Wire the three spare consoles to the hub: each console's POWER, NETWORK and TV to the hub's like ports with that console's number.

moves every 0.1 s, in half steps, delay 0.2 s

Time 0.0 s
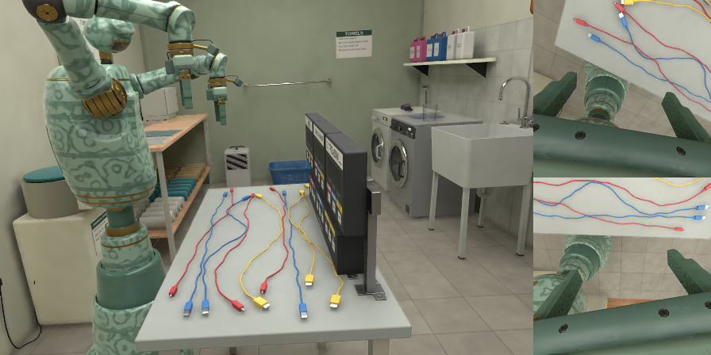C516 R447520510500600501526501403110e384455475 L457544604500600501526501403110e423491668

hold
B501497498
B505489493
R501500497 B510477486
B515466479
B519456473
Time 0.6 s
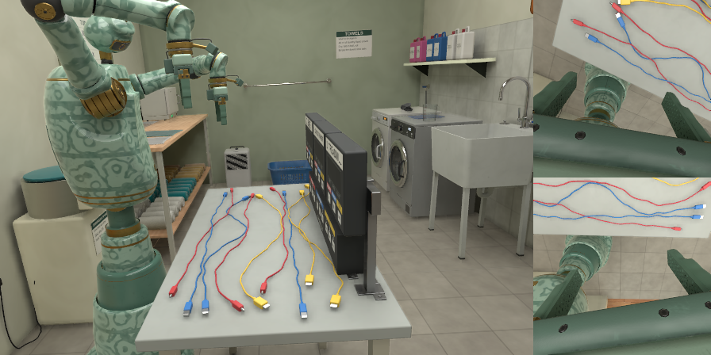C516 R447519507501600500524500403110e384455473 L458544601500600500525500403110e425491666

B522449469
B523443466
L497498499 B524441464
B525440463
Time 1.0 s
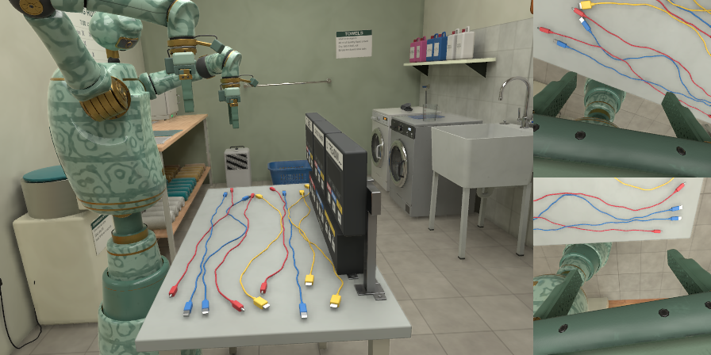C516 R453519486500600500517500402110e388455456 L471544579500600500518500402110e443491645

B524442464
B522447467
B519454472
B516463477
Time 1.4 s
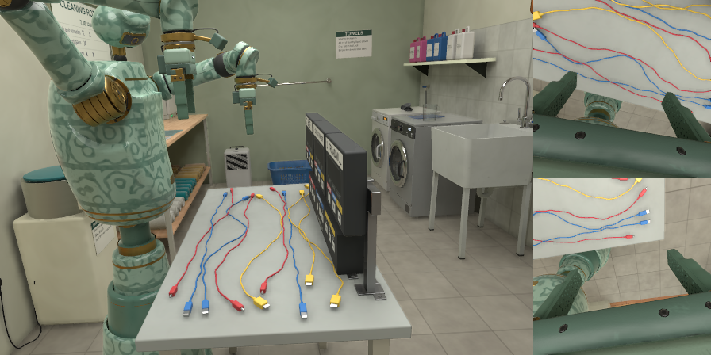C516 R459520449500600501505501400110e390455431 L487544539500600501506501400110e465491613

B512473483
B507484490
hold
hold
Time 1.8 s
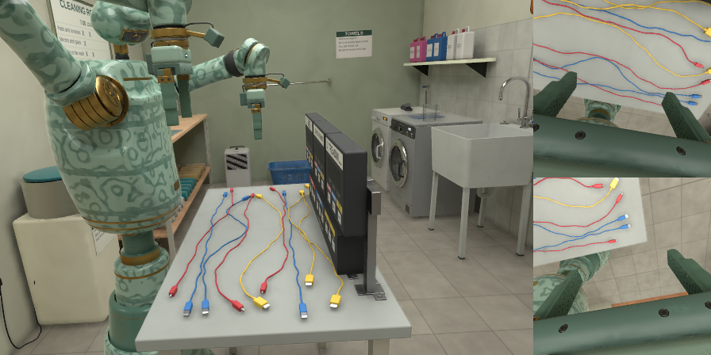C516 R460520431500600501499501400110e390455415 L493544520500600501500501400110e477491591

hold
hold
hold
hold
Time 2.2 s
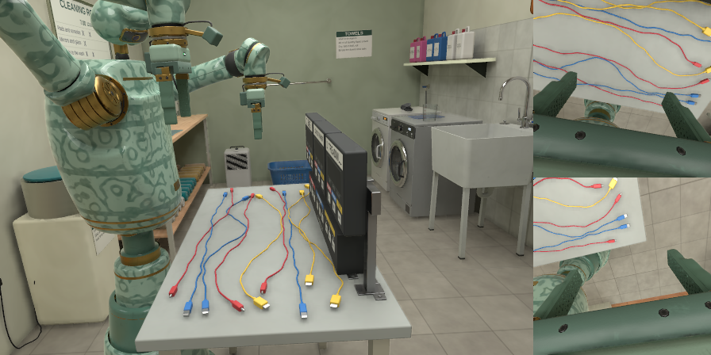C516 R459519431501600500499500400110e389455413 L494544519500600500499500400110e478491589

hold
hold
hold
hold
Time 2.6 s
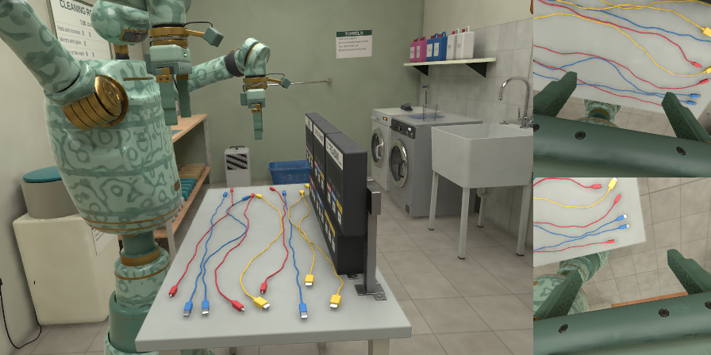C516 R459519430500600501499501400110e390455413 L494544518500600501499501400110e478491589

R500496500e500508489 L500496500e496486499
R498484501e501500485 L498482501e486450496
R496468501e499476492 L498466501e479420495
R496458499e498454501 L497456499e478416493
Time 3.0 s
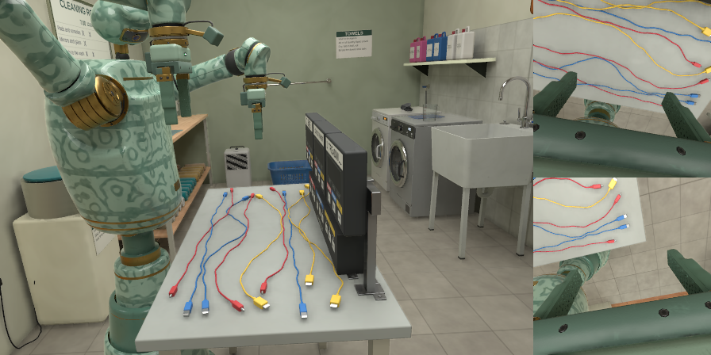C516 R460519430500600501499501400110e390456412 L494544518500600501499501400110e478490589

R498462501e501452504 L498462501e482430491
R503476501e501468504 L501476502e487452494
Re501488502 Le492476496
hold
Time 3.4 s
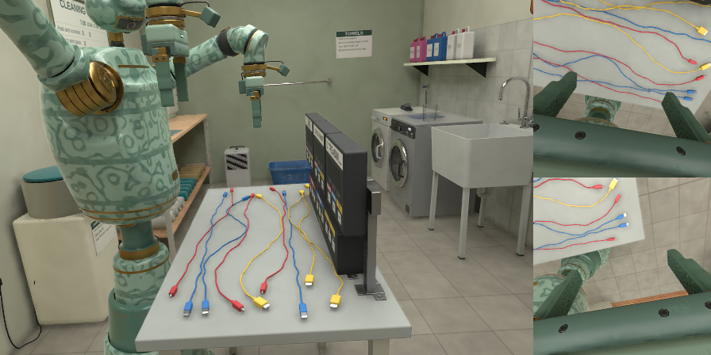C516 R459511430501600501499501400110e389448412 L494536518500600501499501400110e474474587

hold
hold
hold
L500500500
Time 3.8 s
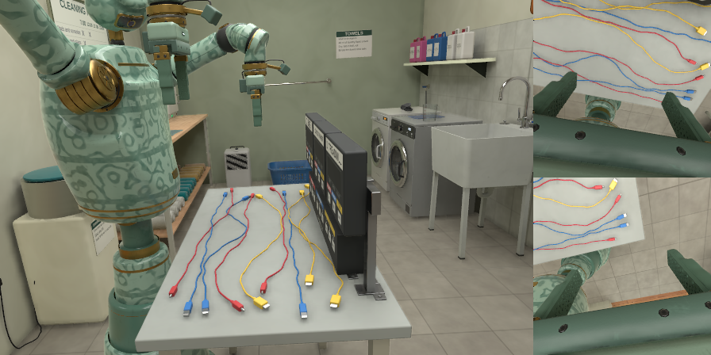C516 R460511430500600501499501400110e390447412 L494535518500600501499501400110e473471587

L499504496498504501500
L495510493497508499500e508518504
L493514492496510499500e513532506
L493520487493512498500e516544509
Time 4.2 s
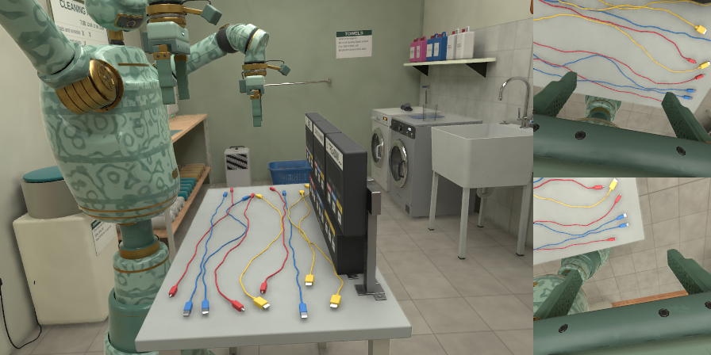C516 R460511430500600501499501400110e390447412 L494536518500600500497500400110e473471587

L494524483491516499500e518556509
L495524480489516498500e519568510
L497526480485516495500e518576515
L499526479482516491500e514586514
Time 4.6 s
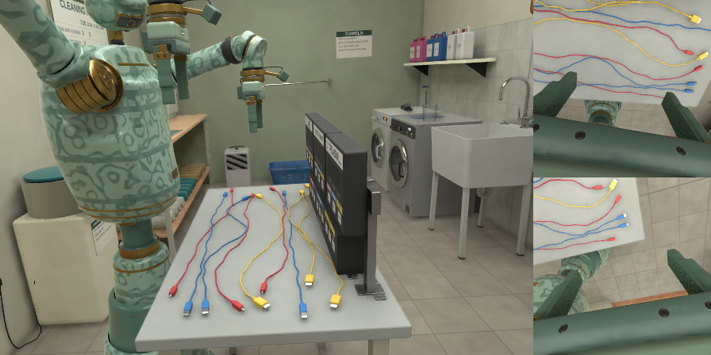C516 R459510430500600501499501400110e390447412 L492540515500600495487495401110e476480588

L506524481480512490500e509596518
L516522484477508489500e502604518
L525520491476502485500e494610519
L533520503475494483500e483616525
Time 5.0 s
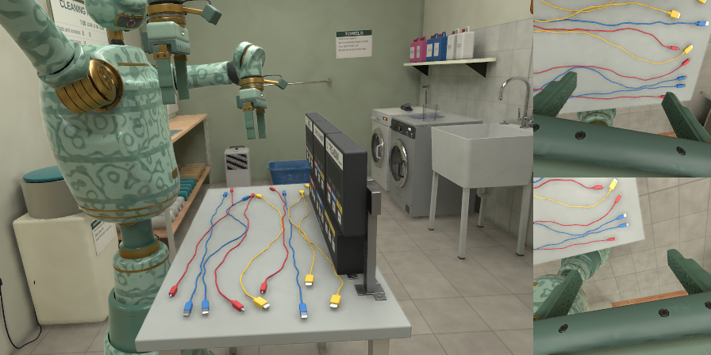C516 R459511430500600501499501400110e390447412 L493546510505598480477482404110e479498591

L543522519477486483500e473620525
L553528536479478484500e462620524
L560534557483470483500e450618526
L562542580488464483500e439612526
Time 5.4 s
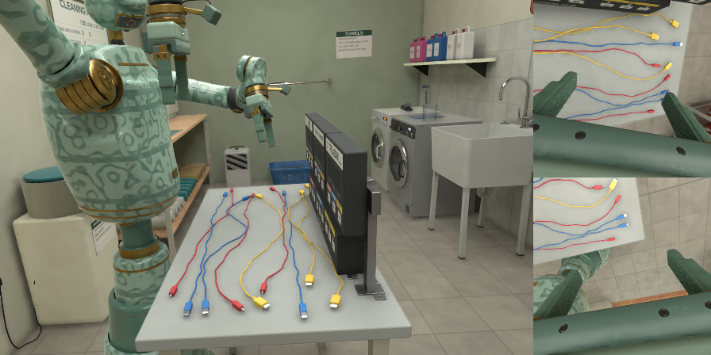C516 R459511430500600501499501400110e390447412 L501550512518592464479468408110e476523596

L558550605495458485500e429606527
L550560629502452487500e420598526
L537568646507448489500e414588526
L521572660514448493500e409576526
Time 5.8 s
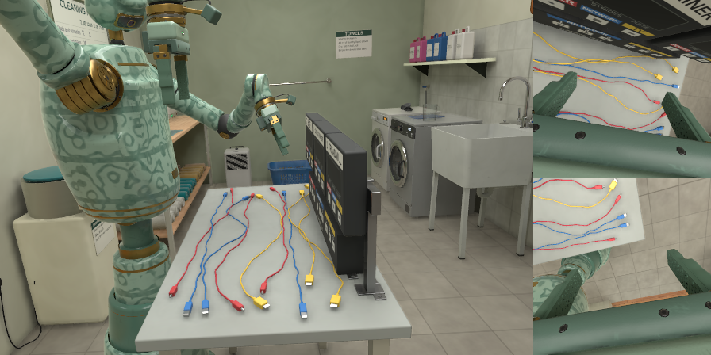C516 R460510430500600501499501400110e390447412 L514560531538586465501462408110e464547602

L500574670520448497500e409566524
L483570674523450498500e411554523
L468562668526452501500e414544520
L456554658529456503500e419534518
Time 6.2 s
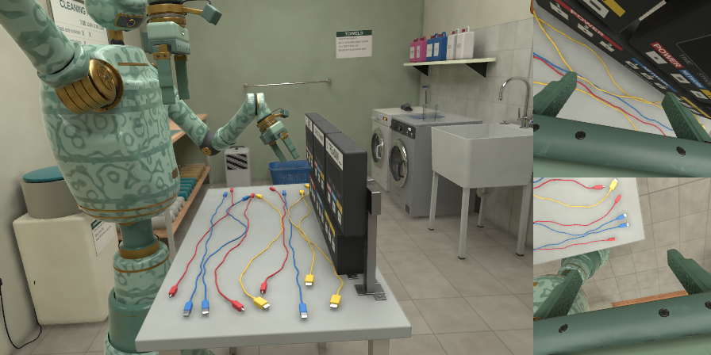C516 R460511430500600501499501400110e390447412 L518575565550586491535470411110e444564608

L447544644527462505500e427526515
L445532626525466506500e435518514
L448522605523472505500e446512510
L455516584520478503500e458510506
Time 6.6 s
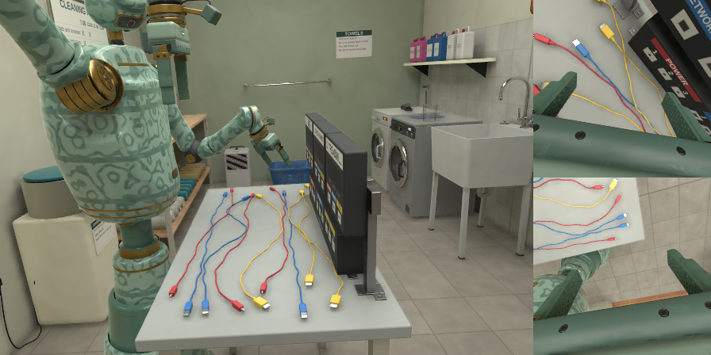C516 R459510430500600501499501400110e390447412 L508586599546586522561488422110e427572613

L464510559515484505500
L478504533510490503500
L490502514
hold
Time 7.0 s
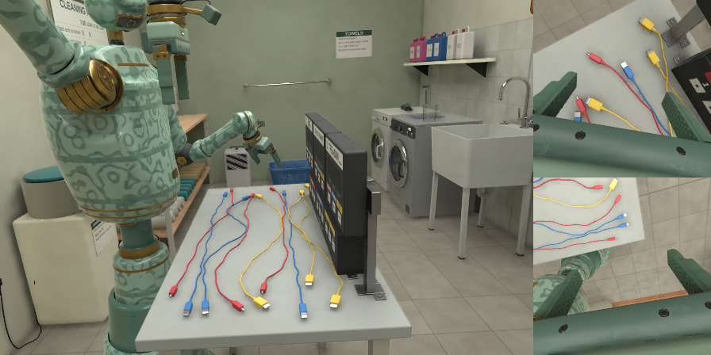C516 R459511430500600501499501400110e390447412 L500589615539584539572498431110e417574615

hold
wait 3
R499500498
R502506493
R505512485497500499500e508518480
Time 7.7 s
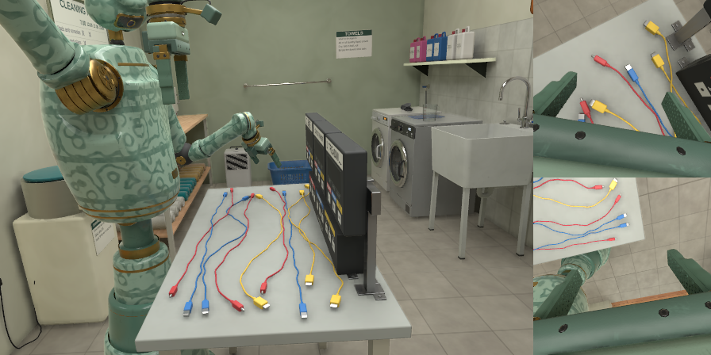C516 R459510430500600501499501400110e390447412 L499589616538583541573500432110e416574616

R512518479e513530470
R514526474495500498500e515538465
R519534470495500498500e518548460
R524540466494500496500e522560454
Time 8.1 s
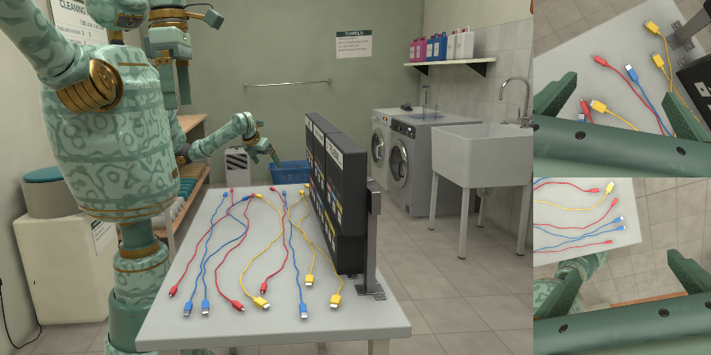C516 R461514427501600499499499400110e391450409 L499589616538583541573500432110e416573616

R529548462494502494500e526572453
R535556462493504492500e528582452
R540562464493506492500e533592455
R544568468492508490500e535602460
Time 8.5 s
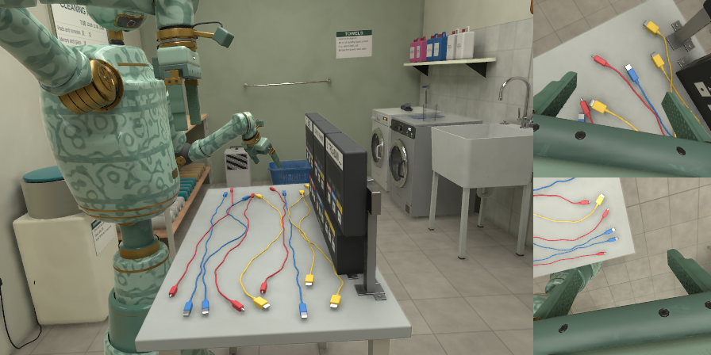C516 R467523419504600495498495400110e396463399 L499589616538583541573500432110e416574616

R547574471491510486500e533614467
R551580478492512484500e534626475
R554582485494516483500
R553584494494518483500
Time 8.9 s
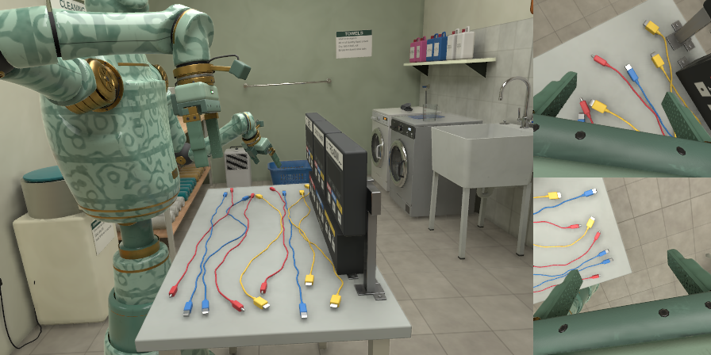C516 R475536413511599490492491401110e403485390 L499589616538583541573500432110e416574616

R552586503493522481500e534636513
R551584512495524480500e533636527
R545580518495526480500e529628539
R541576526496528482500e526622548
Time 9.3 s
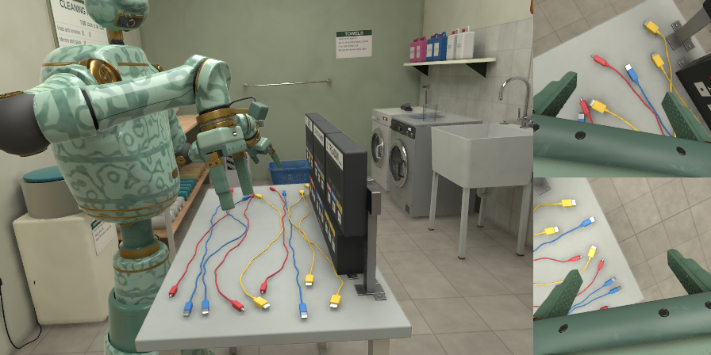C516 R487554411521597484478489403110e410513390 L499589616538583541573500432110e416573616

R535570532498528484500e523616558
R528564537498528484500e517608566
R522558539498530484500e513598572
R517550543499528485500e511586574
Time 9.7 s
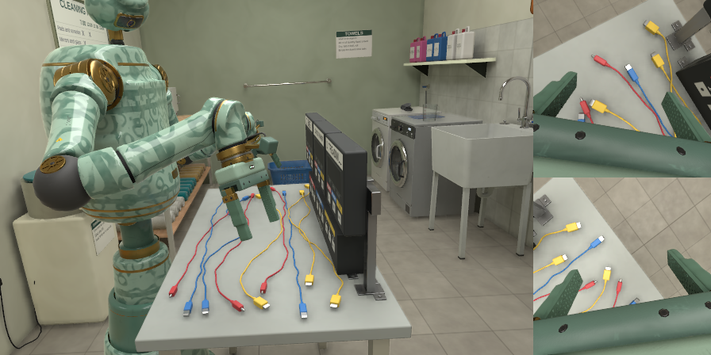C516 R497573416529593476455491411110e416539400 L499589616538583541573500432110e416573616

R511542543500526489500e509574573
R508536540499524492500e508560569
R504530537499522492500e504550564
R501522534499520492500e502540559
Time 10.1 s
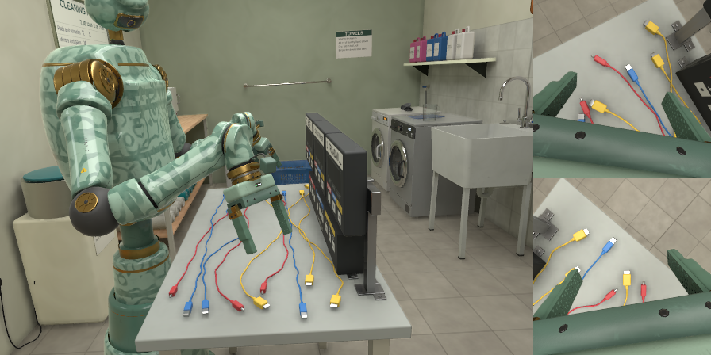C516 R500583425532590470437496422110e419558415 L499589616538583541573500432110e416574616

R499516528500516494500e502532548
R498512524501512496500e503522537
R497508516501508497500e501516527
R499504509499506498500e501508515
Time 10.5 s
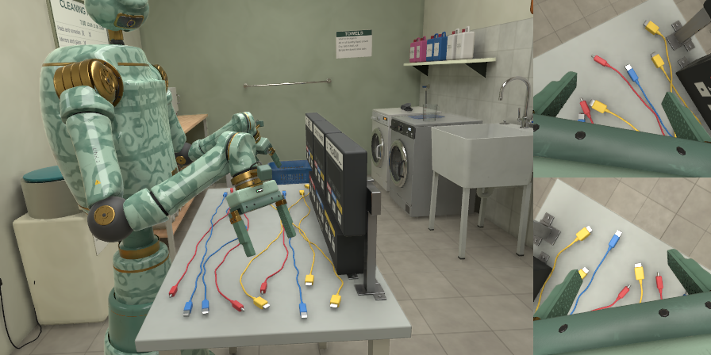C516 R501588432531588466427499432110e420567428 L499589616538583541573500432110e416573616

R499502504500502500500e500502506
hold
hold
hold
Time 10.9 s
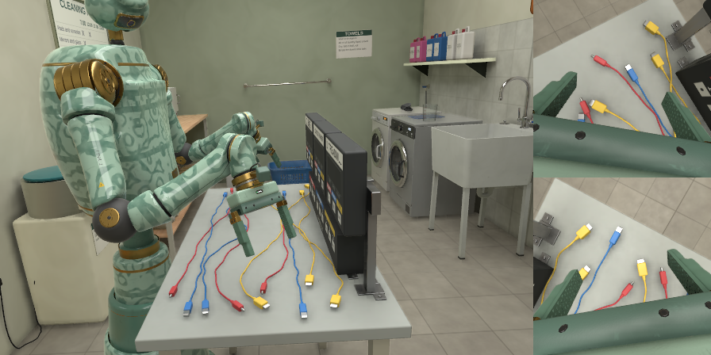C516 R500589433531588464424500434110e420569432 L499589616538583541573500432110e416574616

R512508498497500497460 L514508510504500499460
R525520498494500496460 L531518521505500496460
R535528498494500494465 L549528529506500494460
R544534499491500493500 L559536534508500493484
R552542497490500491500 L570542541511500490500
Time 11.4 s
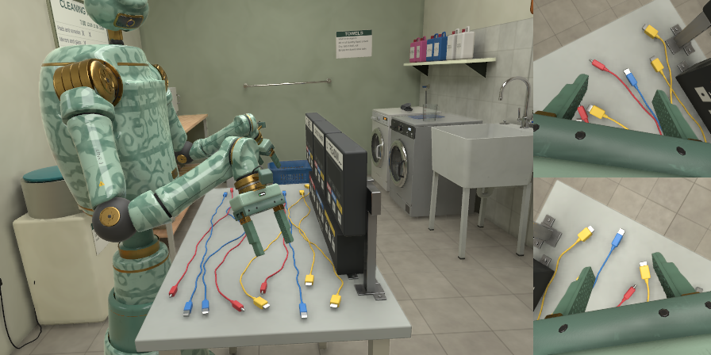C516 R503591433532587463425500434070e421568431 L502591618539582543573500432071e417572618

R558546496490498489500 L577546545511500488500
R561548498487498488500 L580548546511500488500
R559548498487498488500 L577548545511502490500e551474507
R553542500490498489500 L570542541511502490500e549476502
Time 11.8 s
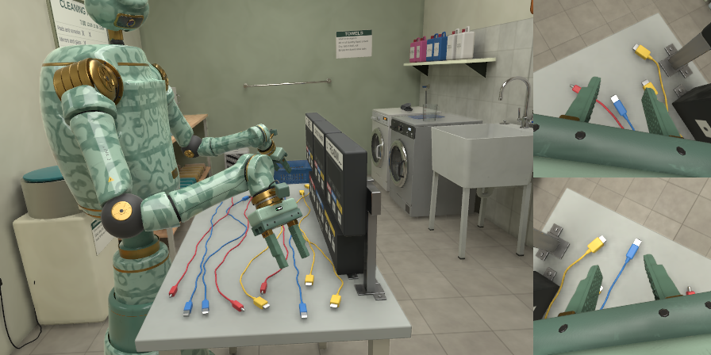C516 R512599433536583458424500435054e427566431 L514599625543576548574501433055e425567623

R545536501492498490500 L561536536509502490500e546480492
R534528501494500494500 L550528527506502492500e538486489
R525522500494500496500 L536520519504500494500e530490489
R513512502 L519510510503500497500e517494494
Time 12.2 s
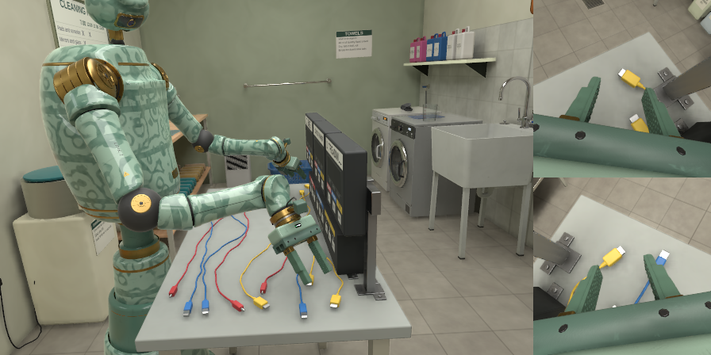C516 R524609432542576451425500434054e434565434 L530609635548569554574501433055e435563623

R504502501 L505504502
hold
hold
R511506488 L512506509
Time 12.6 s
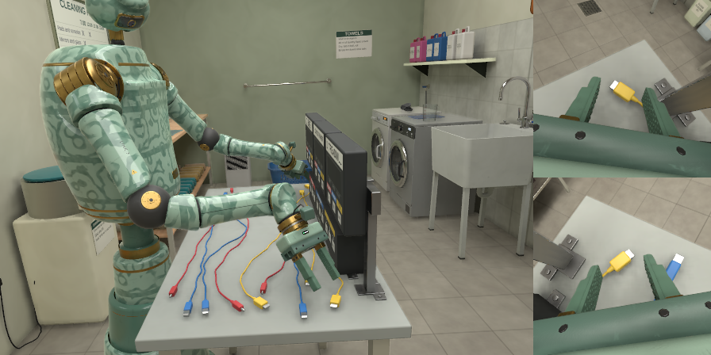C516 R529613432544573448424499435054e437564436 L537613638550566556574501433055e440561621

R523514475 L523514517
R524526472499498498500 L521528516500498500500
R518536479 L512536511
R508534487 L506532504
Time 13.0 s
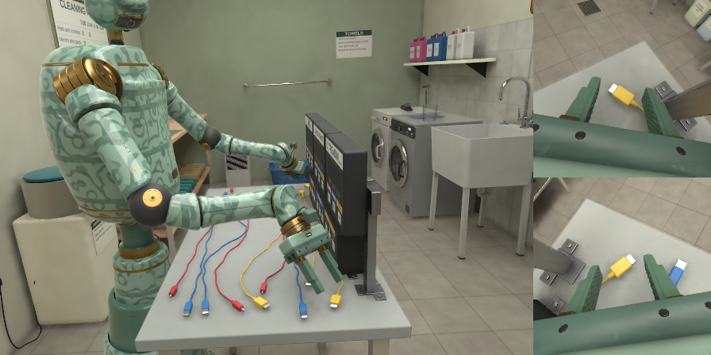C516 R532614429544573448424499435054e439563436 L539615640551566556574501433055e442560620

R503526497 L501524502
L500512500
R498504501
hold
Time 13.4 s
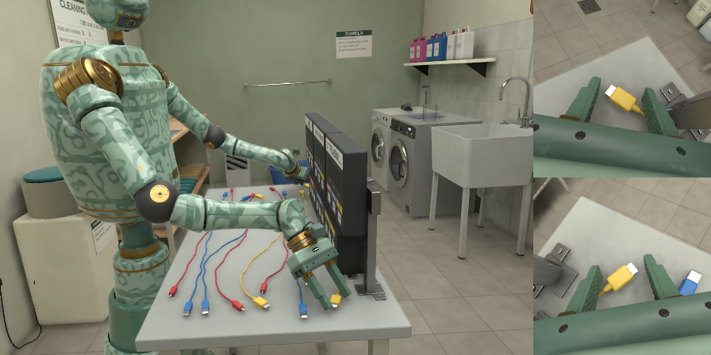C516 R534620426545573448425500434054e441562437 L542621642550566556574501433055e447559616

R498500501500500500460 L498500501500500500460
R498500501501500502460 L498500501500500500460
R500500500501500502460 L498500501500500500460
R500500500500500500490 L498500501500500500490
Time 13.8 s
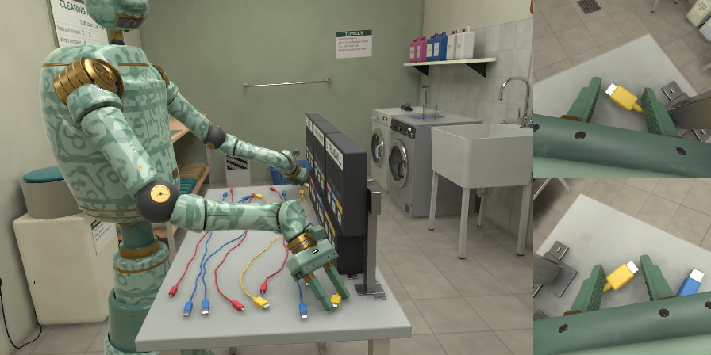C516 R534621426545573449425500434041e441562438 L542622642550566556574500433041e447559616

R500500500500500500490 L500500500500500500490
R500500500500500500490 L500500500500500500490
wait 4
R501500502500484500500 L500498500500516500500
R503498501500470500500e481490458 L500498500500532500500
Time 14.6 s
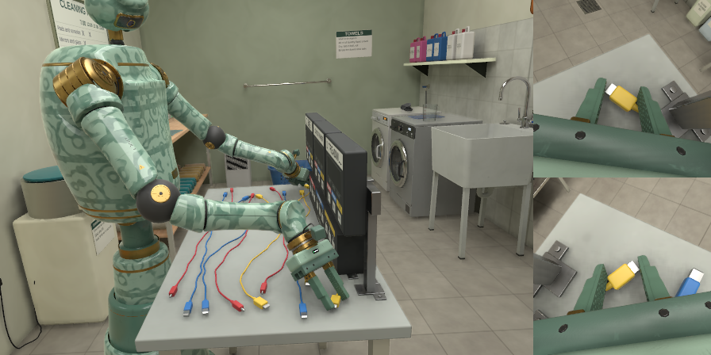C516 R534621426545573449425500434041e442562438 L541622642550566556574500433041e447559616

R501498502500464500500 L497498499500540500500
R501498502500464500500 L497496497500540500500
R501500502503464501500 L499496498500540500500
R503498501503462501500 L499498498500538500500
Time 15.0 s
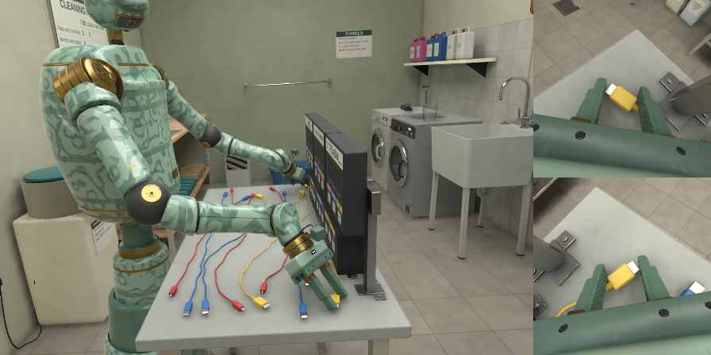C516 R535621427553573457438500422041e438561431 L541622641560566546561501421041e442559623

R501498502500462500500 L497498497497538499500
R501500502500464500500 L497498497498540501500
R501500504500464500500 L497498497500540500500
R501500504501464502500 L497498497500538500500
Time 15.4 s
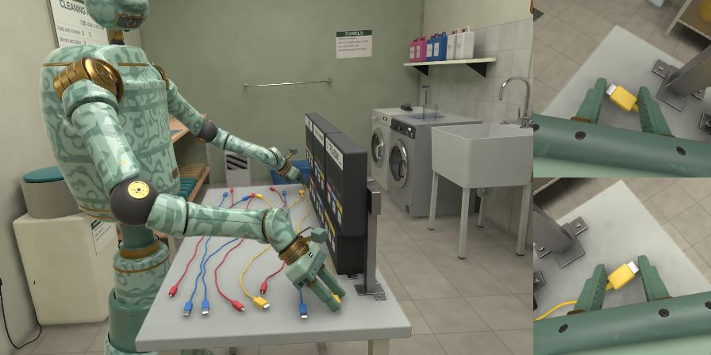C516 R535621427564573475464500407041e435557423 L541622641571566524532500405041e437555633

R499500503503464501500 L494500496498538501500
R497500503502464499500 L494500496498538501500
R497502503500468500500 L495500498500534500500
R499502503500470500500 L496498499500530500500
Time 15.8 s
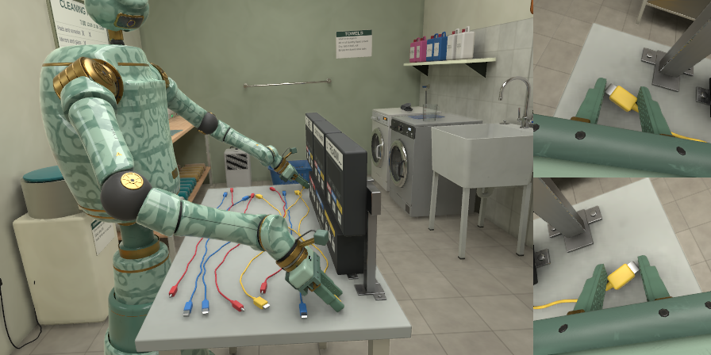C516 R535621428568573494490500400041e434551416 L540622639575566503504500400041e437547640

R499502503500476500512 L494498502500524500511
L495498504501514502500
R499502503501496502500 L495502498501506502500
hold
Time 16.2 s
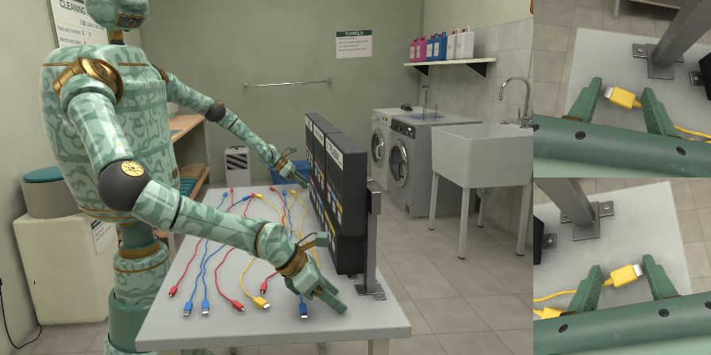C516 R535621428568573507510500400052e436546412 L539622640575565488484500401052e446535642

R498496505 L497500499
R495484515 L497492499500498500500
R495472521500506500500 L497484499500494500500
R493474522501520502500e487510500 L497484497499486503500
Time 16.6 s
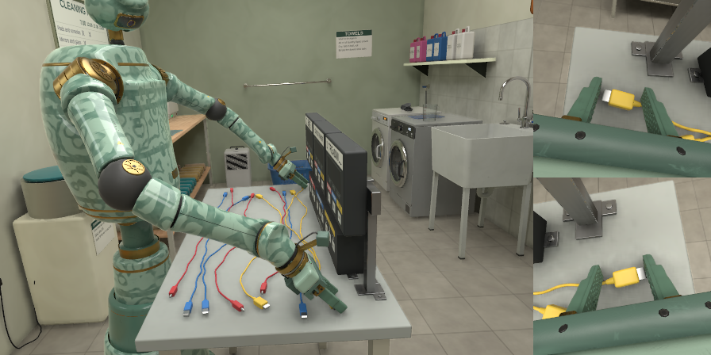C516 R535621429568573507511500401053e436545412 L539621640574566487483500401052e447534642

R491482518501532504500e491520512 L497488497499480503500e461530510
R495486517503536501500e494526519 L496490501499478503500e463534504
R493490517503536501486 L499488503501478502487e468532499
R492490520503536503500 L496488501499478503500
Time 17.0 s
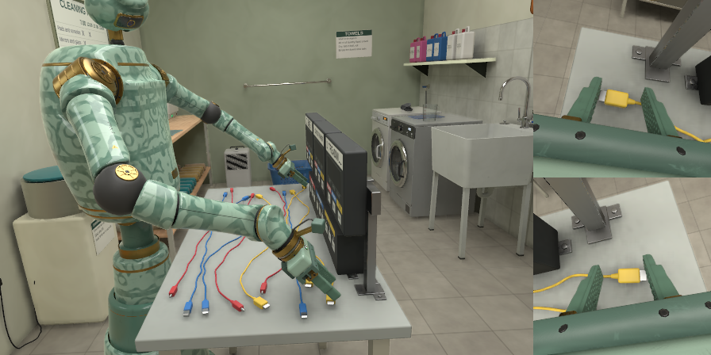C516 R533616433567575497494501400053e434547412 L538618639574567495494499400052e441537645

R492490520501538504500 L497488499498476501500
R490492520501538504500 L497490497498476501500
R490492520503536501500 L497492497501478502500
R490492519503536501500 L495490498501478502500
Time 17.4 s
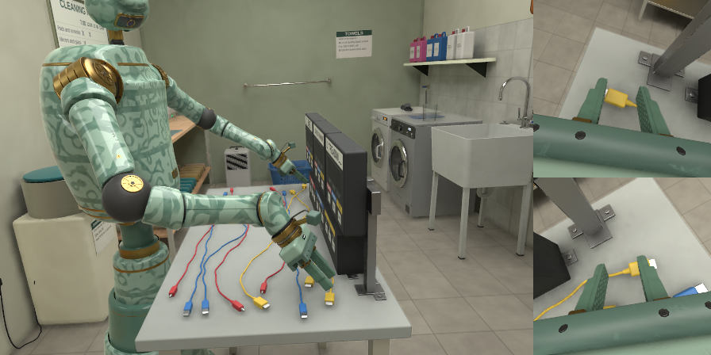C516 R532614438562576481467503405039e434553417 L538616639573568507511499401039e435543645

R488494521501536504500 L494490496499478503500
R489494523501536504500 L494492496499478503500
R489496523501536504500 L494494496501478502500
R488496521503536503500e519516548 L494494494501476502500
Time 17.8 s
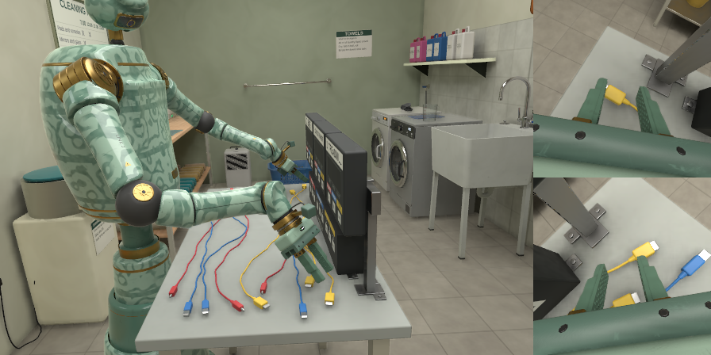C516 R530613442553578467444504417039e436559426 L537614639569569519527499404039e434547643

R488494521503536503500 L494494494499478503500
R489496523501536504500 L494494494499478503500
R487498524501536504500 L494494494499478503500
R487496524503536501500 L494494494501478502500
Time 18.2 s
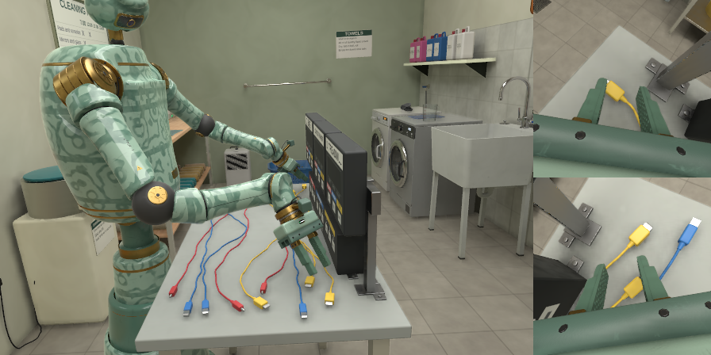C516 R527612447541580456423504436039e440563437 L536613638564571530543499410039e434550640

R487496524503536501500 L491496493501478502500
R487496524501536504500 L490496491499476503500
R488498526501536504500 L491496493499476503500
R486498526503536503500e523494553 L493498492499478503500
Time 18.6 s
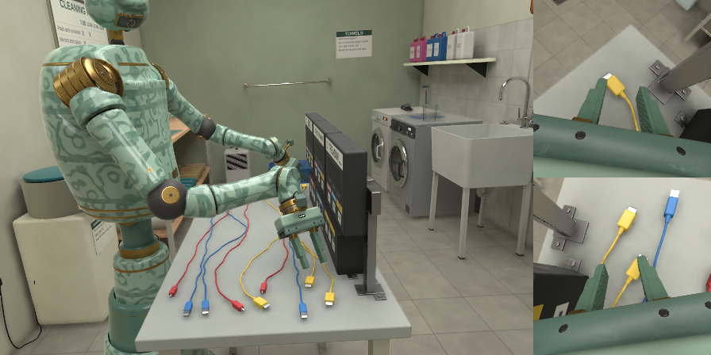C516 R525612452526582449409503459039e443565449 L534612636557572540558499418039e436553636

R486500526503536503500e524490549 L493500492501478502500
R487502524501536504500 L492502494501478502500
R488504521501532504500 L494504494499480503500
R492502513501518502500
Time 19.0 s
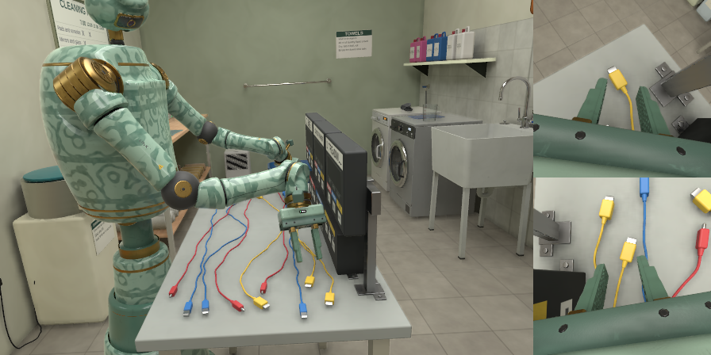C516 R522612457509584446401501485039e448564461 L532612634549573548571500429039e438556631

L497500499500496500500
L497500499
hold
R501500496 L501500504500502500509
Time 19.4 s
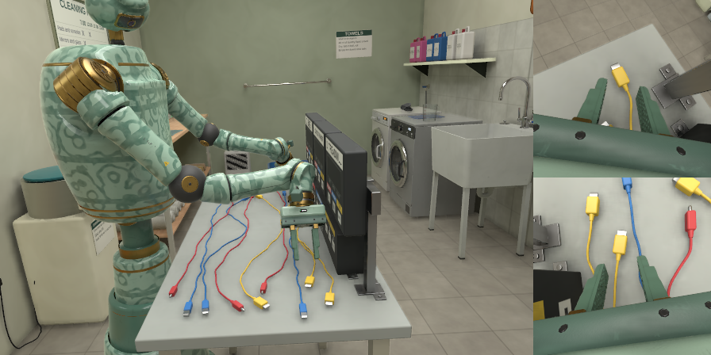C516 R521612460502584445400500496039e451562467 L532612634544573551576500435039e440557627

R500504483 L509504514500504500500
R501508468 L517508524500506500500
R502516457 L523516530500508500500
R502524457 L523522530500508500500
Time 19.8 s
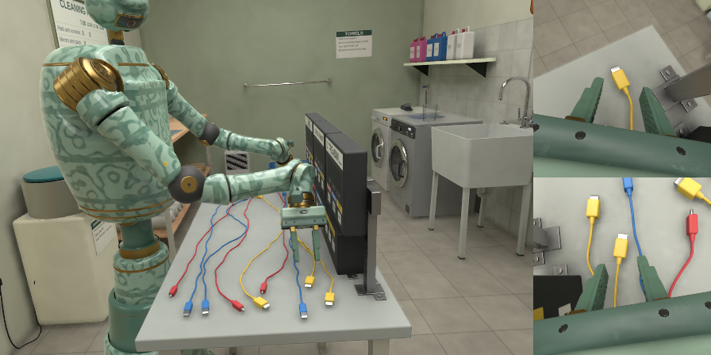C516 R521613457502584445400500496039e451562466 L533613636545573551574500433048e440557627

R499530468 L516530520
R500532481 L508532510
R499528492 L502526506
R499518496500500500461 L497518503500498500500
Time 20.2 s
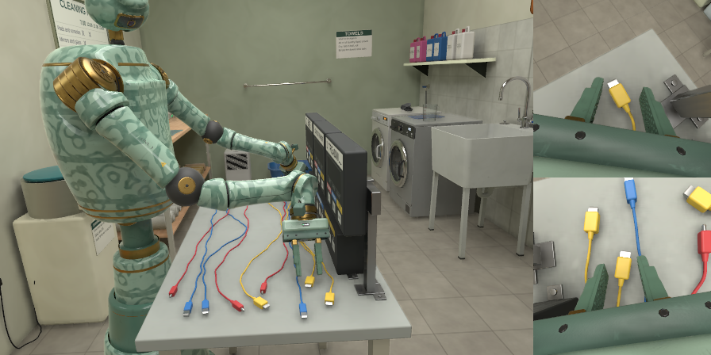C516 R521619449502584446400500496039e450562461 L538619641547574549572501430048e444555626

R500508500 L489508504500486500500e506500492
L479502507500472500488
L478500510502466499500
L480500509500464500500
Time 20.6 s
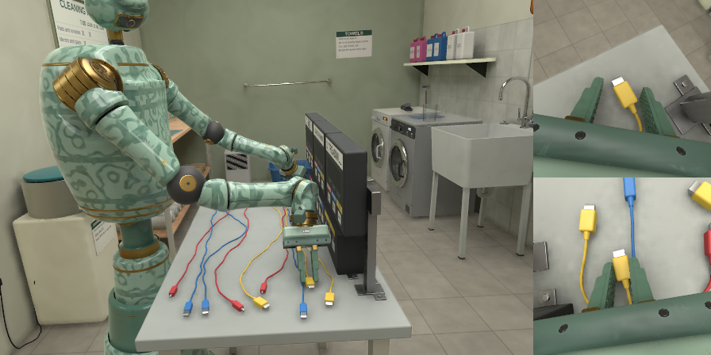C516 R521621449501584445400499496019e451561461 L536622642544574552576500435046e445556624

L478500510500462500500
L481500507500466500500
L489500504500480500500
hold
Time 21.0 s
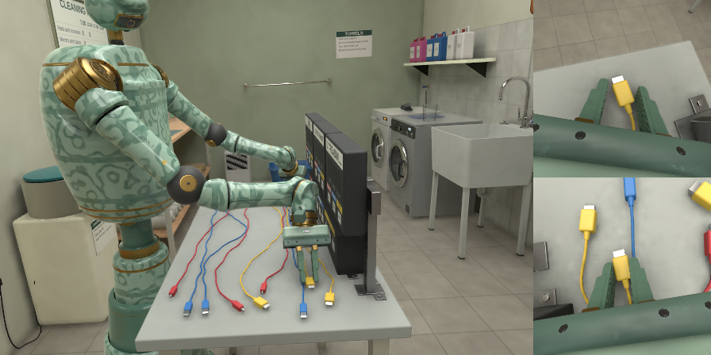C516 R521621449501584445400499496019e451561461 L532622644529573562591500458036e448557618

R500504500501500497500 L500500500
L501500497501500502464
hold
L500500500
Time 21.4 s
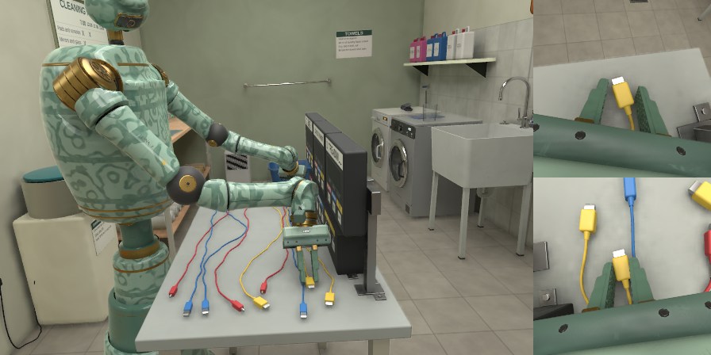C516 R521621449502584445400500496019e451561461 L531622645525573563593500463036e449557616

hold
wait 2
L500500500502500499518
hold
L502500499500500500500
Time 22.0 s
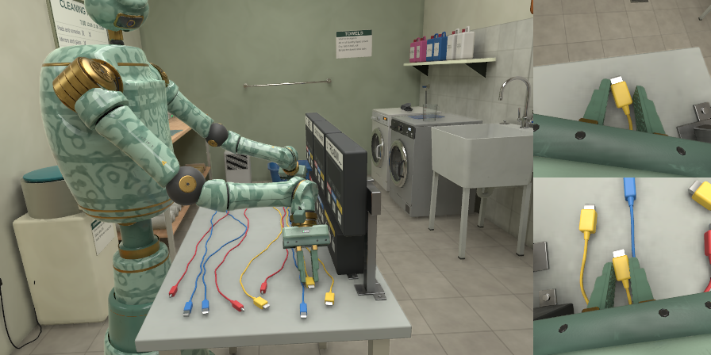C516 R521621449502584445400500496019e451561461 L531622645525573563593500463031e450556616

hold
L502496499
L499480496
L497466491
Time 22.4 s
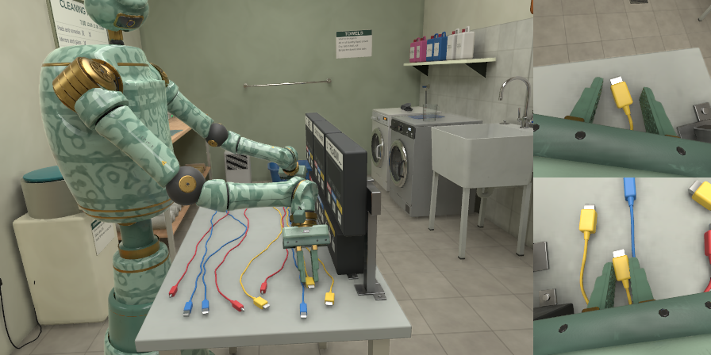C516 R521621449502584445400500496019e451561461 L531622645525573564593500463049e450557616

L493460481
L491462474
L490472472e487506507
L492486477
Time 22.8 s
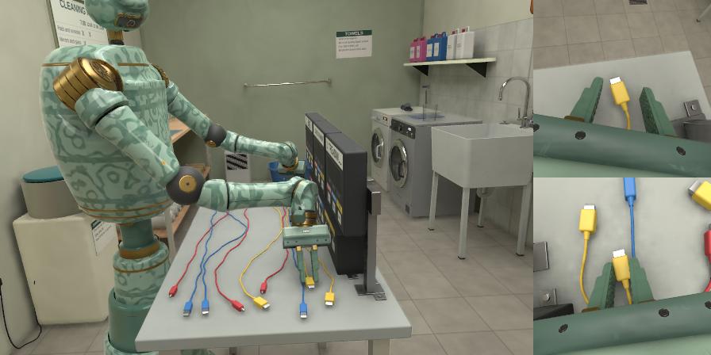C516 R521621449502584445400500496019e451561461 L530616643525573563593500463049e447558618

L496494489
hold
hold
L505506515
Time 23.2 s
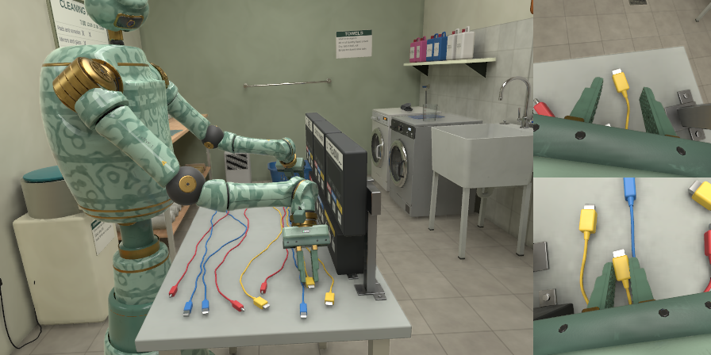C516 R521621449502584445400500496019e451561461 L528612638525573564593500463049e445559619

L511516530
L511530532
L511540524
L507536513
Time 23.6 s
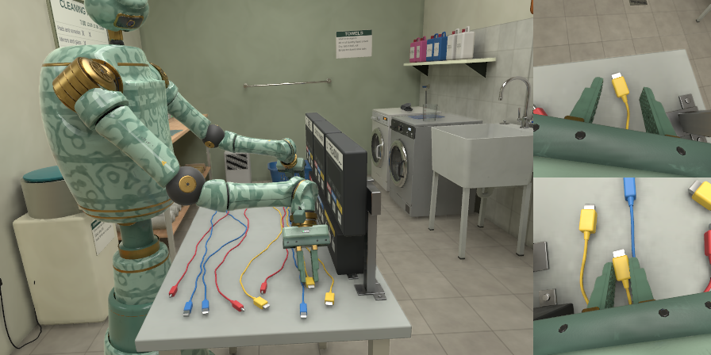C516 R521621449502584445400500496019e451561461 L529614641525573564593501463049e446558619

L502526506
L500514500
hold
hold
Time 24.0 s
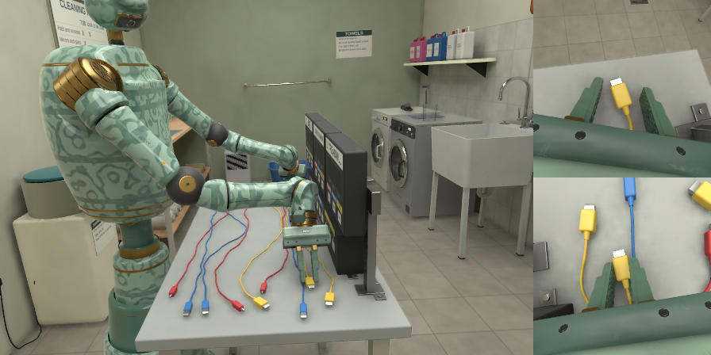C516 R521621449502584445400500496019e451561461 L531621645524573564593501464049e449556616

L500500500500500500460
L500500500500500500460
L500500500500500500469
hold
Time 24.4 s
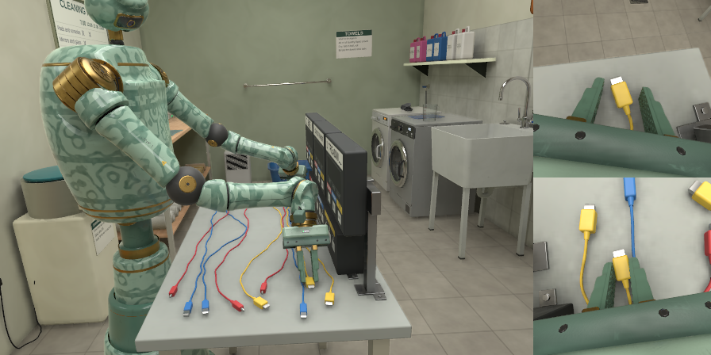C516 R521621449502584445400500496019e451561461 L530622645525573564593501463032e449557616

hold
hold
L500500500500500500515
hold
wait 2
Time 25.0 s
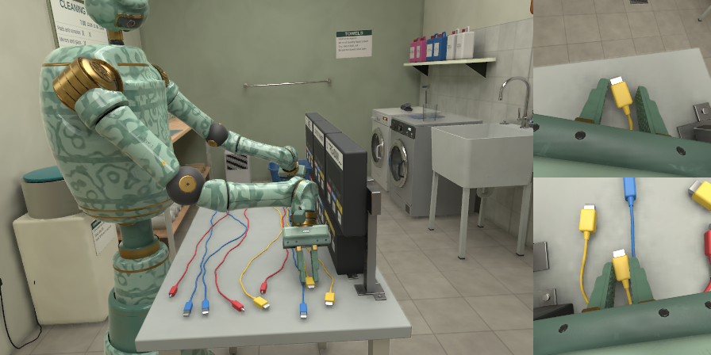C516 R521621449502584445400500496019e451561461 L530622645525573564593500463046e449557616

L501490497
L500474494
L495464487
L492460477
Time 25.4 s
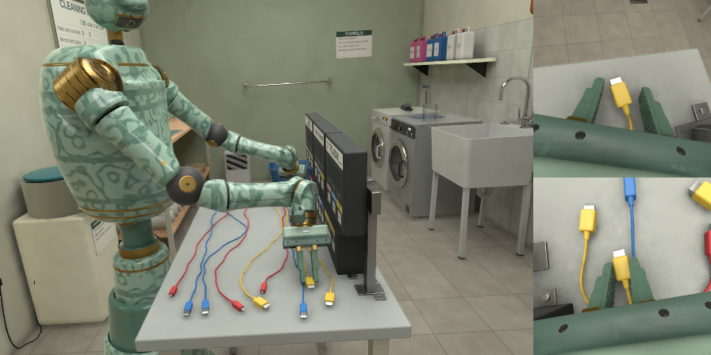C516 R521621449502584445400500496019e451561461 L530621645525573564593500463046e449557617

L490466472
L491476474
L493488479
L497494491500500500500
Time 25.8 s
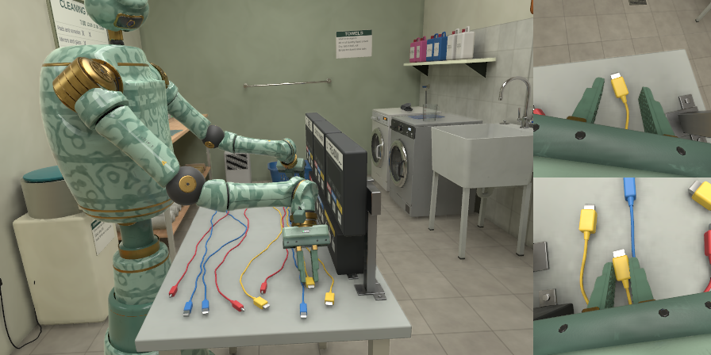C516 R521621449502584445400500496019e451561461 L529613640525573563593500463046e446558619

L499500498
hold
hold
L505508513500498500500
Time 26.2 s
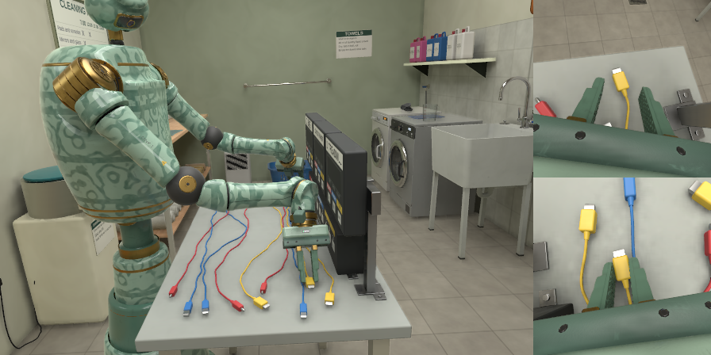C516 R521621449502584445400500496019e451561461 L528612638525573563593500463046e444560618

L509520526500496500500
L510532528500496500500
L509540520
L505536509500498500500
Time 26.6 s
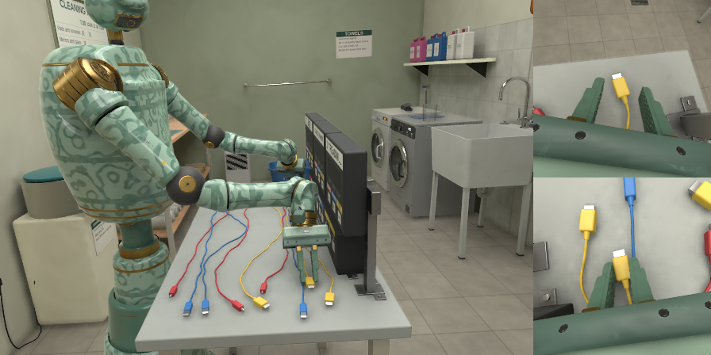C516 R521621449502584445400500496019e451561461 L529614641524573564594500465046e446559618

L501526502
L500512500
L500504500
hold
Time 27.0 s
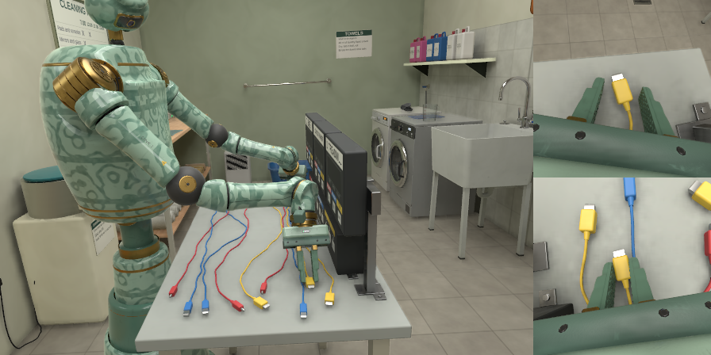C516 R521621449502584445400500496019e451561461 L530622644523573564594500466046e450557615

L500500500500500500460
L500500500500500500460
L500500500500500500460
L500500500500500500490
L500500500500500500491
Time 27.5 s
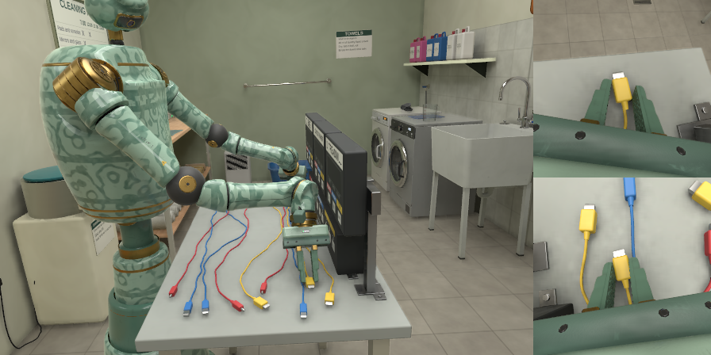C516 R521621449502584445400500496019e451561461 L530622644523573564594500466019e450557615

L500500500500500500491
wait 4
R499490509502498499500 L495482491e492500513
R495474517502494499500 L489462481500502500500
R491466518500484500500e476518487 L477448470500506500500
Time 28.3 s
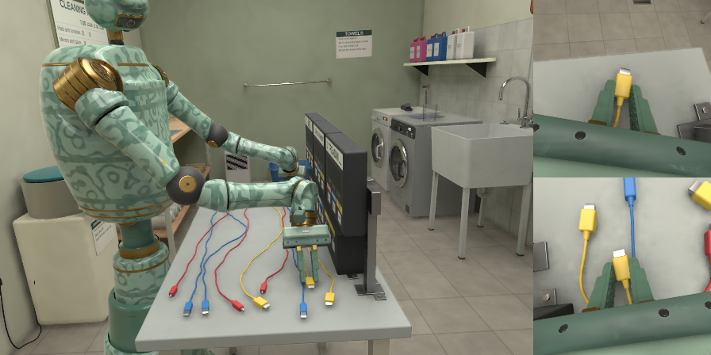C516 R521621449502584445400500496019e451561461 L530622644523573564594500466019e450557615

R489466517498474501500e469520479 L465442461500512500500
R487468517500468500500 L458436447500520500500
R485470518500466500500 L455438433500528500500
R484472516500468500500 L456446422503530501500
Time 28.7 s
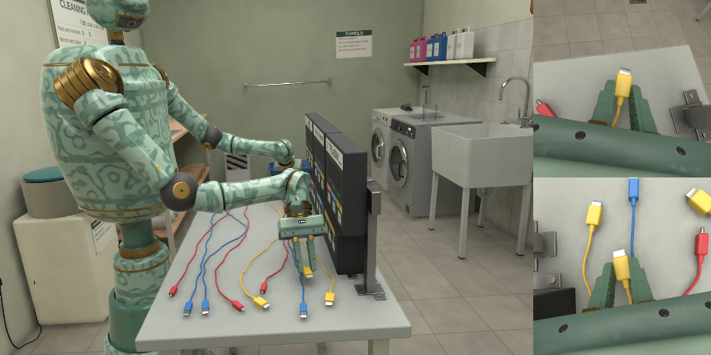C516 R520616452507584446401500487019e446565459 L527614639525573563593500463019e442560621

R482474515500468500500 L459452415503530501500e462514507
R480474516500468500500 L465456406500532500500e473512501
R480476516497468499500 L468462403500532500500e478514491
R479476518498468501500 L472468402500530500500e487516481
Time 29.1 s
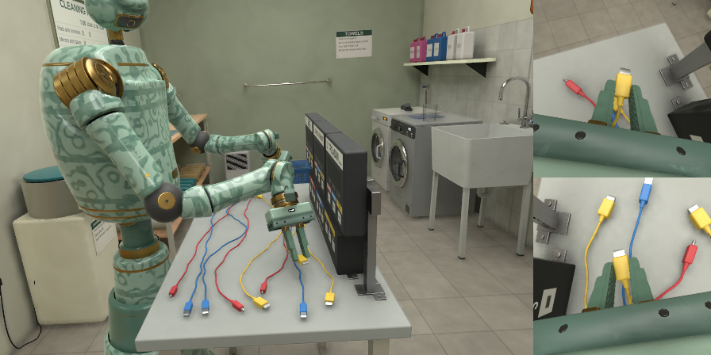C516 R517609456522584450408501460019e438569454 L516600622539573556582500442019e430564625

R477476519500468500500 L476470396500532500500e495516474
R476478517500468500500 L482472394500532500500e502516470
R476478517500468500500 L485476393500532500500e509514465
R478480521500466500500 L487478392500532500500e514512461
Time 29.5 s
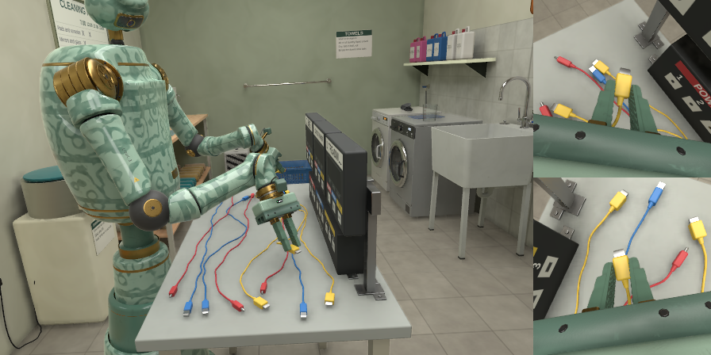C516 R513604460533583455419500441019e432571447 L510594604550573547568500427019e427567622

R478480523500468500500 L491480391500532500500e518510460
R481484526500468500500 L495482389500532500500e523506456
R492490526500468500500 L499484390499530498500e527502457
R510502522500466500500 L501486389499530498500e531498455
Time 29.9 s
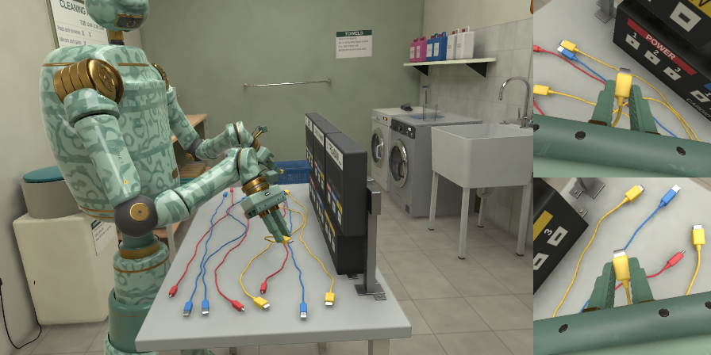C516 R507599464544583466438501421019e427571440 L507588578561572532546500411019e430570613

R527512516500466500500 L506486390500532500500e535494456
R536518511500468500500 L510488390500532500500e540490456
R537516508500468500500 L514490391498532501500e542486456
R535518509500466500500 L521490391498532501500e546480456
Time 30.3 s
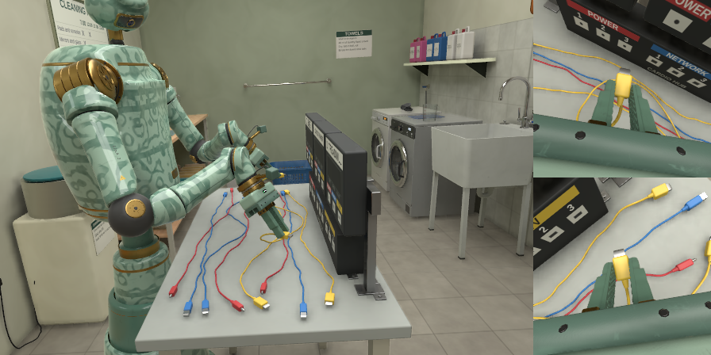C516 R508599469551583476456500410019e428567433 L507585557567572520528500404019e436570603

R534518507502466499500 L528490393497530499500e549472453
R534518505502466499500 L537494400499520498500e548470443
R537516504500468500500 L548496413e544466433
R543520502500480500500 L556498436498502501500e541464443
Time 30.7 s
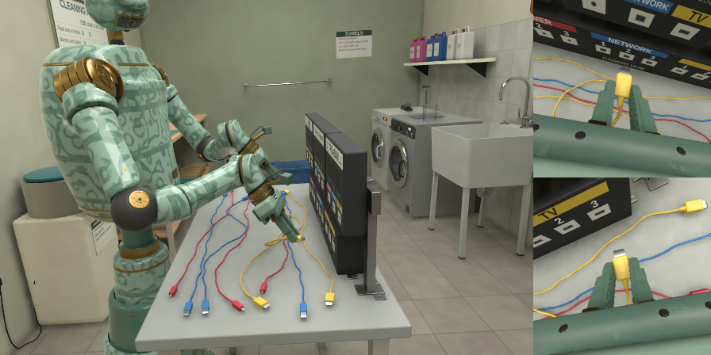C516 R516603471556583490482500402019e432562427 L511583530570572502503500400019e446566592

R549522500 L560498460e537464461
R541520502 L552500484e529472479
R530512502 L539500497e520480491
R515504501 L522500501e512488498
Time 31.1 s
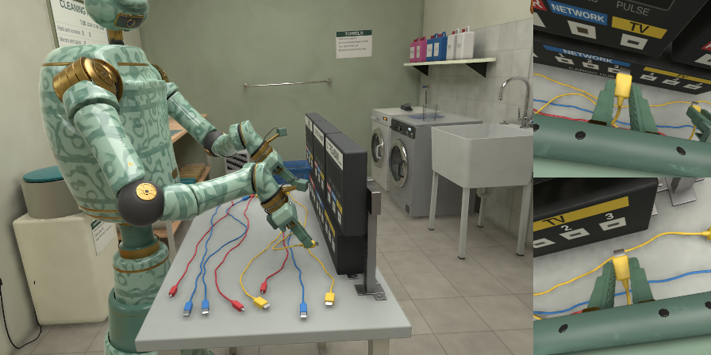C516 R525608471556583499498500400019e437559427 L522582515570572500499500400019e455558580

hold
hold
L499500503
hold
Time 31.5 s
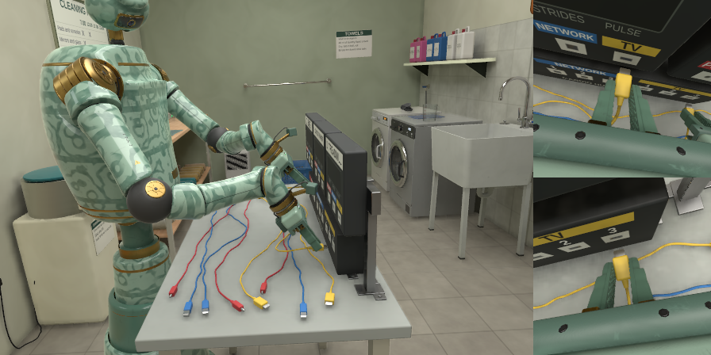C516 R530610472557582499497500400019e440559430 L528583515570572499499500400019e457556579

hold
hold
hold
R506498500500498500500 L505496502499500504500
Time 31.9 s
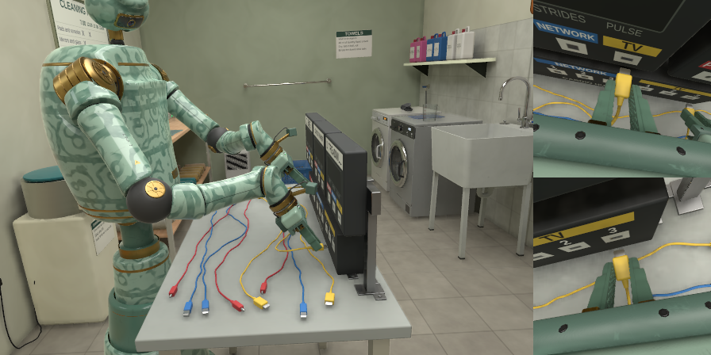C516 R529610472557582499497500400019e440559430 L528583515570572499499500400019e457556579

R512496498 L511494502500502506500
R513496500502498499500 L515496499499502504500
R513498500 L515500499499502503500
R513498500 L515498501
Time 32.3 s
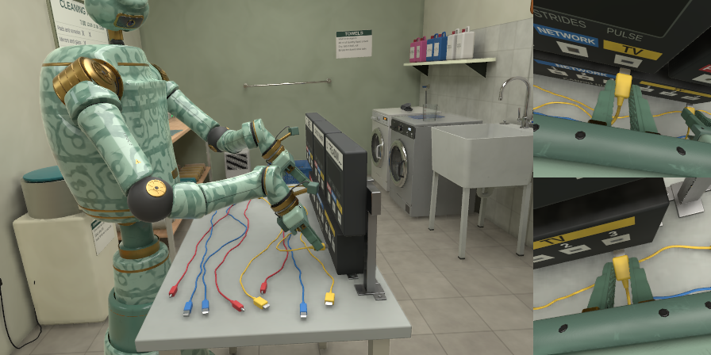C516 R531609471557582499498500400019e441558430 L529582515568573499498500400019e458555579

R515498501 L515498501500500500500
R517498500 L518500502
R522498501 L524500502
R525500500 L530500502
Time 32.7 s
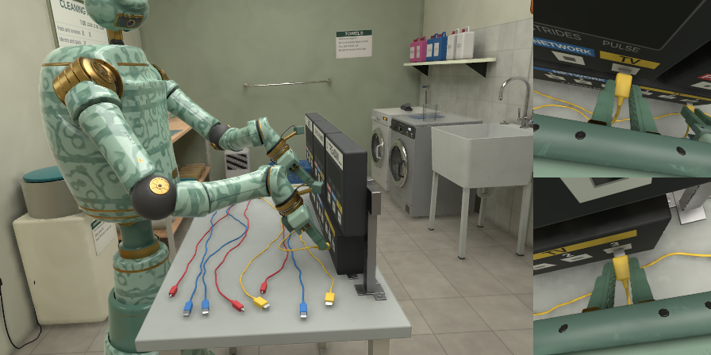C516 R534609471557582500499501400019e442558431 L532582515567574498497499400019e460553578

R532500499 L537500502
R536500500 L541500502
R538500499 L545502501
hold
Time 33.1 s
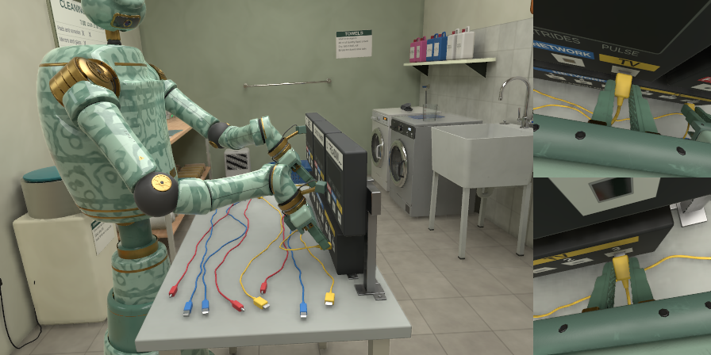C516 R535609471555583500499501400019e445557433 L532582515565576498498500400019e461551577

L539502501
hold
hold
hold
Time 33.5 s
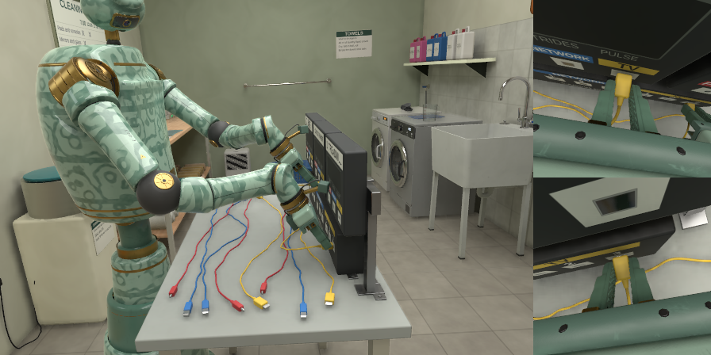C516 R536609471555584500499500400019e446557434 L533582515565576499498500400019e461550576

R517500500 L522502501
R504500501501500496515 L507502502499500492515
R502500499501500496500 L503502501500500494500
hold
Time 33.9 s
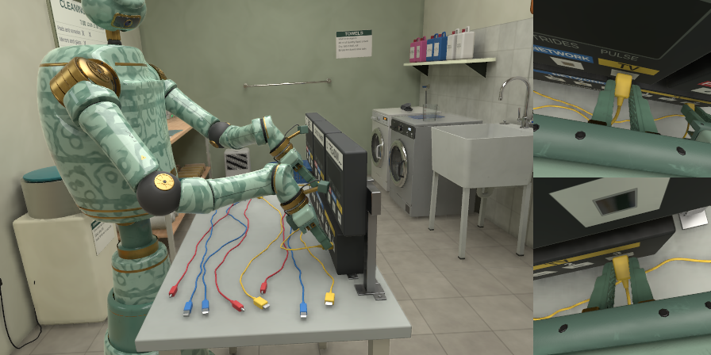C516 R536609471555583500499500400021e445557434 L534582515565576499498500400024e461551576

hold
R496496499 L494494500
R489492500 L482490502e497506510
R478486499 L463480504
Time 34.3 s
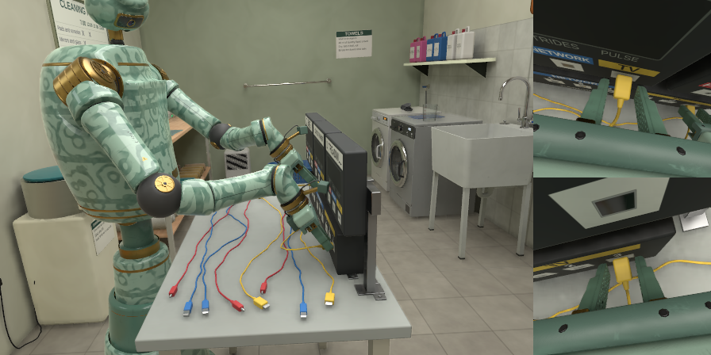C516 R536609471557583500499501400034e445557433 L534582515567574499498500400034e460552577

R468480501500504500500 L442474510500498500500
R463478498499510498500 L428472519500492500500
R464478496499518498500 L429480538499480503500
R464480494499524498500 L437488556499468503500e450544496
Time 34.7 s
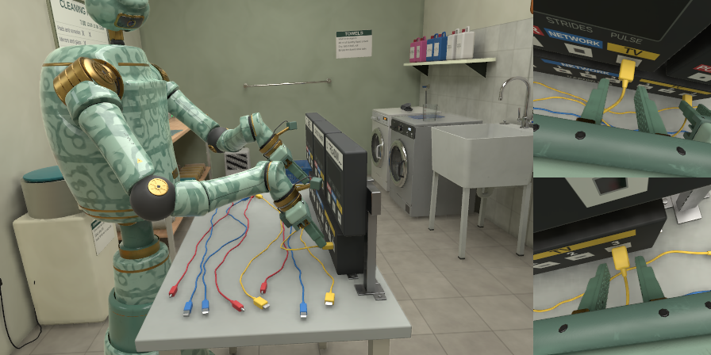C516 R532606471556583499498501400034e442558430 L527578516567574498498499400034e458556579

R466478493497526497500e484510502 L449496571499462503500
R465478491497526497500 L458500580499462503500
R466480489497526497500 L467504586497462503500
R466482487499526496513 L474508588497460503500
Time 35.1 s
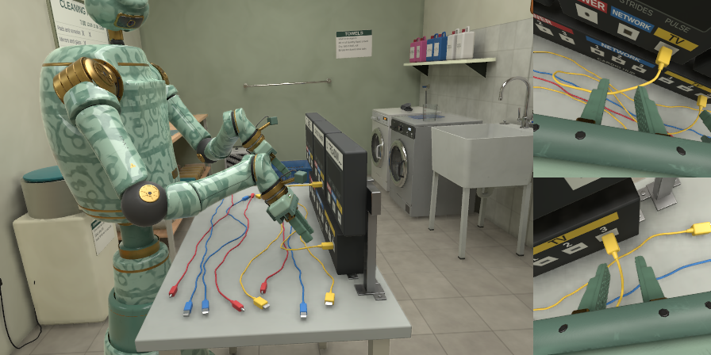C516 R523601470557581488480500402034e437560429 L512575529565575512521498402034e447565580

R466482482499526498500 L481512590499460504500
R468484475497526499500 L484512588499460504500e466518501
R475488471497526497500 L487514589499460503500e475514507
R481492464497526497500 L491516590499462503500e477512506
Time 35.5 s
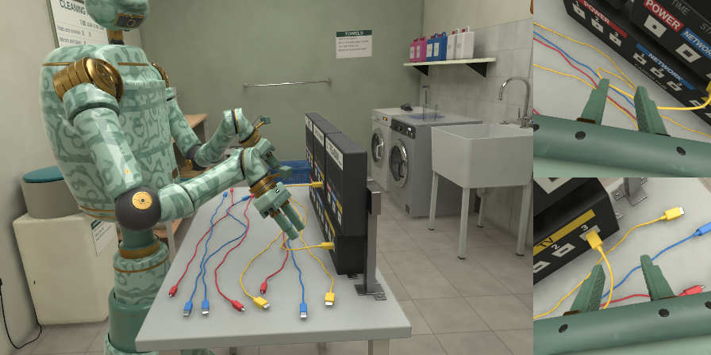C516 R516597466555580477462499408047e433564431 L508577548557578527547496412034e436571580

R490496461497526499500 L495518589499462503500e481510507
R500502458497526499500 L496520586499462503500e487506507
R507508459497526497500 L498522585499462503500e494504508
R512510462497526497500 L500522585497462503500e499500509
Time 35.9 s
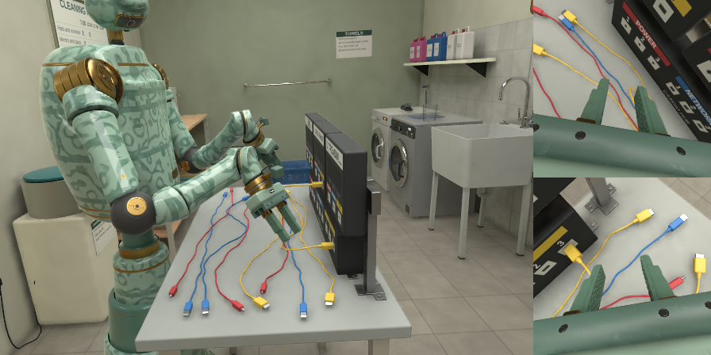C516 R513596458551579465445499417047e430566433 L506581567546579540570496429034e432574582

R516512467497526497500 L502524584497462503500e504498511
R518512468497526497500 L505526581497462503500e509496514
R519514470497526497500 L508530578499462503500e514494514
R521516469497526497500 L510532577499462503500e519492517
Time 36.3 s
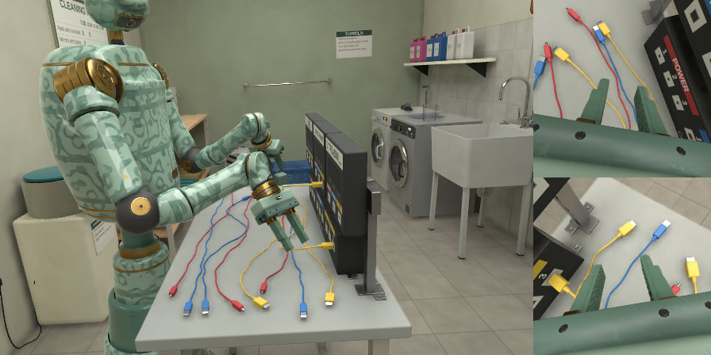C516 R516599450544577454429498429047e431567435 L507586585531581550587497451034e431574584

R520518474499526496500 L511534574497464503500e522490520
R520518474499526498500 L513540572497464503500e526488520
R522518477497524497500 L515544567499462503500e531484521
R521522480497524497500 L519548559498464501500
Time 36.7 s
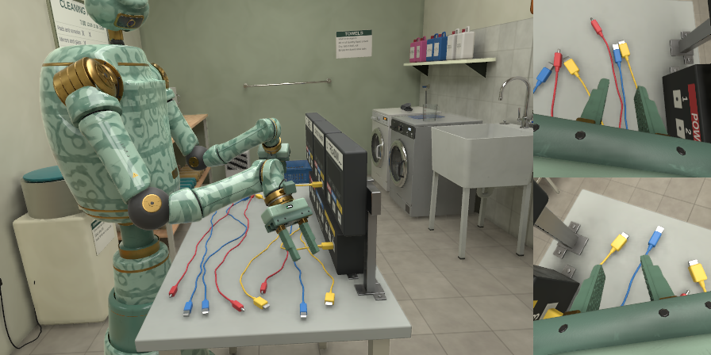C516 R520602445537575446418499443047e436567440 L509593599516583554597498474034e435573588

R521524482499524496500 L522554550498468501500
R520524484499522496500 L524558538496472501500
R518524490499514498500 L521552522498484501500
R513522495 L519540510
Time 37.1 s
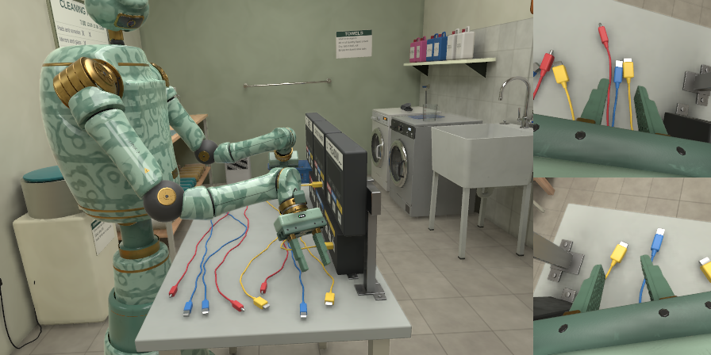C516 R525608439526574438408500461047e442565446 L514605613498584555600500504034e443568592

R508512497 L510522503
L503506501499500498500
hold
R498498501500500500500
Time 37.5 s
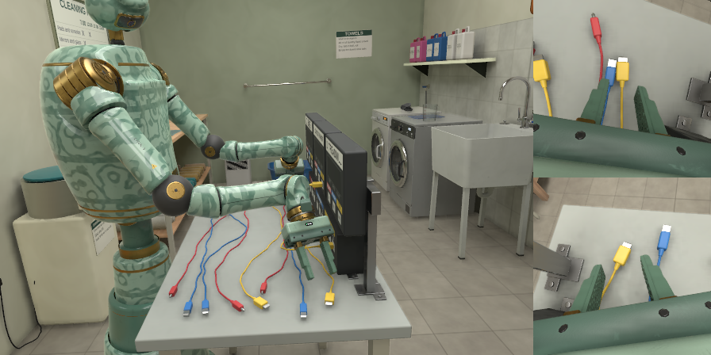C516 R528612438524574437406500465047e446563449 L517613616495584554600501508034e448564594

hold
R499500498 L501500497500502500500
R505508485 L511508494500506500500
R513516470 L521516493500510500500
R514530467 L520528495500510500500
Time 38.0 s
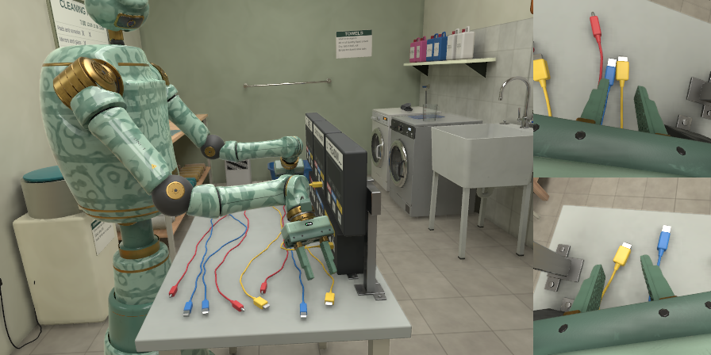C516 R527612438524574437406500465047e446563449 L517613616495584554600500508034e448564594

R510540473 L513536495500508500500
R505536485 L504532499500506500500
R501526496 L497522499
R498514501 L485512499499498498500
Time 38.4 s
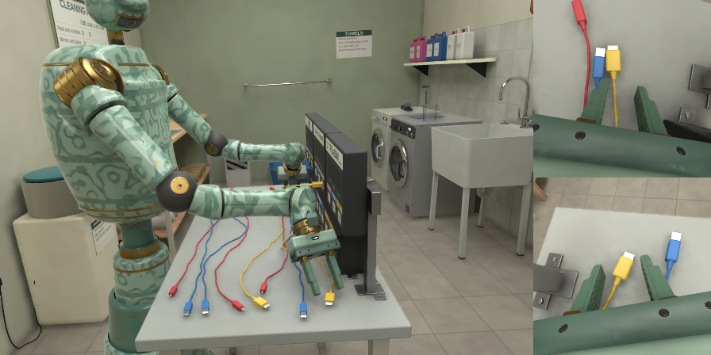C516 R530619432523573436406500465047e449561448 L521620614499584555600501501034e451562595

L475502500499496498500e478516510
L474500511500494500500
L483500525500494500500
R500500500 L492502532500494500503
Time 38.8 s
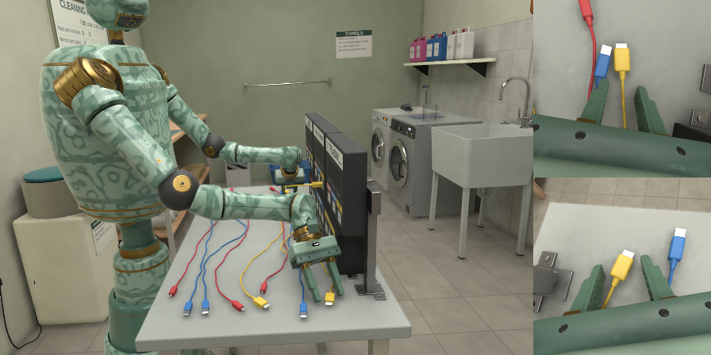C516 R530621431524574437406500465047e450560449 L518622614499584555600500502034e448564596

L499502534500494500503
L501504534498494501500
L501504532
L499506522500498500500
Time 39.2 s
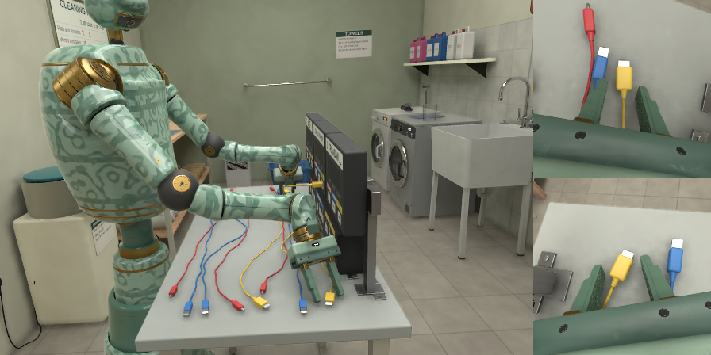C516 R530622431524574437406500465047e450560449 L517621620497584555600500506037e448564599

L500506511500500500463
hold
hold
hold
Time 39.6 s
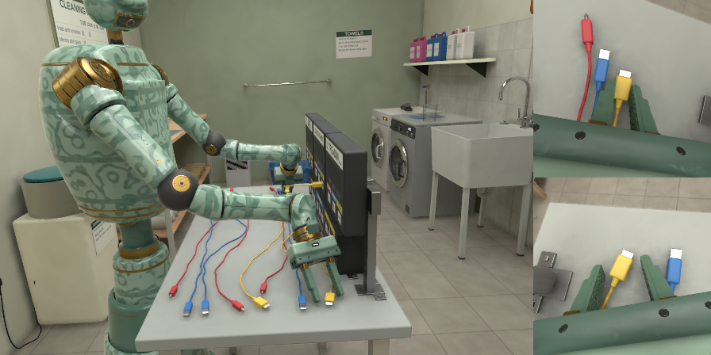C516 R530622431524574437406500465047e450560449 L517621624495584554600501509019e449563600

R500500500500500500460
R501500502500500500460
R501500502498500501472
hold
hold
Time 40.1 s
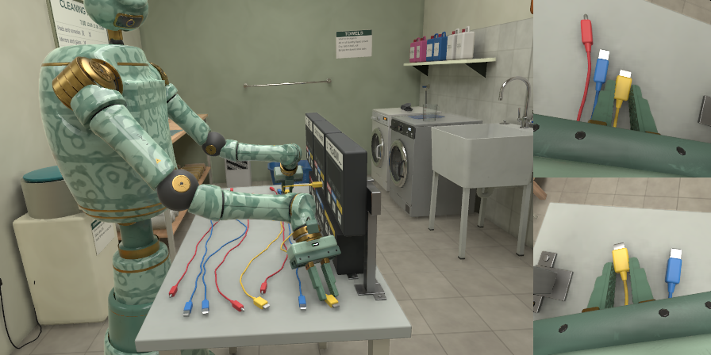C516 R530621431524574437406500465019e450560449 L517621624495584554600500508019e449563600

R500500500
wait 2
R500500500500500500500
R500500500500500500510
R500500500500500500507
hold
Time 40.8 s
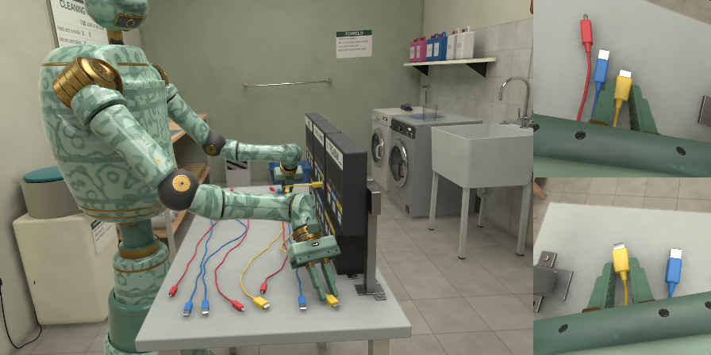C516 R530621431524574437406500465019e450560449 L517621624495584554600500508019e449563600

hold
R503500497
R507500489
R508498487500500500474 L499506503500500500500
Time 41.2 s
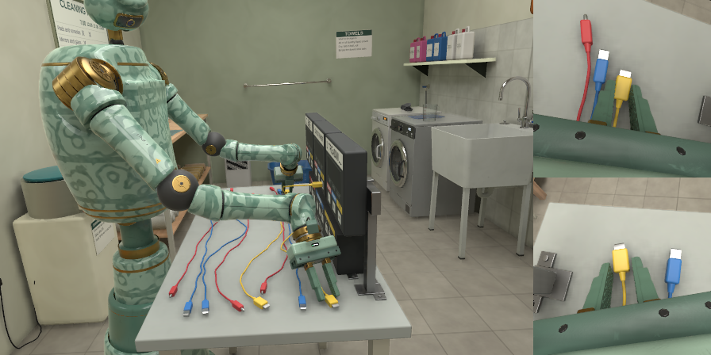C516 R530622431524574437406500465026e450560449 L517621624495584554600500508019e449563600

R504498492
hold
hold
hold
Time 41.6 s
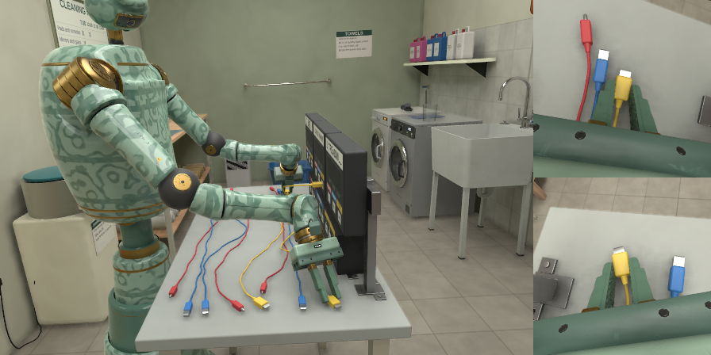C516 R531621429524574437406500465019e451559449 L517621624496584554600500508019e448563600

hold
R492484507e491504486 L498490494
R483464517498498501500e477512476 L497472486500502500500
R468450522500490500500 L495460480500514500500
R453442523500482500500 L491458480500526500500
R440436528500472500500 L487458481500532500500
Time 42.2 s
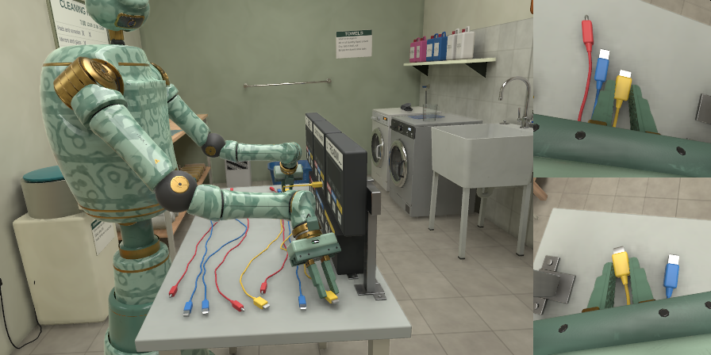C516 R530618431524574437407500464019e448560446 L517619622496584554600500508019e447564600

R432432535500466500500 L487460481500534500500e461518520
R429434540499464498500 L486464479500534500500
R429436544497464499500e437504454 L484464478500534500500
R430438548498464501500 L484466478500534500500
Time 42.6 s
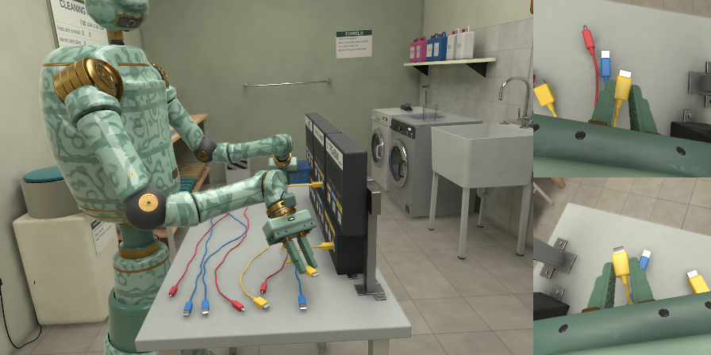C516 R520607436535574442414501450019e433566436 L515611619506584554599500489019e439569602

R434438553500464500500 L484466478502534499500
R441438561500464500500 L483466476503534501500
R448438569500464500500e481502494 L482466474500534500500
R467440580500462500500e502506512 L484468472500534500500
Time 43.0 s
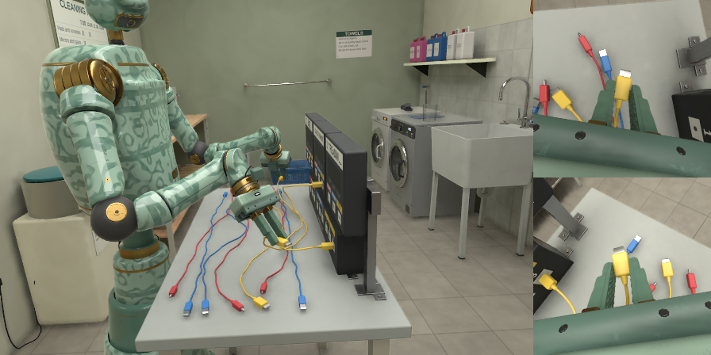C516 R503591448552573455433501426019e420567427 L511602613522584550592499461019e431572606

R486442588498462501500e521510531 L484470472500534500500
R519452591500462500500e547506538 L486470471500534500500
R550462588500464500500e568492529 L487472469500532500500e486498522
R573478576500462500500e576474511 L488472466500532500500e490496520
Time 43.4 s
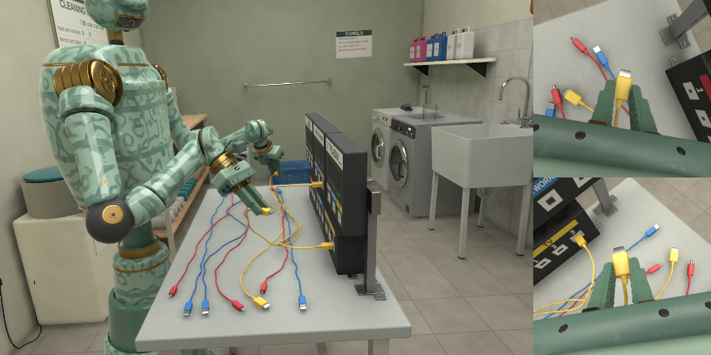C516 R495578464562573470456501410019e420568430 L507595607534583543579500438019e425573610

R588492562502462499500e572460494 L491472463500534500500e493494517
R594508545501462497500 L492472460500534500500e499496515
R592522533501464497500 L496474459500534500500e505494513
R579540519502476499500 L502476457500534500500e510492511
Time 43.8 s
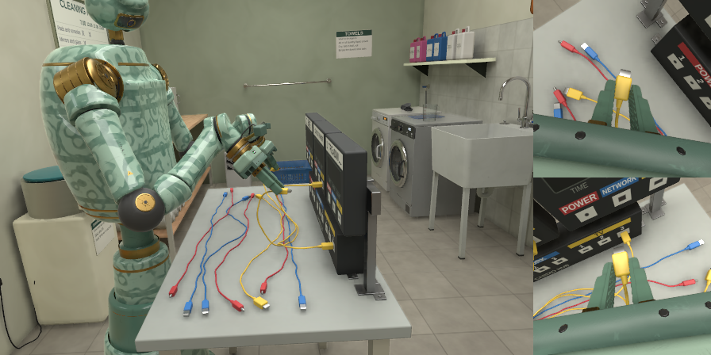C516 R510573481568573487481500402019e435564434 L505589600544583533561500421019e423572615

R558558507502490499500 L510478456498534501500e516488509
R533570503 L517480458498534501500e523486511
R515572501 L525482462500534500500
R508570497 L532488465500534500500
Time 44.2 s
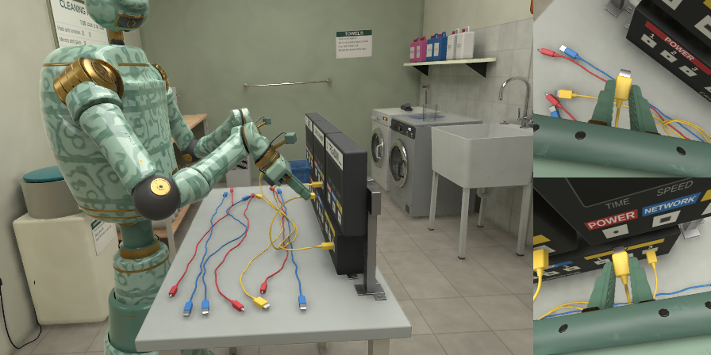C516 R526582486569572500499501400019e442558432 L505584591551583521539500408019e424571617

R505566496 L538492470500534500500
R502558499 L544494476499532498500
R503550501500498500500 L550496480499528498500
R500544500 L555498487
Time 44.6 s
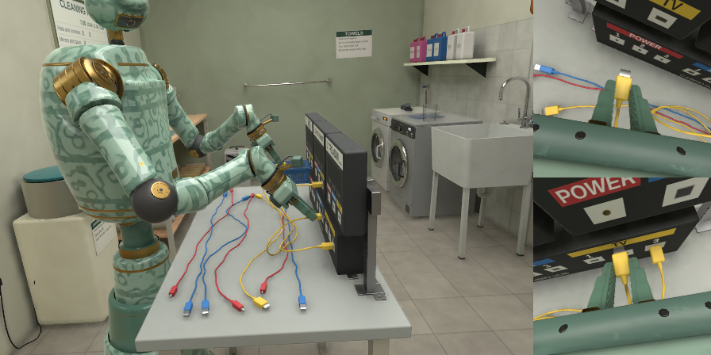C516 R529596485569572500499501400019e440561434 L511581583554583508514500401019e431567620

R500538500 L557500493498504501500
R500532500 L549500495
R500524500 L536500500
R497512499 L518500502499500498500
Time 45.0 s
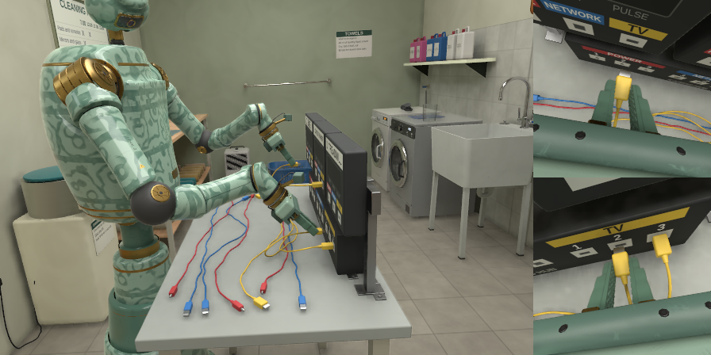C516 R530606486569572500499501400019e439562435 L523581580555583501502500400019e439563619

hold
hold
hold
R504500499 L506498500
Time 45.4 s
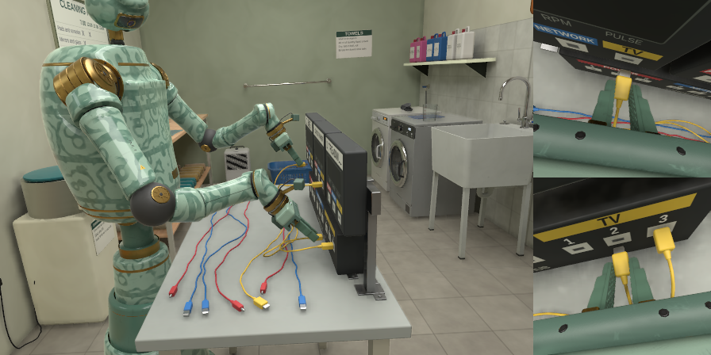C516 R530610486569572500499501400019e439563436 L528581580555583500501499400019e442562617

R508498497 L511498500502502499500
R508498499 L513498500
R508498499 L511500500
R511498500 L513500500
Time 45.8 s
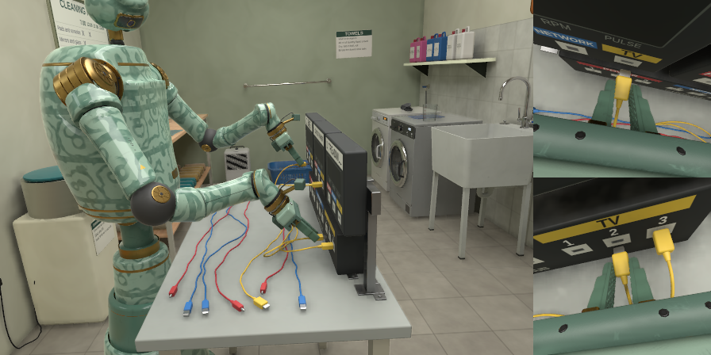C516 R530610485569572500499501400019e439563436 L529581580556583500501500400019e442561617

R513498502 L515498501
R517500500 L517498500
R519500500 L520498502
R525500500 L526498501
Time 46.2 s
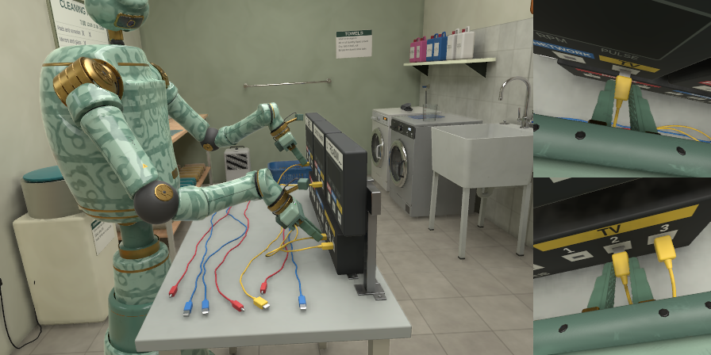C516 R533609485569572500499501400019e441562437 L532581580556583500501500400019e444561616

R532500499 L532500501
R536500500e520490508 L534500501
R538500499e517490507 L537500502
Re510494505 L534500501
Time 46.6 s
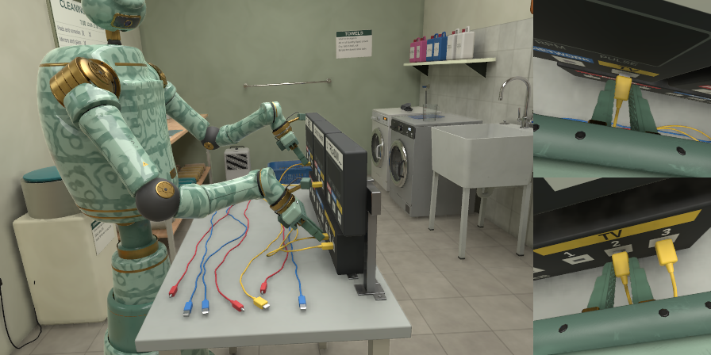C516 R534609485568573500499501400019e443562439 L533581580554584501500500400019e447559615

R532500499
hold
hold
R517500500 L517500500
R506500500502500495515 L506500500498500494515
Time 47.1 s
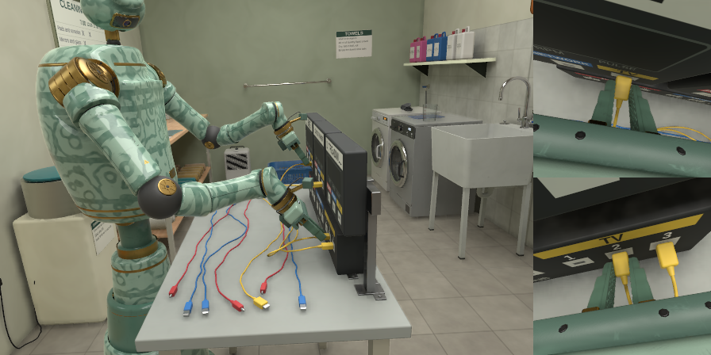C516 R535609485568573500499501400019e444561439 L534581580553585501500501400019e448559614

R504500499 L503500501
hold
R494498500499500498500
R492496501 L494494500
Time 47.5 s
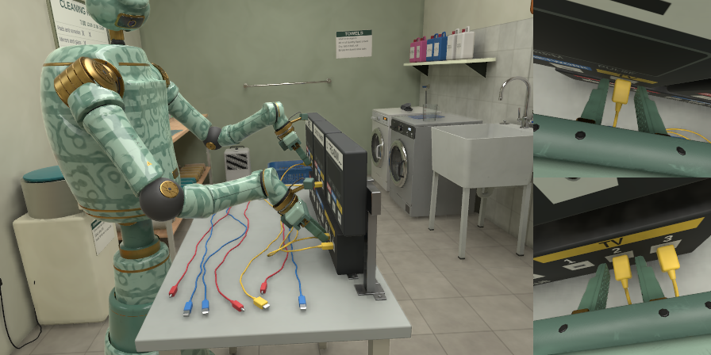C516 R536610485569572501499502400034e443561438 L535582580554584500500500400034e447560615

R483488500 L483490500
R468478499500502500500 L466482499500498500500
R456468494501512502500 L450476503502488499500
R451464492503522501500 L443478507502478499500
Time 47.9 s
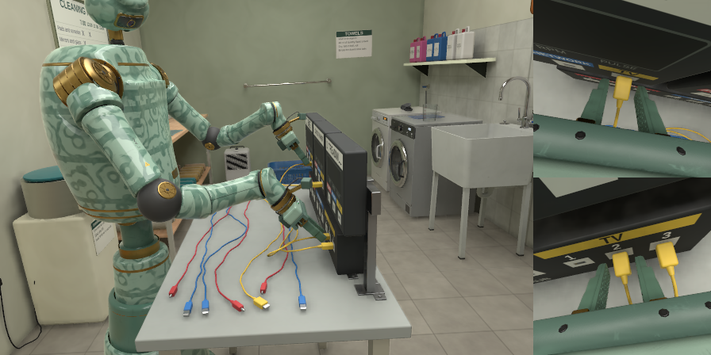C516 R534609485570572500499502400034e442562437 L533581580555583500500500400034e445560616

R452466489503530503500e475518509 L443486512500470500500
R454468484503534503500 L446492515499464503500
R457468479504536505500 L449496522501462502500e477524476
R457470473502538506494 L451502528500462500497
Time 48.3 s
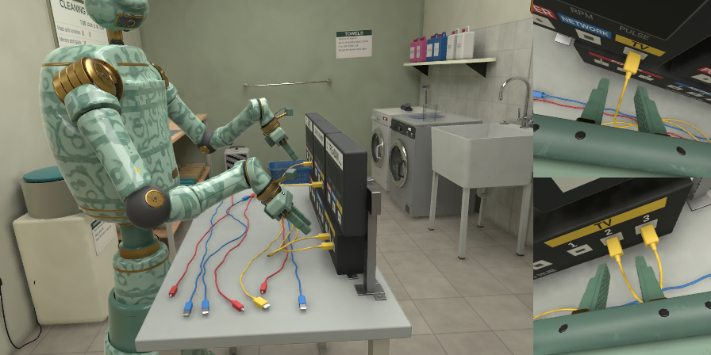C516 R524602484568573492485503401034e436565436 L522576581555583508514500401034e440564615

R461472467501538504500 L454510533500462500500
R464474460501538504500 L459518540501462502500
R470480451504538505500e480518528 L469524543501462502500
R477484447504538505500e486514526 L477528544501462502500
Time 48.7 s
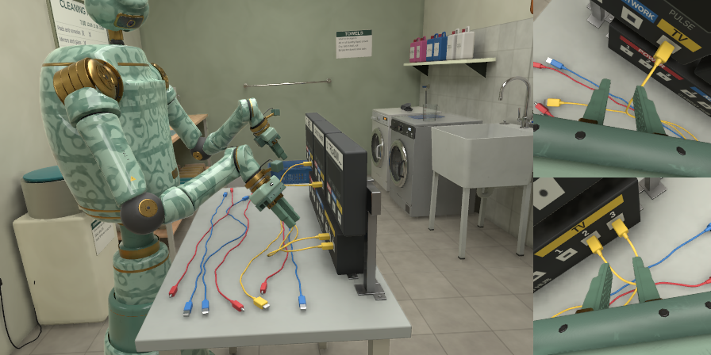C516 R515595478561575477460505408028e430570442 L512577587551583522541499409031e434569611

R486492443501538504500e490510527 L484532546501462502500
R492498441501538504500e497508527 L489532548502462499500
R498504441502538506500e502504525 L493536545502462499500
R501510442502538506500e508502523 L496536544500462500500
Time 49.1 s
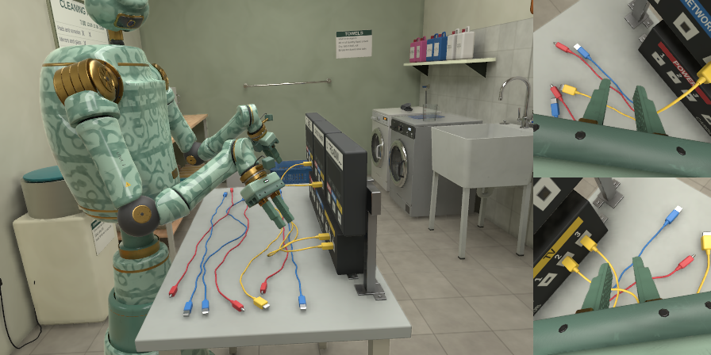C516 R510592469552578465439505421028e426573447 L507582595543584533562500421031e428573608

R506514445501536504500 L499536540500464500500
R507518449503536503500 L501538540500464500500
R508520451503536503500 L503536539500464500500
R509524454504536505500 L504538537500464500500e517496494
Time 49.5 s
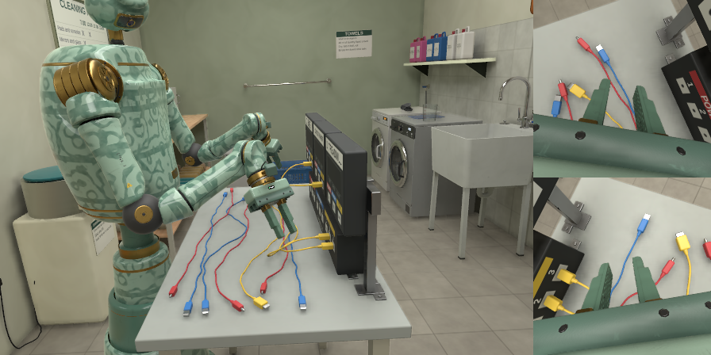C516 R510594455536581453418504443028e428574452 L506591606531584545583500444031e427573606

R512528456502536506500 L505540532500464500500e520494495
R511534460501536504500 L504542530500464500500e522492490
R509538465503536503500 L505544526500464500500e523492488
R507542472503534503500 L504546522500466500500
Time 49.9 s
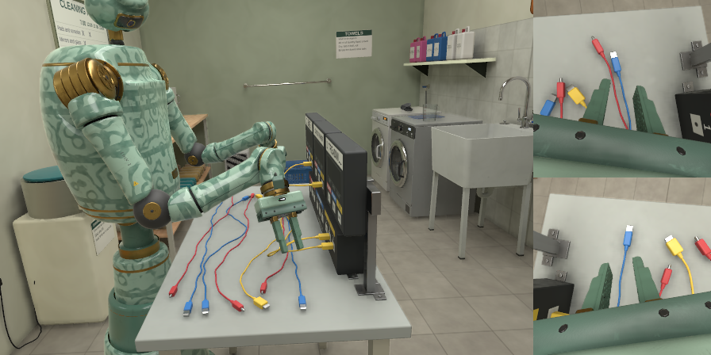C516 R512600445519583448405502468028e433572456 L507599614517584552595500469031e431573605

R504542482503522501500 L503544516500476500500
R502538489500510500500 L501538510500488500500
R500522494 L499522504
R499506498
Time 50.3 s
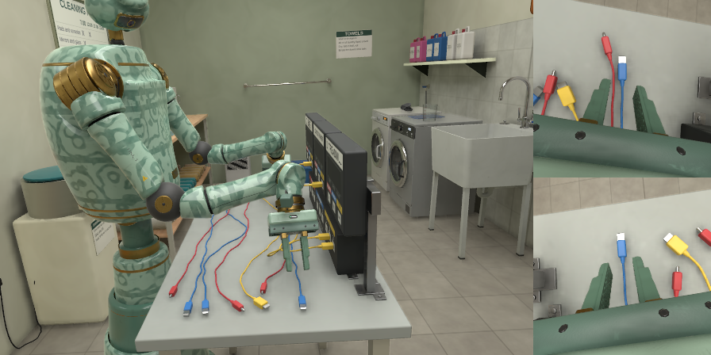C516 R514609439505584447400500491028e440569458 L508609619504584554600501493031e435571602

L500500500
R500500500500500500500
hold
hold
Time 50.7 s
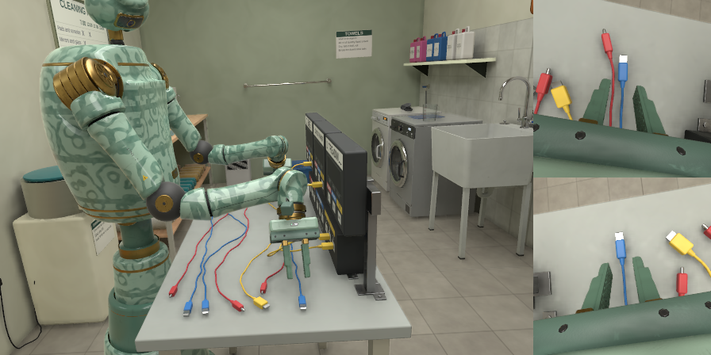C516 R514612438504584446400500492028e440569457 L508612620503584555600500494031e436570603

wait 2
R500506483 L502508512
R503516465e502492470 L505520521
R505528460e504490464 L505530520
R504538464 L502536512
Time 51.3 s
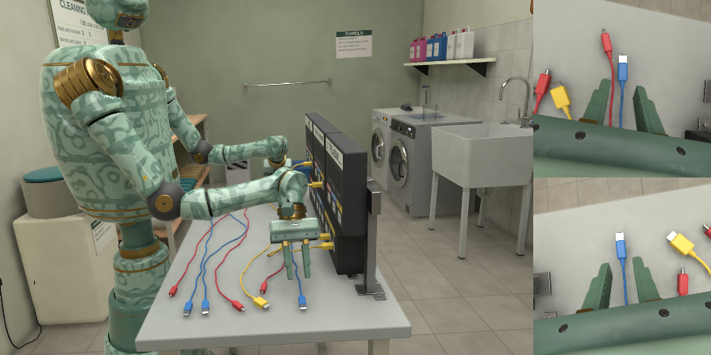C516 R514612438504584446400500492028e440569456 L509612620503584554600500494031e436570604

R501538478 L500532506
R499530492 L499522504
R497516499 L500510511
R498504501 L500502519
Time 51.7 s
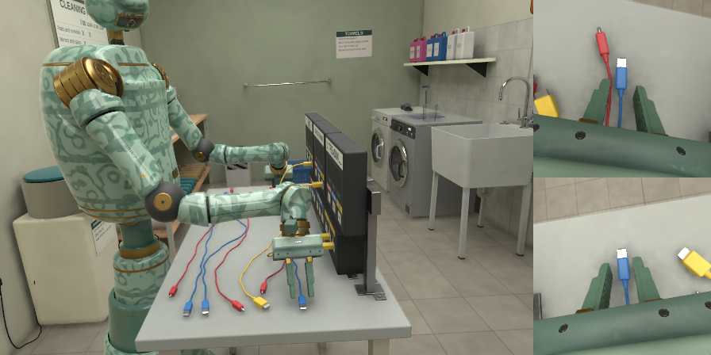C516 R515620429504584446400500492028e441567450 L509620624503584555600501494031e437569606

L501500521
L500500517
L500500511
hold
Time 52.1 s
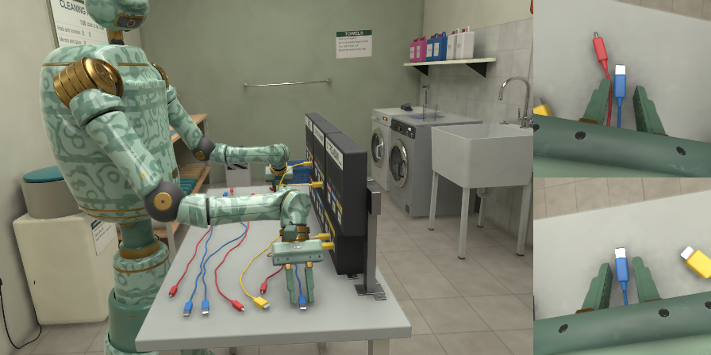C516 R515622429504584446400500492028e441567450 L510621627503584555600501494031e437568608

hold
R500498500500500500472 L500498500500500500469
hold
hold
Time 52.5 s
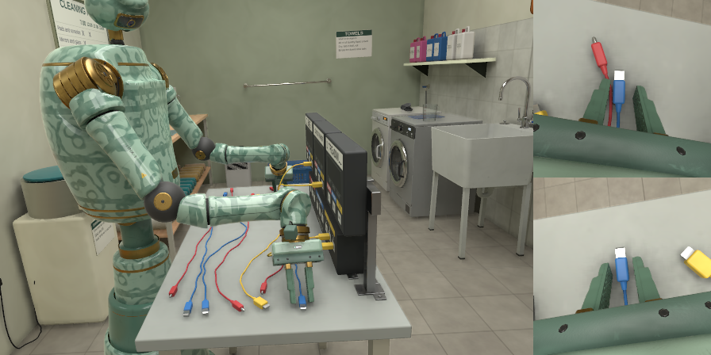C516 R515622429504584446400500492028e441567450 L510622628503584554600501494031e437568609

hold
hold
hold
hold
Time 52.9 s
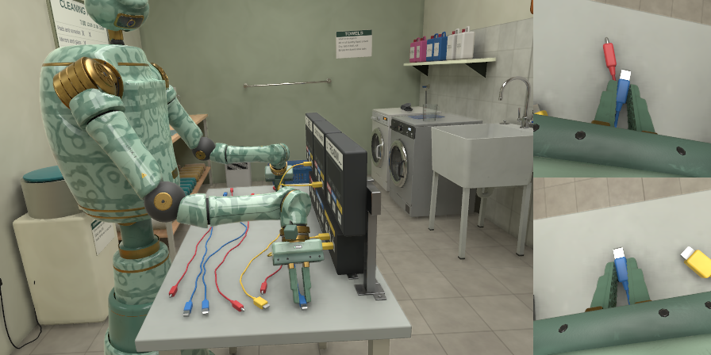C516 R515622429504584446400500492014e441567450 L510621628503584554600501494015e437568609

hold
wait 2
R498488505 L494482489e494502502
R496474512500498500500 L487462481
R493466517500490500500 L475446473500510500500
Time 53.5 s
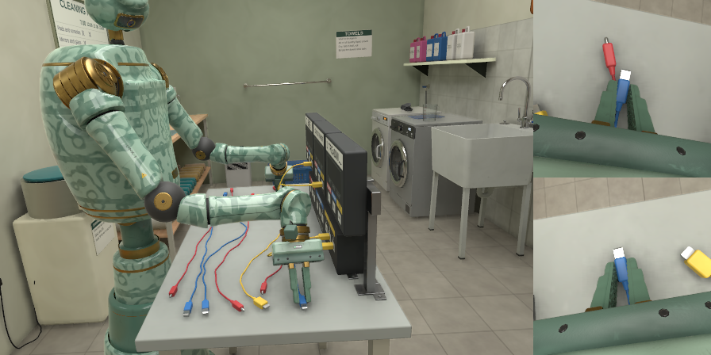C516 R515622429504584446400500492014e441567450 L510621628503584554600501494015e437568609

R491466518500482500500 L466438465500522500500
R491464516500476500500 L456434460500530500500
R489466517500474500500 L452434455501534502500
R489468517500474500500e472510480 L454436448503538501500e447518495
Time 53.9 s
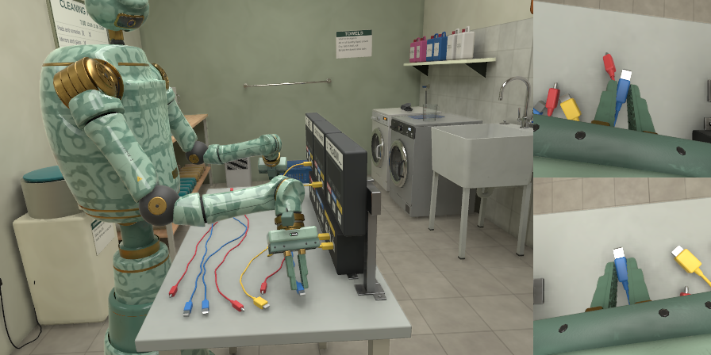C516 R514615433510584447402500483014e438569451 L504609622510584553599500483015e430572608

R490468519500474500500e473506478 L457440443503538501500e455514493
R488468519500472500500 L461444437501538502500e462514484
R486470520500472500500 L465446432500538500500e471512472
R487470517500474500500 L471448425500538500500e479512465
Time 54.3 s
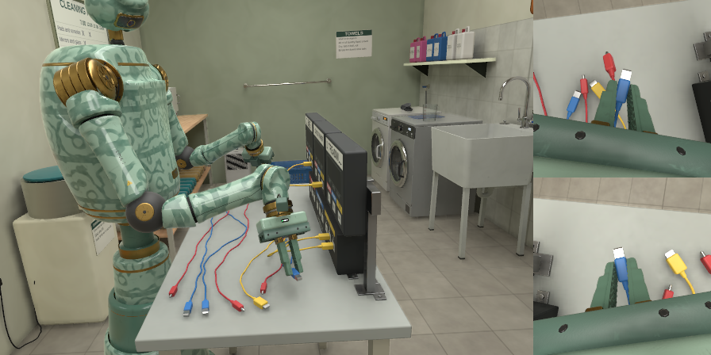C516 R512607437520584450407501463014e431571447 L494596611524584550590500457015e419576607

R488470519500474500500 L478450419501538502500
R486470520500472500500 L488456413501538502500e496510436
R486470520500472500500 L500458411500538500500e501506423
R486472522501474502500 L510462409500538500500e507502419
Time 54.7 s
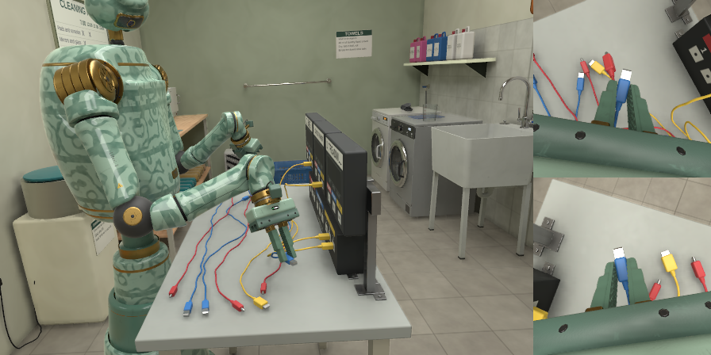C516 R509601441531584455417501445014e426572443 L489585594537584541574500433015e414578600

R487472524500474500500 L520466408500538500500e516496426
R488472527500472500500 L533472412500538500500e531492449
R488472527500472500500 L542476415500538500500e543488472
R491472529500474500500 L552482418498538501500e554486491
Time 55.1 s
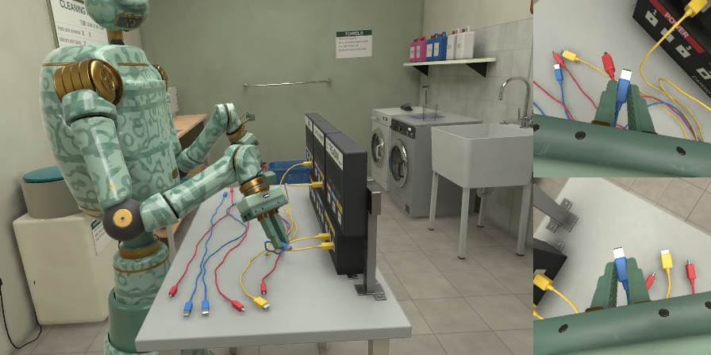C516 R506595445538584461428501431014e422572439 L491578577545584531556501417015e415579583

R494472530500474500500 L562486423497538499500e563482505
R496474531500472500500 L570492433497538499500e571478520
R501474532502472499500 L576498439497538499500e575472533
R506476534502472499500 L581506448500538500500e575464545
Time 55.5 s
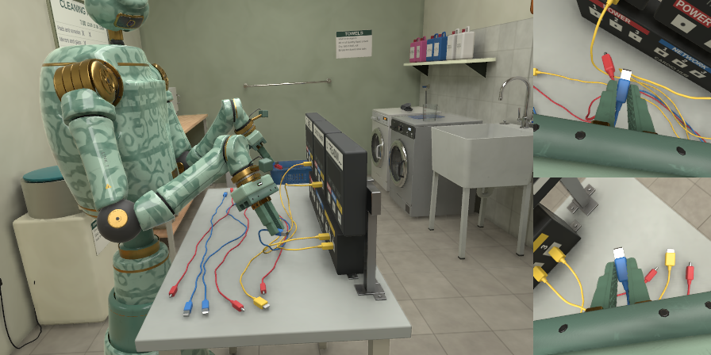C516 R504589452546584471446501416014e420571436 L503574558553584516527501404015e427576579

R512478534500472500500 L583516460500534500500
R518482532500472500500 L577534477497522499500
R524486532500472500500 L562554489
R529488528500474500500 L539566497
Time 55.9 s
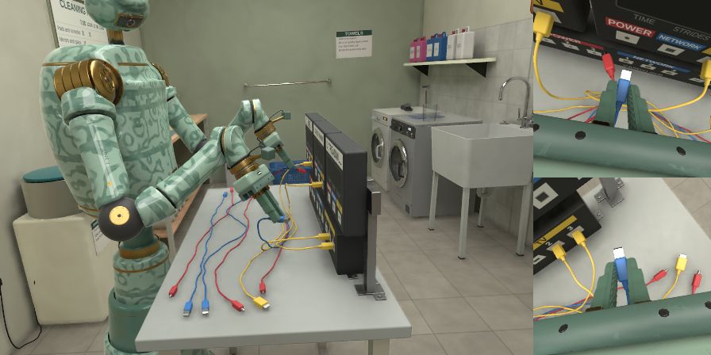C516 R505584459551583480462501407014e422570434 L518575548554584504504502400015e443568586

R531490523500474500500 L518574502
R535492520502472499500 L508572504
R538494516502472499500 L504568505
R543496513500478500500 L503562503e497502516
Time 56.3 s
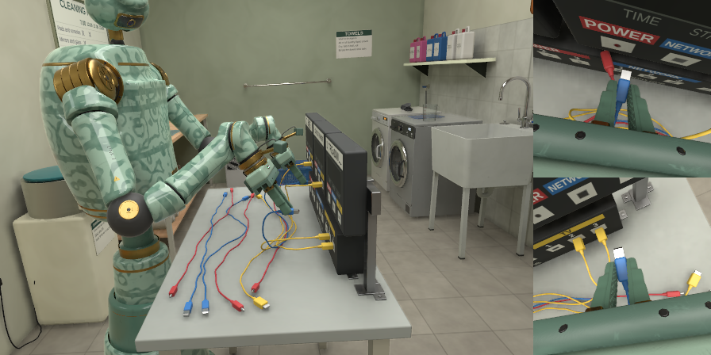C516 R511582465554583490481500402014e428567432 L528589546555584501500501400015e446566591

R548498511500486500500 L503554503
R548500509 L501546504
R544500504 L501540502
R534500501 L498532501
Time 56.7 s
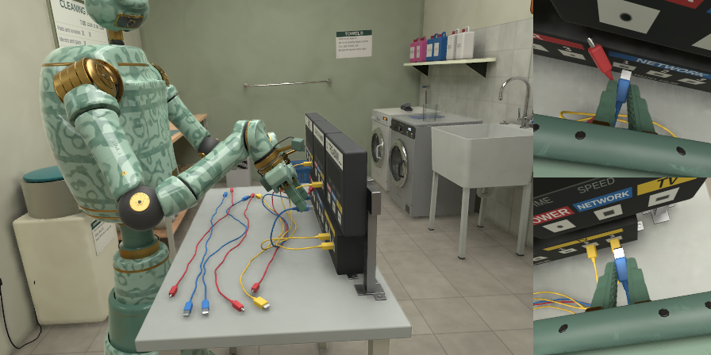C516 R522581468555584500498501400014e434563432 L529603546555584501500501400016e445566594

R523500500499500498500 L498524501
R511500500 L498514501
R503500501
hold
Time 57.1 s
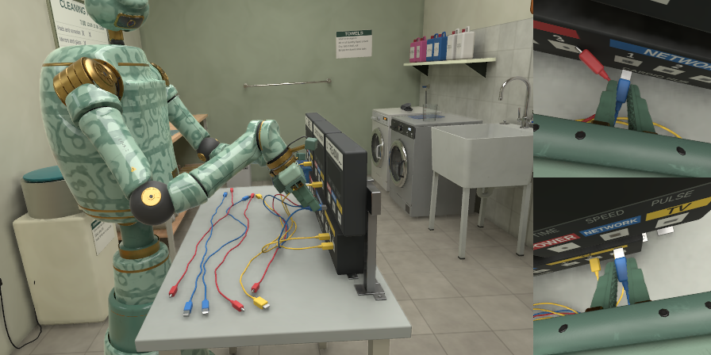C516 R529582468555583500498501400014e439562434 L529610546555584501500501400015e445567594

hold
hold
hold
hold
R506498498
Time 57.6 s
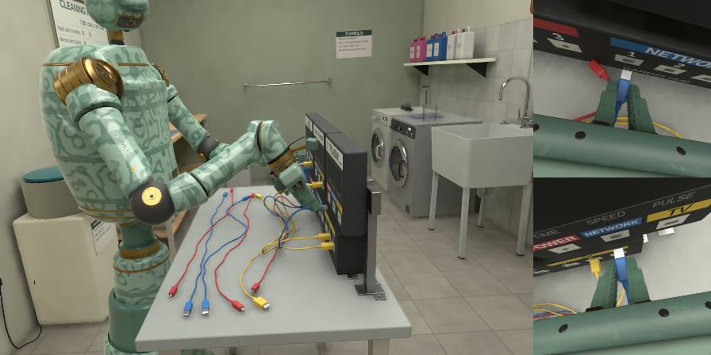C516 R529582468556583499498501400014e440562434 L529610546555584500500500400015e444567594

R512498498502498499500
R513500500
R511500500
R513498502
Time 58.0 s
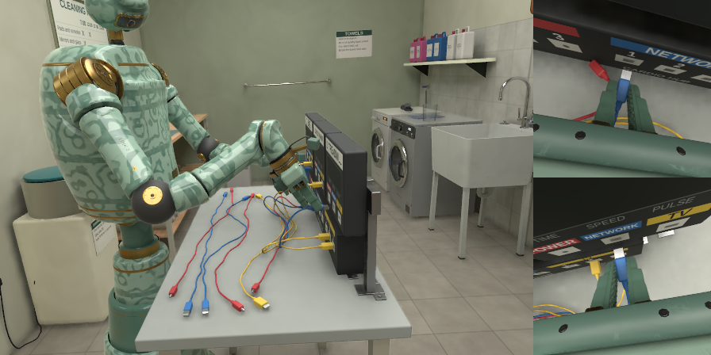C516 R530581468556583500498501400014e440561435 L529610546555584500500500400015e444567594

R515498501
R517498500
R519498500
R523500498499500498500
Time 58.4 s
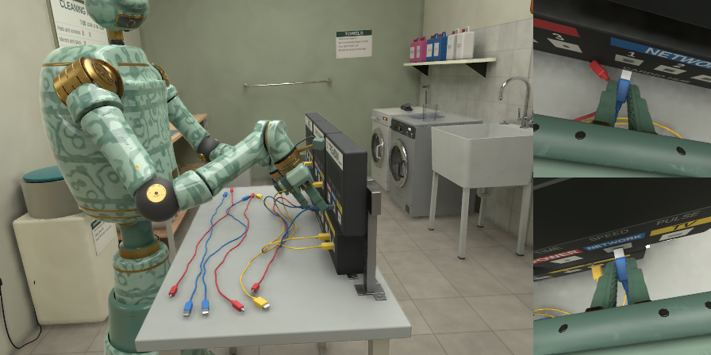C516 R533582468556583501499502400014e442560436 L529610546555584500500500400015e444567594

R525500500
R527500499
R525500500
R527500499
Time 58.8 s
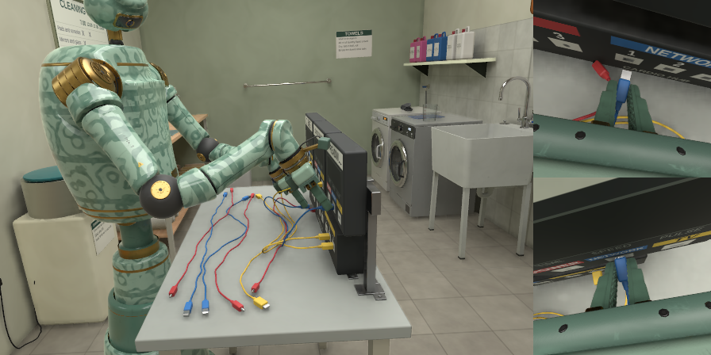C516 R536581468555584501499501400014e445559437 L528610546555583500500500400015e444567594

hold
hold
hold
hold
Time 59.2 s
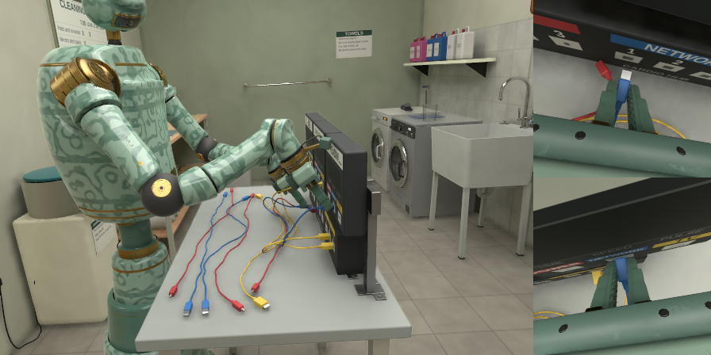C516 R536581468554584500499501400014e446559438 L528609546555583500500500400015e444567594

R515500499
R504500499501500496515
R502500499
hold
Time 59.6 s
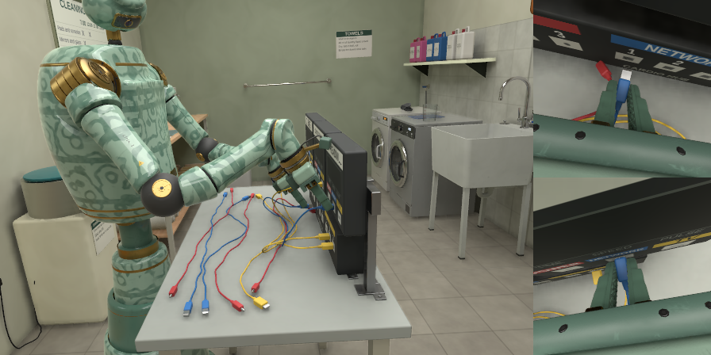C516 R536581468554584500499501400014e445559437 L528609546555583500500500400015e444567594

hold
L500496500
L500478500
L499456498
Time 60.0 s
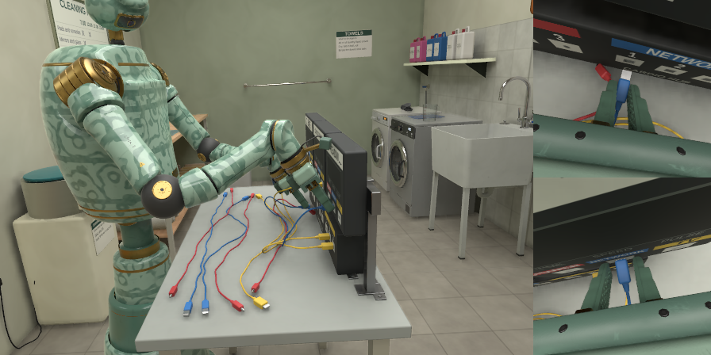C516 R537581468556583501499501400029e445559437 L529610547555584501500500400015e444567594

L494436500
L488420502e504496499
L473412507e497500499
L459410515500498500500e488508496
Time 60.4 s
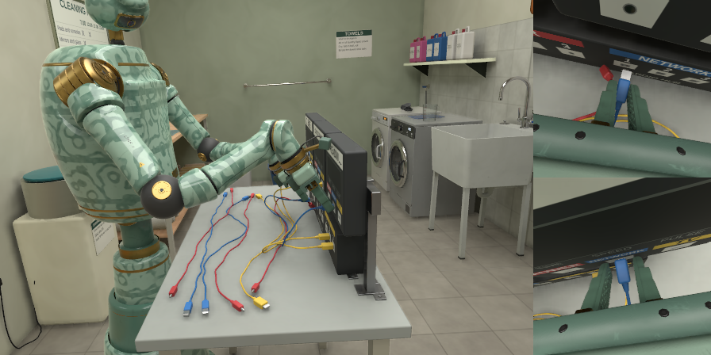C516 R537582468556583501499501400029e444559437 L528602546555584500500500400015e445567594

L439422526501490502500
L425438539501480502500
L419458554502474499500
L417474565503472501500
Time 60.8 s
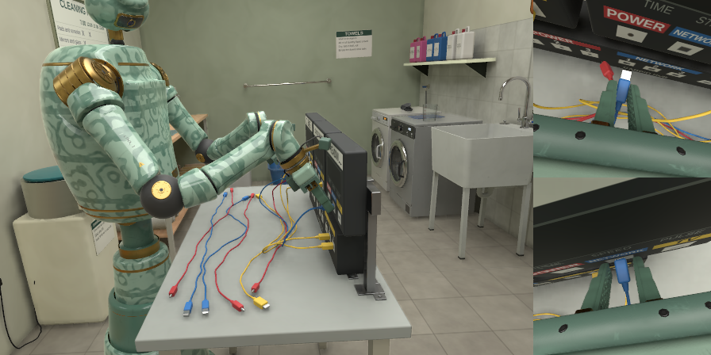C516 R537582468556583501499501400029e444559437 L520583550555584501503500400015e441569593

L421488577503470501500
L428500585503470501500e429524502
L436510590501470502500e434518523
L445520598501470502500e437514537
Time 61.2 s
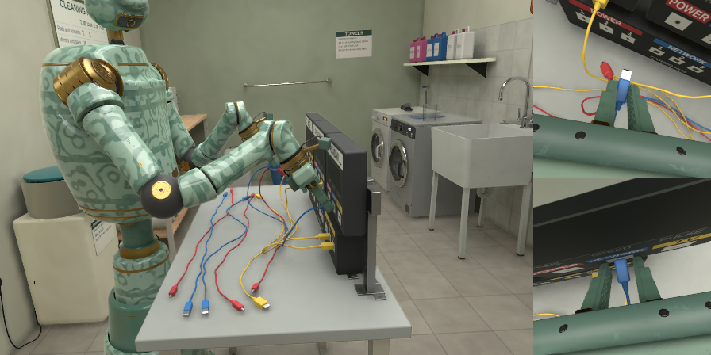C516 R537582468556583501499501400029e444559437 L503577563554584512522500402015e427576589

L458528602501470502500e443508550
L471534604501470502500e452500562
L485540603501472502500
L499546600502472499500
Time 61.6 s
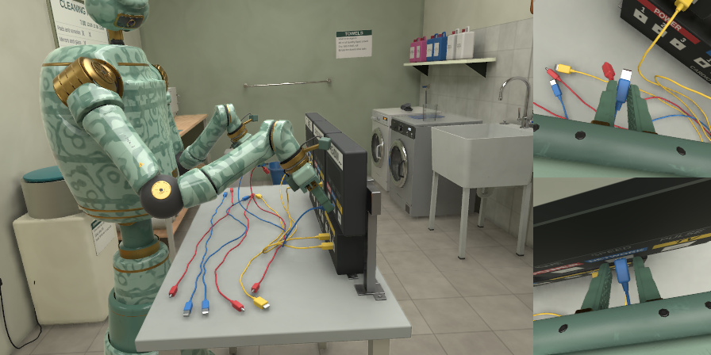C516 R536582468556583501499501400029e444559437 L492580583549584523542500409015e414579597

L512552593502472499500
L522556588500472500500e498484554
L532564578500472500500e513484542
L539570567500472500500e525488527
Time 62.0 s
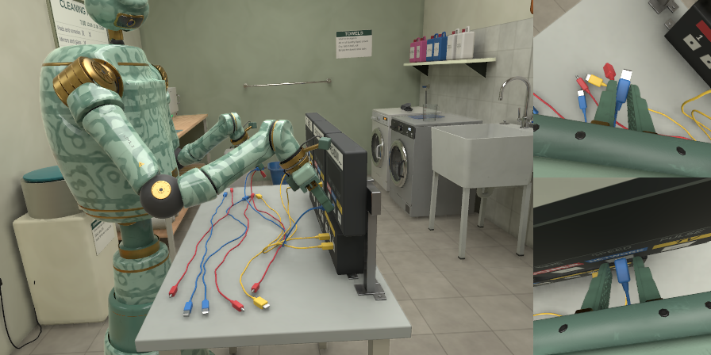C516 R537582468556583501499501400029e444559437 L491589602544584532558500419015e408576610

L544576552500474500500
L544578540500478500500
L536572523499486498500
L526562512
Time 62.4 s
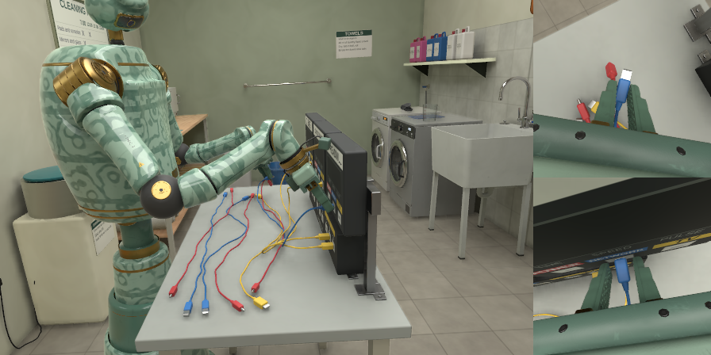C516 R536582468556583501499501400029e444559437 L500606619535584541575501434016e412574617

L517546505
L511534500500502500511
L506518498
hold
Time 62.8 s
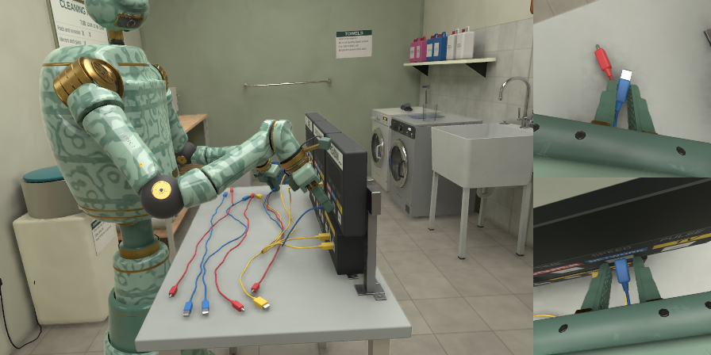C516 R537582468556583501499501400029e444559437 L506619623532584543580500440015e417573617

L499500498
hold
hold
hold
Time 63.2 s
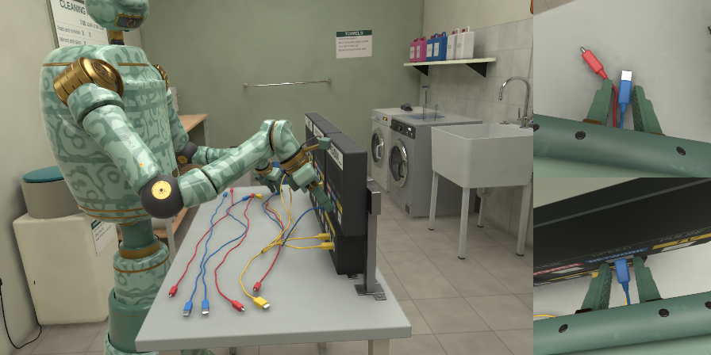C516 R537582468556583501499501400029e444559437 L506621623533584543579500439026e418573617

hold
L507496495
L513494489e516498497
L518494485
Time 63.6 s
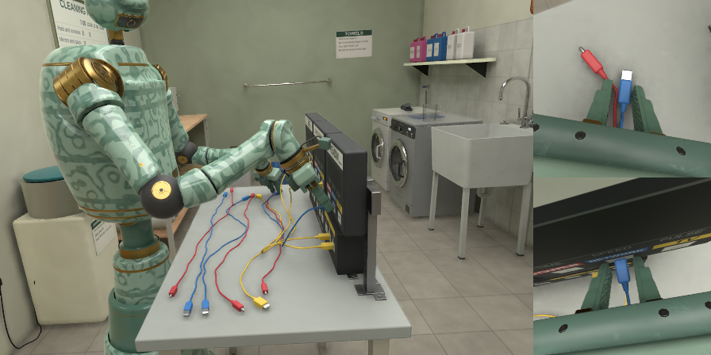C516 R537582468556583501499501400029e444559437 L506622623533584543579501439026e418573617

L520498484
L520498484
L518500485
L511500490
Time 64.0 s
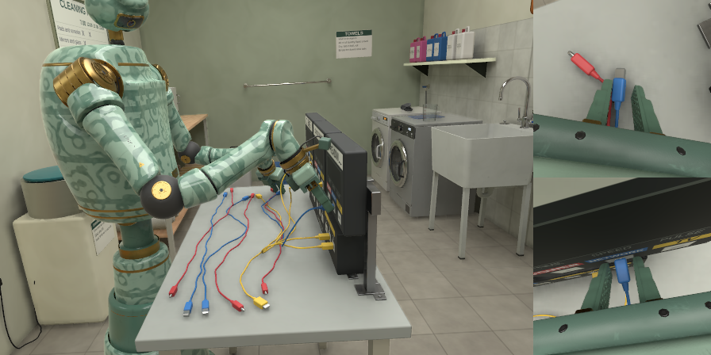C516 R537582468556583501499501400029e444559437 L510621620533584543579501439026e422572615

hold
L500498500
hold
hold
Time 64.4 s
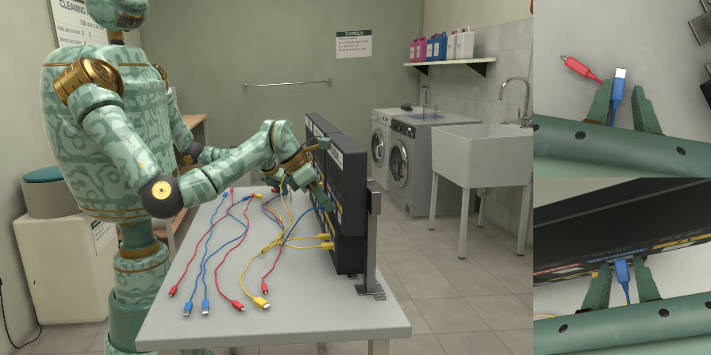C516 R537582468556583501499501400029e444559437 L513621618532584543579501439026e425572613

L500500500
L501502502500500500474
hold
hold
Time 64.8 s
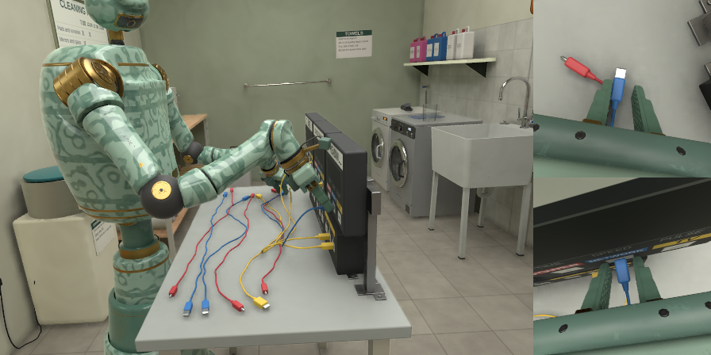C516 R537582468556583501499501400029e444559437 L513621618533584543579501439026e425572613

hold
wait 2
L495478498
L491458493
L479446482
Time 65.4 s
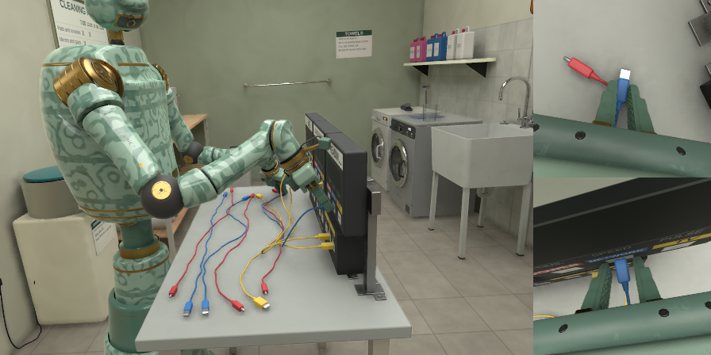C516 R537582468556583501499501400029e444559437 L513621619533584543579501439014e425572613

L469440473e481510481
L463446468e479512478
L466458470
L478478480
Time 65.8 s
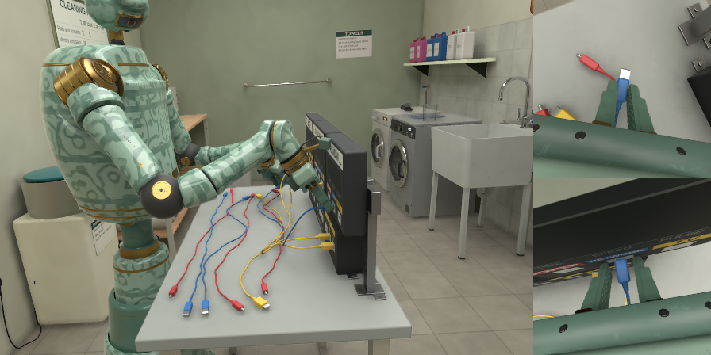C516 R537582468556583501499501400029e444559437 L509610615533584543579500439014e421574611

hold
hold
hold
L491482493
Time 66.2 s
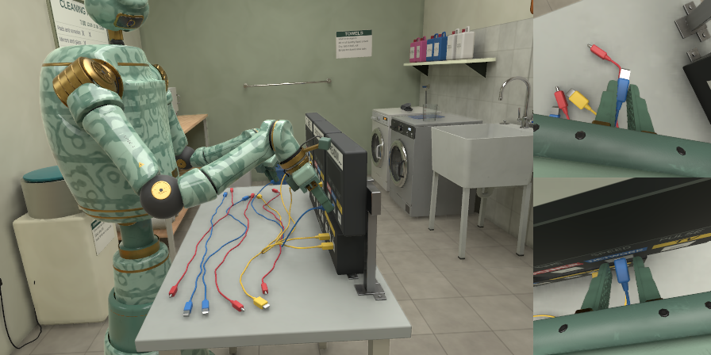C516 R537582468556583501499501400029e444559437 L504605611533584543579500439014e418576607

L479462482
L467448471500508500500
L457442462500518500500
L446440449500524500500e465510474
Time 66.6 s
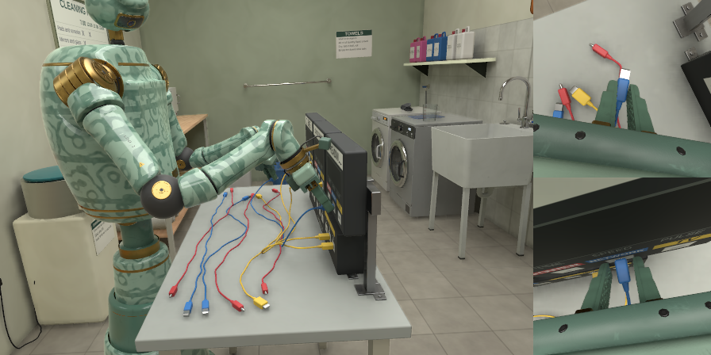C516 R537582468556583501499501400029e444559437 L502601609533584543579500439014e417577604

L442440438502528499500
L450442424503530501500
L460446412501530502500
L479452404500530500500e502504434
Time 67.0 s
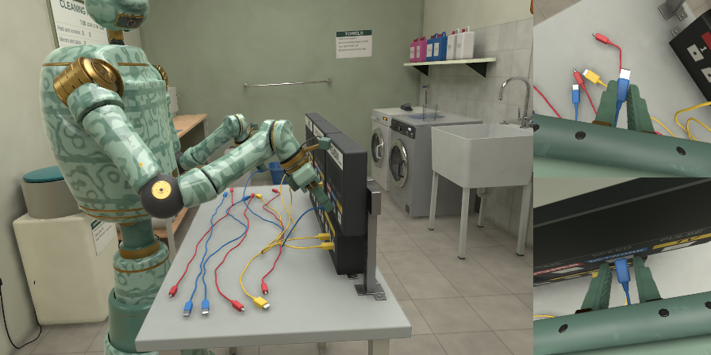C516 R537582468556583501499501400029e444559437 L493590601539584538570500428014e410579599

L498458397500530500500e519498438
L521466397500532500500e537492442
L541472399500532500500e551488452
L558480407498530501500e566484470
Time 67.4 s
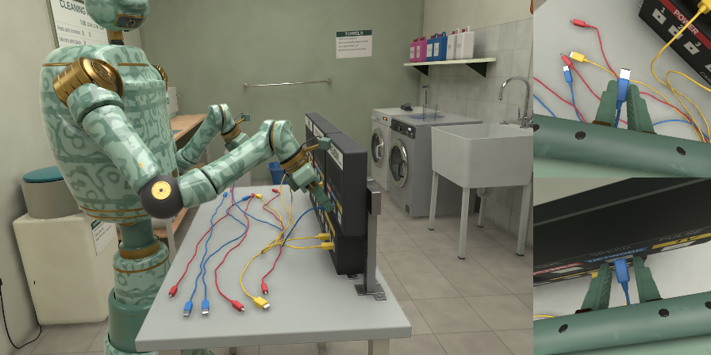C516 R536582468556583501499501400029e444559437 L486578579547584528550500413014e410580585

L574486416498530501500e576480488
L585492428497532499500
L593498438497532499500
L597508451499530498500
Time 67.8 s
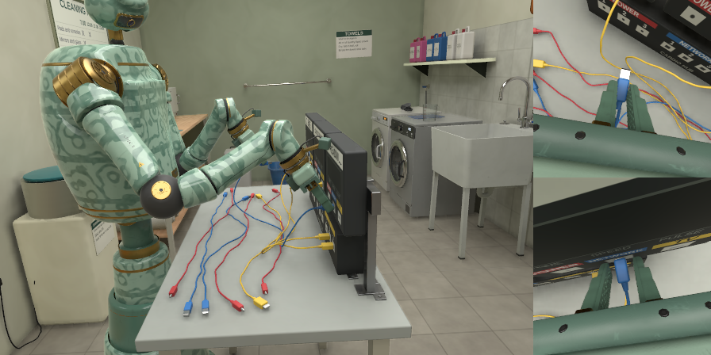C516 R537582468556583501499501400029e444559437 L498573559552584517529501404014e423576577

L596518464499528498500e581462556
L584536479497522499500
L565554492497514499500
L540566499497508499500
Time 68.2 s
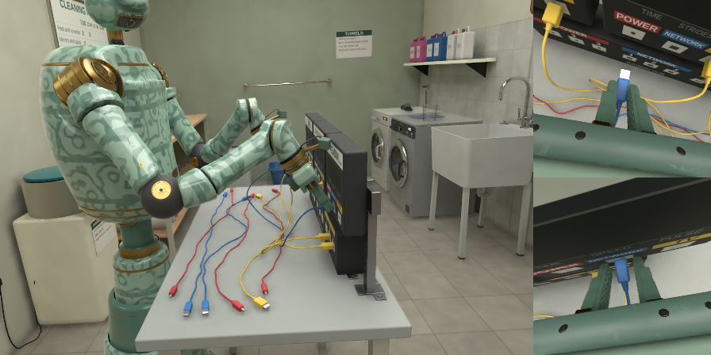C516 R537582468556583501499501400029e444559437 L515574548554584507510501401014e441569583

L520572502
L508572504
L506568504
L504562505
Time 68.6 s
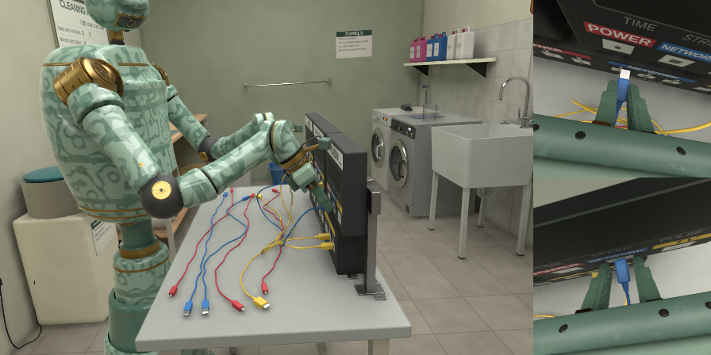C516 R537582468556583501499501400029e444559437 L527588546554584501501500400014e446566591

L503554501e496502514
L500546500e498500511
L501540502
L499532503
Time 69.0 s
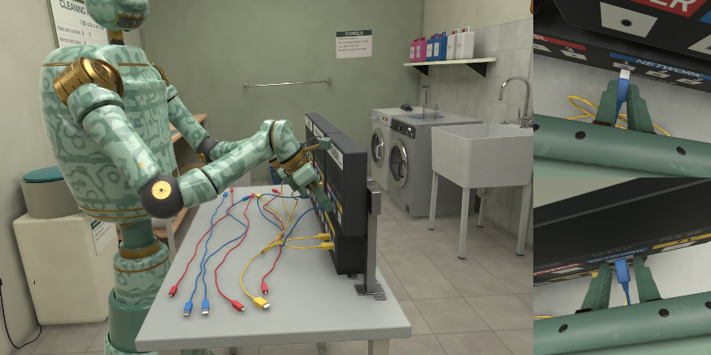C516 R537582468556583501499501400029e444559437 L529602546555584500501500400014e445567593

L498524501
L500514500
L500504500
hold
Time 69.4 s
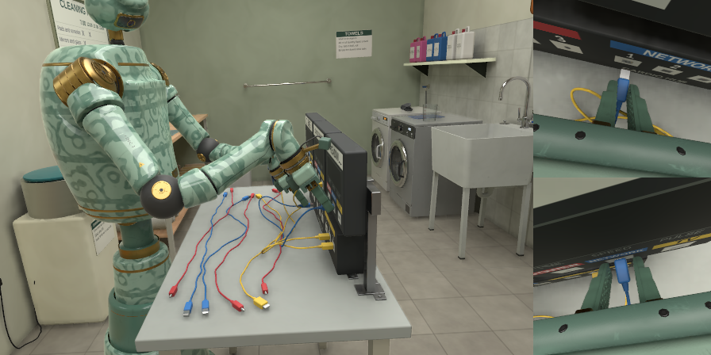C516 R537582468556583501499501400029e444559437 L529609546555584500501500400014e444567594

hold
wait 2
L503498501
L506496500499502498500
L506496500
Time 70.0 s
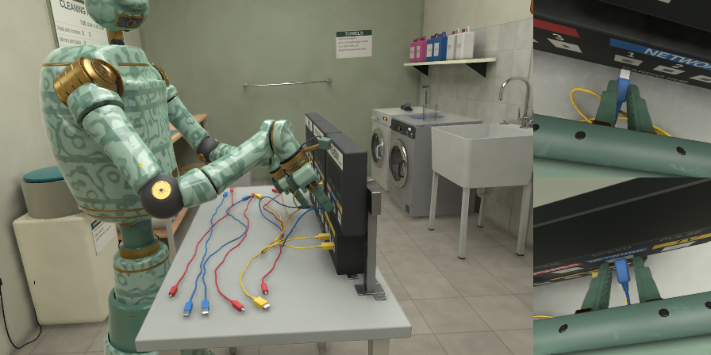C516 R537582468556583501499501400029e444559437 L529609546555584500501500400014e444567594

L506498500
L511498500
L515498499
L517498500
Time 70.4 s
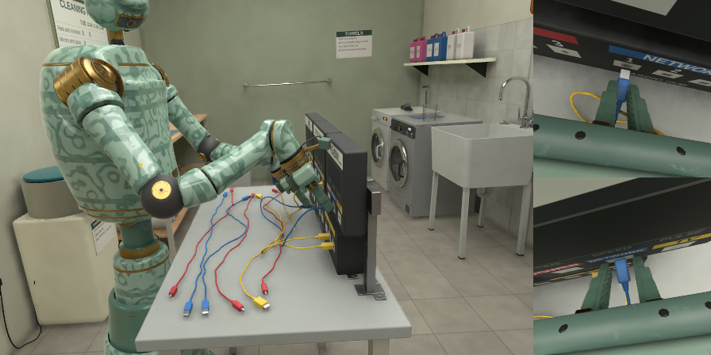C516 R537582468556583501499501400029e444559437 L531609546555583500500500400014e445566594

L520498502
L524498502
L526498501
L530500500
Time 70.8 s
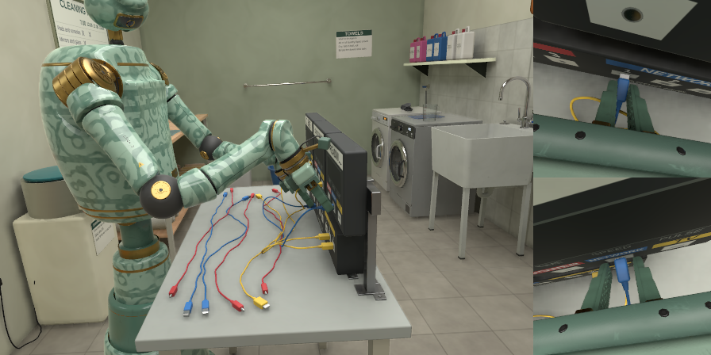C516 R536581468556583501499501400029e444559437 L534609546555584499500500400014e447565593

L526500501
L526500501
hold
hold
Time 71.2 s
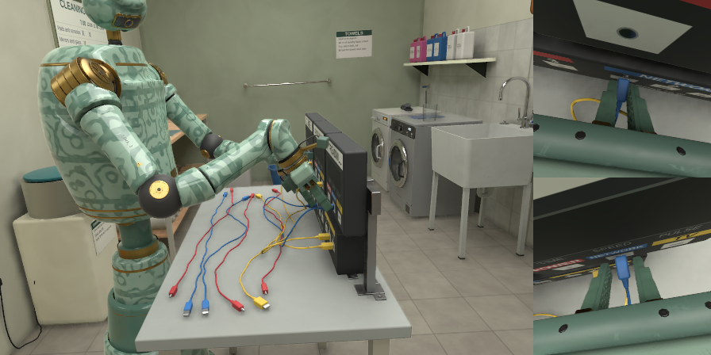C516 R535581468556583501499501400029e444559437 L535609546554584500500500400014e449563591

L513500502
L503500501501500496515
L502500499
hold
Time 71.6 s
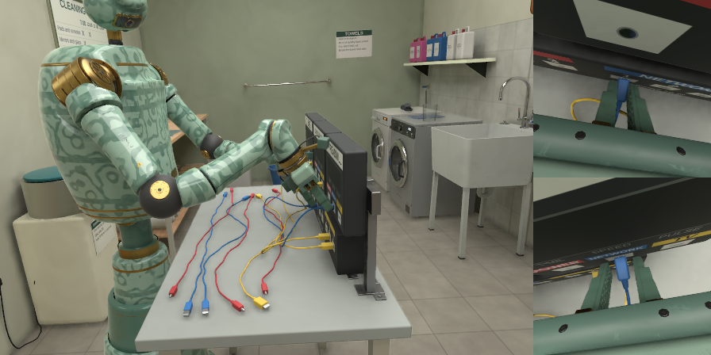C516 R536581468556583501499501400029e444559437 L535609546554584500500500400015e449564591

hold
R496498501 L494496502
R487492500 L482488502
R475484500500502500500 L466476501499498498500
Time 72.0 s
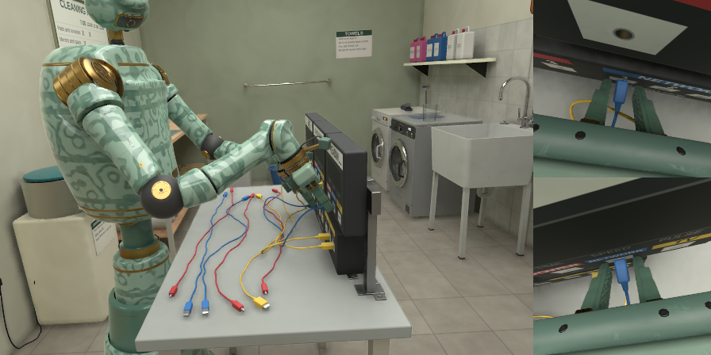C516 R536581468556583501499501400029e445559437 L535609546555584500499500400029e449564591

R461480499500506500500 L453462504499494498500e471518514
R454480497500512500500 L444454509500490500500e467520509
R456484494500520500500 L442454516502478499500e463524492
R458488494500526500500 L445456524504468499500
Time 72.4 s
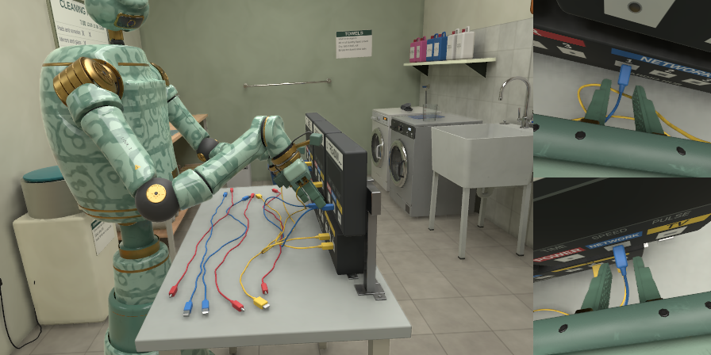C516 R530578468556583499496501400029e442560435 L527603547556583501502500400029e444567594

R457492492500528500500 L451458534506464498500
R455492493500530500500 L454460544506462498500
R453496493501530502500e481520524 L457464551504462499500
R452500491501530502497e480520526 L461468558504462499508
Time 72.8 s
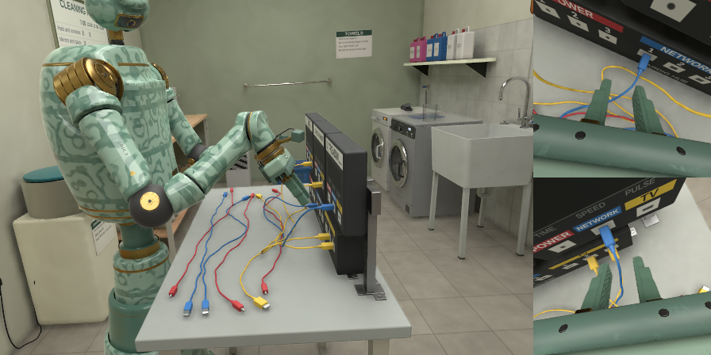C516 R521576466555583489478502402029e438564437 L516594553555582515524502403029e436572591

R454504489498530501500 L465472563505462496500
R456508488498530501500 L471478568505462496500
R457512487501530502500 L475484573504462499500
R457518487501530502500 L480488575504462499500e488504491
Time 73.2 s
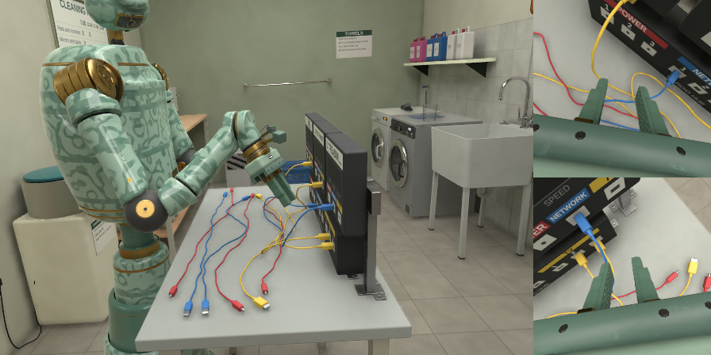C516 R511576464551583477457502410026e433569443 L508587566550581531550503413037e428575585

R461522484498530501500 L484494576506462498500
R462524484498530501500 L487498577506462498500
R467528484500530500500e472512518 L488504574504464499500
R471532485500528500500e476510511 L492508573503464497500
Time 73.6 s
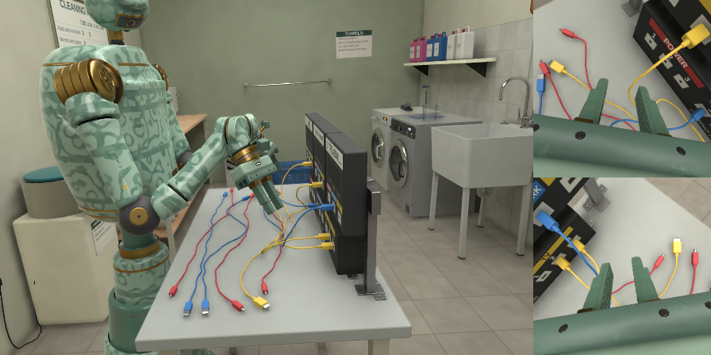C516 R503580462545584469441502419026e426574450 L505585580542579544569503428037e424577583

R475536483501528502500e479508512 L494512574503464497500
R479538484501528502500e482506515 L498516573503464497500
R482538485498530501500e485504512 L499520570505462496500
R484540484498530501500 L498524566506464498500
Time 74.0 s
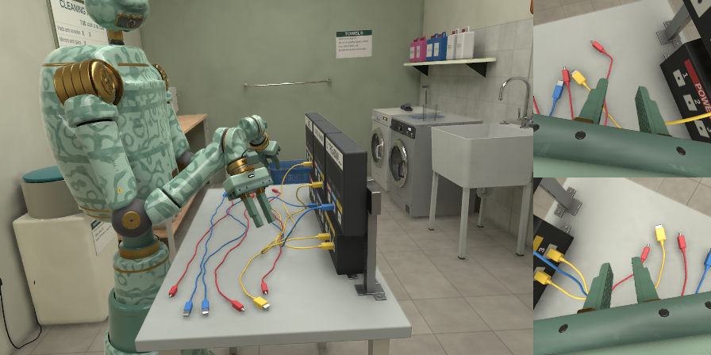C516 R497588458535584459423501436026e420577453 L503587598528577557588503452037e425577584

R486542486500528500500 L499530564504464499500
R489540487500528500500 L500536561503464497500e521494516
R492540488500528500500 L503542556503464497500e524492519
R494542489501528502500 L503548552503464497500
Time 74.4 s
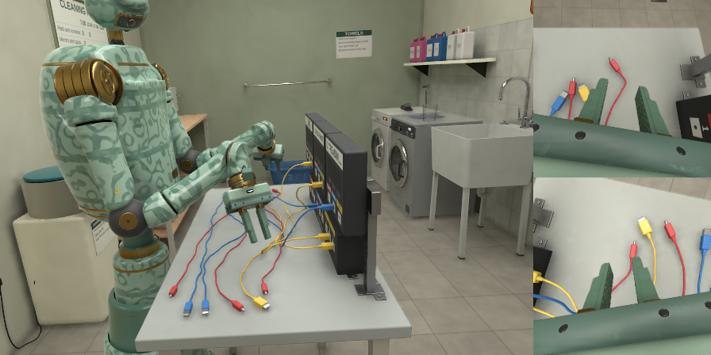C516 R494597455525584452411501454026e417578456 L503594612512575565597503478037e428575586

R495542491501528502500 L502552542503466497500
R495540493500526500500 L501556532503470497500
R497536497499516498500 L502552518501482497500
R497530499500506500500e502498487 L503542508
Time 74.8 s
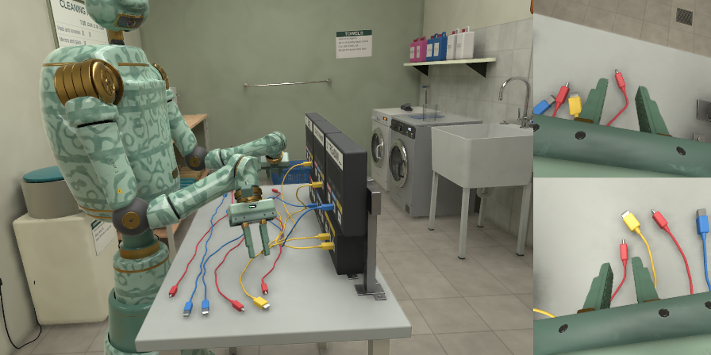C516 R492605452515584448404500472026e418578459 L504603622498574568600501501037e434573588

R497518499 L501524502
hold
R500500500
hold
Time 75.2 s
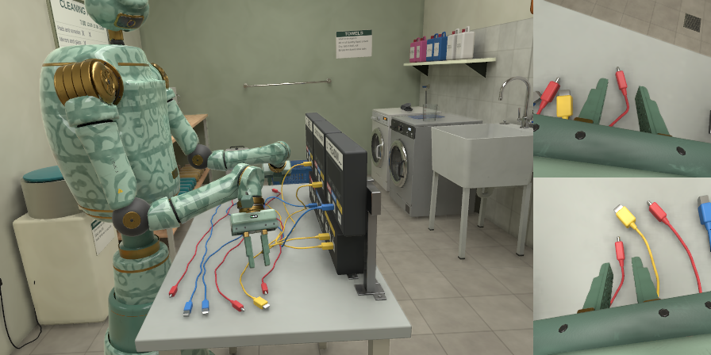C516 R492612452511584447402500480026e418578458 L505612624493573568600500510037e436572590

R501500497 L499500503
R505508483 L498506518
R510518467 L496516531
R511532464 L496528536
R508542469 L495538529
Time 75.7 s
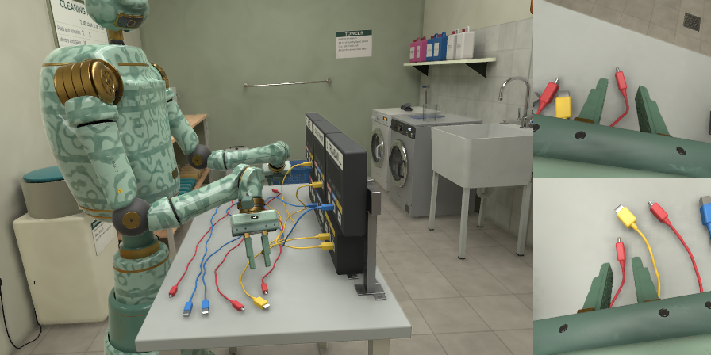C516 R493612451511584447402500479026e418578457 L505613626494573568600500509037e436572591

R504540482 L496536518e500496523
R502528493 L498528505e501496515
R500514500 L500514500e502498506
R498504501
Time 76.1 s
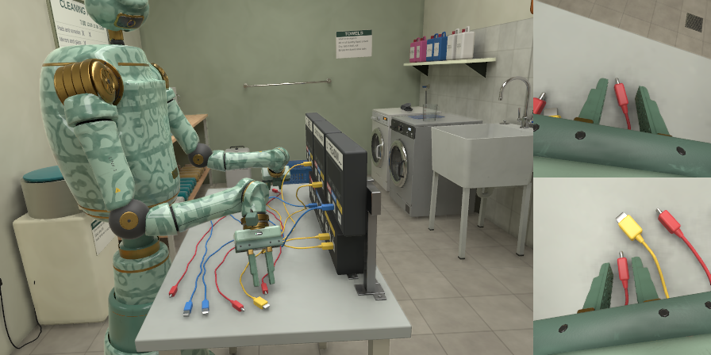C516 R494620444511584447402500480026e419576451 L504620632493573568600500509037e436572596

L500500500
R500500500500500500474
R500500500
hold
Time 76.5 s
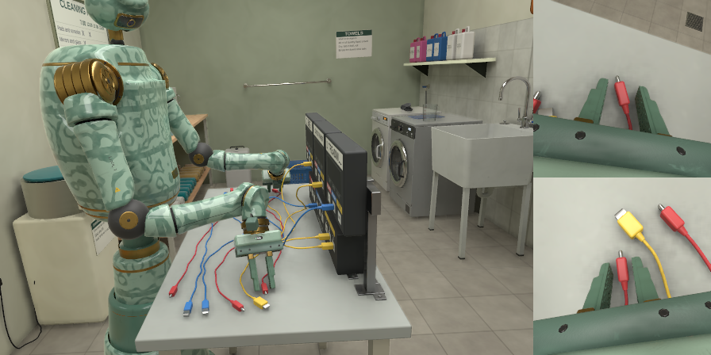C516 R494622444511584447402500479026e419576450 L504622632494573568600500509037e436571597

hold
L500498500500500500463
hold
hold
hold
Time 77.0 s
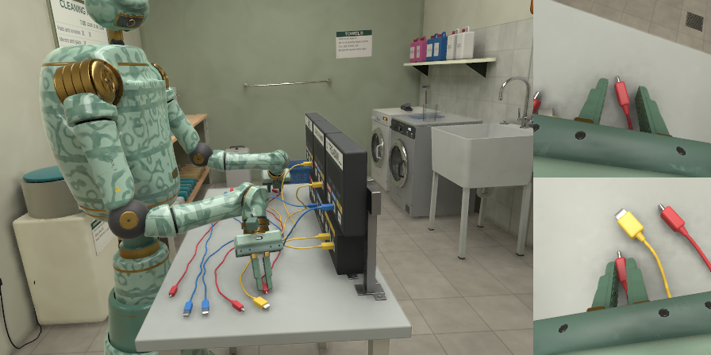C516 R495622444511584447402500479012e420576450 L504622632494573568600500509037e436571597

hold
hold
R496488506 L499480492
R494474513 L498460484500502500500
R489462517499494498500e488504508 L496450478500514500500
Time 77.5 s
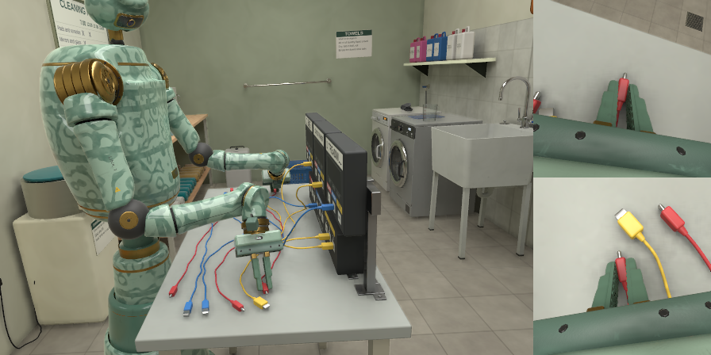C516 R495622444511584447402500479012e420576450 L504622632494573568600500509012e436571597

R485458518500488500500e482506502 L495446480502528499500
R481454519500482500500e477506500 L495444479502536499500
R480452522500478500500e475504496 L495446479502538499500
R480452522500474500500 L494448477503536501500
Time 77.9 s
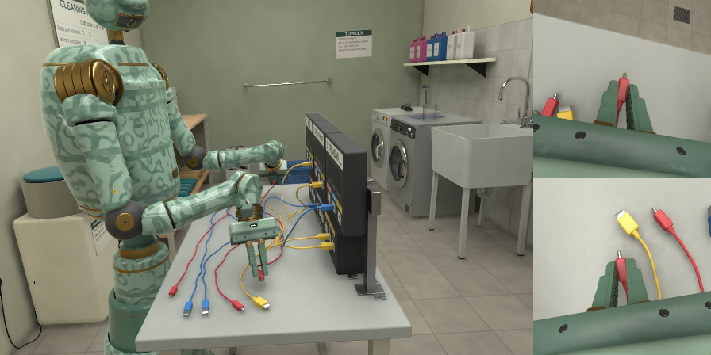C516 R492614448515584448404500473012e417577452 L503611627504573568600499495012e431574595

R480454522500474500500 L495448474502536499500
R480454522500474500500 L494446472500536500500e469504526
R481454524500474500500 L494448472500536500500
R481452526498474501500 L496448472500536500500
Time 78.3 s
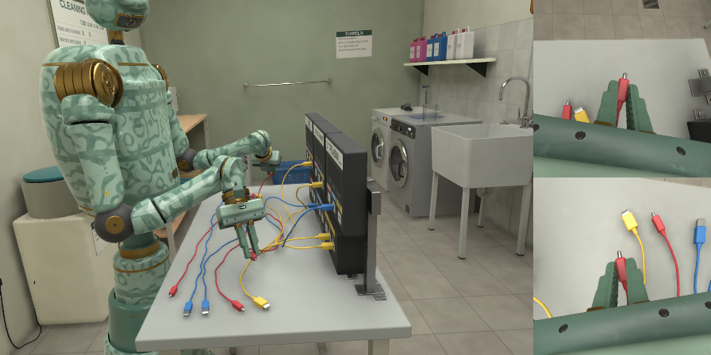C516 R488604453525584452411501455012e411578451 L502599622523572565595499468012e422576599

R483454529498474501500 L499450466502538499500
R487454530500472500500 L501450466502538499500
R492452531500472500500e500502506 L504452464500536500500
R497454535500474500500e509502514 L509452461500536500500e505494520
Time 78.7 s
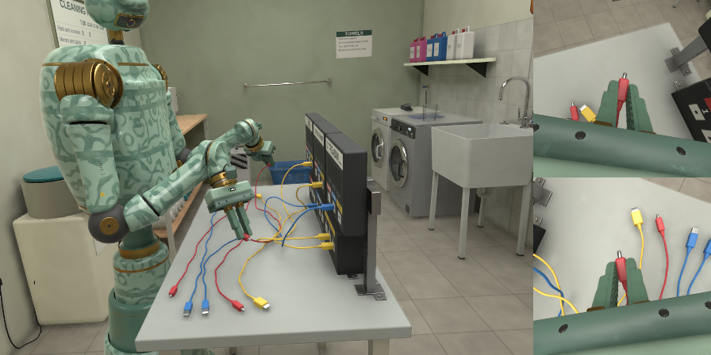C516 R484594459534584458422501438012e407578451 L501588615540572557582499443012e417577604

R503454537500474500500 L517454458502536499500e514492521
R511456538500474500500 L526460459502536499500e520490521
R520460538500474500500e525502536 L532468459500536500500e526488520
R528464537500472500500e528500537 L542474462499536498500
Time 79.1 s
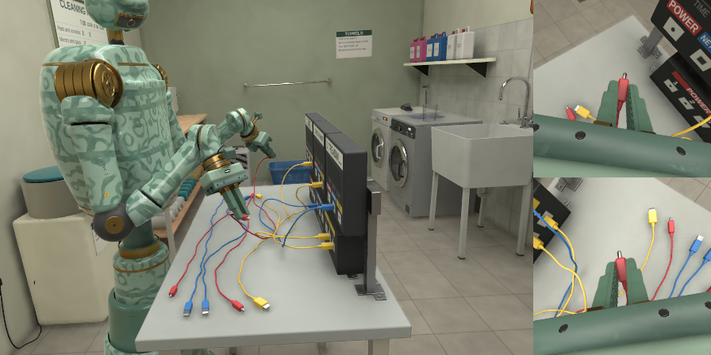C516 R484583466542584466436501423012e408579455 L504578606554571544564500423012e417576608

R534468537500472500500e535498528 L551484465499538498500
R542474534499474498500 L556496474500538500500
R547480530499474498500 L558506477500538500500
R550484527502472499500 L555516483499536498500
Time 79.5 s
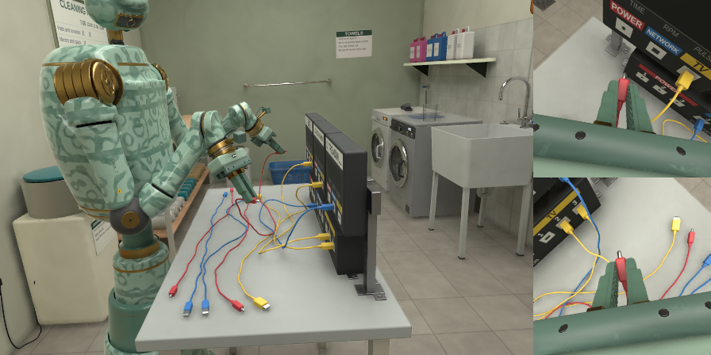C516 R489577473548584474451501413012e415579462 L512574599564571531543500410012e424572614

R552486526502472499500 L551526488499536498500
R553490524502472499500 L540540492499536498500
R554494521500472500500e551474452 L528552494499534498500
R555498517500472500500 L518562498499522498500
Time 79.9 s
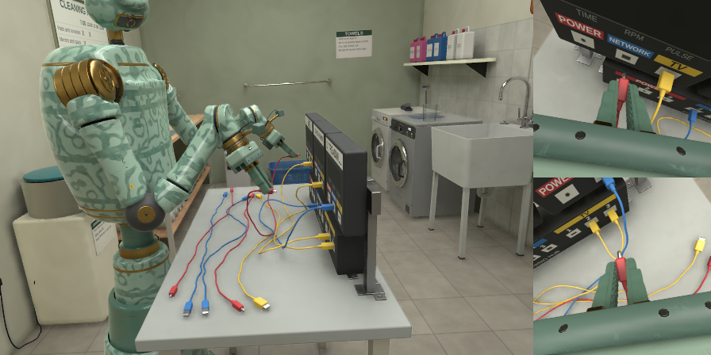C516 R500573479552584483469501405012e425576459 L524577595569571513518501402012e429566623

R556502514502474499500 L511570500
R558506514501476497500 L504570501
R559508511501478497500 L503566501
R558514507 L503558501
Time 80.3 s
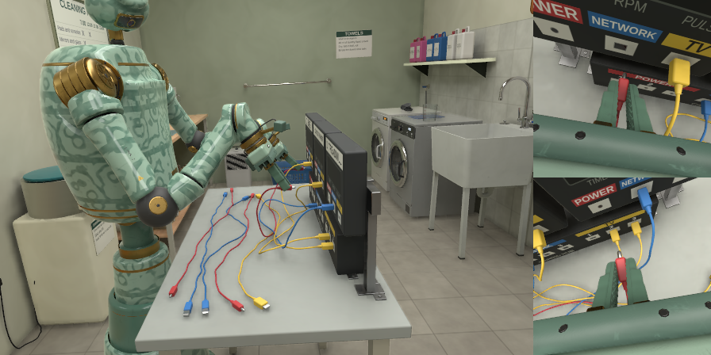C516 R513573484555584495491501400012e436570450 L529592594571570501501500400012e427564628

R555522506500496500500 L502552499
R544526504500498500500 L501544502
R532528499 L501536502
R521526499 L499530498
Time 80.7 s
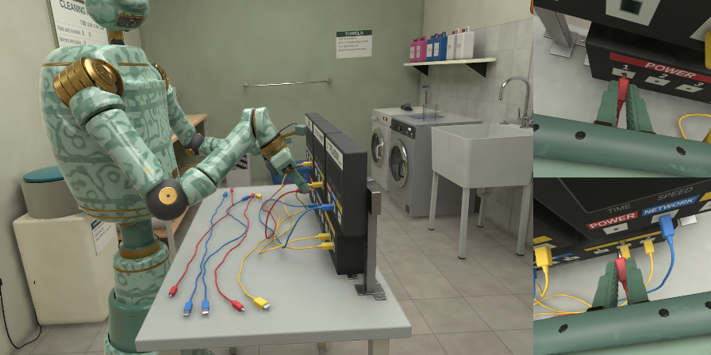C516 R526577486555584500499500400012e443565447 L529604594571570501502500400012e425566625

R513520500 L497524499
R506510498 L498514501
R500504500
hold
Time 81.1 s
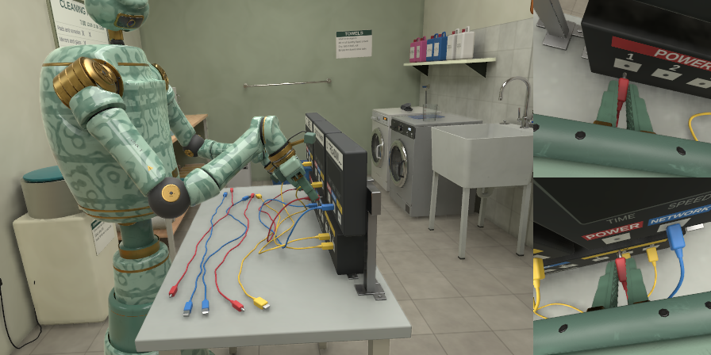C516 R530582486555583500499501400012e445564447 L529610594571570501501500400012e425567624

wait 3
R504498499 L502496499
R510498499501500497500 L506496498
R513498500 L508498497499502503500
R513500500 L508498499
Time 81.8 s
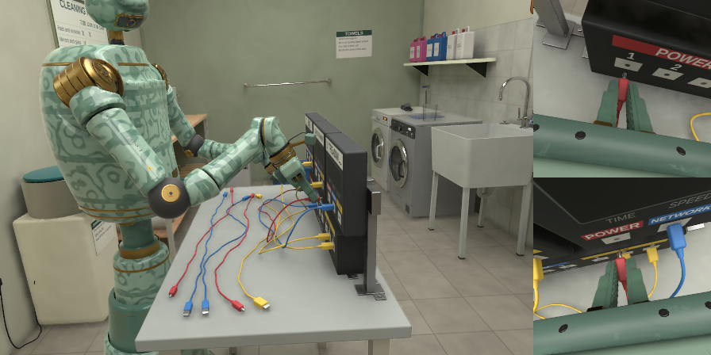C516 R530582486555583500499501400012e445564447 L530610594571570501502500400012e425567624

R513500500 L511498500
R515498499 L513498500
R517498500 L517498500
R520498502 L519498500
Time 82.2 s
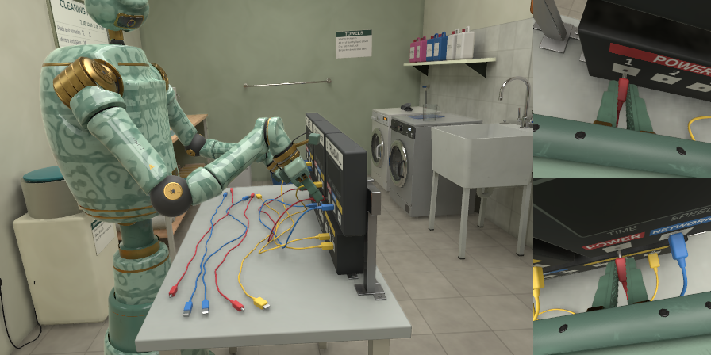C516 R533582485556583500499501400012e446563447 L532610594570571500501500400012e427567623

R525498500 L525498500
R532500499 L532498499
R536500500501500496500 L534498501
R538500499 L536498500
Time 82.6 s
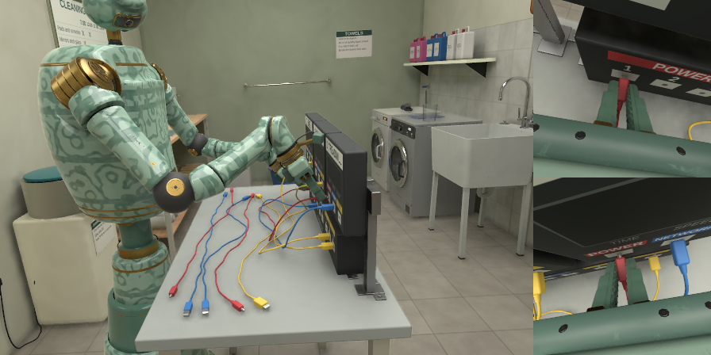C516 R535582485555584500499501400012e448561449 L534610594569572500501500400012e430566622

R538500499
L530498500500500494500
hold
hold
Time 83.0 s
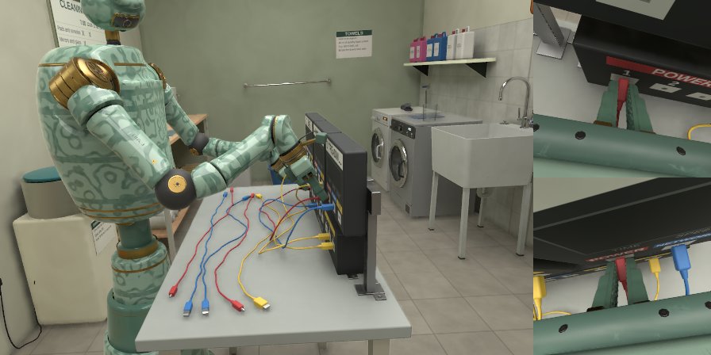C516 R536582485554584501499501400012e450560450 L535610594569573500501500400012e432566621

R517500500 L517498500
R504500501500500494515 L506498500500500494515
R502500499 L504498501
L496504499499500498500
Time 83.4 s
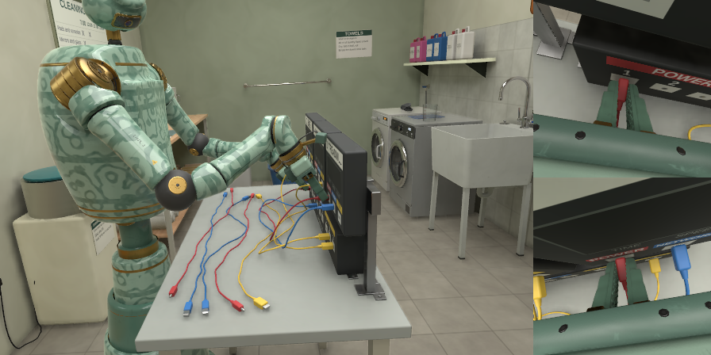C516 R536582485554584500499501400012e449560449 L535610594570572500501500400017e431566621

hold
R497498499 L496498499
R481490500 L489490500e494496513
R461480499502502499500 L477482500
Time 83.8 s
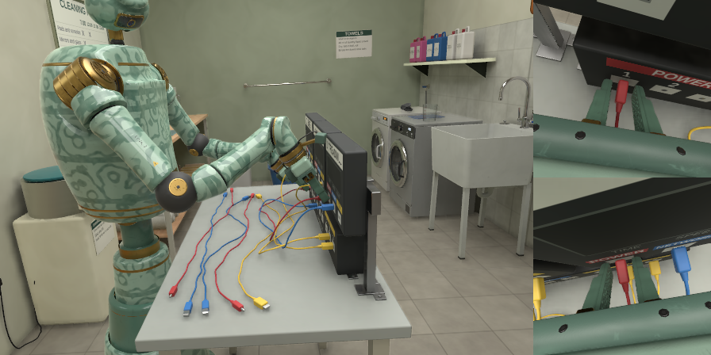C516 R537582485556583500499501400027e449561449 L535610594571571500501500400027e430566622

R439472494502508499500e471518489 L462474501500498500500
R424472489500514500500 L454468501501494502500
R415480481498524501500 L448462502499486503500
R413486476501534502500 L442460504498478505500
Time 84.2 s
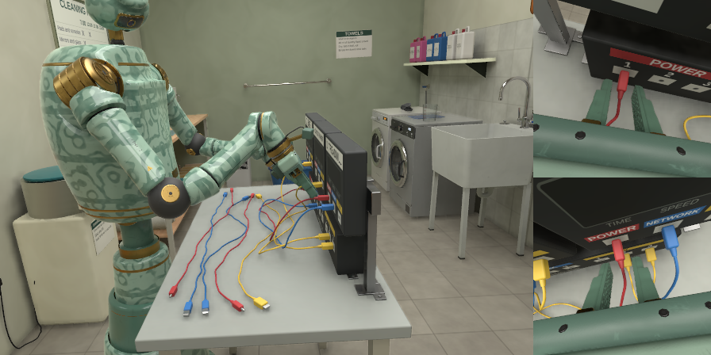C516 R527577485556583499496502400027e444564447 L529606594571571501502500400027e426566625

R414492467501538502500 L436458506496474506500
R414498460499540503500 L432458507498472507500
R414504454499540503500 L429462508498472507500
R416508449498540501500e427530534 L427464509498470507500
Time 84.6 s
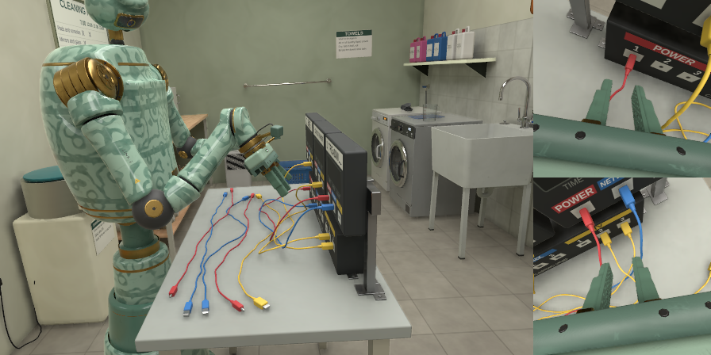C516 R509575479554583487473502404027e433571451 L516597595567573510517498402027e418569624

R419514446498540501500e428524523 L426470511498470507500
R422518443501540502500e426518520 L424474512498470507500
R424524440501540502500e424514520 L420482513498470507500
R426528439499540503500e423510517 L418492514498472507500e447516459
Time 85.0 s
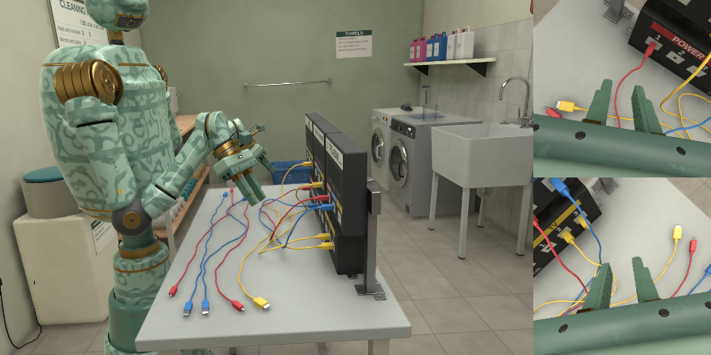C516 R491577469548583472447502415027e418578458 L501590597560577522537497407027e410574618

R430532440499540503500e427504504 L421504517498472507500e443510465
R434536439499540503500e432498488 L424516518498470507500e440504468
R438544439499540503500 L428534517496470508500
R443550442498540501500 L436550516496472508500
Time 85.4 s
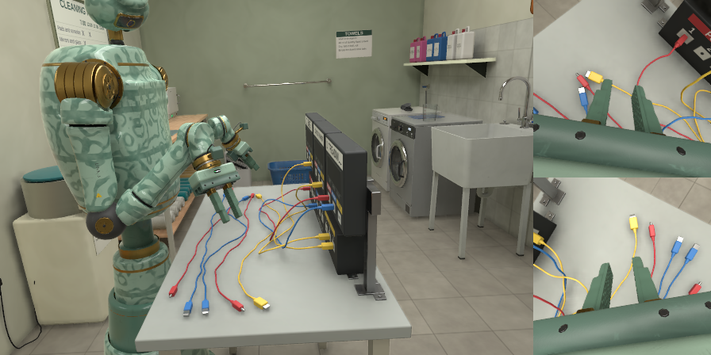C516 R476583456537584460425502434027e402580461 L484589601551580532556498417027e398577610

R449558446500538500500 L450560514498472507500
R454566453501538502500e455490474 L462564511498474507500
R463572462501536502500 L475560507498478505500
R475572471498532501500 L485554505499482503500e493498498
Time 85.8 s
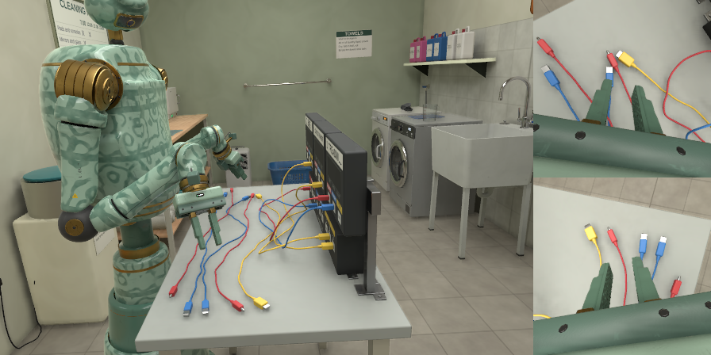C516 R466593445525584452411501455027e388578455 L473598604541582539570499429027e386577605

R484562484500518500500 L492544503499490503500
R492548494500506500500 L496534501
R497526497 L498518501
hold
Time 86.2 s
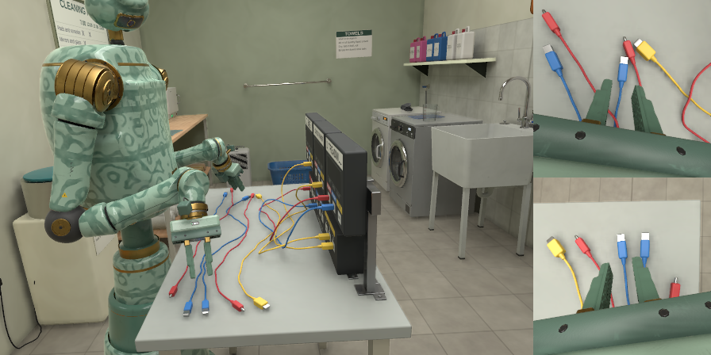C516 R460610439513584448403501476027e383577451 L469611605533584543579500439027e383576605

hold
hold
hold
R507506483 L511506513
R511516466 L520514527
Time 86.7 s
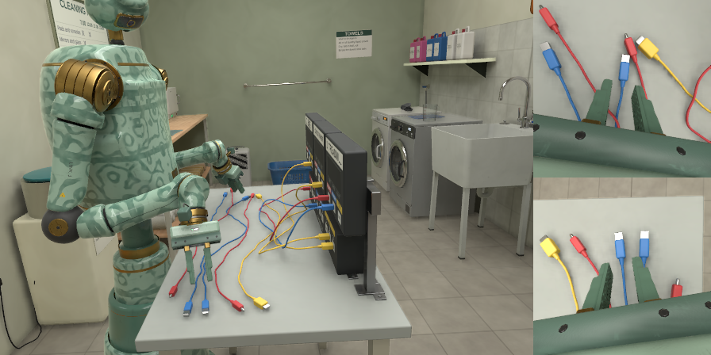C516 R459612438513584448403501476027e382576450 L469612605533584543579500438027e383576606

R512532462e511490458 L519528529
R510542467e510488456 L515538524
R505538479 L507536514
R502528493 L502528506
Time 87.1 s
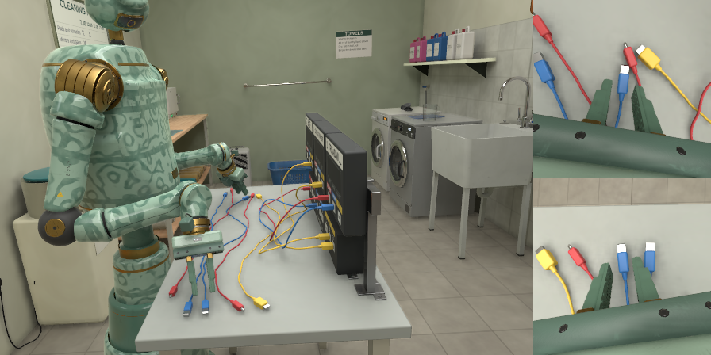C516 R461617432513584448403500476027e383575445 L472617610533584543579500438027e385576609

R500516500 L503518503
L506508506
L505502507
hold
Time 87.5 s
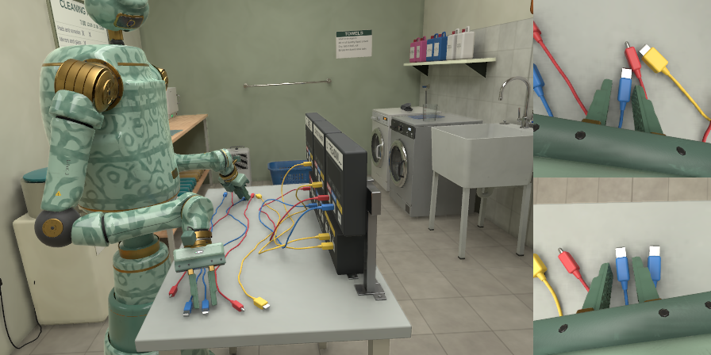C516 R462622430513584448403501476027e384574441 L473622611533584543579500438027e386575611

hold
R498500501500500500473 L500500500500500500473
hold
hold
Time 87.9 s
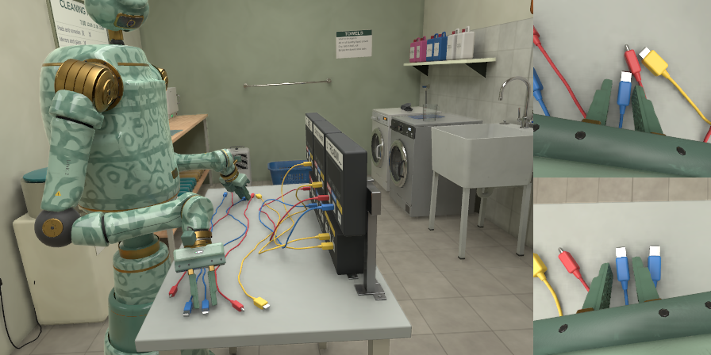C516 R462622430513584448403501476027e384574441 L474622612533584543579500438027e387575612

R500500500
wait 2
R499480509 L496490495e499498503
R500458519500498500500 L493482492
R505440532500492500500 L493474492
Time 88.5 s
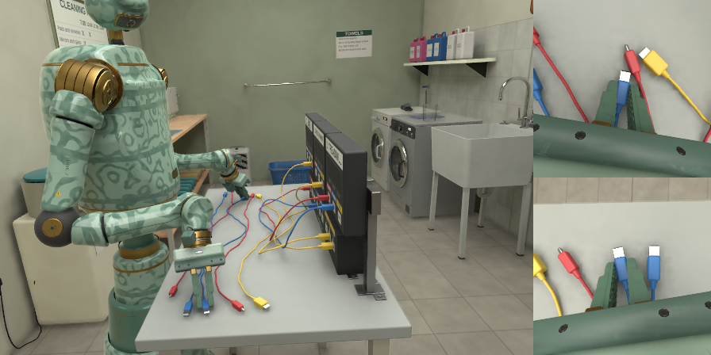C516 R462622430513584448403501476014e384574441 L474622612533584543579500438014e387575612

R511428543500484500500e509512531 L494470489500502500500
R518422557500476500500e516514533 L495466485502508499500
R526420567500470500500e525514540 L494460483502514499500
R530426579500466500500e534516547 L495454480500518500500
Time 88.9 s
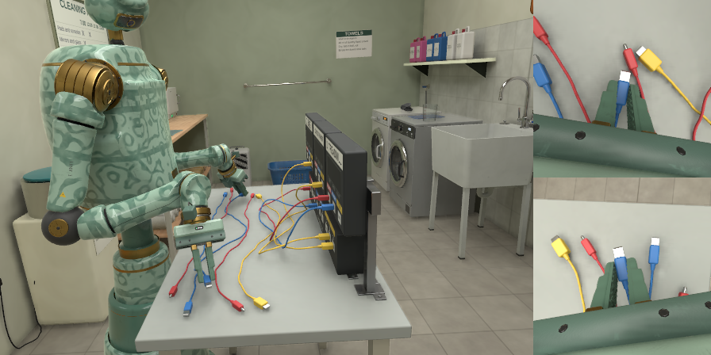C516 R463608438518584449405501468014e384576446 L472616610534584542578500437014e386575611

R533432586498466501500e540516554 L499452479500518500500
R536440591497466499500 L503450480500520500500
R539446592499466498500 L510448480500520500500
R540452596502464499500 L517448481500520500500
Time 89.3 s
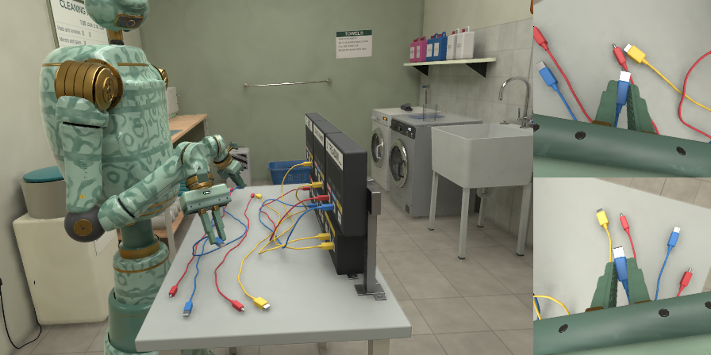C516 R469594453528584454414501448014e391579456 L471608606539584538570500429014e384575611

R541458598500464500500e545500573 L521450482500520500500e529506498
R544462599500466500500e549496559 L528454484500520500500e536506500
R546466600501466497500e563494533 L533456486500520500500e542508498
R549470597501466497500e572492517 L540458488500520500500
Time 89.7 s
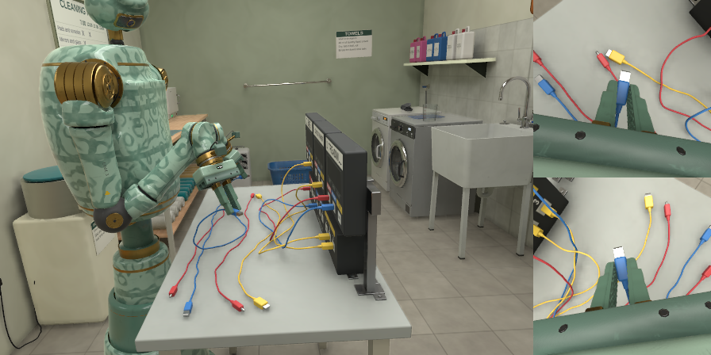C516 R479583476541584464433501426014e401580471 L475596601545584531557500418014e388575611

R551474597502464499500e574488518 L543462489500520500500
R556478597502464499500e573482521 L546466492500520500500
R558482598500464500500e571476520 L547468494499520498500
R562484597502464499500e574472516 L549470495499520498500
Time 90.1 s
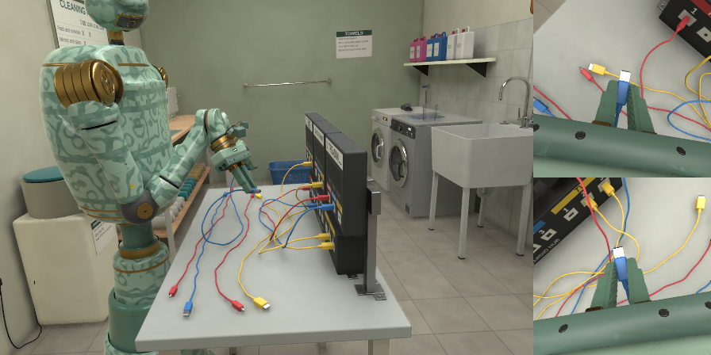C516 R489577497550583475454501411014e416578477 L484587599549584524544500410014e398577610

R566488591502466499500e579468506 L550474497500520500500
R573494587502466499500e587462493 L552476497500520500500
R578498583502464499500 L554476498499520498500
R582508571502470499500 L552480498499520498500
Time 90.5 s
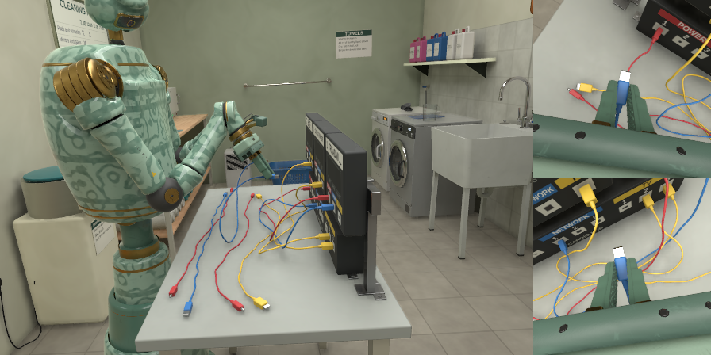C516 R503573517554583488478500402014e432572481 L495581598552584517530500405014e409576611

R585518559502478499500 L552482498500522500500
R579536538504486499500 L553484500500522500500
R566552519 L553486500499520498500
R542566506 L555490500499520498500
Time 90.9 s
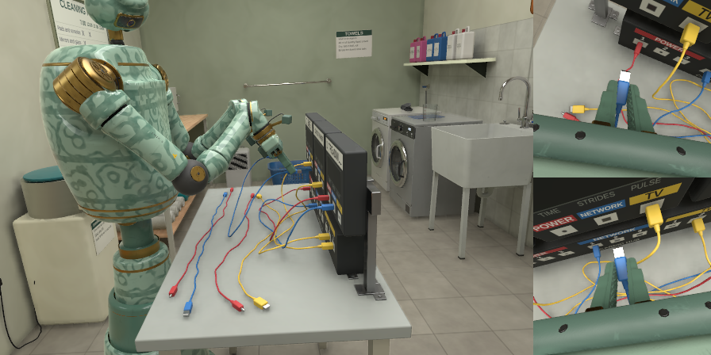C516 R521576532556583498497499400014e450561480 L506577597554584508515500401014e420573615

R521574499e505498485 L553492500499518498500
R508576497e499504485 L549500502500512500500
R505572496e497504491 L546506499
R503562497e497504497 L540512499
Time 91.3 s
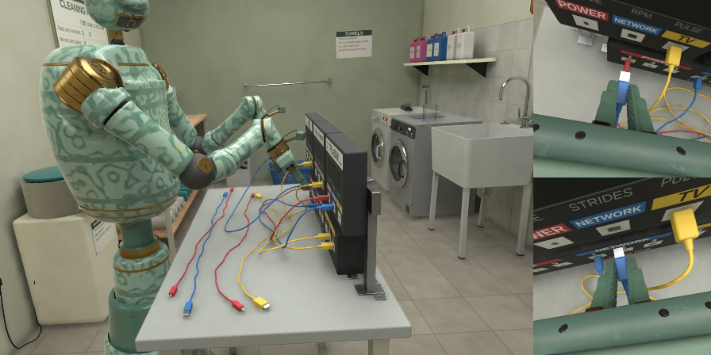C516 R529590533556583499499500400014e455557477 L518576598555583501501500400014e429568618

R501554497 L532518499
R499548498 L522520501
R500540500 L515518501
R500532500 L511516500
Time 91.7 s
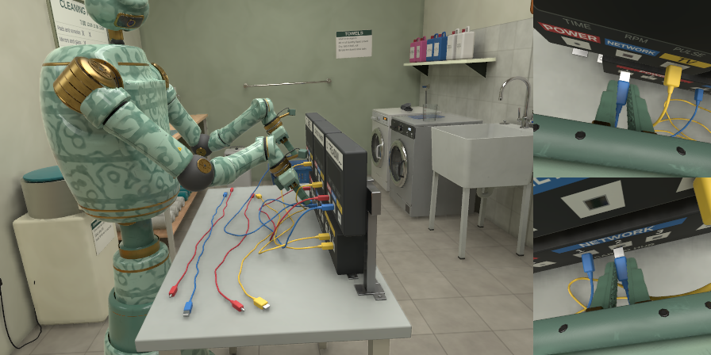C516 R530603533556583500498501400014e454558477 L526579597555584500500500400014e435566617

R500524500 L506514500
R498514501
hold
hold
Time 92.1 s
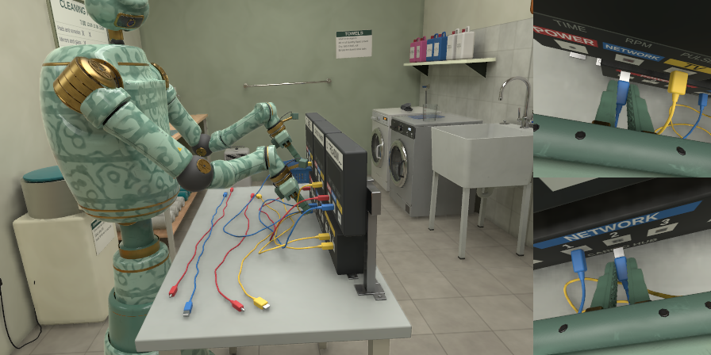C516 R530610533556583500498501400014e453559478 L529583598555584500500500400014e435566616

R499498498
L500500500
R503498497 L506500498499500498500
R506498498498498501500 L509498497
R508500497 L510498499
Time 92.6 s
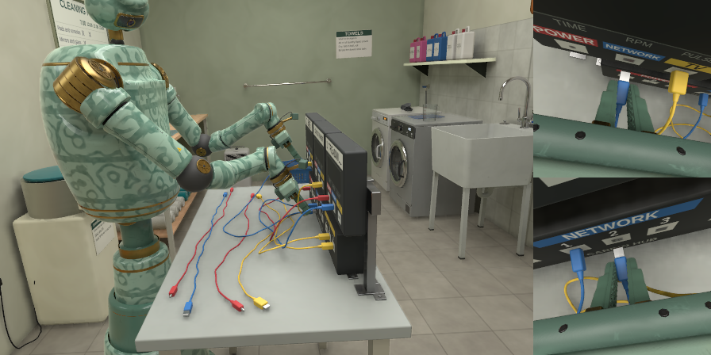C516 R530610533556583500498501400014e453559477 L529583598555584500500500400014e435566616

R506500500 L510498499
R509500501 L513500500
R513498500 L515498499
R519498500 L519498500
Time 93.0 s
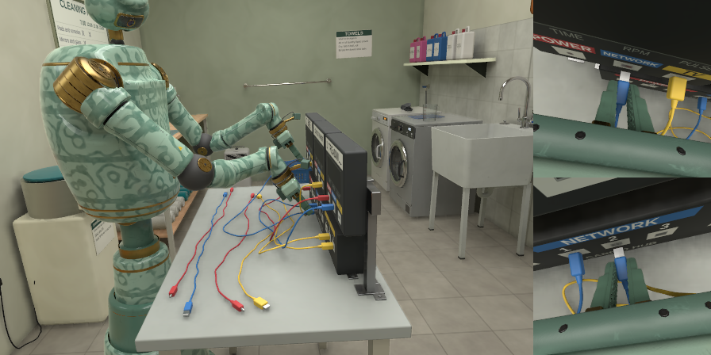C516 R532610533556583500499500400014e454558478 L531583597555583500500500400014e437566616

R523498498 L522500501
R527498499 L523500500
R529498498 L527500499
R534498499 L532500499
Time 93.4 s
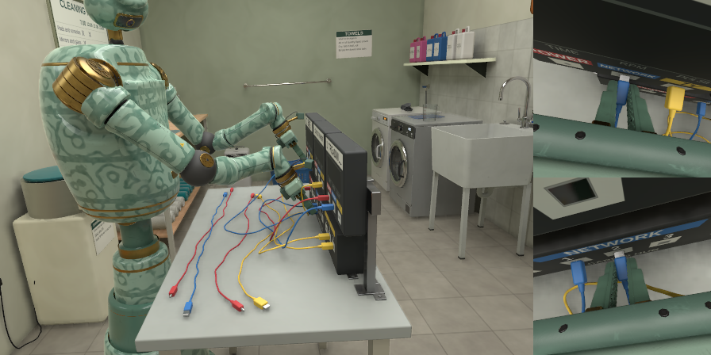C516 R535610533555583500499500400014e456555480 L534582597555583500500500400014e440564615

R529498498 L528500501
R532500499 L530500500
hold
hold
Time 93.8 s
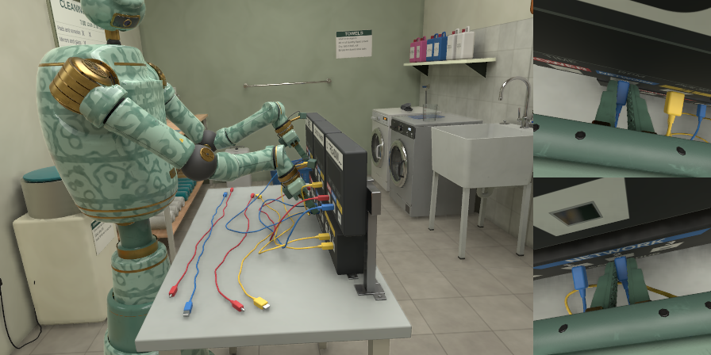C516 R536610533554584500499500400014e457553482 L536582597554584500500500400014e442563614

R516500498 L515500499
R506500498502500495515 L504500499498500494515
R504500499 L502500499
R499502498 L502502499
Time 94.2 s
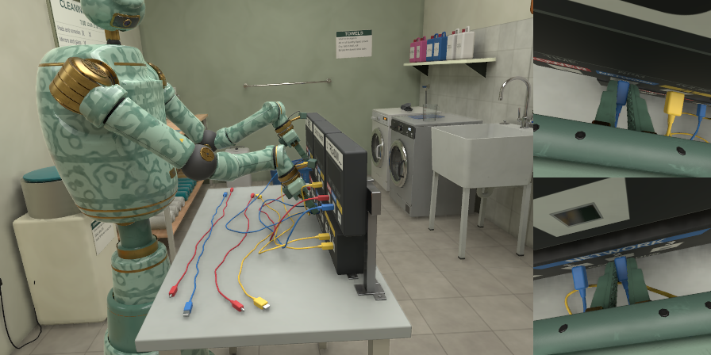C516 R536610533554584500499500400014e457554482 L536582597554584500500500400014e442563614

hold
R498498501 L500502500
R485490501 L492498501
R466480499e488518477 L483490500
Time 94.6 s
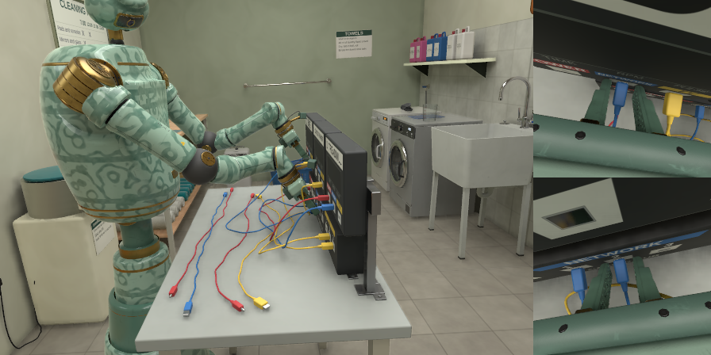C516 R536610533556583500499501400029e456555480 L536582597556583500500499400029e441564615

R446468498e480526469 L474484499
R435460495e470532470 L470482498
R425452492e463538473 L466482499
R421444487e458538477 L462482501
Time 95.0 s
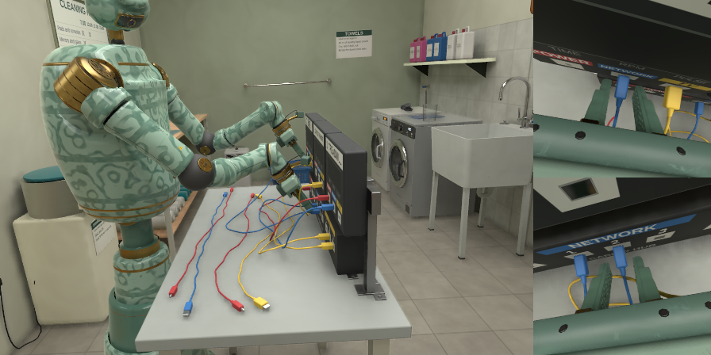C516 R532607533556583500499501400029e454559476 L534581597556583499500499400029e439565615

R422440477e455536480 L456480501
R428436464498502501500e454530482 L451480498
R440436449e457526481 L446482498
R456438435e462522477 L444482498
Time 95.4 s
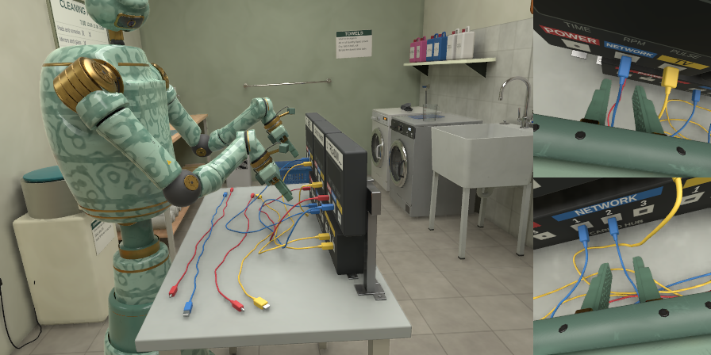C516 R514594530556583501500501400029e445567470 L525577597556583499500499400029e434567617

R474446420e470518470 L444488498
R488454411e478512461 L447490500
R493466403e480508450 L449494499
R494474400e480504443 L453496498
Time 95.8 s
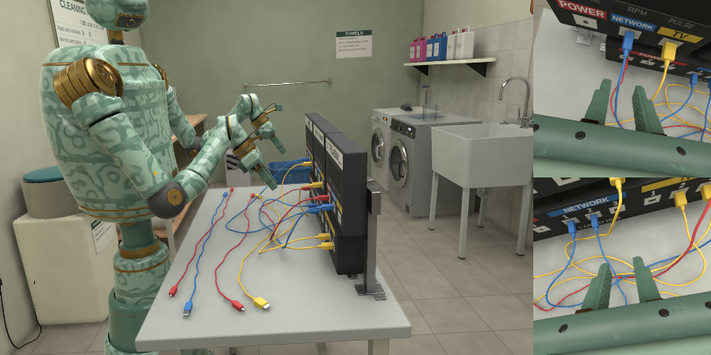C516 R503581517556583501500501400029e437571465 L513573597556583499500499400029e427569619

R492482405e477500440 L459498498
R487490415e473498442 L466500499
R485494433e474498450 L470500500
R483498451e478500461 L475500500
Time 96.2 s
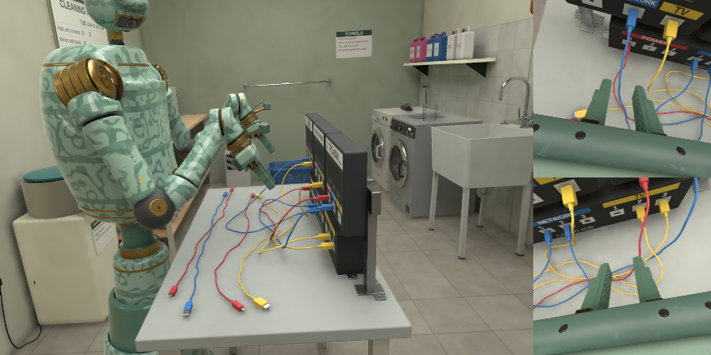C516 R502575497556583500500501400029e432572453 L503572597556583499500499400029e420570621

R488500472e486500479 L485500501
Re496500495
hold
hold
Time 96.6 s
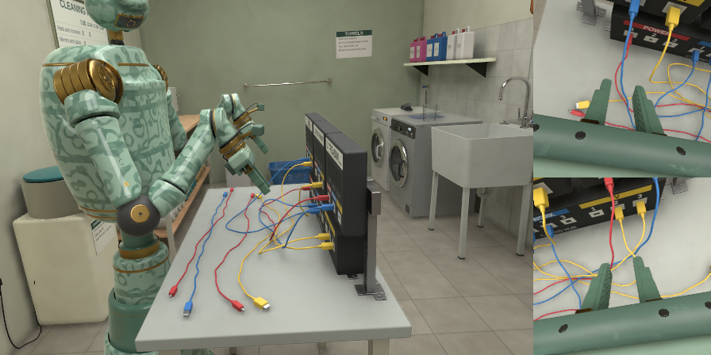C516 R498575486556583500499501400029e427572444 L498572597556583499500499400029e416571622

B500499500
B500492500
B500480500
B500470500
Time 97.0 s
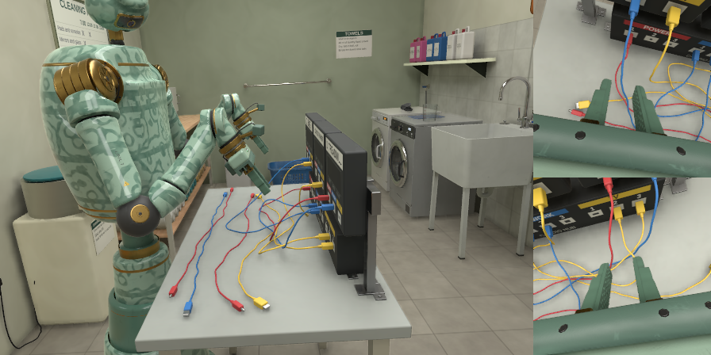C516 R499575486556583500499500400029e427572444 L498572597556583499500499400029e416571622

B500467500
B500472501
B500484501
L499502509500500500500
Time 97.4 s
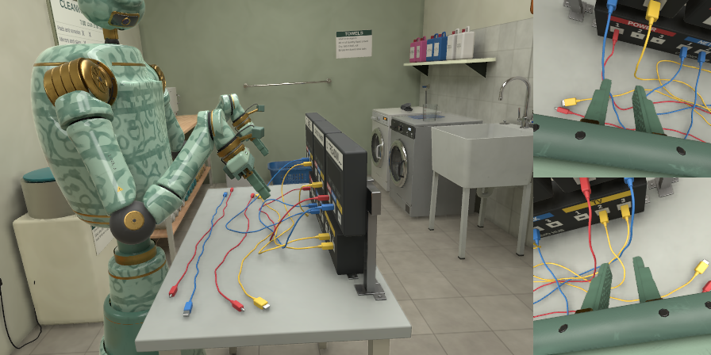C516 R499575474556583500499500400029e427572433 L498572586556583499500499400029e416571611

hold
hold
hold
hold
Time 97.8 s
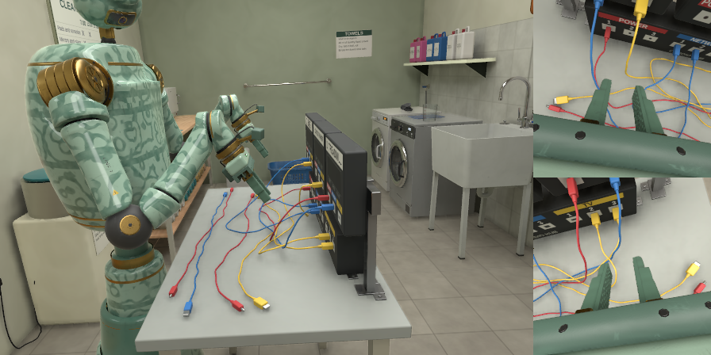C516 R499575471556583500499500400029e427572429 L498572583556583500500500400029e415571607

hold
hold
R497504492500504500500 L498510511502484499507
R494510483500510500500 L496522518503470497500
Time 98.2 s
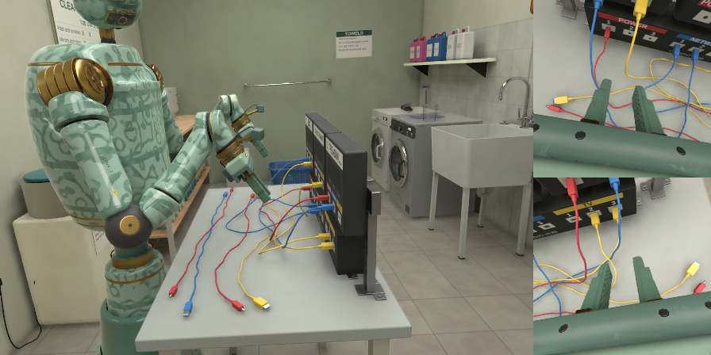C516 R499575471556583500499500400029e427572429 L498572582556583500500500400029e415571607

R491516475500514500500 L495526523503464497500
R490518472500516500500 L493526524503462497500
R491522469500518500500 L493526524504462499500
R489524468500520500500 L493526524504462499500
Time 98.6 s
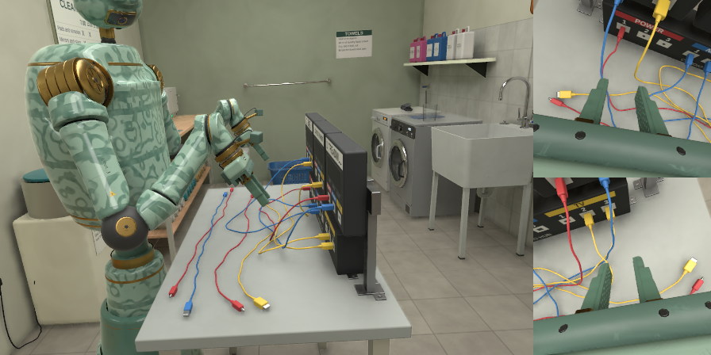C516 R498577468556583497493500400029e425573428 L497576586556582511518501402036e413573604

R489524468500522500500 L493526524503462497500
R489524468500522500500 L493526524503462497500
R489526468501520502500 L492526524504462499500
R489526468501520502500 L491526522504464499500
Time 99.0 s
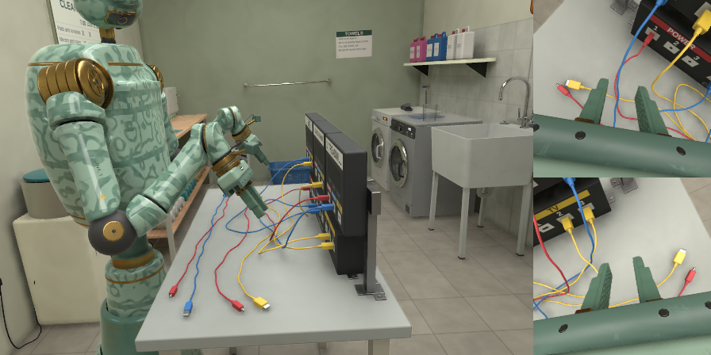C516 R496582461555583489479501402029e419574426 L496582591552581528545502411036e410576598

R489526468500520500500 L492526520503464497500e499506479
R489526470500520500500 L492526520503462497500e503506478
R489526470500520500500 L491526522503462497500
R489526470500520500500e482498491 L490526520504464499500
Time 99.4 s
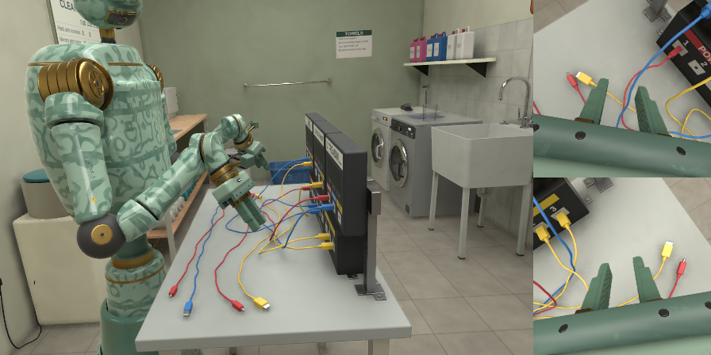C516 R493588454552584481464501407029e414574424 L495588596543579543568503426036e410577592

R489528470500520500500e485498493 L492526520504464499500
R487528470498520501500e483500495 L492526520503464497500
R488528472500520500500e485502499 L491528518503462497500
R489530474500520500500e485502501 L489528517504462499500
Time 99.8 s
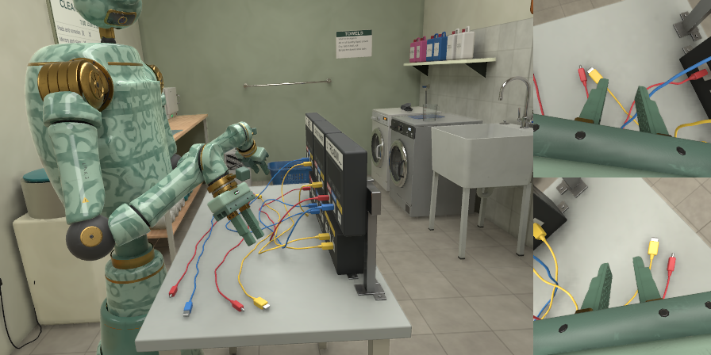C516 R491593449549584474452501412029e410574423 L493593600532578554583504445036e411579586

R489532474500520500500e488502502 L489528517504464499500
R491532475501520502500e489502504 L491526516503464497500
R490532478501520502500e491502505 L491526516503464497500
R491532480500520500500e492502507 L490528514503464497500
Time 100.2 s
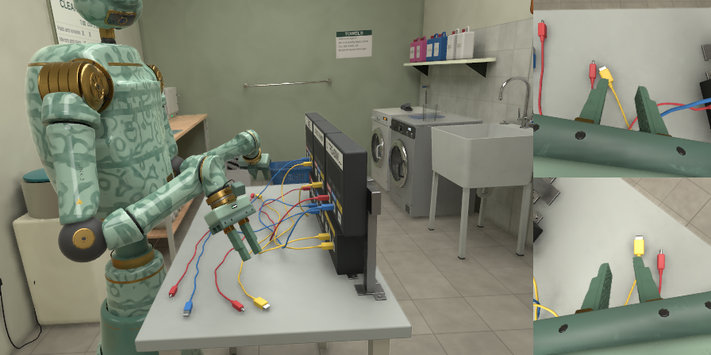C516 R489600442543584467438501422029e407575422 L491600604515576564596503474036e414579579

R493532486500518500500e494502506 L491528512504462499500
R494528489500514500500 L491530510504464499500
R496524495500508500500 L493532509503472497500
R497520497 L494530508501482497500
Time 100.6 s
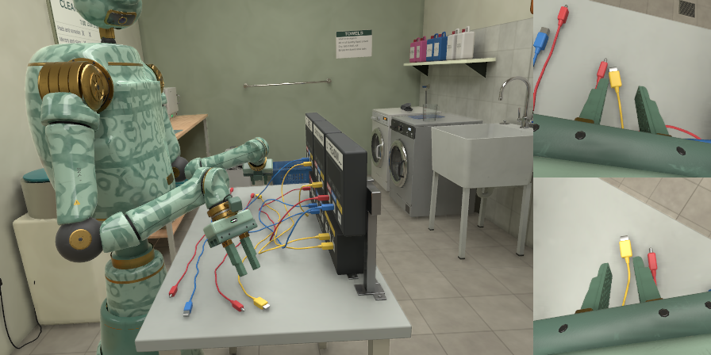C516 R487607438537584461427501432029e405575424 L489606607498574567600501502036e419578573

R497512499 L497518503500490500500
hold
hold
R500498500
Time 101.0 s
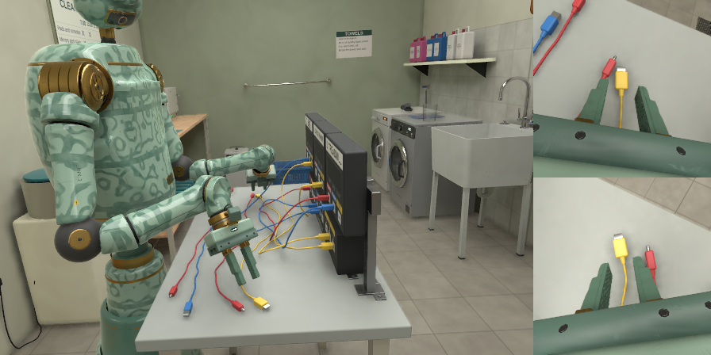C516 R486612437536584460424501435029e404575424 L488612609488573567599500517036e422577571

hold
hold
R512506487 L501508515
R525516474 L501518527
R530530470 L501530527
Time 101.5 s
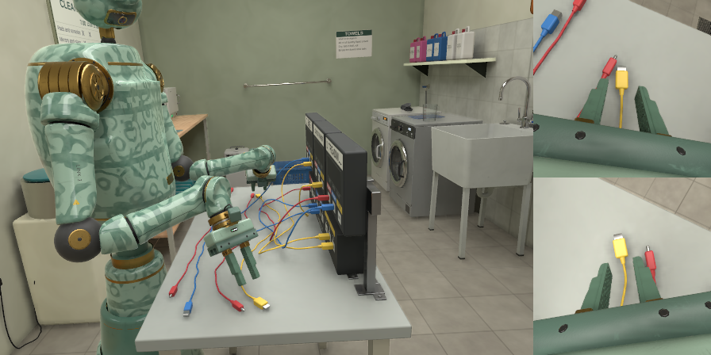C516 R487612437536584460425501434029e404575423 L488612609488573567599500517036e422577570

R525538474 L500538517
R513538483 L498534507
R504530492 L499524504
R500516500 L498514511e497500520
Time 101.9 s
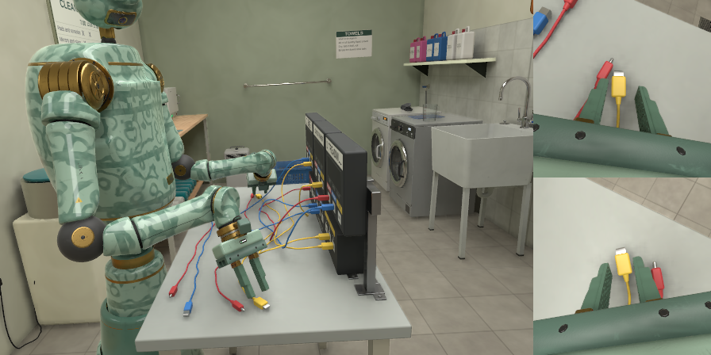C516 R492618431536584459424500435029e408573420 L488618614488573567598501517036e423577575

L497508520
L495504517
L496504508
R498500501500500500471 L498504505499500498464
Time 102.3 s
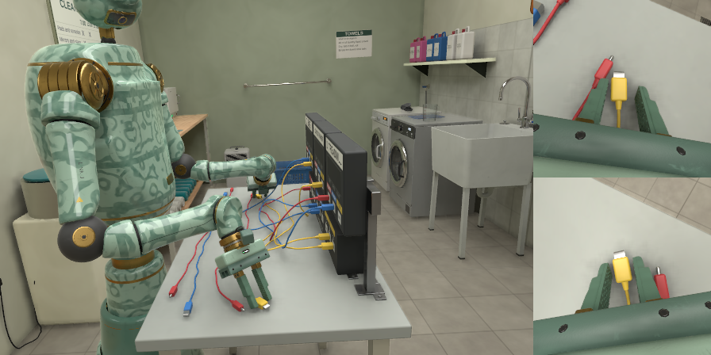C516 R493622430536584459424501435029e409573419 L488621616488573567599500517036e422577578

hold
L499502503
R501498502
hold
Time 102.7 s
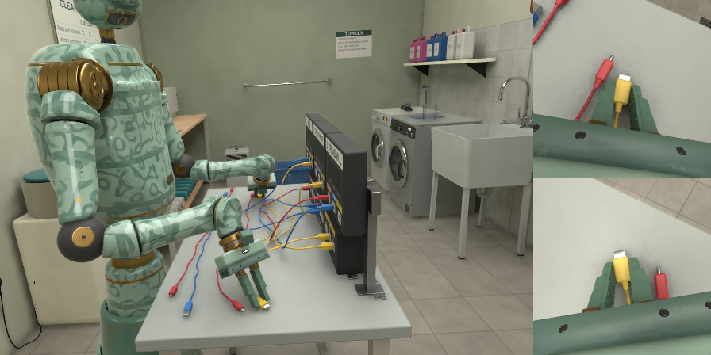C516 R492622430536584460424501435019e408573419 L488622617489573567599500517019e422577579

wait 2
R497492503e502498495 L497482492
R496484506 L494462483500502500500
R494480506 L487442470500510500500
R492478507 L482430460501518502500
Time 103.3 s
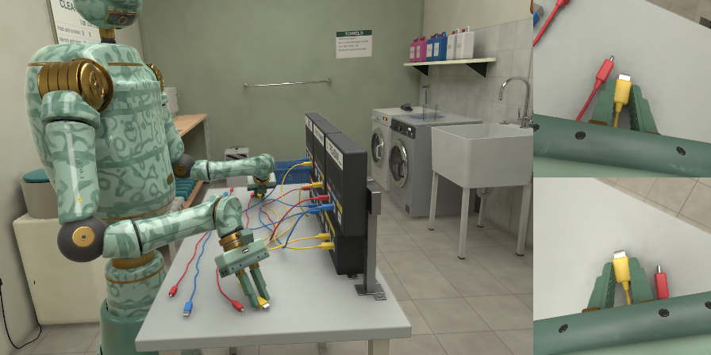C516 R492621431536584460424501435019e408573419 L488621616489573567599500517019e422577578

R491472510500496500500 L478428449501528502500
R494468513500490500500 L479430442503534501500e450508486
R495466515500486500500 L482434432502538499500
R493464517500484500500 L484440425500538500500
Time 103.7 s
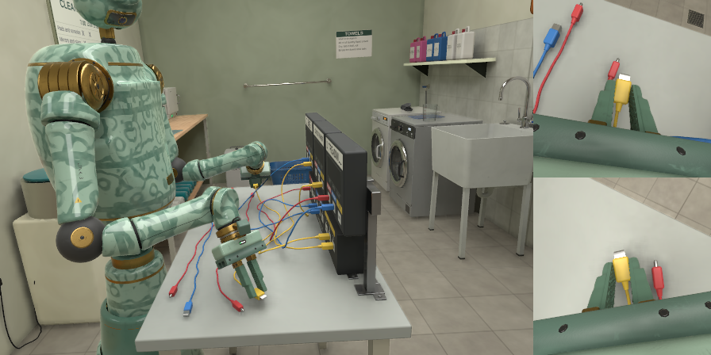C516 R491616432536584460425501434019e407573420 L484607608498574568600500504019e414579572

R494462519500484500500 L488446419501538502500
R496460518498484501500e500494489 L495452415503538501500e478500485
R498458518500482500500e504494488 L500456411502538499500e487500488
R500458519500482500500e504496492 L505460407500540500500e495500485
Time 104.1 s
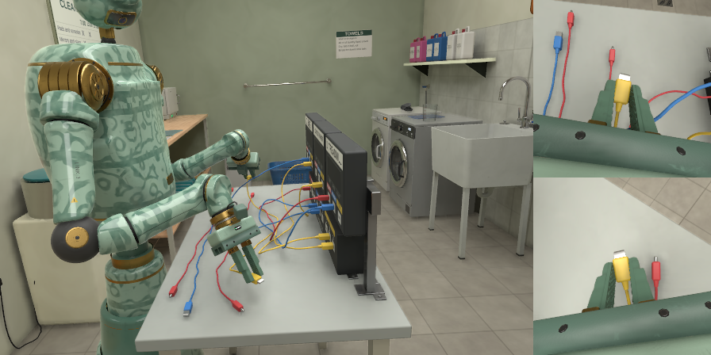C516 R490610436540584464432501426019e406573418 L481595595515573567598499479019e405580569

R502460518500484500500 L511462405500540500500e505500483
R505460520500484500500 L515466405500538500500e514498486
R509458520500484500500 L519470404500538500500e526498491
R513458519499482498500 L523472403500538500500e536496494
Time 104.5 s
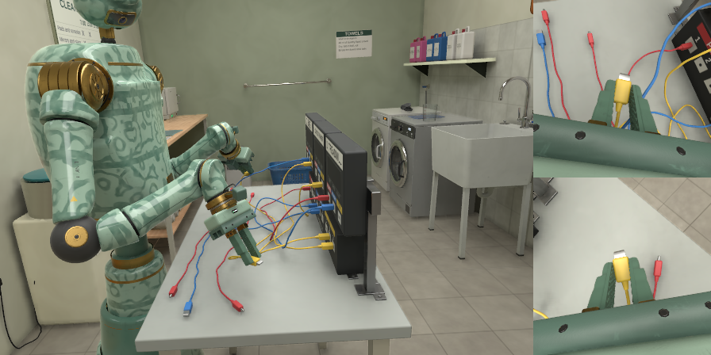C516 R490600440545584470444501417019e407572417 L481585573535572559586500449019e404580566

R515460518500482500500 L529476403498540501500e542494492
R519462517500484500500 L534478403498540501500e547492490
R524464515500484500500 L536480404500540500500e551490488
R528466513500482500500 L541482405500538500500e553488488
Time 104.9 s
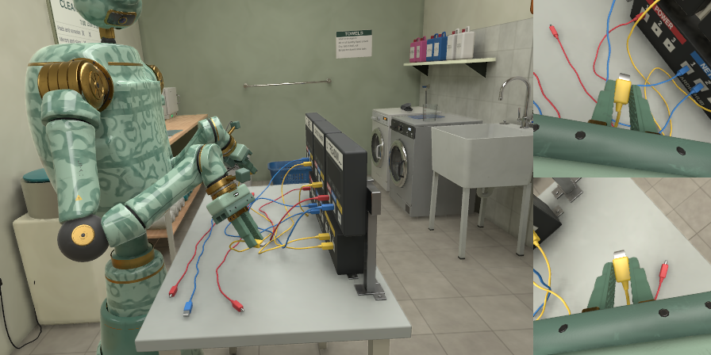C516 R492591444549584476455500411019e411571417 L486579552551572547568500427019e411579563

R530468513502482499500 L545484406499538498500e552484486
R532470512502482499500 L550486406497540499500
R535472509500484500500 L555490409498540501500
R537474508499484498500 L559492414500540500500
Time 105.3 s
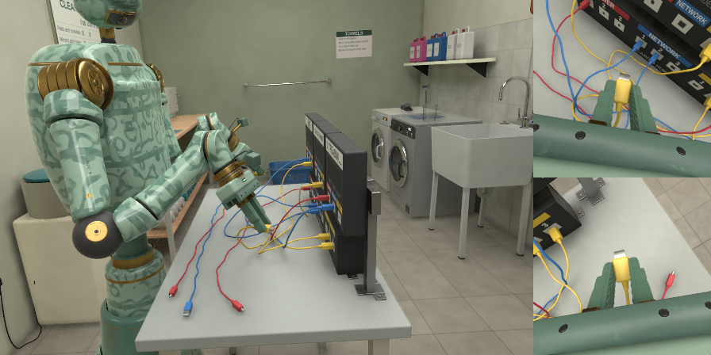C516 R498584447552584482467501406019e418570417 L494575532562572532545500411019e422576560

R539478508499482498500 L564496418499540498500e579466513
R541480507500482500500 L570500422497538499500e583460519
R541482507500482500500 L578508432498530501500e581454512
R542486506500482500500 L582516444498522501500e573450502
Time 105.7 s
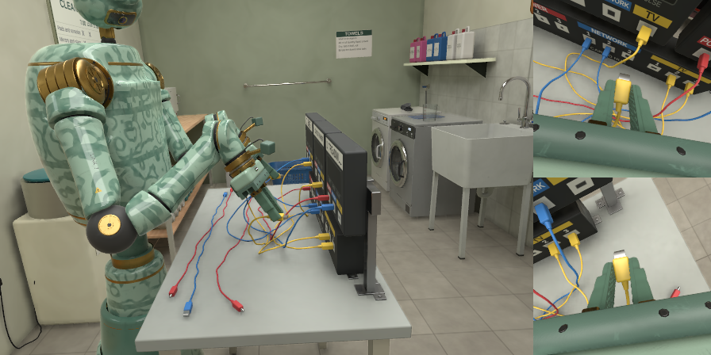C516 R506578449554583489479501402019e425567417 L506573513569572513518501402019e436571559

R544490504499484498500 L577532460e558456501
R542492504501484497500 L566550477
R542496504502486499500 L543564491
R541500502500488500500 L523572498
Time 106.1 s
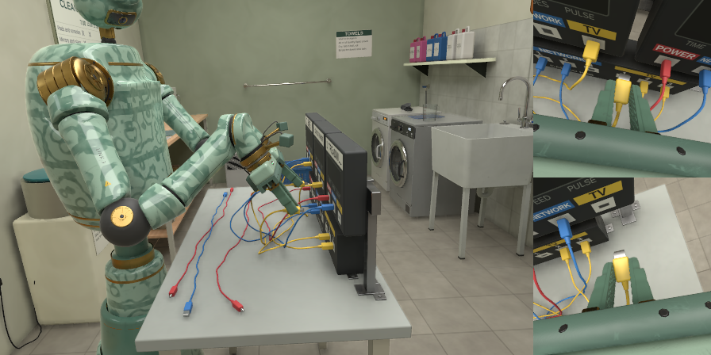C516 R515575450555583496492500400019e432564416 L523577500570572502502501400019e451561559

R537506502 L511574502
R530510502 L508568504
R526516501 L505560502
R522516501 L503554501e503498501
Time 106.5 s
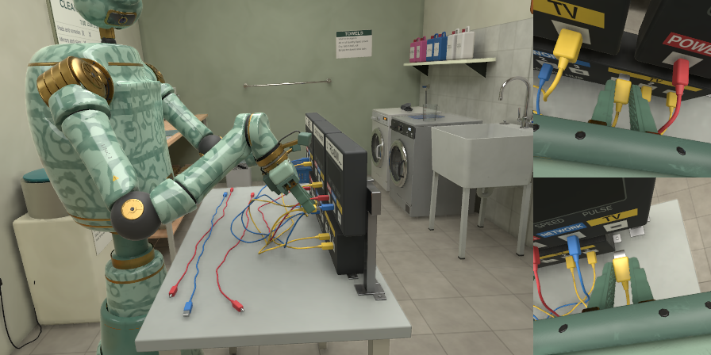C516 R524576451555583500500500400019e438561416 L529592499570572501502500400019e453559560

R515516501 L500546500
R509516501 L501540502
R506514500 L500532500
R504510499 L500524500
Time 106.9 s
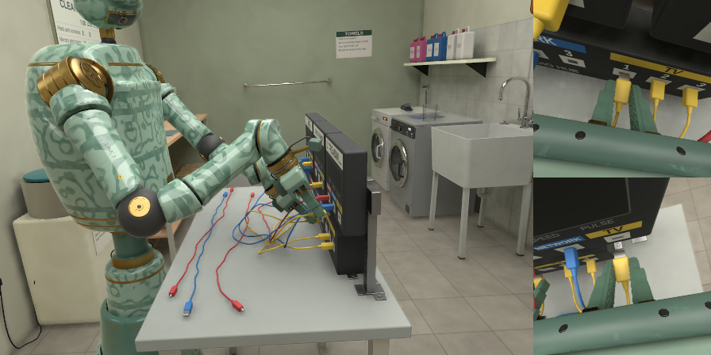C516 R529579451555583500500501400019e440561418 L530604499570572501502500400019e453559559

R502506499 L500514500
hold
hold
R498498501 L498498501
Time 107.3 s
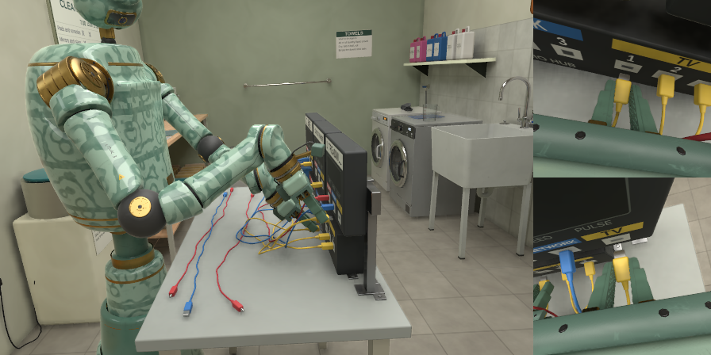C516 R530582451556583500500501400019e440561418 L530610499570572501502500400019e452559558

hold
hold
hold
R498498501
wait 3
R506498498 L503498497500502500500
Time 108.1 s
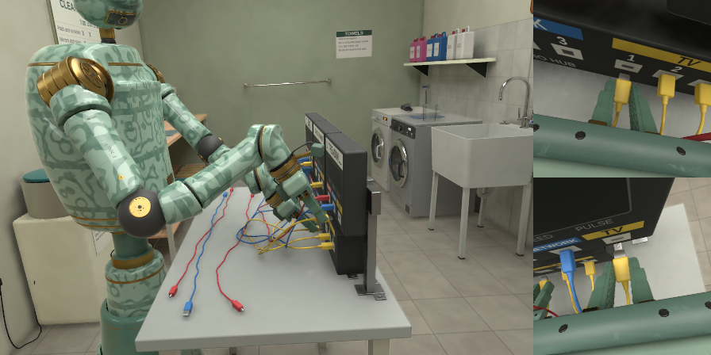C516 R530582451556583500500501400019e439561418 L530610499570572501502500400019e452560558

R512498498500498500500 L507498495
R513498500 L508498497
R513498500 L508498499
R513498500 L511498500
R513498502 L515498501
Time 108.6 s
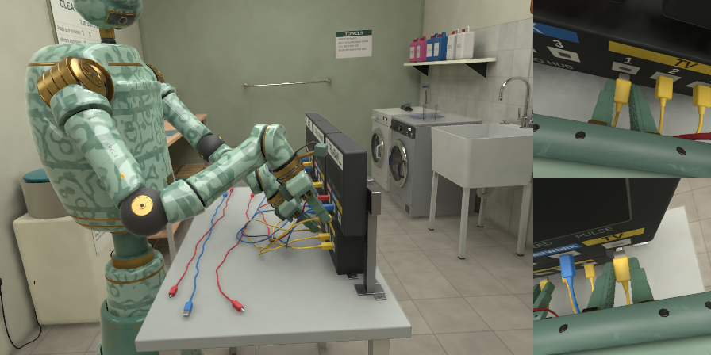C516 R532582450555583501501501400019e441561419 L531610498570572500501500400019e453559558

R517498500 L517498500
R520498502 L520498502
R526498501 L528498501
R532500499 L536498500
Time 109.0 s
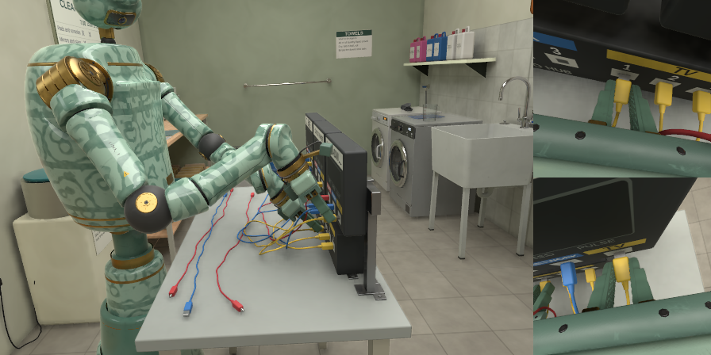C516 R534581450555583501501501400019e443560420 L533610499569572501501500400019e454557556

R536500500 L540498501499500496500
R538500499 L542500500
R536500500
hold
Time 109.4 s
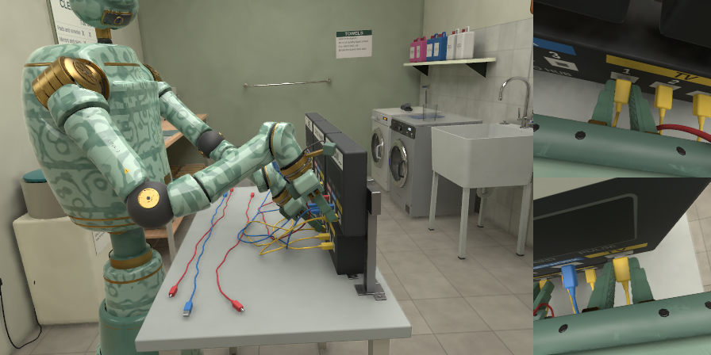C516 R535581450553585501501500400019e445559421 L534610499568574501501500400019e455555554

hold
hold
R516500498 L536500500
R506500500 L538500499
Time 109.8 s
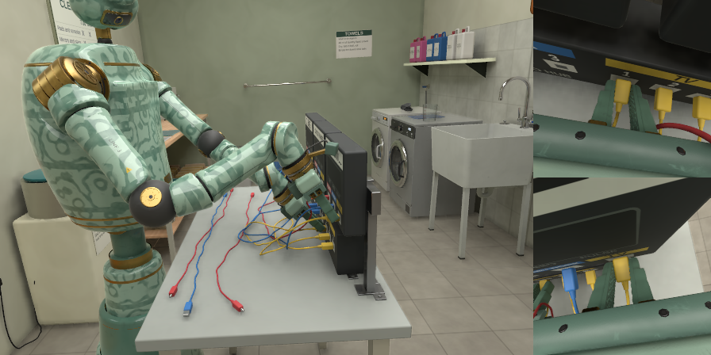C516 R536581450553585501501500400019e446558422 L535610499567574501501500400019e456555554

R503500501
hold
hold
L522500503
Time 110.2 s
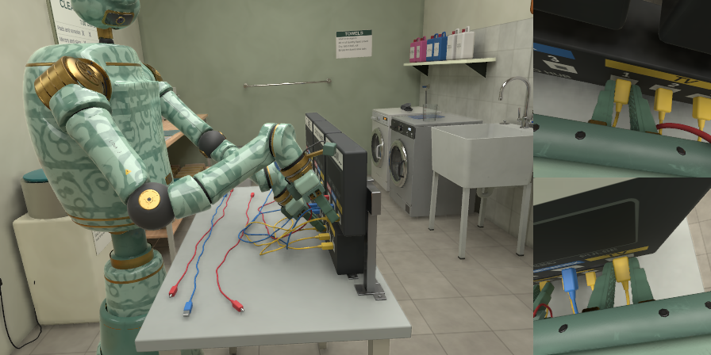C516 R536581450555583500500500400019e445559421 L535610499567574501500501400019e456555554

R504498501503500501515 L507500502497500492515
L504500501
R502500499 L502500499
L497498499
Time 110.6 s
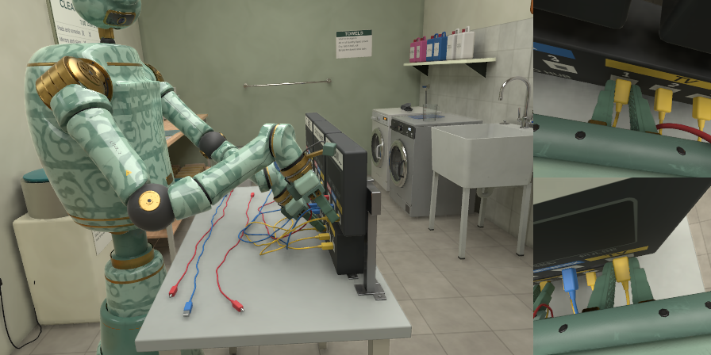C516 R536581450555583501500501400027e444559421 L535609499568573500501500400024e455556555

R496498499 L496496499
R485490501 L485484501500500500500e498504513
R472484499 L471470502e493512524
R455478499 L453456504
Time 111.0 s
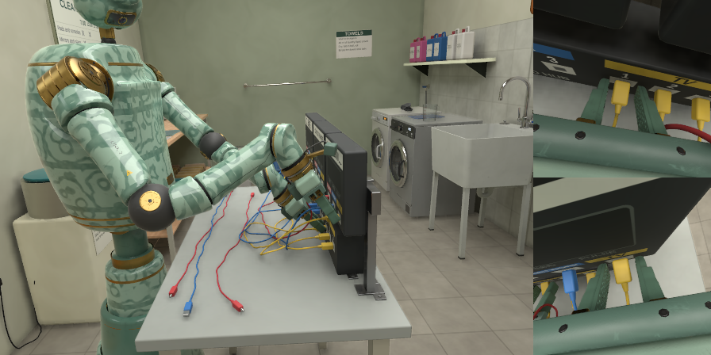C516 R536581450555583501500501400034e444559420 L536609498570572500500499400034e455556556

R444476498499504498500 L441448512500498500500
R440480498497514497500 L429446527501488502500
R440484493497526497500 L423446540499478503500
R438488492497530497500 L422450555499470503500e439544507
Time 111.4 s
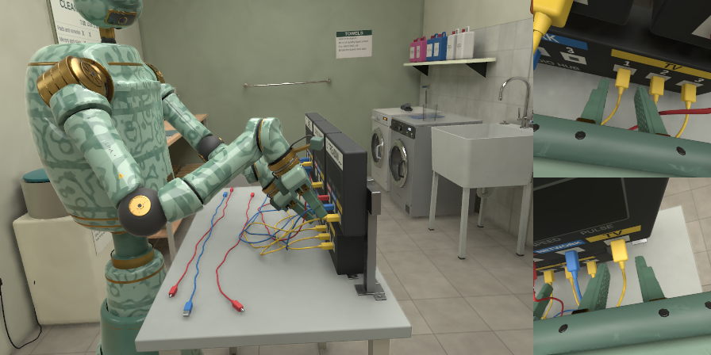C516 R528577450556583501499501400034e439561417 L526601500569572500501499400034e451561562

R437490490494532496500 L424458567499466503500e433540502
R437494490494532496500 L425466577499466503500e427540498
R435498491497532497494 L427472583497464503491e422536496
R435500489497532497500 L431478588498464505500e421530494
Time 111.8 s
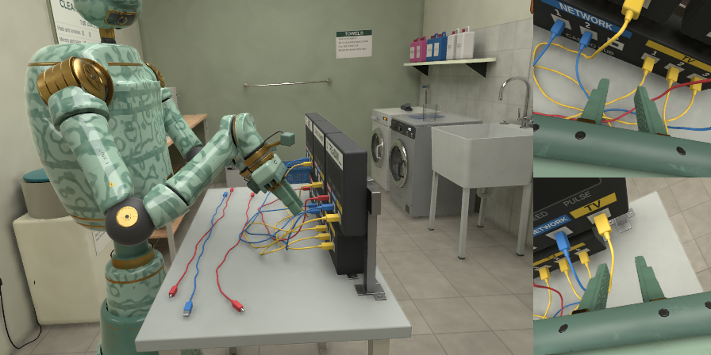C516 R515575448557581487479499402034e432566419 L510590511567573511519497402034e438570565

R435502489494532496500 L435482591499464504500e424524495
R435506489494532496500 L435488593499464504500e425520497
R435508489494532496500 L438490594499464503500e428516500
R437510488495532498500 L441494597499464503500e431512503
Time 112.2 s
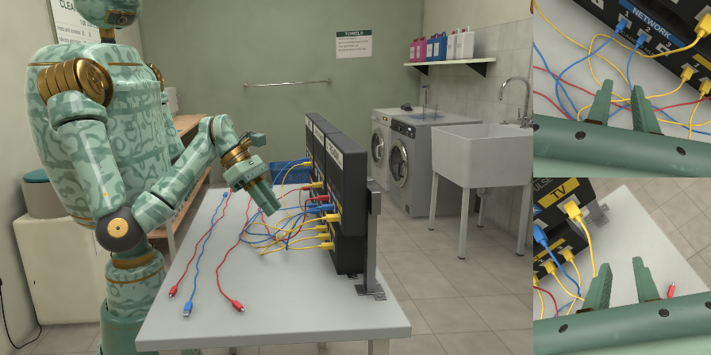C516 R501575446555579472458497409028e423572426 L496585529560576525543496410025e422577565

R436512487495532498500 L442498599499464504500e436508506
R436516487496532495500e440518540 L444502600499464504500
R436518487496532495500e433514545 L444506598498466505500
R437522488495532498500e432510547 L446508600498466505500
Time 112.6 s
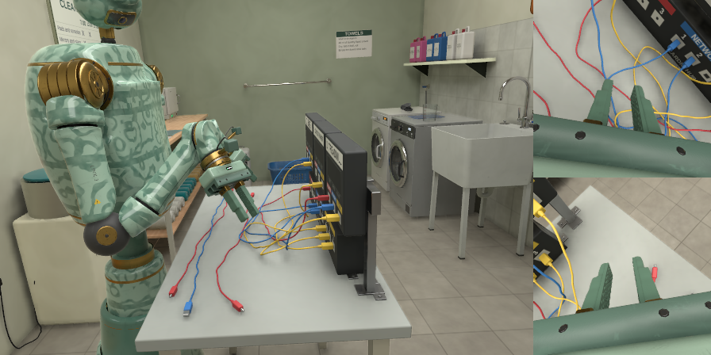C516 R489577444550577459440496420028e412578435 L485584547552577536562495422025e407580566

R438524488494532496500e434504542 L449510601499464504500
R440528487494530496500 L449514601499464504500
R443530488494530496500 L450518598497466503500
R445534488497530497500 L452522598497466503500e459494523
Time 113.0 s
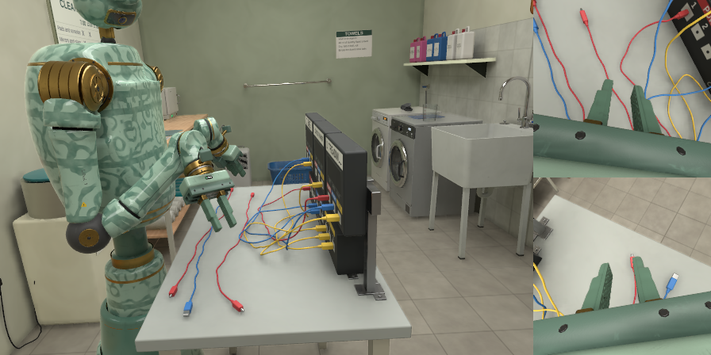C516 R474582441540573445421496438028e397580443 L473586571537580547581496442025e396580570

R449538488497530497500 L452526600498464505500e466494525
R454542489494532496500 L454530599499464504500
R456546490494532496500 L457536594499466503500
R461550491497530497500 L459544589497466503500
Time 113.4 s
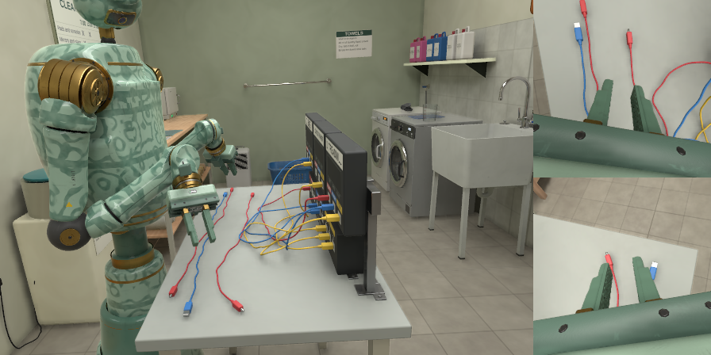C516 R462589438528570435410497457028e386579446 L463590592522582552593497464025e387579574

R468554494497528497500e482496515 L462550584497468503500e481494530
R475556496497526497500e492500513 L469558568499474503500e480492539
R482554496497522497500 L478560552499482503500e482490538
R489546498499514498500 L485554531e483490531
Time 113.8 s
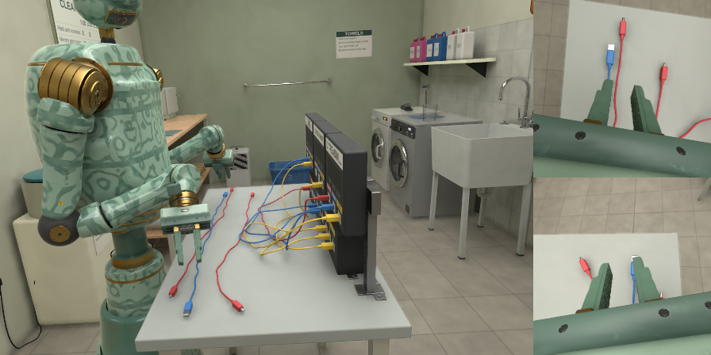C516 R455598437516568428403499477028e380577450 L455598609509584554599499486025e382578580

R495536498 L493542515500498500500e486492526
R497520499 L498524505e493496515
R500506500 Le498498505
L500500500500500500500
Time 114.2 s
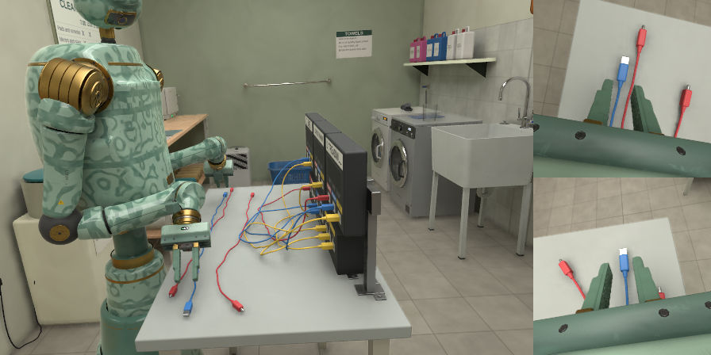C516 R451610436507566425400500491028e379578451 L451611619502584554600500497025e379576587

hold
R501500497 L499500503
R503508484 L500506517
R504520469 L499514534
R505534466 L498528537e495488540
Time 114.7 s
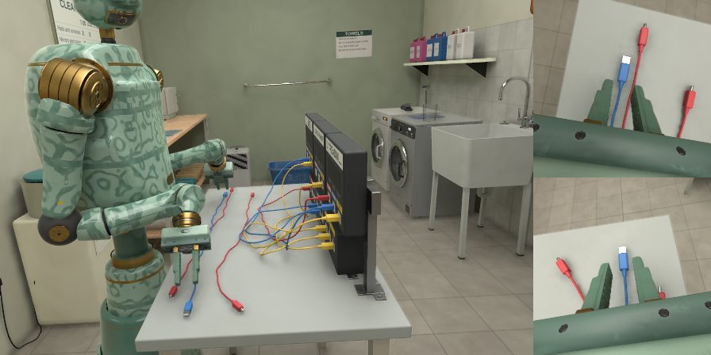C516 R451611436507566426400500490028e380578450 L451612619502584554600500497025e378576588

R505542473 L499540532
R501538485 L498538520
R501528496 L498530507
R500516500 L498516501
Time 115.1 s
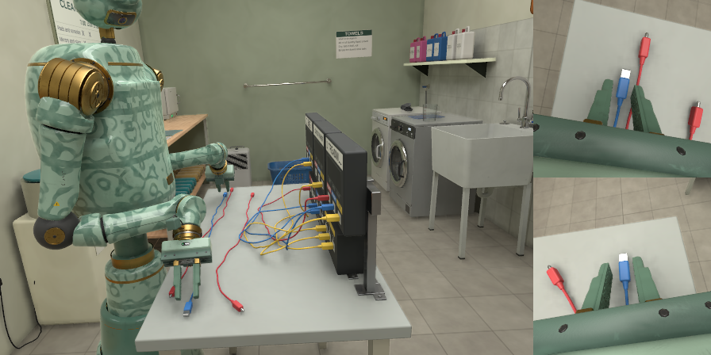C516 R452618429507566425400500490028e380577445 L451618627501584554600500497025e378573595

hold
hold
R500498500500500500472 L500504500498500501475
hold
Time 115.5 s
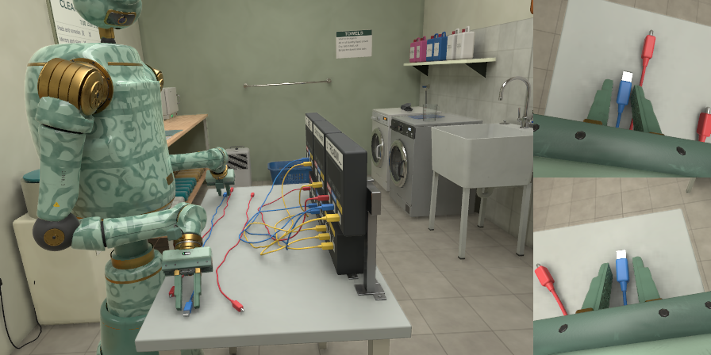C516 R452622429507566426400500490028e381577444 L451622628502584555600500497025e377573596

hold
hold
hold
hold
hold
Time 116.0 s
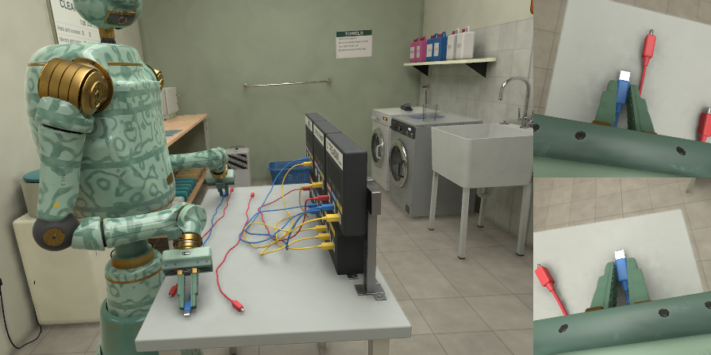C516 R452622429507566426400500490014e381577443 L451622628502584554600500497014e377573596

R501500502
hold
R501500504
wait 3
R503482508 L500486494
R505460515500498500500e500500511 L501472485
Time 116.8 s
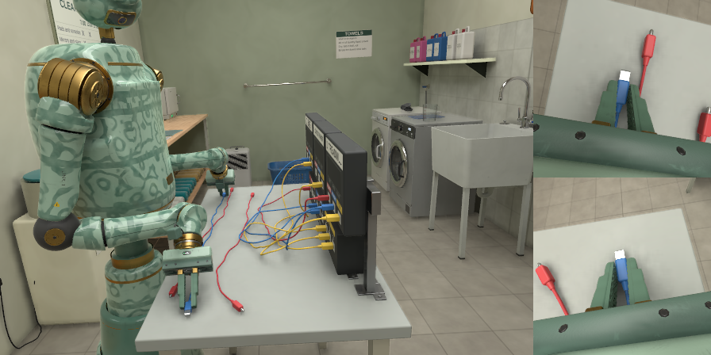C516 R452622429507566425400500490014e381578444 L451622628502584554600500497014e377573596

R511444526500488500500e500500506 L505458479500506500500
R520434533499478498500e503500501 L509450478502514499500
R531432540499470498500e510502499 L512446474500524500500
R538432548498466501500e520504495 L516446473500528500500
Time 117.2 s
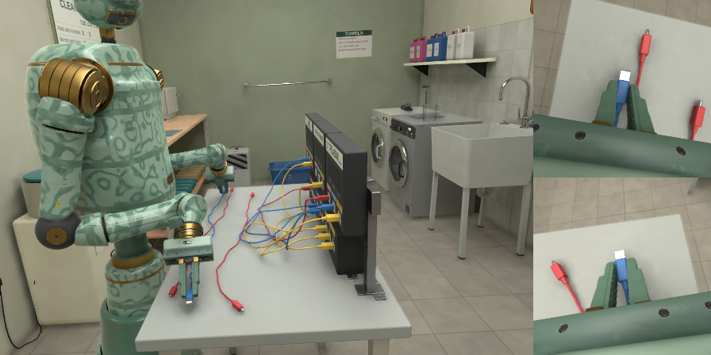C516 R454615432510567426401500487014e381578445 L451617625503584554600500495014e377574594

R542438553498464501500e528506496 L518448472500530500500
R544444559499464498500e534506499 L522450471501530502500
R544450563499464498500e539508501 L523452469500530500500
R545454567500464500500e544508506 L527454467500530500500
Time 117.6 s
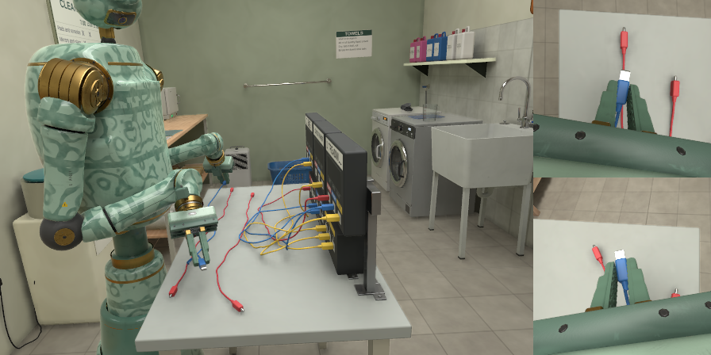C516 R461600442528566430407500463014e384578445 L454605619514584553597500476014e376573595

R545460573500462500500 L535456466500530500500
R544466576500462500500 L546456467500530500500e541510507
R543472578499464498500 L556458465500530500500e554512504
R542478583501464497500 L561460463500530500500e563514497
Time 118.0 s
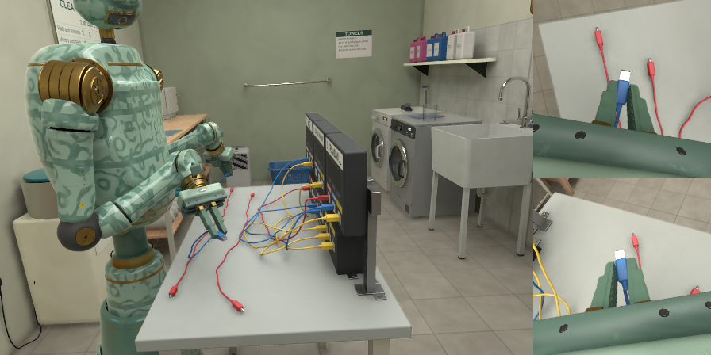C516 R471590457546566440421501439014e394580446 L460595612525584548589500454014e379574596

R541484585502462499500 L561462462500530500500e563512493
R539488586500462500500 L556462459499530498500e559510494
R535494587500464500500 L549466459499530498500
R533498588502464499500 L544468461500532500500
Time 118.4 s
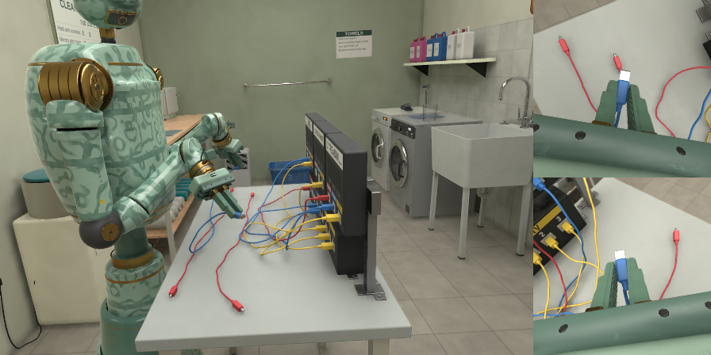C516 R480585475561565455440501420014e405580449 L472587604535584542576500436014e392576595

R534504590502462499500e559488500 L539468461500530500500
R535512587500462500500e566486494 L537470459500530500500
R536520585500462500500e566482494 L532472459500530500500
R538528584502462499500e565480492 L528476460498530501500
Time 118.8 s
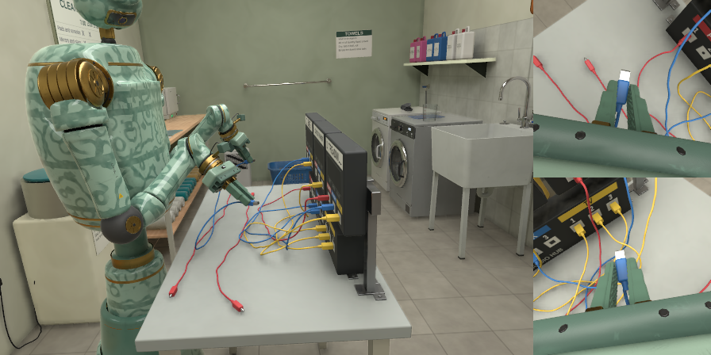C516 R488584494571564472463501407014e416579451 L482579596544584533560500420014e403578593

R542536576503462501500e567476485 L524476460497530499500
R546544564503466501500e567472485 L522478460499532498500
R554550545503478501500e557472493 L521480463500530500500
R560554525e546476505 L522482465500530500500
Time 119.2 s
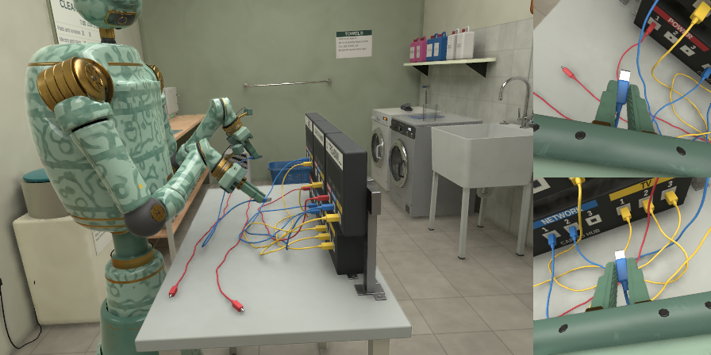C516 R495589509576564490487500401014e430575450 L488575588549584523543500410014e411577591

R562550514e539478509 L532484465500530500500
R561544506e538478510 L546488467500530500500
R560536502 L553492471500530500500
R556528502 L556496474497528499500
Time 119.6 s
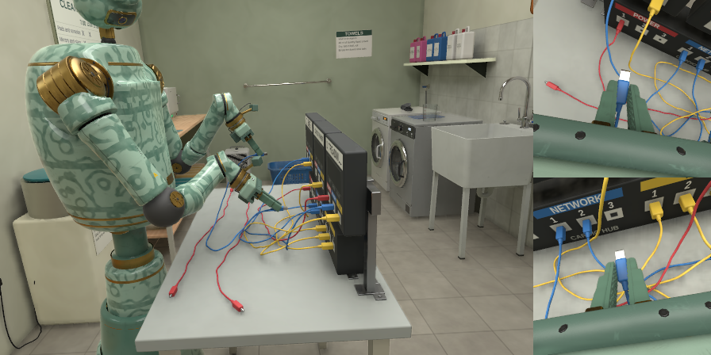C516 R507599518577564500499500400014e441569451 L493571580553584512521500402014e418576592

R552522503500500500500 L561502481497518499500
R547518502 L564510484499508498500
R541512502 L558520490
R536508500 L545528495
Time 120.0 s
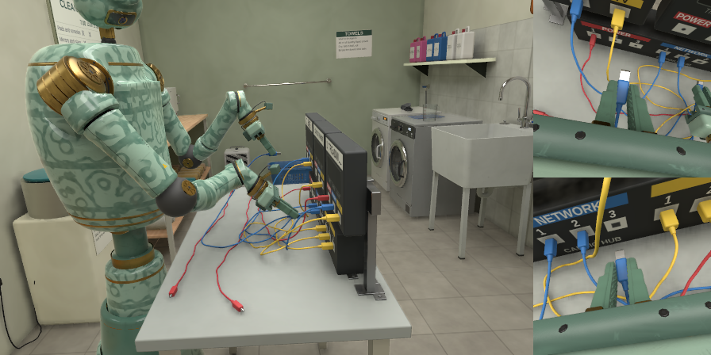C516 R521607519577564500499500400014e447565454 L506570573554584500500500400014e428572595

R530504500 L527528499
R522502501e515486507 L513524502
R513500500 L505514502
hold
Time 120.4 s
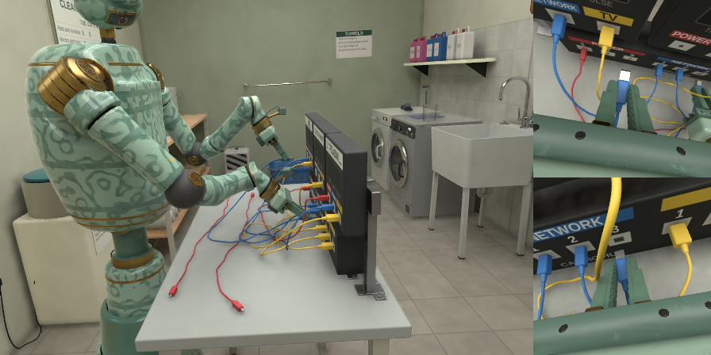C516 R529609519577564500499500400014e451562458 L516575571555584499499500400014e432570596

hold
R498500501
hold
hold
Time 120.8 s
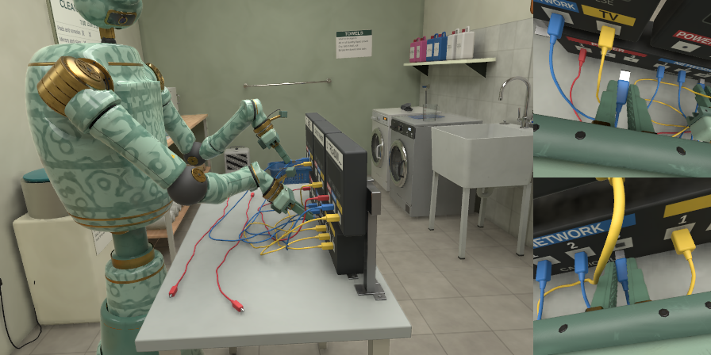C516 R531609519577564500499501400014e452560458 L517577572555584499499500400014e431570596

hold
R498500501
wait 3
R501498497
R505498496
R507498495
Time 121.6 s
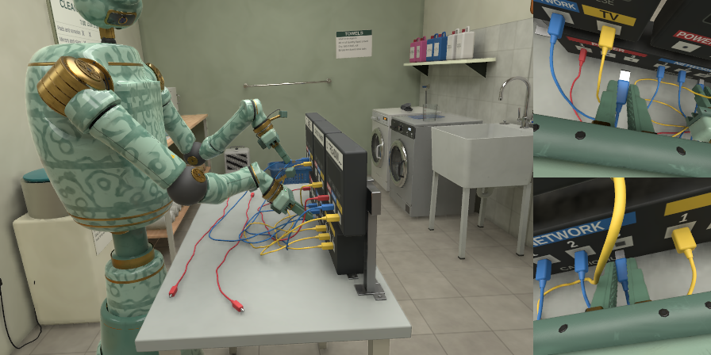C516 R531610519577564500499501400014e452561458 L517577572555584499499500400014e431570596

R508498497
R510498499501500502500
R513498500
R517498500
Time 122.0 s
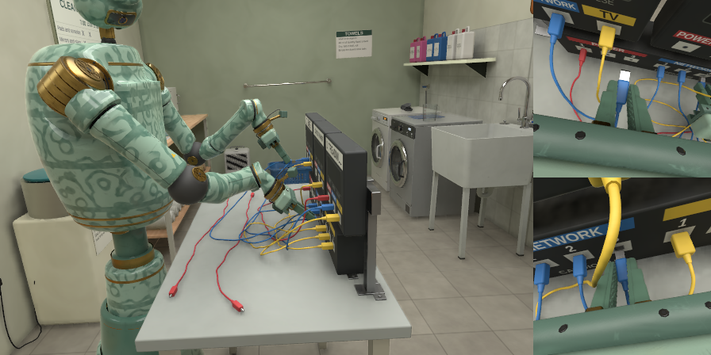C516 R532609519577564500499501400014e453560458 L517577572555584499499500400014e431570596

R522500501
R523498500
R525498500
R529500498501500497500
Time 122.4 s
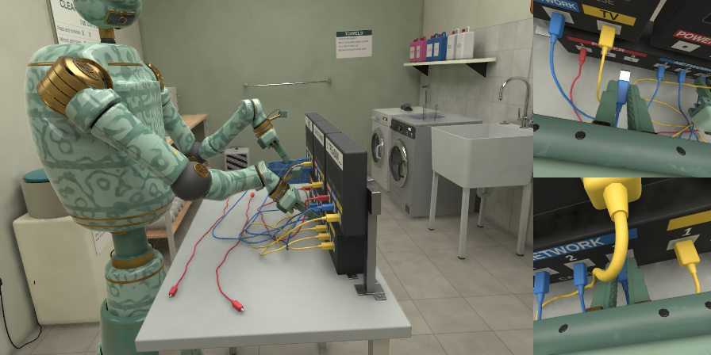C516 R535609519576565500499501400014e454558460 L517577572555584499499500400014e431570596

R527500499
hold
R527500499
hold
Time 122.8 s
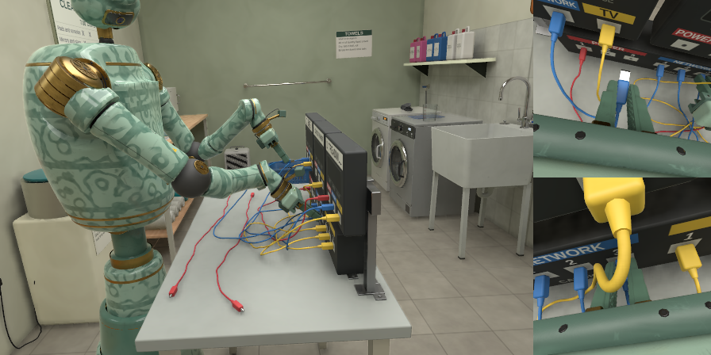C516 R536609519575566500499501400014e455557461 L516576572555583499499500400014e431570596

hold
R515500499
R504500499501500496515
R502500499
hold
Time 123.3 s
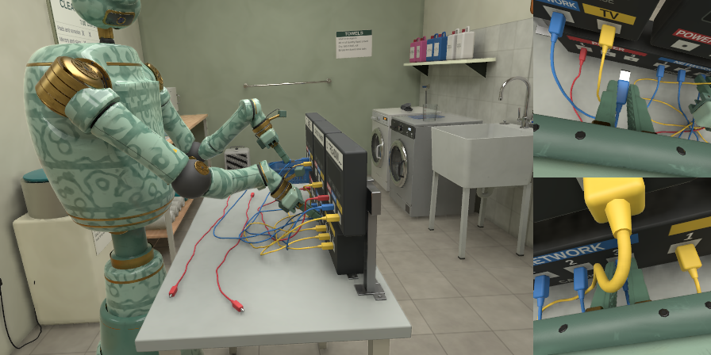C516 R536609519575566500499501400016e455557461 L517577572555584499499500400014e431570596

L497498499
R494496500
R483490500e497504486
R465480497e491512475
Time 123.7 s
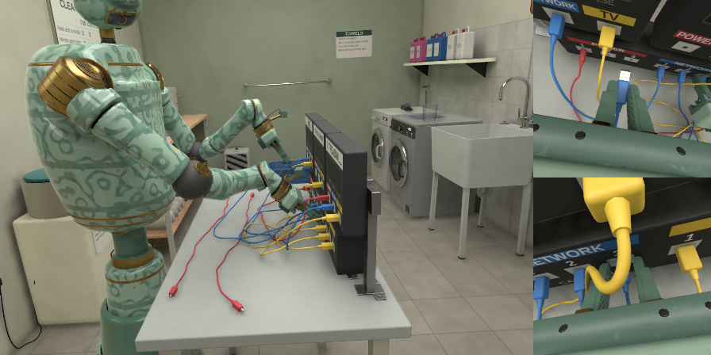C516 R537609519576565500499501400029e455558461 L517577572555584499499500400014e431570596

R446468498e480520469
R433458496e472526470 L497498497
R421450494e463530468 L497498480
R417446487e460534470 L498500458
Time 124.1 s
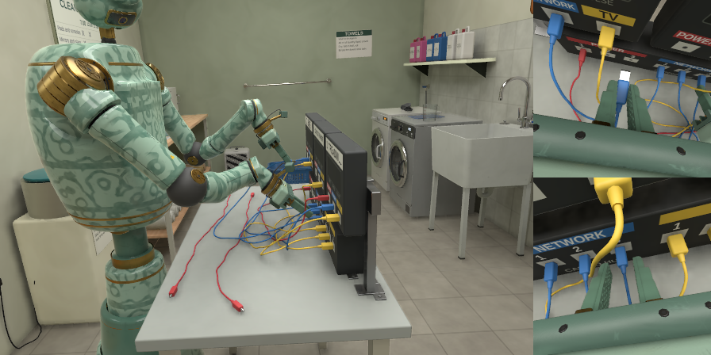C516 R528604519576565501500501400029e452560456 L517577572555584499499500400014e431570596

R417442476500502500500e455532469 L499498437
R423442463e455528467 L501498423
R441444442e461520455 L505498411
R463452424e470512439 L510498403
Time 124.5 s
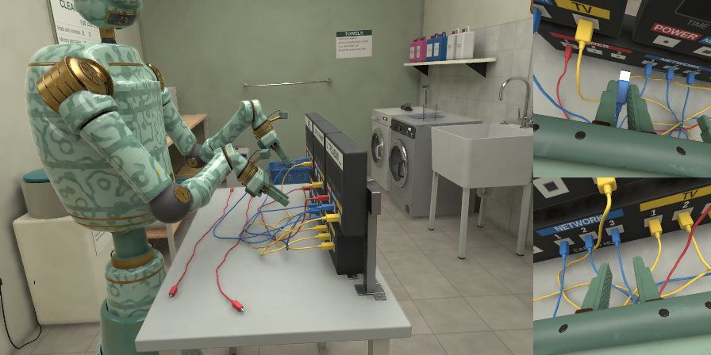C516 R511593515576565501500502400029e444567449 L517577562555584500499500400014e433571591

R487462409e480498426 L520498400
R505470405e488486419 L527500408
R510476414e492482424 L537508430
R509480429e493482437 L541516454
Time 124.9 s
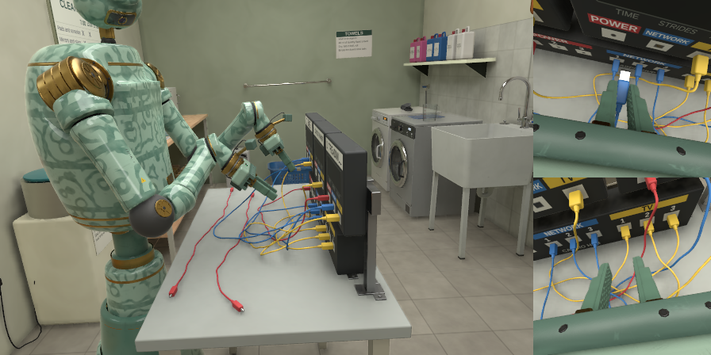C516 R504583499576565501500501400029e437569436 L520577541555584500499500400014e439571577

R505484447e492484452 L534522477
R501486461 L523524492
R499492479 L511516500
hold
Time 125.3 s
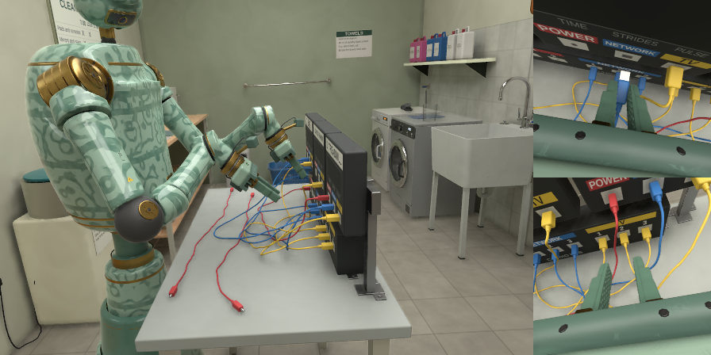C516 R505579485576565501500501400029e435566422 L527580532555584500499500400014e445566572

hold
hold
L505500502
L511500502
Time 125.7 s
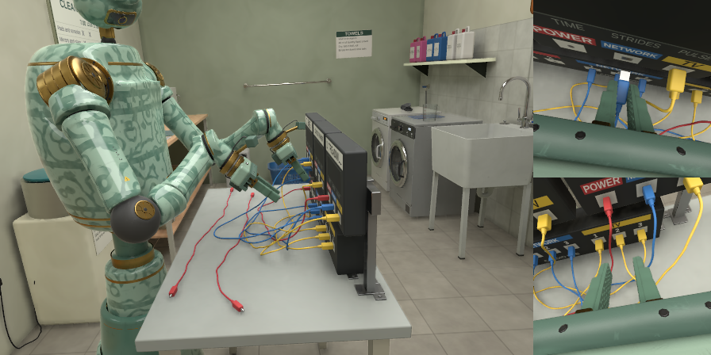C516 R505579483576565500499501400029e435565420 L528582532555584499499500400014e446566572

L513498502
L511498502
L513498502
L515498501
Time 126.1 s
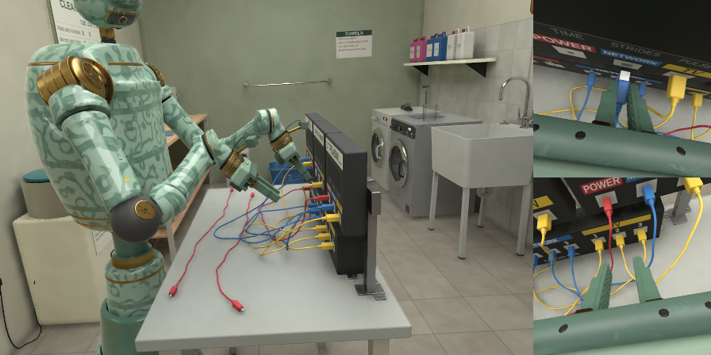C516 R505579483576565500499501400029e435565420 L530582532555584499499500400014e447565572

L517498500
L520498502500498500500
L524500502
L526500501
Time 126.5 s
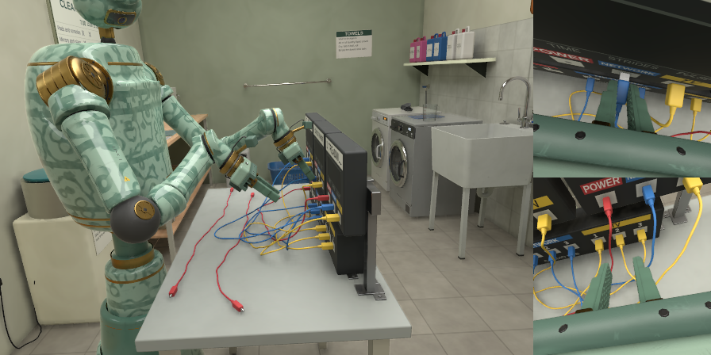C516 R505579483576565500499501400029e435565420 L533582532555584499499500400014e449564572

L526500501
L526500501
L527500503
hold
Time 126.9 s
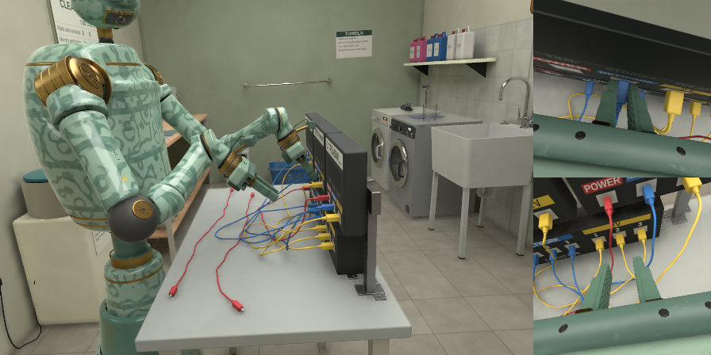C516 R504578483577564500499501400029e435565420 L535582532553585500499500400014e451562571

hold
L514500504
L505500502501500496515
L503500501
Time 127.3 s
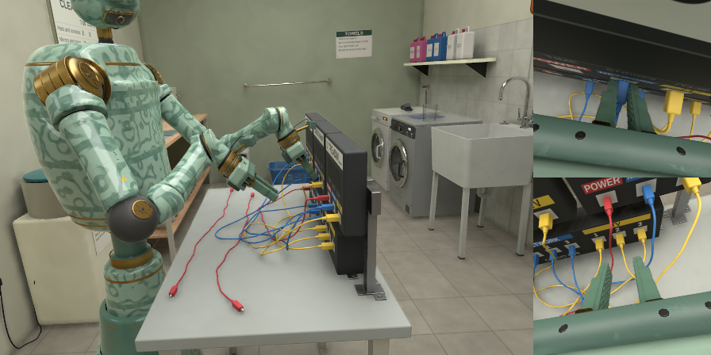C516 R504578483577564500499501400029e435565420 L535582532553585500500500400014e452561571

hold
hold
L496498499499500498500
L483492500
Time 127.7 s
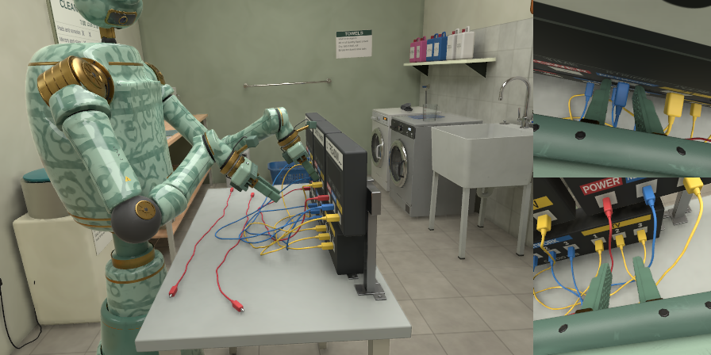C516 R505579483576565500499501400029e435565420 L536582533554584500500500400029e451562571

L467482503
L450474507e473520503
L434470513e465526502
R498498501 L426470524
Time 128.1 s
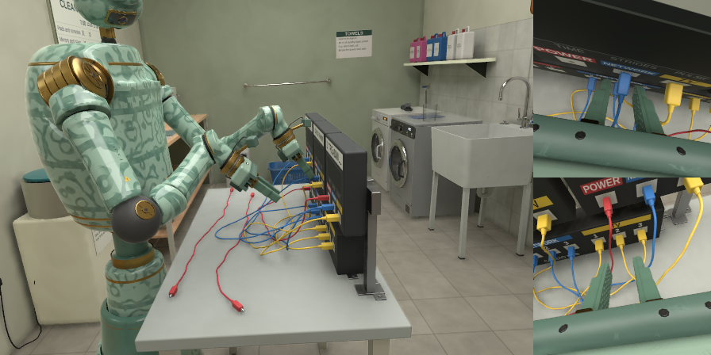C516 R505579483576565500499501400029e435565420 L531579533555584499500500400029e449564571

L420472537
L420480550
L423486557
L430492559e442526516
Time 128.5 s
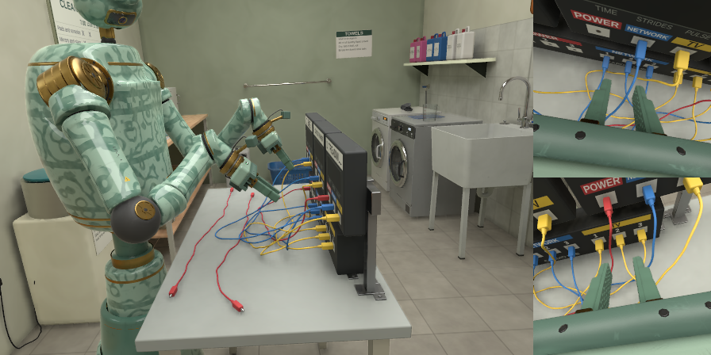C516 R505579483576565500499501400029e435565420 L515573539555584499499499400029e439570572

L439498555
L451500547
L463500534
L479500518
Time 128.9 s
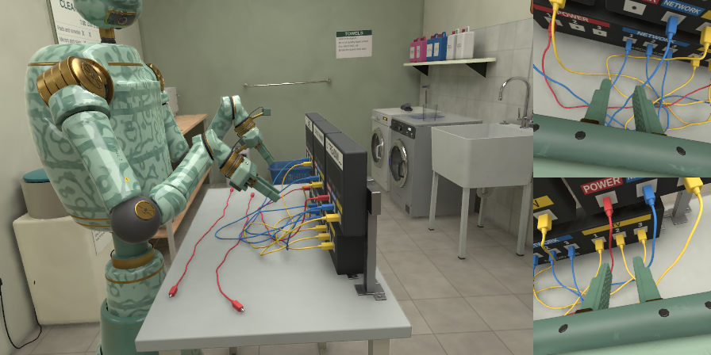C516 R505579483576565500499501400029e435565420 L501572551555584499499499400029e427576575

hold
L498500501
hold
hold
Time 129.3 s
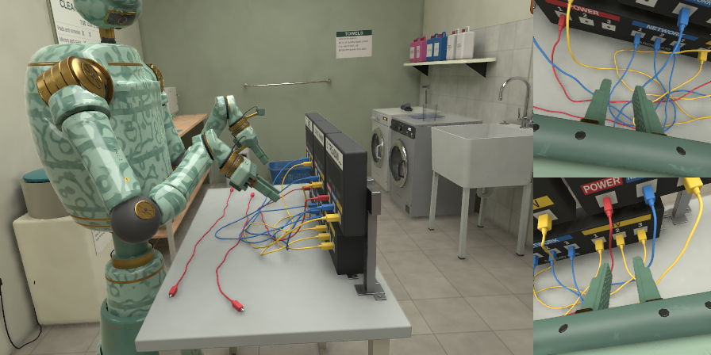C516 R505579483576565500499501400029e435565420 L498572554555584500500500400029e422577576

B500505500
L500500500 B500514500
B500524500
B500533499
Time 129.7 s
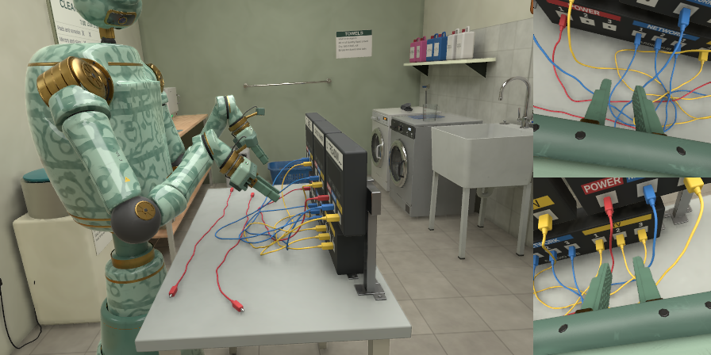C516 R505579484576565500499501400029e435565421 L498572555555584500500500400029e422577577

B500540499
B500546500
B500550500
B500552499
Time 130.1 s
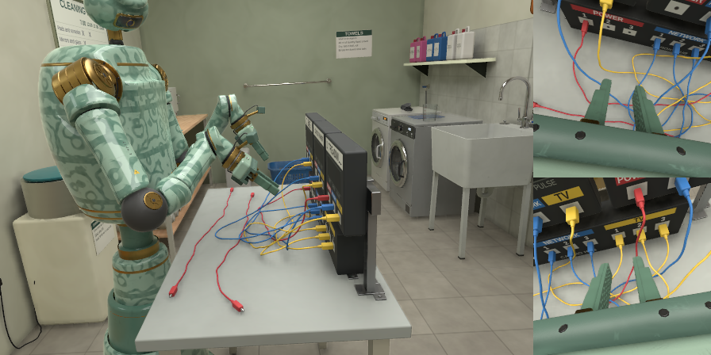C516 R505579499576565500499501400029e435565434 L498572571555584500500500400029e422577590

B500551499
B500550500
B500545500
B499539500
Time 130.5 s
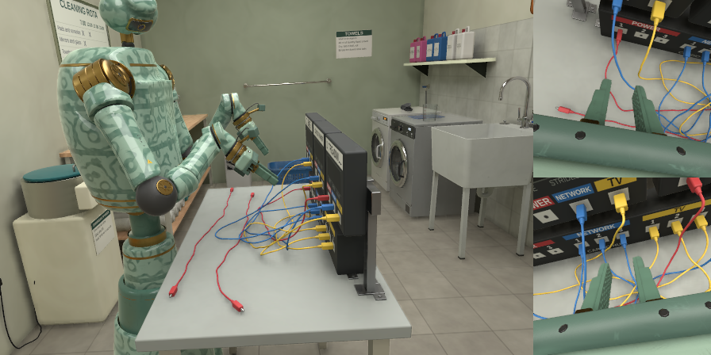C516 R505579519576565500499501400029e435565456 L498572590554584499500500400029e422577612

B499532500
B500524500
B500514499
hold
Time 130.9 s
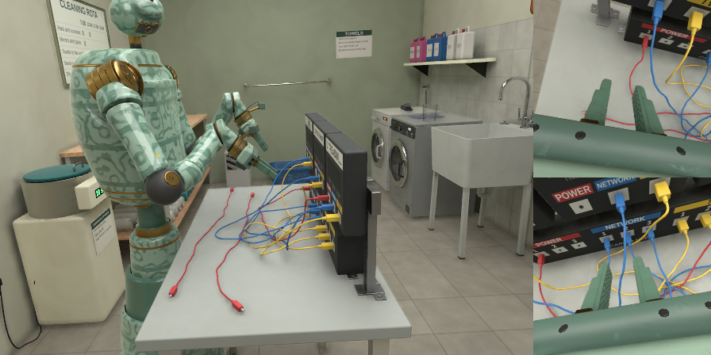C516 R505578538576565500499501400029e435565473 L498572609555584499499500400029e422577629

hold
hold
hold
hold
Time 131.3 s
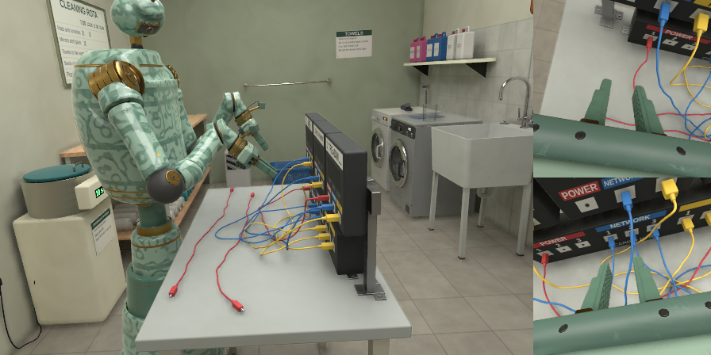C516 R505579539576565500499501400029e434565477 L498572610555584499499500400029e422577633

Le504498511
Le514494540
Le523486564
L501498502e526478574
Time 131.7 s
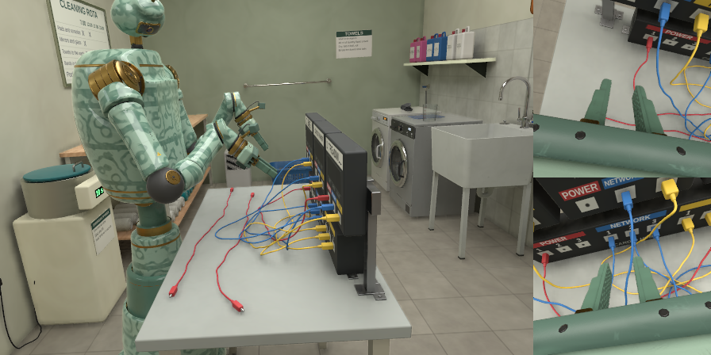C516 R505579539576565500499501400029e434565477 L498572610554584499499500400029e422577633

Le529472575
R498500494500502500497 L498502501500498500500e526472567
R494500477501504502500 L492514501499488498500e505490532
R487500458501508504500 L488524502501476497500e487506498
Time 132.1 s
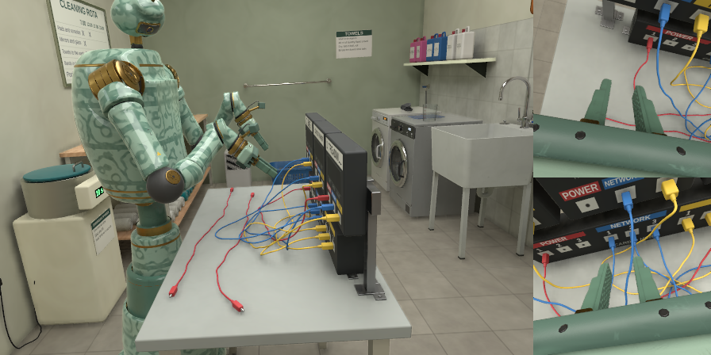C516 R505578539576565500499501400029e434565476 L498572611555584500499500400029e428573648

R480502437501514504500 L484528503503470497500
R478502421502518506500 L484528503503470497500
R476504407503520508500e460482442 L482530504503470497500
R474506401503522508500e458472434 L484530503503470497500
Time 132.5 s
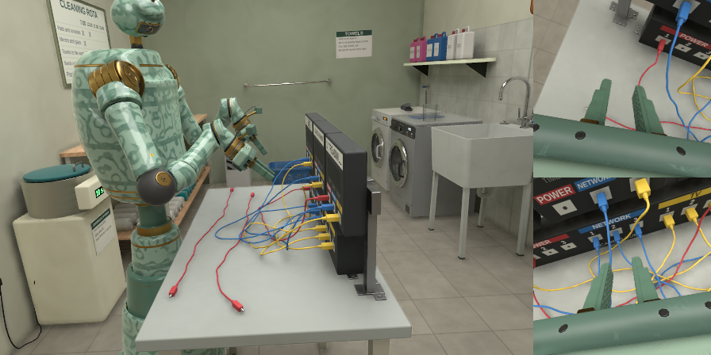C516 R502579529574567495491502400026e430564472 L495577611555583511517501402029e427573650

R470508398503522508500e453466434 L484530503503470497500
R470508396503524508500e451458434 L482530504503470497500
R470510396503524508500e453450434 L482530504503468497500
R472512397503522508500 L484530503502468495500
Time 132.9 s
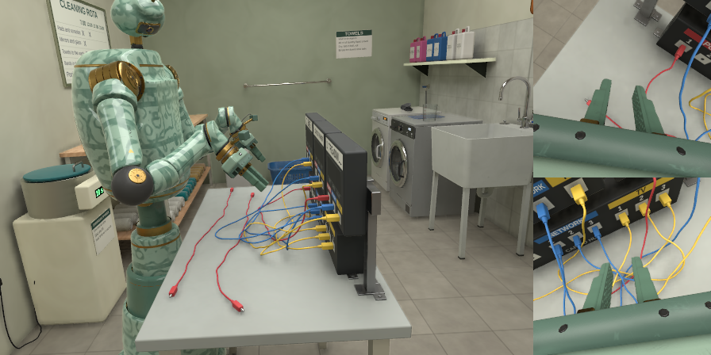C516 R496580507569571485475504403026e421559458 L492584612553581525539502408029e421576645

R472516397503522508500 L482530504503470497500
R470516398503524508500 L482530504503470497500
R468518399503524508500 L482530504503470497500
R470522398503522508500 L482530504503470497500
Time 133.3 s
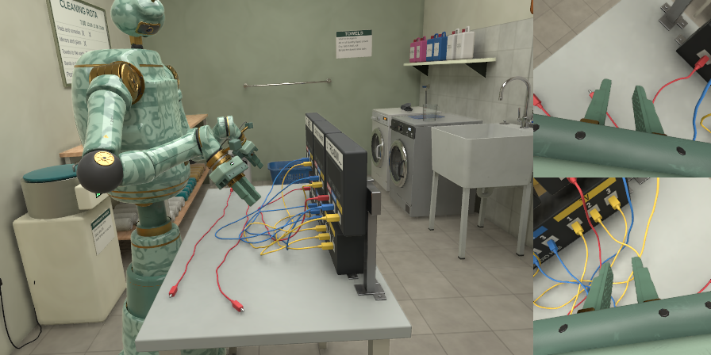C516 R490583488563574477461504408026e411546444 L489590613549579537557503418029e416578639

R471526400503522508500 L482530504503470497500e486504473
R469528401503522509500 L482530502503470497500e489502474
R470532402503522509500 L484530502503470497500
R470538404503522508500 L484530503503470497500
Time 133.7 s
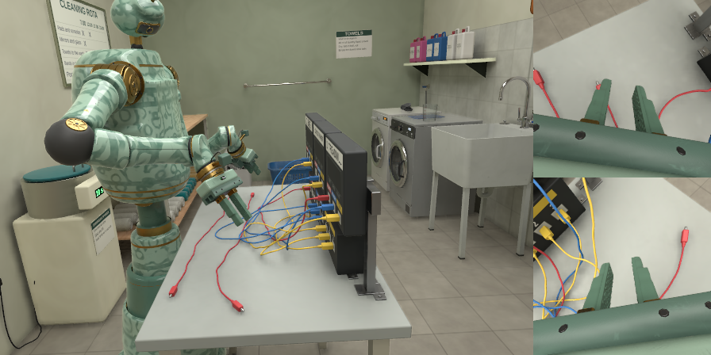C516 R483588464553579468444504417026e404528434 L485597614540577550576503435029e412580632

R471548411503522508500 L484532502503470497500
R474554420501522508500 L484532502501470496500
R478560438501520508500 L484530502501470496500
R482562455502514506500 L484530502503472497500e500498477
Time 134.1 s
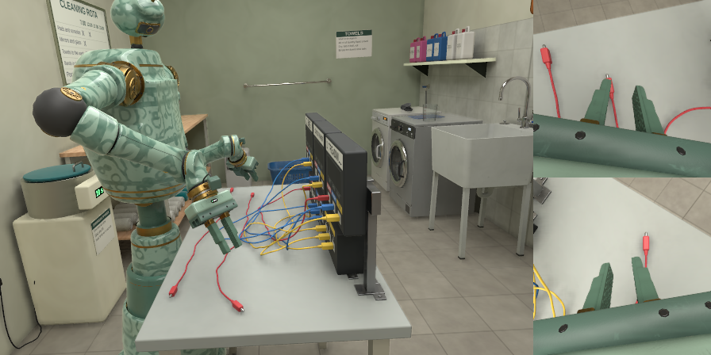C516 R477598444542582463431502427026e404513431 L482604614529575560589502454029e410580625

R489554476501508504500 L488532502501478497500
R495540491 L492528503501486497500
R497520499e499516504 L496516501
hold
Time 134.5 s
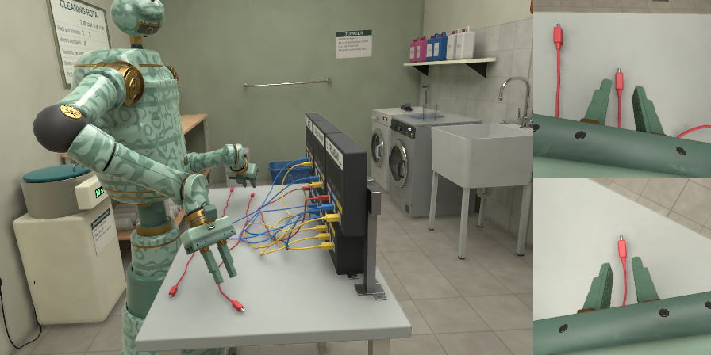C516 R474610435536584460425501434026e401520432 L479611615519573565596500472029e409579621

hold
R500500500
R503502497 L499500504
R514508485 L504508518
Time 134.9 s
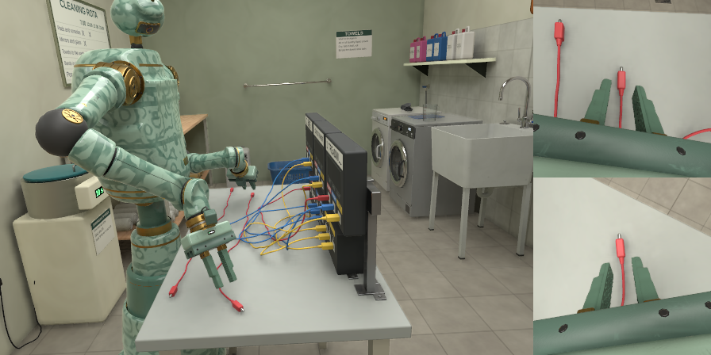C516 R474612435536584460425500434026e401523433 L479612615519573566596500473029e409579620

R525516474 L509518531e500504517
R528530471 L510532535e497504516
R526540476 L507540527e499502515
R514538485 L503536514
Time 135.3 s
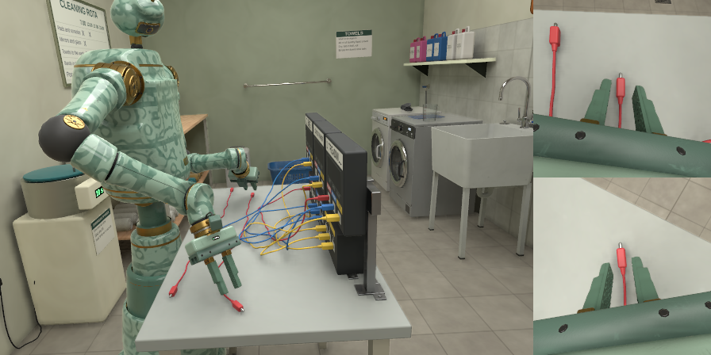C516 R478614431536584460425501434026e402526434 L480615619519573566596500473029e409580622

R502528495 L500526506
R498514501
L500504500
R500500500
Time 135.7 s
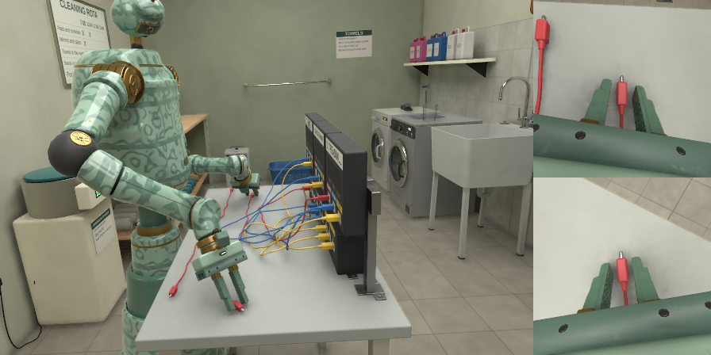C516 R480622429536584460425501434026e402534437 L481622622519573566596500473029e410580625

R500500500500500500474 L500500500498500501471
hold
hold
hold
hold
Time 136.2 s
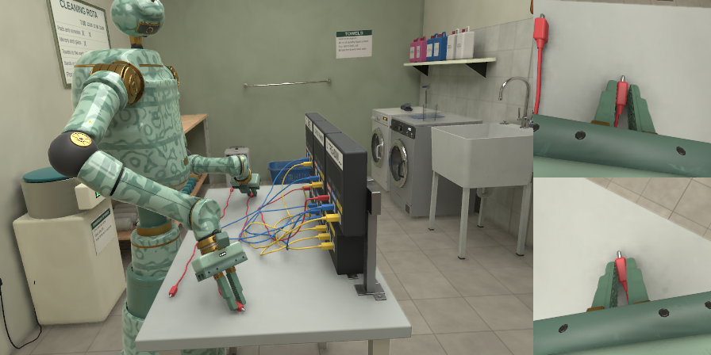C516 R480622429536584460425501434012e402534437 L481622622519574565596500473013e410580625

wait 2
Le507500508
L499500498e512500517
R499494503 L499492496e510500511
R494482506 L495474491500500500500e493500487
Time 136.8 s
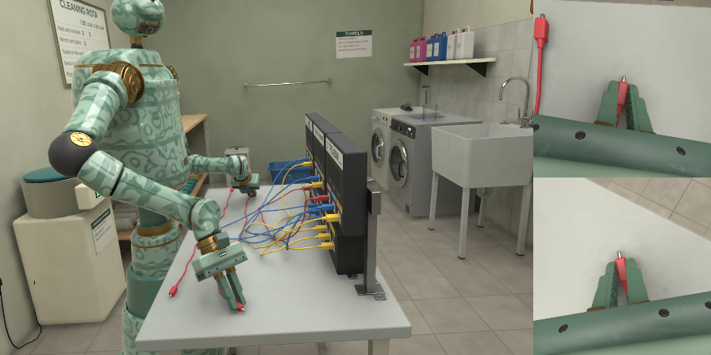C516 R480622429536584460425501434012e402534437 L481622622519574565596500473012e410580626

R489466512 L491454480500504500500e477500466
R485454518500496500500 L486436471502516499500e466500465
R481444526500492500500 L484424466502526499500
R483436536499486498500 L485418457502534499500
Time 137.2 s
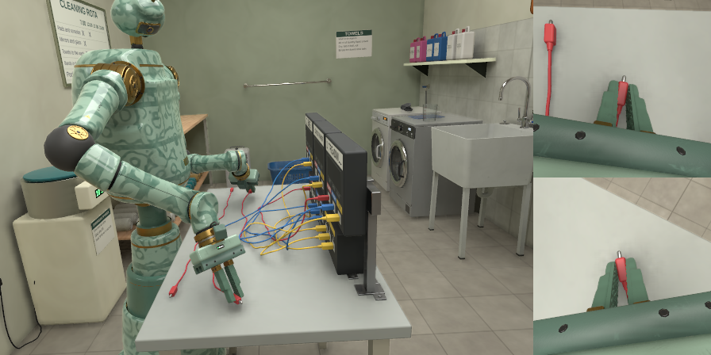C516 R479617431536584460425501434012e402531435 L479615619520574564595500470012e409580624

R484432546500482500500 L488416449502536499500e488500496
R488434555500480500500 L493420443502538499500e505500496
R490436561500480500500 L503424437502538499500e526498495
R495440565502480499500 L515428433500538500500e543496489
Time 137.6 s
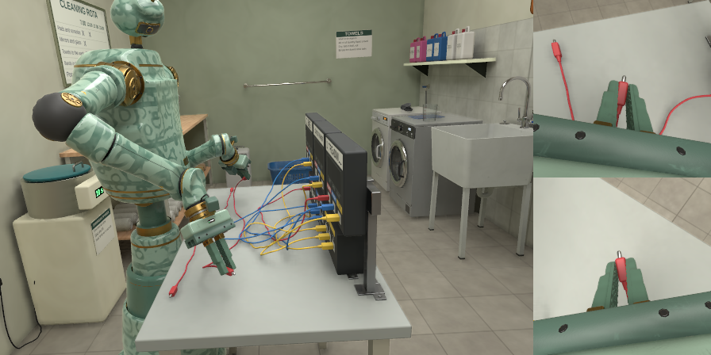C516 R475603439541584464433501426012e403515431 L476598609536573558585499447012e403580621

R501444570502480499500 L528432429500538500500e558492484
R505450575500480500500 L542442426500538500500e570488482
R510452575500480500500 L552450426500538500500
R515456578500480500500 L564460429500538500500e573480485
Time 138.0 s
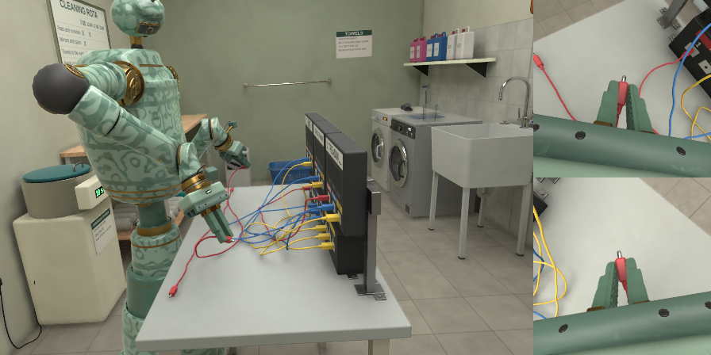C516 R474591453546584470445501417012e406502430 L480583594551573546567500426012e411579619

R521460577500480500500 L574468434499538498500e573476489
R533466575500480500500 L582478439499540498500e575472503
R543468574501482497500 L588484448499540498500e586466522
R546470575501482497500 L592492455497540499500e598456542
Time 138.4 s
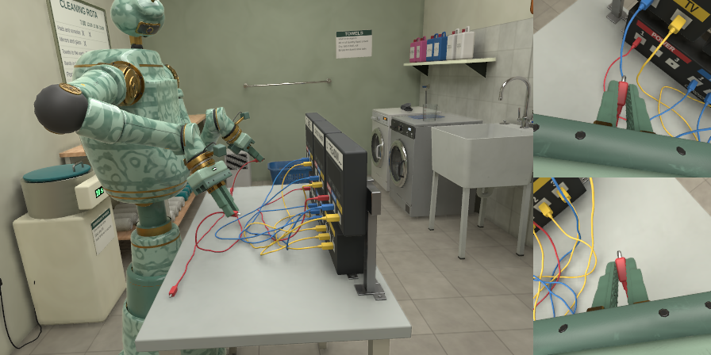C516 R478582470549584477458500409012e405511431 L494575579562573530544500410012e427575615

R540472577500480500500 L596500460498540501500e600446554
R535472581500480500500 L597510468498538501500e593440558
R531474582499480498500 L591522476497534499500
R527476584499478498500 L578542487497526499500
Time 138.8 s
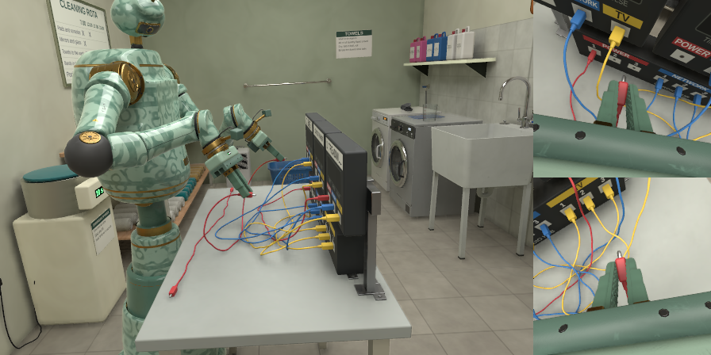C516 R487576486553584485471501404012e410535438 L513574569568572512517501401012e446566621

R531478580500478500500 L560558496497516499500
R541482575500478500500 L536570500
R552486569502480499500 L518574502
R561490563502482499500 L507572502e497504503
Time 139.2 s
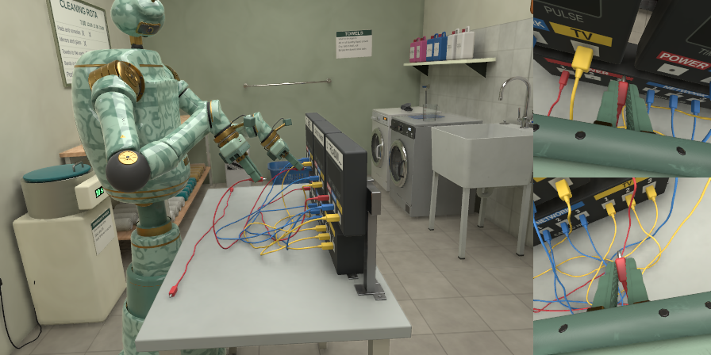C516 R494571503555584493487500401012e423548449 L528584566569572501501500400012e457557629

R566496555499488498500 L505566502
R568506542499494498500 L505558502
R561516529 L503550501
R550526514 L500544500
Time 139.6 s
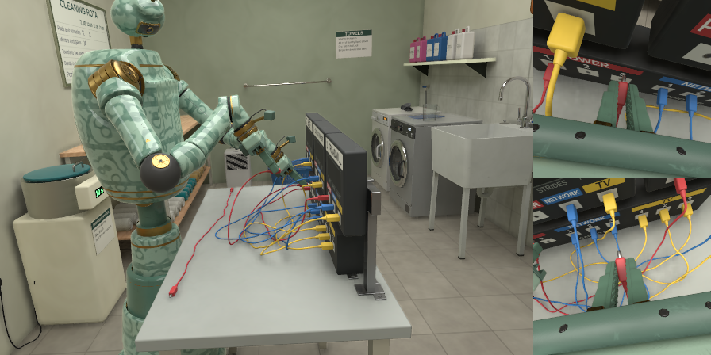C516 R508569516555583499498500400012e437553461 L530599566569572501501500400012e457557629

R536530504 L498538501
R523528498 L498530501
R512522498 L498520501
L500510500
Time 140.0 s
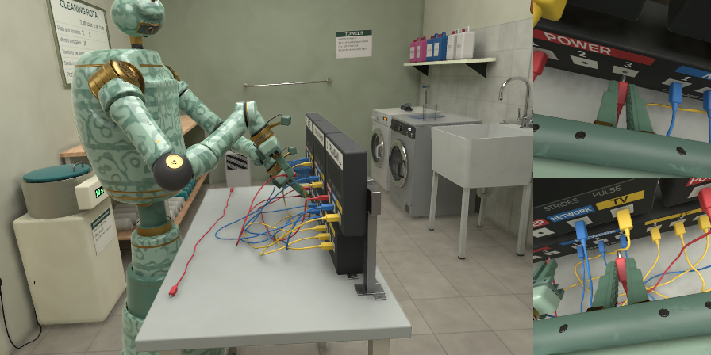C516 R518575519555583500499500400012e443554468 L531608566569572500501500400012e455559627

R499502498
hold
hold
L498498501
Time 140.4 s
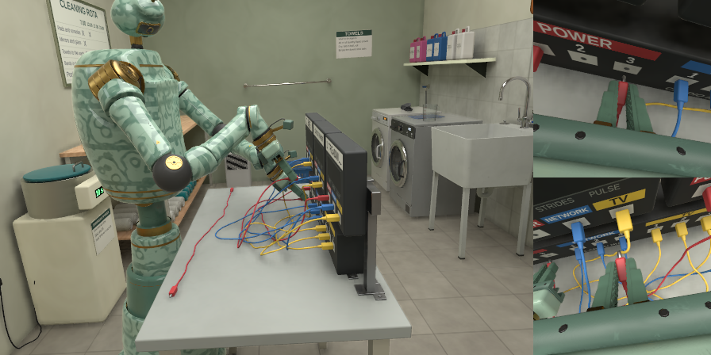C516 R519577519556583500499501400012e442555468 L531610566569572500501500400012e455559627

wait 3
L504498499500502500500
L506498498
L506498498501502502500
L506498500
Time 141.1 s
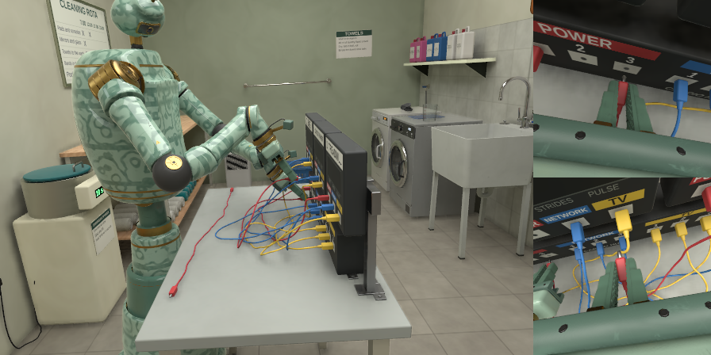C516 R519577519556583500498501400012e442555468 L531610566569572500500500400012e455559627

L511498500
L513500502
L517500500
L519498500e512486492
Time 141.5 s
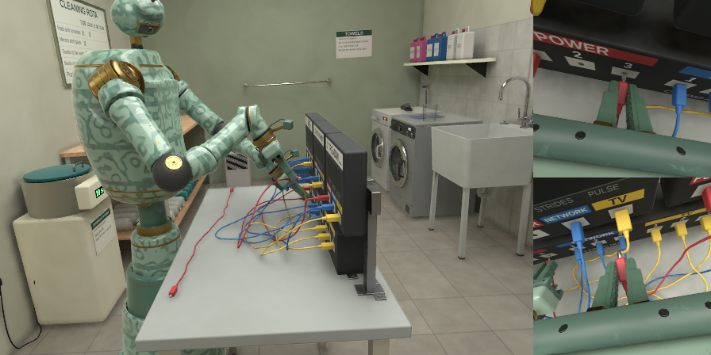C516 R519577519556583500498501400012e442555468 L533610566569573499499500400012e456558626

L524498502e514484493
L530498502
L532498501501500496500
L537498502
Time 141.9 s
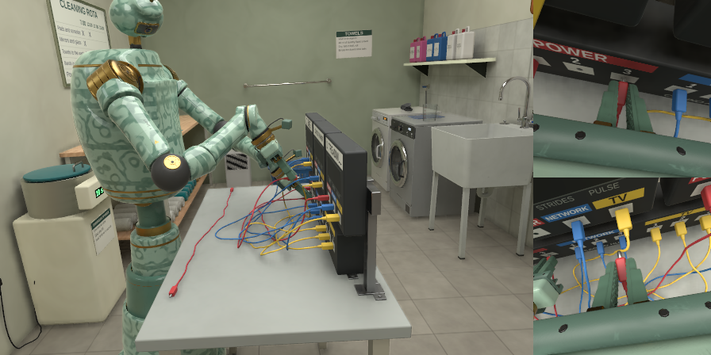C516 R518576519556583500498501400012e442555468 L534610566568574500500500400012e458556625

hold
hold
hold
hold
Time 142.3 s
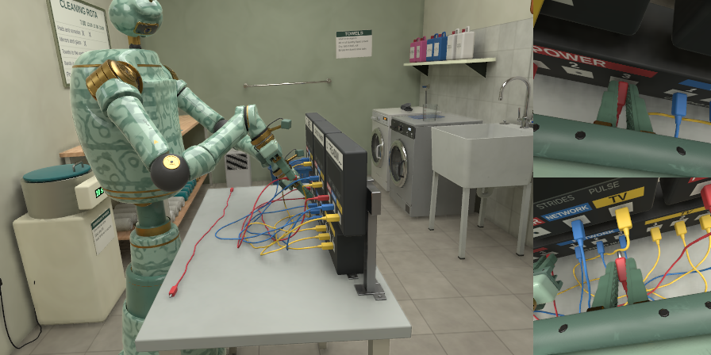C516 R518576519556583500498501400012e442555468 L536610566567574500500500400012e459555623

L515498501
L506498500500500494515
L504498501
L500502500
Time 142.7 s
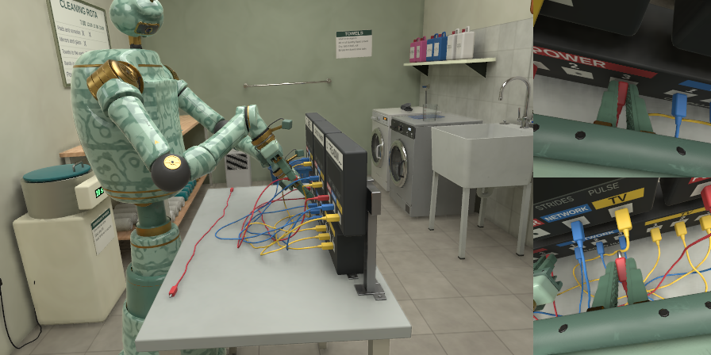C516 R518577519556583500498501400012e442555468 L536610566567574500500500400012e458555624

hold
L497500499
L483490500
L464480500
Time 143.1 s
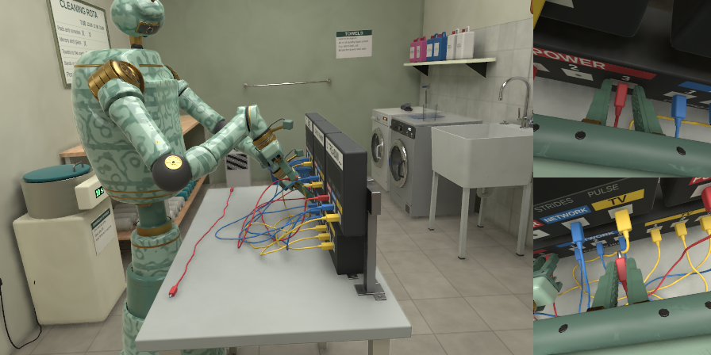C516 R519577519556583500498501400012e442555468 L536610566569573500500500400027e458556624

L446468502
L435460502e478522533
L424454506e471524533
R499498503 L416448508e464528530
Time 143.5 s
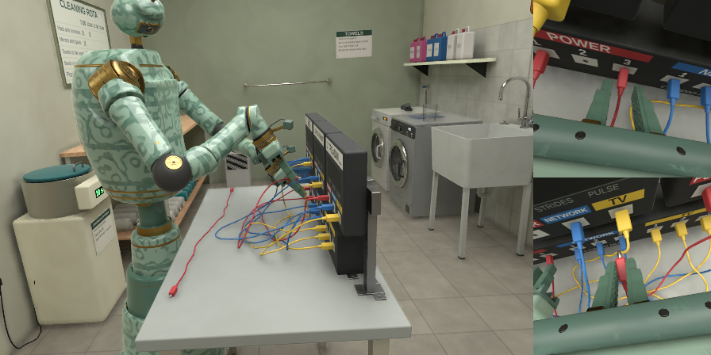C516 R519577519556583500498501400012e442555468 L529606566569573500500500400027e455559628

R497498522 L416444519e459530529
R497498546 L420444531e456528532
R499498568 L436446552e460522542
R502498584 L456450573e467512556
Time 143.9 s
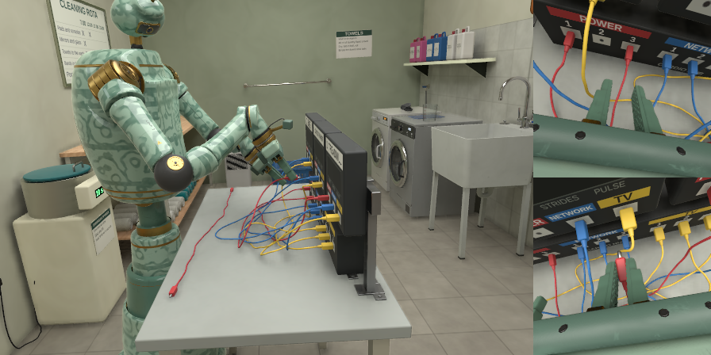C516 R518577520556583500499501400012e443555470 L512595568569572499499500400027e448564635

R511498596 L482460587e477498572
R522498598 L500470591e485484577
R537506580 L507476585
R547514555 L506480572
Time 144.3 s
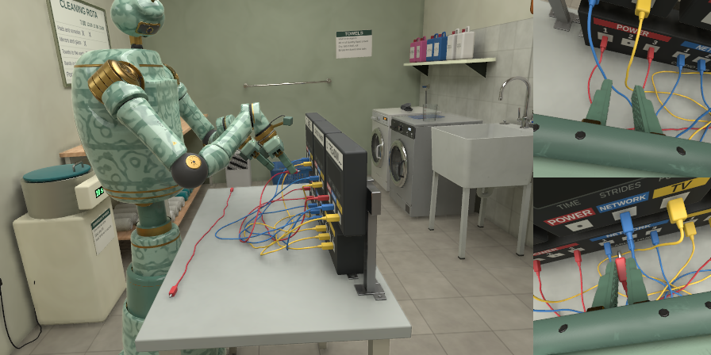C516 R520577540555583499498500400012e449558484 L503584585569572499499500400027e441567647

R539522527 L503484552
R526524508 L500486536
R513516500 L497492520
R504506499 L498496507
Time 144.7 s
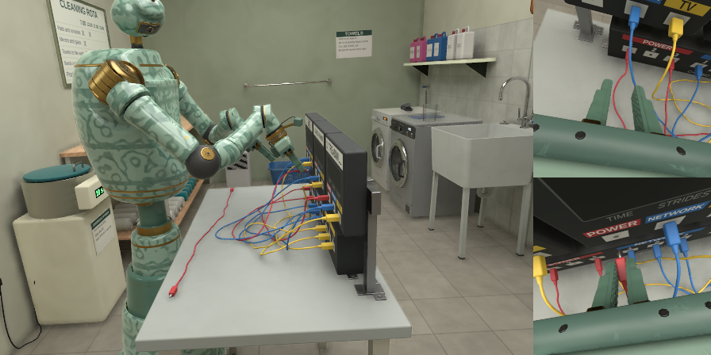C516 R529580550555583499498500400012e456556496 L504580598569573500500500400027e439563661

hold
hold
hold
R504498501
R509498501500498500500
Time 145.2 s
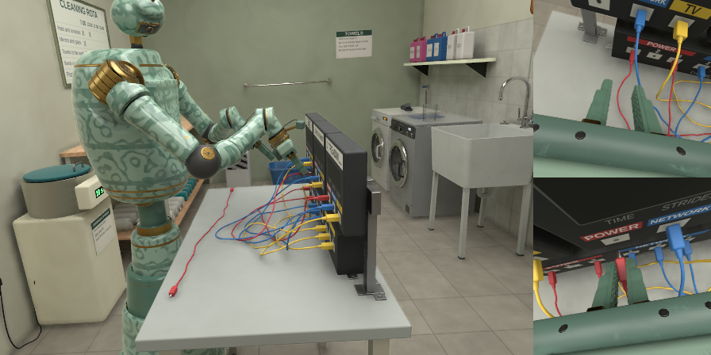C516 R530582550556583500498501400012e456556496 L504579600569573500500500400027e438562663

R511498500
R510500499
R513498500
R515498501
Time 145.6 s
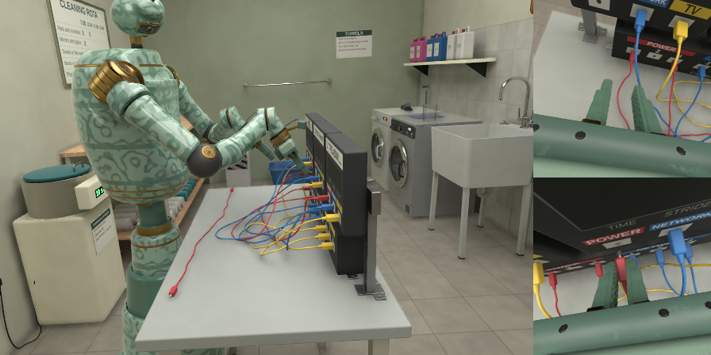C516 R532582550555583500499501400012e457555496 L504579600569573500500500400027e438562663

R517498500502500499500
R517500500
R523498498
R527500499
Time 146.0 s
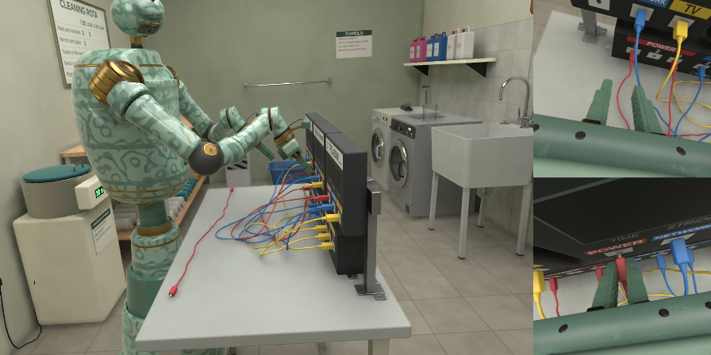C516 R534582551555583501499501400012e458554497 L504579600569572500500500400027e438562663

R532500499
R532500499
hold
hold
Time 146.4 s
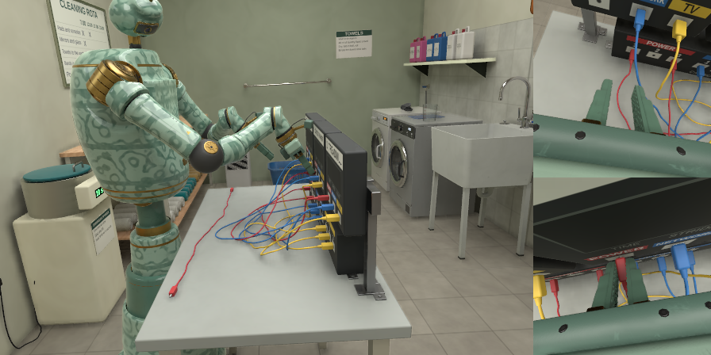C516 R536582550554584501499501400012e459552498 L503579600569572500500500400027e438562663

hold
R515500499
R504500499501500496515
R502500499
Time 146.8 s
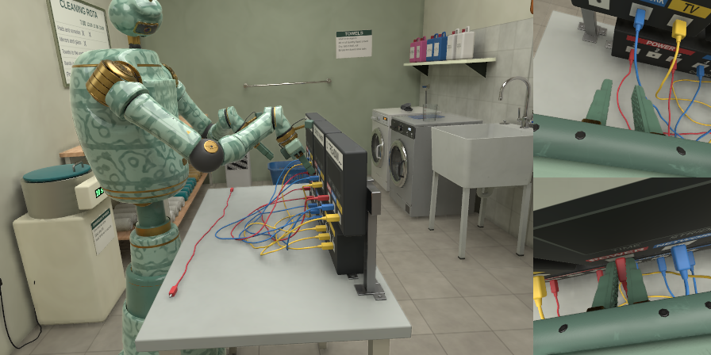C516 R536582550554584501499501400012e459552498 L503579600569572500500500400027e438562663

hold
R497498499
R496496499499500498500 L496500501
R482490498 L488502508498492501500
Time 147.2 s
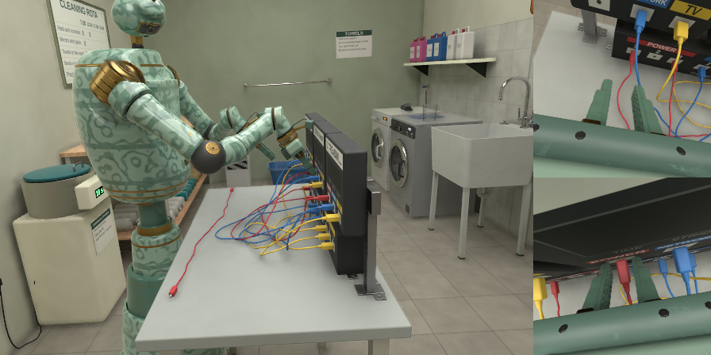C516 R537582551555584501500502400027e459553498 L504579600569573500500500400027e438562663

R463480496e490510484 L477506519498482501500
R442474493e481516477 L468508524499476503500e474522488
R427476485500502500500e472524476 L465508527499472503500e471524485
R417480470497514499500e461534480 L465508527499470503500
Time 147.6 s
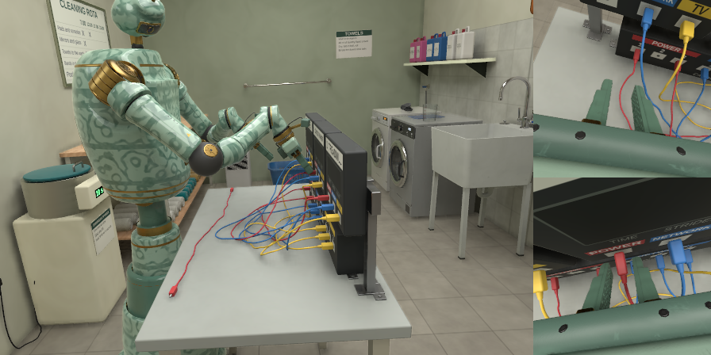C516 R533580550556583501499501400027e457554496 L501580602568573504506499400027e435564662

R410484455497526497500e447544489 L463510528497472503500
R410490443496534495500e437548497 L463510528497472503500
R411496434494536496500e425552505 L463512528499472503500
R415500428494536496500e415556513 L465512527499470503500
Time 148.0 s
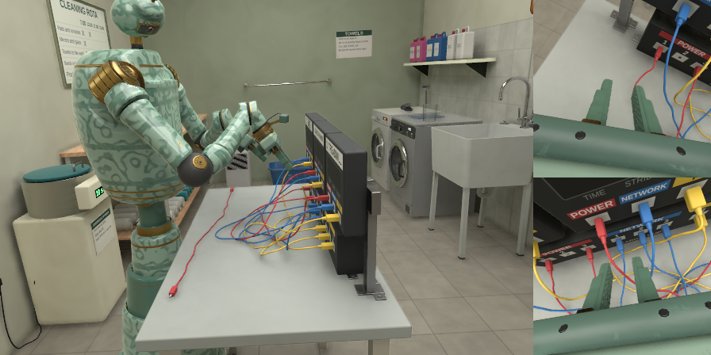C516 R515575544557582495490500400027e449561492 L494582608565575516526498404027e428569659

R418504423494538496503e405554521 L465514527499470503500
R421508420494538496500e394552531 L463514526499472503500
R423510419492538496500e389544533 L463514526497472503500
R423512415493538498500e392530523 L464514525497472503500
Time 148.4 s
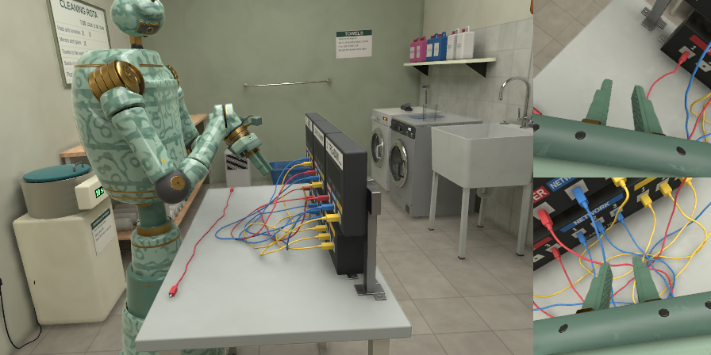C516 R497575530556580478465499406030e432572493 L486585614558576528546497412027e418575653

R427514413493536498500e398518511 L464514525499472503500
R431516412494536496500e403510500 L464516525499472503500e451514464
R435518411494538496500e409504496 L464518523499472503500e449512457
R446520409492538496500e423498493 L466518523497472503500e451508456
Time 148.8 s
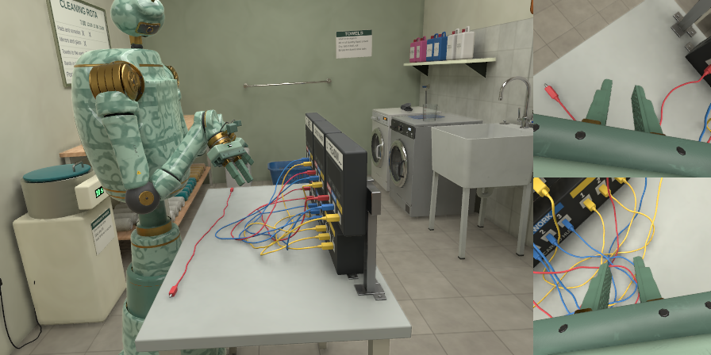C516 R482578512550577461442497419030e409579497 L479588620550578537564496423027e409578648

R455522410492538496500e436492482 L466520523497472503500e454506459
R455526408492538496500 L466522523499472503500e456502460
R447528410494536496500 L466522523499472503500e459500462
R438528414494534496500 L468522522499472503500e465500468
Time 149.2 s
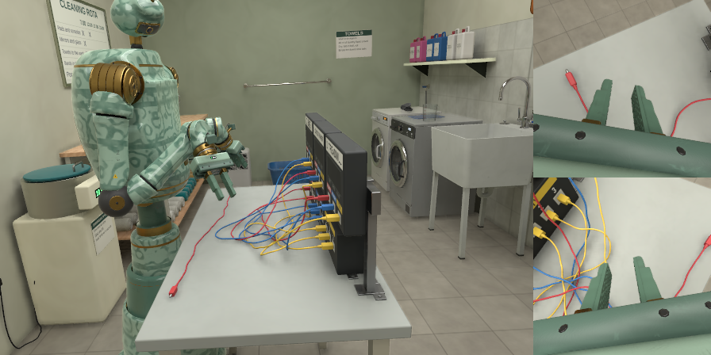C516 R470582493540574446422496437030e393579494 L471592625539580545578496438027e398580639

R431530418494534496500 L468524522499472503500e472498474
R427532426494532496500 L469526520497472503500e474496473
R427536430494530496500 L470528517497472503500e473494467
R435546430494530496500 L472530516497472503500
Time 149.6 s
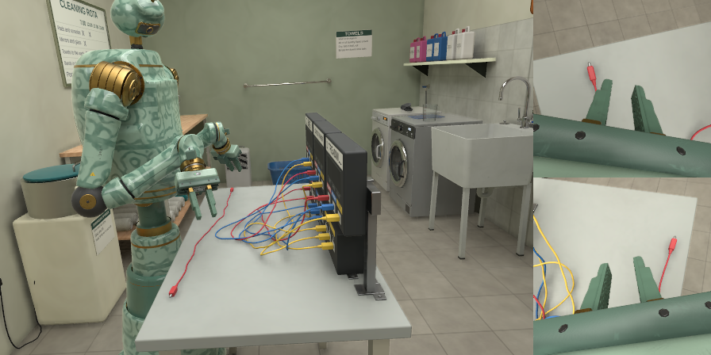C516 R459588477529571435410497457030e379574485 L465596629529581551589497454027e390580633

R448554429496532495500 L476534515497472503500
R460560440497528497500 L479536514499472503500
R470560458497520499500 L482536510499474503500
R483554476497510499500e498492484 L489534506499484503500
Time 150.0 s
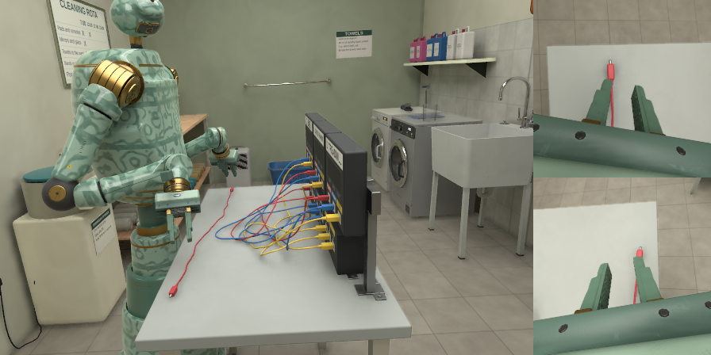C516 R443598459513567427402500482030e366566479 L458604634514583553597499476027e385579627

R492544488 L494530502
R497526497 L498518501
hold
hold
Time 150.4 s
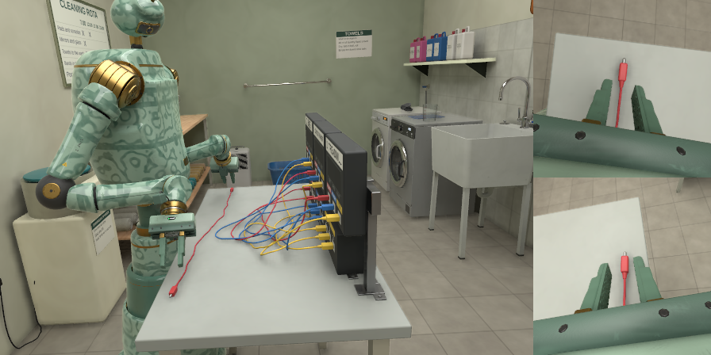C516 R439610453507566425400500491030e365565477 L456611635506584554599500488027e384578625

hold
R503508484 L503506520
R506520468 L505516538e503502539
R505532466 L505530543e503500550
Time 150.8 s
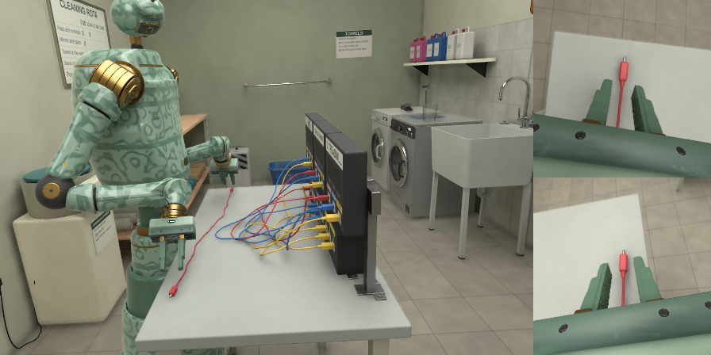C516 R439611453507566425400500491030e365565476 L456612635506584554599500488027e384578625

R503540473 L504540535e501498546
R501538485 L501538521e501498534
R501528496 L501528508e501500521
R501516502 L501516502e501500510
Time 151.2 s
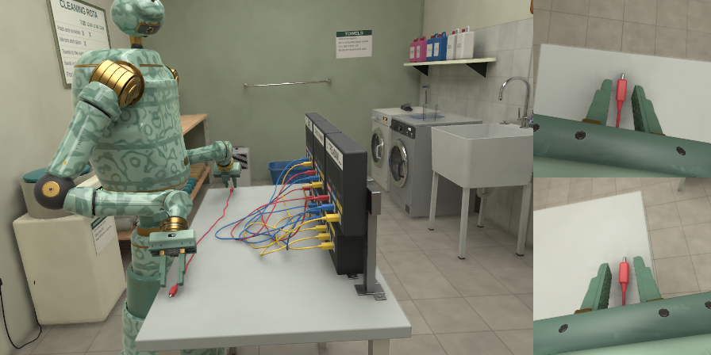C516 R440619446507566425400500491030e368563472 L457619644506584554599501488027e384578634

hold
hold
R500500500502500499470 L498500501500500500473
hold
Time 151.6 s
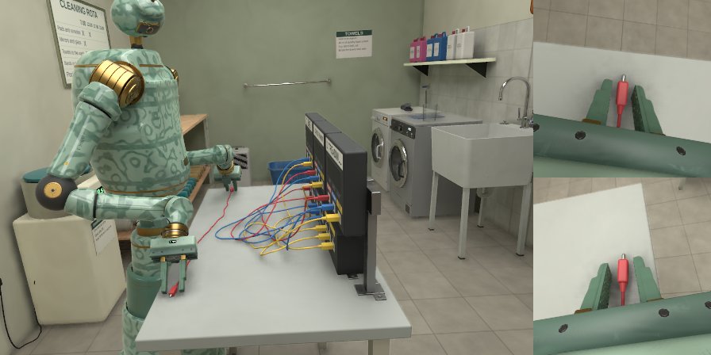C516 R440622446507566425400500491030e369564471 L457622644506584554599500488027e385578637

hold
hold
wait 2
R498480507 L500488494
R497458516 L500478489
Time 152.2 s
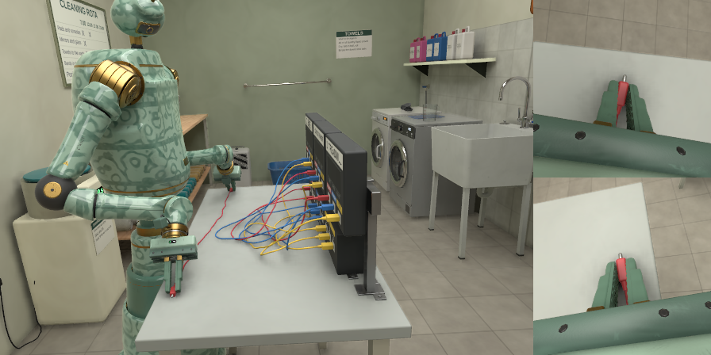C516 R440622446507566426400501491012e369563471 L457622644506584554599500488012e385578637

R498438524498494501500e482496509 L502470487500504500500
R503424533498488501500e482492502 L505464485500508500500
R510418547500480500500e484490502 L507462483500514500500
R521418560500472500500e492496503 L511462483500522500500
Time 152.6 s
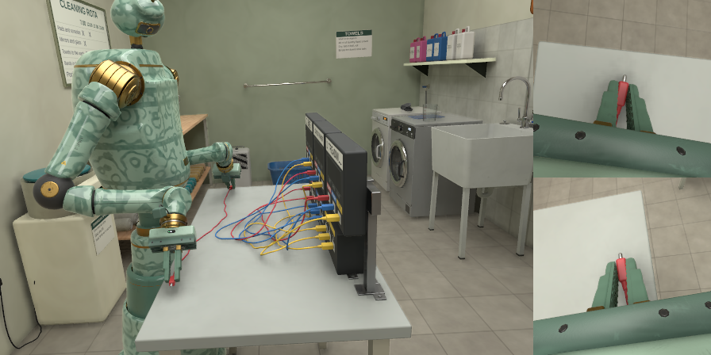C516 R440616448508567426400501490012e366563473 L457619643506584554599500488012e384579634

R540430564498470501500e515512507 L512462485500524500500
R561442563497474499500e541532515 L514462486499524498500
R577452562499476498500e564544524 L518464485502524499500
R584460564500476500500e574546529 L521464486502524499500
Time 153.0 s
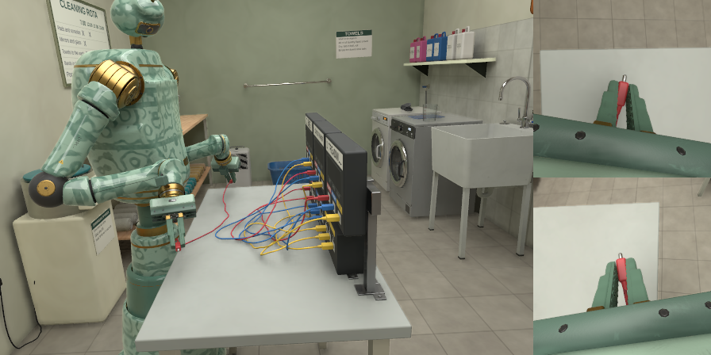C516 R443599459520567428404500474012e365563473 L459611639513584553597500475012e384578634

R582462569500474500500e576540530 L521464488500522500500
R575462575499472498500e575532531 L521464488500524500500
R567464582501468497500e568526531 L521466488500524500500
R559466589502466499500e566522530 L524466489500524500500
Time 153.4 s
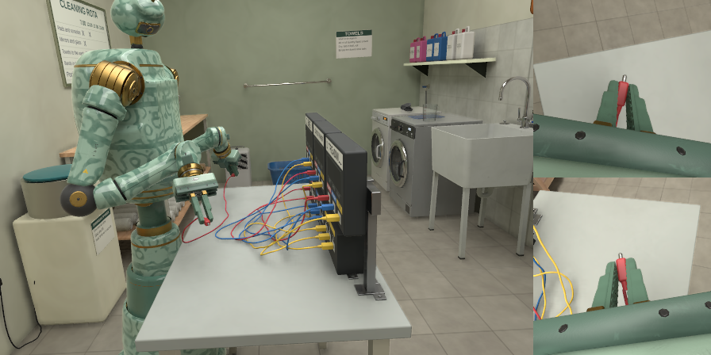C516 R461588474534566433411500454012e380572480 L463602636524584549590500457012e387579636

R551468597500466500500e559516530 L526466489500524500500
R542470602500464500500e554512532 L528466490499524498500
R530474604500462500500e546508528 L528468490499522498500
R524476604501462497500e541508526 L529470492500522500500
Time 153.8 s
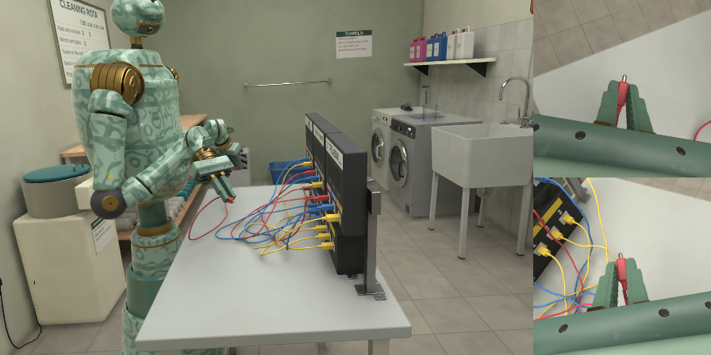C516 R473581491548566442422501437012e394577487 L467596633532584545582500443012e391579638

R527480601501462497500e545504525 L531470491500524500500
R537486597502464499500e553502524 L532470493499524498500
R551490597500464500500e566496523 L534472494499524498500
R563492594500466500500e575490520 L534474494500524500500
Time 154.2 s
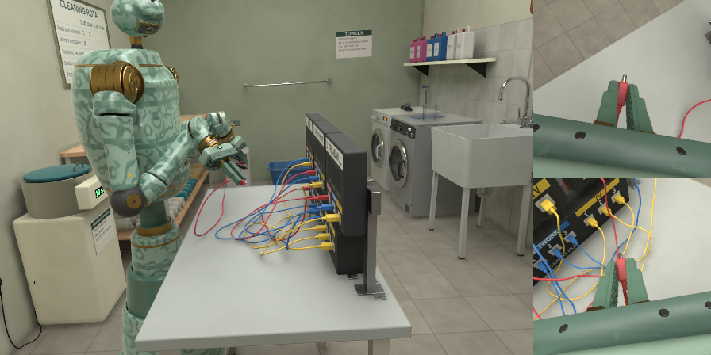C516 R481575515564565459445501416012e404579493 L474588631540584538569500428012e397580639

R570494590502466499500e580484516 L534474494502524499500
R572496589503466501500e582480509 L534474494502524499500
R572498589503466501500 L536474494500524500500
R571500587502466499500 L537476496499524498500
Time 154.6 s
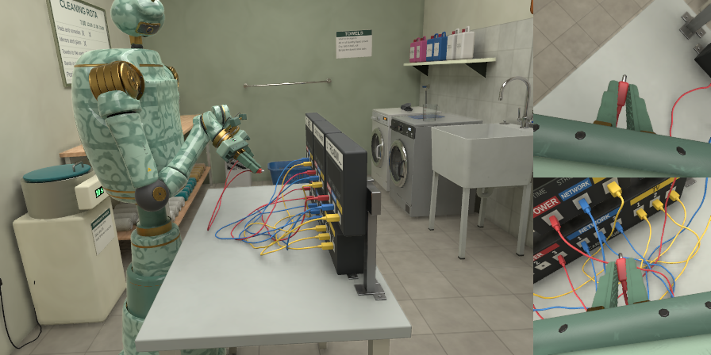C516 R494573535572564475468500405012e420577499 L482583630547583530555499416012e405579641

R573506587502466499500 L537478497499524498500
R572510585502470499500e577460507 L535478498500522500500e538490523
R570518579502482499500e567460523 L537478497500522500500
R567528570 L537480497500524500500
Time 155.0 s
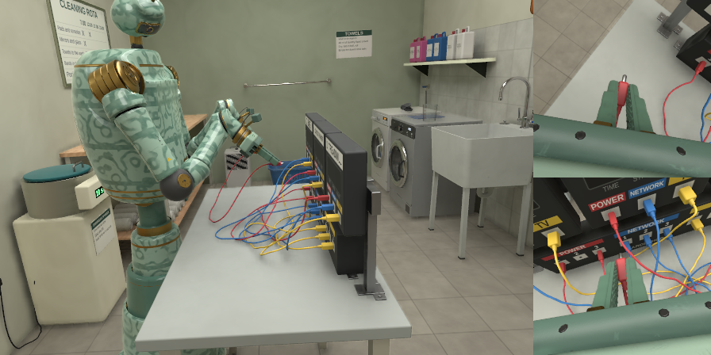C516 R509573554576564493492500400012e437571501 L490578629552583522539499408012e413578644

R551548554503498501500 L537482497499524498500
R534566537 L537482497499524498500
R522574526 L537484497499524498500
R519574523 L540486499500524500500
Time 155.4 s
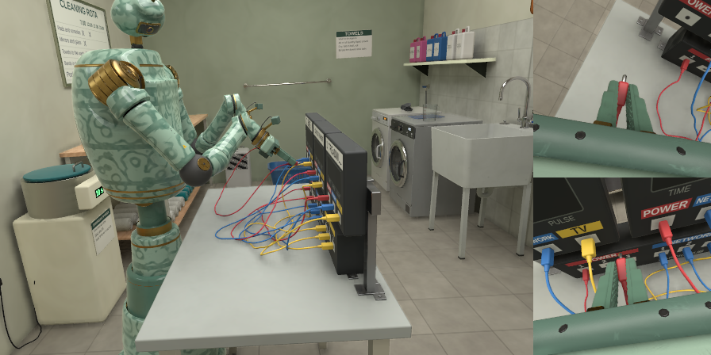C516 R523579569576564499499500400012e448564508 L498573628555583512523500403012e421575650

R518566526e509492520 L543490502500520500500
R516558526 L547496500499516498500
R511552526 L547506500
R507548521 L540514501
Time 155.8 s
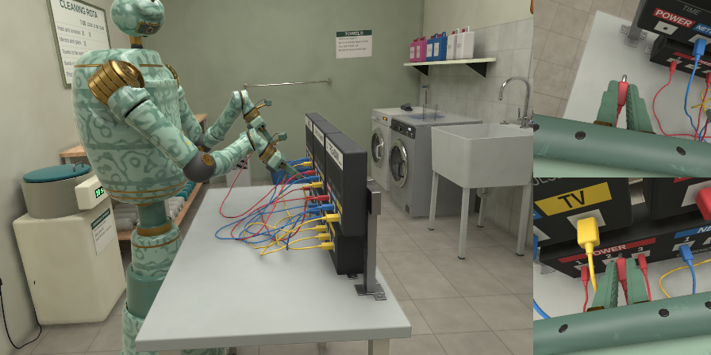C516 R528592574577564500499500400012e450562512 L505571628556583504507500400012e428571655

R505544515 L532520499500500500500
R501538510500498500500 L523524500
R500532506 L515522499
R499524503 L508518499
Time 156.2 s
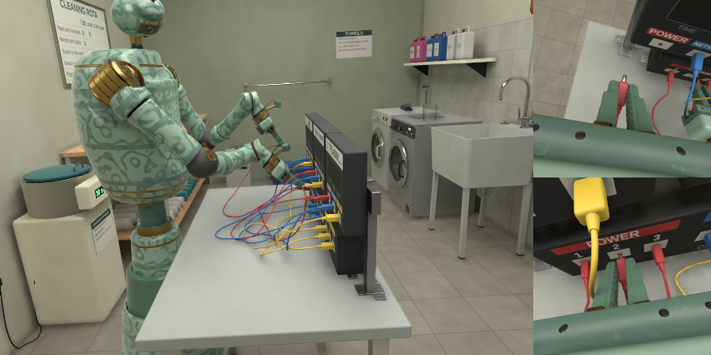C516 R531603579576564500499501400012e451561519 L515573628556583501502500400012e432569656

R498514501
hold
hold
hold
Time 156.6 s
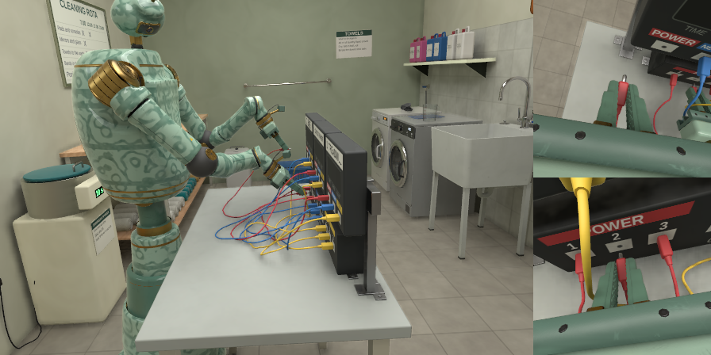C516 R531609581576564500500501400012e450561520 L518578628556583501502500400012e432569657

hold
R504498499
R508498497502502499500 L500500500
R508498497
R506498500
R511500500
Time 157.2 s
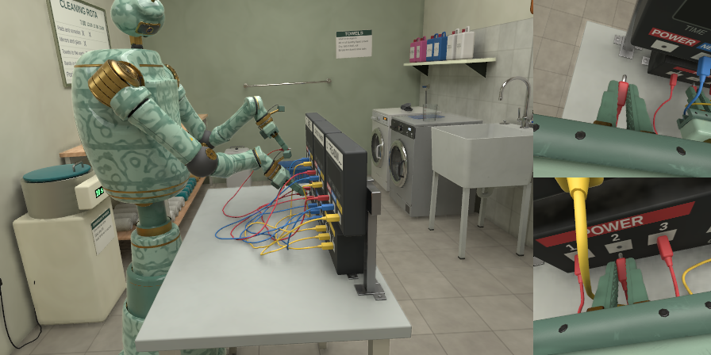C516 R532609580576564500500501400012e451561521 L518578628556583501502500400012e432569657

R515500499
R517498500
R519498500
R523498500
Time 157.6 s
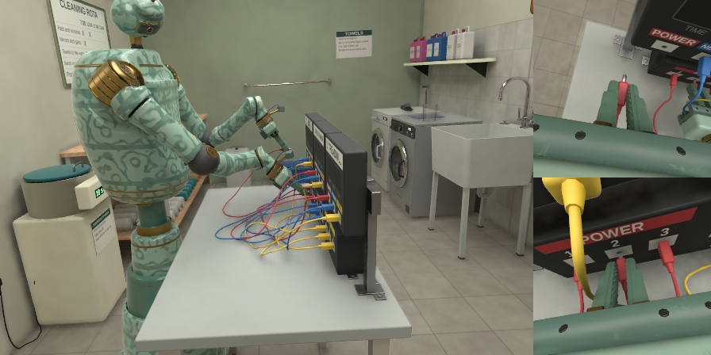C516 R534610580577564500499501400012e452560522 L518578628556583501502500400012e432569657

R527498499500500500500
R531500498
R529500498
R527500499
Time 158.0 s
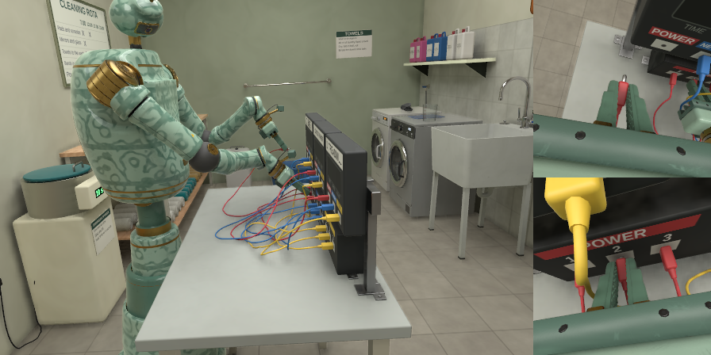C516 R536609580576565500499501400012e453558523 L518577628557582501502500400012e432569657

hold
hold
hold
R516500498e509494495
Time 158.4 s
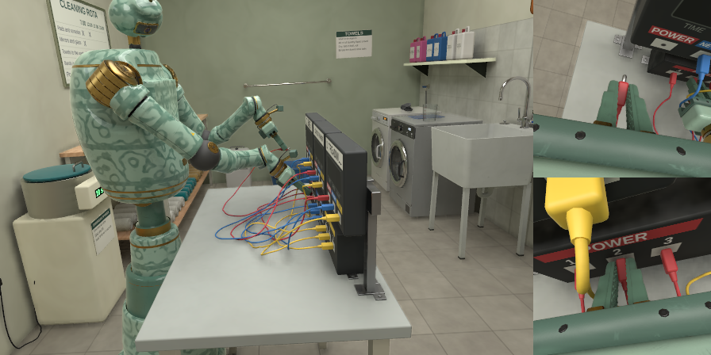C516 R536609580575566500499501400012e453557524 L517577628557582501502500400012e432569657

R506500498501500496515e503500490
R504500499
hold
hold
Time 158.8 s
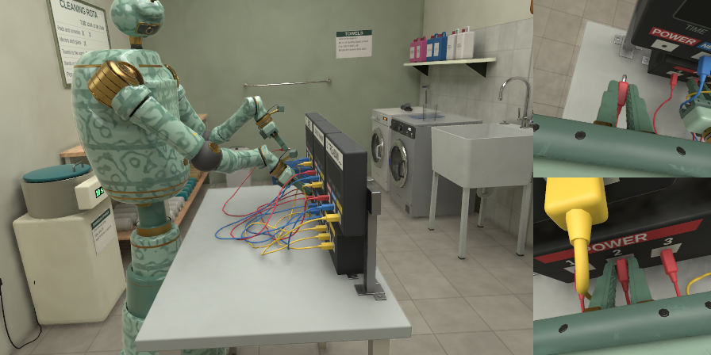C516 R536609580575566500499501400017e454558523 L518578628557582501502500400012e432569657

R496496499 L497498497
R487484498 L498500482
R475468494 L500498464
R458450489 L512496449
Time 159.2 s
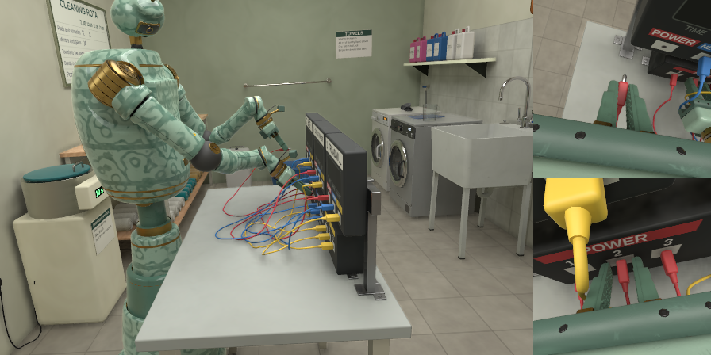C516 R536609580576564500499501400027e453558523 L518577628557583501502500400012e432569657

R448440484 L530498447
R438432481e474526463 L543508459
R431426480e471526466 L547518477
R428428477e463528473 L538522493
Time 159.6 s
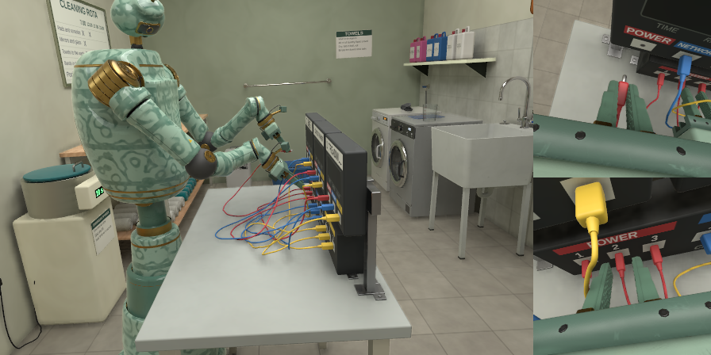C516 R528600578576565501500501400027e450562516 L521577618556583501502500400012e437569650

R426436471500502500500e457530479 L523522498
R434452464e459526479 L509514501
R446466460
R466476463
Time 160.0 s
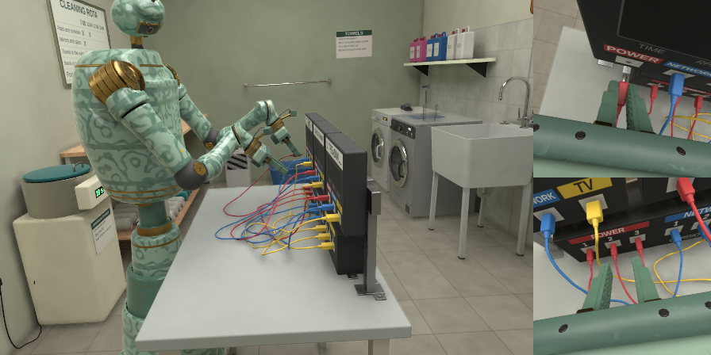C516 R513585573576565501500501400027e442568509 L529582615556583501502500400012e441567648

R483480470
R494488483
hold
hold
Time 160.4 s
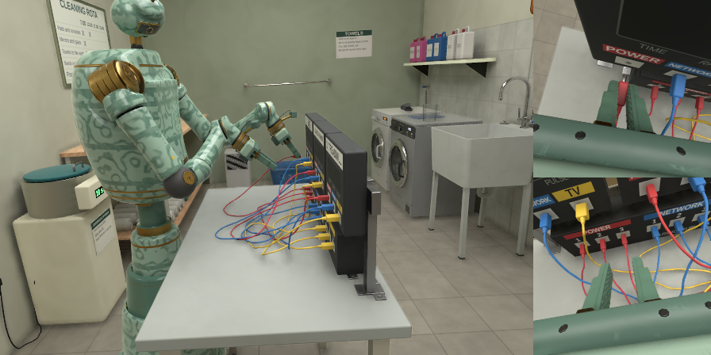C516 R505579566576565501500501400027e436572505 L529583615557583501502500400012e441567648

hold
hold
L506496498
L509496497500502500500
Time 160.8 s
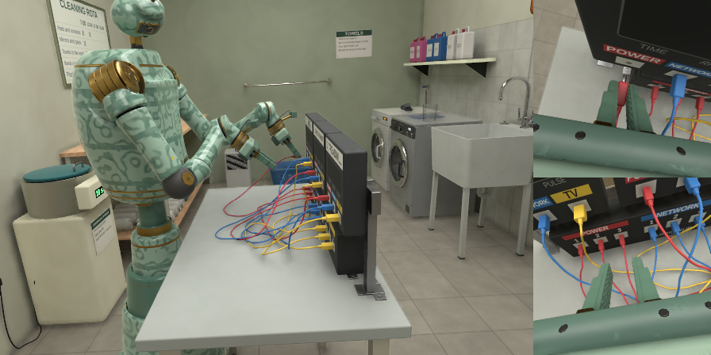C516 R505579565576565500499501400027e436572505 L529583615556583501502500400012e441567648

L512496498
L513498500500502500500
L513498500
L515498499
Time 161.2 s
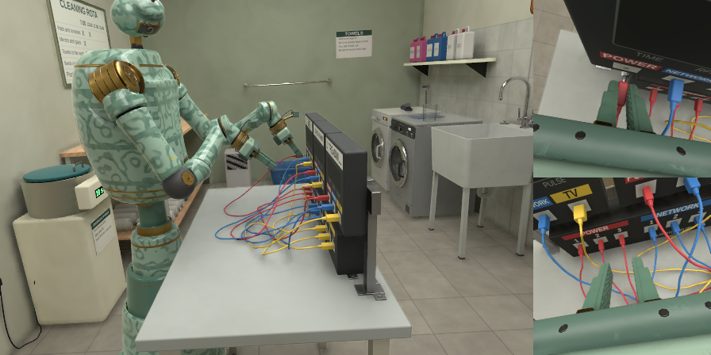C516 R505579565576565500499501400027e436572505 L532582615556583500501500400012e443566647

L517498500
L517498500
L522498501
L526498501
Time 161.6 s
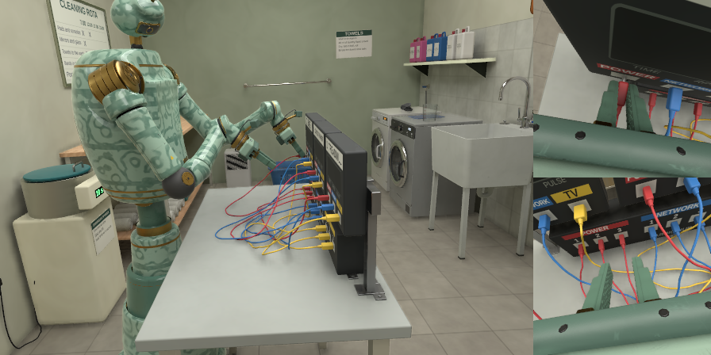C516 R505579565576565500499501400027e436572505 L534582615556583500501500400012e445565647

L530498500
R504502499 L528498501
L526498501
hold
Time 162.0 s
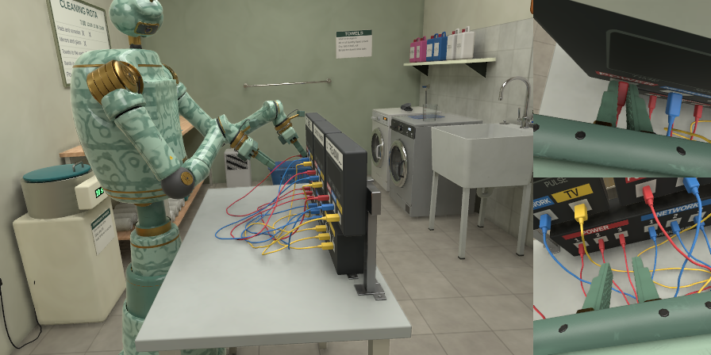C516 R504578566577564500499501400027e436572505 L536582615554584500500500400012e447563646

hold
L515498501
L504498501500500494515
L502498499
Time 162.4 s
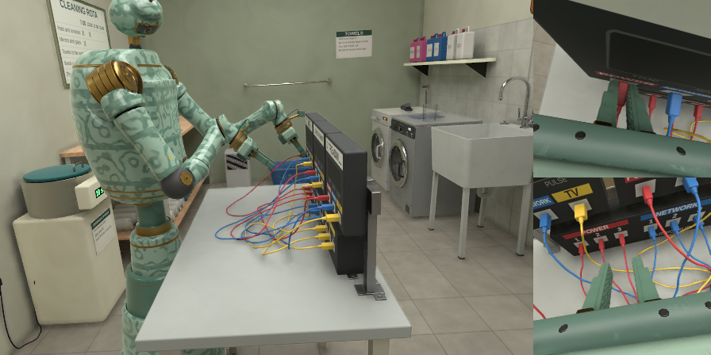C516 R504578565577564500499501400027e436572505 L536582615554584500500500400012e447563646

hold
hold
L500498494
L485490495
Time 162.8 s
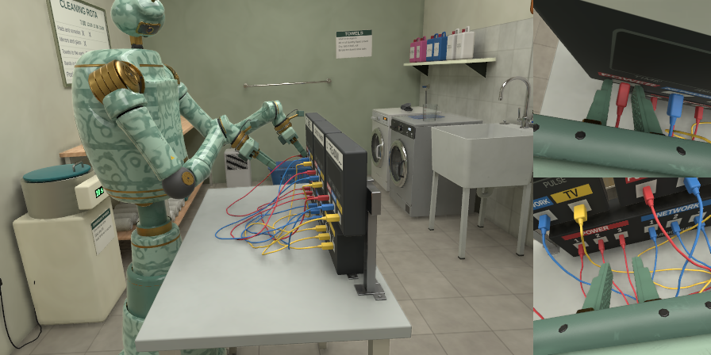C516 R505578565576565500499501400027e436572504 L536582615556583501500500400026e446564646

L463480498
R498498501 L441472502
L428468500e466520506
L413468499e456524503
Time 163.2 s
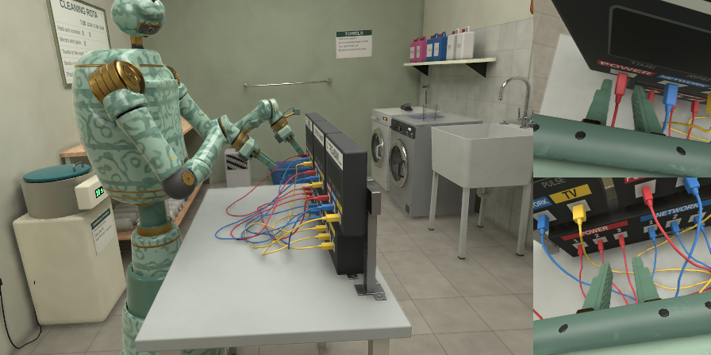C516 R505579565576565500499501400027e436572504 L531579615557582500500500400027e444565647

L404472498
L404480500
L411490500
L427496498
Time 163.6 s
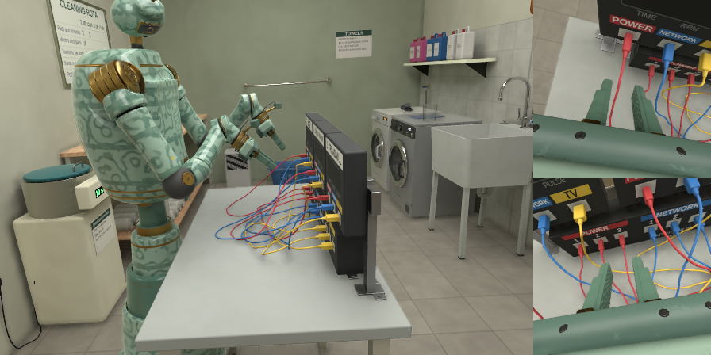C516 R505579565576565500499501400027e436572504 L512573615557582500500500400027e435571647

L445500500
L468502501
hold
hold
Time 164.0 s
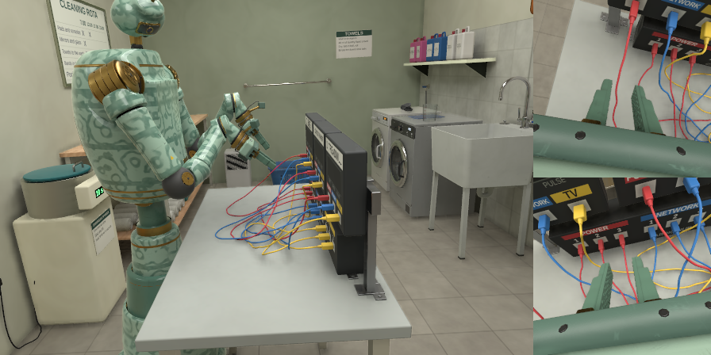C516 R505579565576565500499501400027e436572505 L499572615557582500500500400027e424575646

hold
hold
hold
hold
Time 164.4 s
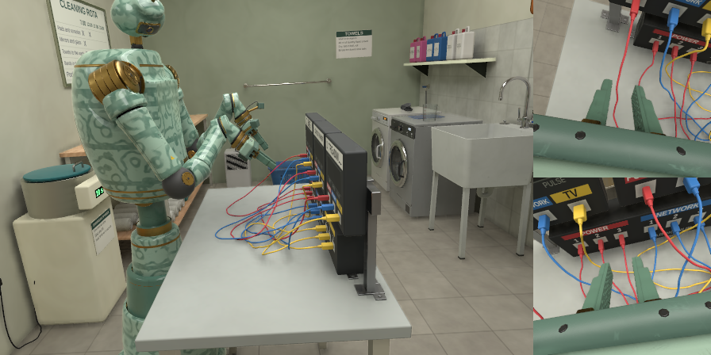C516 R505579565576565500499501400027e436572505 L498572615557582500500500400027e423576645

hold
hold
hold
hold
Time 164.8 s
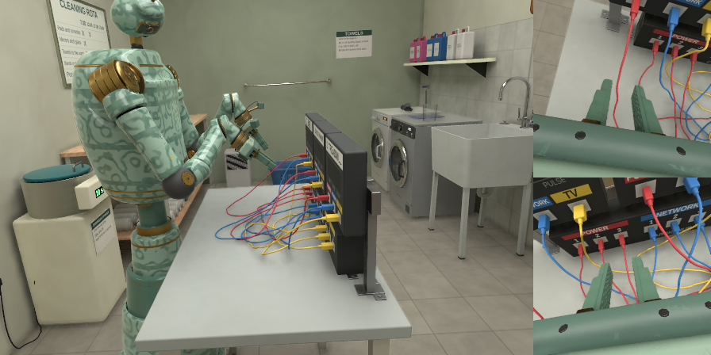C516 R505579565576565500499501400027e436572505 L498572615557582500500500400027e423576645

hold
hold
hold
hold
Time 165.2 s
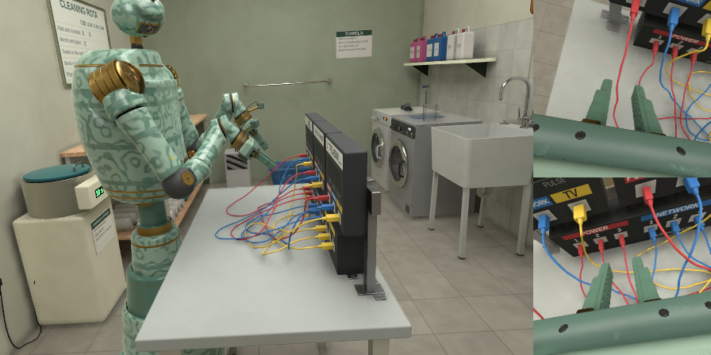C516 R505579565576565500499501400027e436572505 L498572615557582500500500400027e423576645

done
